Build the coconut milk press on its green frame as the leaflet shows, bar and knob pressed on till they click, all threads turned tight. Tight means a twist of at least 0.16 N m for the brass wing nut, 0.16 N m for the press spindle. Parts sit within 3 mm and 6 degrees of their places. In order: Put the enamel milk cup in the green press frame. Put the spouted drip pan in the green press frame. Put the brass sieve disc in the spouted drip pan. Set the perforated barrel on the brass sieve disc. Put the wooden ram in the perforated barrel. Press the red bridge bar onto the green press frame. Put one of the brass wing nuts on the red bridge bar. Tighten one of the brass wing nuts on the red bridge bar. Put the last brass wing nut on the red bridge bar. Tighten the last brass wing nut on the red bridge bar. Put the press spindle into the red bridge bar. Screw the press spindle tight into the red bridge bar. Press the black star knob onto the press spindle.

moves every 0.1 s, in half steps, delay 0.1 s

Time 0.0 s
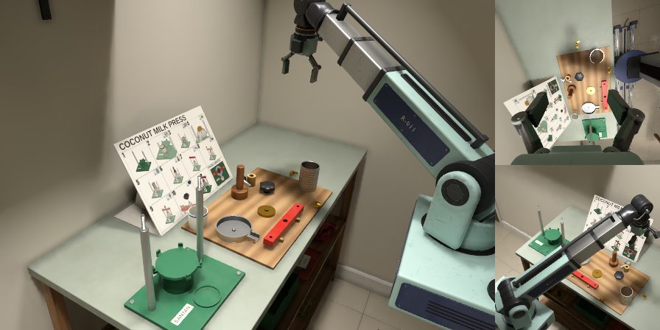C528 R548575548499600510577507437096e560529523

hold
B500502500
B500507499
B500514498
B500521497
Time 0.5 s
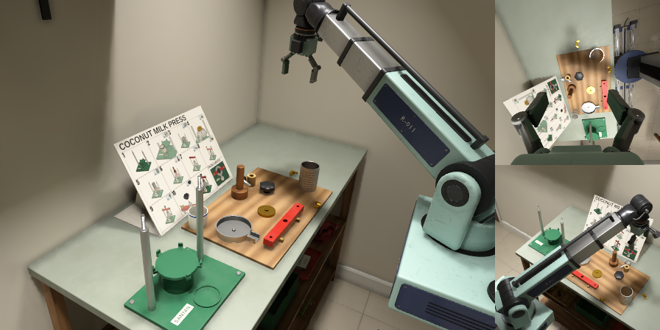C528 R547575547499600510577507437096e559529522

B500528496
B500534494
B500541493
B499547493
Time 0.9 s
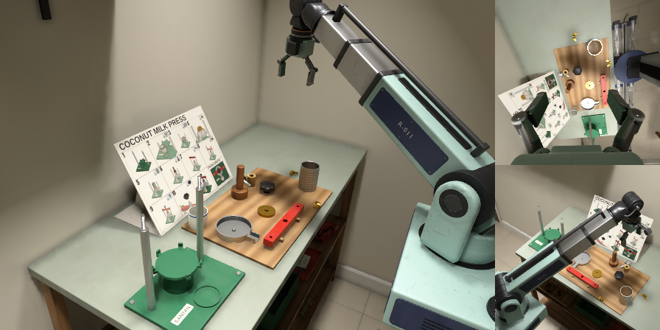C528 R543575537499600510576507436096e555529514

B499552493
B499556492
B498561491
B497565490
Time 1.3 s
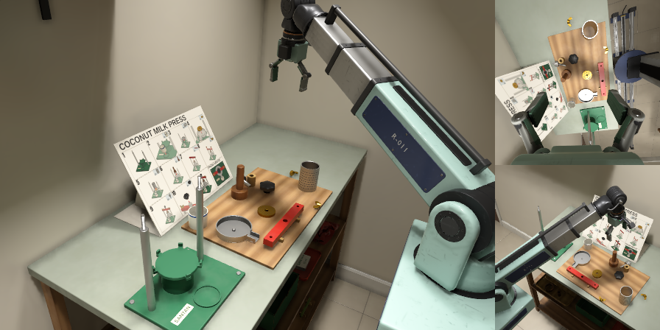C528 R535575519499600510575507434096e547529496

B497568489
B497570489
B496572489
B495573489
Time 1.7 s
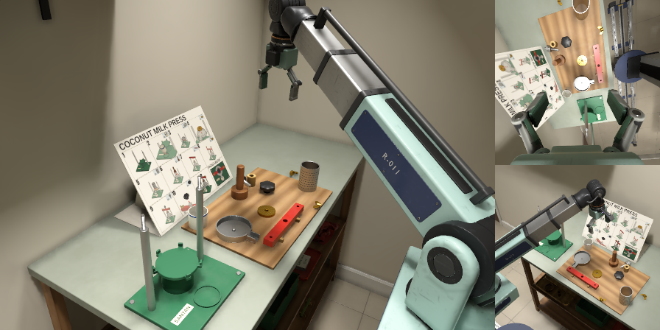C528 R525575496500600510573507432096e537529474

B494574489
B494573489
B494572489
B493571489
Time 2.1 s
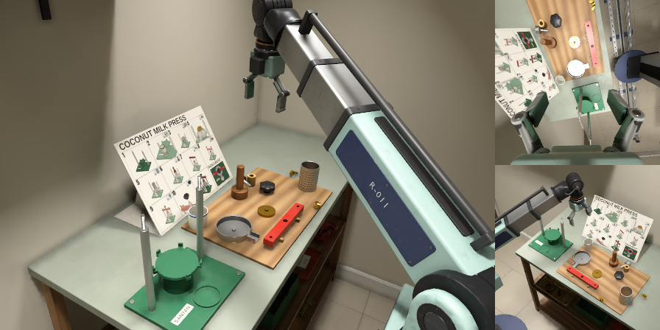C528 R514574471500600510570507429096e525529448

B492569489
B492566490
B493562491
B493558491
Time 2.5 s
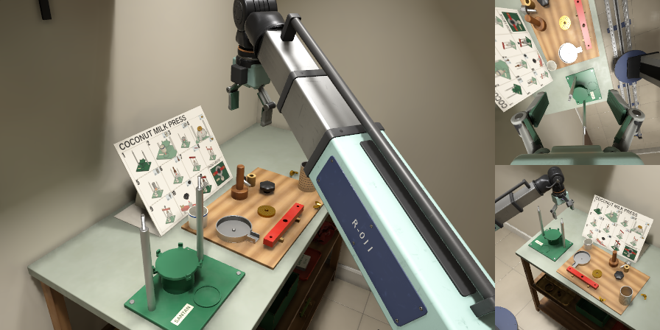C528 R504574448500600510568507427096e515529424

B492553492
B492548492
B494542493
B495537494
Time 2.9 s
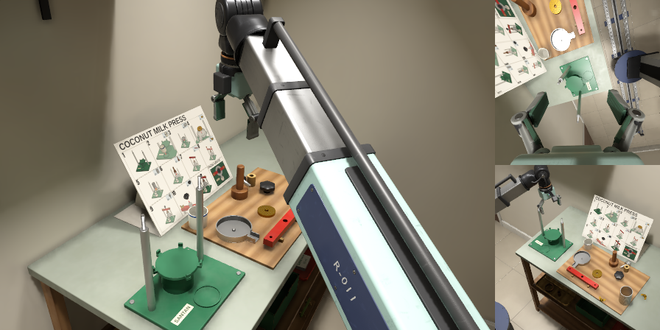C528 R497574430501600510566507425096e506529406

B495530496
B496524497
B497517497
B498510498
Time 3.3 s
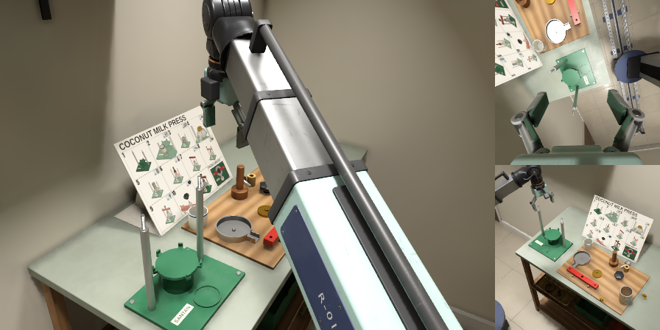C528 R493574420501600510565507425096e501529395

hold
hold
hold
hold
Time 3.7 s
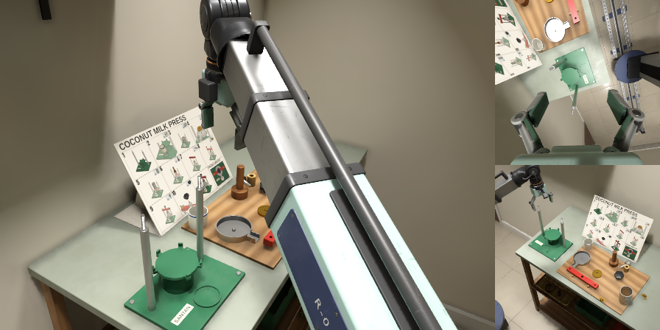C528 R492575419501600510565507424096e500529393

hold
hold
R497512508501520504500
R494524520503542509500
R489544535501576516500
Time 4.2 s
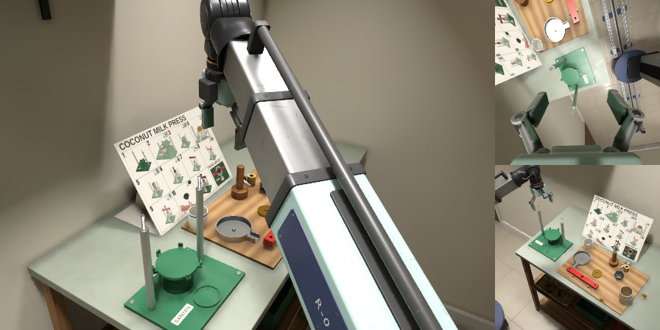C528 R492575419501600510563507423096e500529393

R485558548501600521500
R483570555500618525500
R483574561498626527500
R483574561495630530500
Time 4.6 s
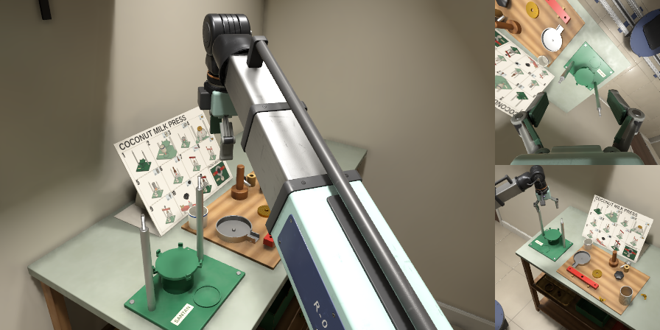C528 R490583426496599512517512402096e501537398

R482574562494632531500
R481574560491632531500
R481576560488632534500
R483576561485632534500
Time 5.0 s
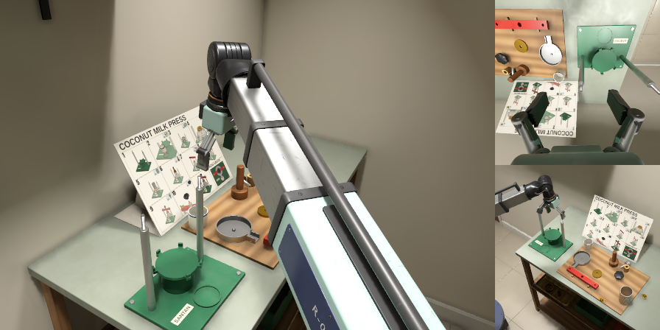C528 R487596436489598514444506417096e502548406

R483574561484630535486
R483574561481630535500
R482576562478628535500
R482576562477628536500
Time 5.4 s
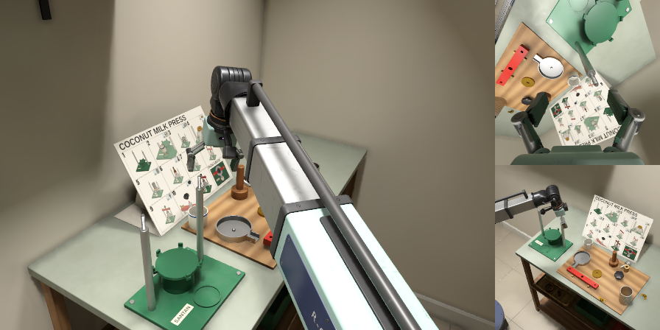C528 R484609446481597517404485478094e503559414

R482574562475628538500
R482574559471628539500
R483574561470626540500
R482574562467626540500
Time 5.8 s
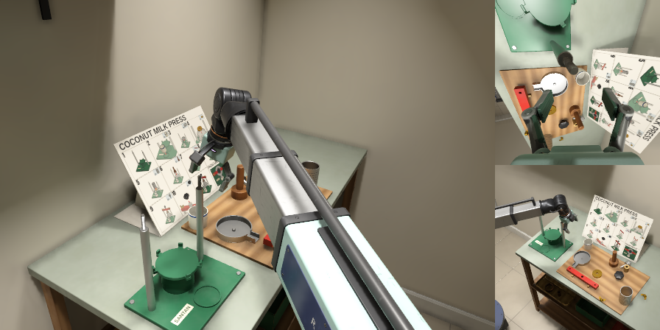C528 R481621457474595520420468550082e503571422

R482576562464624540500
R481574560462622542500
R482572559462618542500
R485566551464604538500
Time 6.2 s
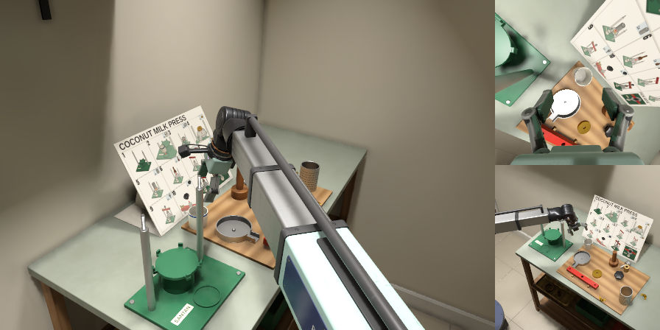C528 R478634467467592522482471594082e504583430

R488558542470588532500
R491552534474568525500
R492548527480552519500
R491550520487534512500
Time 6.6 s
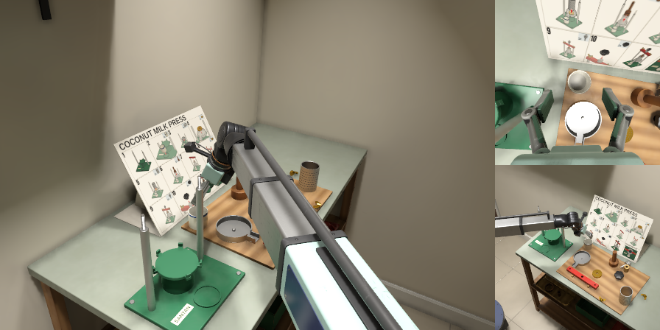C528 R476644475462589524538491592082e504593437

R493548513491520508500
R494536506496510504500
hold
hold
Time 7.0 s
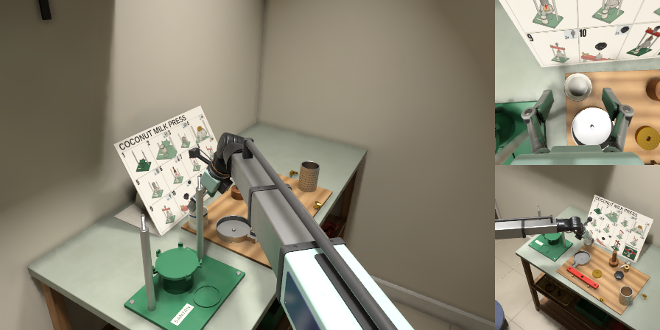C528 R475652477460588525553500585082e504601439

hold
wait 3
R497512503
R494528506
R490546507
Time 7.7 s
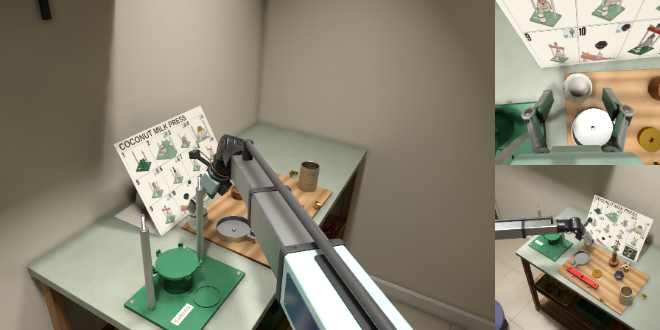C528 R474653478460588525553500585082e503601439

R489554508
R490552507
R491542506
R493536504
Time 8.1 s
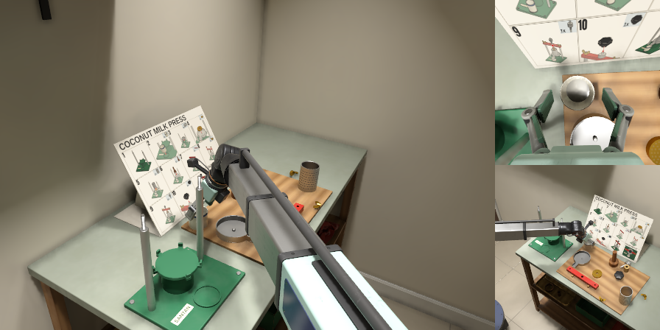C528 R473661479460588525553500585082e502608441

R494530503
R494520503
hold
hold
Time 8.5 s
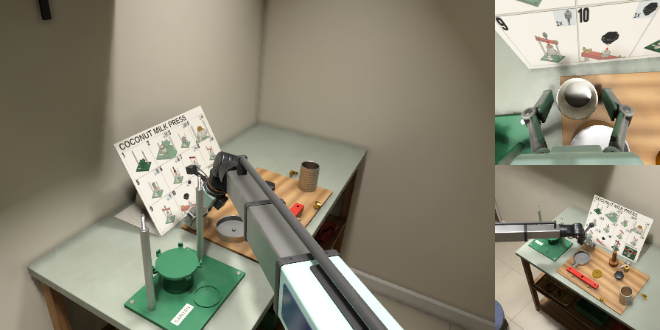C528 R472666479460588525553500585082e501613442

hold
R500500500501500499460
R500500500501500499460
R500500500500500500460
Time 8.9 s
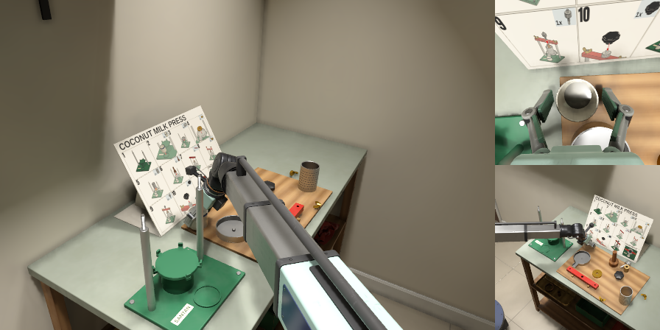C528 R471667480461588525553500585076e501613442

R500500500500500500460
R500502500500500500490
R500502500500500500490
R500502500500500500490
hold
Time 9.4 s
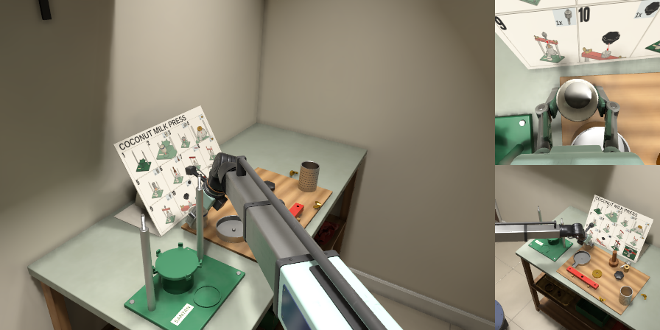C528 R471667480460588525553500585058e501613441

hold
hold
hold
hold
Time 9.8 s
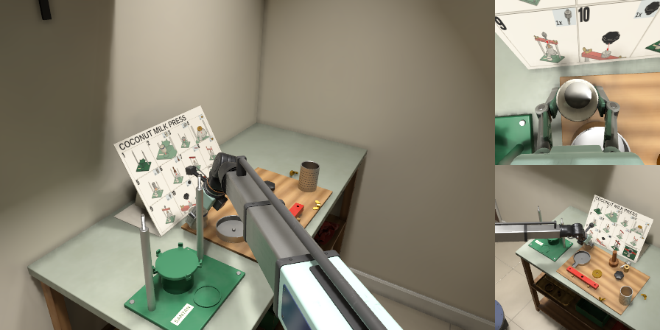C528 R471667480460588525553500585058e501613441

R501482499
R504464493
R517450475
R533448451
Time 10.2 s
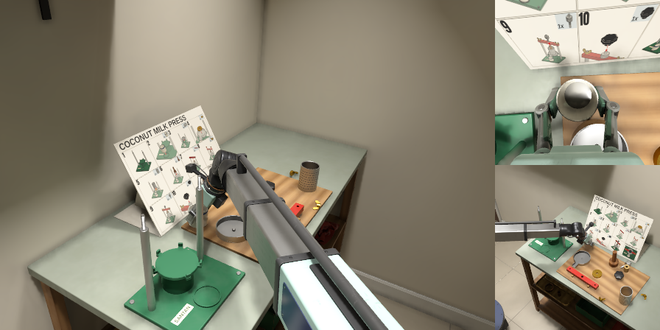C528 R472664479461588525553500585058e501611441

R552456422
R567464402501498501500
R576470388
R578472383500496500500
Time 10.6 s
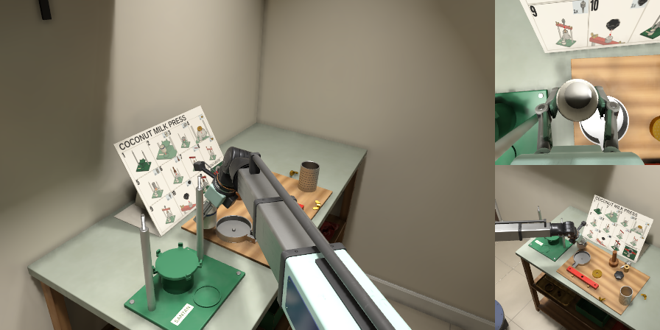C528 R481656466460588525553499585058e508605430

R577472381
R577474381
R564478377
R550486371499498499500
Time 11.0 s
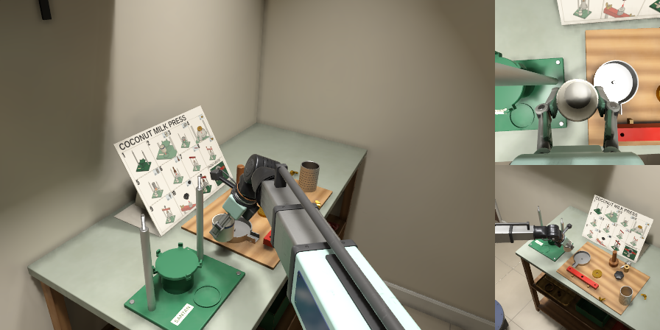C528 R493652447460588525551499586058e520600410

R522496365
R497506364500496500500
R470516371
R454522383
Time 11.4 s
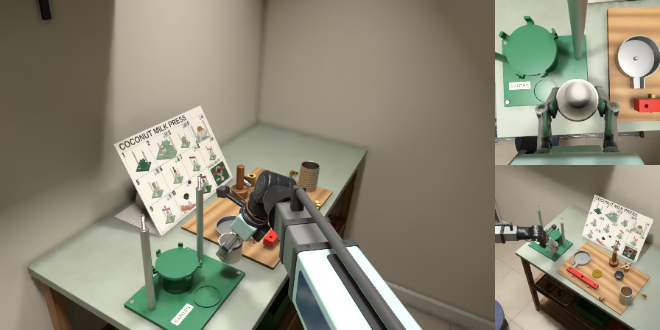C528 R497651424460588524550499586058e525599389

R448528406497498500500
R449532433
R457538464
R465538487
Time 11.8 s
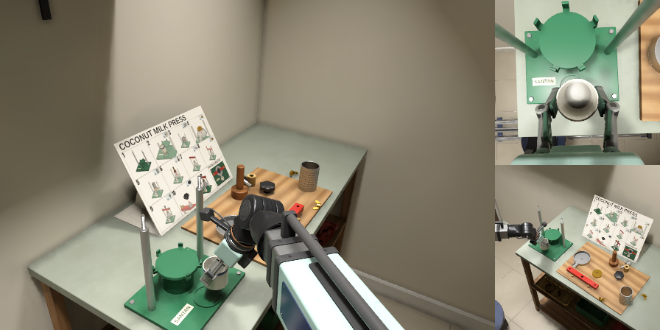C528 R488656409460588523550500587058e519602373

R477526500
R487514501
hold
hold
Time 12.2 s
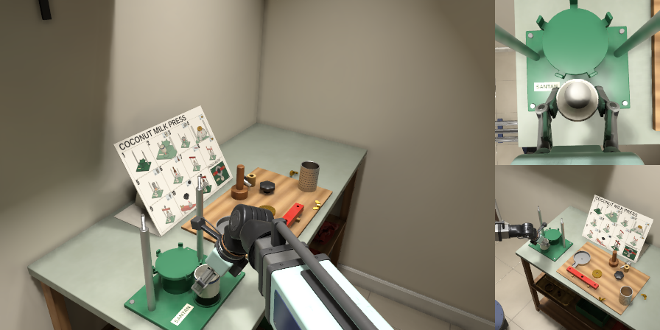C528 R485660408459589523549500587058e516606372

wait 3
R500506500
R501514501
R501524501
R501528501
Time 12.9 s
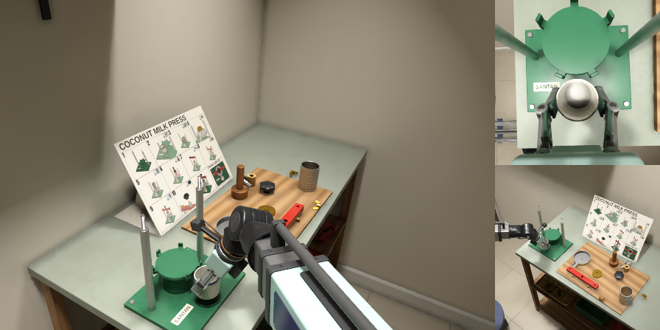C528 R485662408459588523549500587058e515607372

R500526500
R500520500
R500512500
hold
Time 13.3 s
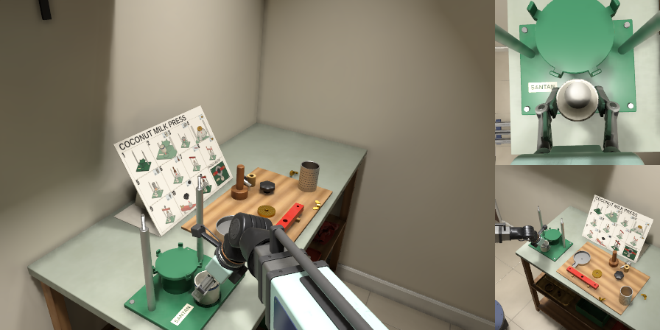C528 R485666409459588523549500587058e515611372

hold
hold
R500500500500500500516
hold
hold
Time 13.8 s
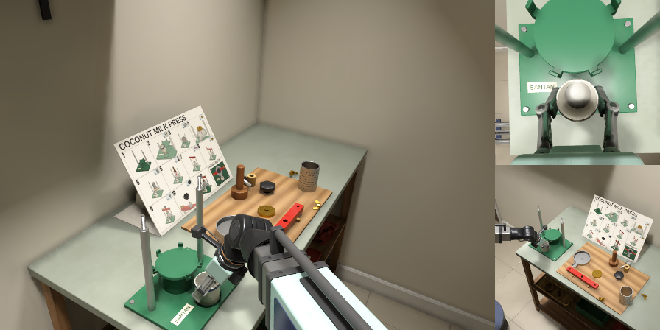C528 R485666409459588523549500587060e516611372

hold
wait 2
R503484497
R509466494
R513438493
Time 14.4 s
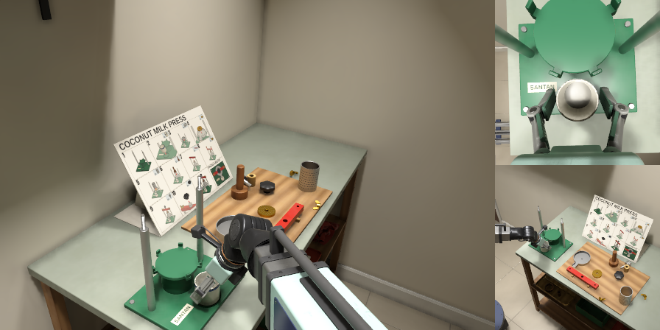C528 R485666409459588523549500587074e516611372

R518422502500498500476
R531430534
R547450572500496497500
R559472601
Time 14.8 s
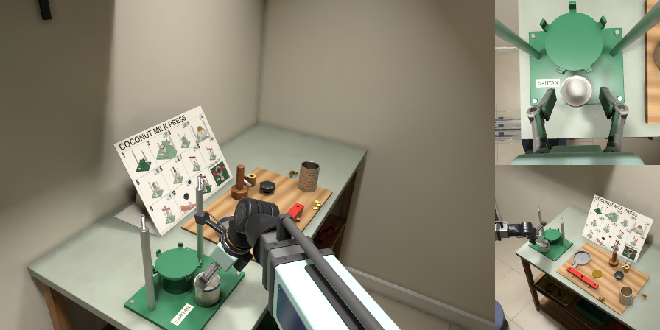C528 R488655409459588523549500587074e518602372

R566488614499496496500
R567496616
R569500617497496497500
R569502617
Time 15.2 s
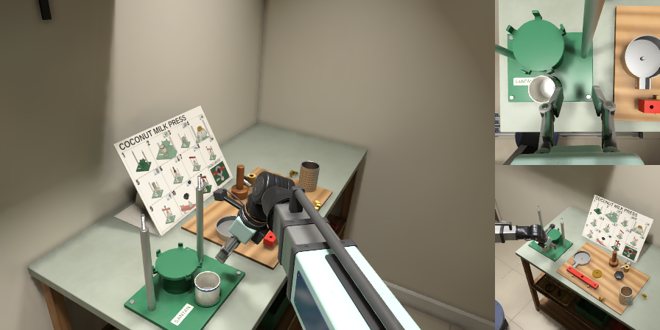C528 R498651426460589521547500588050e525599390

R569506617500496497500
R566512617500498497500
R564520613500498497500
R558532603499498496500
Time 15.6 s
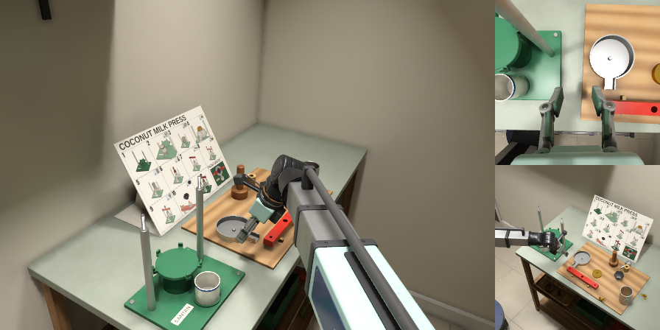C528 R509652446461590520545500589050e534599410

R548542587
R531548559500498497500
R516548534
R505534514
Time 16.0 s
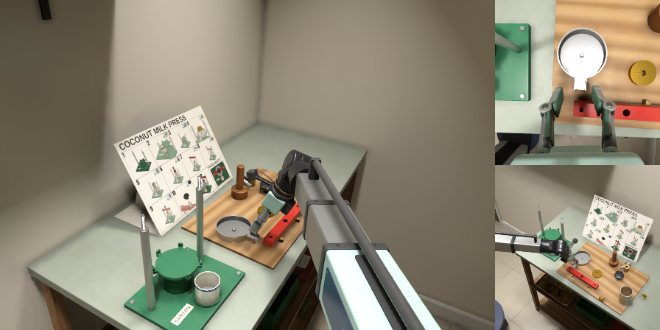C528 R518658461462591518544500590050e540604426

R501518504500500500500
hold
R500500500
hold
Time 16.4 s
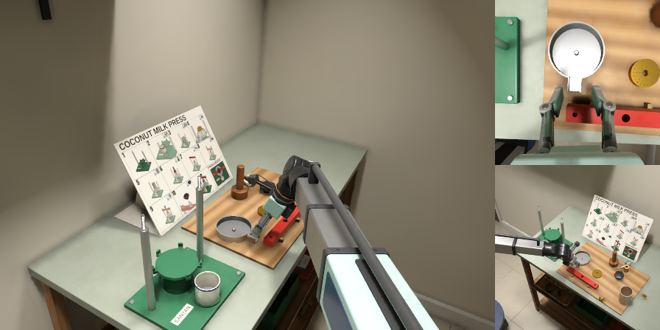C528 R518662463462591519544500590050e541608428

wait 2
R496508496500510500500
R490516493500518500500
R487526493500518500500
R489532497
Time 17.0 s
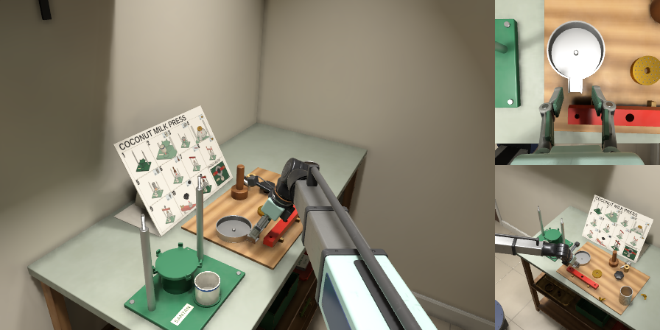C528 R518664462463591521549500587050e540609426

R492534500
R493532501
R496520501
hold
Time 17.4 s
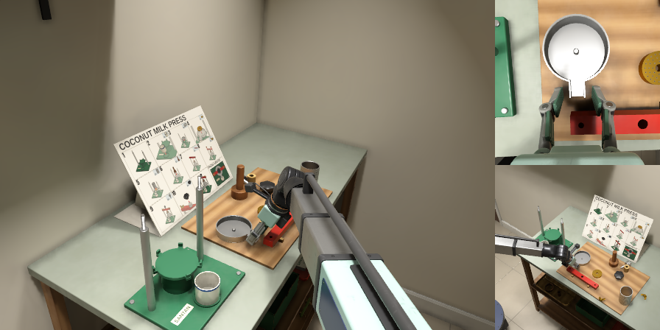C528 R516669462464591522552500586050e538614425

R500504500
R500502500500500500460
R500500500500500500460
R500500500500500500460
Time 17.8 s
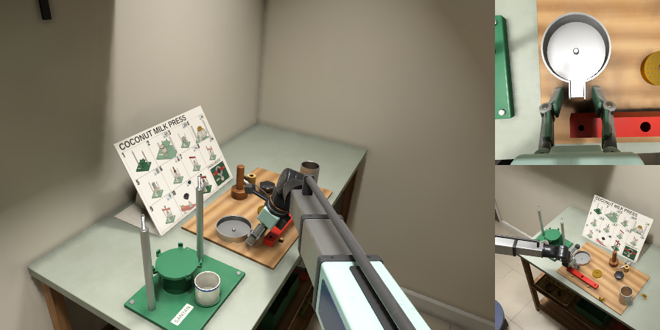C528 R516670462464591522552500586050e538615425

hold
R500500500500500500465
hold
hold
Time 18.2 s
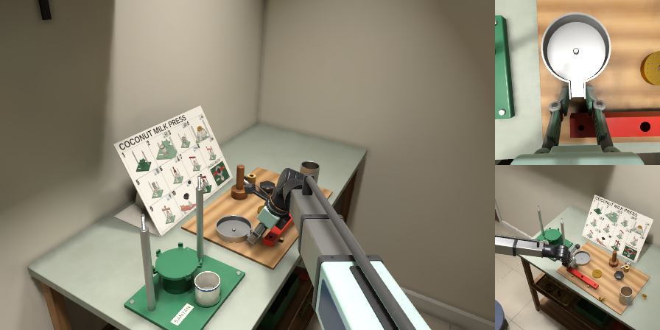C528 R516670462464591522552500586027e538615425

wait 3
R499482499
R502462493
R502446470
R507442441
R512448405
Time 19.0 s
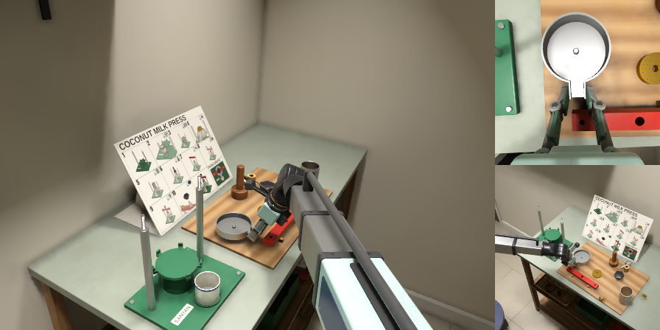C528 R516665461464591522552500586027e538611424

R515454380
R515458366
R515462360500498500500
R514462359
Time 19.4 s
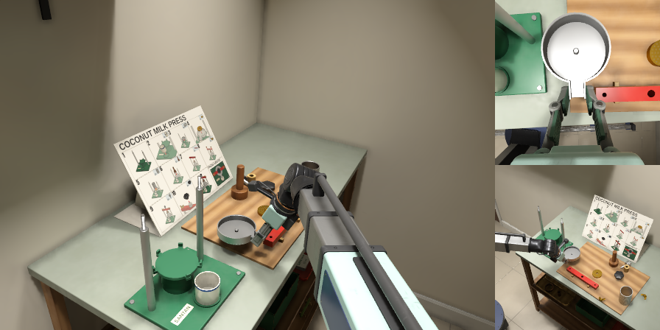C528 R518657444464591522552500586027e540604406

R508460362
R485458370
R455458382499498501500
R418462412
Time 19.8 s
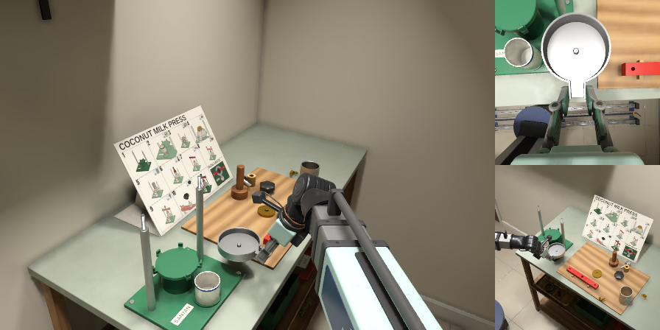C528 R519651420464591522551499586027e541598383

R388466444
R372472474501498501500
R369476491
R383486499500498503500
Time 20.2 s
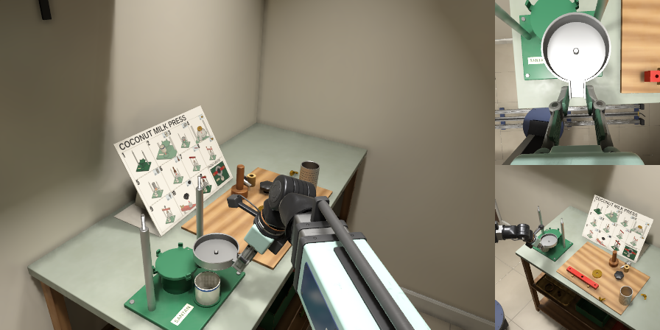C528 R503645409464591521550500586027e528593372

R404498504500498503500
R431516506
R453526506
R473522504
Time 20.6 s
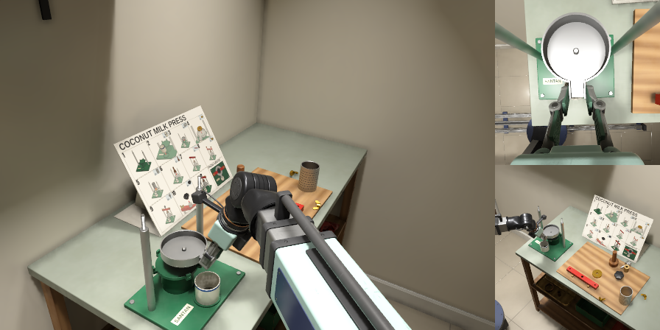C528 R486644409464591521549500587027e514592373

R487512504
hold
hold
hold
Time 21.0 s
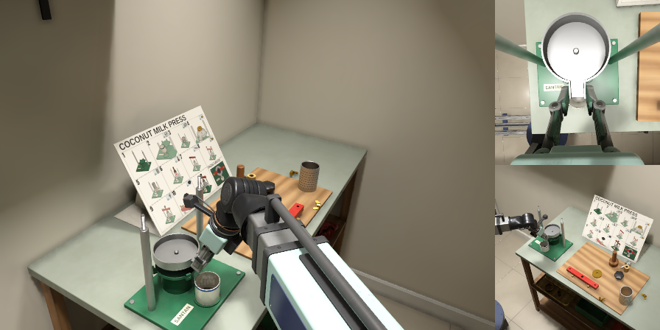C528 R482647410463591521549500587027e512595374

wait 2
R500506500
R501514499
R501522499
R501526499
R500524500
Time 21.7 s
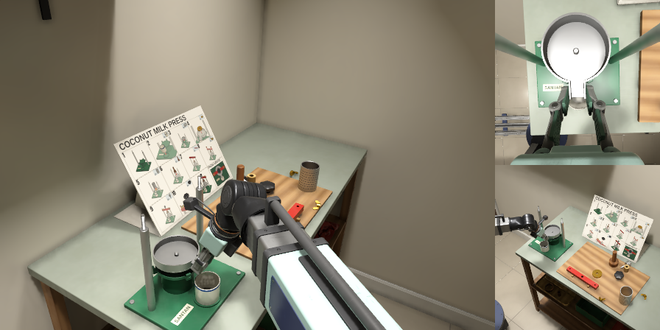C528 R483649410463591521549500587027e512596374

R500520500
R500512500
R500506500
hold
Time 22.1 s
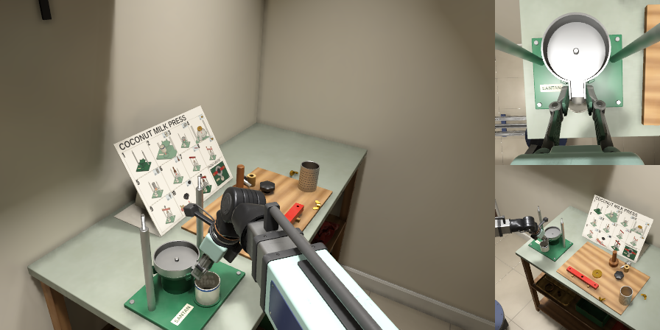C528 R483653410463591521549500587027e512599374

hold
R500500500500500500510
R500500500500500500509
hold
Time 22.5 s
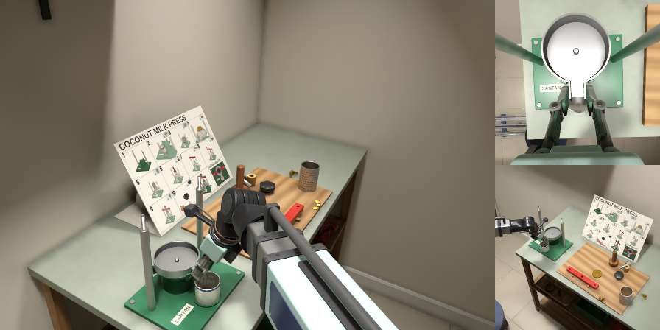C528 R483653410463591521549500587032e512600374

hold
hold
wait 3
R504482499
R510464502500502500500
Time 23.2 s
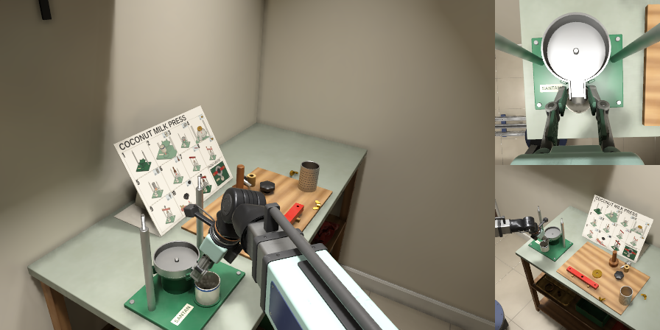C528 R483653410463591521549500587037e512600374

R524448522499506499500
R537446547497510497500
R548454584494514497500
R556468610493518496540
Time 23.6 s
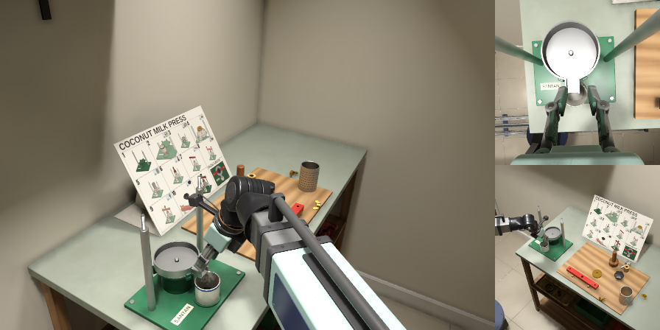C528 R486646412464591521551500586037e514594376

R559486624492522494540
R560500628492524494540
R561510630493524493540
R560520628493524493534
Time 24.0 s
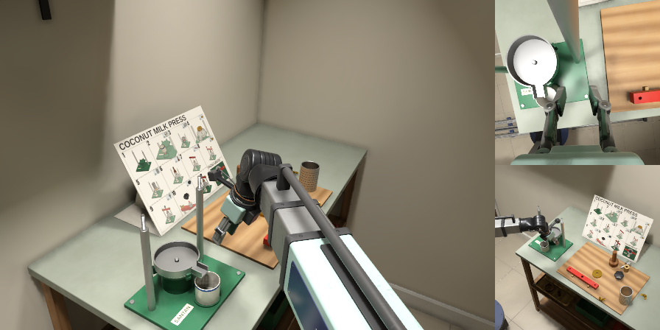C528 R495642431469593521561502579048e519590395

R560526628494522494500
R560530628494524494500
R560532628496524493500
R559532627496524493500
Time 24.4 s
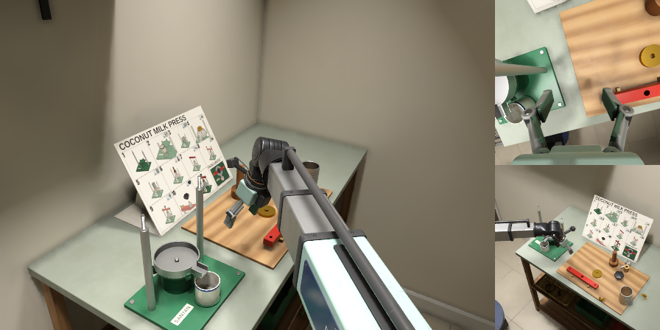C528 R505646453475595521571503570082e524592416

R559532627496524493500
R559532627496524493500
R559532627496524493500
R557534623497522494500
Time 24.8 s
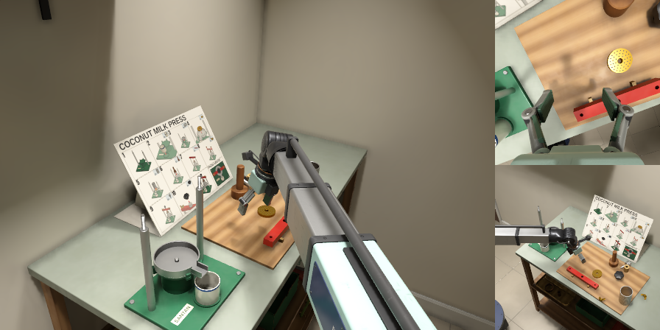C528 R515651474482596521580502560082e529596437

R552538611497520494500
R545542593499516496500
R530546566500512497500
R516546540500508497500
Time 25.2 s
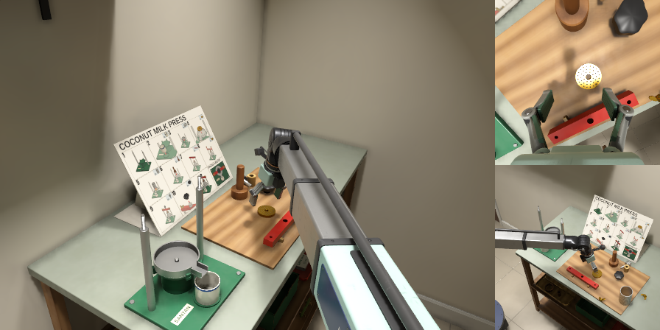C528 R524658493487597521587501550082e533601456

R507534519
hold
hold
hold
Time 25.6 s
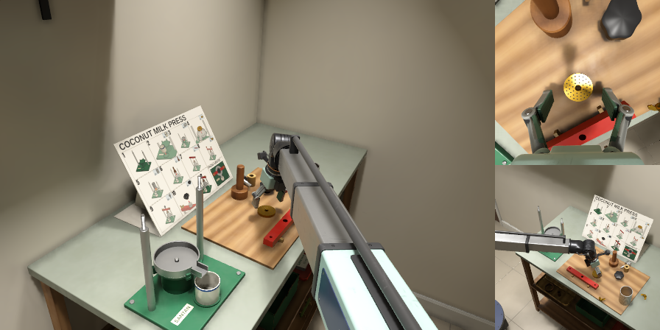C528 R526664498489597521588500547082e534607461

R500500500
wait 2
R500510503
R500520503
R500528506
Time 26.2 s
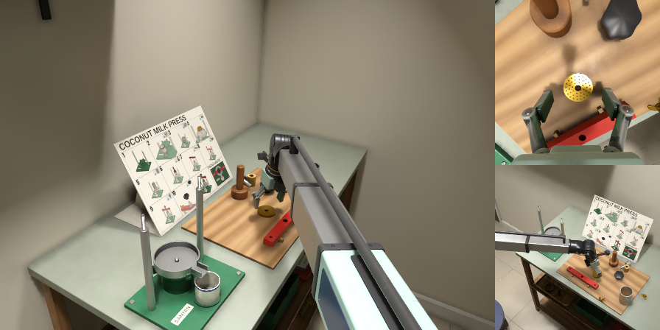C528 R526664498489597521588500547082e534607461

R499530504
R499530504
R499528501
R499518501
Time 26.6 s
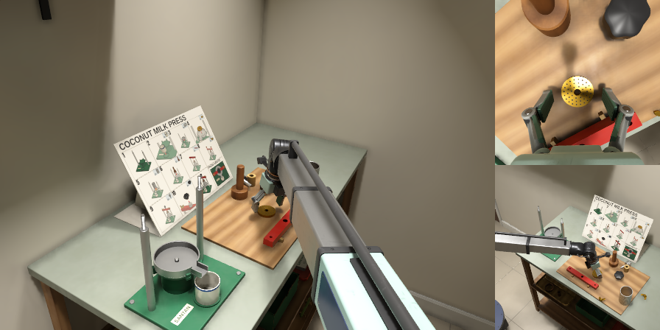C528 R526669499489597521588500547082e534611462

hold
R500502500
R500500500501500501460
R500500500501500501460
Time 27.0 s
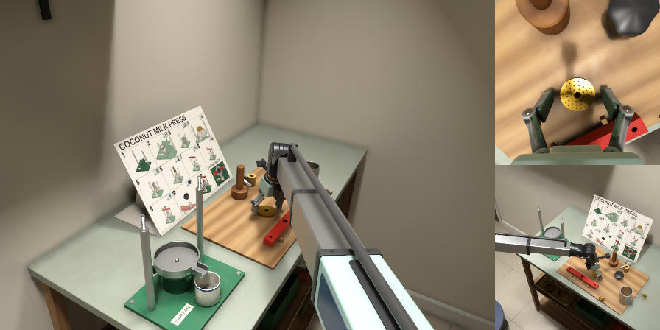C528 R526671499489597521588500547082e534613462

R500500500500500500460
hold
R500500500500500500460
R500502500500500500490
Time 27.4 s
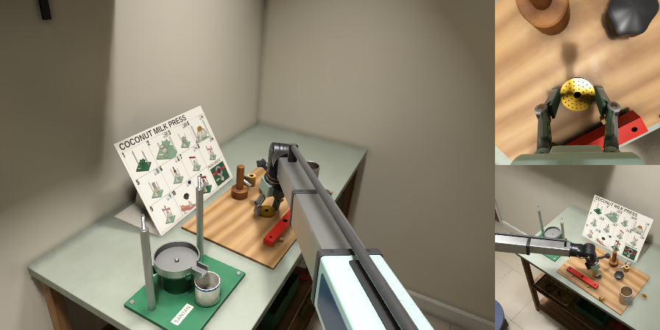C528 R526671499489597521588500547059e534613462

R500502500500500500490
R500502500500500500490
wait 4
R500482500
R499464496
R492442480500498500500
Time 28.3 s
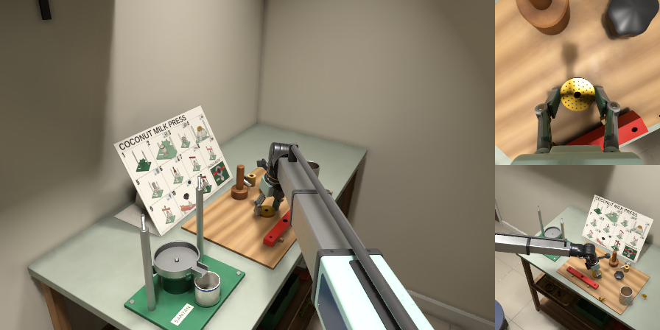C528 R526671499488597521588500547059e534613462

R482432456500494500500
R472430427500492500500
R464430405500490500500
R460430389500488500500
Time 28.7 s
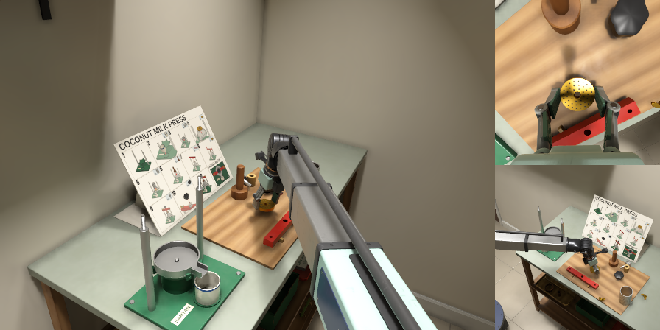C528 R523661493488597521587500549059e532604456

R457432383500486500500
R455430382499486499500
R455432382499486499500
R454430383500486500500
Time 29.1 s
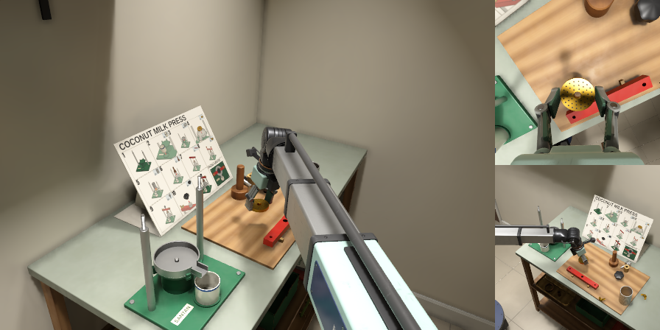C528 R517649475487597521584500555059e527594438

R457432383499488501500
R457430383499488501500
R454434383499488501500
R447438384500486500500
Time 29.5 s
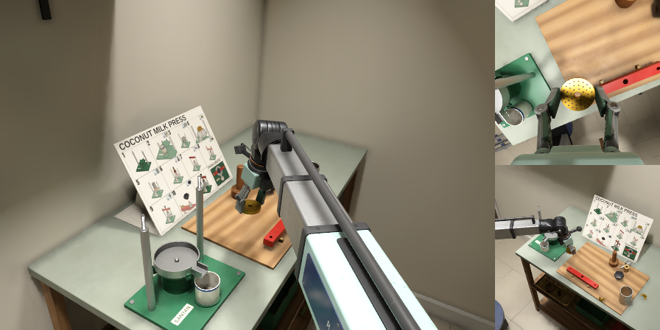C528 R509638455485597519579500561059e522584419

R437450386500486500500
R421472393500484500500
R406496405499484501500
R392522423499484501500
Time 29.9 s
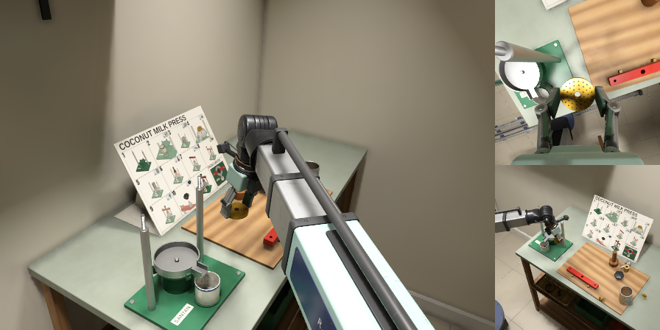C528 R499629436484597518574499567059e514577402

R385542439499486501500
R385554450500486500500
R390558458500488500500
R409556466500490500500
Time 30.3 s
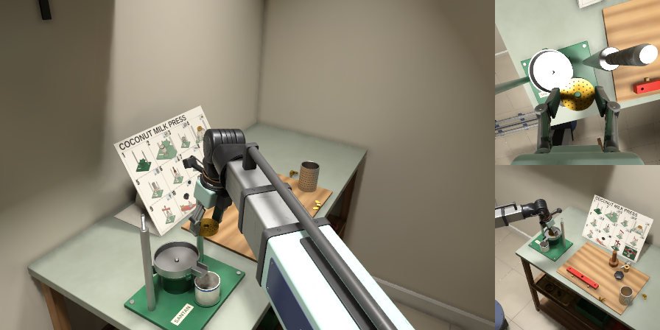C528 R481634425483597517568500573059e500581392

R428552475500492503500
R454550484
R473546490
R487532496500498500500
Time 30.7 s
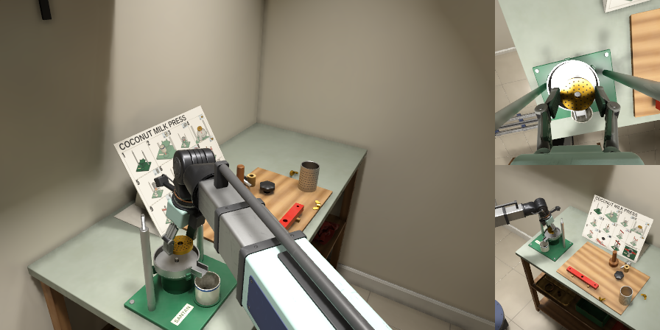C528 R467644420481597516564500577059e489589389

R496516499
hold
hold
hold
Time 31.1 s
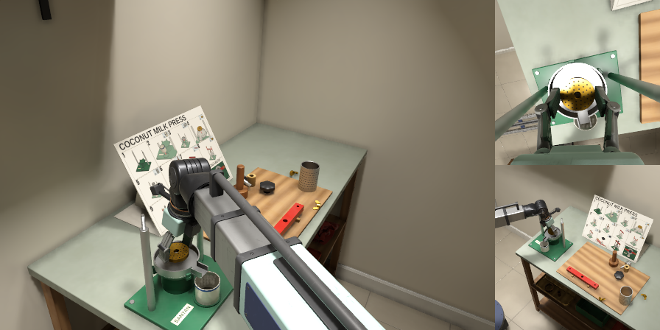C528 R466648419481597516564500577059e488592388

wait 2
R500510500
R501522499
R500530500499500501500
R500528500
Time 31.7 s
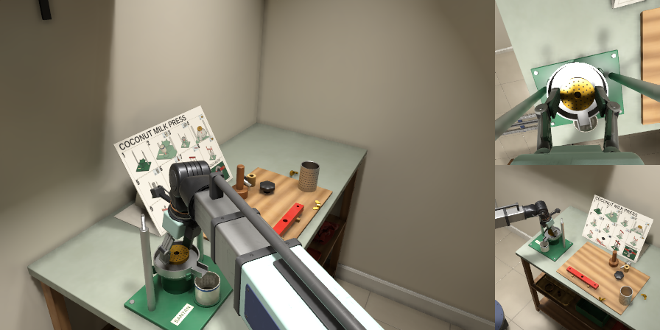C528 R466650419481597515564500577059e488594388

R500518500
hold
hold
hold
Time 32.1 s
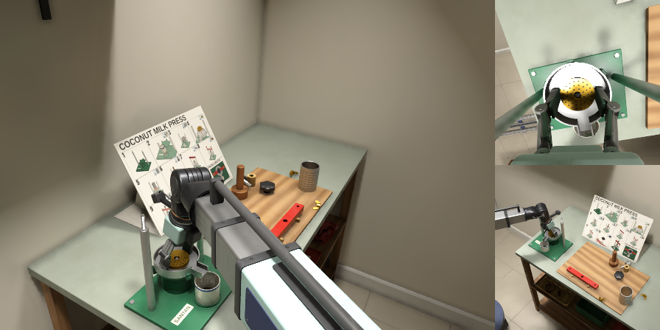C528 R466653419481597515564501577059e488597388

R500500500500500500510
hold
hold
hold
hold
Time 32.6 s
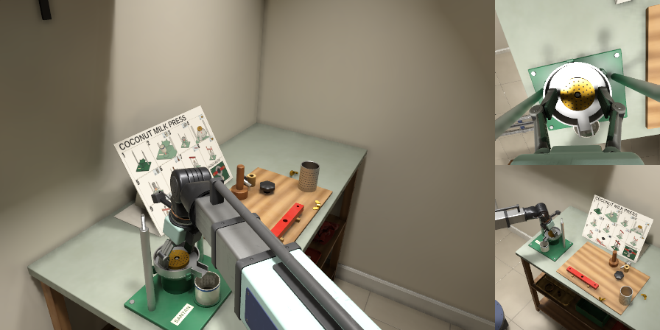C528 R466653419481597515564501577069e488597388

hold
R503482497
R509462497
R525440503501502499500
R545428512503506500500
R570424527503510500500
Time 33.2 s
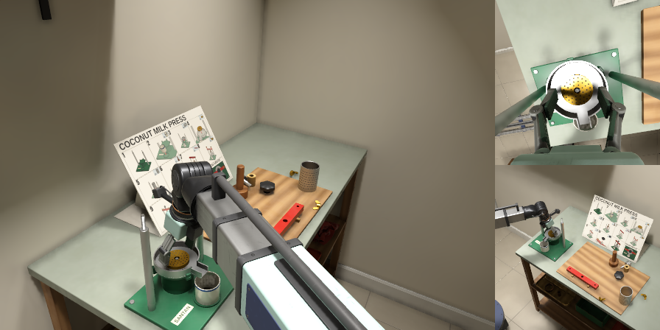C528 R467648419481597515564500577069e489593388

R591424537504512501500
R605426546504512501500
R612428550504512501500
R614430552504514501500
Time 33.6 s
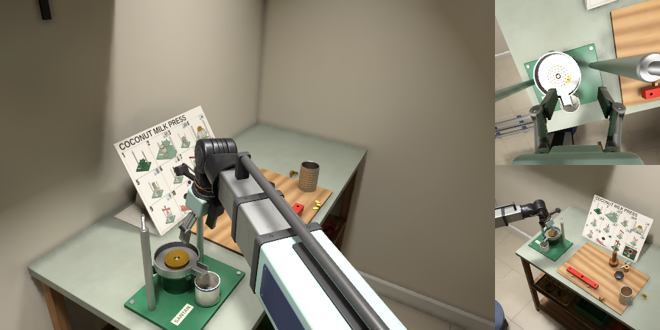C528 R481635424481596518568499573069e501582391

R614434557504514501521
R612444567506516500500
R607458580506516500500
R600476595507516502500
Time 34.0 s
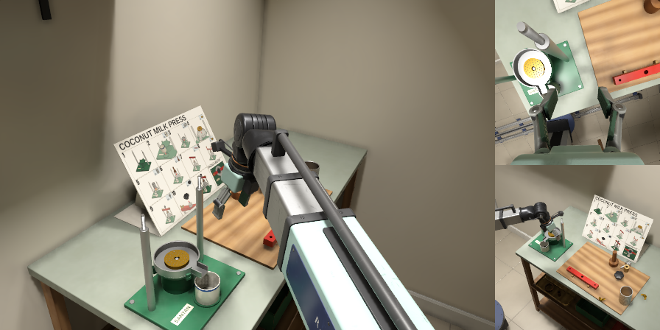C528 R499624433482596522574499567074e516573397

R591494606506514503500
R583510615506514503500
R576520619506514503500
R571524623507514502500
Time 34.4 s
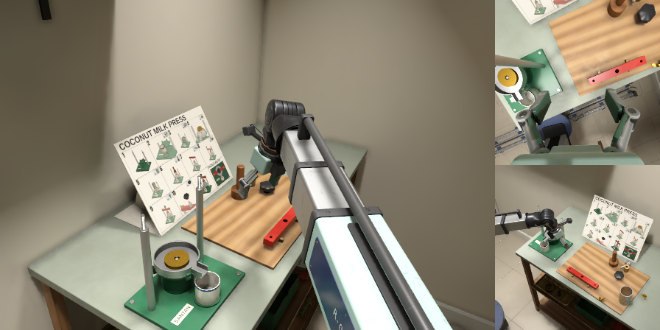C528 R515622450482595527579498561090e529572411

R571524623507514502500
R571526623507514502500
R571526623506514503500
R570526621506514503500
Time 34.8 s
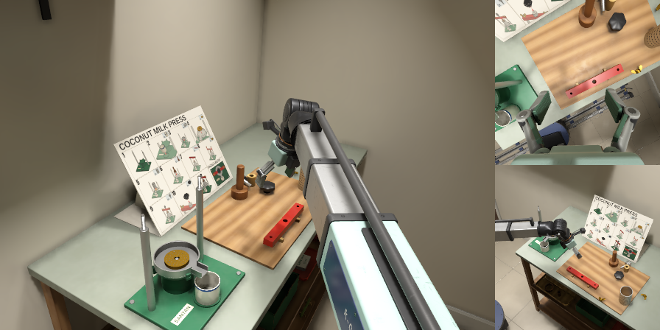C528 R527626471483594531584497554090e538575428

R571526623506514503500
R570526621506514503500
R571524623506514503500
R571524623506514503500
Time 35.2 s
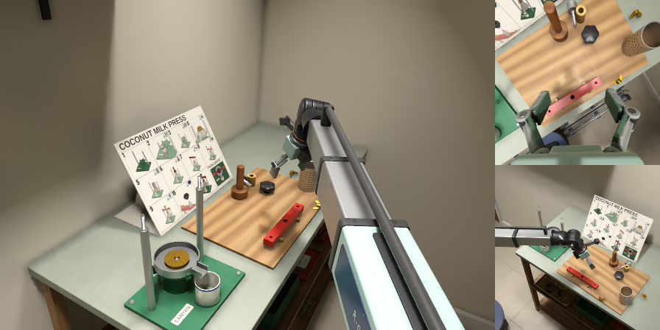C528 R539630491484592535588497547090e548580446

R571526623507514504500
R571526623507514504500
R570526621507512504500
R569524620506512503500
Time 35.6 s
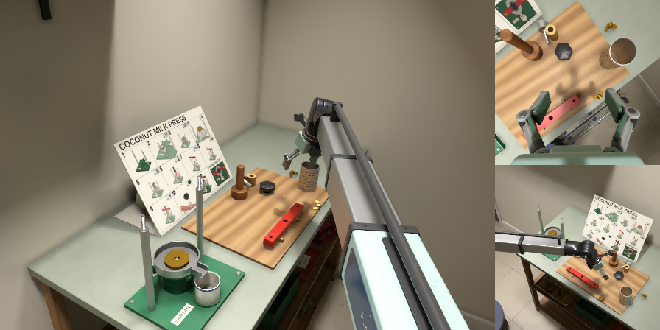C528 R551635512485591539592498540090e558584464

R567526616506512503500
R560530603504512504500
R551536587504510504500
R533542563
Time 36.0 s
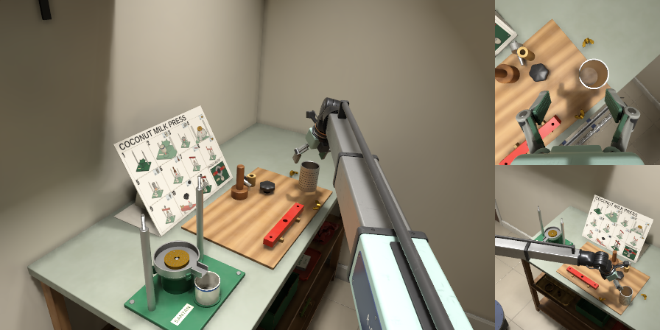C528 R562639531486589543594499534090e568589482

R519544540
R508534520503502500500
hold
hold
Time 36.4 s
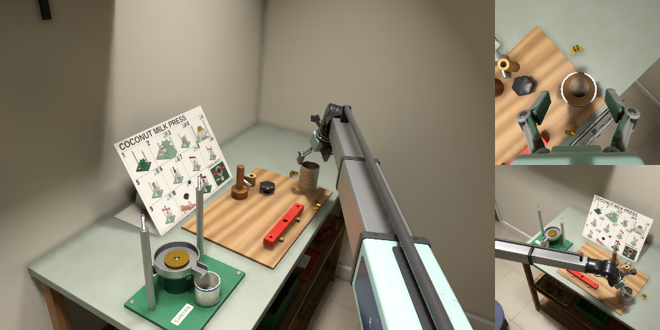C528 R567646539485589544595500531090e572595489

hold
hold
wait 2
R499516504
R500534508
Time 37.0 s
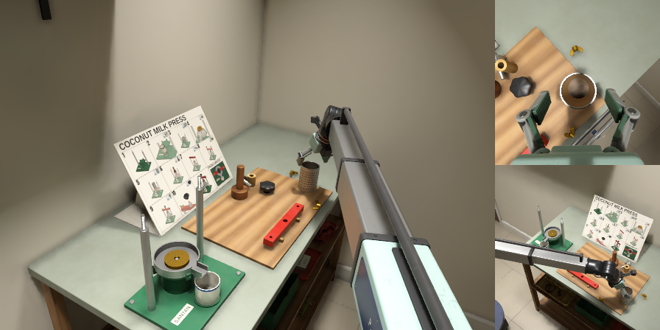C528 R567646540486588545595500531090e572596489

R497548511
R498550513
R497546511
R497538508
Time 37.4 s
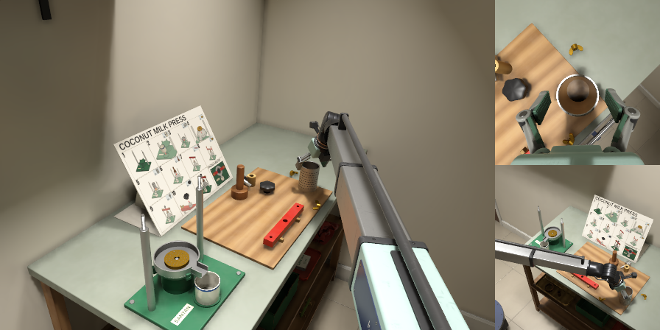C528 R566653541486588545595500531090e572601491

R497524506
hold
hold
R500502500499500501460
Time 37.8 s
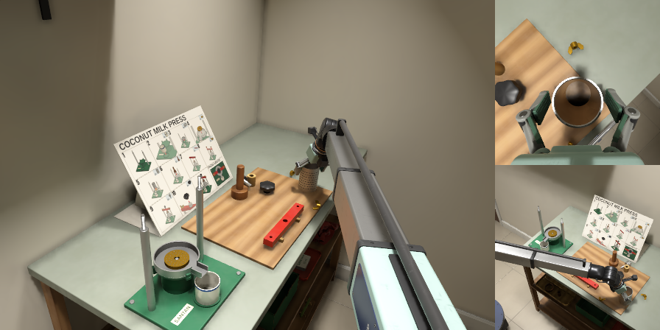C528 R566658542486588545595500531090e571606492

R500502500499500501460
R500500500500500500460
R500500500500500500460
R500500500500500500460
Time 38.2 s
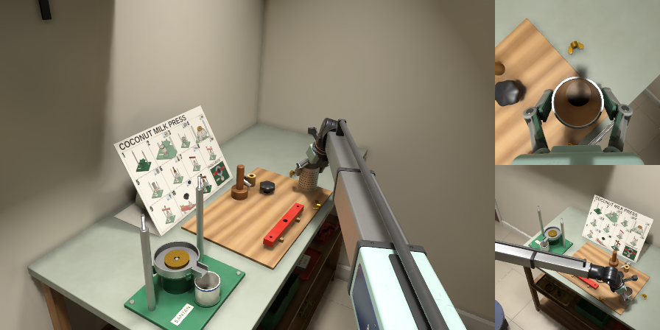C528 R566658542485588545595500531069e572606492

R500500500500500500490
R500500500500500500490
R500500500500500500490
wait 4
R500482500
R497466494
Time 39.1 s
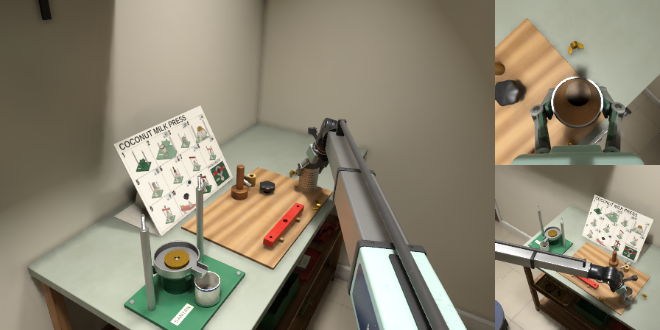C528 R566658542485588545595500531067e572606492

R486452477499496499500
R471450453499494499500
R453458423499492499500
R441468401500490500500
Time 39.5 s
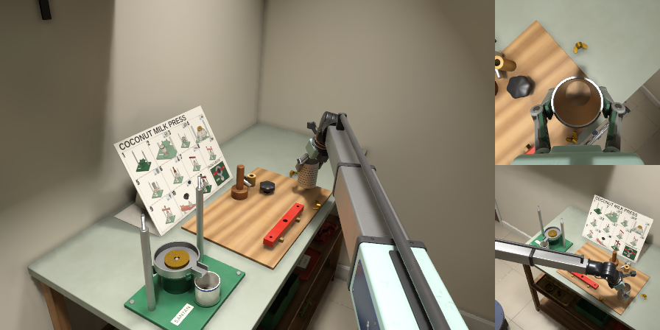C528 R563651538485589544595500533067e570600490

R431476386500488500500
R429480383500486500500
R429480380499486499500
R429480380497486500500
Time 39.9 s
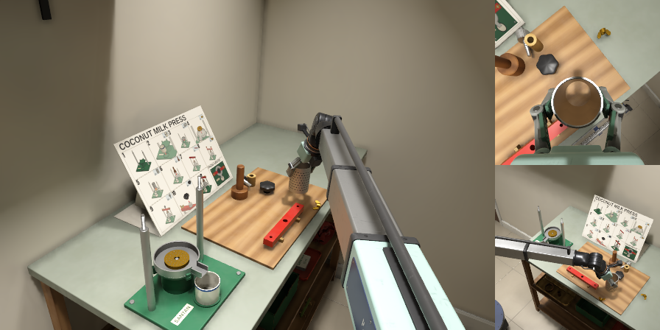C528 R552647520482589543592500539067e562596473

R426478380497486500500
R427478381499486501500
R429480380500486500500
R427482378500486500500
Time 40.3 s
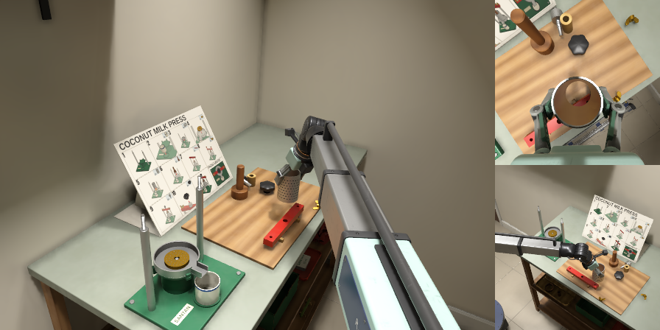C528 R540643500479589540589500546067e552593454

R429482380500486500500
R427480381499486501500
R429480380499486501500
R429478380499486501500
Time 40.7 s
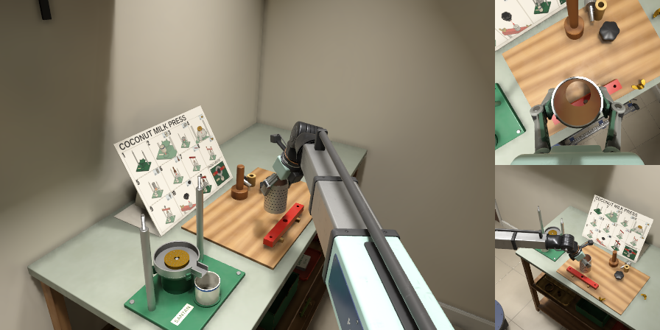C528 R528640480476589539585500553067e543590435

R427478378500486500500
R427480378500486500500
R426480380500486500500
R427480381499486501500
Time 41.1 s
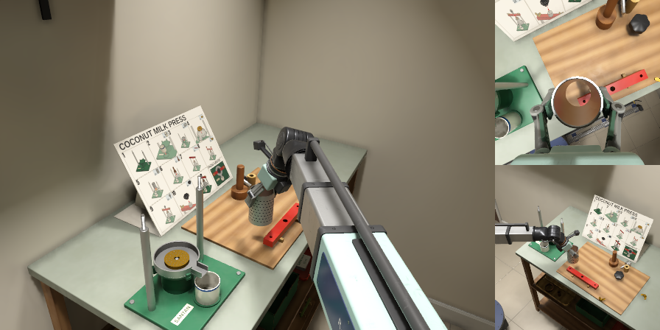C528 R516637460473589537580500560067e535587416

R429480380499486501500
R427480381499486501500
R423480383500486500500
R417480388501486501500
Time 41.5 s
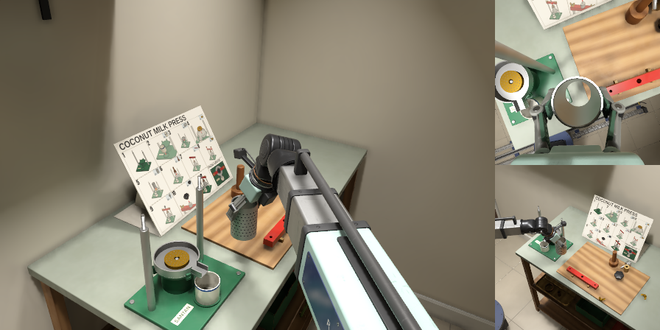C528 R503634440470589534575500566067e526585398

R406482402501486501500
R394482416500484503500
R381482443500486503500
R375484462500486503500
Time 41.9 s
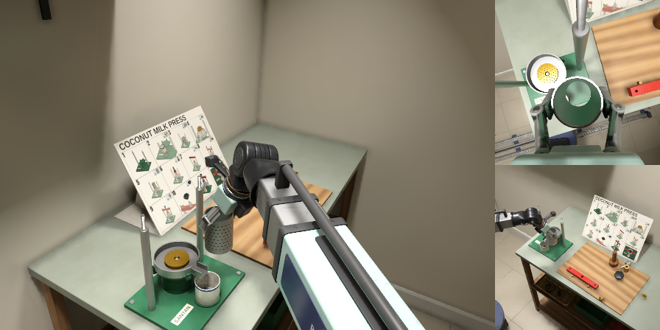C528 R487631424467589532570500572067e515583383

R384492478501488501500
R403504488501490501500
R432518493500492500500
R458528496
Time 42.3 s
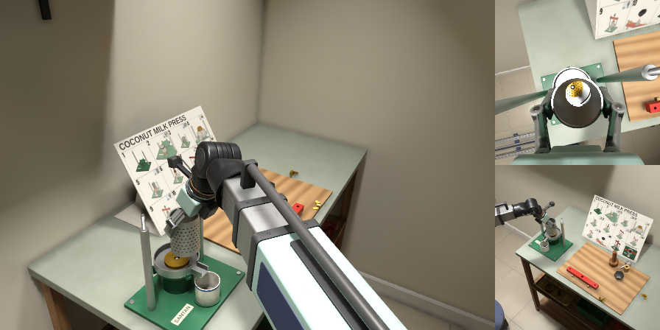C528 R469630420464588531565500576067e501581380

R479524498
hold
hold
hold
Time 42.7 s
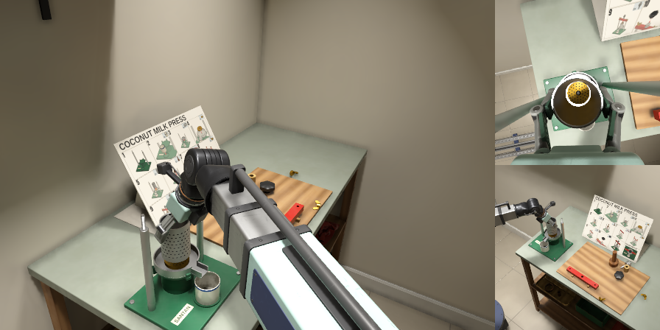C528 R465633420464589530564500577067e496585380

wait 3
R503508500500500503500
R503516500
R503524500
R500528500
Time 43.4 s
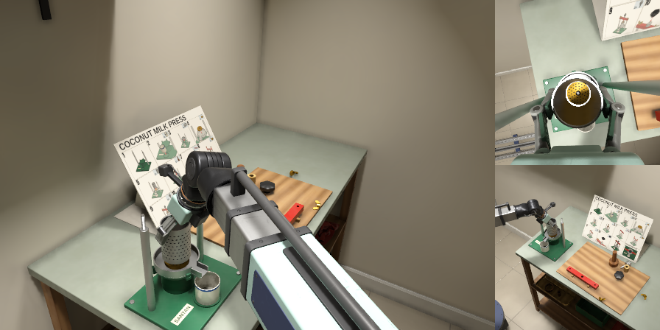C528 R465635420463588530564501577067e497586380

R500526500
R500522500
hold
hold
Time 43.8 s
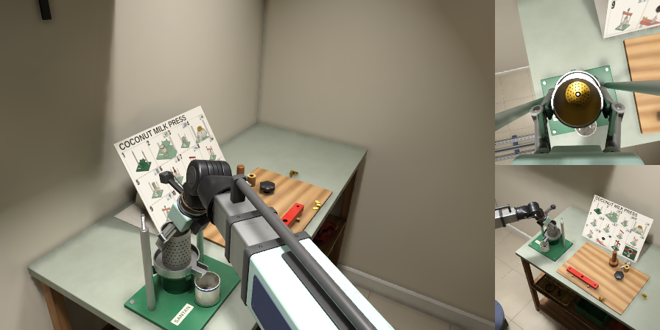C528 R465640420463588530564501577067e497590380

hold
R500502500500500500515
hold
hold
hold
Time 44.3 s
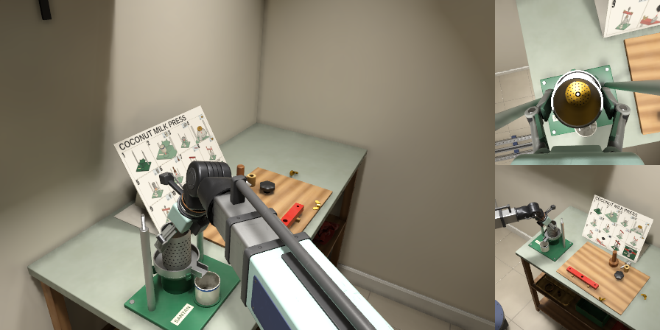C528 R465640420463588530564501577083e497590380

hold
hold
R503482497
R503464497
R484452515500502500500
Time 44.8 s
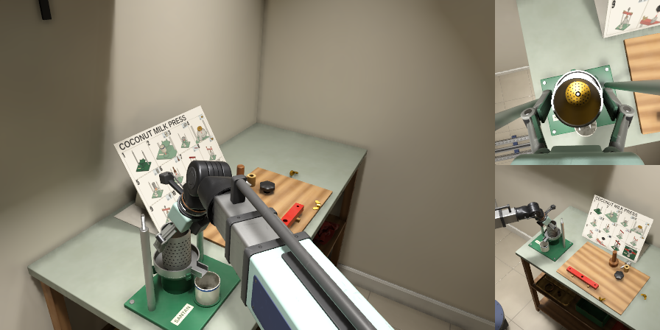C528 R465639420463588530564501577083e497590380

R455456537500506500500
R425470567500508500500
R409484587499510499465
R416494606499512499500
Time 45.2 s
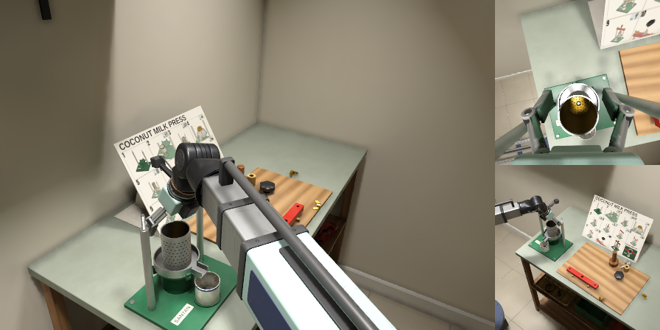C528 R458632426464588531566501575083e492584385

R431500622500512500500
R467500632500512500500
R498500639500512500500
R526500639500512500500
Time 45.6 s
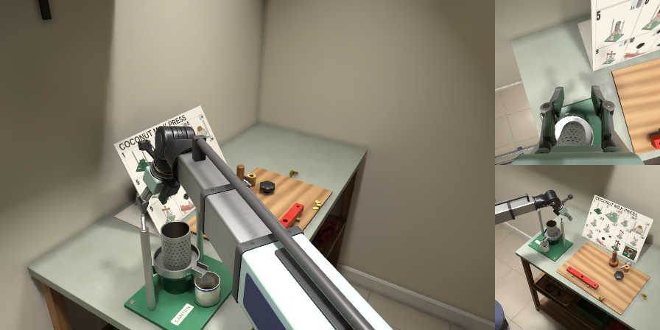C528 R448632446467589533571501570048e479583403

R541500638500512500500
R548500637500512500500
R550500638501512499500
R550500638501512499500
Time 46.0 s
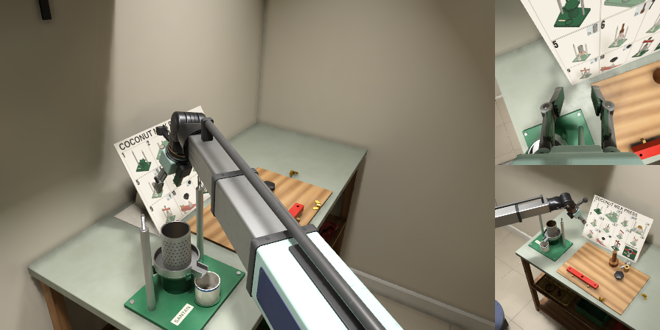C528 R454632469469589534576501565048e481583424

R550500638501510499500
R551498637500510500500
R551500637500512500500
R557500634503512500500
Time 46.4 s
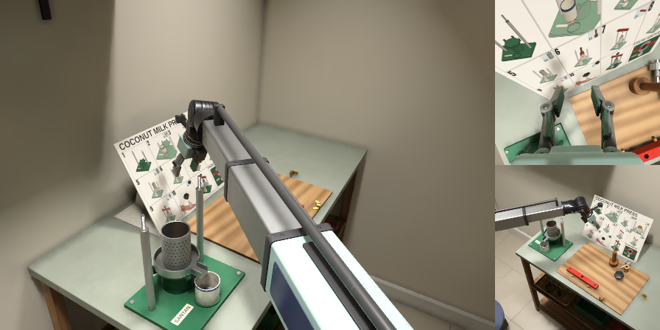C528 R463632492472589536580501561048e486582446

R564500630503512500500
R581498613503512500500
R602498594500514500500
R622500563500514500500
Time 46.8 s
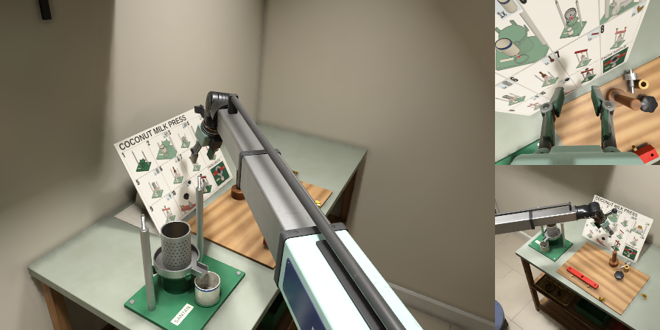C528 R474632513474589539584500555048e494582465

R634502538501512499500
R631508515501510499500
R617514506501510499500
R585528504
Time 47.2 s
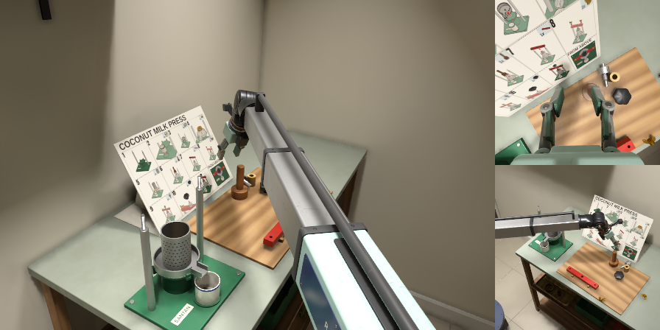C528 R495632520477589541587500549048e511583472

R552538505
R523532503500502500500
hold
R503506500
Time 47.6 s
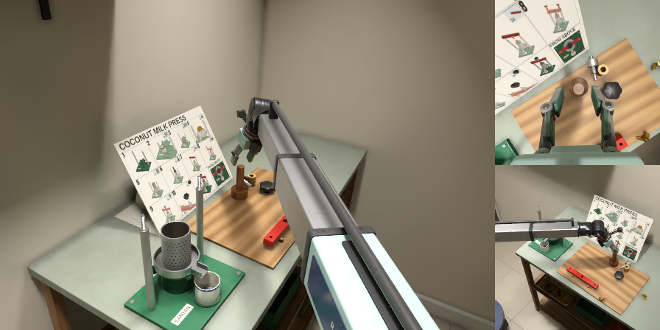C528 R504638520478588541588500547048e520587472

hold
hold
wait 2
R499514504
R497530506
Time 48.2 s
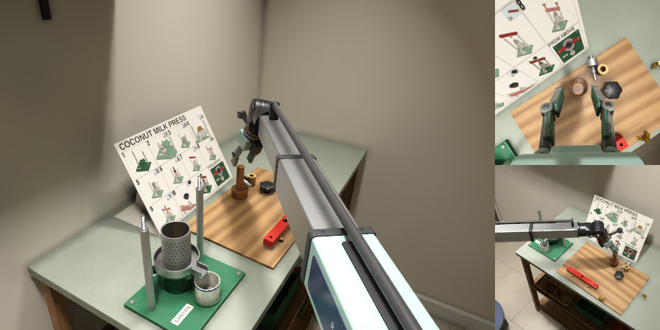C528 R504638520478588541588500547048e520588472

R497540508
R496542510
R497540508
R496536507
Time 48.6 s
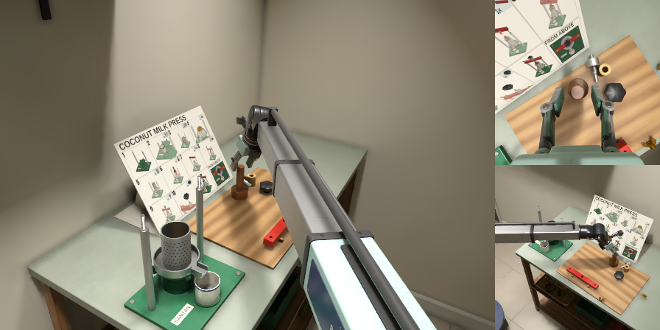C528 R504644522478588541588500547048e520593473

R497524506
hold
hold
hold
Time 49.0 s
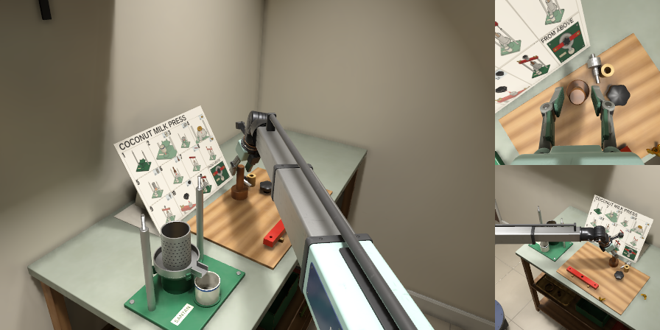C528 R503648523478588541588500547048e519597474

R500500500501500501460
R500500500501500501460
R500500500500500500460
R500500500500500500460
R500500500500500500475
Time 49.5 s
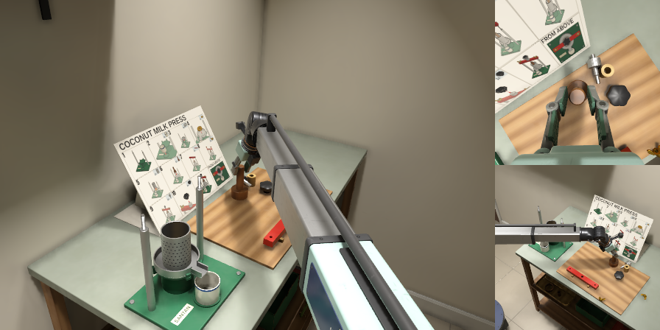C528 R503648522478588542588500547025e519597474

hold
hold
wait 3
R499482499
R497462494
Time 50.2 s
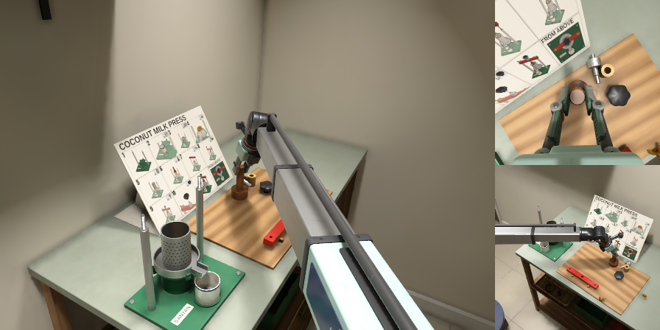C528 R503648522478588542588500547024e519597474

R486442477500498500500
R472434457500494500500
R453434431500492500500
R438436410499488499500
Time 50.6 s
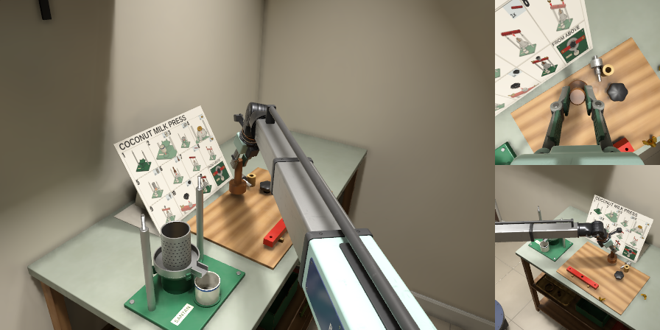C528 R501639518477588541588500548024e518590471

R428436397499488499500
R426436391499486499500
R426436391500486500500
R426436391500486500500
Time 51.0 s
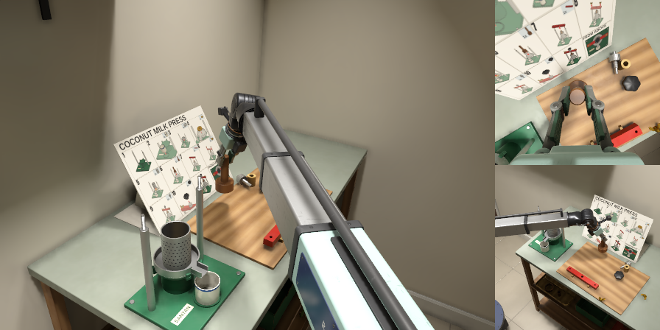C528 R489628502475589539584500554024e510581457

R426438391500488500500
R426438391500488500500
R427438390499488501500
R427438390499486501500
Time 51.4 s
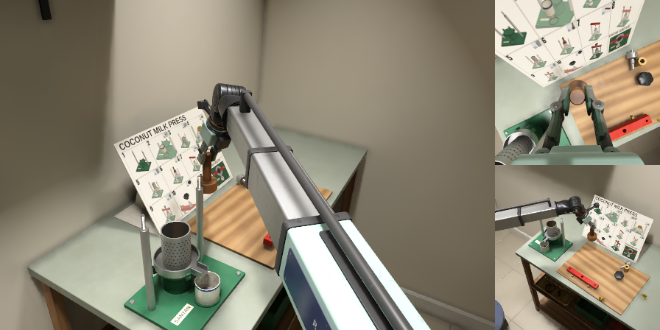C528 R477618483473589538580499560024e500572440

R430440390499486501500
R433440387500486500500
R447444379500486500500
R460448372500486500500
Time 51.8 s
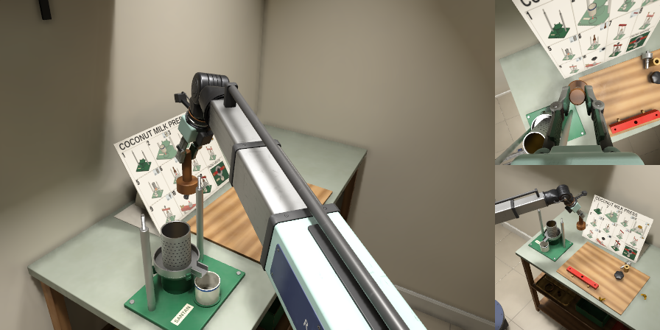C528 R466609467470589535576500565024e492563424

R481458365499486501500
R497466361500486503500
R512474360500486503500
R521478363501486501500
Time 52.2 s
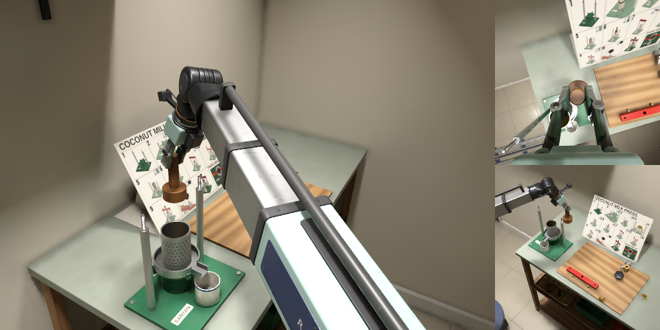C528 R462601442466588533570500572024e490557405

R523488380500488500500
R520498400500490500500
R514516431
R508528456
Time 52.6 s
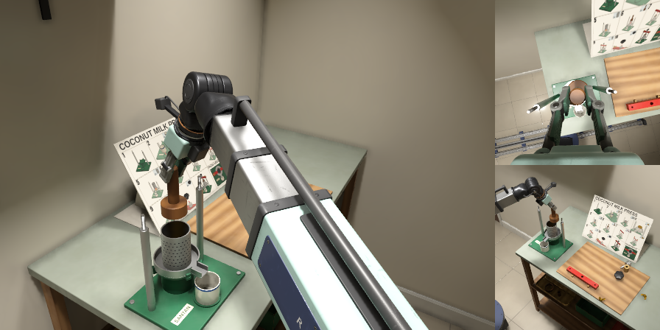C528 R465599423464588531565500576024e495556385

R505526479
hold
hold
hold
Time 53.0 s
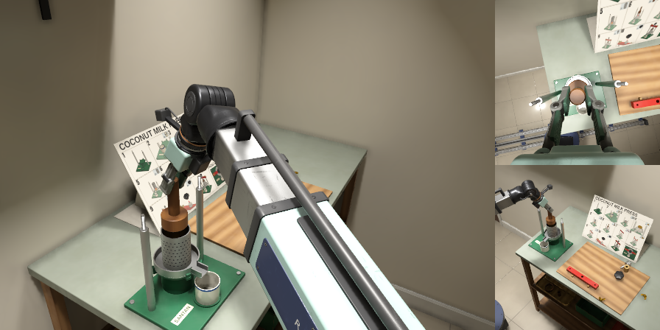C528 R466603419464588530564500577024e497559380

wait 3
R500510500
R500522500
R500534500
R501542499
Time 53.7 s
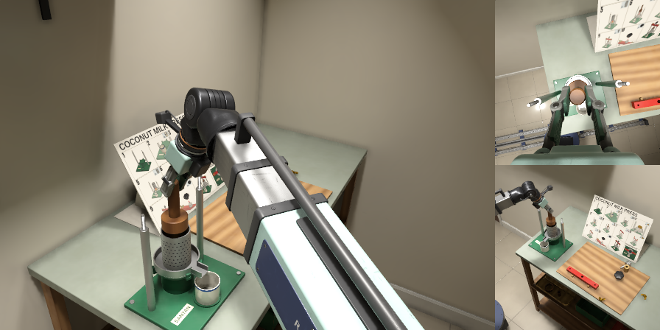C528 R466605419464588530564500577024e497560380

R501546499
R501546499
R500546500
R500546500
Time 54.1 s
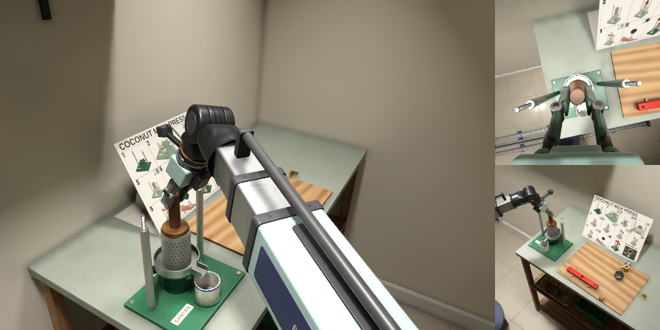C528 R466612419464588530564500577024e497567380

R500546500
R500546500
R500546500
R501544499
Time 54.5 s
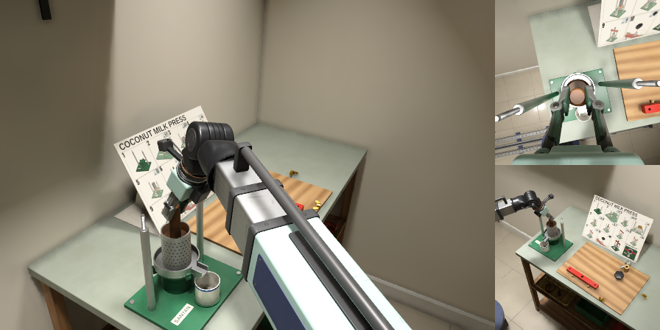C528 R466620419464588530564500577024e497573379

R501540499
R501532499
R500520500
hold
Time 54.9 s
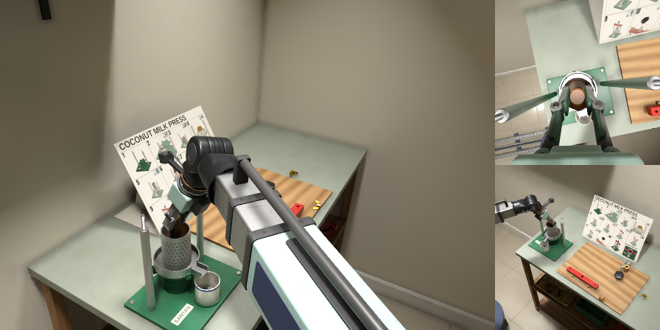C528 R466627419464588530564500577024e497579379

R500502500
hold
hold
R500500500500498500515
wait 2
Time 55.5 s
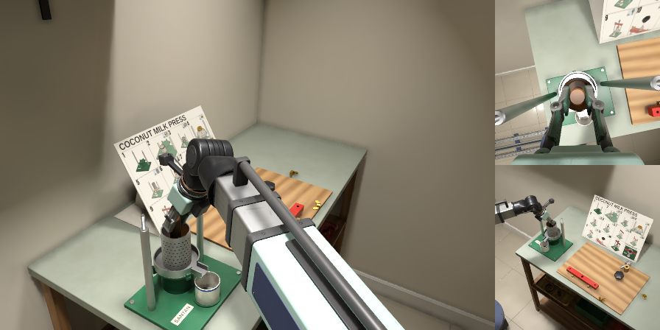C528 R466628419464588530564500577024e497580379

hold
hold
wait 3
R506482497
R514466495500498500512
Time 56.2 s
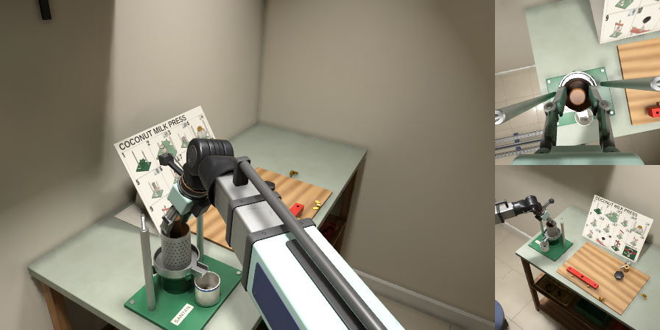C528 R466628419463588530563500577040e498580379

R538454499503490494500
R565458507504478487500
R593474521506464480500
R615490533508454473500
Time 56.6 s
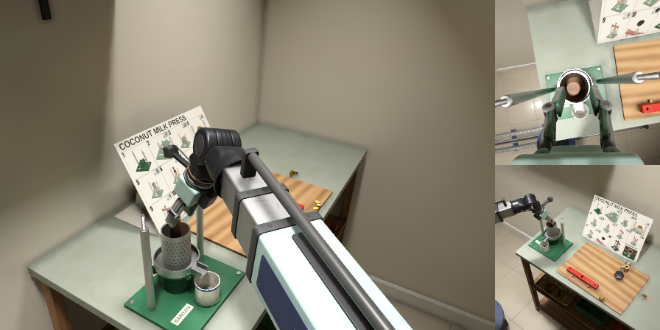C528 R471621419464589529560497580051e501575379

R628502540508446470500
R634506543508444470500
R635508545506442472500
R632512548505440470500
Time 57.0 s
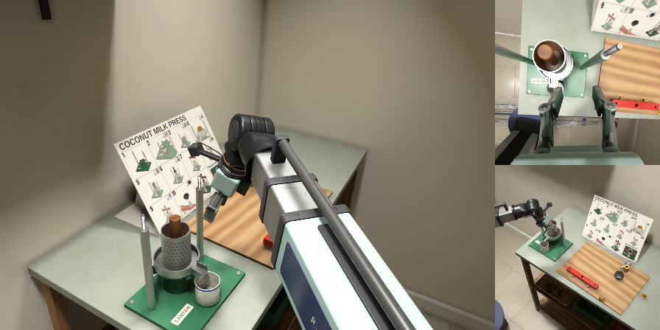C528 R491620425471592524533486593052e515572387

R625522557503436472500
R613534569502434470500
R599548582502434473500
R582560593500434475500
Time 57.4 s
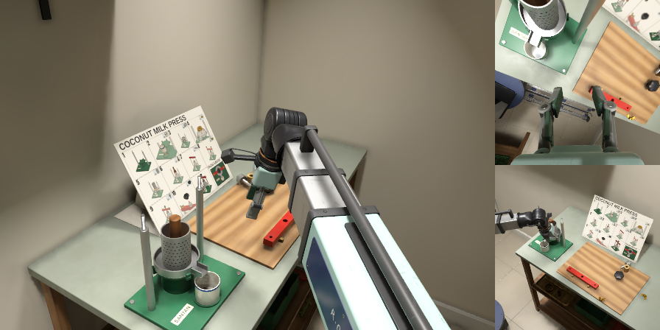C528 R512624434478596517496481598052e528573399

R569568600499436476500
R559574604498436477500
R553576607496438479500
R552576606496438479500
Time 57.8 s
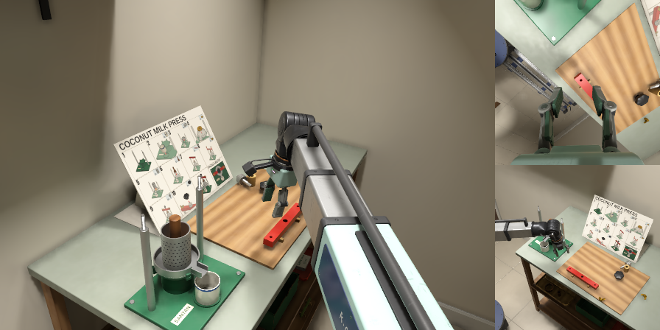C528 R525634450486599510458485589052e535580419

R550576604495438480500
R551574601495440483500
R544572588493448487500
R534570573495458489500
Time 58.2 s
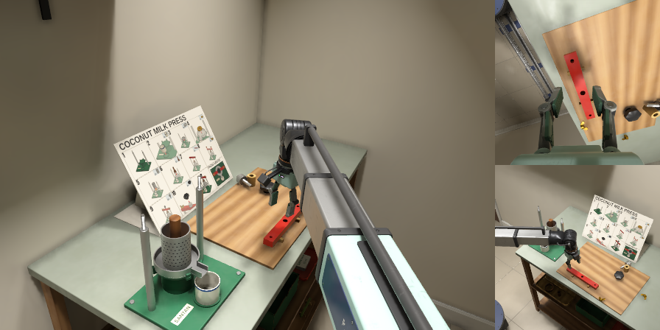C528 R534647467495600504428494569052e538590440

R523564547496470493500
R514556529
R507538513499492499500
hold
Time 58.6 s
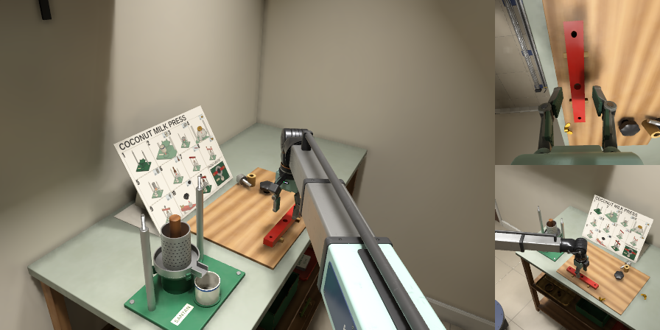C528 R538658477499600500415499553052e540600452

hold
hold
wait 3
R501510499
R501522499501500499500
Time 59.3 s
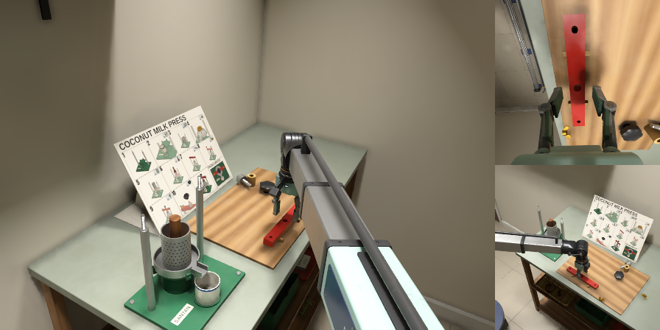C528 R539660478500600500415500552052e540602453

R501530499
R500532500
R500528500
R500526500
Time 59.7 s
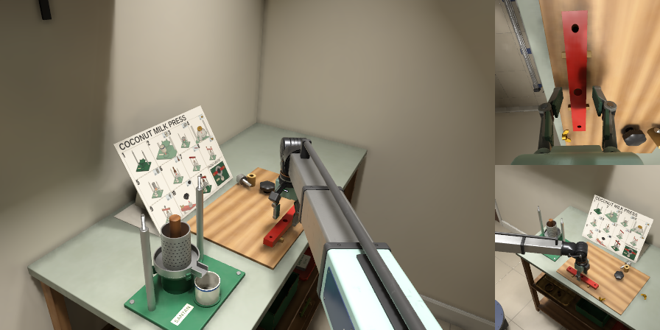C528 R539664477500600500415500552052e540606452

hold
R500510500
hold
R500502500500502500460
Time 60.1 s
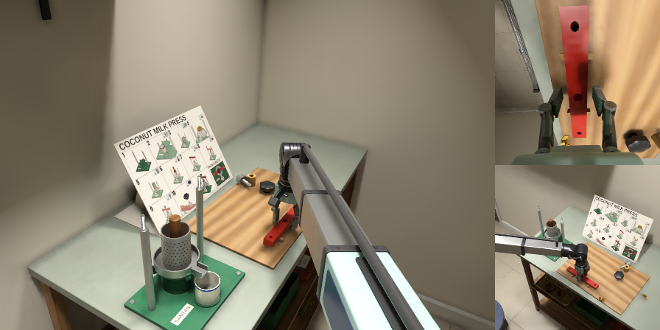C528 R539668477500600501415500552052e540608452

R500500500500502500460
R500500500500500500460
hold
hold
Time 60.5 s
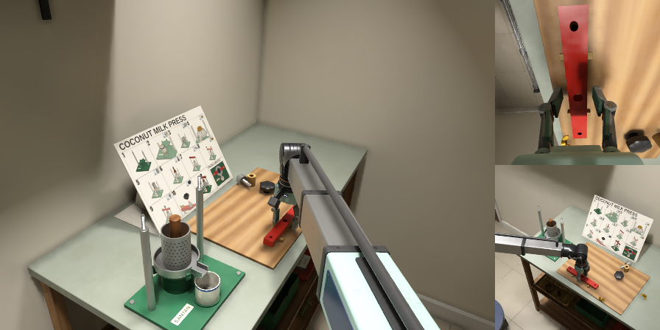C528 R539668478500600501415500553052e540609452

hold
R500500500500500500460
R500500500500500500490
R500500500500500500490
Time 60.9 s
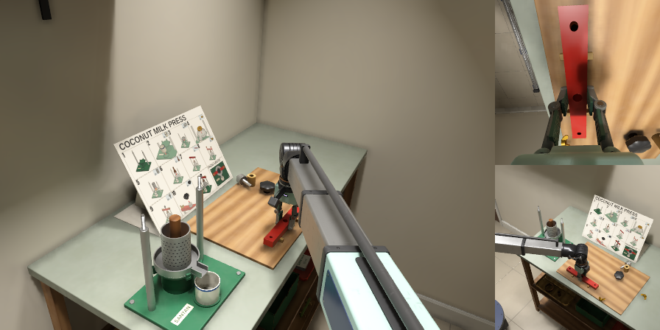C528 R539668477500600500415500552029e540609452

R500500500500500500490
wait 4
R499480499
R496460496501500501500
R486436483510500502500
R472420468517500503500
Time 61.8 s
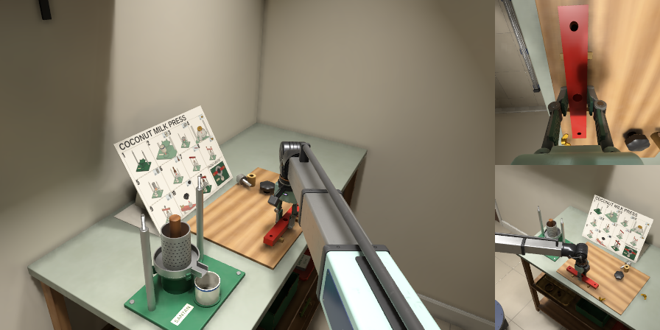C528 R539666477500600500415500552030e539607452

R454410447528500503500
R440406430537500506500
R431404420541498505500
R429404415539498506500
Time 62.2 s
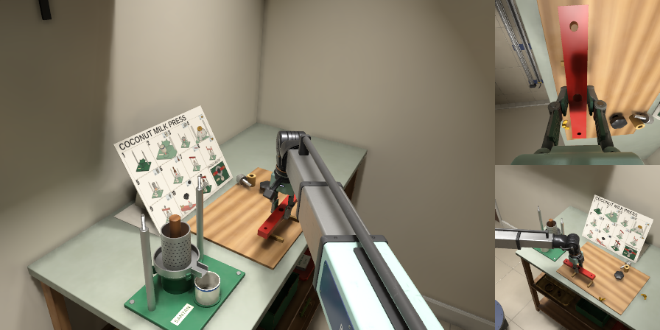C528 R532652470498599514415491552030e535595437

R429404415532498508500
R429404415524498507500
R428406414515498507500
R425406414508498506500
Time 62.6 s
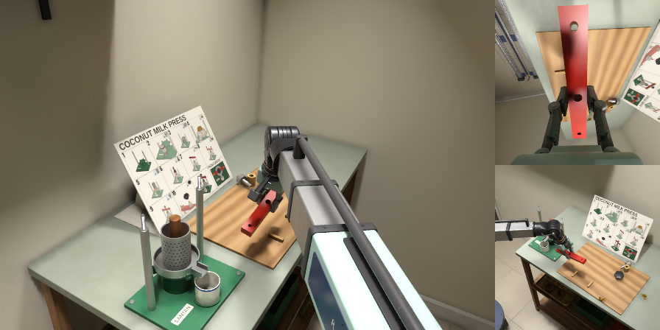C528 R520636456495594533415478548030e527584412

R419410417503498506500
R412414421500498506500
R401422429493498504500
R392426434489498503500
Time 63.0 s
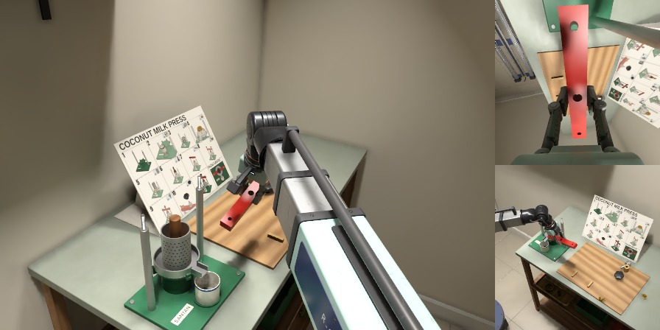C528 R509623444492593537415474546030e518572397

R385430439480498497500
R385432439472498494500
R385432439465498489500
R387434440462498489500
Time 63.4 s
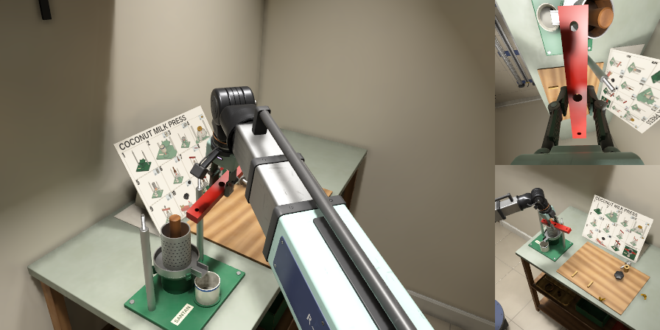C528 R489609431492596528415479547030e502561393

R396444444463498488500
R410458453468498490500
R434486466475498491500
R457508478483500494500
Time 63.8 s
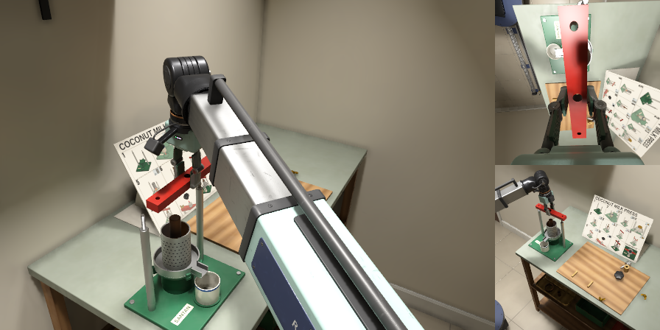C528 R471600422498600508413494549030e484550396

R478516488
R492510494496500499500
R499502499
hold
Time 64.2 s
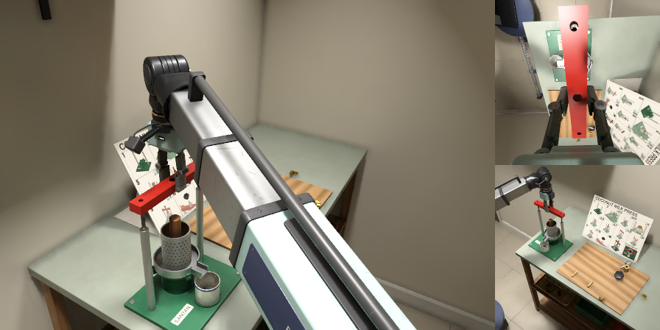C528 R466601419500600501413500549030e477551398

hold
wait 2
R500508500
R501518501
R501530501
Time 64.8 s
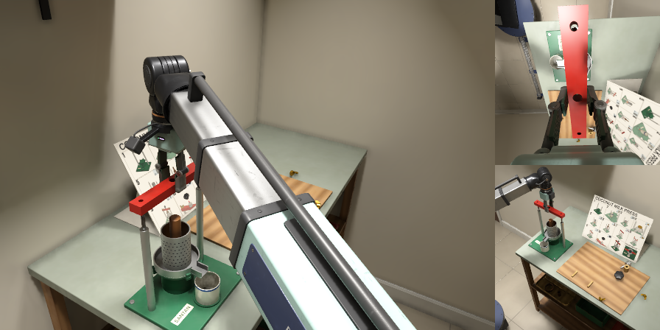C528 R466602419501600500413500549030e477552398

R501536501
R500538500
R500538500
R500534500
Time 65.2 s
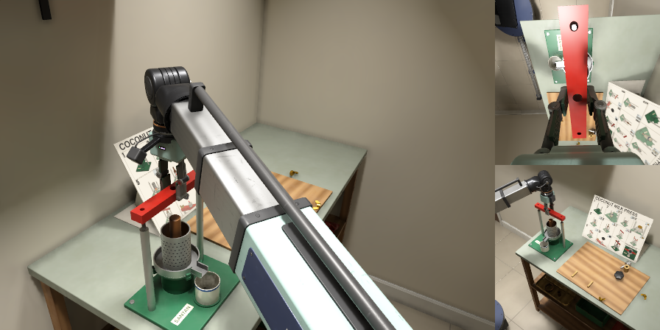C528 R466608419501600500413500549030e478557398

R500526500
R500516500
hold
hold
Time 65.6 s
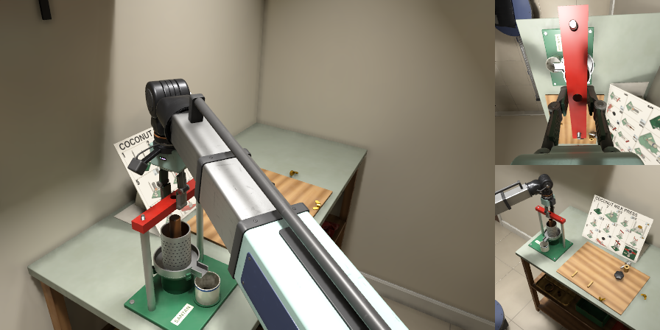C528 R466613419501600500413500549030e478561398

hold
R500506500
R500514500
R500522500
R500530500
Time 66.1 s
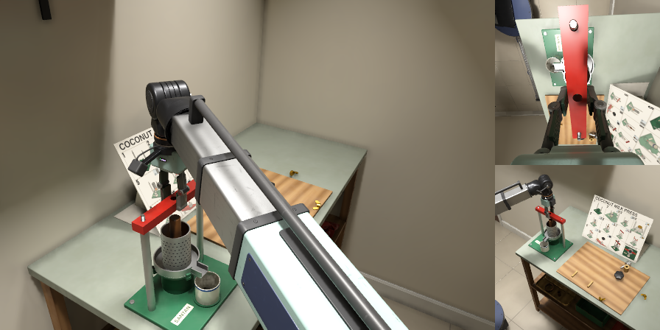C528 R466613419500600500413500549030e478561398

hold
R500530500
hold
hold
R500520500
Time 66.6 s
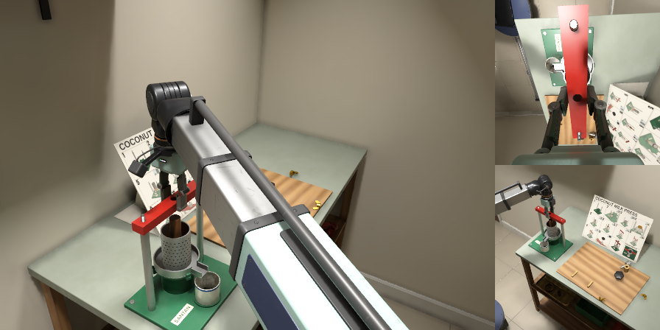C528 R466613419500600501413500549030e478562398

R500510500
R500500500
R500492500
R500490500
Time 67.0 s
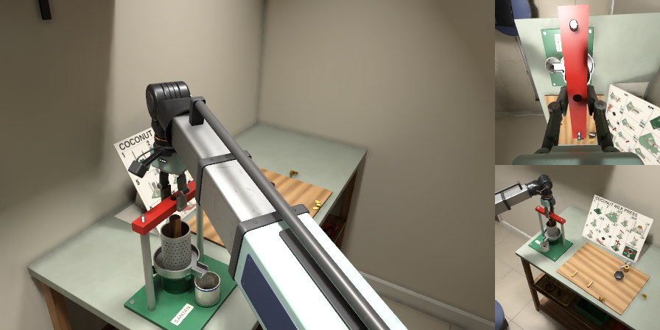C528 R466613419500600501413500549030e478562397

hold
hold
R500494500
R500498500499500499514
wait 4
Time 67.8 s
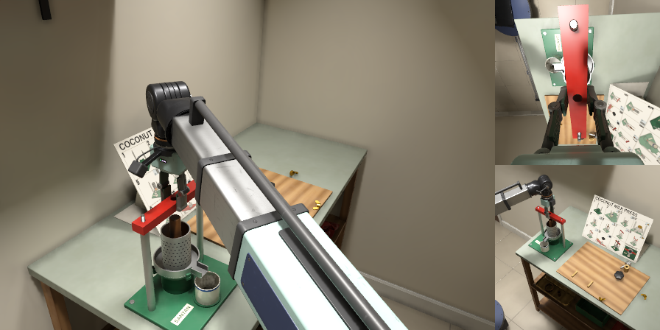C528 R466613419500600501413500549030e478562397

hold
hold
hold
hold
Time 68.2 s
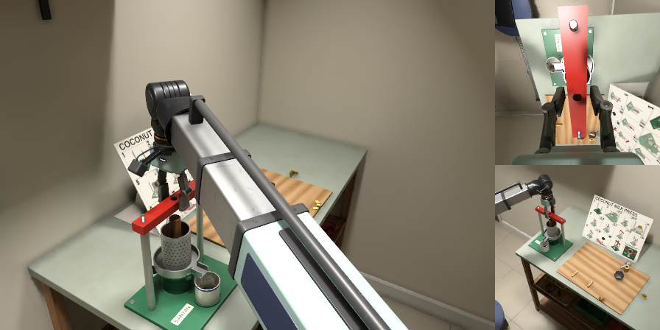C528 R466613419500600501413500549044e478561397

hold
R500482500
R506464503501502501500
R529450513507508504500
R557450528514518506500
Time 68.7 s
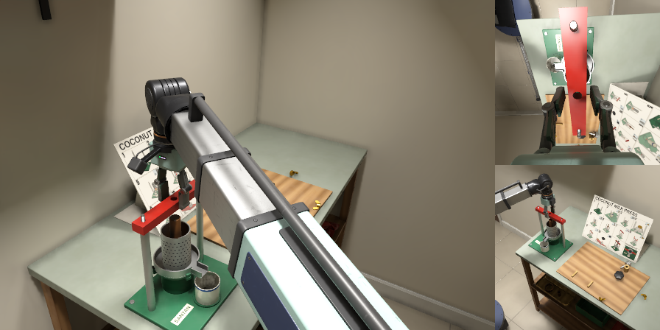C528 R466611419501600501413500549044e478559398

R590462544522526509500
R611476554528532512500
R623492564531536515500
R626502570528538515520
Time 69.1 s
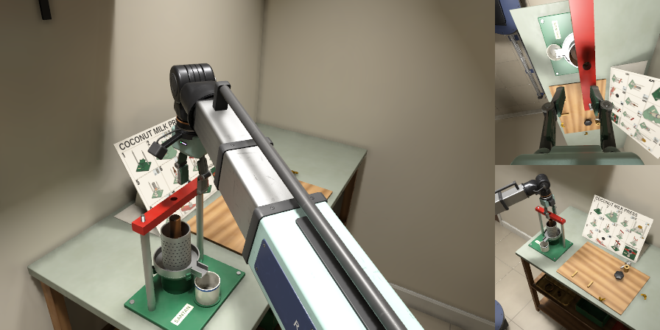C528 R478604425497599511420491559044e490554397

R622516577524540513500
R616530583520540512500
R606544587515540510500
R599556591510538510500
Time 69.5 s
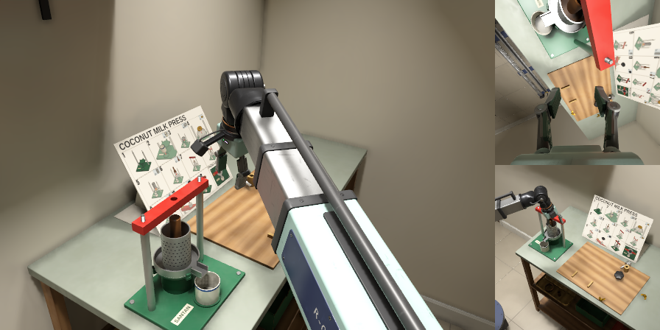C528 R499606438493596527437475573064e510557399

R592564592506538509500
R589566595506538509500
R589566595504538507500
R589568595504538507500
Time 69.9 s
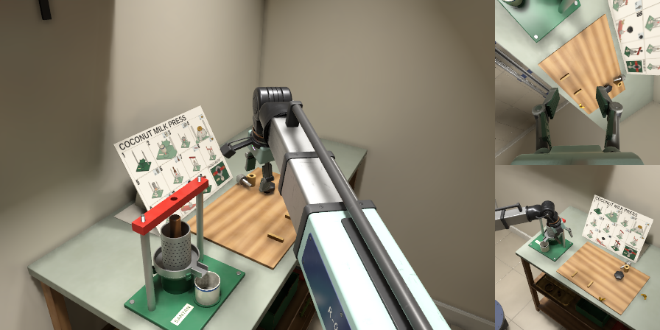C528 R515616453494594532456469584064e523566410

R589568595504536507500
R587568593503536509500
R589568592500536508500
R589566592497538508500
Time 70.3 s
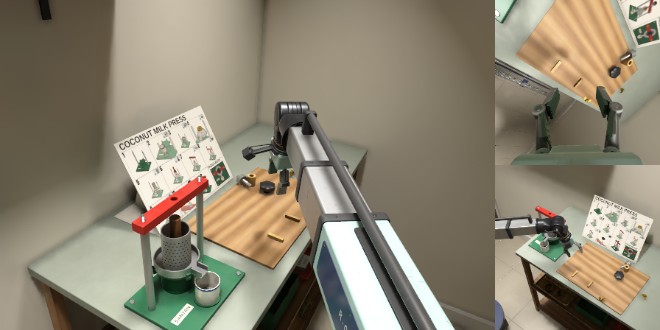C528 R529627469497594535476465591064e534576424

R589568592493538507500
R587568593490538507500
R589568592486538505500
R589568592483538505500
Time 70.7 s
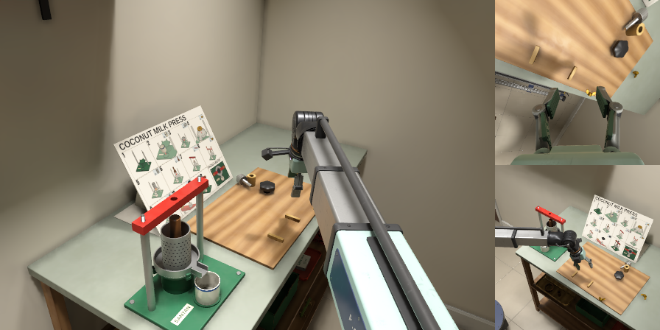C528 R544638484500595532498468595064e545585441

R587568591482538504500
R586568589482536501500
R576568579484532501500
R564566566486528500500
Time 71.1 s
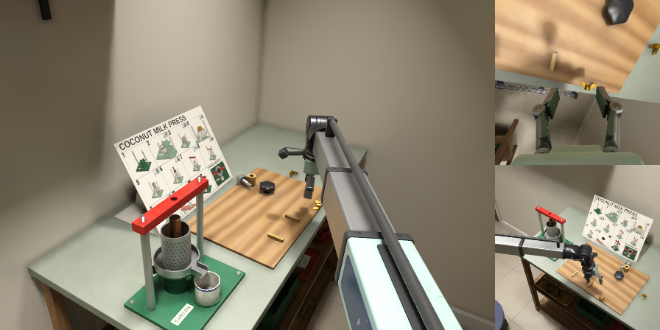C528 R559650499503597522519478596064e556594462

R543562545492520500500
R525556526494512500500
R511538512
hold
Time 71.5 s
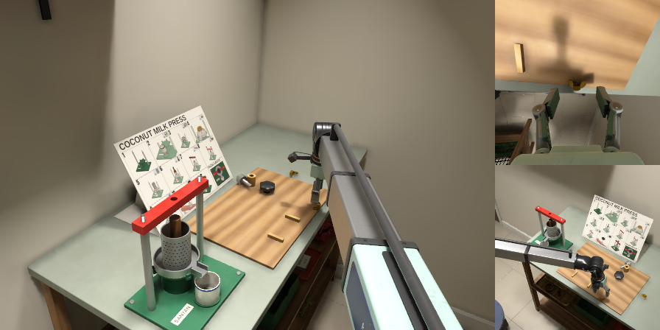C528 R568660508505599515532484593064e563603475

hold
R500502500
hold
hold
hold
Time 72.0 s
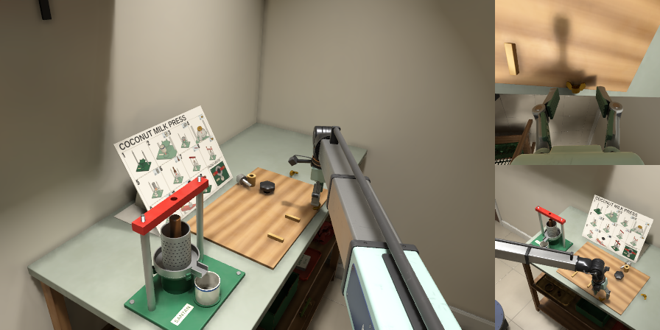C528 R568663509505599515533484593064e563605476

R500510500500504500500
R500522500500508500500
R500530500500510500500
R500530500
R501528499500504500500
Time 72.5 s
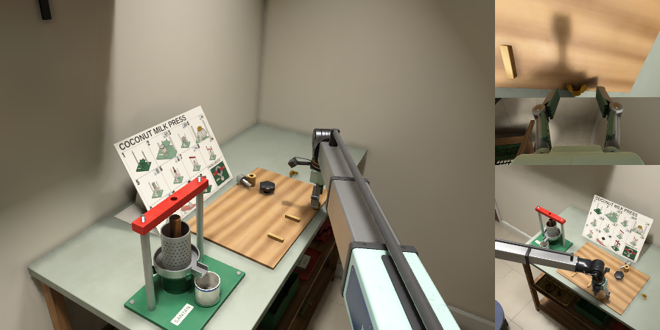C528 R568666509506599515536484592064e563607476

R501526499
R500518500
R500510500
hold
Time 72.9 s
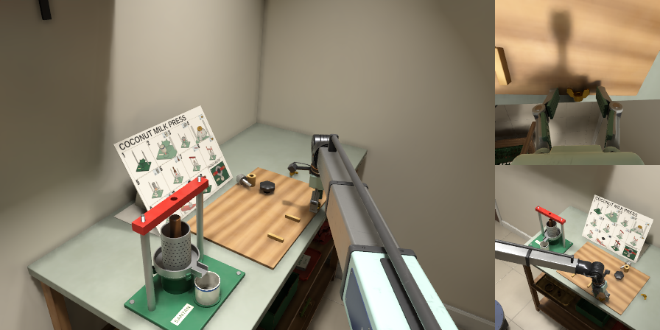C528 R568669509506599514537484591064e563611476

R500502500500500500474
hold
hold
hold
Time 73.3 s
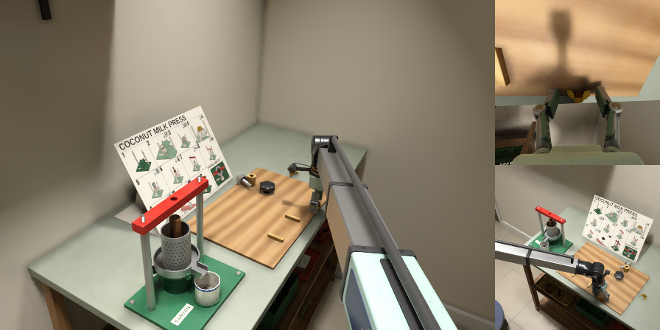C528 R568670509506599514537484591056e563612476

hold
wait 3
R497488500500500503500
R492476500503498509500
R476476501504496521500
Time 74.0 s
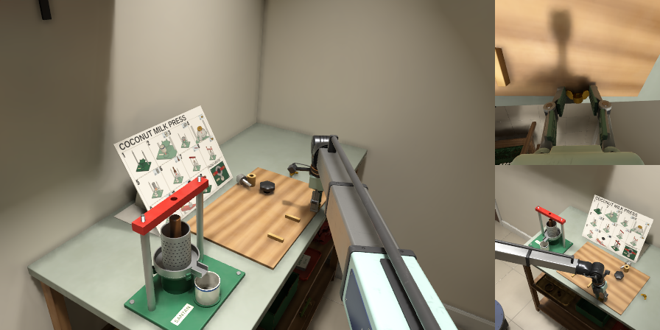C528 R568670509506599514537485591040e563611476

R458486499508492537500
R438496499510488554500
R424498499513484568500
R414498500517484575500
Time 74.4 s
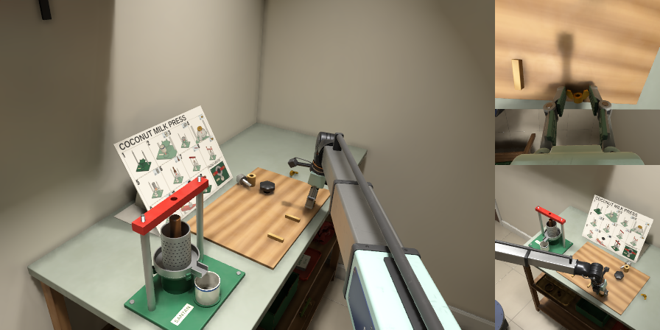C528 R562667509488598518536488592040e567610474

R410498498518484580500
R410496498523484581500
R412494498523486581500
R421496499521488574500
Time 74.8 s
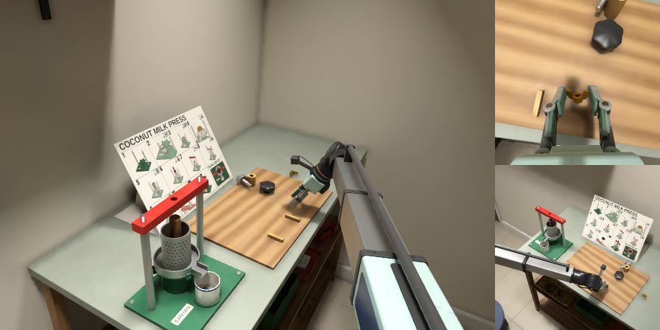C528 R548667508447581524532493595040e575618470

R435498499519490563500
R448502498515492550500
R460504499512494538500
R472512499509496527500
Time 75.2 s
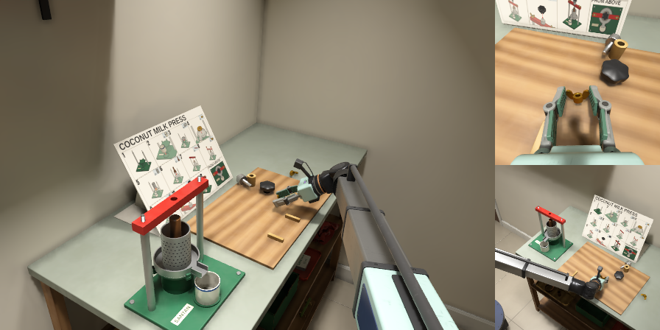C528 R536667508420553527528494596040e578632469

R480516500507498519500
R487516498
hold
hold
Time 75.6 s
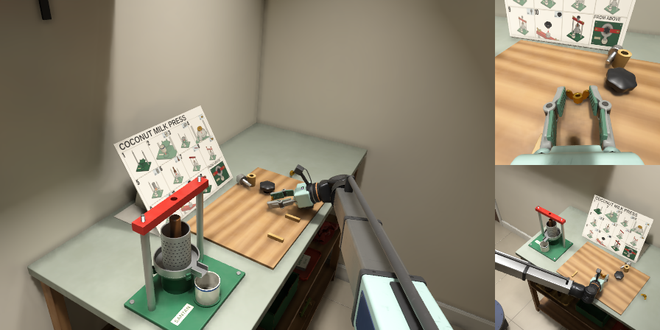C528 R532669508413541528527493596040e578640468

hold
R500500500500500500516
hold
hold
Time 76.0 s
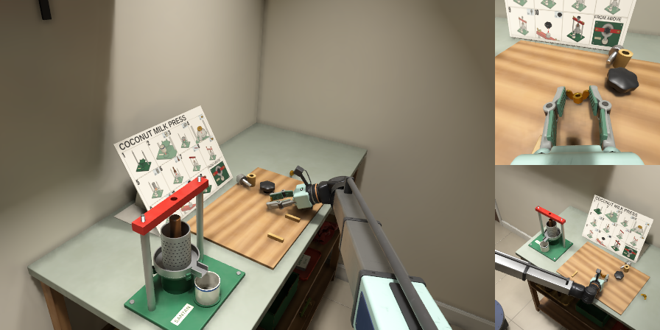C528 R532669508413540528527493596041e578640468

hold
hold
hold
R511488497500498500500
R521474493501498499500
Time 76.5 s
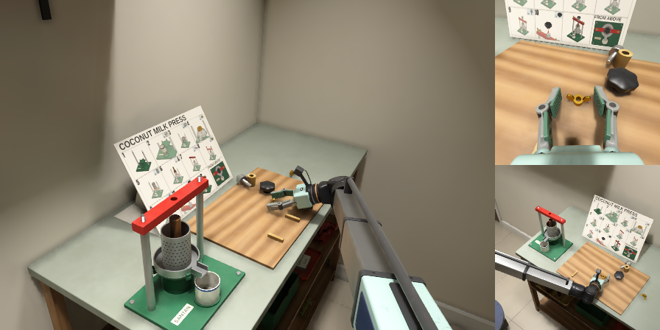C528 R532669508413540528527493596057e578640468

R528464492506496492500
R526464492510492482500
R514472495518486469500
R504480499522480457500
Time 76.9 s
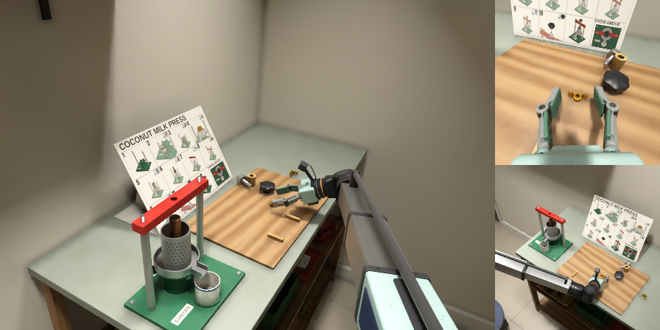C528 R536664507415545527524488596057e580635468

R496486501528470443500
R490488504532460430500
R489488505534448423500
R489488505533442421483
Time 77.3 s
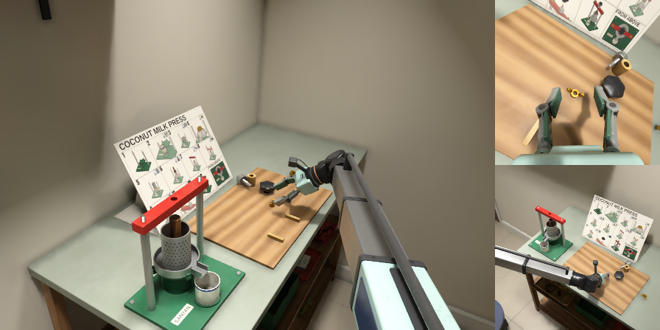C528 R535662507429567522499468595057e574622470

R489488505527436421500
R490488504520432423500
R489488503511428425500
R487488504507428429500
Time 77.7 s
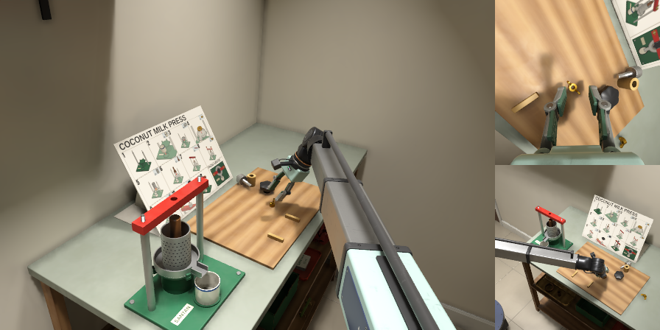C528 R533660508459590512450466580040e558608475

R490492504501436441500
R493498504498448452500
R494504503495460463500
R496510501495468472500
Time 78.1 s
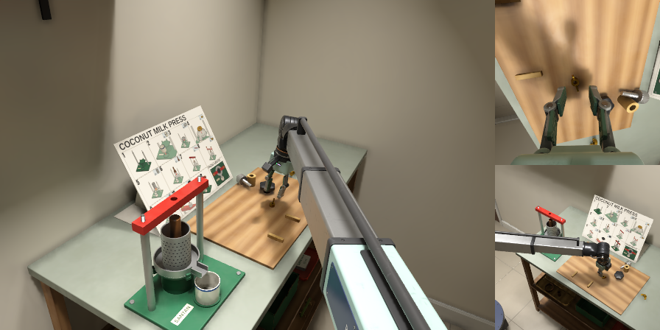C528 R532659508488599504418488555040e541601481

R497522500495476480500
R497530500496484487500
R497526500
hold
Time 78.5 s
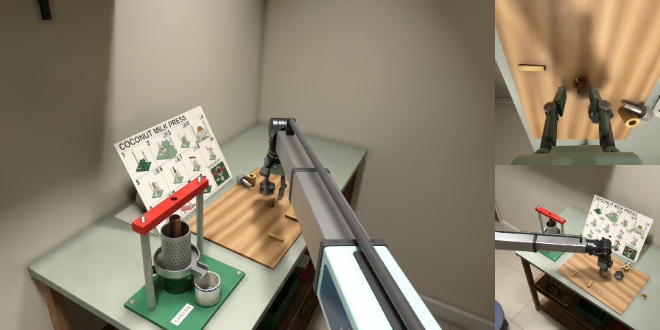C528 R531662508499600500410499544040e534603483

R500506500
hold
hold
hold
hold
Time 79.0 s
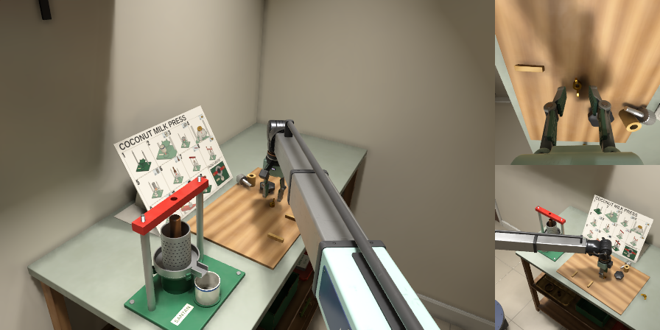C528 R531663509499600500410499543040e533605484

R501510501500496497500
R501520501500492497500
R501530501500490497500
R501532501500492500500
R500530500
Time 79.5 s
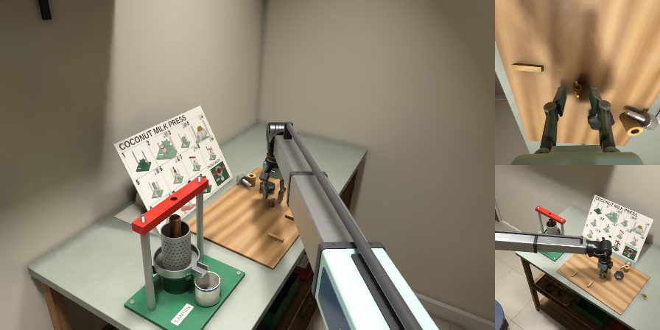C528 R531666509501600500408501540040e533607484

R500526500
hold
hold
hold
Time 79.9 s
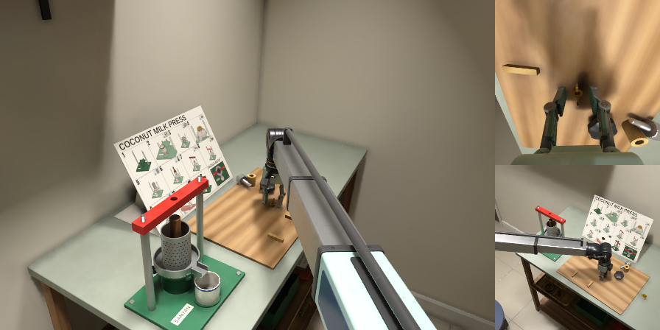C528 R531670509500600500408500538040e533611484

R500502500500500500460
hold
hold
hold
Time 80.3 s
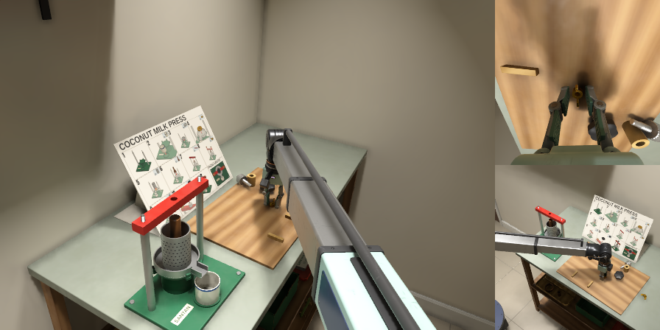C528 R531671509500600500408500538018e533612484

hold
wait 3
R500482500
R500462497501496499500
R492444489506484500500
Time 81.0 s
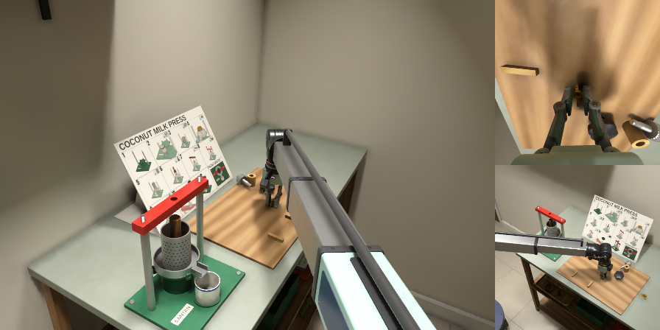C528 R531671509500600500408500538017e533611484

R481436477513466502500
R465432458523438500500
R453428443533412496500
R443424430538394491500
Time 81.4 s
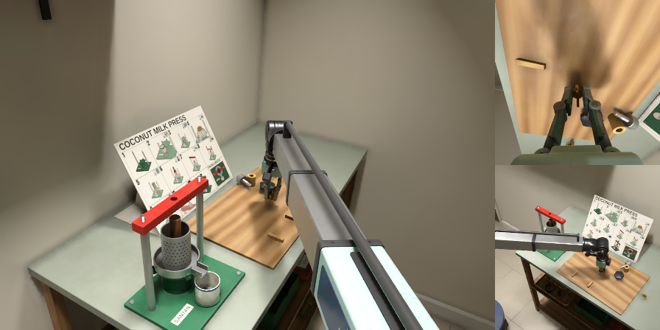C528 R529661506500600506403498522017e531603477

R438420424541386485500
R435420421539382477500
R435418418536380471500
R432416415527376465500
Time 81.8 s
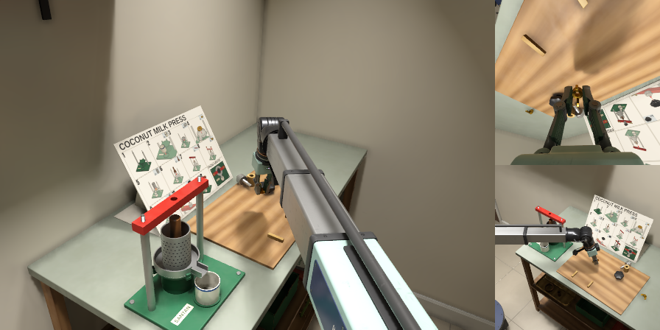C528 R519648494496596527408507461017e524593454

R432414413521376461500
R429414412513376459500
R431414411511376459500
R431416411506376458500
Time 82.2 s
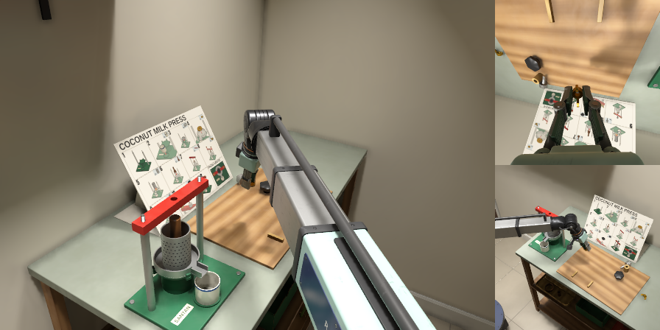C528 R507633479493593537459531414017e516582434

R431416411505376456500
R431416411498376458500
R432416410489376457500
R435418413481378460500
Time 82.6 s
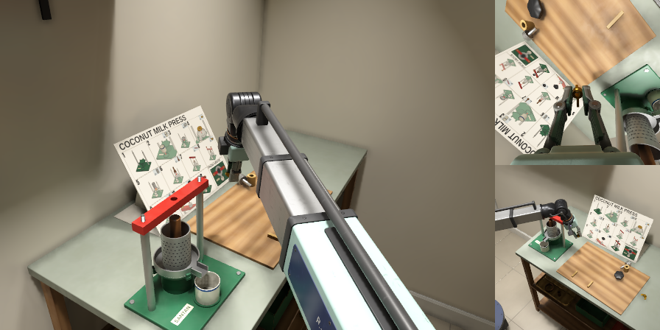C528 R496619464491594534533535412017e507570421

R436422414475380463500
R441426418472384468500
R445432425471392475500
R454448438472410483500
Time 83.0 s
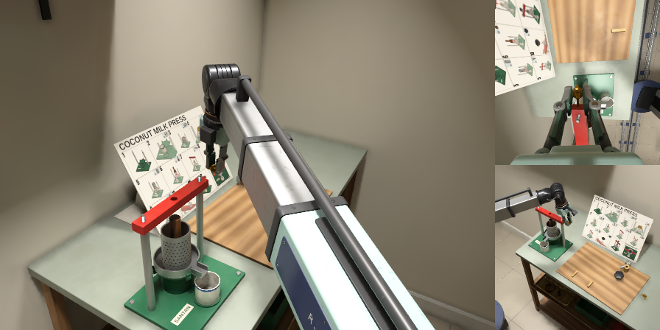C528 R485606450495598517587513453017e496556417

R465468453478432488500
R475496468485454493500
R486514480490472496500
R493518490493486498500
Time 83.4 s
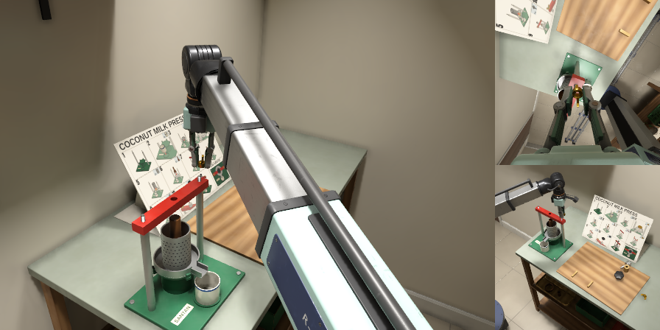C528 R478599441499600503600501494017e488549417

R497512497497494500500
hold
hold
hold
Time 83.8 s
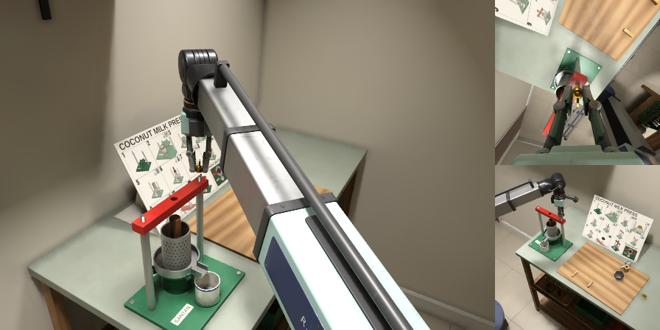C528 R478602440500600500600500501017e487551418

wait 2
R500508500
R500514500499500501500
R500522500
R500526500
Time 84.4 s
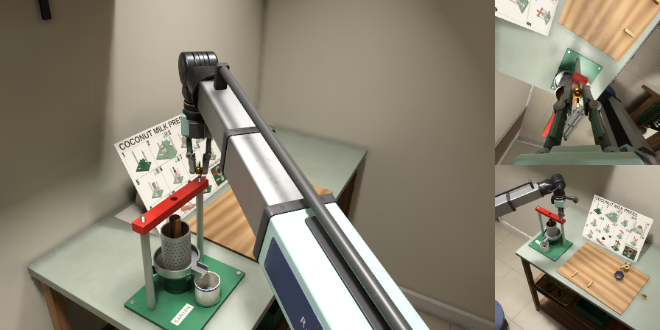C528 R478603440499600500600501501017e487552418

R500524500
R500520500
R500512500
hold
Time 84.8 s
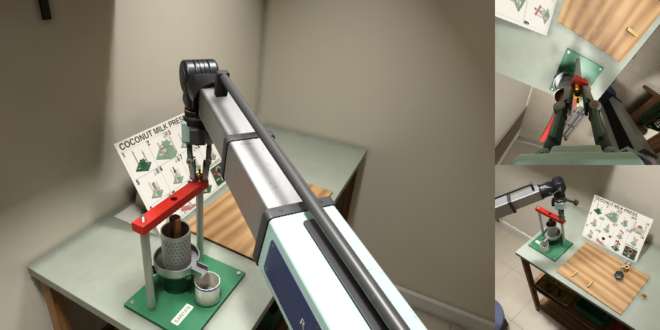C528 R478607440499600499600501501017e487555418

hold
R500504500499548499500
R500504500499596499500
R500504500499634499500
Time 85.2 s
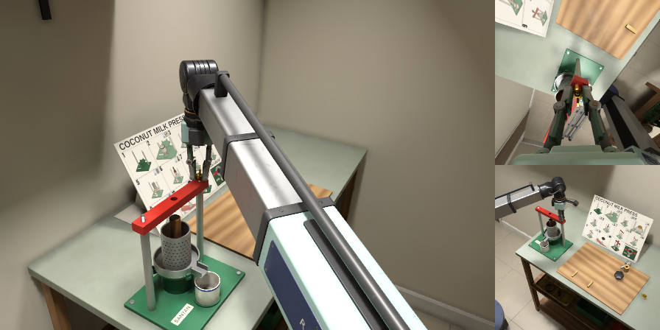C528 R478607440499600499599501488017e487556418

R500504500499648499500
R500504500499652499500
R500504500499652499500
R500504500499652499500
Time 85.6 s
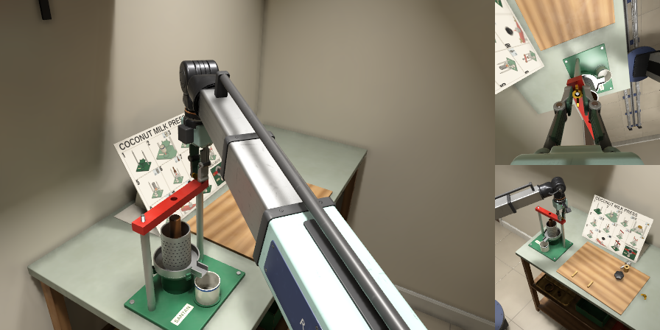C528 R478607440499600500559500419017e488556418

R500504500497652500500
R500504500497654500500
R500504500497654500500
R500502500497654500500
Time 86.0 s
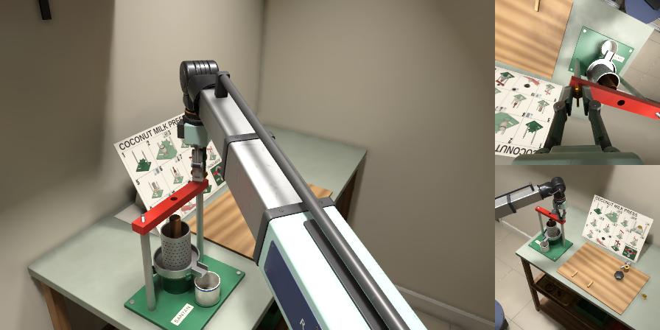C528 R478607440499600500477500403017e488556417

R500502500497652500500
R500502500497652500500
R500502500497652500500
R500502500497652500500
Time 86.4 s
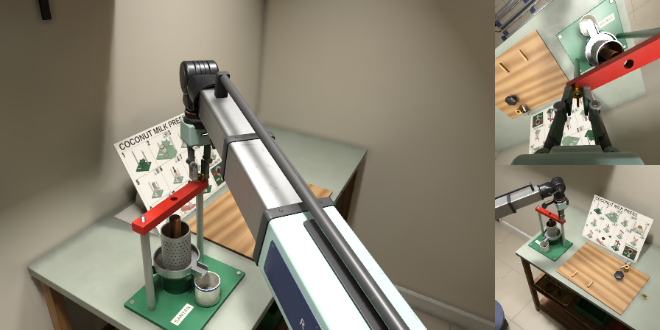C528 R478607440499600500410499455017e488556417

R500502500497652500500
R500502500497652500500
R500502500497652500500
R500502500499652499500
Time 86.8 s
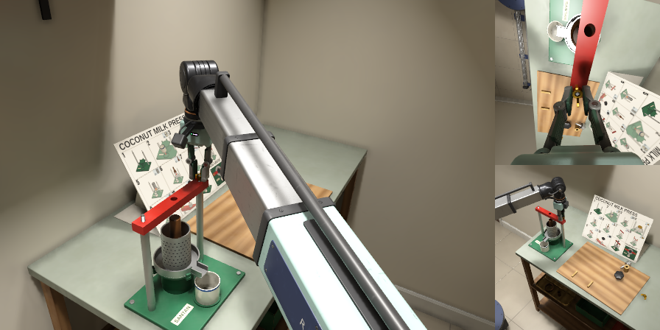C528 R478607440499600500408499540017e488556418

R500502500499652499500
R500502500499652499500
R500502500499652499500
R500502500499652499500
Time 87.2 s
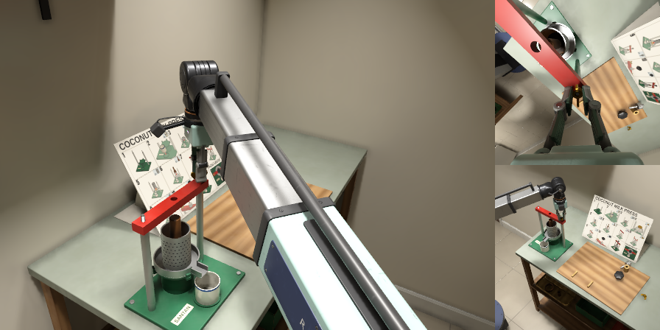C528 R478607440499600500471500596017e488556417

R500502500499652499500
R500502500497652500500
R500502500497644500500
R500502500497602500500
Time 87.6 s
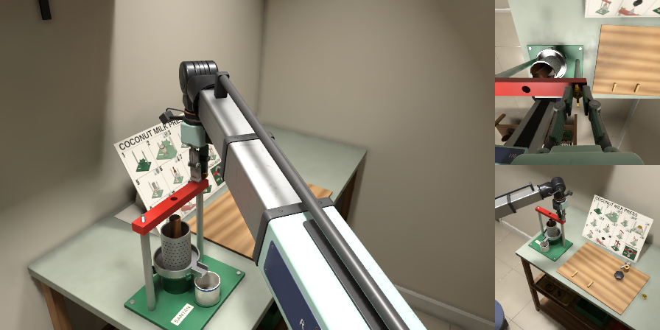C528 R478607440499600500555500584017e487556417

R500502500497556500500
hold
hold
R500502500500502500500
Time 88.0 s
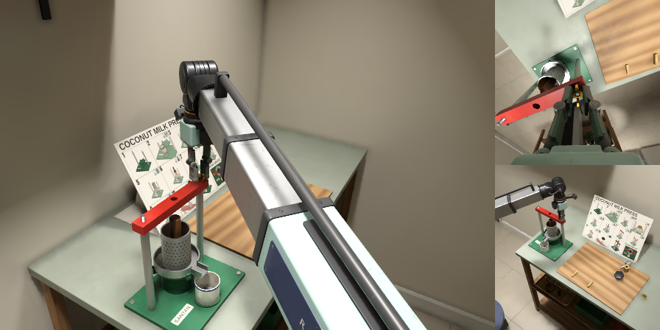C528 R478607440499600499580501560017e487556418

hold
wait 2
R500502500500486500535
R500502500500466500500
R500502500500426500500
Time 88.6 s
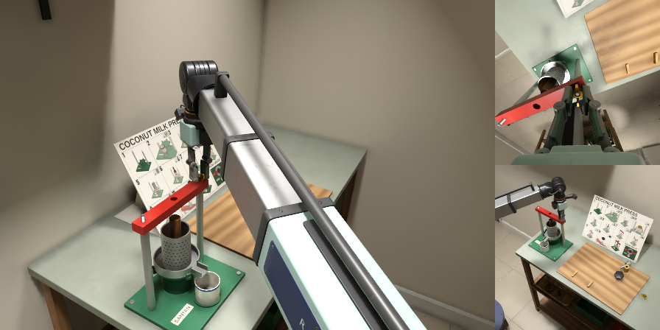C528 R478607440499600499580501561017e487556418

R500500500501388501500
R500500500501362501500
R500500500501352501500
R500500500501350501500
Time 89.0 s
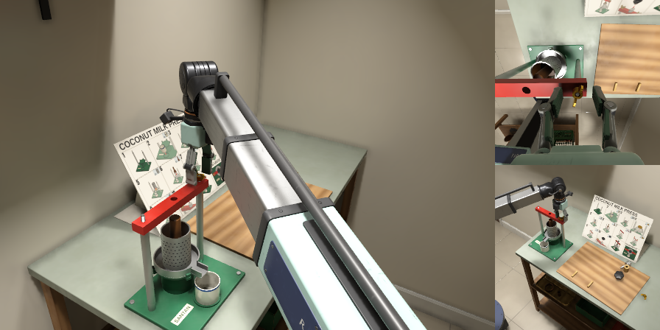C528 R478608440499600500537501593052e487556418

R500500500500348500500
R500500500500348500500
R500500500500348500500
R500500500501348501500
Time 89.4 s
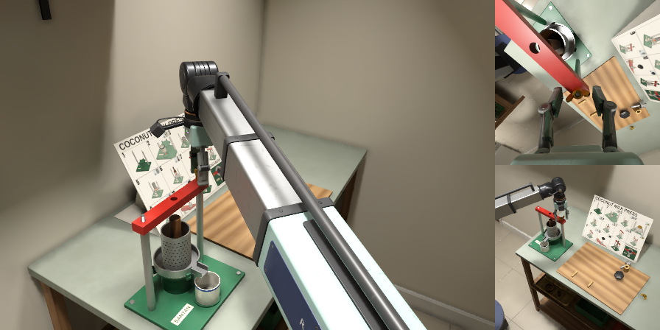C528 R478608440499600499453500589052e487556418

R500500500501348501500
R500500500501348501500
R499500501501348501500
R500500500501348501500
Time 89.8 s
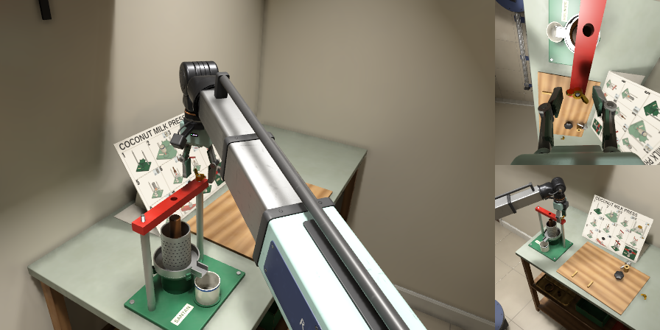C528 R478608440499600499402499521052e487556418

R500500500501348501500
R500500500500348500500
R500500500500348500500
R500500500501348501500
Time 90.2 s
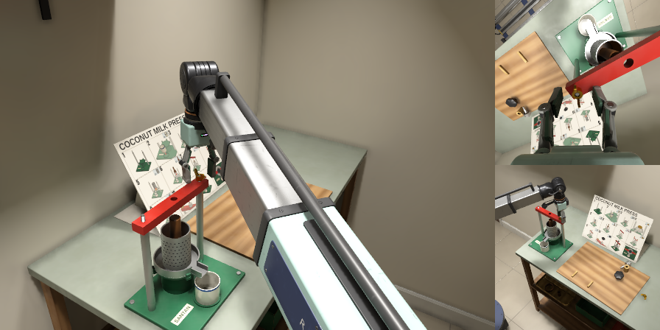C528 R478608440499600499421499439052e488556418

R500500500501348501500
R500500500501348501500
R500500500501348501500
R500500500501348501500
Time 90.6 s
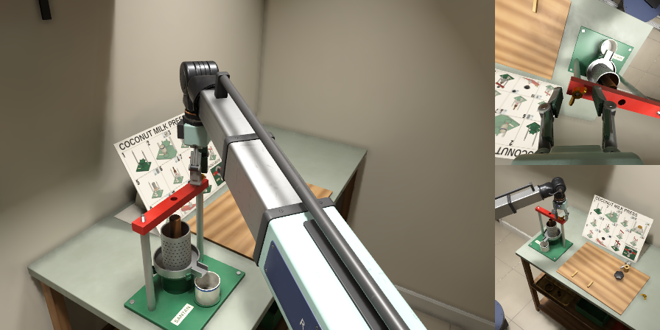C528 R478608440499600499496499400052e487556418

R500500500501348501500
R500500500501348501500
R500500500501348501500
R500500500501348501500
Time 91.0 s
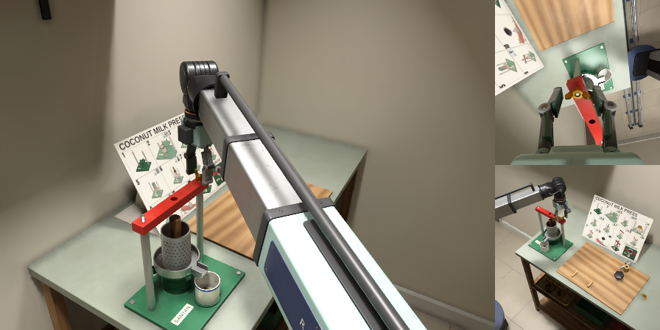C528 R478608440499600499574500433052e487556418

R500500500501356501460
R500500500501396501460
R500500500500442500460
R500500500500478500466
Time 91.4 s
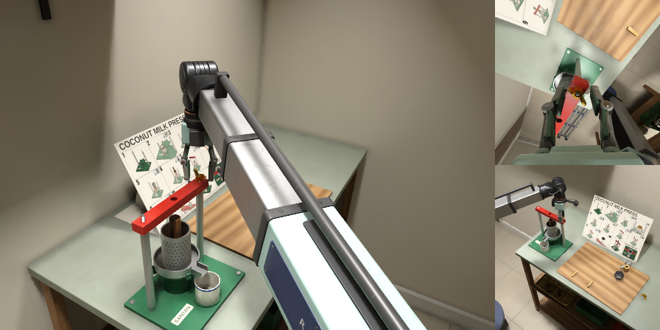C528 R478608440499600499600501507034e487556418

R500500500500504500500
R500500500500550500500
R500500500500598500500
R500500500499634499500
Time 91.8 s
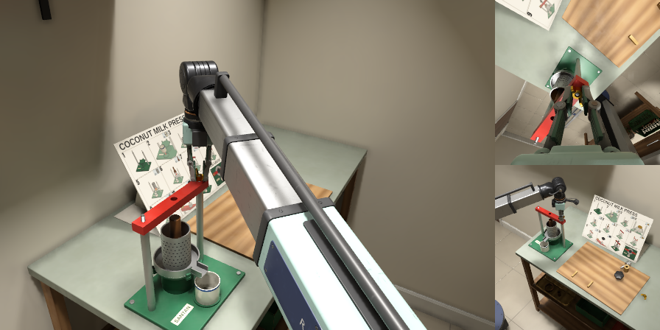C528 R478608440499600499600501509016e487556418

R500500500499650499500
R500500500499654499500
R500500500499656499500
R500500500499656499500
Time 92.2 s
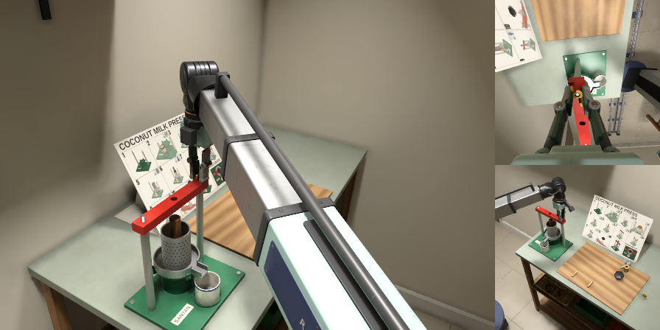C528 R478608440499600499583500444016e488556418

R500500500497656497500
R500500500497654497500
R500500500496654499500
R500500500497656500500
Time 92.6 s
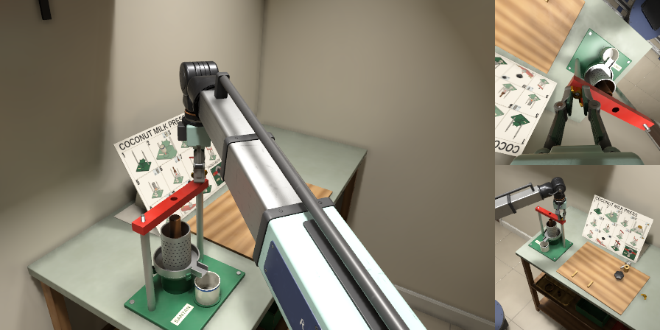C528 R478608440499600500497500400016e487556417

R500500500497656500500
R500500500499656499500
R500500500499656499500
R500500500499656499500
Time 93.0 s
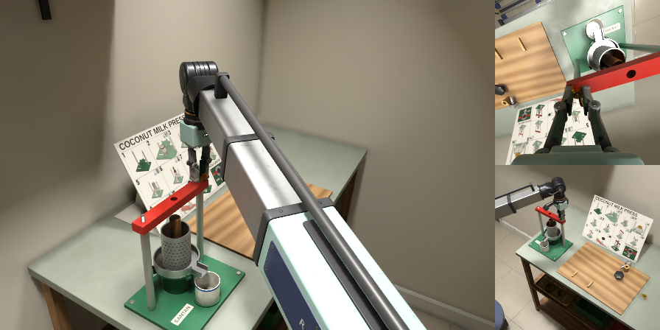C528 R478608440499600500420499439016e487556418

R500500500499656499500
R500500500499656499500
R500500500499654499500
R500500500499654499500
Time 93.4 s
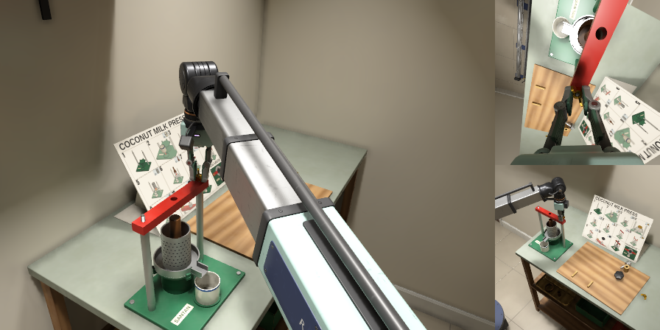C528 R478608440499600500403500524016e487556418

R500500500499656499500
R500500500499656499500
R500500500499656499500
R500500500499656499500
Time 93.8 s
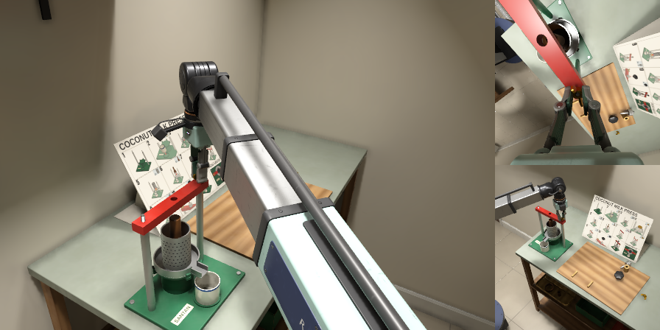C528 R478608440499600500458500591016e487556418

R500500500499656499500
R500500500499656499500
R500500500499646499500
R500500500499606499500
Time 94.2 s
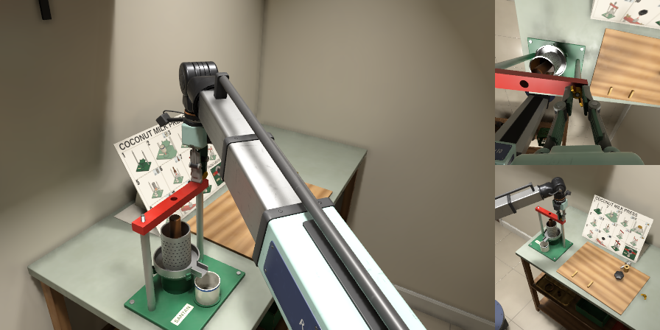C528 R478608440500600500544501590016e487557418

R500500500500558500500
hold
hold
hold
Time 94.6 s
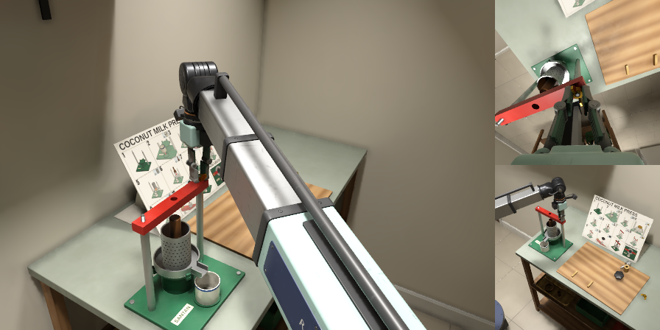C528 R478608440500600500579501561016e487557418

hold
R500500500500486500536
R500500500500468500500
R500500500500428500500
R500500500500390500500
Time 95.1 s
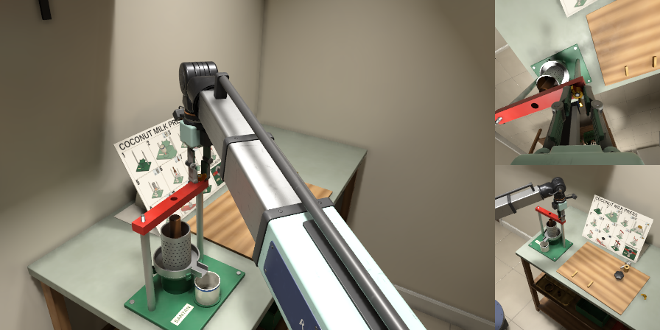C528 R478608440500600500575501566031e487557418

R500500500501364501500
R500500500500354503500
R500500500500350503500
R500500500501348501500
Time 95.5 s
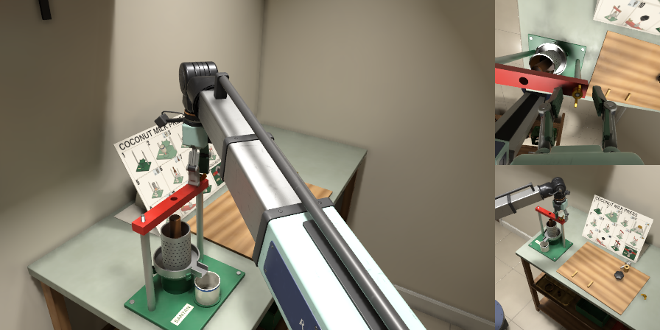C528 R478608440499600500517501599052e487557418

R500500500501348501500
R500500500501348501500
R500500500501348501500
R500500500501348501500
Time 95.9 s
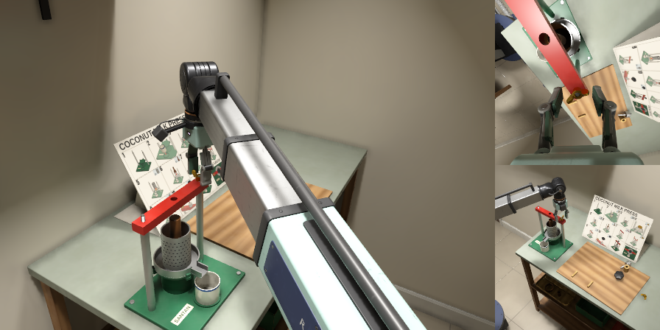C528 R478608440499600499435500576052e488557418

R500500500503350500500
R500500500503350500500
R500500500501350501500
R500500500500348500500
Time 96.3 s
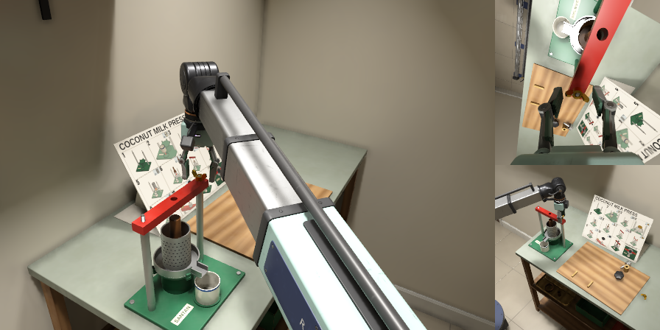C528 R478608440499600500400499500052e488557417

R500500500500348500500
R500500500501348501500
R500500500501348501500
R500500500501348501500
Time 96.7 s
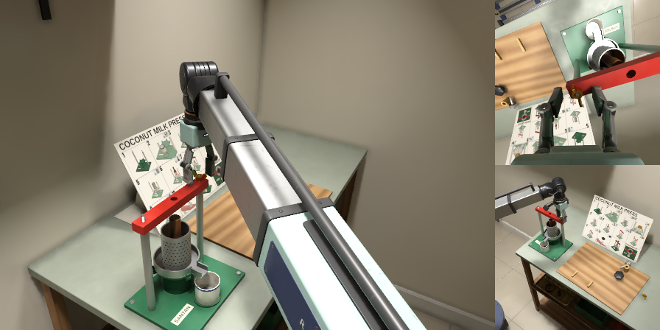C528 R478608440499600499435499424052e487557418

R500500500501348501500
R500500500501348501500
R500500500501348501500
R500500500501350501500
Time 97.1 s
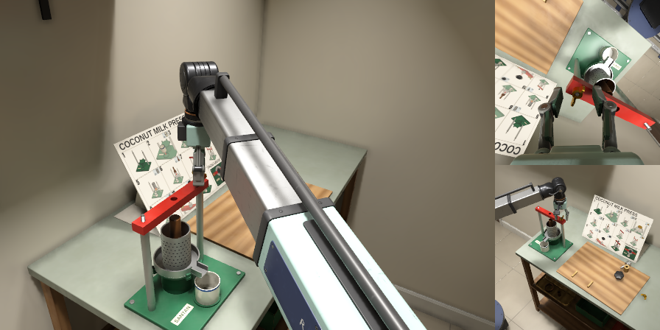C528 R478608440499600499517499401052e488557418

R500500500501350501500
R500500500501348501500
R500500500501348501500
R500500500501356501460
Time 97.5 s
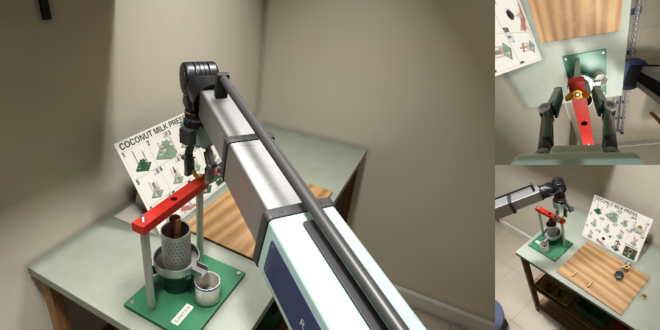C528 R478608440499600499586500449052e487556418

R500500500501396501460
R500500500501442501460
R500500500500478500460
R500500500500504500475
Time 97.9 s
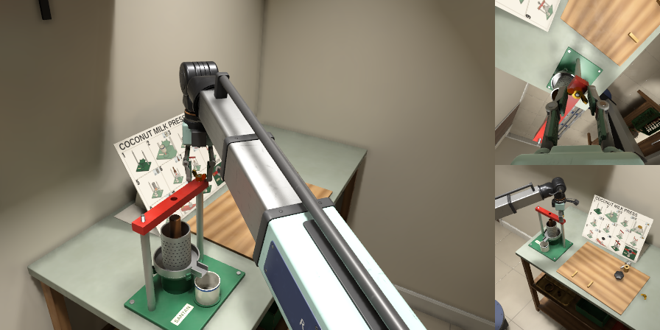C528 R478608440499600499599501512025e487556418

R500500500500550500500
R500500500499598499500
R500500500499634499500
R500500500499650499500
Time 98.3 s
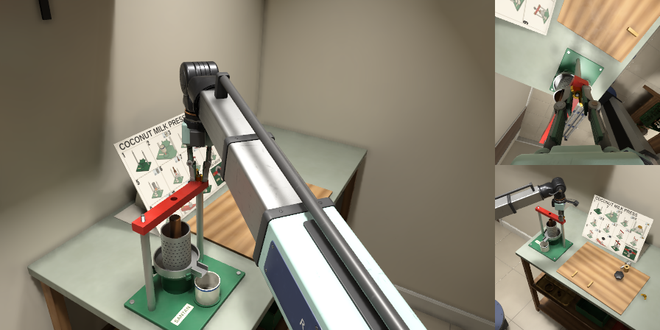C528 R478608440499600499600501492016e488556418

R499500499499654499500
R499500499499654499500
R499500499499654499500
R500500500497656497500
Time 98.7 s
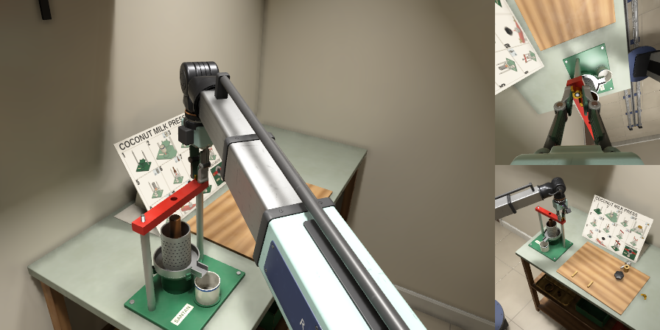C528 R478608440499600500559500419016e488557417

R500500500496656499500
R500500500497656500500
R500500500497656500500
R500500500497656500500
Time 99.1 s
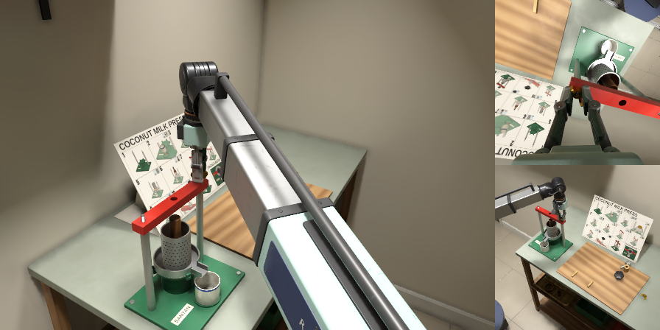C528 R478608440499600500474499403016e487557417

R500500500497654500500
R500502500497654500500
R500502500499656499500
R500502500499656499500
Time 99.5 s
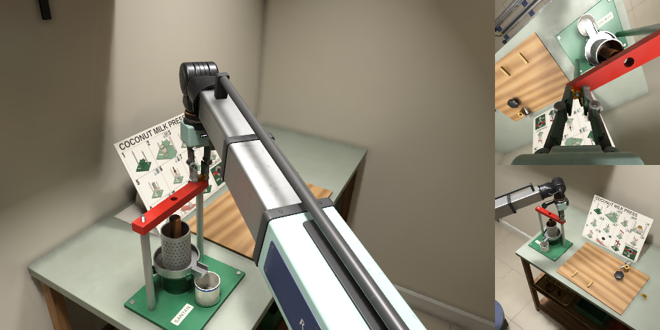C528 R478608440499600500414499450016e488557418

R500502500499656499500
R500502500499654499500
R500502500499656499500
R500502500499656499500
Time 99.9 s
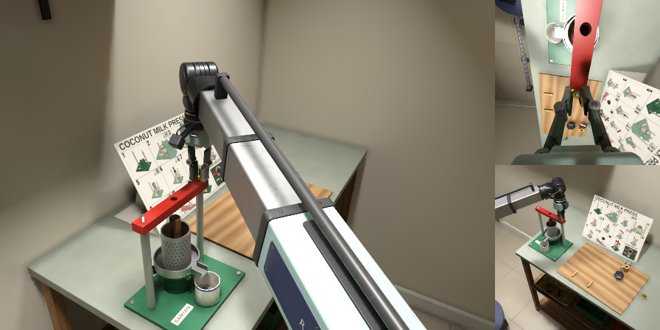C528 R478608440499600500411499546016e487557418

R500502500499656499500
R500502500499654499500
R500502500499654499500
R500502500497656500500
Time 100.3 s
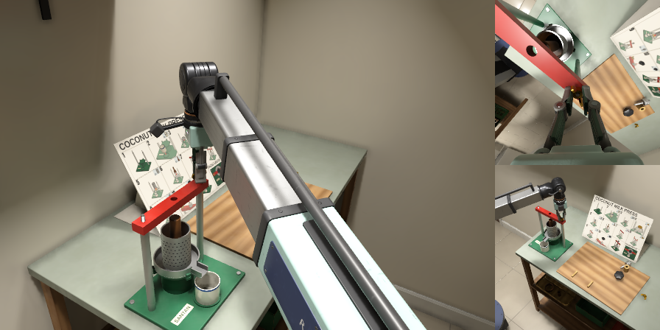C528 R478608440499600500479500598016e487557417

R500500500497656500500
R500500500497648500500
R500500500499606499500
hold
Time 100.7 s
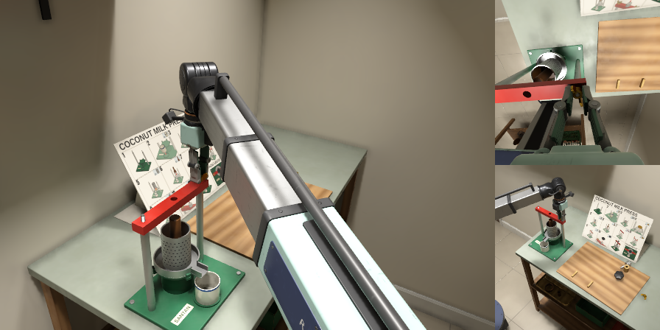C528 R478608440499600500562501578016e487557418

R500500500500522500500
hold
hold
hold
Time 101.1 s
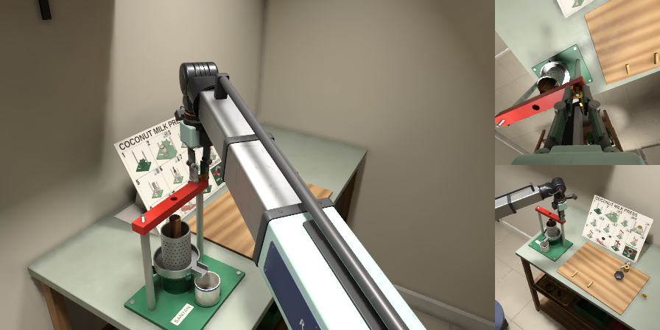C528 R478608440499600500580501560016e487557418

R500500500500486500536
R500500500500466500500
R500500500500426500500
R500500500500390500500
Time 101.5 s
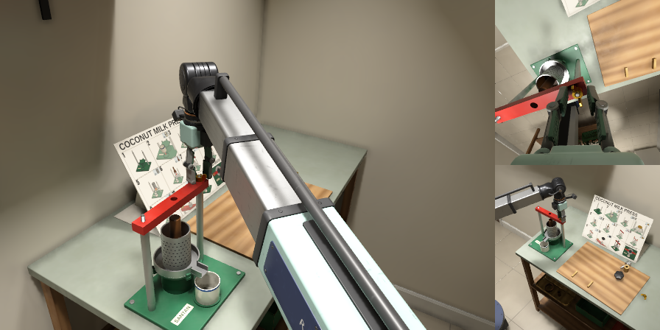C528 R478608440499600500573501568046e487557418

R500500500501364501500
R500500500501354501500
R500500500501350501500
R500500500501348501500
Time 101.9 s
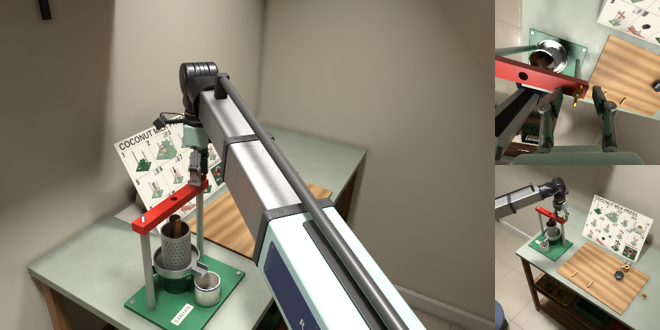C528 R478608440499600500507500600052e487557418

R500500500500348500500
R500500500500348500500
R500500500500348500500
R500500500501348501500
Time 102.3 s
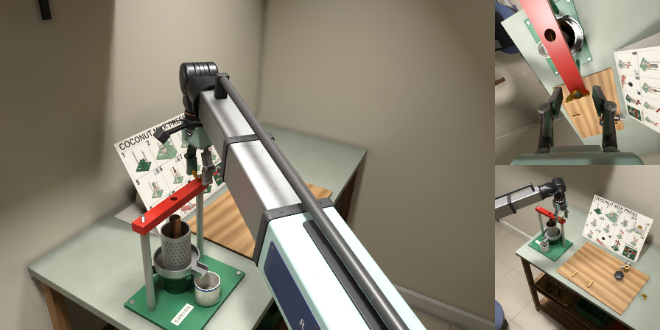C528 R478608440499600499428500569052e487557418

R500500500501348501500
R500500500501348501500
R500500500501348501500
R500500500501348501500
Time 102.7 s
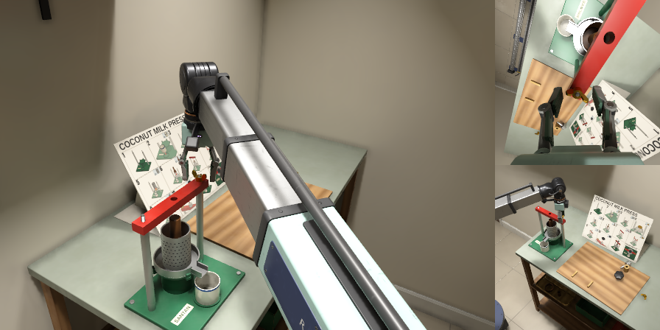C528 R478608440499600499401499489052e488557418

R500500500501348501500
R500500500500348500500
R500500500500348500500
R500500500501348501500
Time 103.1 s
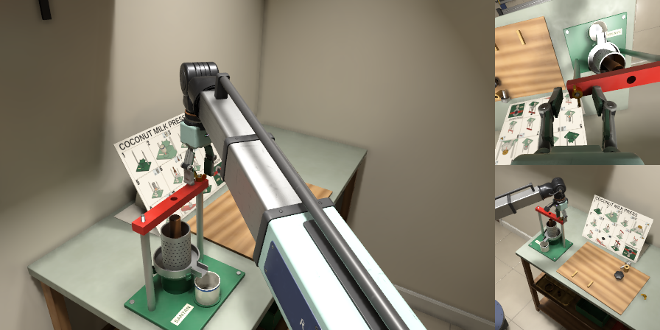C528 R478608440499600499444499417052e488557418

R500500500501348501500
R500500500501348501500
R500500500501348501500
R500500500501348501500
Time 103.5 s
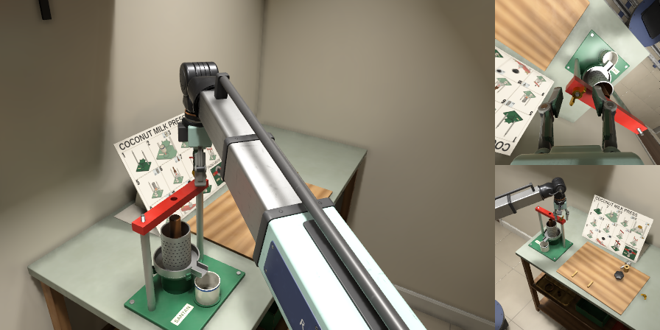C528 R478608440499600499528499404052e487557418

R500500500501348501500
R500500500501348501500
R500500500501348501500
R500500500501356501460
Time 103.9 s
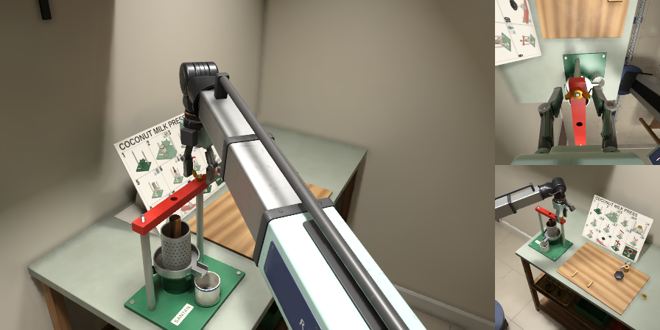C528 R478608440499600499592500460052e487557418

R500500500501396501460
R500500500500442500460
R500500500500478500463
R500502500500504500500
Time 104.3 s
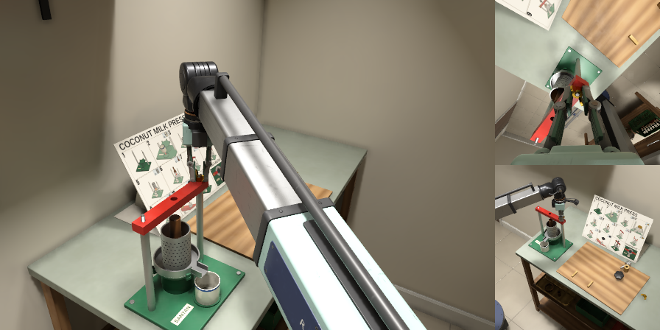C528 R478608440500600499599501515016e487557418

R499502501500550500500
R499502501500598500500
R499502501500634500500
R499502501499650499500
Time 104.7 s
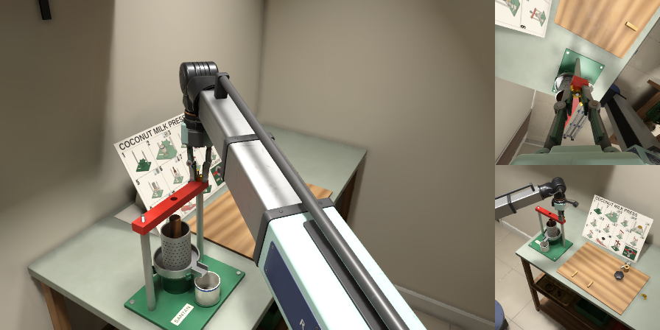C528 R478608440499600499599501483016e487557418

R499502501499654499500
R500502500499654499500
R500502500499656499500
R500502500497656497500
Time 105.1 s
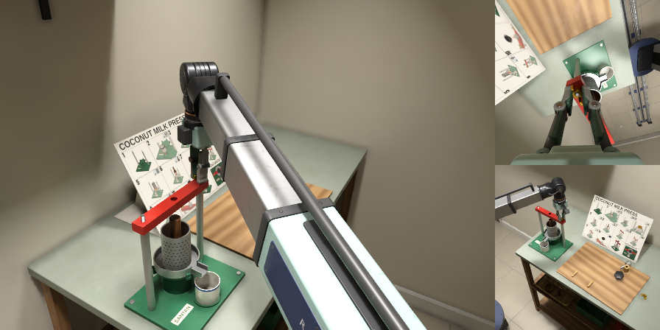C528 R477608440499600500550500413016e488557418

R500502500497656497500
R500502500496656499500
R500502500497656500500
R500502500497656500500
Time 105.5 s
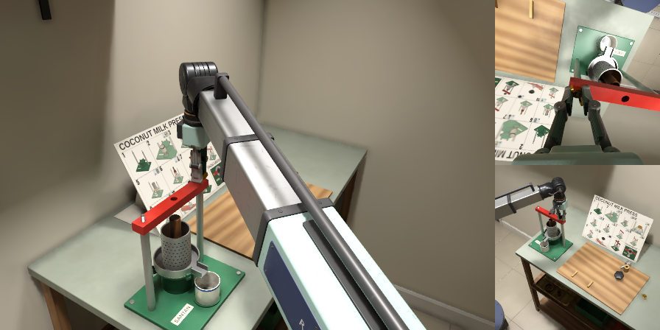C528 R477608440499600500464499407016e487557418

R500502500499654499500
R500502500497654500500
R500502500497656500500
R499502499497656500500
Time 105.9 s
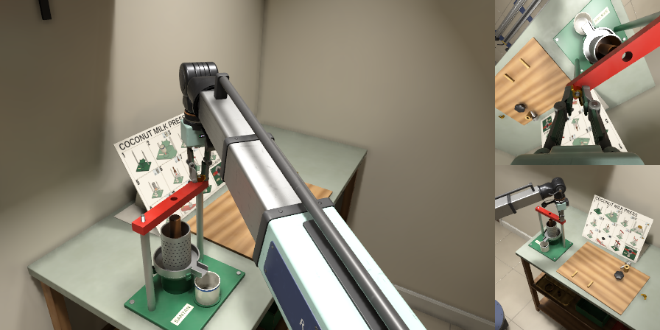C528 R478608440499600500405499469016e487557418

R499502499499656499500
R499502499499656499500
R499502499499656499500
R499502499497654500500
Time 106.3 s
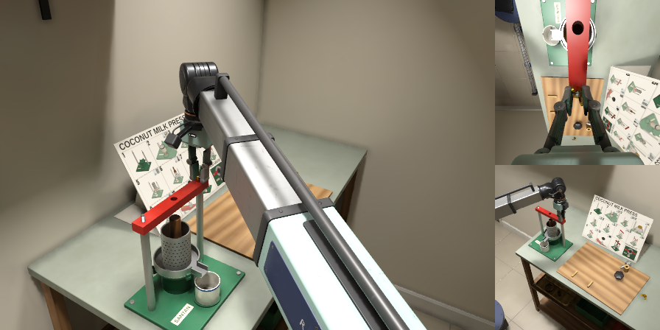C528 R478608440499600500416500555016e487557418

R499502499497654500500
R499502499497656500500
R499502499499656499500
R497502500499656499500
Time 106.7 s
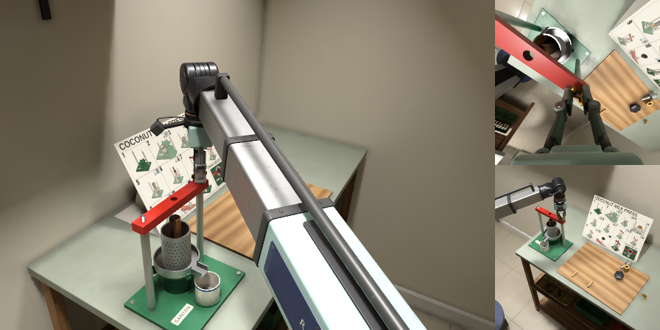C528 R478608440499600500490500599016e488557418

R497502500499656499500
R497502500499648499500
R497502500500606500500
R499502501500558500500
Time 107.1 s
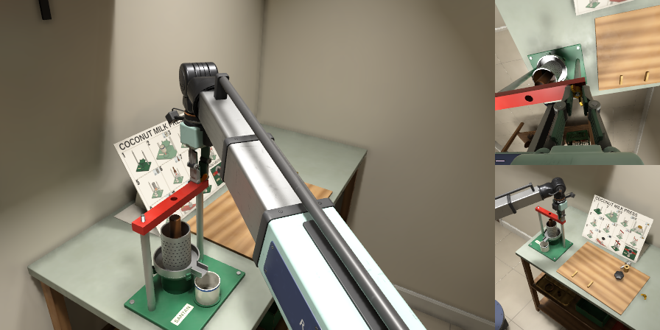C528 R478608440500600499569501572016e487557418

hold
hold
hold
hold
R499502501500486500536
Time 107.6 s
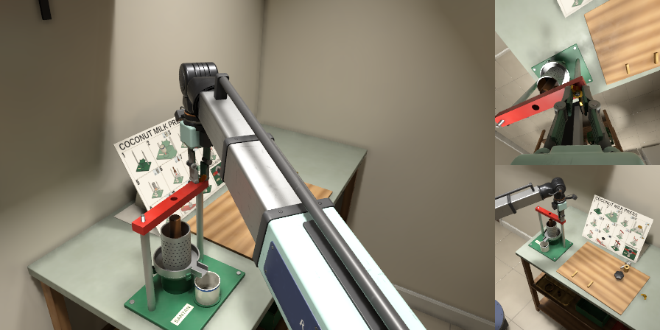C528 R478608440500600500580501560016e487557418

R499502501500468500500
R499502501500428500500
R500500500501394501500
R501500499501368501500
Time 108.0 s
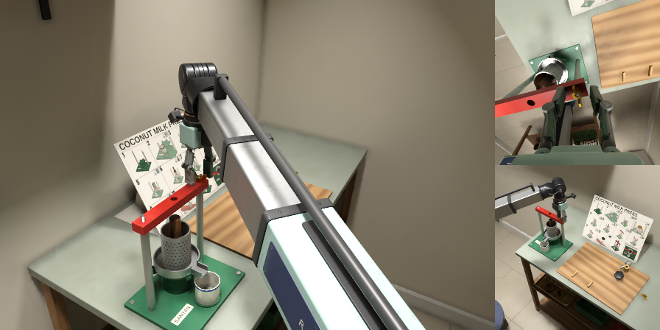C528 R477609440500600499563501577052e487557418

R500500500501358501500
R500500500500354500500
R500500500500354500500
R500500500500354500500
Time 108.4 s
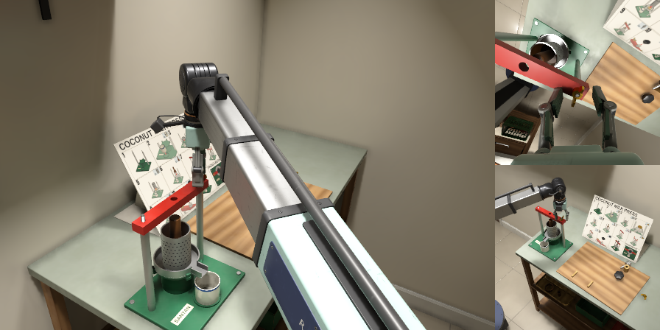C528 R478609440499600500488500599052e487557417

R500500500501352501500
R500500500501352501500
R500500500501352501500
R500500500500354500500
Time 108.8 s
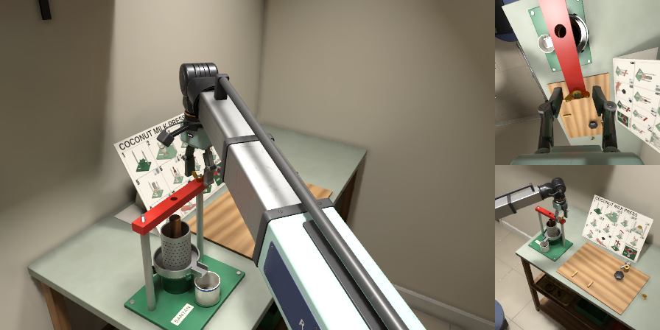C528 R478609440499600500418499557052e487557417

R500500500500354500500
R500500500500354500500
R500500500501360501460
R500500500501400501460
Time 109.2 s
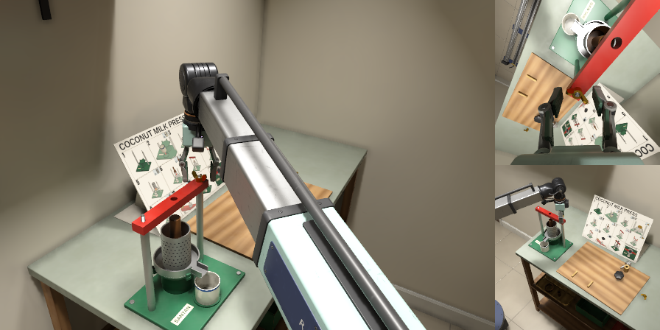C528 R478609440499600499403499477052e487557418

R500500500500444500460
hold
R500500500500502500460
R500500500500540500500
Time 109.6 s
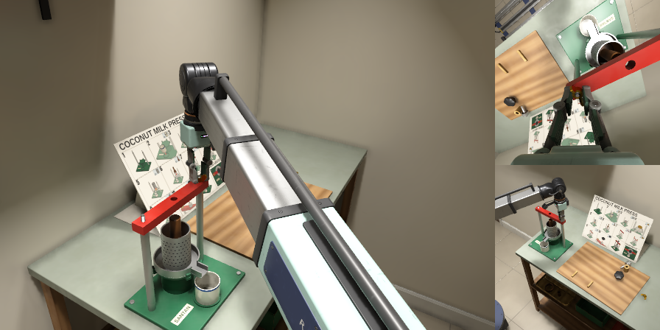C528 R478608440499600499416499445016e487557418

R500500500500580500500
R500500500499610499500
R500500500499624499500
R500500500499628499500
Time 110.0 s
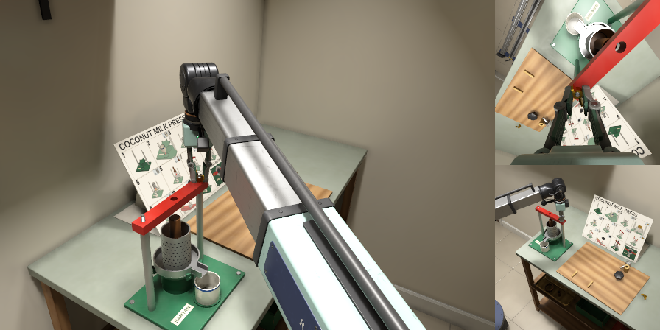C528 R478608440499600499401499486016e487557418

R500500500499622499500
R500500500500588500500
hold
R500500500500520500500
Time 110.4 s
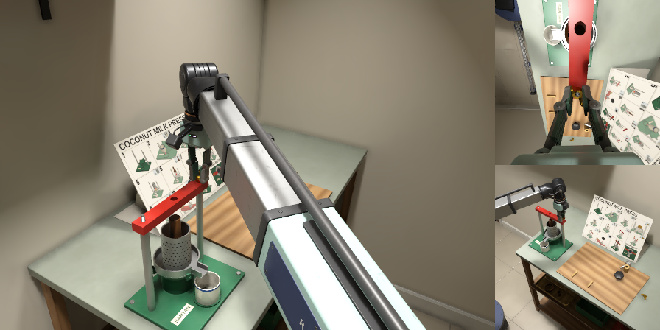C528 R478608440499600499411500545016e487557418

hold
hold
hold
R500500500500506500536
hold
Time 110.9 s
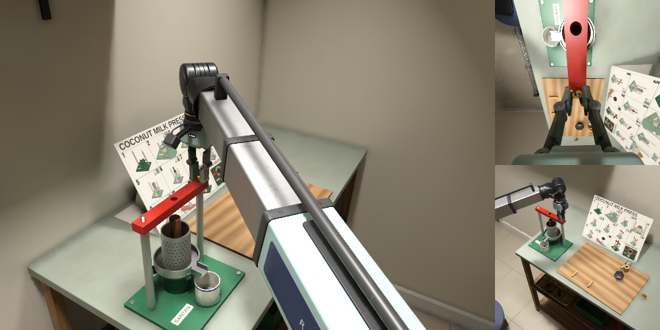C528 R478608440499600499412500548016e487557418

hold
hold
hold
hold
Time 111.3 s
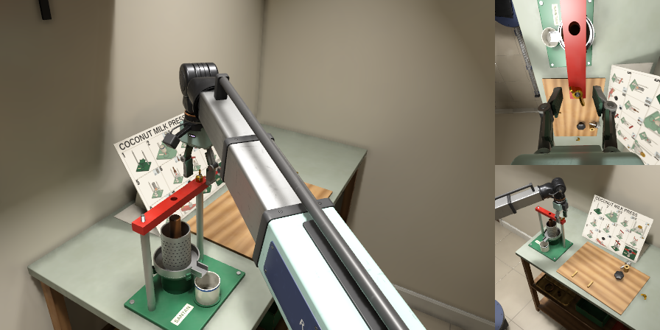C528 R478608440499600499413500550052e487557418

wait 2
R500486500
R500470500
R504448499506500503500
R510436496511500503500
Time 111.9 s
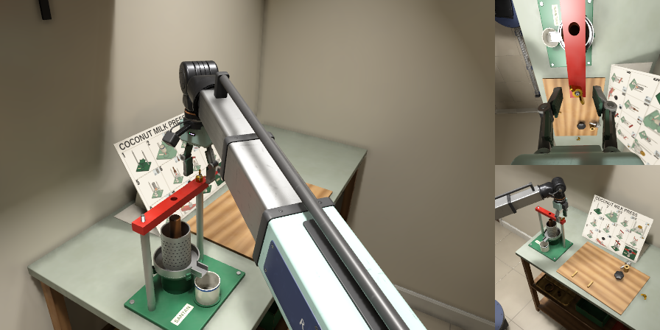C528 R478607440499600499413500550052e487555418

R516436490517500506500
R519446490521500507500
R520456489522500509500
R521460490525500509500
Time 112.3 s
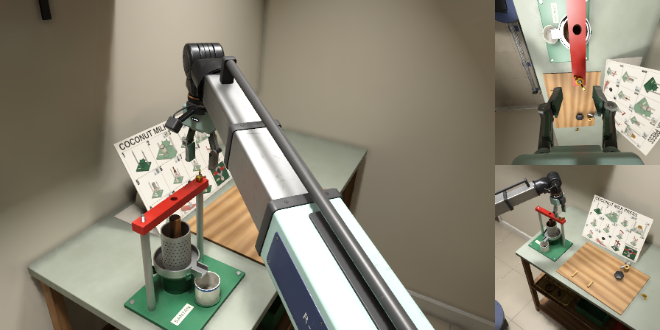C528 R480597439496600508414493550052e491547412

R521464490524500507500
R519468490521500507500
R511478495514500506500
hold
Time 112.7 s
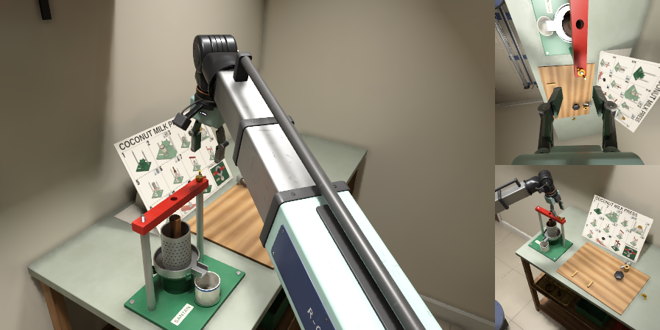C528 R483590437492597521414483548052e496543403

hold
R500500500
hold
hold
B500498500
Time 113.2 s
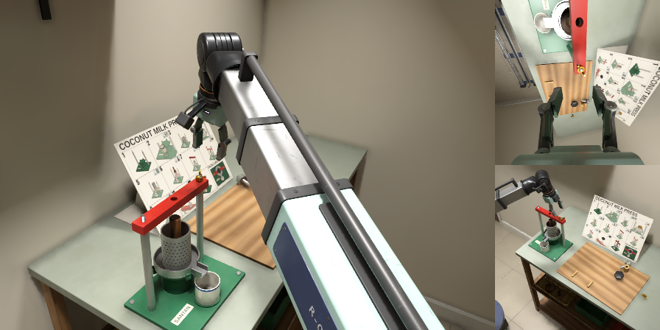C528 R484589437490597524414480547052e498542401

B501492500
B503484500
B505475500
B506467500
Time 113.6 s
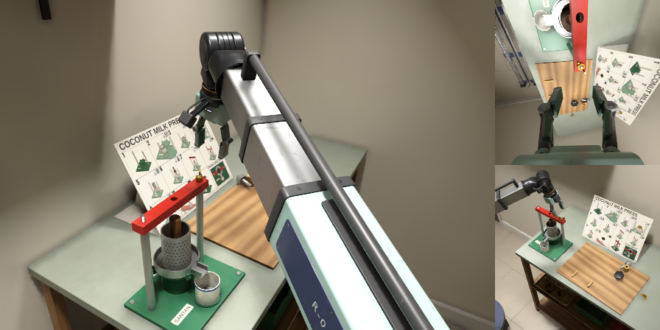C528 R485589439490597524414480547052e499542404

B507460500
B508453500
B509447499
B510441499
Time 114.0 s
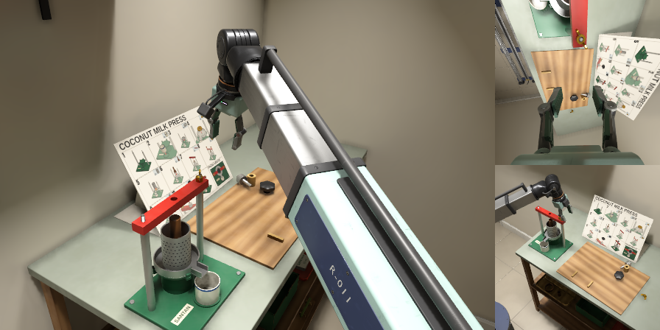C528 R493589454490597524414480547052e508542418

B511437500
B512434500
B512431500
B513429499
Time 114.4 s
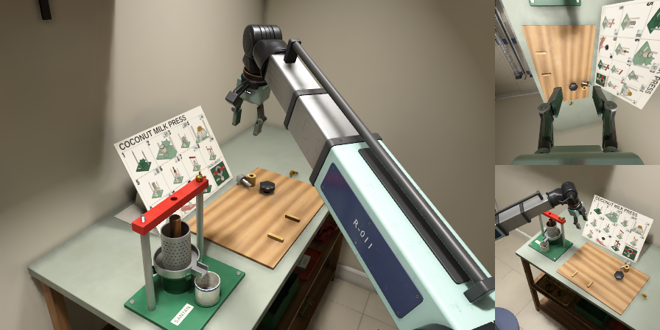C528 R507589478490597524414480548052e521542442

B513429499
B512430500
B512432500
B512434500
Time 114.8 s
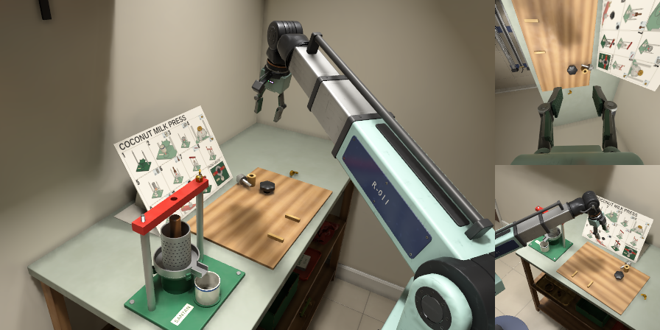C528 R523589504490597524414480548052e537542469

B511437499
B510442500
B510448500
B509454500
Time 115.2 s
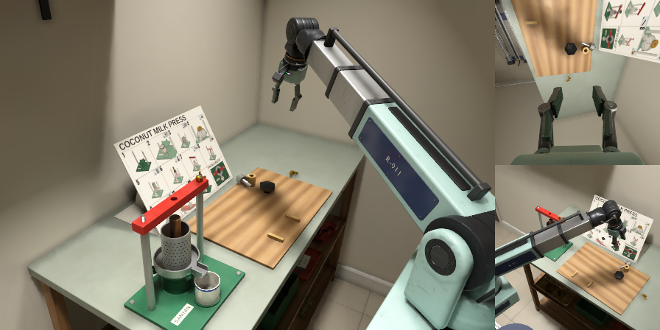C528 R537589528490597524415480548052e550542493

B507460499
B505468500
B504476500
B503485500
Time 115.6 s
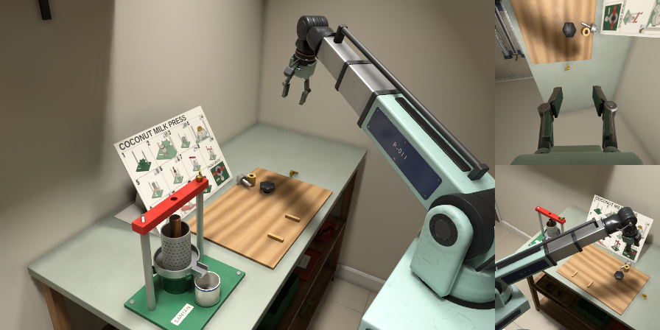C528 R545589544490597524415480548052e559542508

B502493500
hold
hold
hold
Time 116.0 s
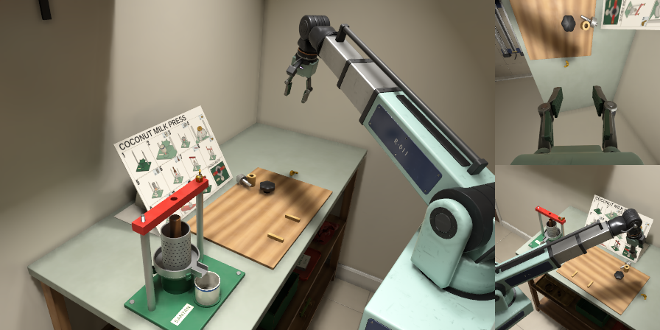C528 R547589548490597524415480548052e561542512

hold
R501516504497502500500
R504534510497506500500
R508564520493510498500
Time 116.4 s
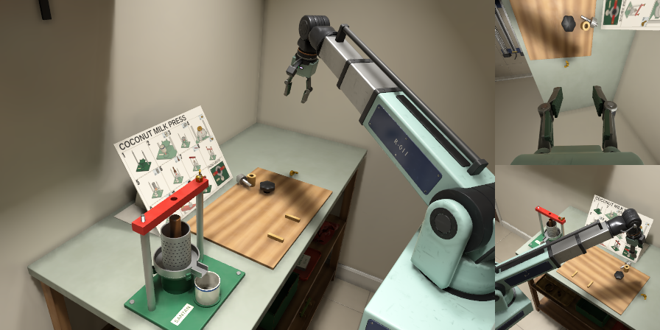C528 R547589547490597524415480548052e561543512

R512588527490514498500
R515606533489516500500
R516618537487518498500
R518622539487518498500
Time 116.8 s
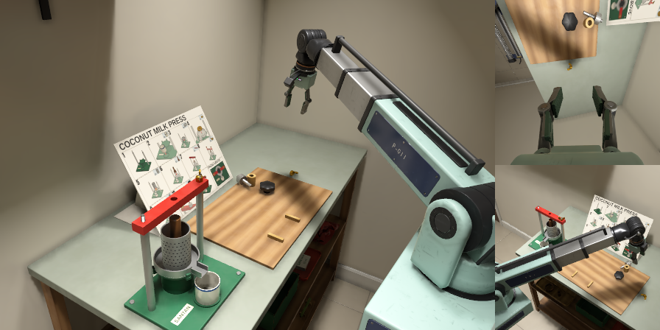C528 R549602551492598520418483555052e561553518

R518624539487520498486
R518626539487520498500
R518626539486520497500
R516626540487520496500
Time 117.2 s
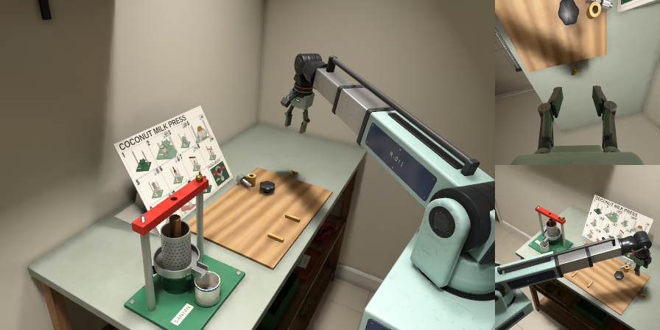C528 R552623558495599513425488565048e562570527

R516624540487520496500
R515620536489518497500
R515616533490518496500
R514606529492514497500
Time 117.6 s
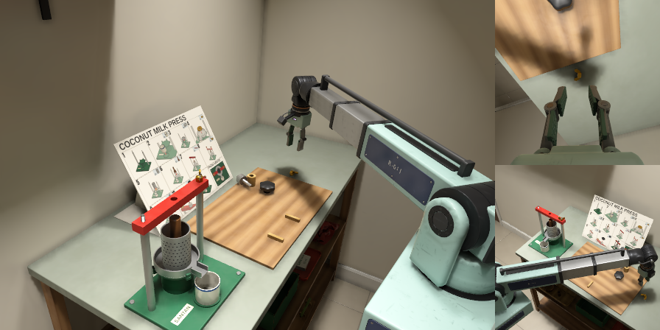C528 R554644564498600506432495573038e563588537

R511594523493512496500
R507576516
R504560507
R503536503500502500500
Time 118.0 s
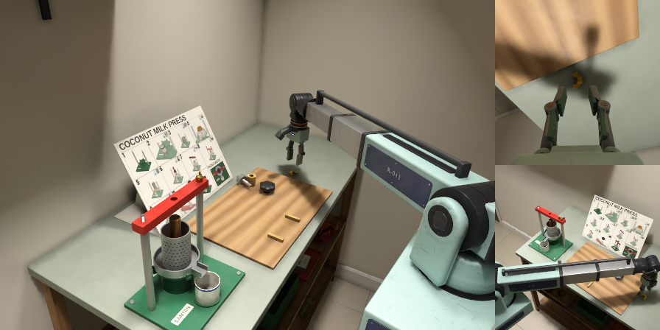C528 R556660569501600501438499578038e563602544

hold
hold
hold
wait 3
R499512499500498503500
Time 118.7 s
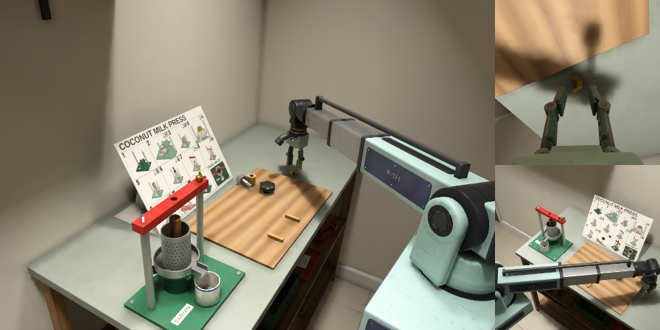C528 R557665569501600501439499579038e563606544

R499522499
R499530499501498504500
R499532499
R499530499
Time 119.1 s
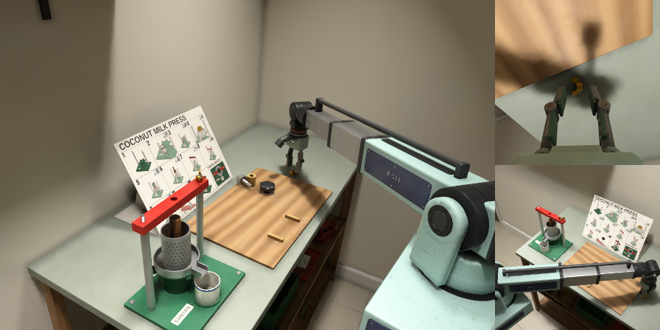C528 R556667569499600501438499578038e564608544

R500526500
R500518500
hold
hold
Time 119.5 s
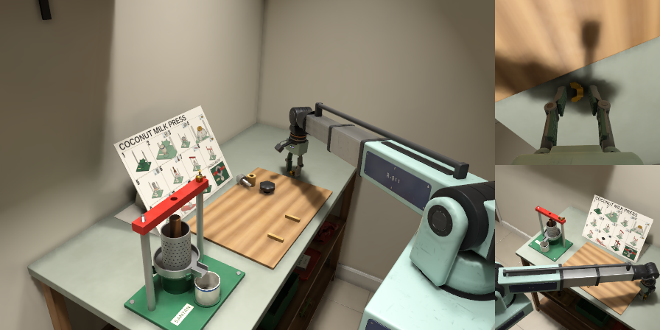C528 R556672569498600502438498578038e564612544

hold
R500500500500500500478
hold
hold
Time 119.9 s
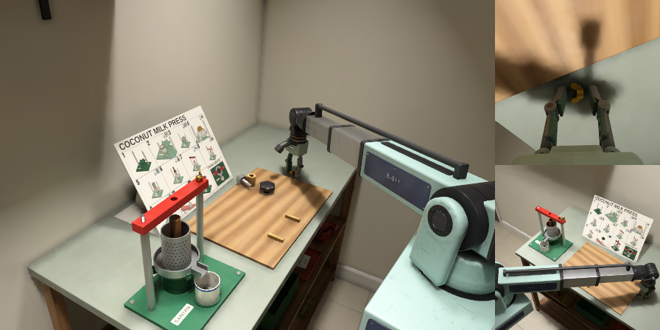C528 R556672569498600502438498578038e564612544

hold
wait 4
R500492492497500503500
R502484482494500506500
R501482460488500514500
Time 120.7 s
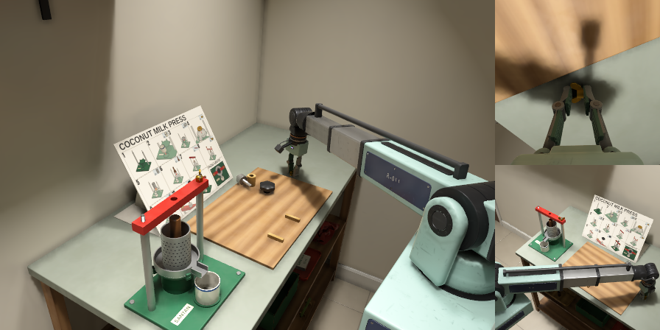C528 R556672569498600501438498578020e564612544

R502484442483498519500
R503486428478498524500
R504488421477500525500
R504492424477500522500
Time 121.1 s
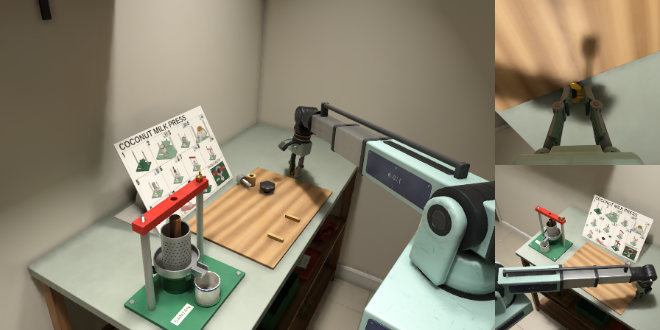C528 R556670560489599493437498578020e569610540

R503496431478500521500
R502504451484500515500
R501512469490500510500
R500512486
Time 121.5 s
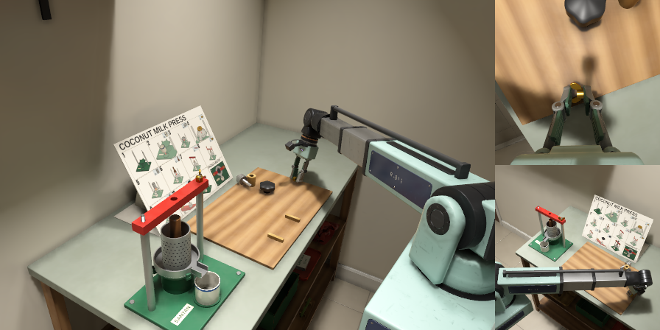C528 R557669549477596482438500578020e576611535

hold
hold
hold
R500502500500500500517
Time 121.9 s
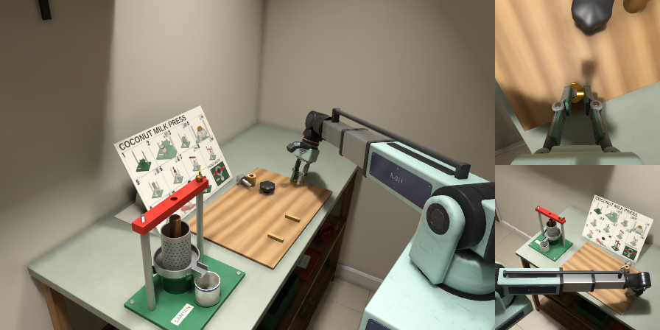C528 R557670547475595480438500578020e577613534

hold
hold
hold
hold
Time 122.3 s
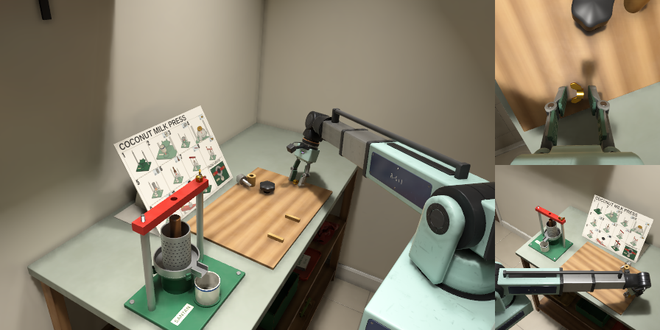C528 R557670547475595480438500578037e577613534

hold
R503482503
R506466503500496500500
R507454504504486501500
R507452504508474503500
R504460501517452506500
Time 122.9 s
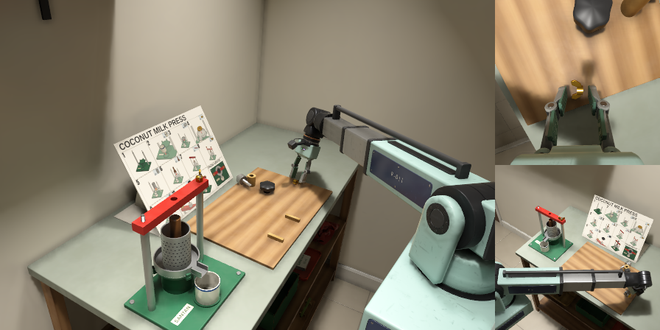C528 R558666547475595480436500577037e577609535

R501472499522432509500
R500482494530408510500
R499484496535392511527
R500484494537380509500
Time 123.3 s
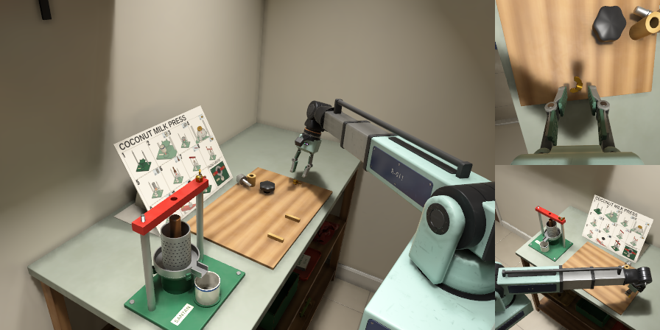C528 R558661547478596483414489550037e576604533

R499484493535378508500
R499490493530388505500
R499494496525402503500
R499502496518422502500
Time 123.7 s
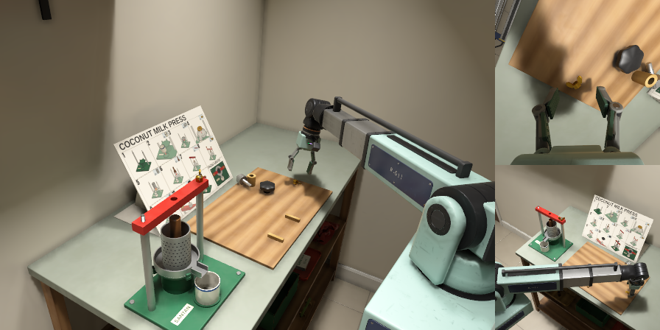C528 R558658546483598489403481482064e574601528

R499510499514440500500
R499524499508460500500
R500532500506476500500
R500528500
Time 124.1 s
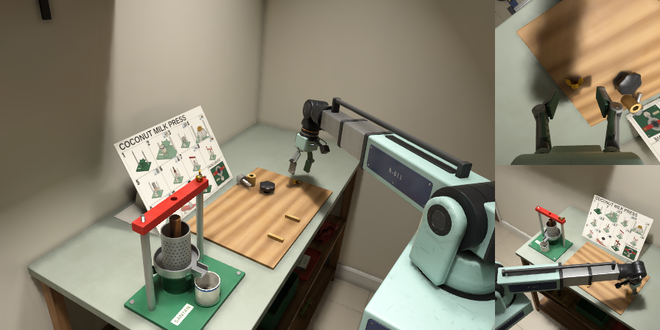C528 R558659546486599492418484445064e572601526

hold
hold
hold
hold
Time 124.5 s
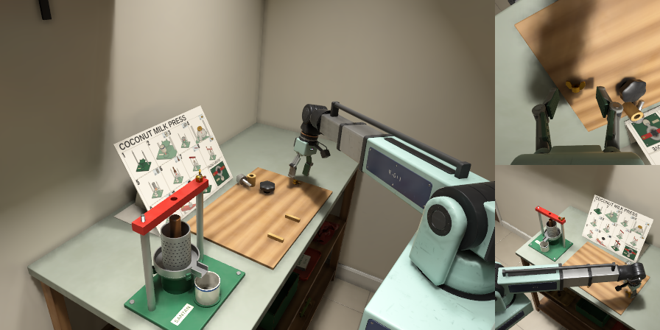C528 R558663546486599493421484441064e572604526

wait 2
R501510499
R501520499501500501500
R501530499
R501532499
R500530500
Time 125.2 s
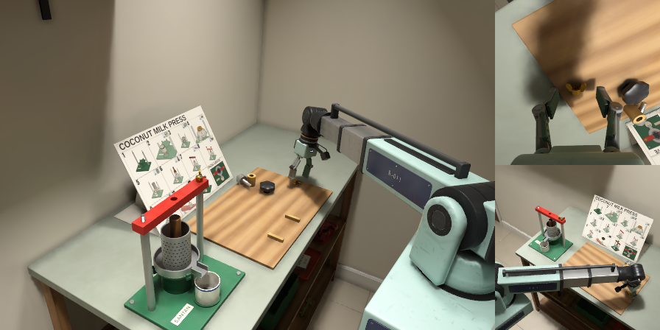C528 R558665546486599493421484441064e573607526

R500526500
hold
hold
hold
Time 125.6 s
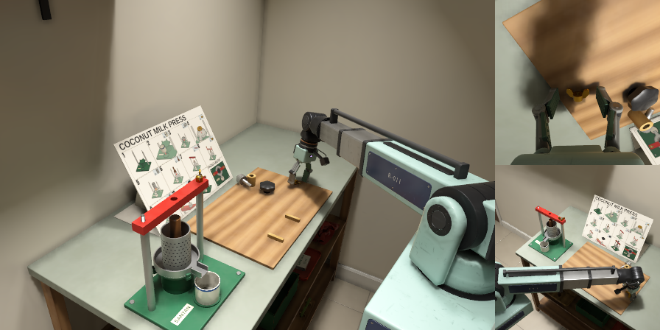C528 R558670546485599493421484441064e573610526

R500502500500500500474
hold
hold
hold
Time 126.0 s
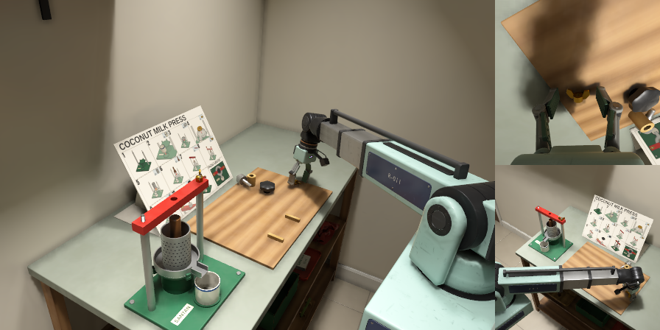C528 R558670546485599493421484441059e573611526

hold
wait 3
R499486499499504501500
R496474493496510504500
R490468481488526511500
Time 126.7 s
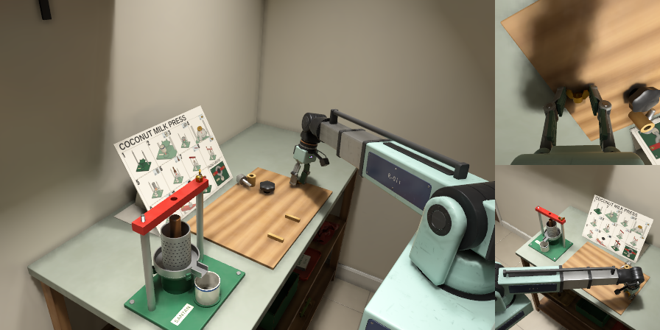C528 R558670546485599493421484441041e573611526

R484472469478544518500
R474474453464564526500
R467474443453578532500
R464476437441584531500
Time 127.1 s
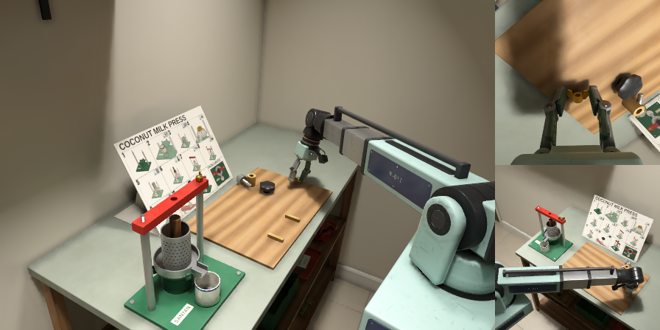C528 R556665541475596487412472462041e576608524

R464480437434584530500
R464488437427580528500
R464496437422576525500
R466506436416572523500
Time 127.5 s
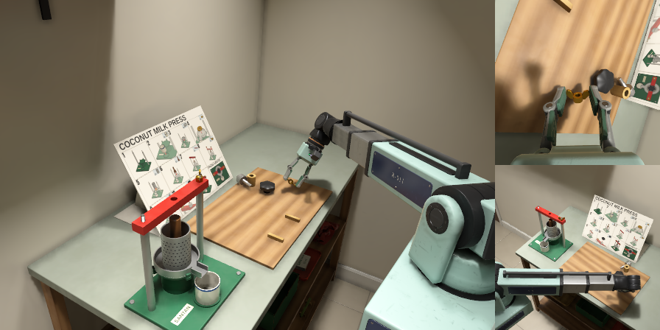C528 R549662531449582474414453519041e583611521

R466514436412566518500
R469520441415556515500
R473522449421546513500
R478522460435534510500
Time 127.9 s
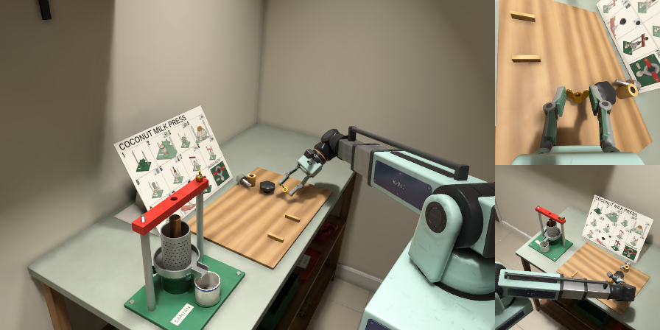C528 R544663520428559464437466569041e588624517

R484522469449524508500
R488522479465514504500
R493524487477508502500
R496518493
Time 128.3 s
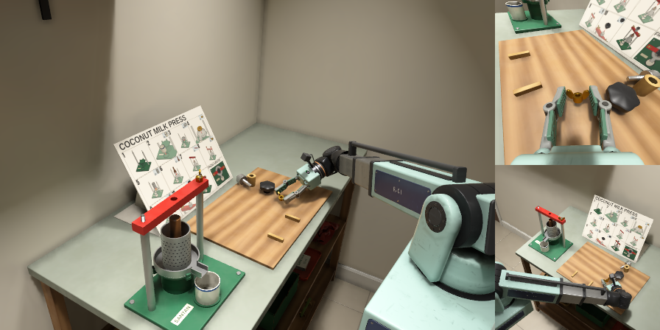C528 R540667514419543460451489587041e590635514

hold
hold
hold
R500502500500500500516
hold
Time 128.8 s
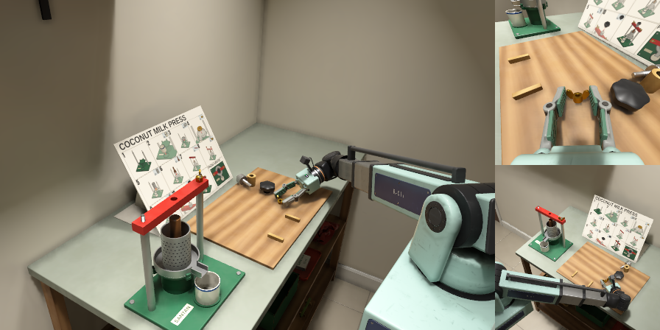C528 R540669513418540459452493588041e590638514

hold
hold
hold
hold
R510486504
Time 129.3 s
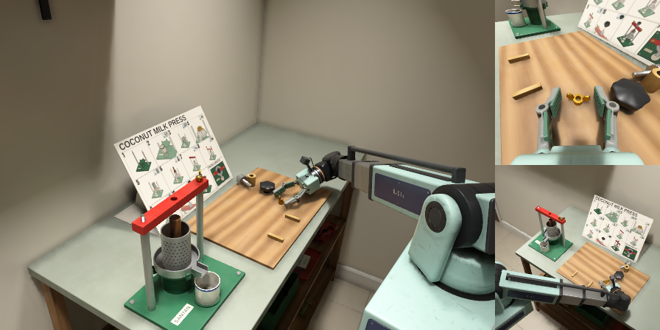C528 R540670513418540459452493588057e590638514

R521474510501500499500
R527464513510496496500
R522464512521492493500
R513470507534486489500
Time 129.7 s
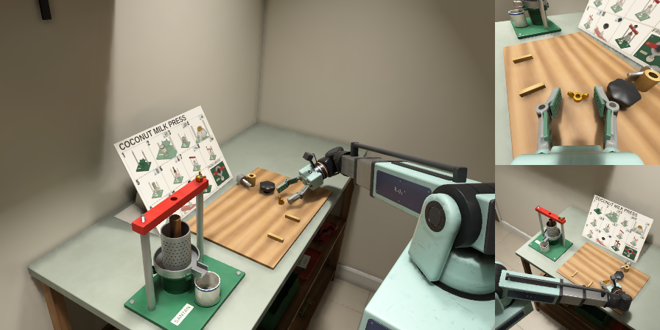C528 R543665515419542459452491587057e592635514

R504480501545480487500
R496486499561470480500
R492490497573460474500
R489490494578448469500
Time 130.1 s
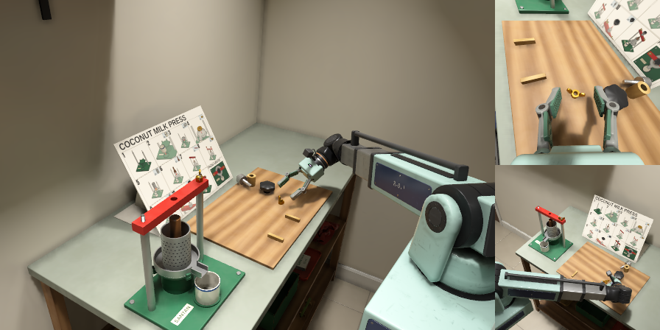C528 R544662515429560464439474575057e590624513

R489488494577442465483
R487488496573436460500
R489488497569432459500
R489488497560428456500
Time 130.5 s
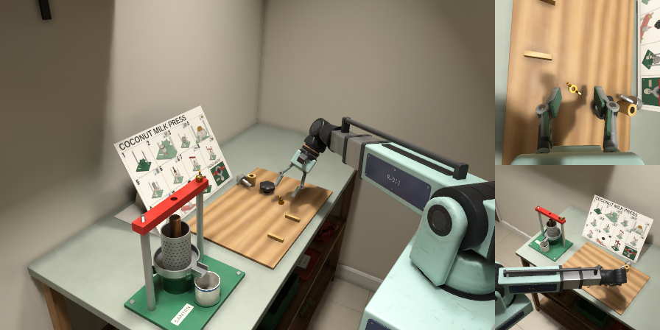C528 R542660514454586476414464535052e577610505

R489488497553428454500
R490490496542438460500
R492496497532448464500
R494504497522460471500
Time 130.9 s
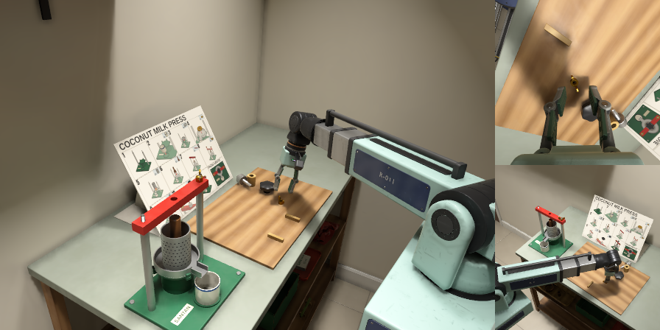C528 R540659514484598491402483490040e561601497

R496512499516468476500
R497524500510476482500
R499530499506484489500
R499526499
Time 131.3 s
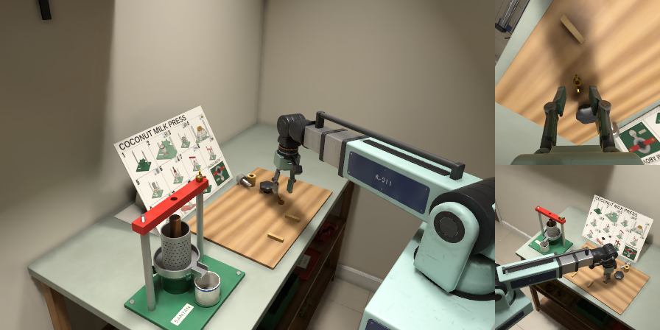C528 R539661514498600499404498471040e553601492

hold
hold
hold
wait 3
R500510500501496499500
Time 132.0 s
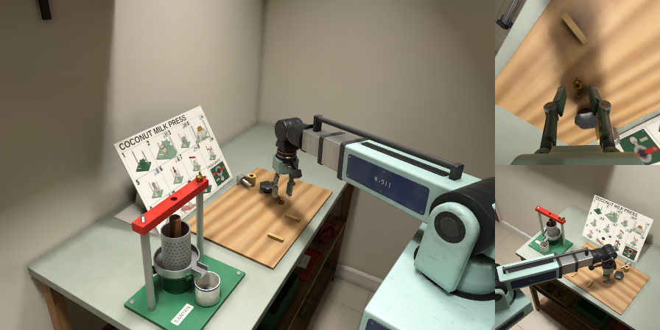C528 R539663513500600500405500469040e551604492

R500520500501494499500
R500528500501494499500
R499530501500496500500
R499528501
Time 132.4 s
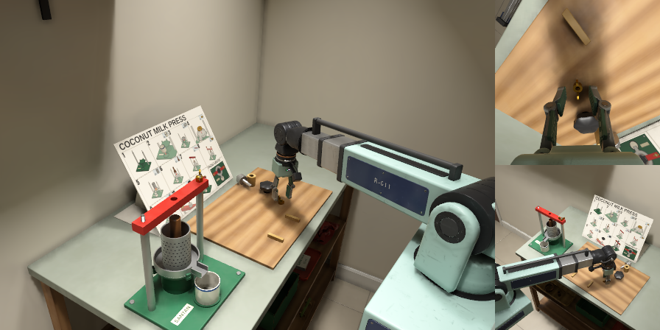C528 R539667513500600500406500466040e551606491

R500526500500498500500
R500518500
hold
hold
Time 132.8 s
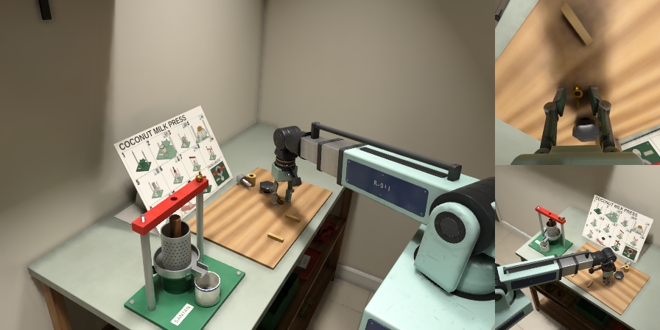C528 R539671513500600500406500465040e551610492

hold
R500500500500500500460
hold
hold
hold
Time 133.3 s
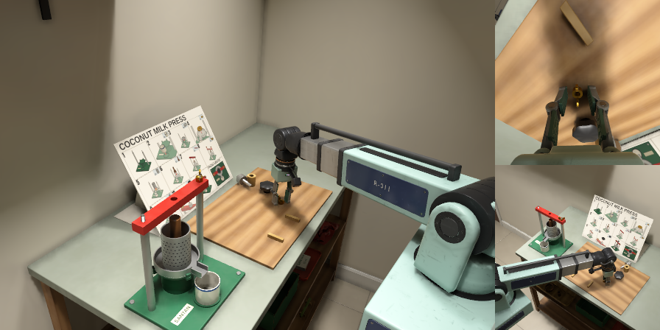C528 R539671513500600500406500465026e551610492

hold
hold
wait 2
R500482500
R499464496500496500500
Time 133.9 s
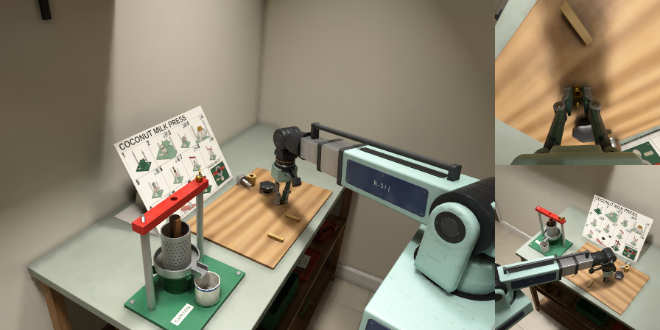C528 R539671513500600500406500465017e551610492

R492446486500486500500
R482438467500470500500
R467434446500448500500
R455432424500428500500
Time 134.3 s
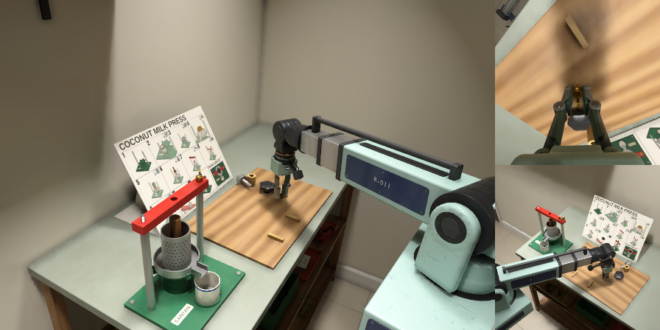C528 R537662511500600500410501456017e550604490

R446432410500412500500
R444430401500404500500
R442430400497402500500
R441430399497402500500
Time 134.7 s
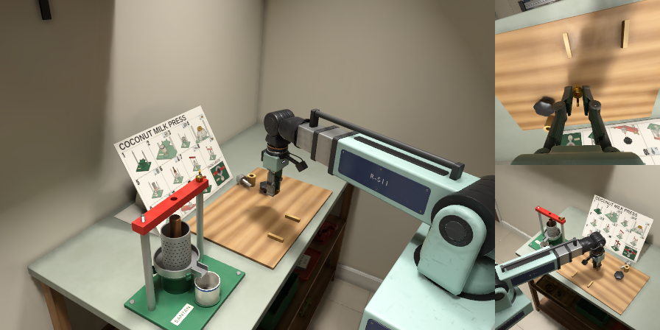C528 R529650496500600501442501418017e544594477

R441430399497402500500
R440428397499402501500
R440428397499402501500
R441428399499400501500
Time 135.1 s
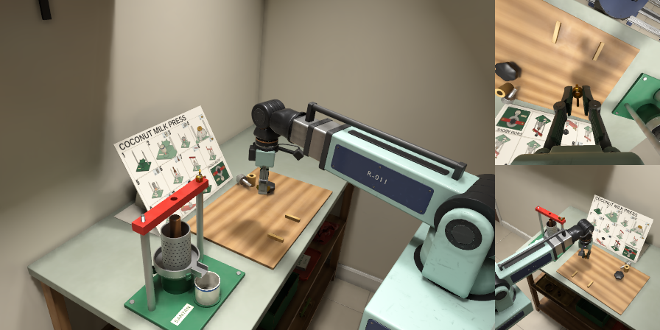C528 R519638479500600500495500400017e537585463

R440428400499400501500
R440428400500400500500
R440428400500402500500
R441430399499402499500
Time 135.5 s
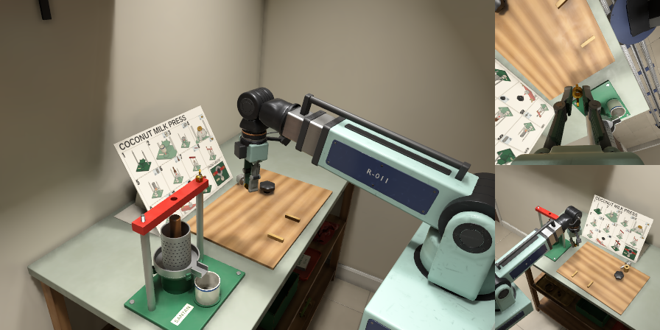C528 R508626462500600501550501414017e529575448

R441428399497402500500
R440428397497402500500
R438428398497400500500
R438430398499400501500
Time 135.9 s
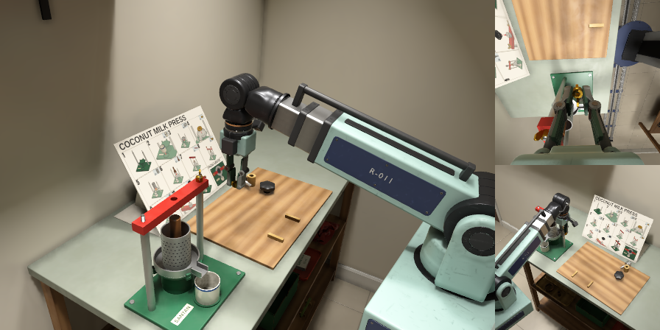C528 R498614445500600500589500454017e521565435

R434436400499400501500
R427444401499400501500
R417454402499398499500
R408464405499398499500
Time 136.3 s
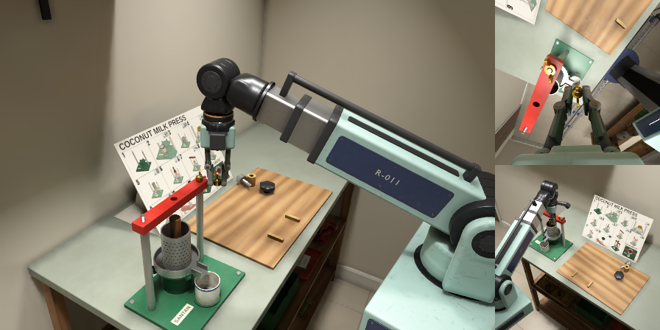C528 R487604428500600500599500511017e511556422

R401472406499400501500
R398480409499402501500
R397484410499404501500
R401486415499406501500
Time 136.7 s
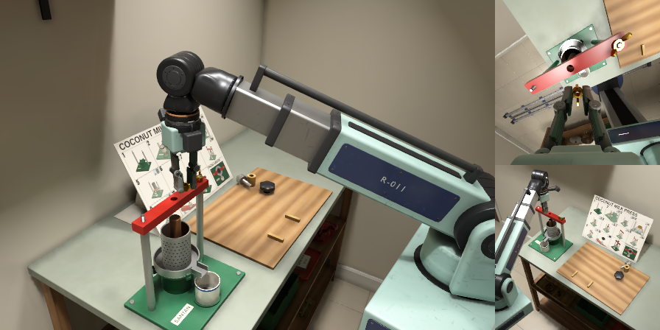C528 R471599413500600500577500563017e496551410

R414492425499418501500
R430502439499434501500
R453518460499454501500
R472530477499472501500
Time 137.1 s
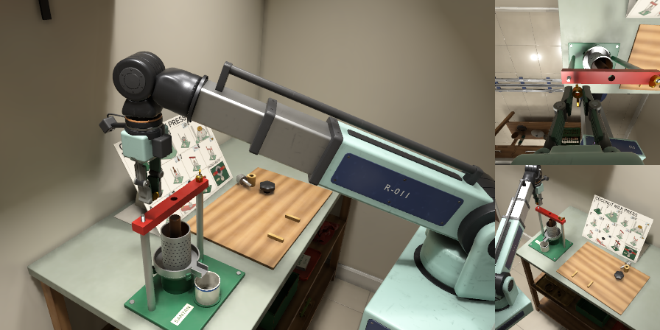C528 R457598401500600500541500591017e482549399

R486526488
hold
R499504499500498500500
hold
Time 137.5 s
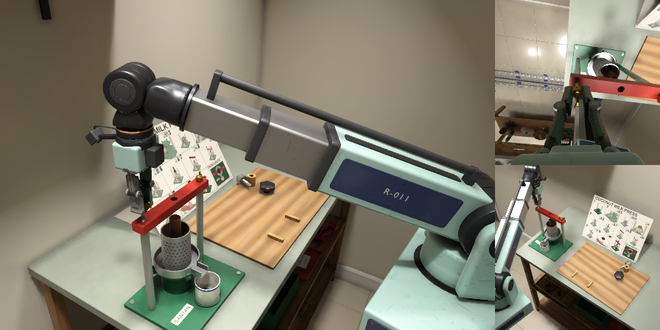C528 R454602399500600499533501594017e478552397

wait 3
R500512500
R501524499
R501532499
R501530499
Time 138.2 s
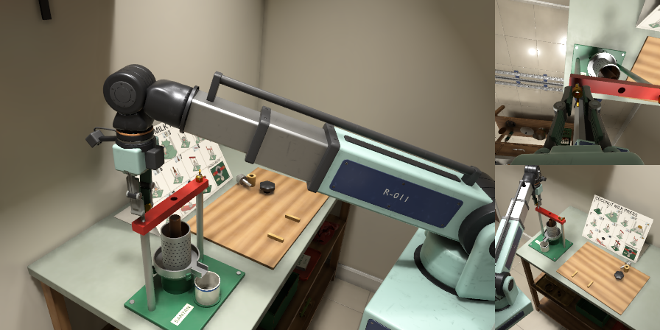C528 R454603399500600499533501594017e478553397

R500520500
R500510500
hold
hold
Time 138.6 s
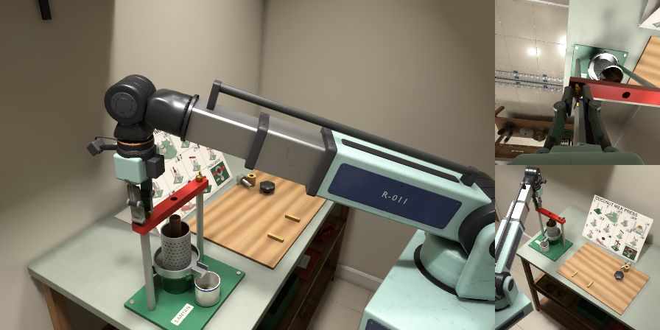C528 R454607398500600499533501594017e479557397

R500504500500550497500
R500504500500600497500
R500504500500638497500
R501504501501652499500
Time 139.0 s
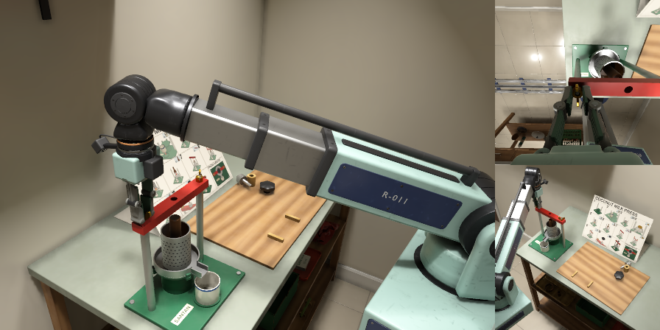C528 R454607398500600499553500585017e478557397

R501504501501656499500
R501504501501656499500
R501504501500656497500
R501504501500656497500
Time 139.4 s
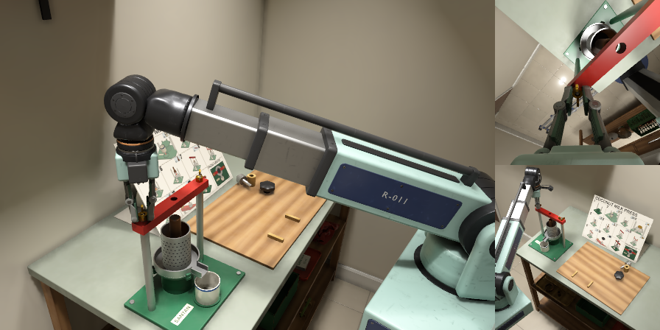C528 R454607398500600499599500515017e478557397

R503504500500658497500
R503504500500658497500
R503504500500658497500
R503504500500656497500
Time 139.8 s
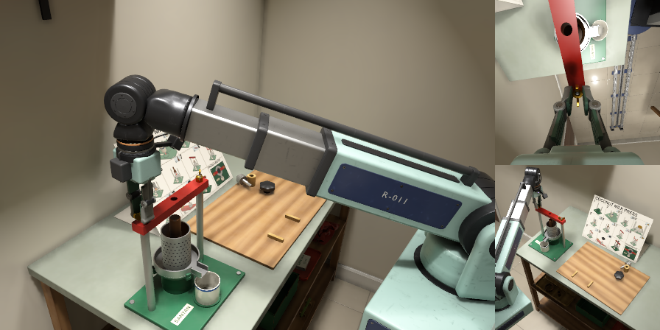C528 R454607398500600499574500432017e478557397

R503504500500656497500
R503504500500656497500
R503504500499658499500
R503504500499658499500
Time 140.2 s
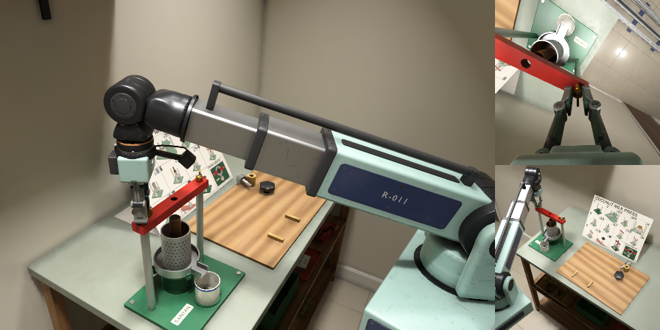C528 R454607399500600500494500400017e478557396

R503504500499658499500
R503504500499656499500
R503504500499656499500
R503504500499656499500
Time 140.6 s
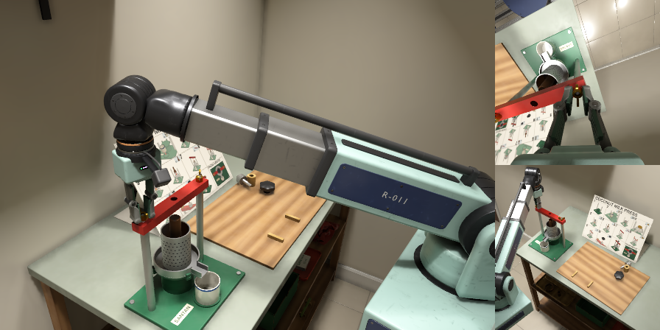C528 R454607399500600500418500442017e478557397

R501504499499656499500
R501504499499658499500
R501502499500658497500
R501504499500658497500
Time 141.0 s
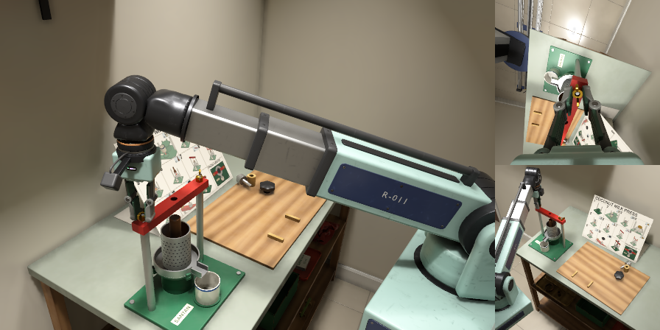C528 R454607399500600500404500527017e478557397

R501504499500656497500
R501502499499648499500
R501502499499608499500
hold
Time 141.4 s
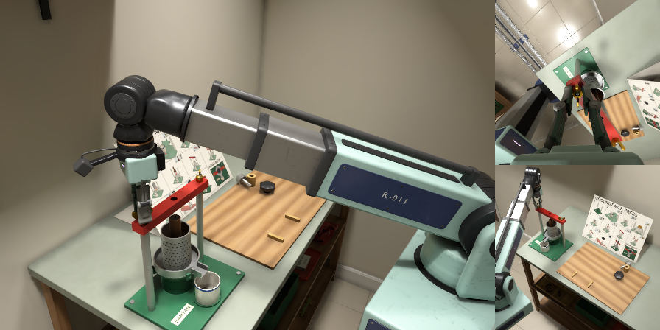C528 R454607399500600500460500592017e478557397

hold
hold
hold
hold
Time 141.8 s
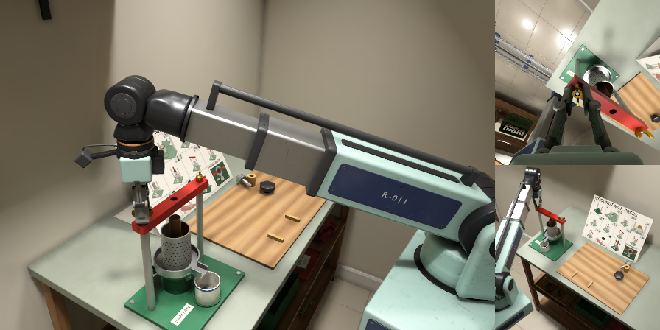C528 R454607399500600500484500599017e478557397

R501502499500488500535
R501502499500468500500
R501502499500428500500
R501502499499390499500
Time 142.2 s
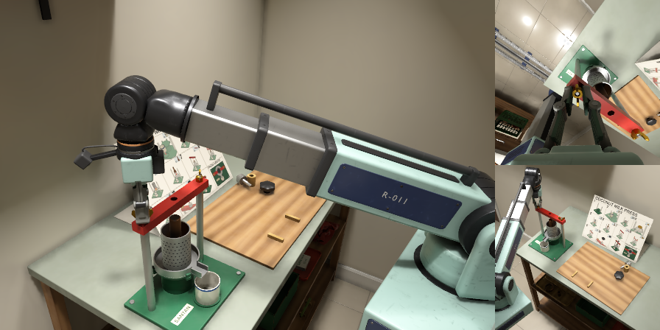C528 R454607398500600500475500597020e478557396

R500502500500364500500
R499500501499354501500
R499500501499350501500
R500500500499348501500
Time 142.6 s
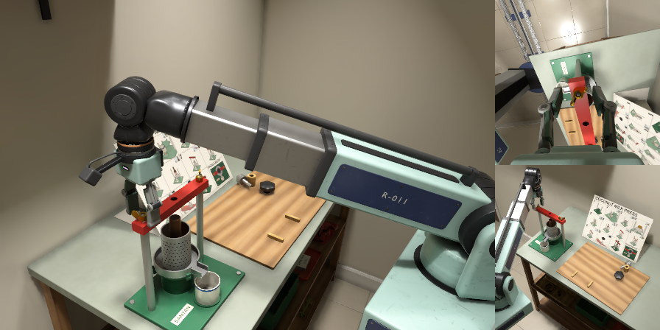C528 R454608398500600499415500553052e478557396

R500500500500348500500
R500500500500348500500
R500500500500348500500
R500500500499348501500
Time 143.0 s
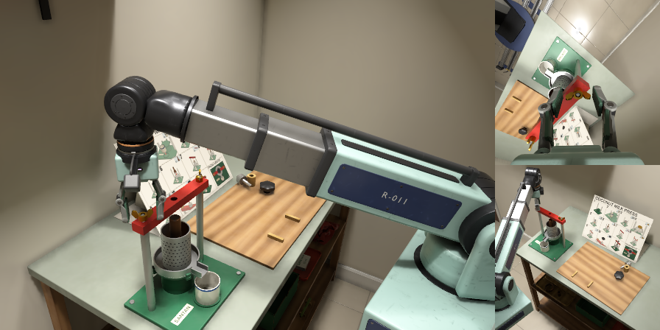C528 R454608398500600499405500469052e478557397

R500500500499348501500
R500500500499348501500
R500500500501348501500
R500500500501350501500
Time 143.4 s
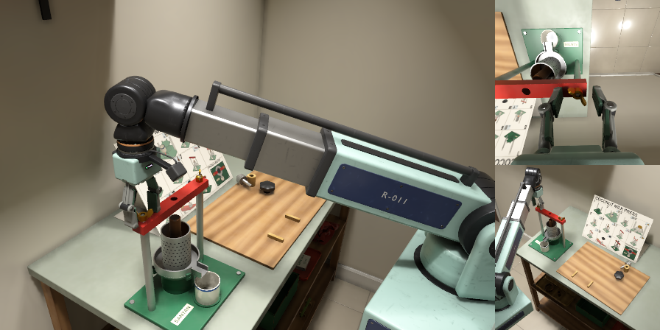C528 R454608398500600499462499407052e478557397

R500500500501350501500
R500500500499348501500
R500500500499348501500
R500500500499348501500
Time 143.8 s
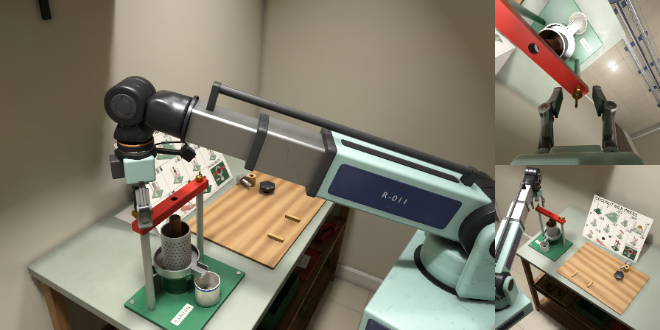C528 R454608398500600499546499411052e478557396

R500500500500348500500
R500500500500348500500
R500500500500348500500
R500500500499350501500
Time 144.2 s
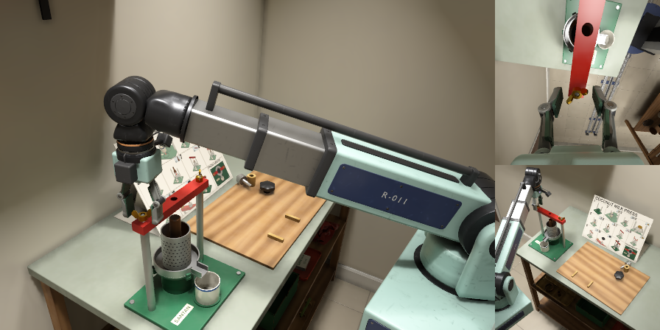C528 R454608398501600499598499479052e478557397

R500500500500350503500
R500500500500348503500
R500500500500348503500
R500500500500356500460
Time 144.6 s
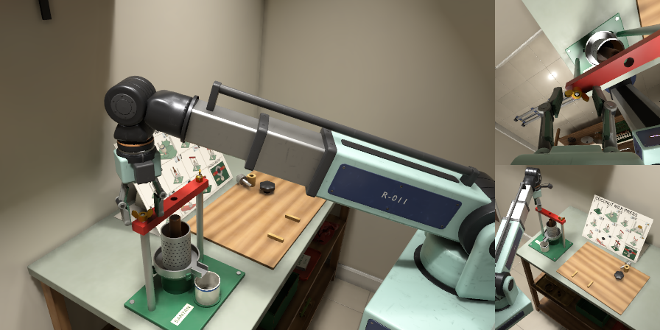C528 R454608398500600499580500561052e478557397

R500500500500396500460
R500500500500442500460
R500500500500478500460
R500500500500504500468
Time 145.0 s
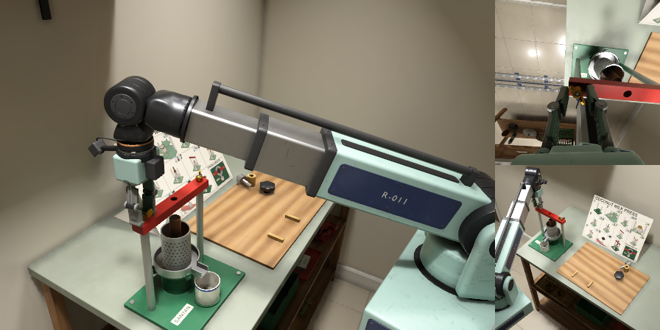C528 R454608398500600499535500594019e478557397

R500502500500550500500
R500502500500598500500
R500502500500634500500
R500502500500650500500
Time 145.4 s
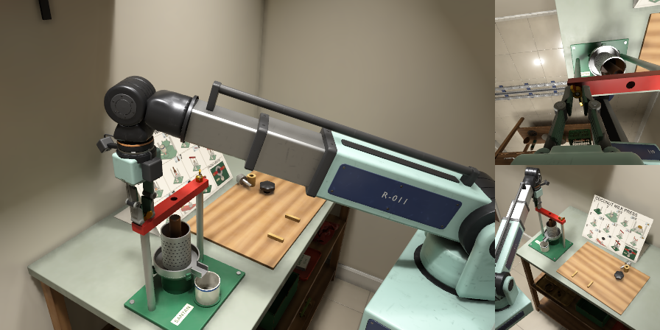C528 R454608398500600499562500578016e478557397

R501502501501654499500
R501502501500654497500
R501502501500654497500
R501502501500656497500
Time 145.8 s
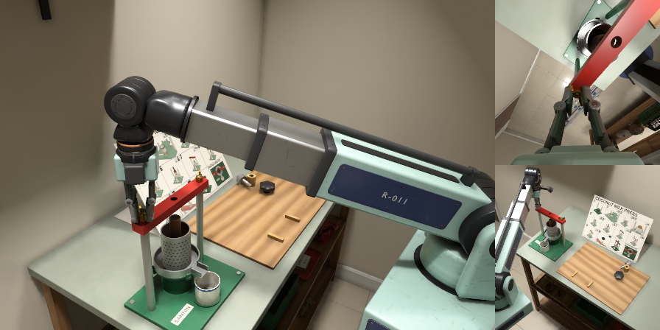C528 R454608398500600499600500502016e478557396

R501502501500656497500
R501502501500656497500
R503502500500656497500
R504502501500656497500
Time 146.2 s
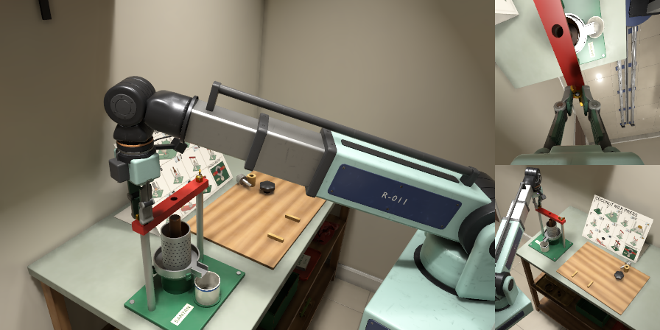C528 R454608398500600499564500424016e478557397

R504502501500656497500
R504502501500654497500
R503502500500654497500
R504502499499654499500
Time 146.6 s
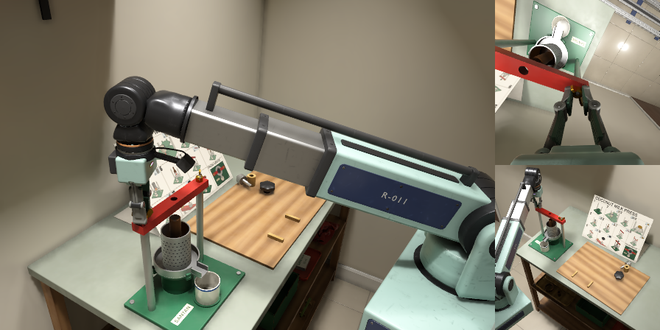C528 R454608399500600500481500402016e478557396

R504502499499656499500
R504502499499656499500
R504502499499656499500
R504502499499654499500
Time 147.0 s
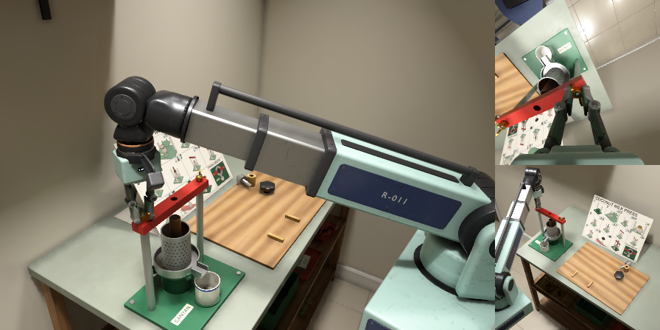C528 R454608399500600500412500453016e478557397

R503502497499654499500
R503502497499656499500
R501502499499656499500
R501502499499656499500
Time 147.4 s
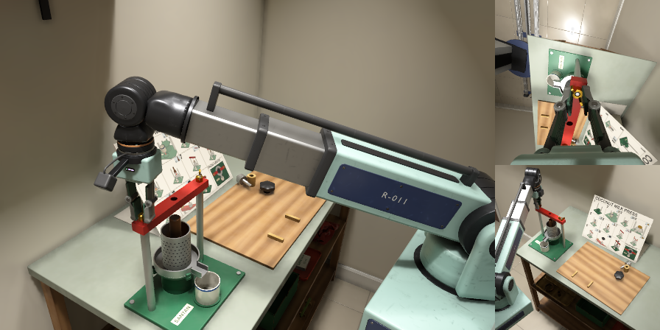C528 R454608399500600500408500539016e479557396

R501502499499654499500
R501502499499646499500
R501502499499606499500
hold
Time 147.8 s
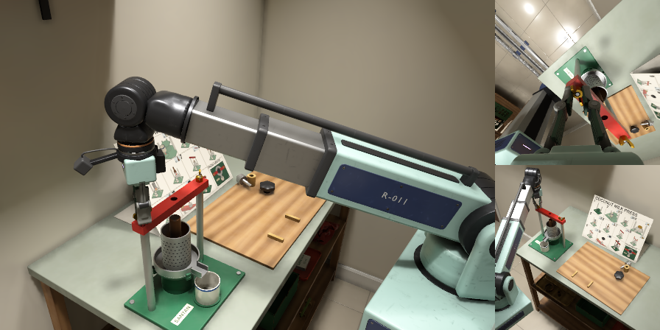C528 R454608399500600500469500595016e478557396

R500502500499522499500
hold
hold
hold
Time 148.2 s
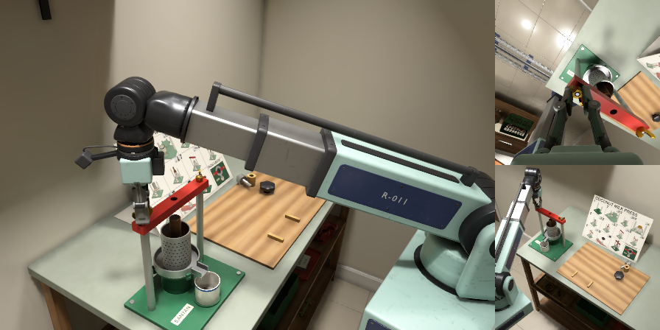C528 R454608399500600500485500599016e478557396

R500500500500486500536
R500500500499466501500
R500500500499426501500
R500502500497390500500
R500500500500364500500
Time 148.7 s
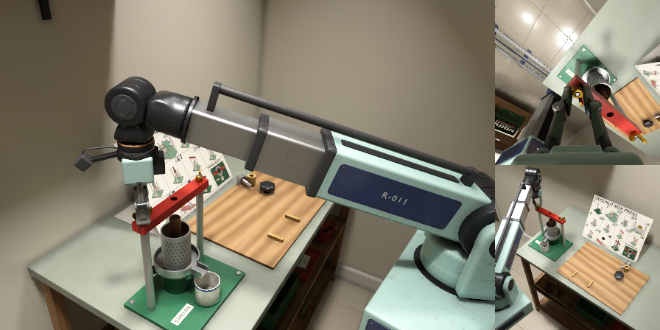C528 R454608399500600500469500595027e479557397

R500500500500352500500
R500500500500350500500
R500500500500348500500
R500500500499348501500
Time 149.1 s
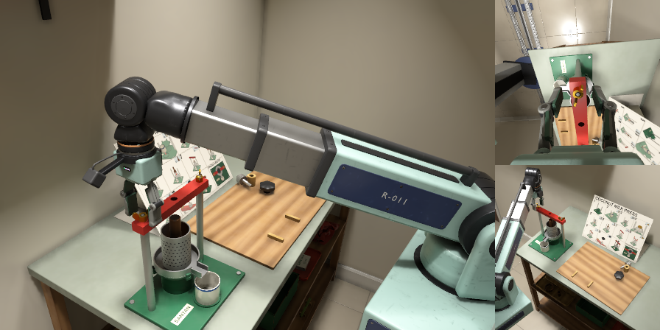C528 R454608399500600499410501543052e478557397

R500500500499348501500
R500500500499348501500
R500500500500348500500
R500500500500348500500
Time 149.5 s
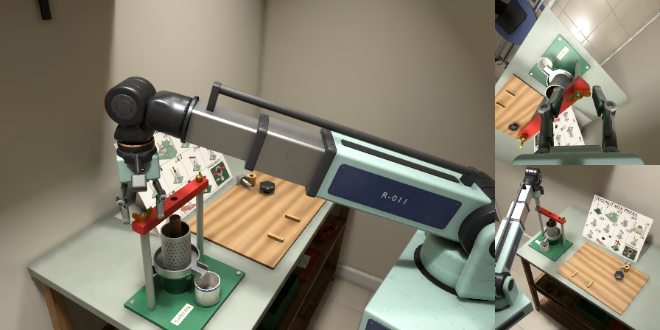C528 R454608399500600499409500459052e478557397

R500500500500348500500
R500500500499348501500
R500500500499348501500
R500500500499348501500
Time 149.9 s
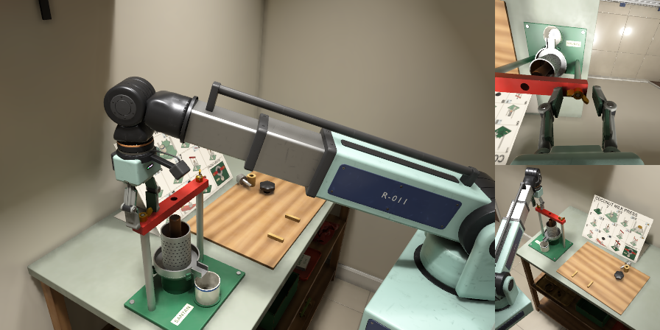C528 R454608399501600499473500404052e478557397

R500500500500348503500
R500500500500348503500
R500500500500348500500
R500500500500348500500
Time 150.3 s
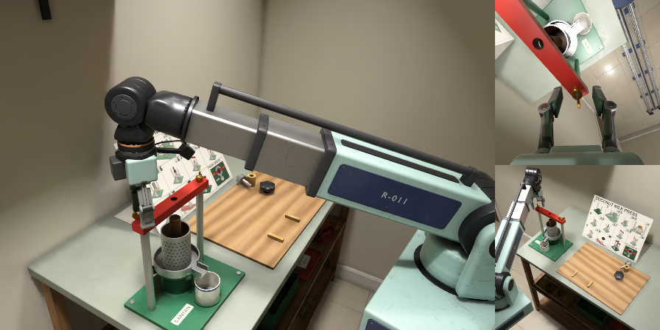C528 R454608399500600499556499417052e479557397

R500500500500348500500
R500500500499348501500
R500500500499348501500
R500500500499348501500
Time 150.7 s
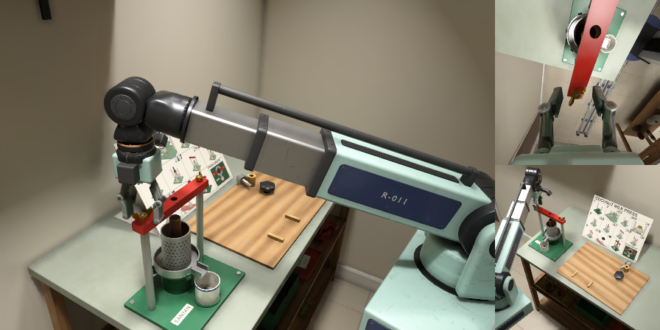C528 R454608399501600499599499490052e478557397

R500500500500348503500
R500500500500348503500
R500500500500356503460
R500500500500396500460
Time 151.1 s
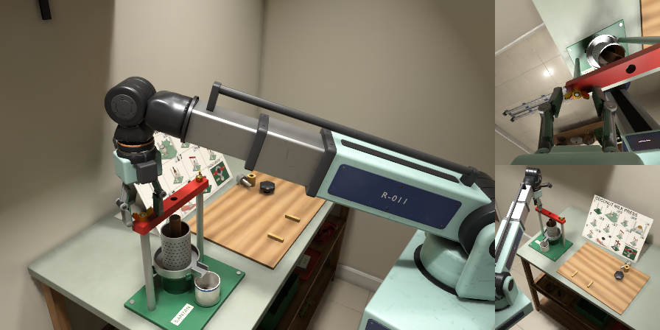C528 R454608399500600499572501570052e478557397

R500500500500442500460
R500500500500478500460
R500502500500504500500
R500502500501550499500
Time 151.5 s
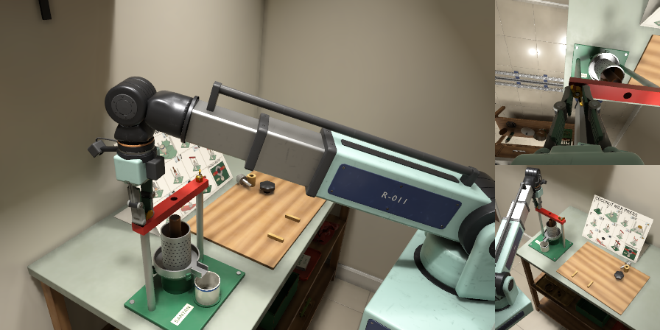C528 R454608398500600499533501594016e479557397

R500502500501598499500
R500502500501634499500
R500502500500650497500
R501502501500654497500
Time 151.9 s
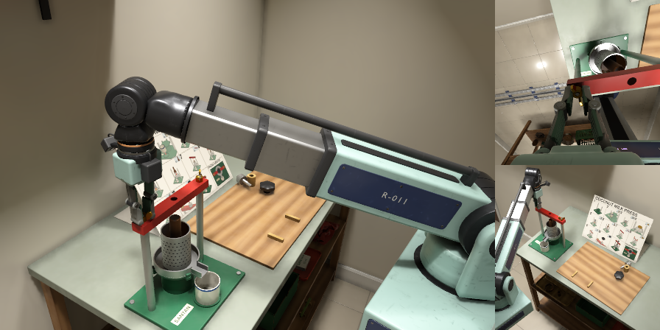C528 R454608398500600499569501572016e479557397

R501502501500656497500
R501502501500656497500
R501502501500656497500
R501502501500654497500
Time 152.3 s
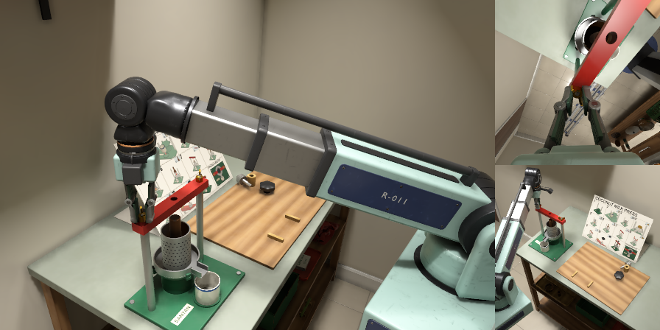C528 R454608398500600499600500492016e479557397

R501502501500654497500
R504502501500656497500
R504502501500656497500
R504502501500656497500
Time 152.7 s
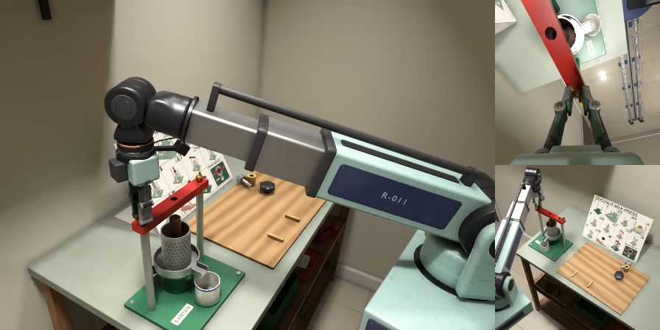C528 R454608398499600499557500418016e478557396

R504502501499656496500
R503502500499656496500
R504502499499656499500
R504502499499656499500
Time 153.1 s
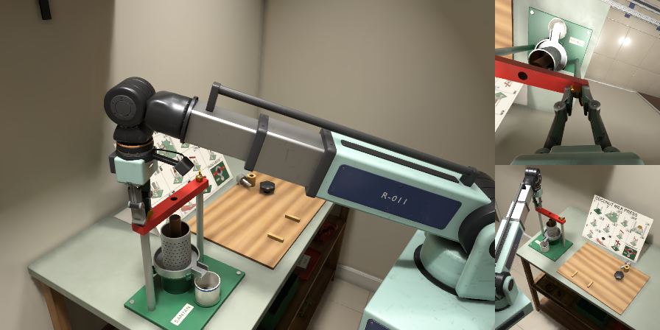C528 R454608399500600500471500404016e478557397

R504502499499654499500
R504502499499654499500
R504502499499654499500
R503502497499656499500
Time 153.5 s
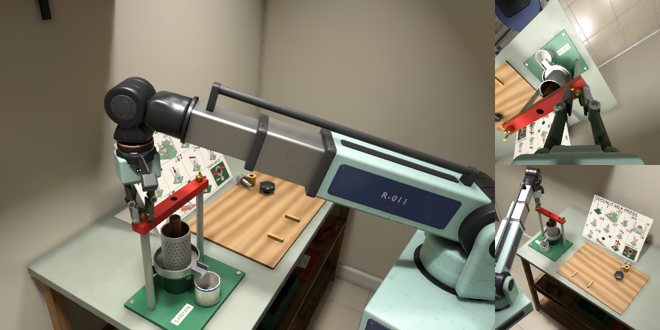C528 R454608399500600500408500462016e478557397

R503502497499656499500
R501502499499656499500
R501502499499656499500
R501502499499656499500
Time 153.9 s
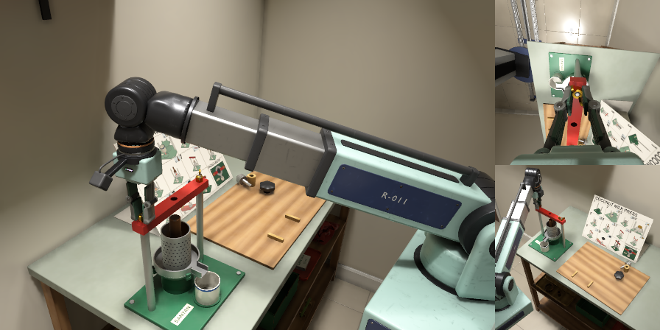C528 R454608399500600500412500548016e479557397

R501502499499648499500
R501502499499606499500
R500502500499558499500
hold
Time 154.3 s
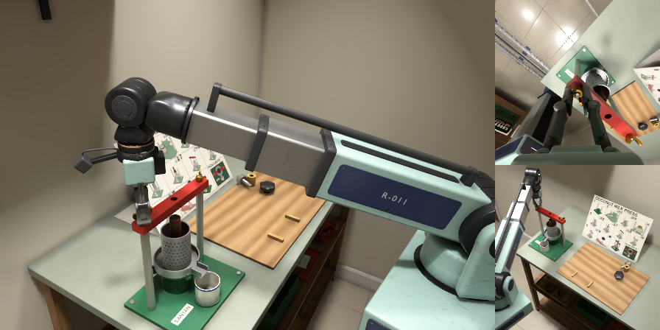C528 R454608399500600500476500597016e479558396

R500500500
hold
hold
R500500500500486500536
R500500500500466500500
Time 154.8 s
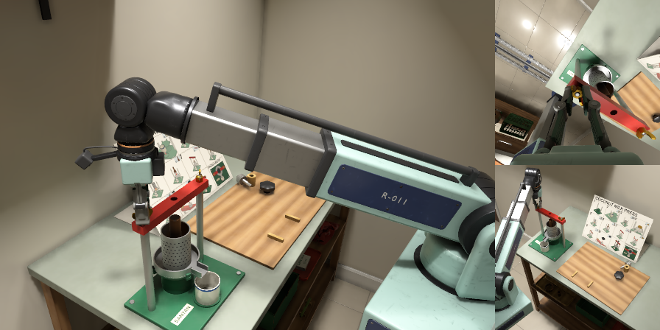C528 R454608399500600500485500599016e478558397

R500500500500428500500
R500500500500390500500
R500500500500364500500
R500500500499352501500
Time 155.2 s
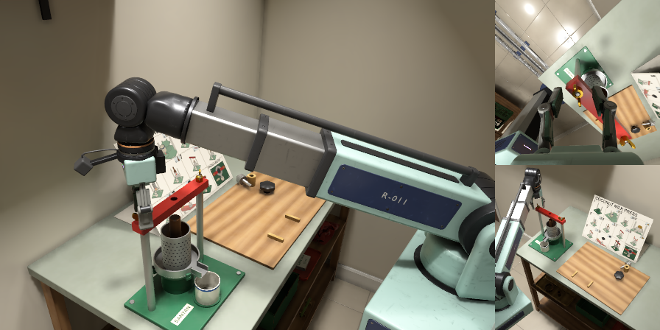C528 R454608399500600500453500588052e479558396

R500500500499350501500
R500500500499348501500
R500500500500348500500
R500500500500348500500
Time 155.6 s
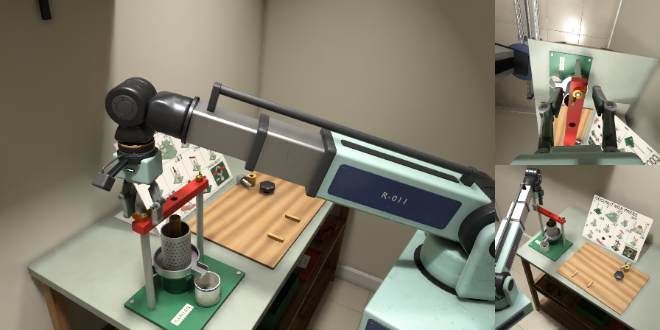C528 R454608399500600499403500523052e479558397

R500500500500348500500
R500502500500348500500
R500502500500348500500
R500500500499348501500
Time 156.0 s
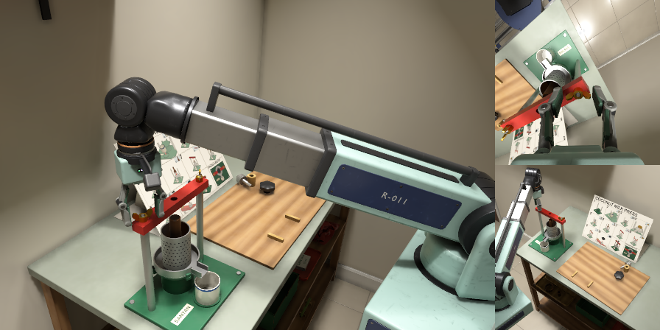C528 R454608399500600499420500440052e478558397

R500500500499348501500
R500500500499348501500
R500500500501348501500
R500500500501348501500
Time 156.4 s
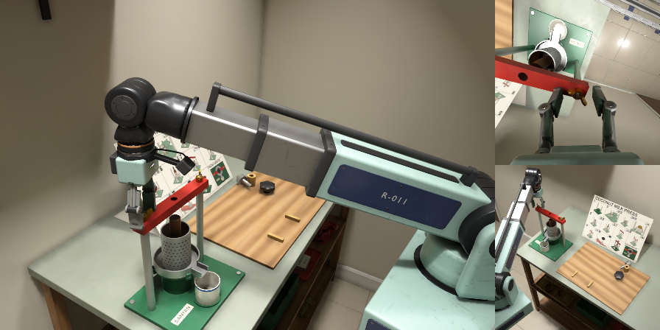C528 R455608399500600499495499400052e478558397

R500500500500348500500
R500500500499348501500
R499500499499348501500
R500500500499348501500
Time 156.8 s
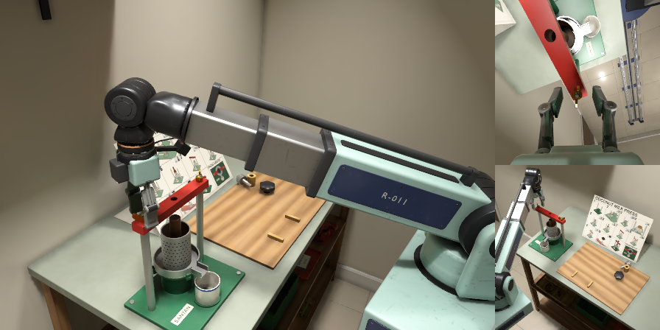C528 R454608399501600499573499432052e478558397

R500500500500348500500
R500500500500348500500
R500500500500348503500
R500500500499348501500
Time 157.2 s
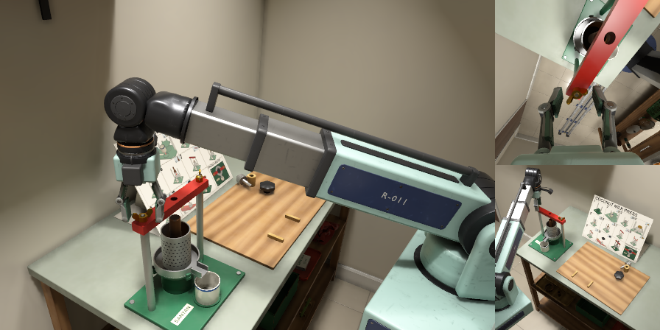C528 R454608399501600499599499512052e478558397

R500500500499348501500
R500500500500356500460
R500500500500396500460
R500500500500442500460
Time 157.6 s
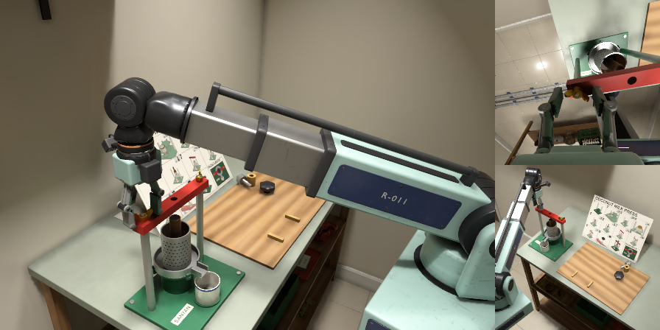C528 R454608398501600499555500583052e478558397

hold
R500500500499504501463
R500500500500550500500
R500500500500598500500
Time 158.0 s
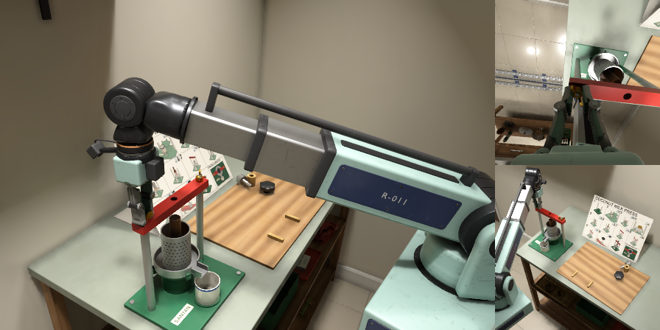C528 R454608398501600499533500594016e478558397

R500500500501634499500
R500500500500650500500
R501500501501654499500
R501500501501656499500
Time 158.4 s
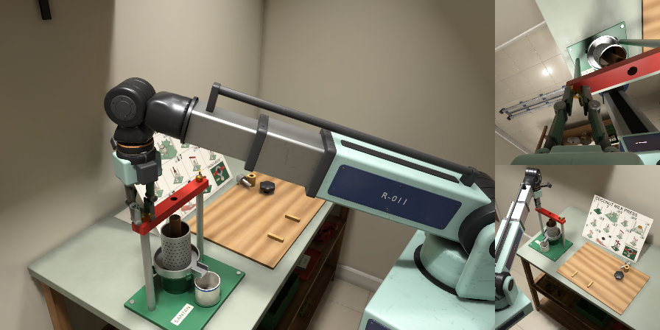C528 R454608398500600499583500556016e478558397

R501500501501656499500
R501500501500656497500
R501500501500654497500
R501500501500654497500
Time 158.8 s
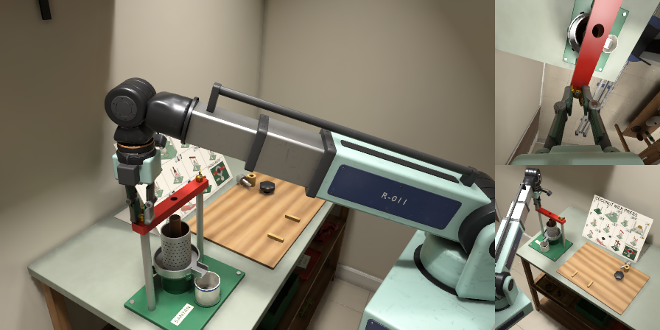C528 R454608398500600499596500470016e479558396

R504500501500656497500
R504500501500656497500
R504500501500656497500
R504500501500656497500
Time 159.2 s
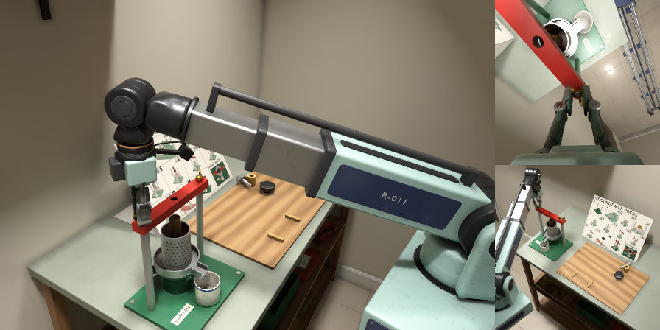C528 R454608398499600500537500407016e479558396

R503500500500656497500
R504500499499656499500
R504500499499656499500
R504500499499656499500
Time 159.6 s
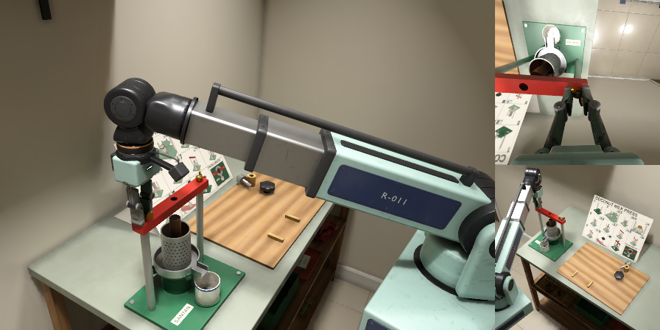C528 R454608399500600500451500413016e478558396

R504500499499654499500
R504500499499654499500
R503500497499656499500
R503500497499656499500
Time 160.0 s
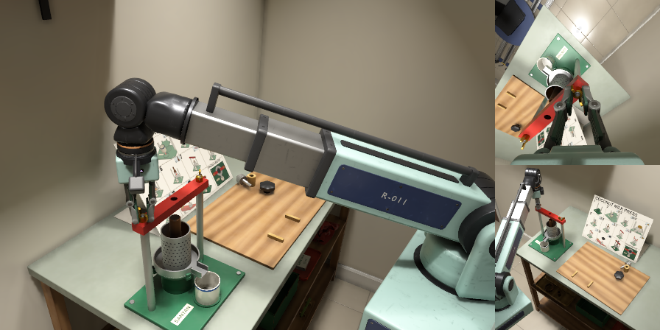C528 R454608399500600500401500483016e478558396

R501500499499656499500
R501500499499654499500
R501500499499656499500
R501500499499648499500
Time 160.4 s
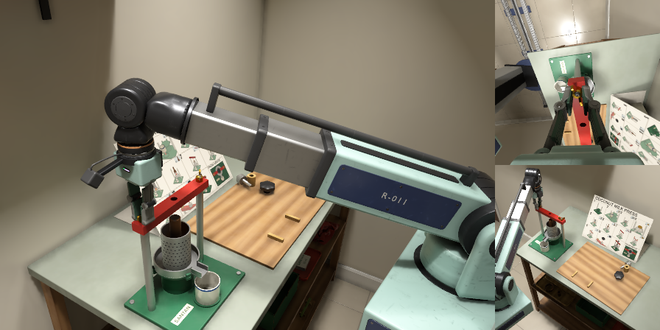C528 R454608399500600500425500566016e478558396

R501500499499606499500
R500500500499558499500
hold
R500500500
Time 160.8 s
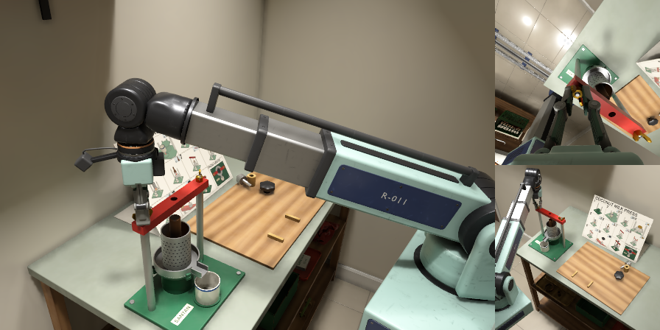C528 R454609399500600500482500598016e478558397

hold
hold
R500500500500486500536
R500500500500468500500
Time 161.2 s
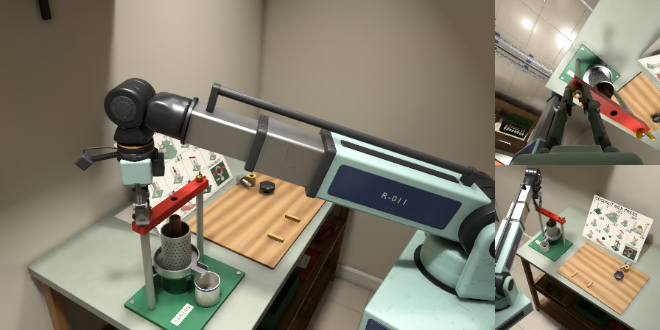C528 R454609399500600500484501599016e478558397

R500500500499430501500
R500500500499394501500
R500500500499368501500
R500500500500358500500
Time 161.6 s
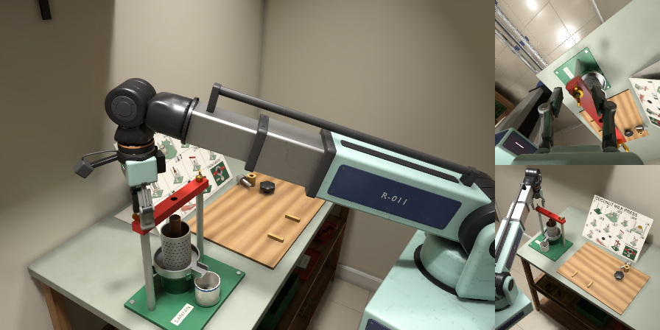C528 R454609399500600499453501588052e478558397

R500500500500354500500
R500500500500354500500
R500500500499352501500
R500500500499352501500
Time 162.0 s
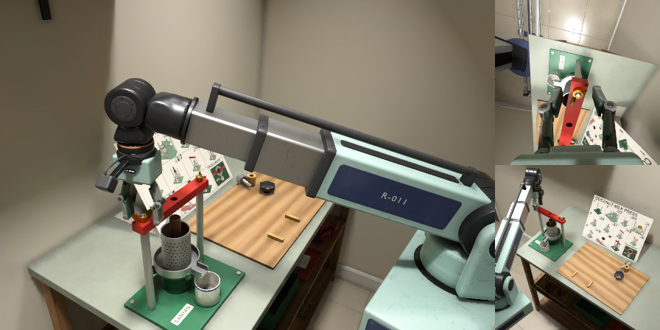C528 R454609399500600499401501516052e478558397

R500500500499354501500
R500500500500354500500
R500500500501354501500
R500500500501352501500
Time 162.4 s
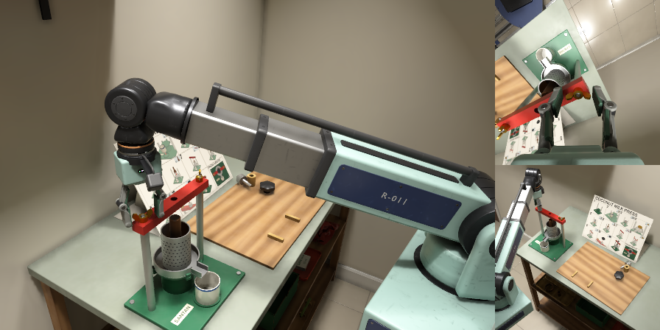C528 R454609399500600499423500437052e478558397

R500500500499354501500
R500500500499360501460
R500500500500400500460
R500500500500444500460
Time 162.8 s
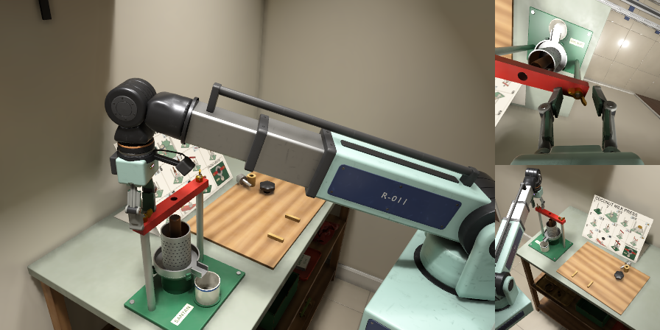C528 R454609399500600499493499400052e478558397

R500500500500480500460
R500500500500502500468
R500500500500536500500
R500500500500570500500
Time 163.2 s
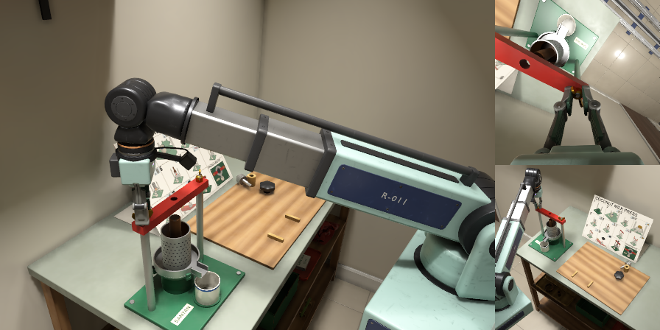C528 R454608399500600499507499400016e478558397

R500500500500596500500
R500500500501608499500
R500500500501612499500
R500500500501608499500
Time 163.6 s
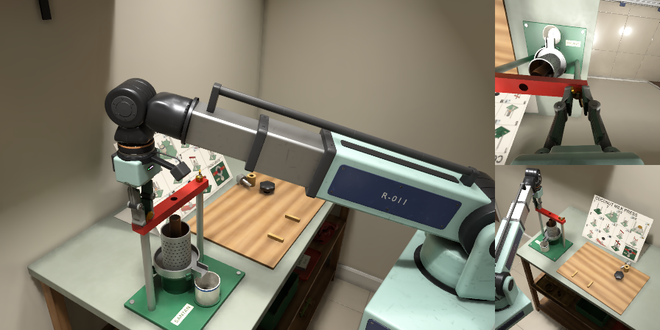C528 R454609398500600499463499407016e479558397

R500500500500578500500
hold
hold
hold
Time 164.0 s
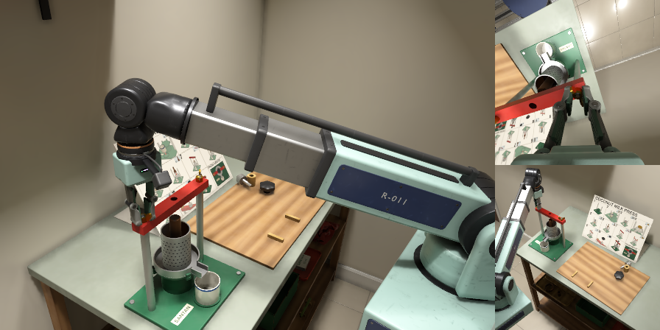C528 R454609398500600499425500434016e478558397

hold
hold
R501500501500508500535
hold
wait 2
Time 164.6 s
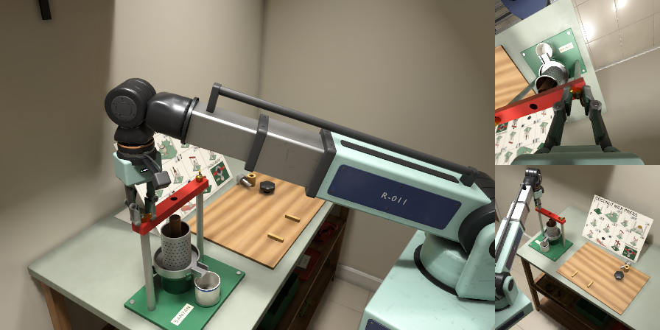C528 R454609399500600499424499435026e478558397

hold
hold
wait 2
R500482500
R500466506
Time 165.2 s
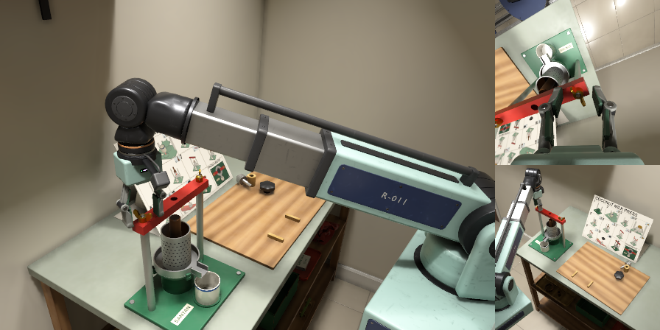C528 R454609399500600499423500437051e479558397

R499456531503500506500
R502462562504500513500
R504480596508500520500
R505500620509500524500
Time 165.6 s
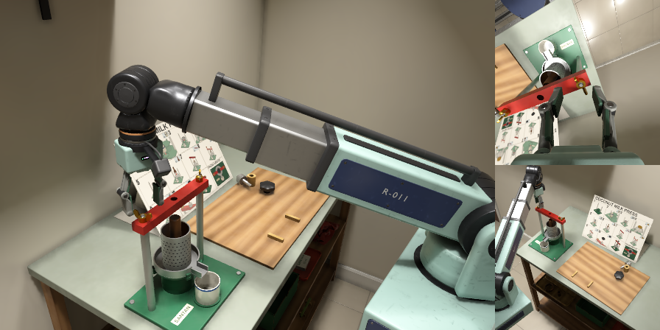C528 R454603403497600500423498437051e480553400

R506514633509500527500
R509520639509502527500
R514526639509502524500
R520530636511502520507
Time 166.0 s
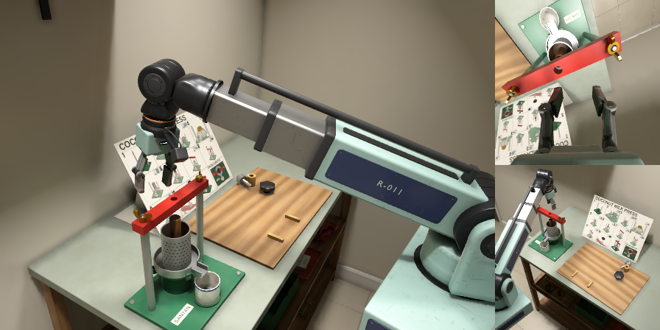C528 R455604423483598505423490437051e488555415

R526536633511502514500
R532540631511502512500
R540544628510502507500
R546550625510502504500
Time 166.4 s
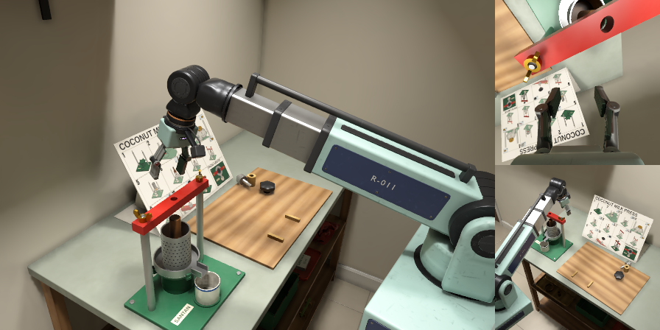C528 R459609446474596510424486437058e497561431

R549552623510502502500
R550552621511502500500
R550552621511504500500
R550552621510504499500
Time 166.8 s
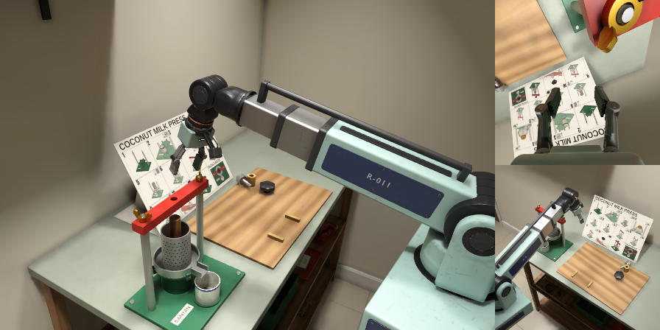C528 R467618467472595515424488437058e504568446

R549552620510502499500
R549552620507502499500
R552552620504502496500
R552552620502502493500
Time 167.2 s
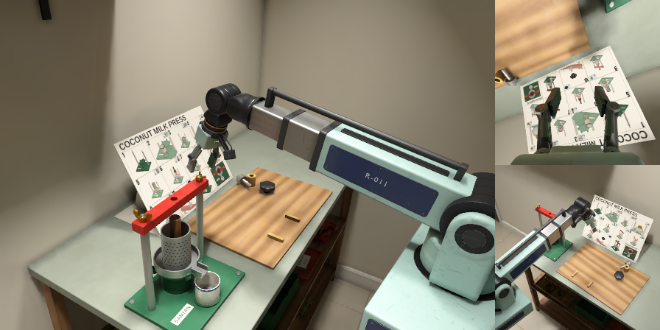C528 R475626487472594521423491437058e511576460

R552552620495502489500
R550552618486502483500
R552552620478502477500
R552552620472502471500
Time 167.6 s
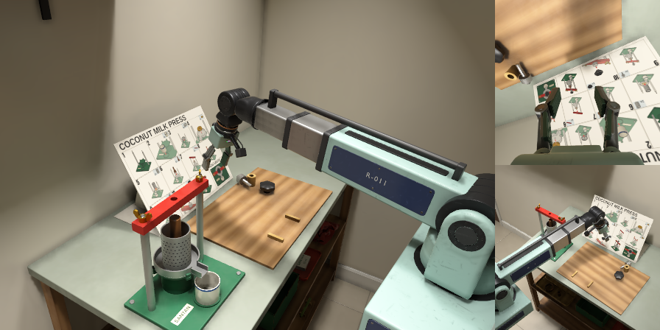C528 R484635507478596518422494438058e514582479

R552554617469500468500
R552552617468500467500
R552552617465500467500
R552552614465500467500
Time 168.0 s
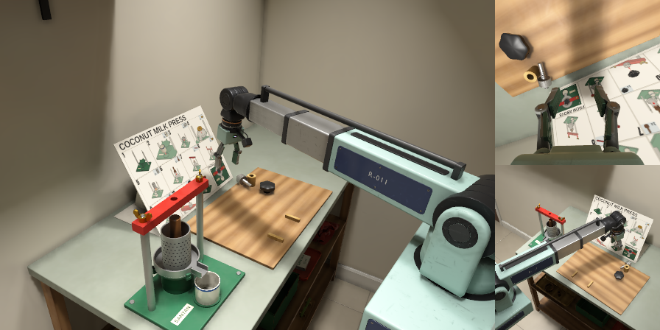C528 R492644526494600502421497439058e512588506

R546554603469500471500
R538556583475500474500
R527554554483500483500
R516550531490502490500
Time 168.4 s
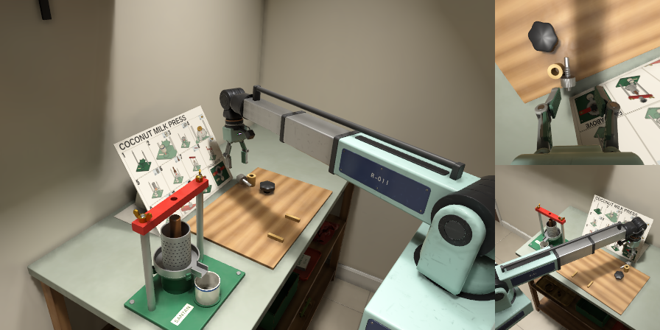C528 R500653544511598484420499440058e508597532

R510536513
hold
hold
hold
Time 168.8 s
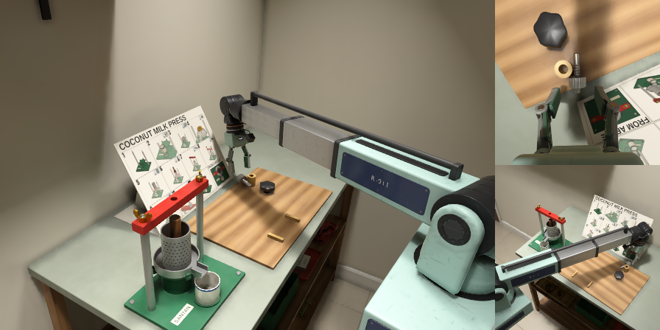C528 R503660548515597479420500440058e508603539

hold
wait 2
R501516499
R501530496500498500500
R503542494
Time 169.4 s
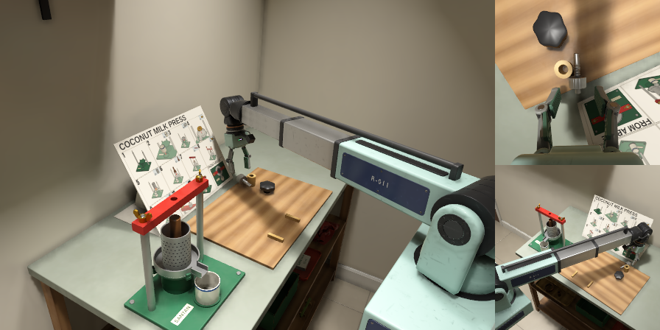C528 R503661548515597479420500440058e508604539

R503542494
R503538497
R503534497
R501524499
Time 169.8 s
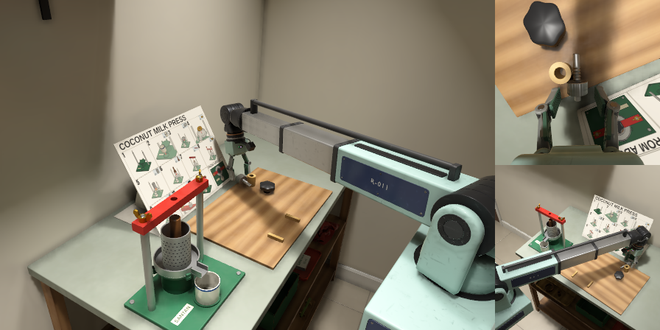C528 R503668547515597479420500440058e508610538

hold
hold
hold
R500500500500500500460
R500500500500500500460
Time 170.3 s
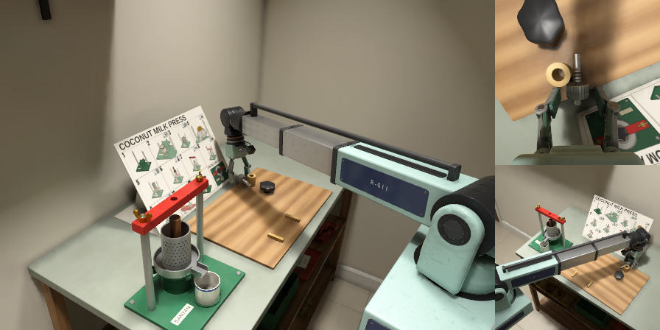C528 R503670547515597479420500440058e508612538

R500500500500500500460
R500500500500500500460
R500500500500500500465
hold
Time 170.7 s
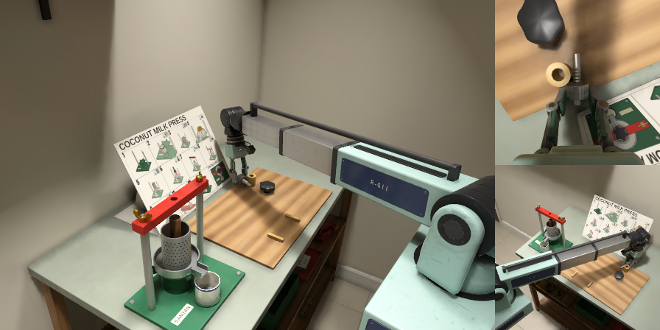C528 R503670547515597479420500440034e508612538

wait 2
R499482499
R499462496501500499500
R495442483507502499500
R492430466513504499500
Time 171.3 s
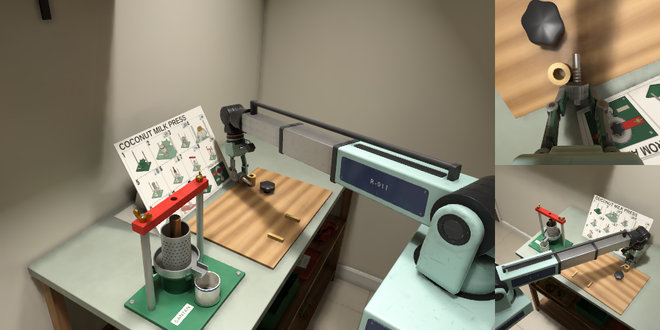C528 R503667546516597480420500440034e508610537

R483422442521508502500
R477416422530510502500
R475416408535512502500
R472414402538512505500
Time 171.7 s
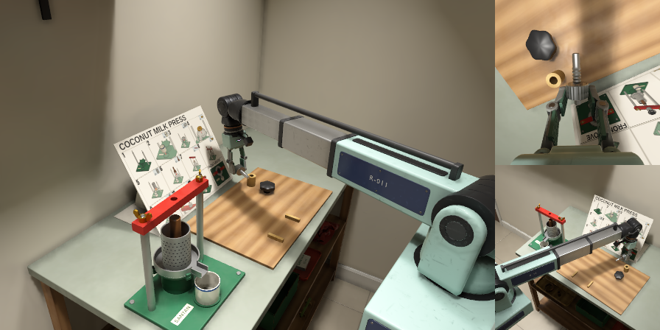C528 R500654537514599492418507444034e507599525

R472414399538512505500
R472412399538512505500
R469412399539512506500
R469414399538514508500
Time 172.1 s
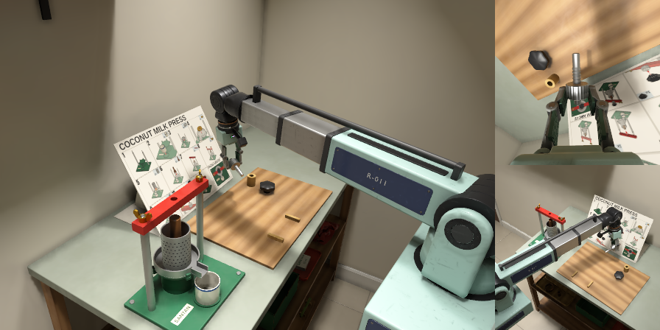C528 R496639520512598513414517453034e506586498

R469414399538512508500
R472414399538512508500
R472412399537512509500
R472412399538512511500
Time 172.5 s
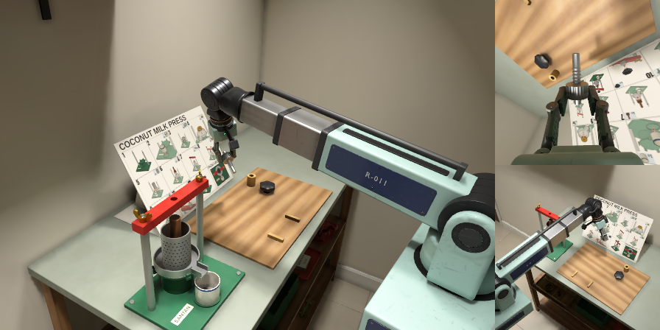C528 R490625503510593534410523463034e505576472

R471412398538512511500
R469412399538510511500
R469412399538510513500
R471412400538510513500
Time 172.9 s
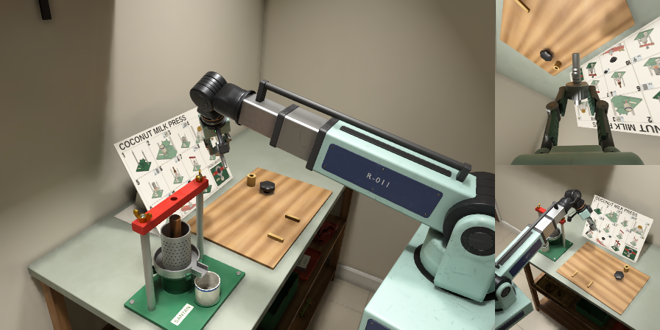C528 R485610486507584553406524475034e503568447

R472412399538510513500
R471414398538510513500
R469420393538508513500
R468430389538508516500
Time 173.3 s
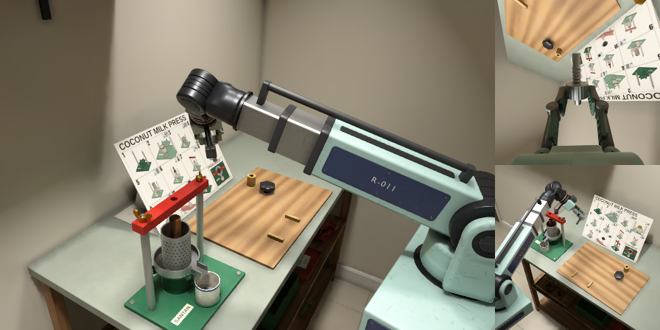C528 R481596469505571570403521485034e501562424

R467446382539508518500
R464460376539508518500
R463478372539506518500
R461492371538506516500
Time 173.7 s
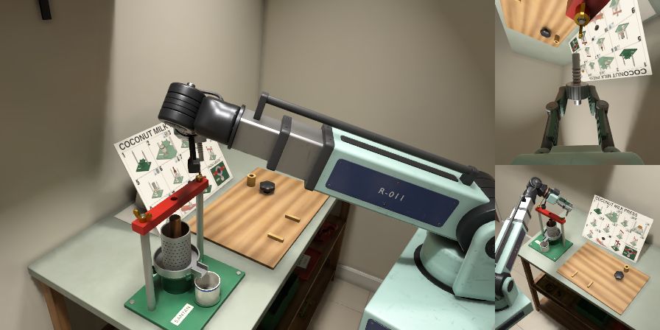C528 R475587450502554584401514494034e498562402

R464502373538504516500
R465506378535504516500
R471512395529502513500
R476520415522502512500
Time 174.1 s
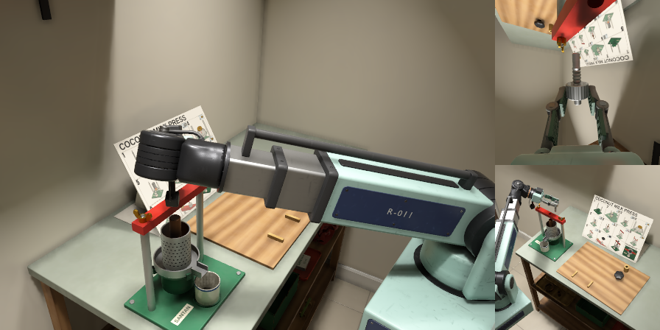C528 R469587429500535594400505498034e494570379

R484528443515500507500
R491534467510500504500
R496528484
hold
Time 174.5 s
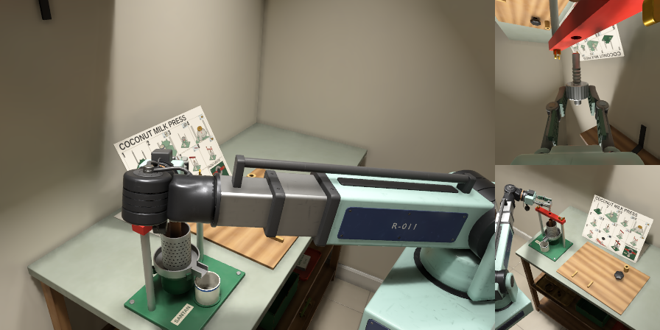C528 R466591419499526597400501499034e491579368

hold
hold
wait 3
R501510499
R500520497500500503500
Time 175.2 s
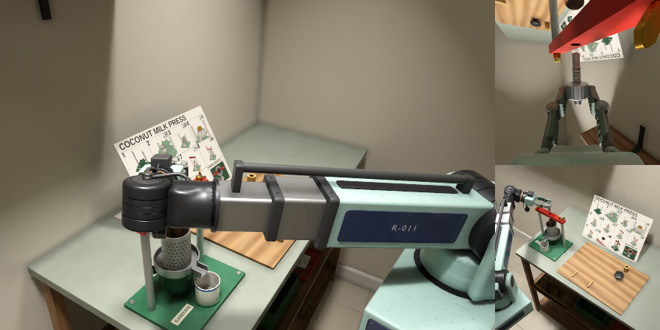C528 R466593419499526597400501499034e491581367

R500532497
R499536499
R500534500
R500530500
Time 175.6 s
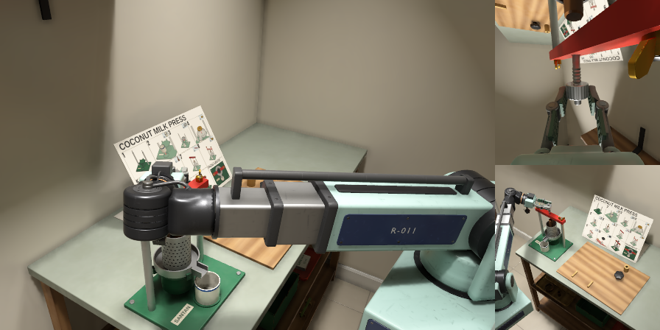C528 R466597418499525597400500499034e491584367

hold
hold
R500502500
hold
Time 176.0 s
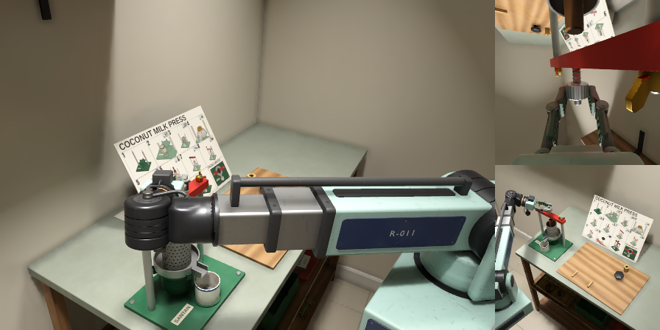C528 R466601418499526597400500499034e491587367

hold
R500502500500500500514
hold
hold
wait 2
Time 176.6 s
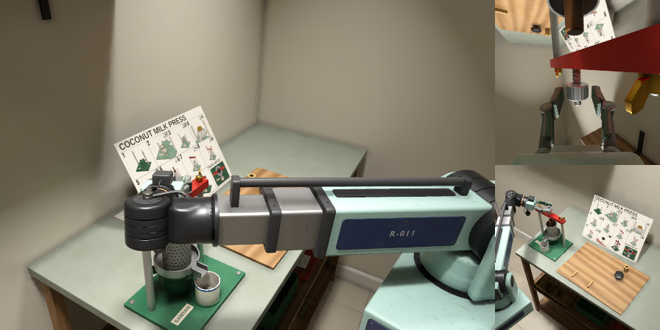C528 R466601418499526597400500499048e491587367

hold
R500484494499500499500
R500468492499500496500
R500458489493496487497
R500460492486492474500
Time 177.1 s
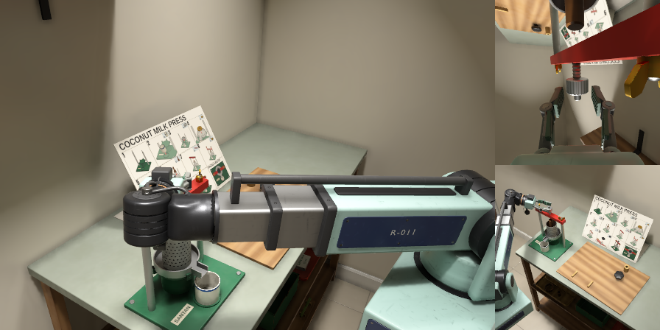C528 R466598418499526596400501499048e491586367

R500470494477484453500
R499478499467474434500
R500482500459462420500
R501484501453454411500
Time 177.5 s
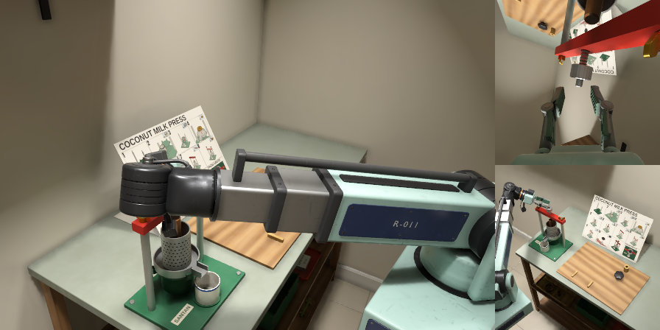C528 R466593417499540592405528487045e491576367

R501484501451444411500
R500484500449438413500
R499484501449430418500
R499488501450424423500
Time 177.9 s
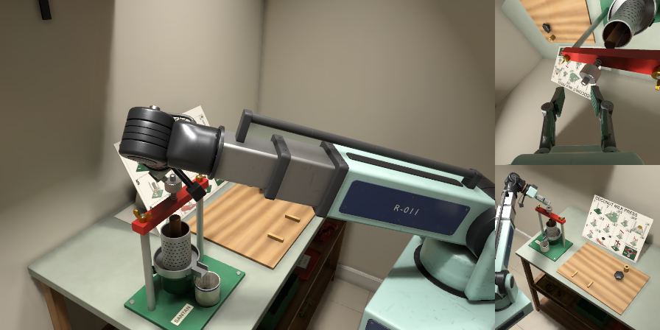C528 R466590417499565576438559448045e491562374

R500492503449418430500
R500496503449412435500
R500502503450408443500
R500506506450404451500
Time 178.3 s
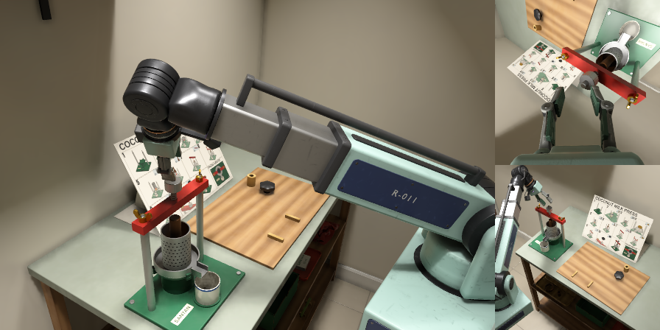C528 R466589417499585552496552415045e490550385

R500512506448402458500
R500514508450400465500
R500516508452402474500
R501518507455408482500
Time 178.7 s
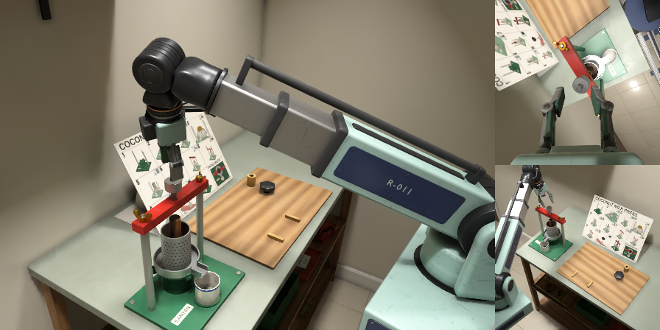C528 R466591418499597525554521418045e489545399

R500518506462424489500
R500520503472442494500
R500528503480462497500
R500540500489476500500
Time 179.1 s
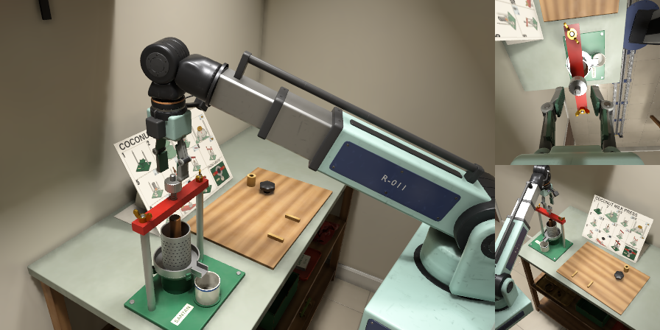C528 R466594419500600504584502446045e489546411

R500544500494488500500
R500540500
R500526500
R500514500500500500460
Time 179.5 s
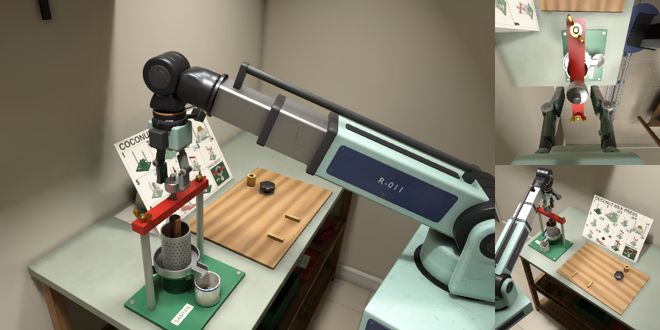C528 R466601419500600500588500453045e489551414

R500504500500500500460
R500500500500500500460
R500500500500500500490
R500500500500500500490
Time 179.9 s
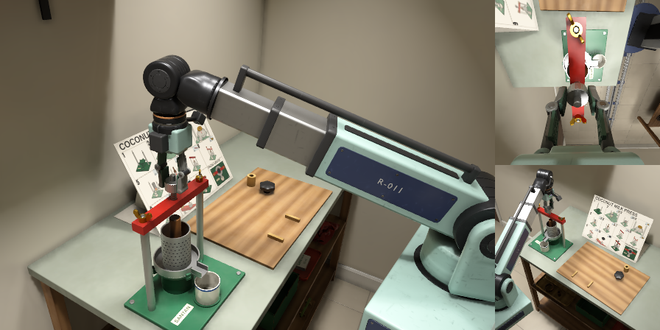C528 R466602419500600500588500453035e489553414

R500500500500500500490
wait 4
R500500500500548500500
R500500500500594500500
R500502500500630500500
R500502500500642500500
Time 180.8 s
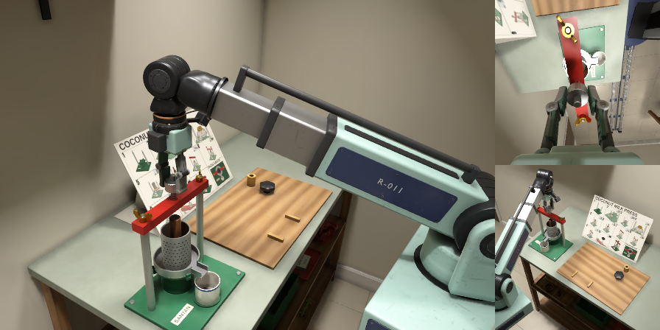C528 R466602419500600500576500435035e489553414

R500502500500646500500
R500502500500646500500
R500502500500646500500
R500502500500646500500
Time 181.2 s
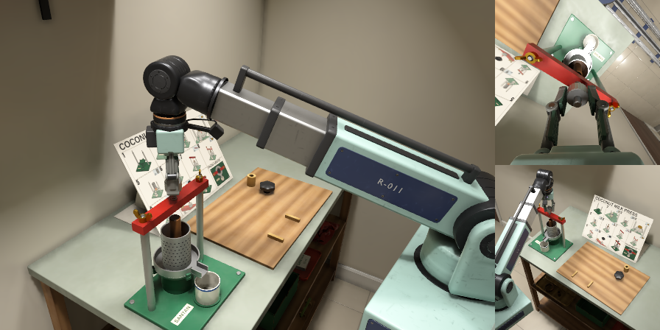C528 R466602419500600500504500400035e489553414

R500502500500648500500
R500502500500648500500
R500502500500648500500
R500502500500646500500
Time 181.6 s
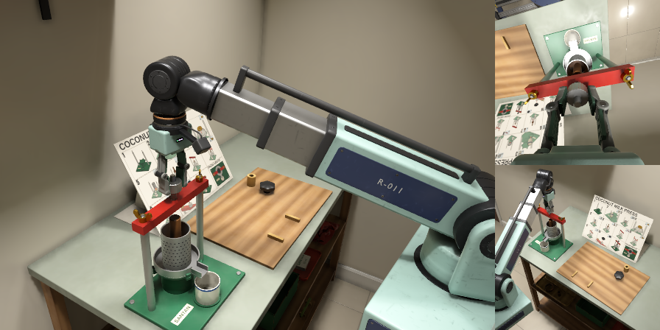C528 R466603419500600500428500430035e489553414

R500502500500646500500
R500502500500646500500
R500502500500648500500
R501502501500648500500
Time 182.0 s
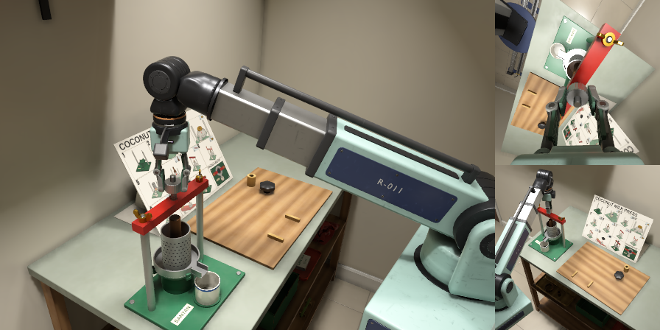C528 R466603419500600500400500507035e489553414

R501502501500648500500
R501502501500646500500
R500502500500646500500
R500502500500638500500
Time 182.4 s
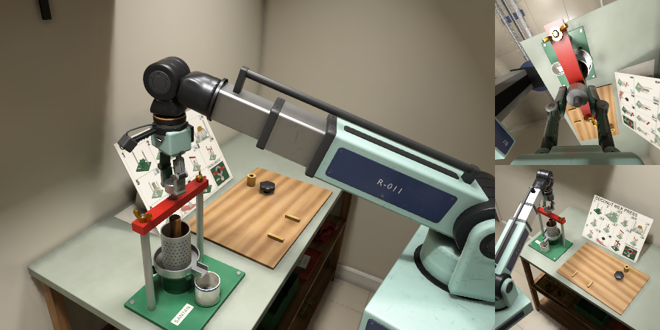C528 R466603419500600500439500579035e489553414

R500502500500600500500
R500502500500556500500
hold
hold
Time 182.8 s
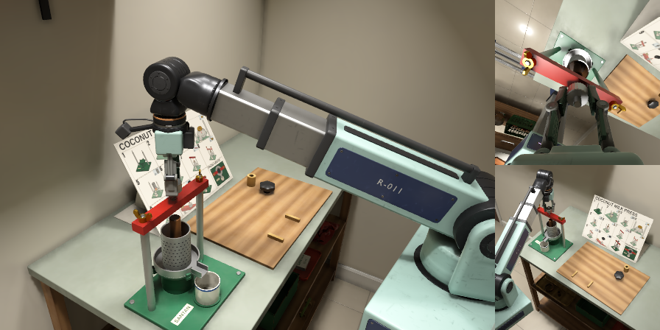C528 R466603419500600500497500600035e489553414

hold
hold
R501502501500486500511
R501502501500466500500
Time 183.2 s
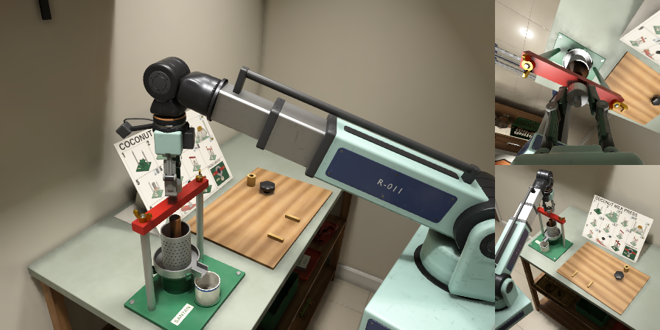C528 R466603419500600500500500600035e489553414

R500502500500426500500
R500500500500390500500
R499500499500364500500
R500500500500352500500
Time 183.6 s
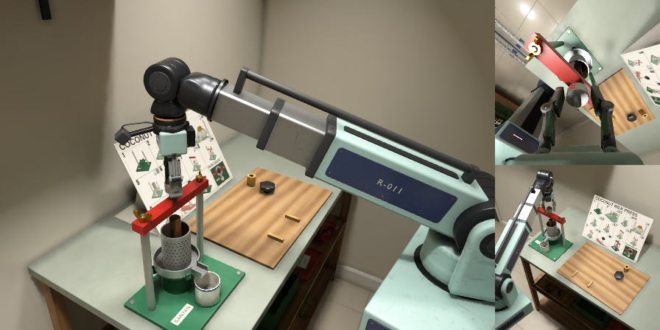C528 R466603419500600500457500590046e489554414

R500500500500348500500
R500500500500348500500
R500500500500348500500
R500500500500348500500
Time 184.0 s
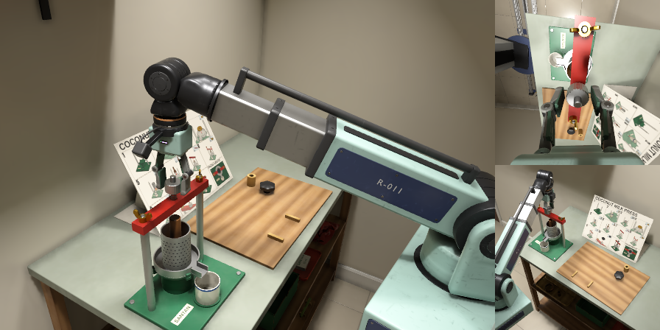C528 R466603419500600500404500526046e489554414

R500500500500348500500
R500500500500348500500
R500500500500348500500
R500500500500348500500
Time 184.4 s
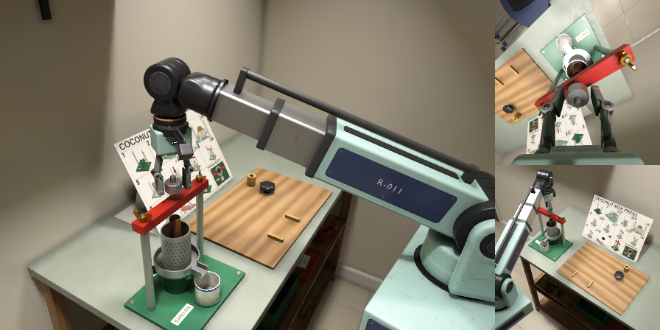C528 R466603419500600500418500443046e489554414

R500500500500348500500
R500500500500348500500
R500500500500348500500
R500500500500348500500
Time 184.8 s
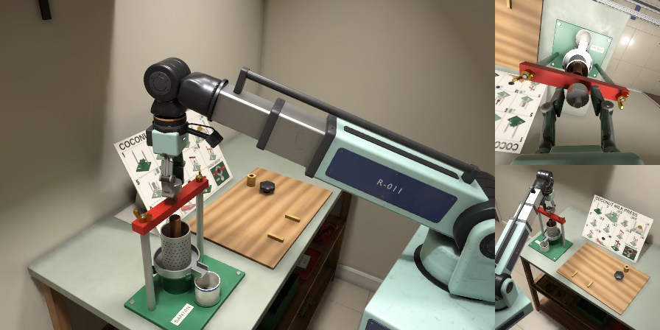C528 R466603419500600500491500400046e489554414

R500500500500348500500
R500500500500348500500
R500500500500348500500
R500500500500348500500
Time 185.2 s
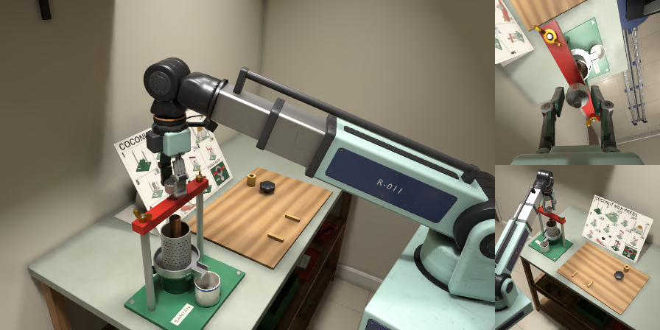C528 R466603419500600500570500429046e489554414

R500500500500348500500
R500500500501348501500
R500500500501348501500
R500500500500348500500
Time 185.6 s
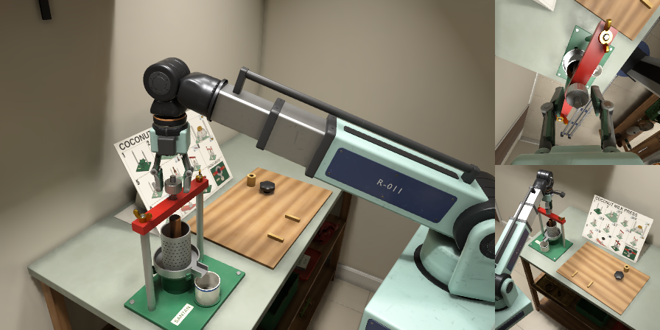C528 R466603419500600500600500508046e489554414

R500500500500348500500
R500500500500356500460
R500500500500396500460
R500500500500442500460
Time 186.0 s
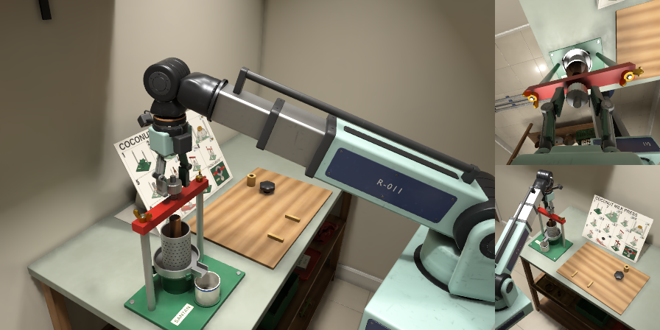C528 R466603419500600500560500580046e489554414

R500500500500478500460
R500500500500504500490
R500500500500550500490
R500500500500598500490
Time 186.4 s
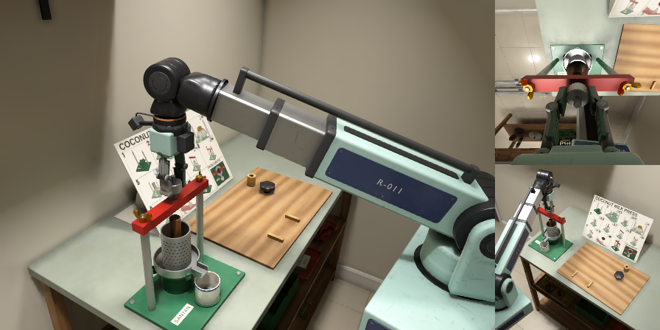C528 R466603419500600500549500587035e489554414

R500500500500634500500
R500500500500648500500
R500500500500654500500
R500500500500656500500
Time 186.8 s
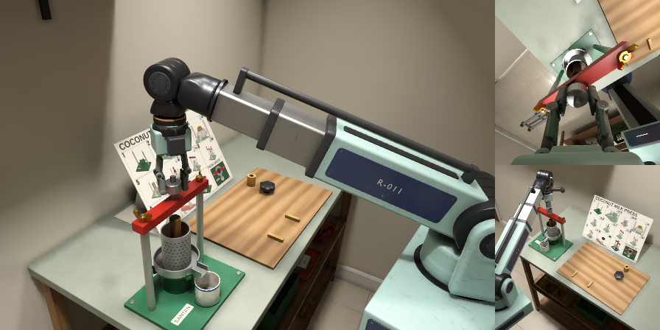C528 R466603419500600500594500533035e489554414

R500500500500656500500
R500500500500654500500
R500500500500654500500
R500500500500656500500
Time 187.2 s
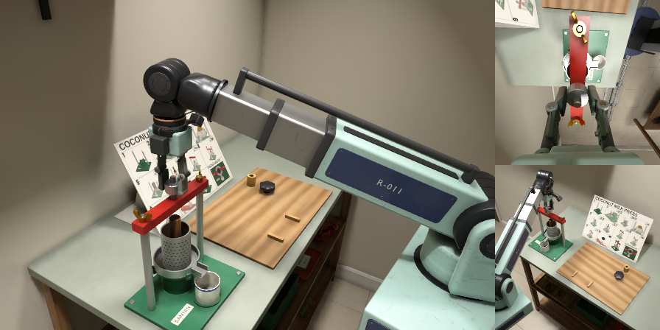C528 R466604419500600500585500447035e489554414

R500500500500656500500
R500500500500656500500
R500500500500656500500
R500500500500656500500
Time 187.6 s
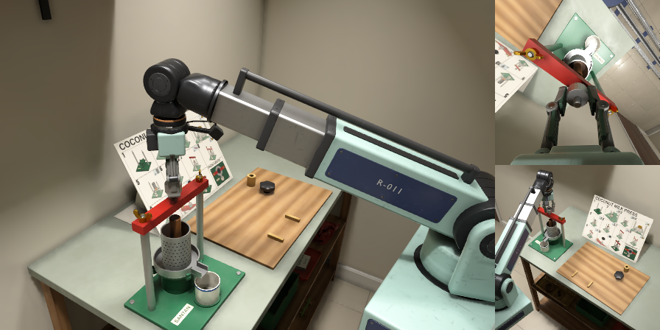C528 R466604419500600500512500401035e489554414

R500500500500656500500
R500500500500654500500
R500500500500654500500
R500500500500656500500
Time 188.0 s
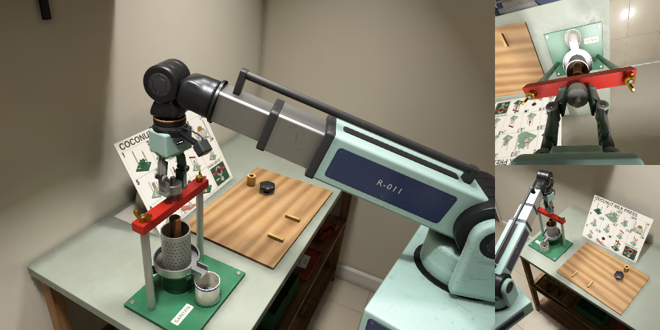C528 R466604419500600500431500428035e489554414

R500500500500656500500
R500500500500656500500
R500500500500656500500
R500500500500656500500
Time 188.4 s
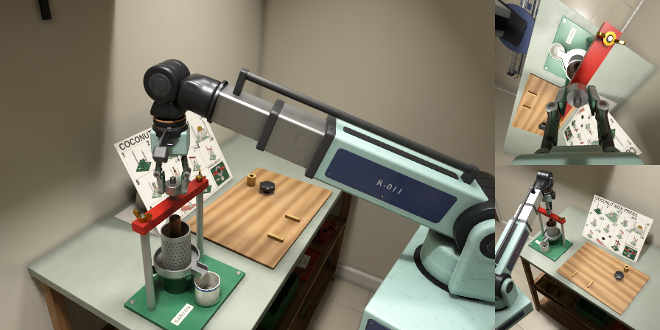C528 R466604419500600500400500509035e489554414

R500500500500654500500
R500500500500654500500
R500500500500656500500
R500500500500648500500
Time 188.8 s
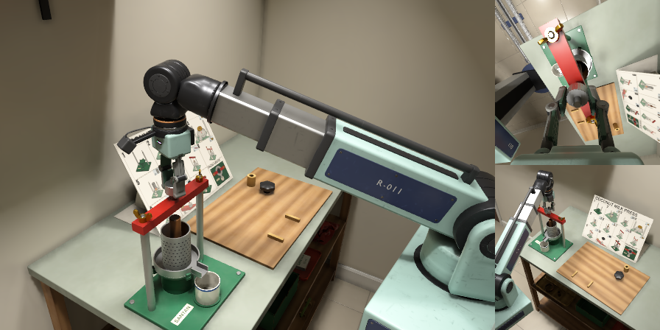C528 R466604419500600500444500583035e489555414

R500500500500606500500
R500500500500558500500
hold
hold
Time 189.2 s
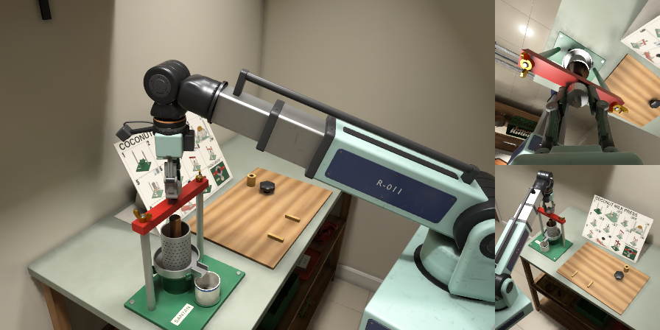C528 R466604419500600500497500600035e489555414

hold
hold
R500500500500486500511
R500500500500468500500
R500500500500428500500
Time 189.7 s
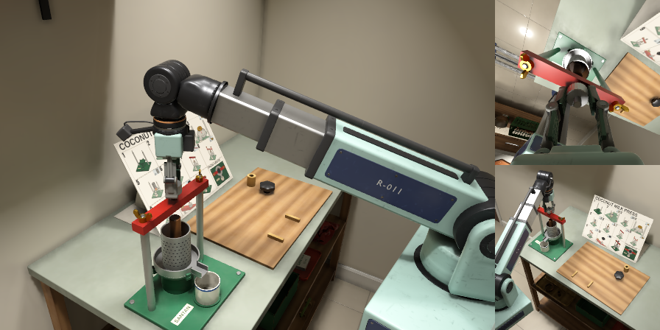C528 R466604419500600500497500600035e489555414

R500500500500390500500
R500500500500364500500
R500500500500354500500
R500500500500350500500
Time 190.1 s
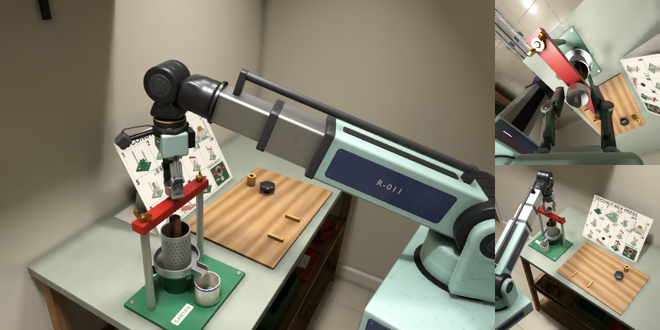C528 R466604419500600500448500585046e489555414

R500500500500348500500
R500500500500348500500
R500500500500348500500
R500500500500348500500
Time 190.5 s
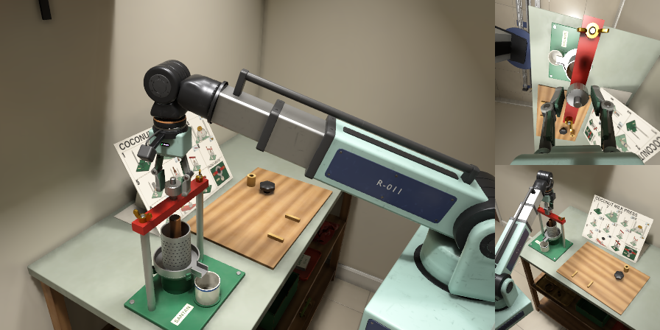C528 R466604419500600500401500515046e489555414

R500500500500348500500
R500500500500348500500
R500500500500348500500
R500500500500350500500
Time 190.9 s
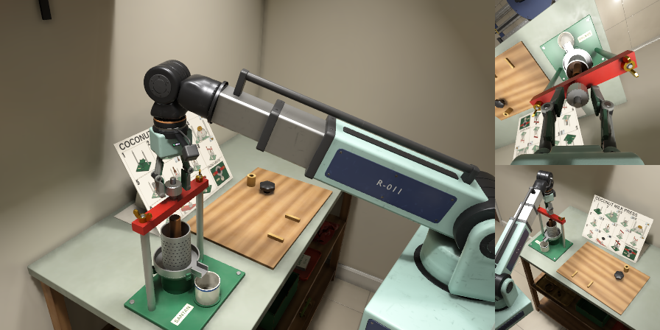C528 R466604419500600500425500434046e489555414

R500500500500350500500
R500500500500348500500
R500500500500348500500
R500500500500348500500
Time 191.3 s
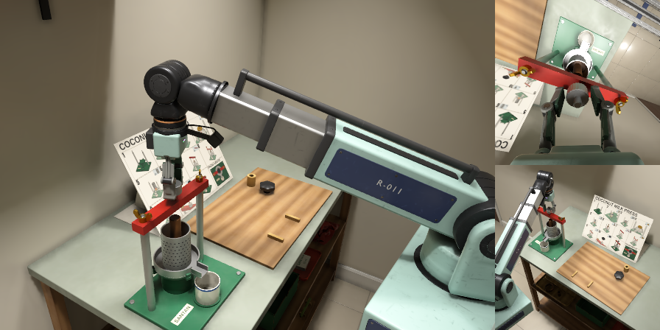C528 R466604419500600500501500400046e489555414

R500500500500348500500
R500500500500348500500
R500500500500348500500
R500500500501350501500
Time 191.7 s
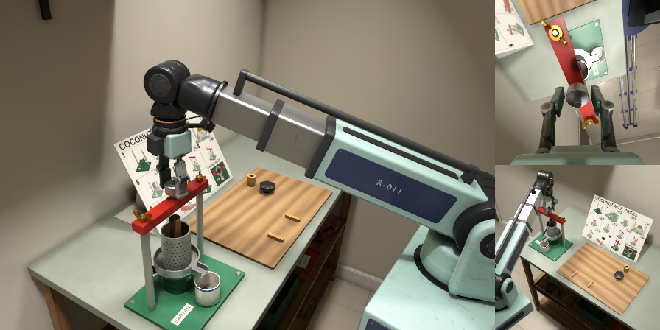C528 R466604419500600500577500437046e489555414

R500500500501350501500
R500500500500348500500
R500500500500348500500
R500500500500348500500
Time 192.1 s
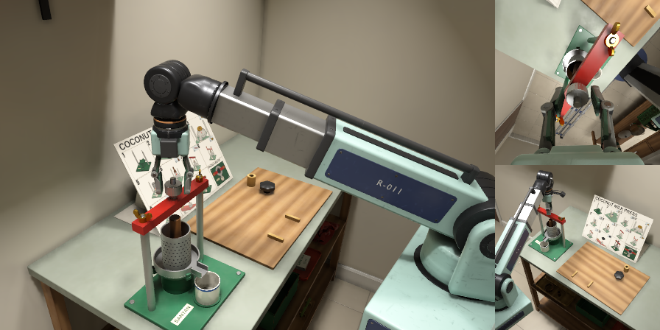C528 R466604419500600500598500518046e489555414

R500500500500356500460
R500500500500396500460
R500500500500442500460
hold
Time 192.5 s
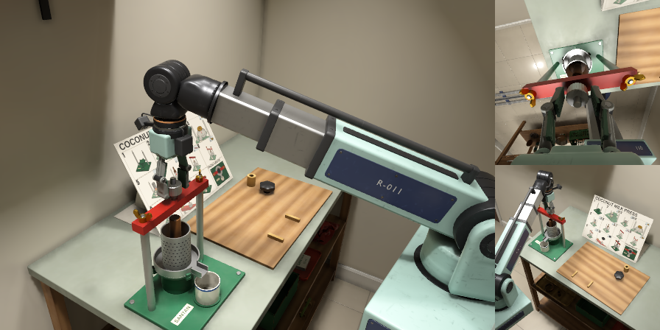C528 R466604419500600500555500583046e489555414

R500500500500504500500
R500500500500550500460
R500500500500598500500
R500500500500634500500
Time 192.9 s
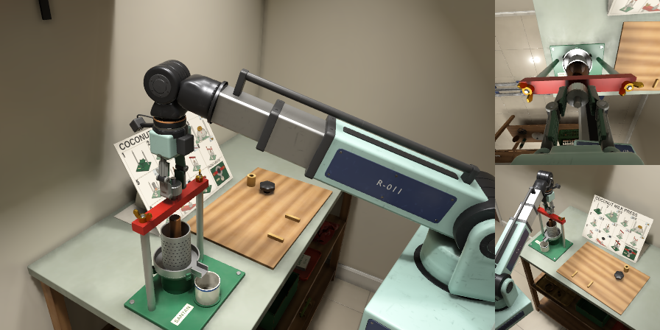C528 R466604419500600500553500585035e489555414

R500500500500648500500
R500500500500654500500
R500500500500654500500
R500500500500656500500
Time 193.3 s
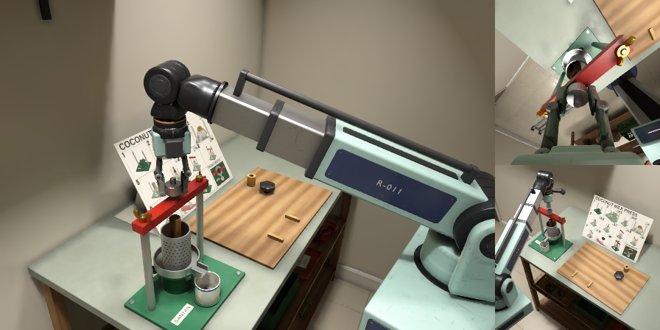C528 R466605419500600500598500521035e489555414

R500500500500656500500
R501500501500656500500
R501500501500654500500
R501500501500654500500
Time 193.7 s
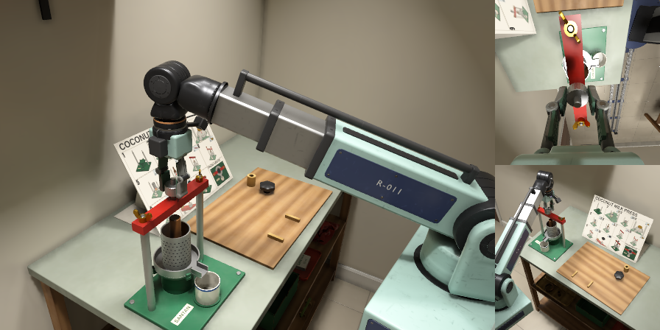C528 R466605419500600500578500437035e489555413

R501500501500654500500
R500500500500656500500
R500500500500656500500
R500500500500656500500
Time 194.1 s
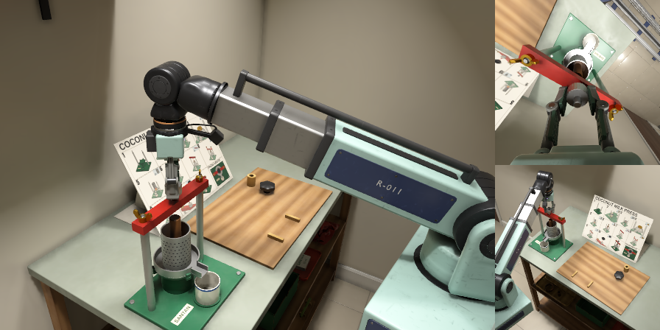C528 R466605419500600500501500400035e489555413

R500500500500656500500
R501500501500656500500
R500500500500654500500
R500500500500654500500
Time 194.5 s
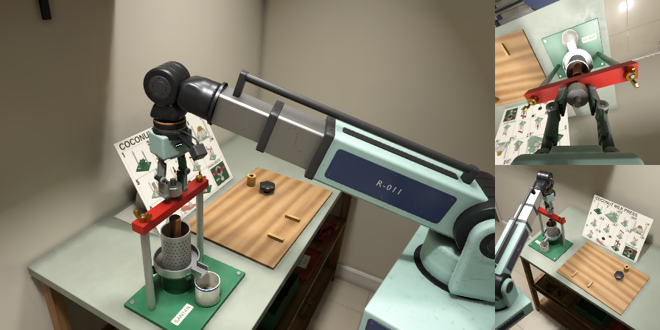C528 R466605419500600500422500437035e489555413

R500500500500654500500
R500500500500656500500
R500500500500656500500
R500500500500656500500
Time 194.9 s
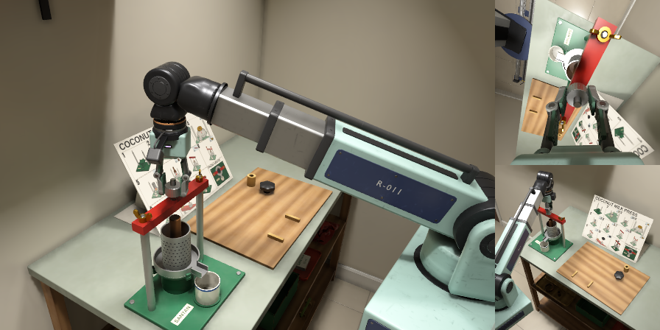C528 R466605419500600500402500520035e489555414

R500500500500656500500
R500500500500654500500
R500500500500646500500
R500500500500606500500
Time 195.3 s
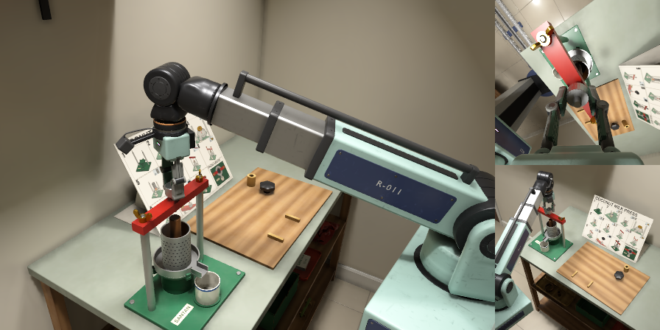C528 R466605419500600500454500589035e489556414

hold
R500500500500522500500
hold
hold
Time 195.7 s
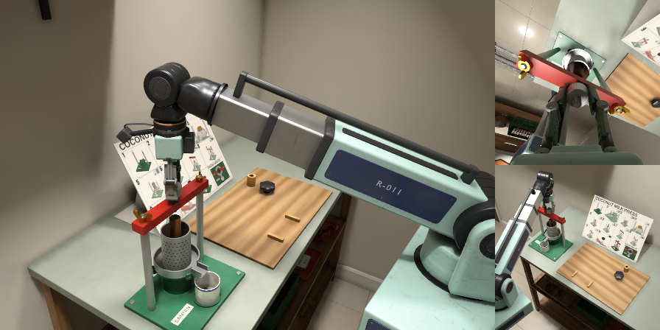C528 R466606419500600500498500600035e489556414

hold
R500500500500486500511
R500500500500468500500
R500500500500428500500
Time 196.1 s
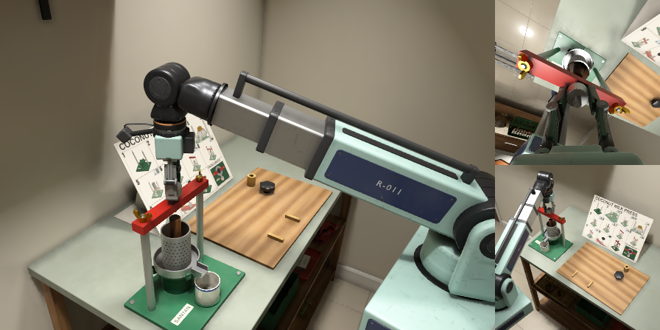C528 R466606419500600500496500600035e489556414

R500500500500390500500
R500500500500364500500
R500500500500352500500
R500500500500350500500
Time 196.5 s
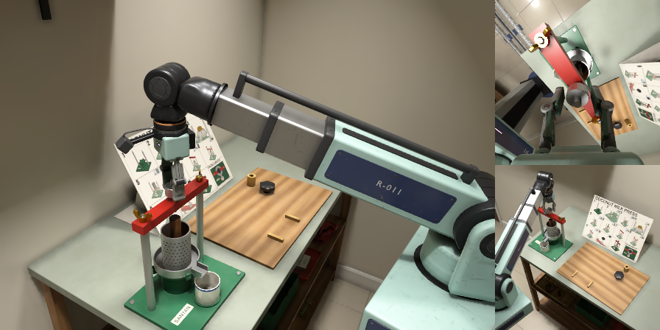C528 R466606419500600500439500579046e489556414

R500500500500348500500
R500500500500348500500
R500500500500348500500
R500500500500348500500
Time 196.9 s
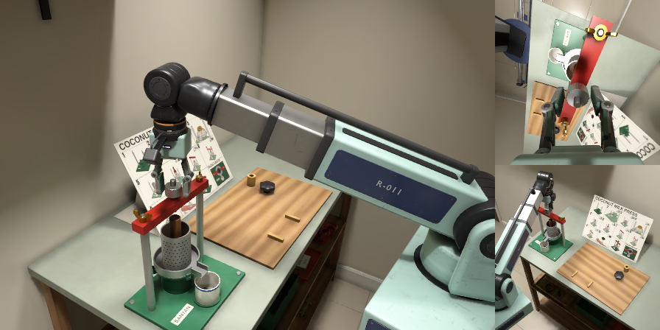C528 R466606419500600500400500505046e489556413

R500500500500348500500
R500500500500348500500
R500500500500348500500
R500500500500348500500
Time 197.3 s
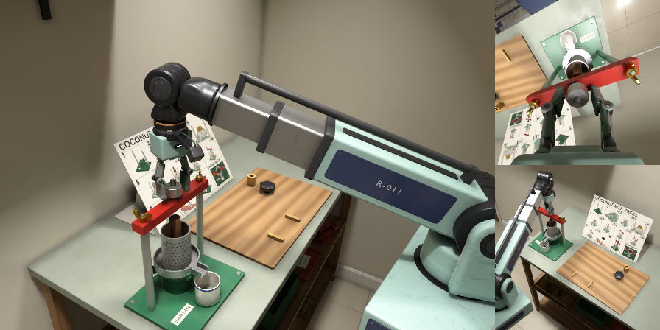C528 R466606419500600500432500427046e489556413

R500500500500348500500
R500500500500348500500
R500500500500348500500
R500500500500348500500
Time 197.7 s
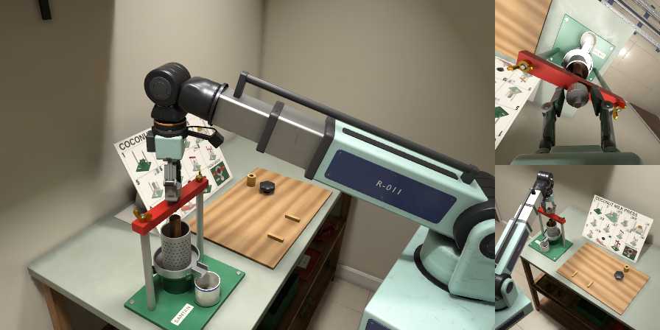C528 R466606419500600500502500400046e489556414

R500500500500348500500
R500500500500348500500
R500500500500348500500
R500500500500348500500
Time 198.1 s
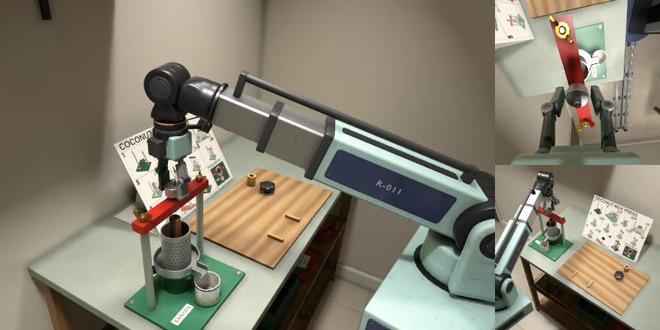C528 R466606419500600500584500446046e489556414

R500500500501348501500
R500500500501348501500
R500500500500348500500
R500500500500348500500
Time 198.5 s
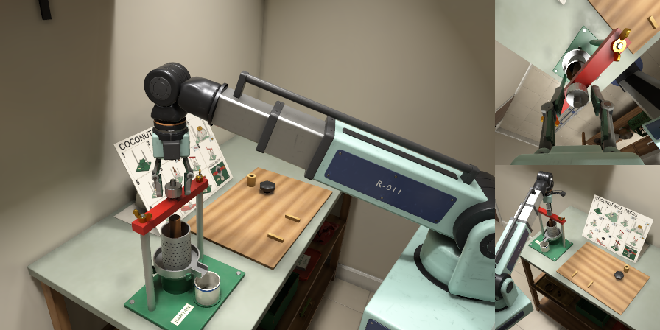C528 R466606419500600500595500530046e489556414

R500500500500356500460
R500500500500396500460
R500500500500442500460
R500500500500478500463
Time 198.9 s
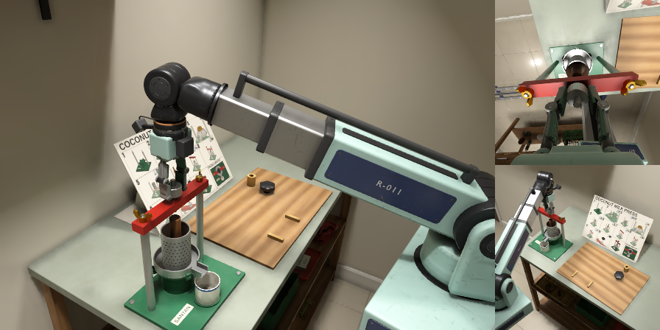C528 R466606419500600500551500586035e489556414

R500500500500502500500
R500500500500550500500
R500500500500598500500
R500500500500634500500
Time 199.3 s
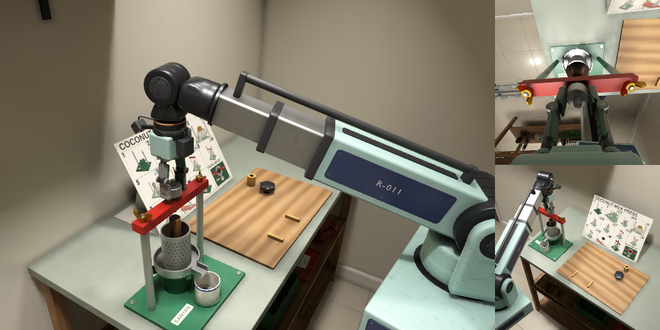C528 R466606419500600500558500581035e489556414

R500500500500648500500
R500500500500654500500
R500500500500656500500
R500500500500656500500
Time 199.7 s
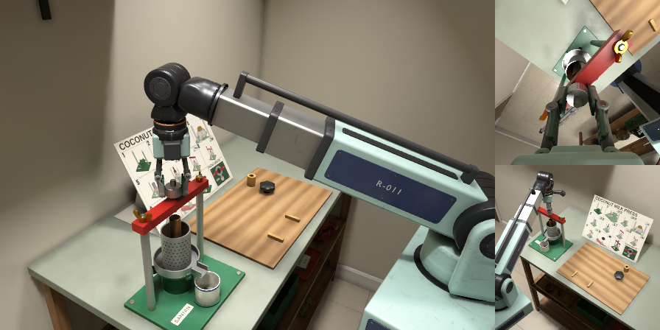C528 R466606419500600500599500511035e489556414

R500500500500656500500
R500500500500656500500
R501500501500656500500
R501500501500656500500
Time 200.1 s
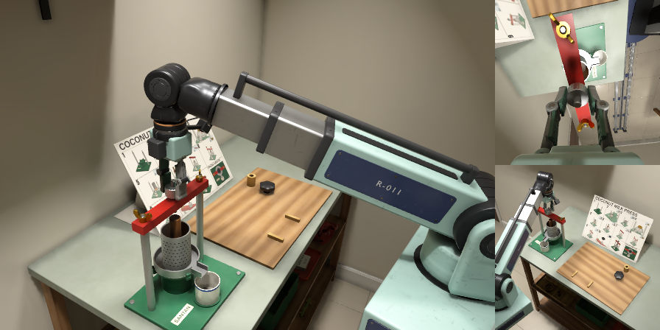C528 R466606419500600500571500430035e489556413

R501500501500656500500
R500500500500654500500
R500500500500654500500
R500500500500656500500
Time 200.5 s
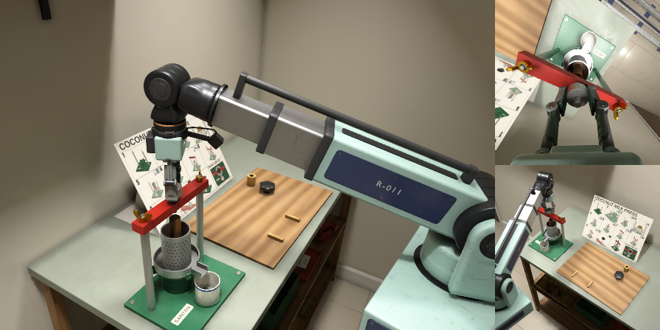C528 R466606419500600500490500400035e489556413

R500500500500656500500
R500500500500656500500
R500500500500656500500
R500500500500656500500
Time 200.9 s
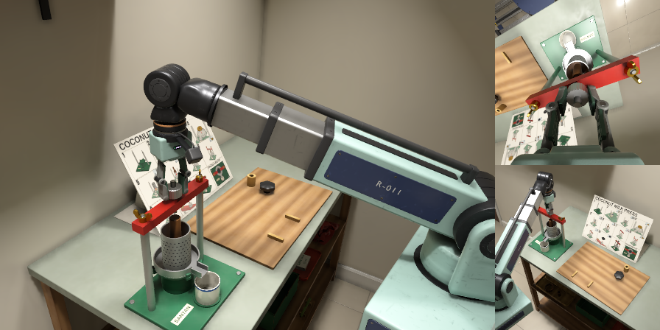C528 R466606419500600500416500445035e489556413

R500500500500656500500
R500500500500656500500
R500500500500656500500
R500500500500654500500
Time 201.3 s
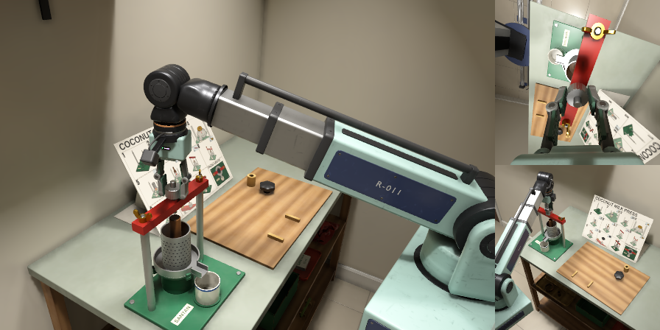C528 R466606419500600500405500531035e489556414

R500500500500654500500
R500500500500656500500
R500500500500648500500
R500500500500606500500
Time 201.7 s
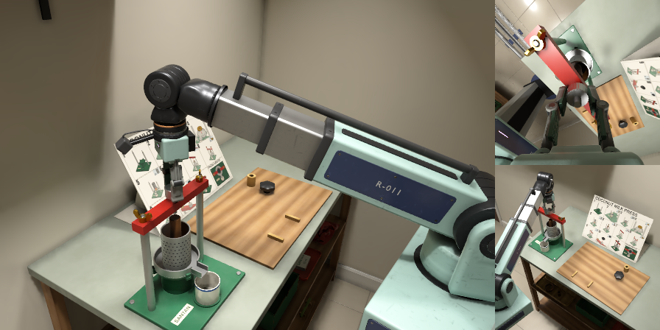C528 R466607419500600500464500593035e489556414

R500500500500558500500
hold
hold
hold
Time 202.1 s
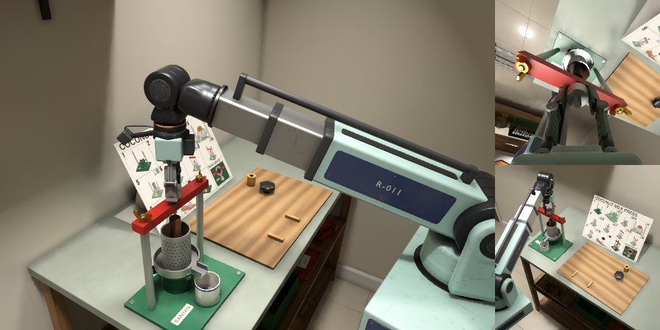C528 R466607419500600500499500600035e489557414

hold
R500500500500486500511
R500500500500468500500
R500500500500428500500
R500500500500390500500
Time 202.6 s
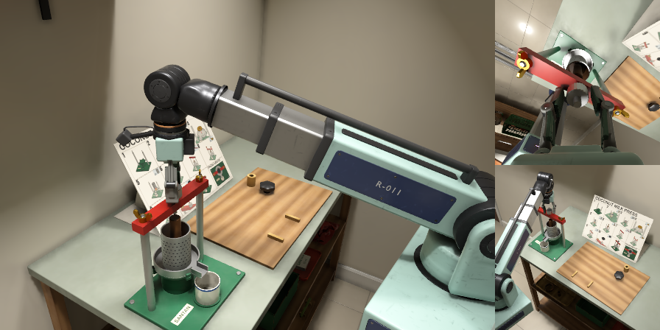C528 R466607419500600500489500599046e489557414

R500500500500364500500
R500500500500354500500
R500500500500350500500
R500500500500348500500
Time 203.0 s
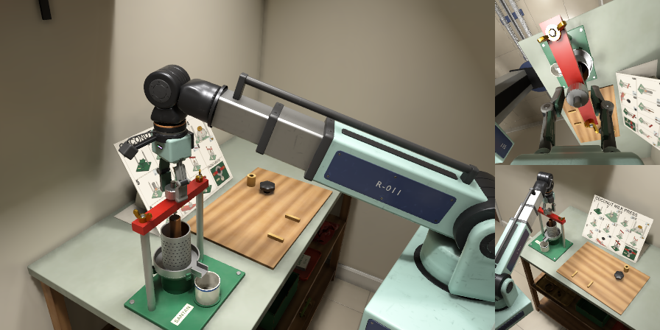C528 R466607419500600500424500565046e489557414

R500500500500348500500
R500500500500348500500
R500500500500348500500
R500500500500348500500
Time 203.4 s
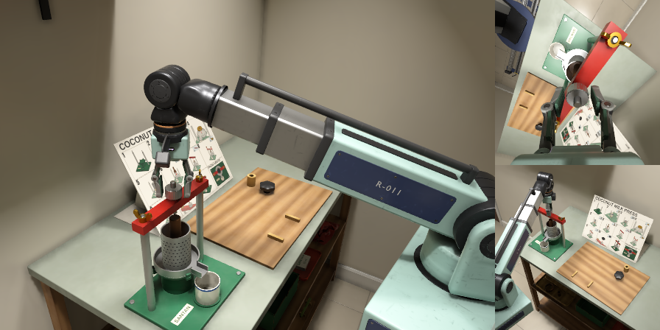C528 R466607419500600500401500483046e489557414

R500500500500348500500
R500500500500350500500
R500500500500350500500
R500500500500348500500
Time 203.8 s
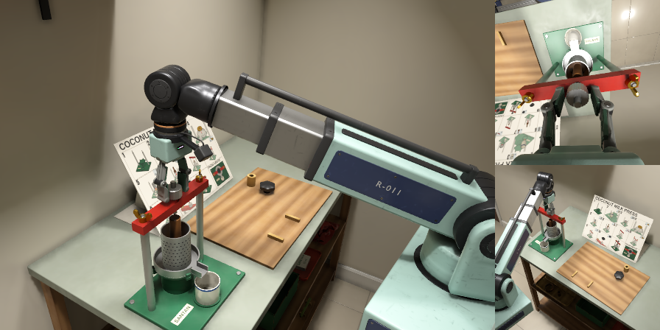C528 R466607419500600500449500414046e489557414

R500500500500348500500
R500500500500348500500
R500500500500348500500
R500500500500348500500
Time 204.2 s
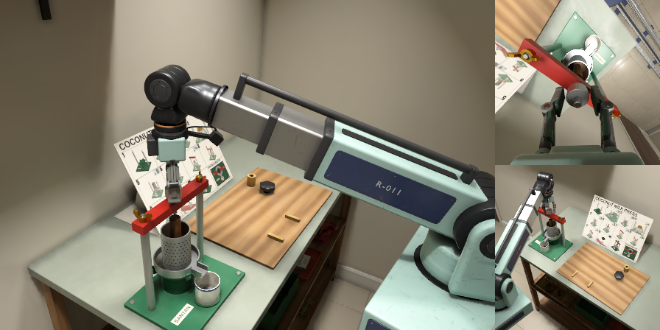C528 R466607419500600500533500406046e489557414

R500500500500348500500
R500500500500350500500
R500500500500350500500
R500500500500348500500
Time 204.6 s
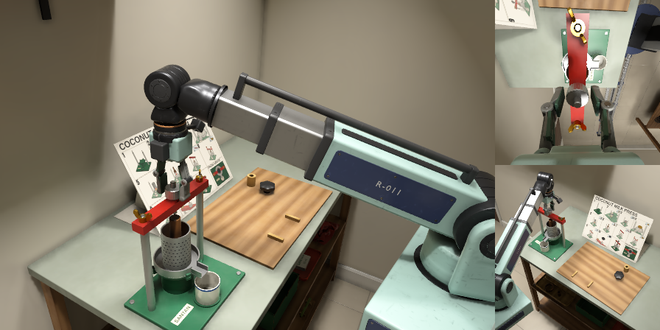C528 R466607419500600500593500464046e489557414

R500500500501348501500
R500500500501348501500
R500500500500348500500
R500500500500356500460
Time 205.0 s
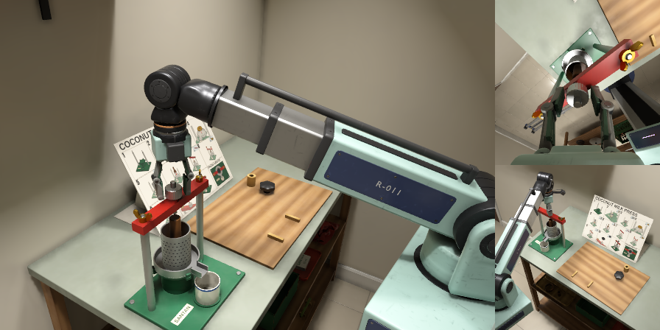C528 R466607419500600500587500549046e489557414

R500500500500396500460
R500500500500442500460
R500500500500480500465
R500500500500504500500
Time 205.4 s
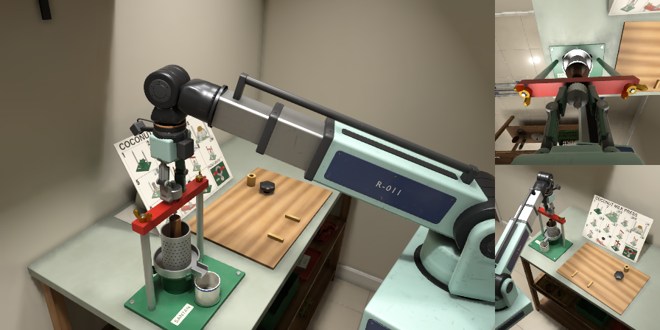C528 R466607419500600500548500588035e489557414

R500500500500550500500
R500500500500598500500
R500500500500634500500
R500500500500648500500
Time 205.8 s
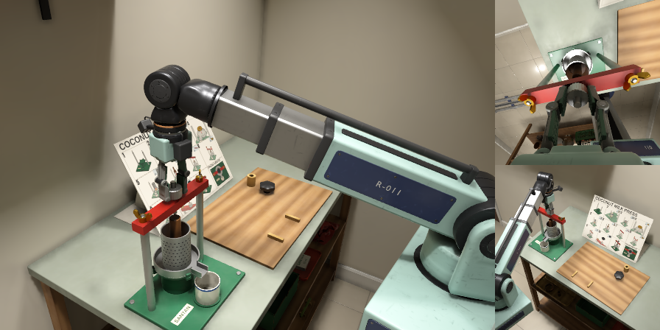C528 R466607419500600500573500568035e489557414

R500500500500652500500
R500500500500654500500
R500500500500656500500
R500500500500656500500
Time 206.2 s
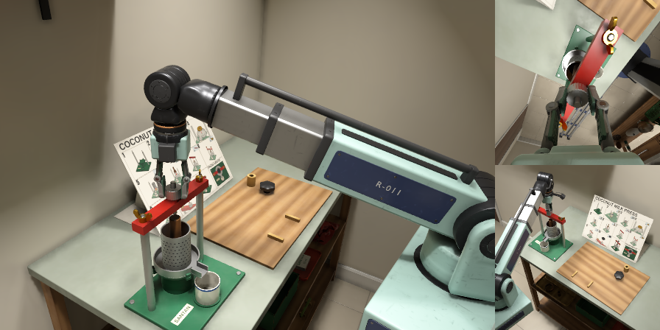C528 R466607419500600500599500488035e489557414

R500500500500656500500
R500500500500654500500
R500500500500654500500
R500500500500654500500
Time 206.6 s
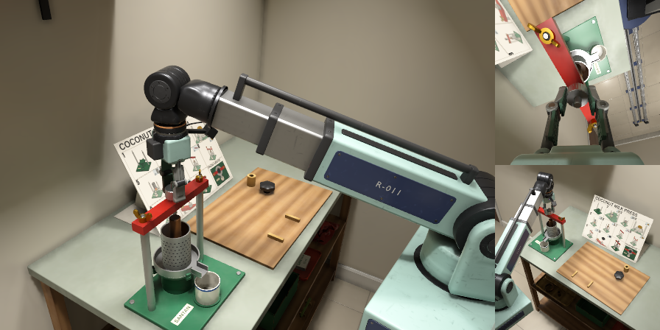C528 R466607419500600500553500415035e489557414

R500500500500656500500
R500500500500656500500
R500500500500656500500
R500500500500656500500
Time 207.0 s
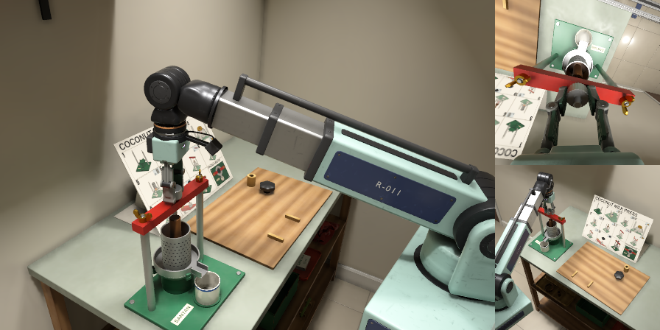C528 R466607419500600500467500405035e489557414

R500500500500654500500
R500500500500654500500
R500500500500654500500
R500500500500656500500
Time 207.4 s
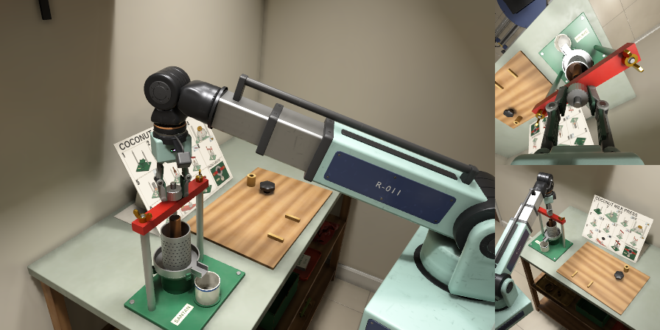C528 R466607419500600500406500465035e489557414

R500500500500656500500
R501500501500656500500
R501500501500656500500
R501500501500656500500
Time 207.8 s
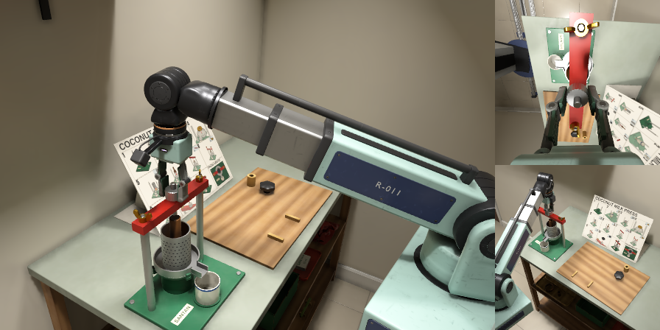C528 R466608419500600500414500551035e489557414

R501500501500654500500
R500500500500646500500
R500500500500606500500
hold
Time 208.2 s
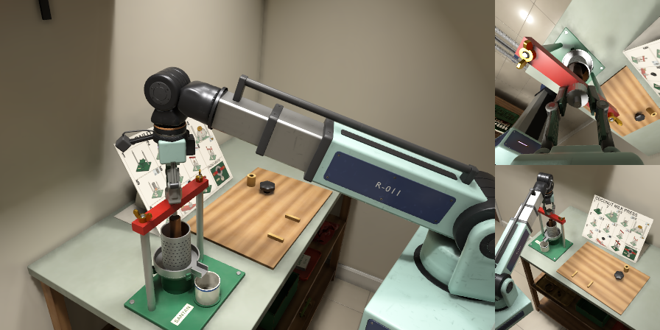C528 R466608419500600500483500599035e489557414

R501500501500522500500
hold
hold
hold
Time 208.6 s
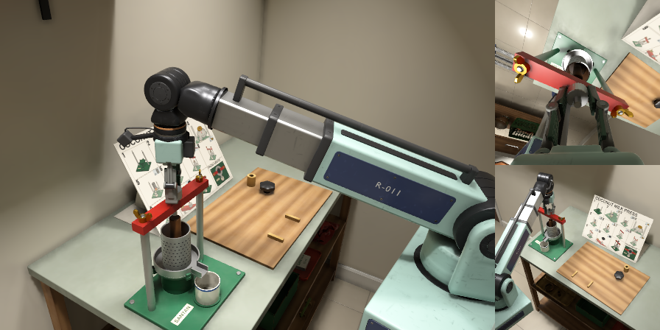C528 R466608419500600500499500600035e489558414

R500500500500486500511
R500500500500468500500
R500500500500428500500
R500500500500394500500
R500500500500368500500
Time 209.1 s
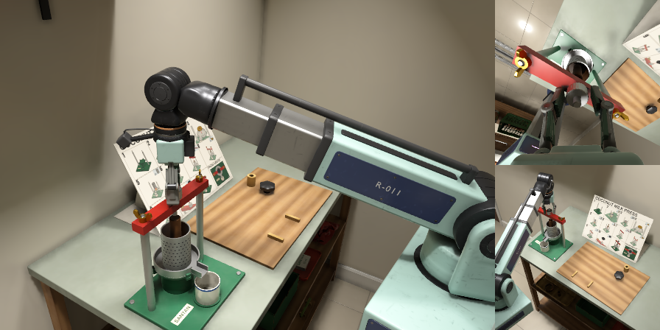C528 R466608419500600500483500599046e489558414

R500500500500358500500
R500500500500354500500
R500500500500354500500
R500500500500354500500
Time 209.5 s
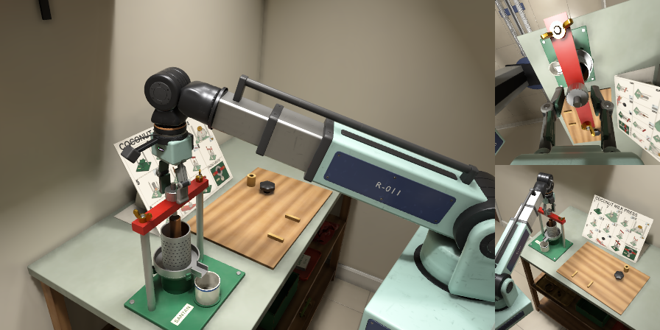C528 R466608419500600500419500558046e489558414

R500500500500354500500
R500500500500354500500
R500500500500354500500
R500500500500354500500
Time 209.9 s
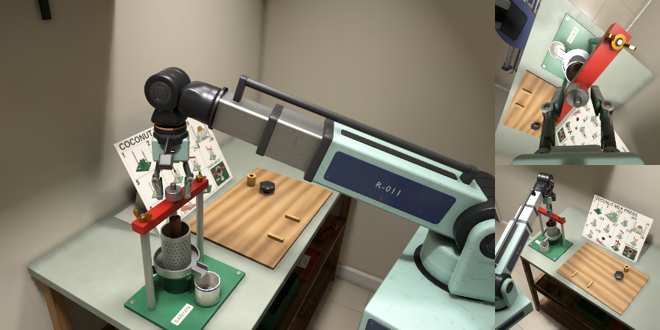C528 R466608419500600500402500479046e489558414

R500500500500354500500
R500500500500354500500
R500500500500354500500
R500500500500352500500
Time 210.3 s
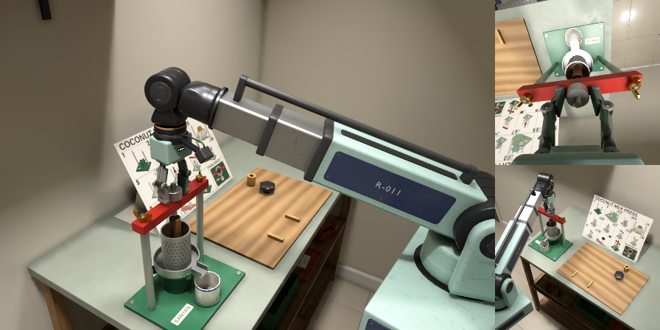C528 R466608419500600500451500413046e489558414

R500500500500352500500
R500500500500354500500
R500500500500354500500
R500500500500354500500
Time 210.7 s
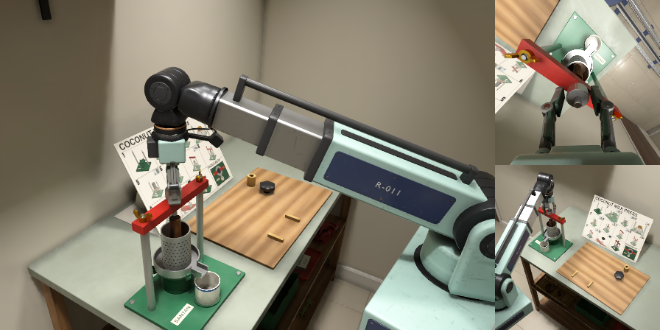C528 R466608419500600500532500405046e489558414

R500500500500354500500
R500500500501354501500
R500500500501354501500
R500498500500354500500
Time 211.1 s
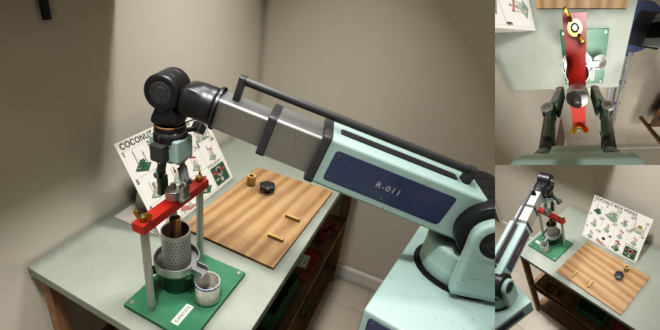C528 R466608419500600500592500461046e489558414

R500498500500360500460
R500500500500400500460
R500500500500444500460
R500500500500480500460
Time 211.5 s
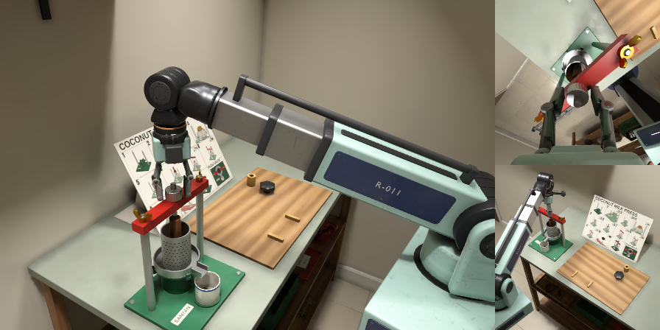C528 R466608419500600500593500536045e489557414

R500500500500502500490
R500500500500546500490
R500502500500592500490
R500502500500626500500
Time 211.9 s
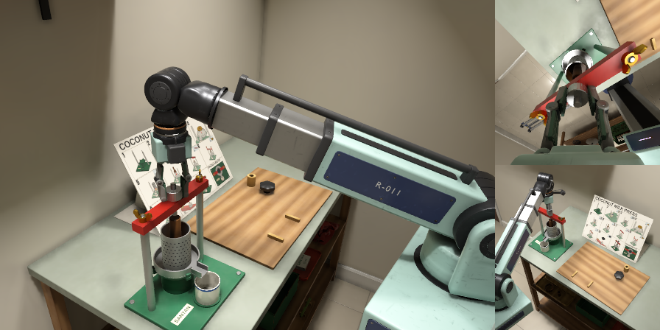C528 R466608419500600500592500539035e489557414

R500502500500640500500
R500502500500644500500
R500502500500646500500
R500502500500646500500
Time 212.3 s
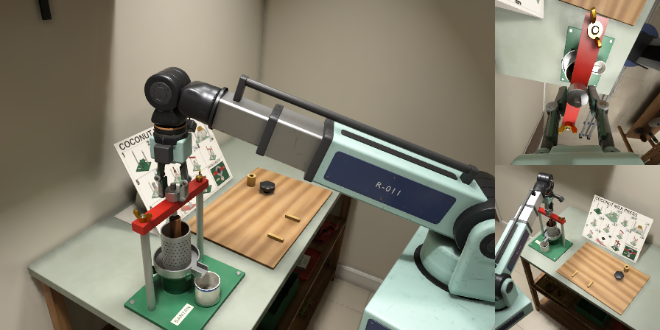C528 R466608419500600500594500465035e489558414

R500502500500646500500
R500502500500646500500
R500502500500646500500
R500502500500646500500
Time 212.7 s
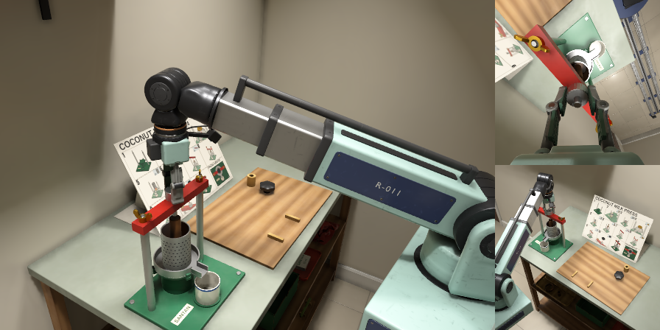C528 R466608419500600500537500407035e489558413

R500502500500646500500
R500502500500646500500
R500502500500646500500
R500500500500646500500
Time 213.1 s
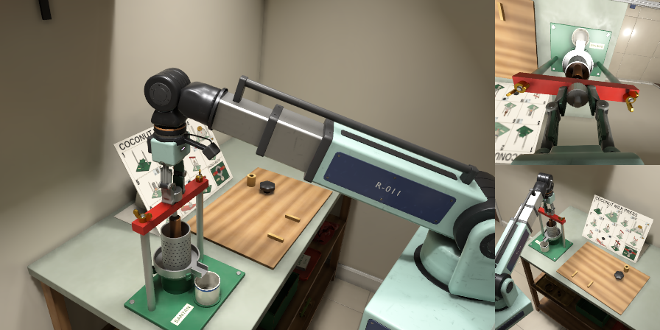C528 R466608419500600500456500410035e489558413

R500500500500646500500
R500500500500646500500
R500500500500646500500
R501500501500646500500
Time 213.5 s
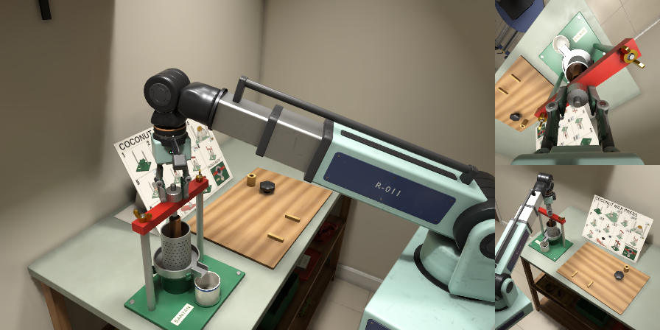C528 R466608419500600500404500473035e489558413

R501500501500646500500
R501500501500646500500
R501500501500646500500
R501500501500648500500
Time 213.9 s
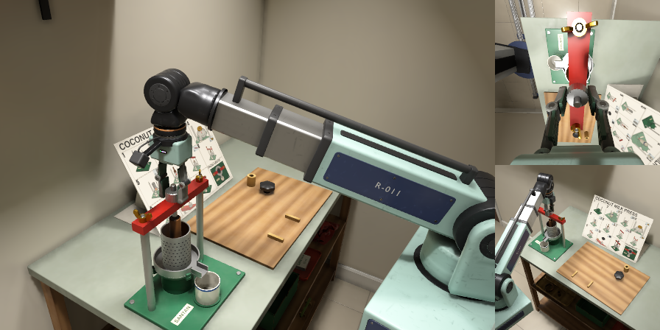C528 R466608419500600500415500553035e489558414

R501500501500640500500
R500500500500604500500
hold
hold
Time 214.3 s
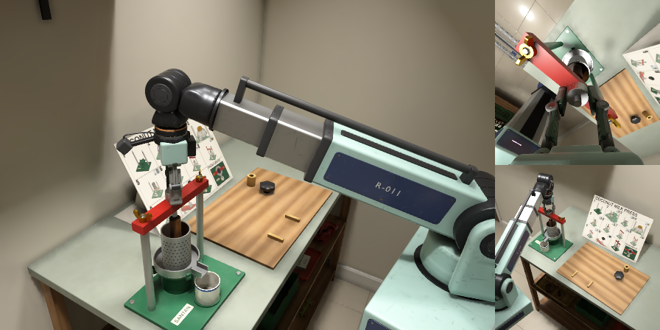C528 R466609419500600500474499597035e490558413

hold
hold
hold
R500500500500506500511
hold
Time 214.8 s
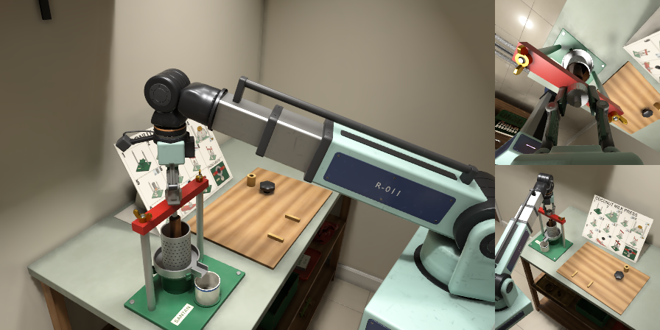C528 R466609419500600500483500599035e489558414

hold
hold
hold
R500500500500500500500
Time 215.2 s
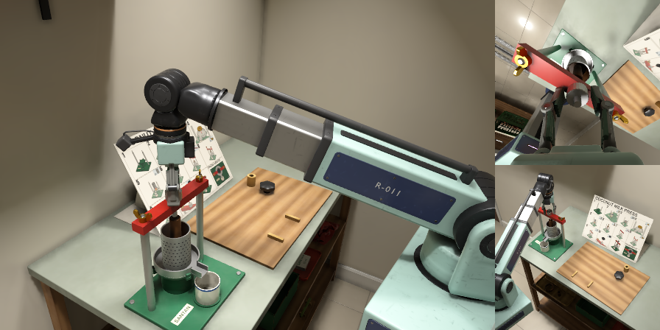C528 R466609419500600500485500599046e489558414

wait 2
R501482501
R504464504
R522450520501504501500
R545452540503508503500
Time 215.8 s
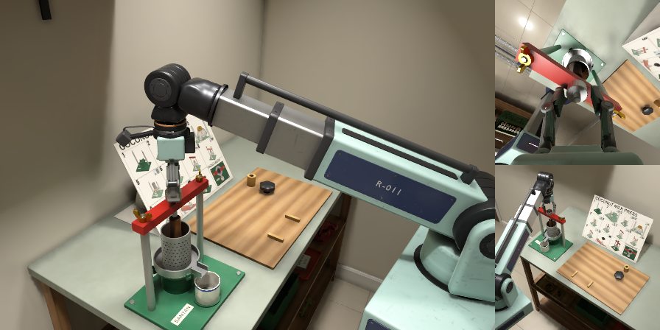C528 R466605420500600500485500599046e489556414

R570464566504514507500
R589480584504518507500
R596498596506520509500
R594510601506520509531
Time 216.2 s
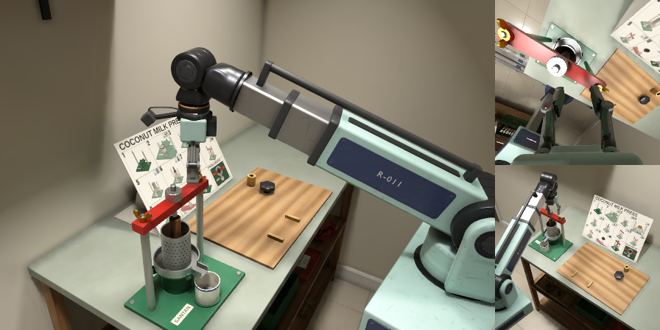C528 R478599430496600502493498600046e500551420

R587524605506520509500
R580536609504520510500
R570550610504520510500
R560560611504520510500
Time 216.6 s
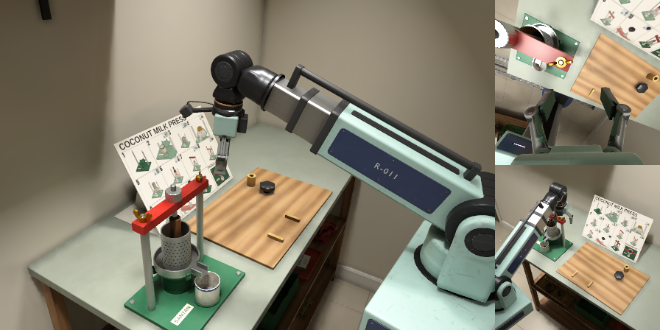C528 R492603448491600505505496600077e516554432

R553566613506522509500
R550568613506520509500
R549570614504520510500
R550570613504520510500
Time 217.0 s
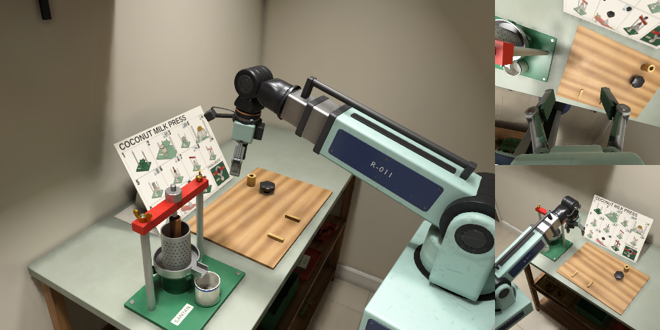C528 R501614467487599508517494598077e527563446

R550572613504520510500
R549572611504520510500
R549572611503520511500
R547570613503520511500
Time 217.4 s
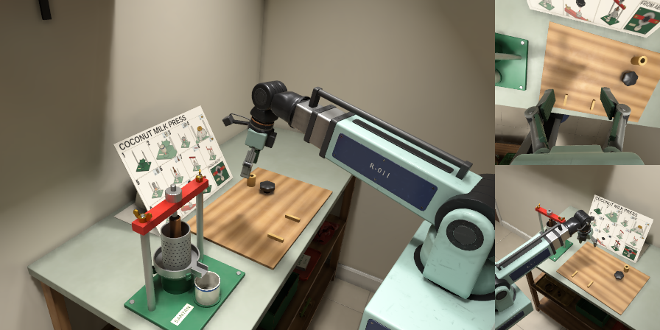C528 R510626485482598511529495596077e536573459

R547570613503520511500
R549570614503520511500
R550570613503520511500
R550570613503520511500
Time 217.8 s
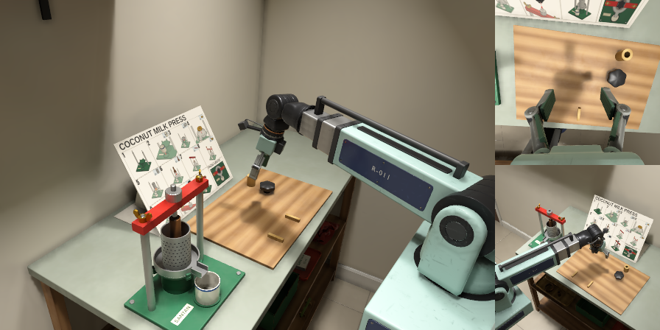C528 R518638504476596514540496592077e545584474

R549570608503518511500
R546570605501518510500
R539568593501516510500
R533566577501514507500
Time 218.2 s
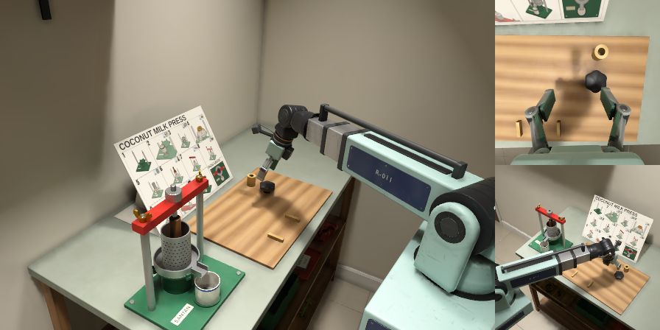C528 R526650522472594517549499587077e553594488

R522562551
R511554531
R505536514501502501500
hold
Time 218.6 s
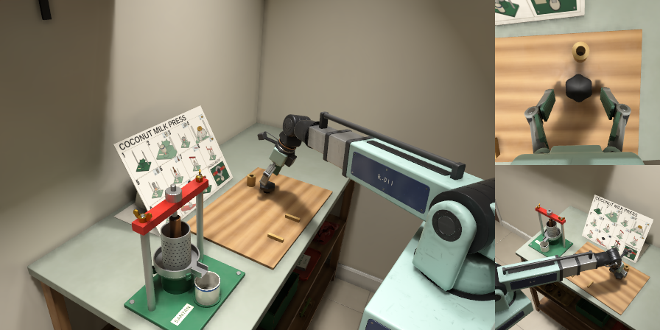C528 R529660531470594519553500585077e557603497

R500506500
hold
hold
R500500500
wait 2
R499510501
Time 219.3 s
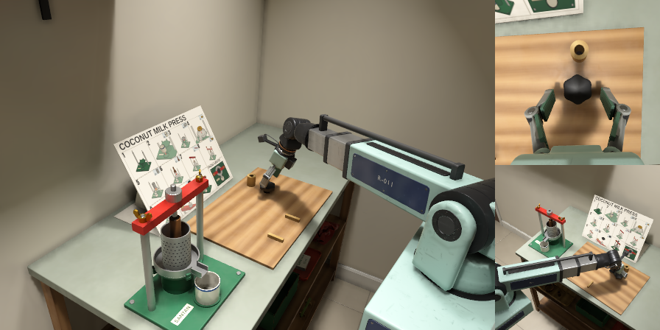C528 R529661531470593519554500584077e557606497

R497520503
R494528503
R494530503
R496528501
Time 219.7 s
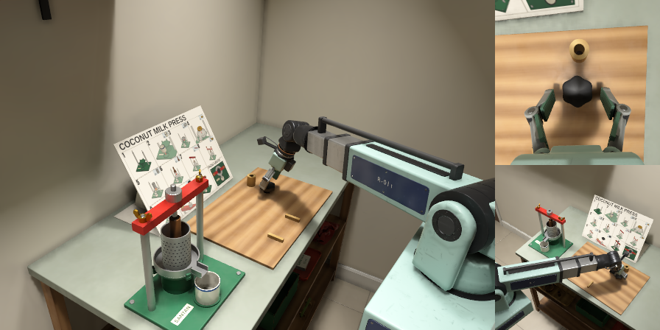C528 R529665531470593519554500584077e557608498

R497526503
hold
R499510501
hold
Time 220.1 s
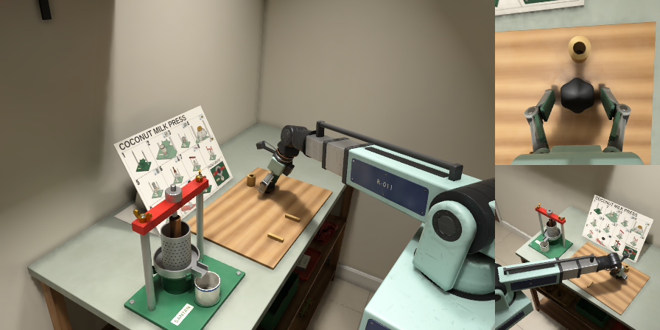C528 R528668532470593519554500584077e556611498

R500502500500500500460
R500500500500500500460
R500500500500500500460
R500500500500500500460
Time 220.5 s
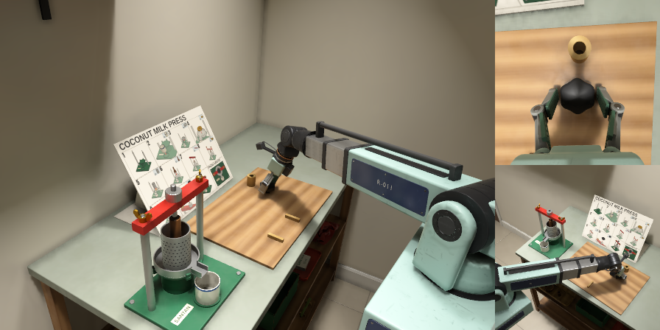C528 R528669532470593519554500584056e556612498

R500500500500500500490
R500500500500500500490
R500500500500500500490
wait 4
R500482500
R499462496
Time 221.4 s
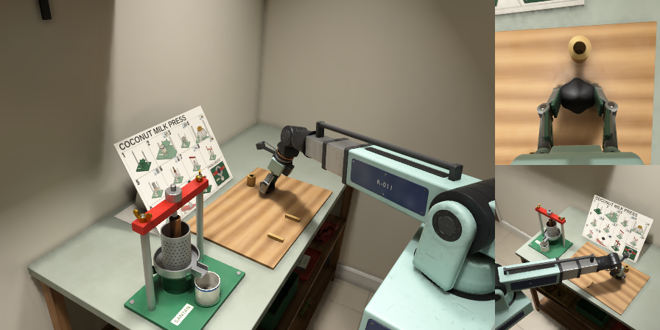C528 R528669532470593519554500584054e556612498

R492442480499496499500
R482432459499490499500
R470426432499484499500
R462424409499480499500
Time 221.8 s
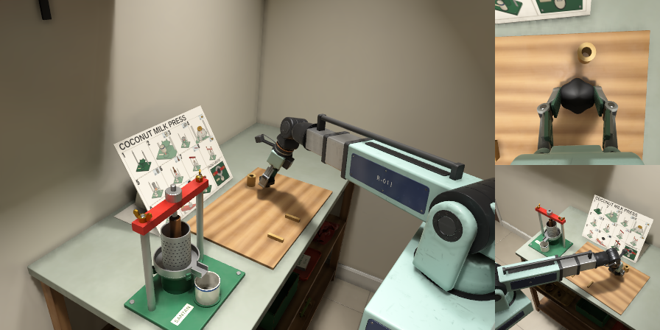C528 R527659528470594518551500586054e555605496

R457422395500476497500
R455422387500474497500
R454422386499474499500
R454424386499474499500
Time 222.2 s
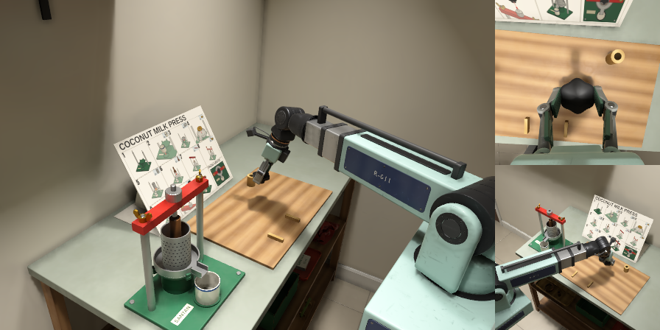C528 R519646511469594514539499592054e551594483

R453424387497474500500
R453422387499474499500
R453422387497474500500
R453422387497474500500
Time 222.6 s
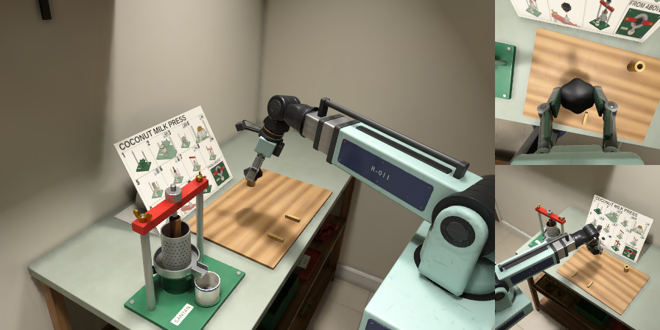C528 R512633492469595509525499597054e546583469

R453422387497474500500
R455422387497474500500
R455422387499474501500
R453424387499472501500
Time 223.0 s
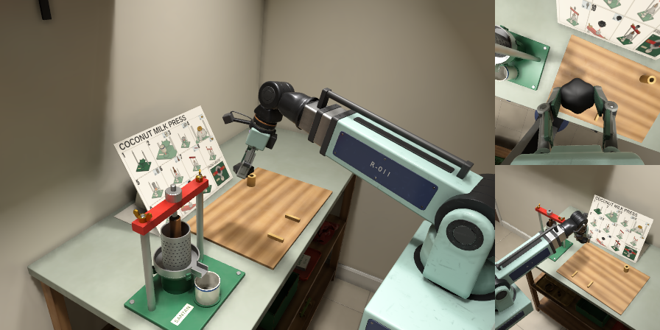C528 R504620473468595504511500599054e540572455

R450424387499472501500
R445426389499472501500
R438430390499474501500
R430434393499474501500
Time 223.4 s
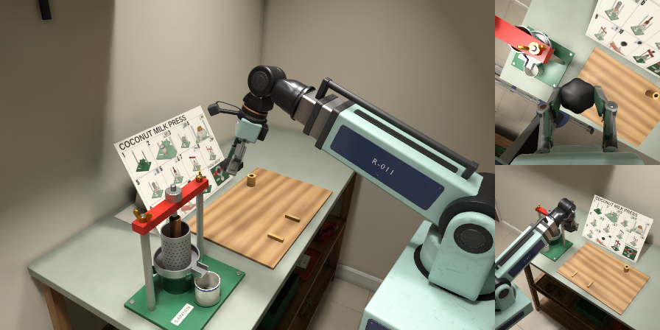C528 R495607454467595499495500600054e534562442

R421440395497474503500
R414444397497474503500
R411448399499474504500
R408452402499474504500
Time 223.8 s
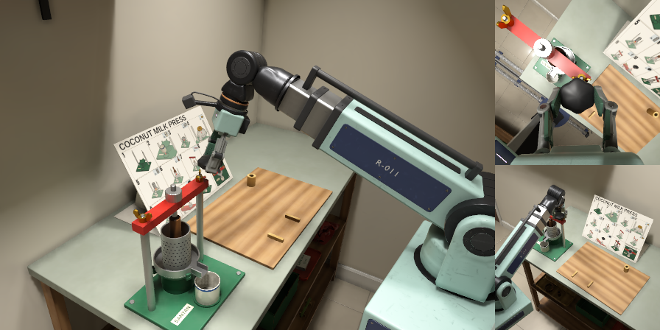C528 R483597437467594493480500598054e523554431

R418462412499478504500
R429476427499480504500
R450498448499486504500
R468518467
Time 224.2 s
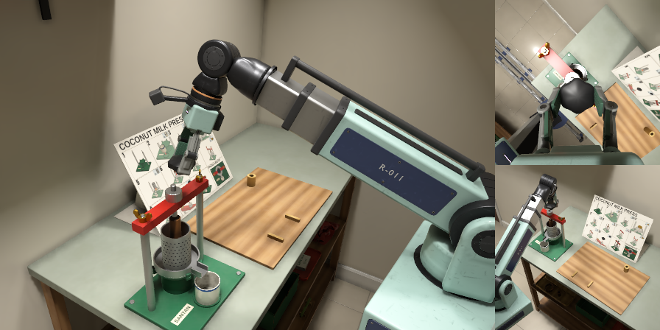C528 R469591423467594489468500595054e511548422

R483520483499496501500
hold
hold
hold
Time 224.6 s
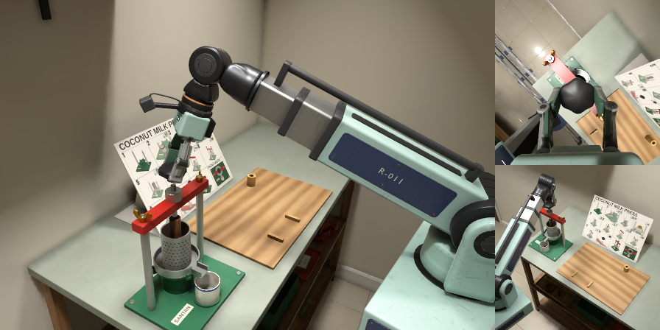C528 R466594419466593487465500594054e508550419

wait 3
R500508500
R501516499
R501526499
R501528499
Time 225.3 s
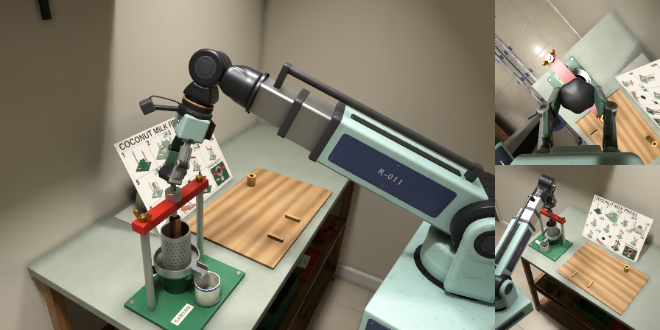C528 R466596419466593487465500594054e508551419

R500528500
R500522500
R500514500
hold
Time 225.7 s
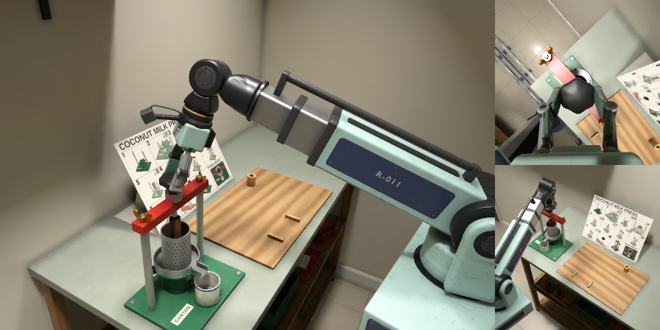C528 R466600419466593487465500594054e508555419

hold
R500510500
R500516500
R500524500
R500530500
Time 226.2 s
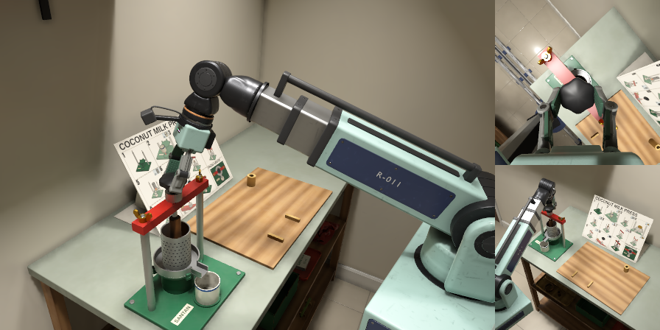C528 R466600419466593487465500594054e508555419

R500530500
hold
R500530500501500496500
hold
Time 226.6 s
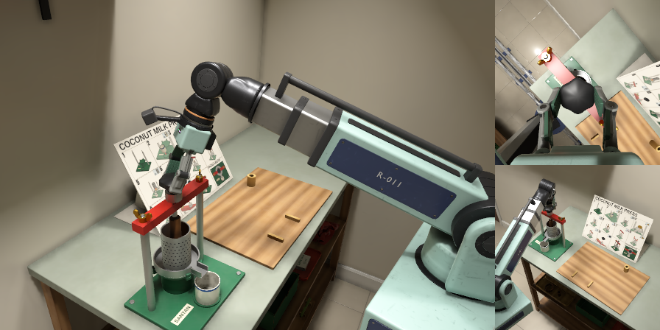C528 R466601419464593487465499594054e508556419

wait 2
R500520500
R500512500
R500502500
R501496501
R501494501
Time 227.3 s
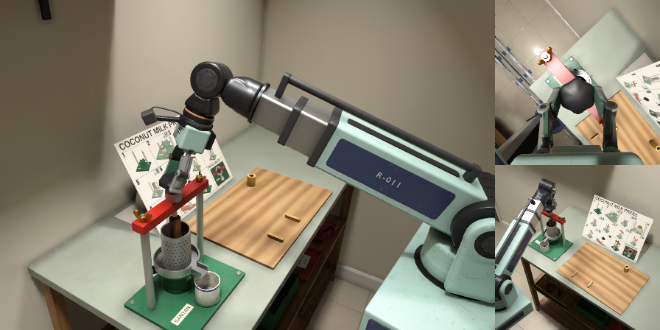C528 R466601419465593488465499594054e508556419

hold
hold
R500496500
R500500500500500500515
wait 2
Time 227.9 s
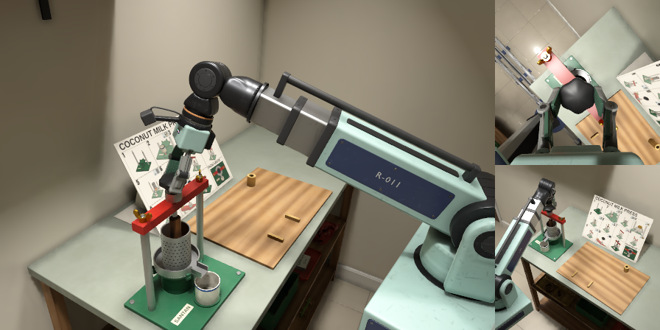C528 R466601419466593488465499594054e508556419

hold
hold
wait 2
R504484501
R510466502500500500527
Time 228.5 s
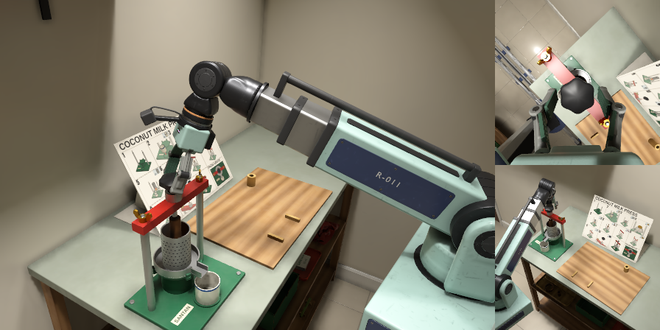C528 R466600419466593488465499594069e508555419

R521442502503500500500
R533428499506500500500
R551428492514502503500
R568436484520504506500
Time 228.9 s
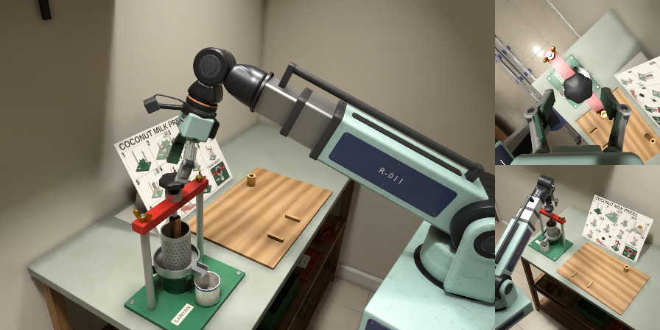C528 R469593420466593489465498594088e510549418

R578444480524504507500
R581450477525504506500
R570460480523504506500
R554470484518504505500
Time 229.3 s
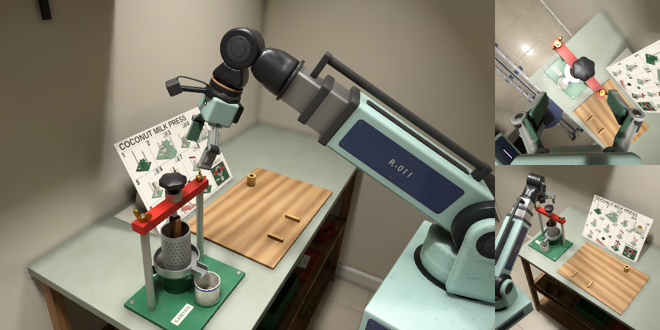C528 R481582417462593501467486593096e523542410

R533482491
hold
hold
hold
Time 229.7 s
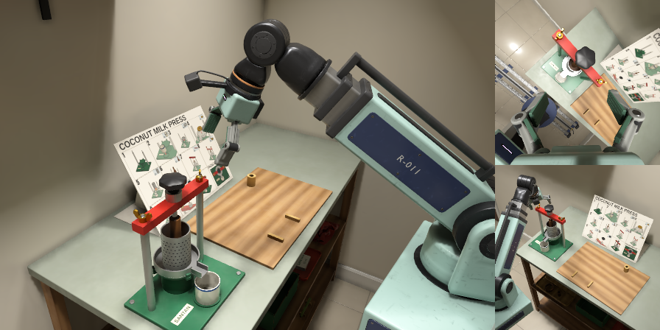C528 R488578415460591509470477593096e531540404

hold
hold
hold
hold
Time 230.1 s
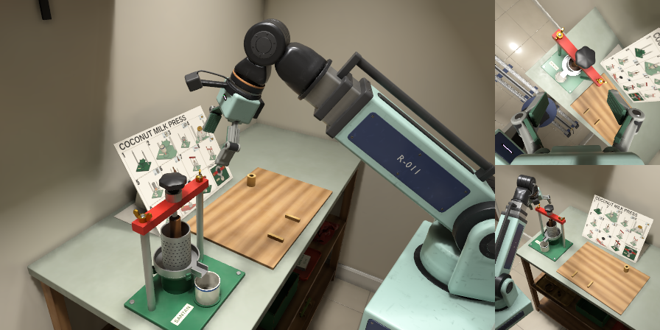C528 R488578415461591509469477593096e531539404

hold
hold
hold
hold
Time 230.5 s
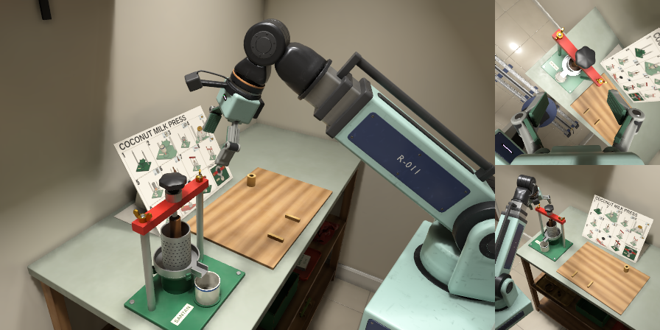C528 R488578415461591509469477593096e531539404

done
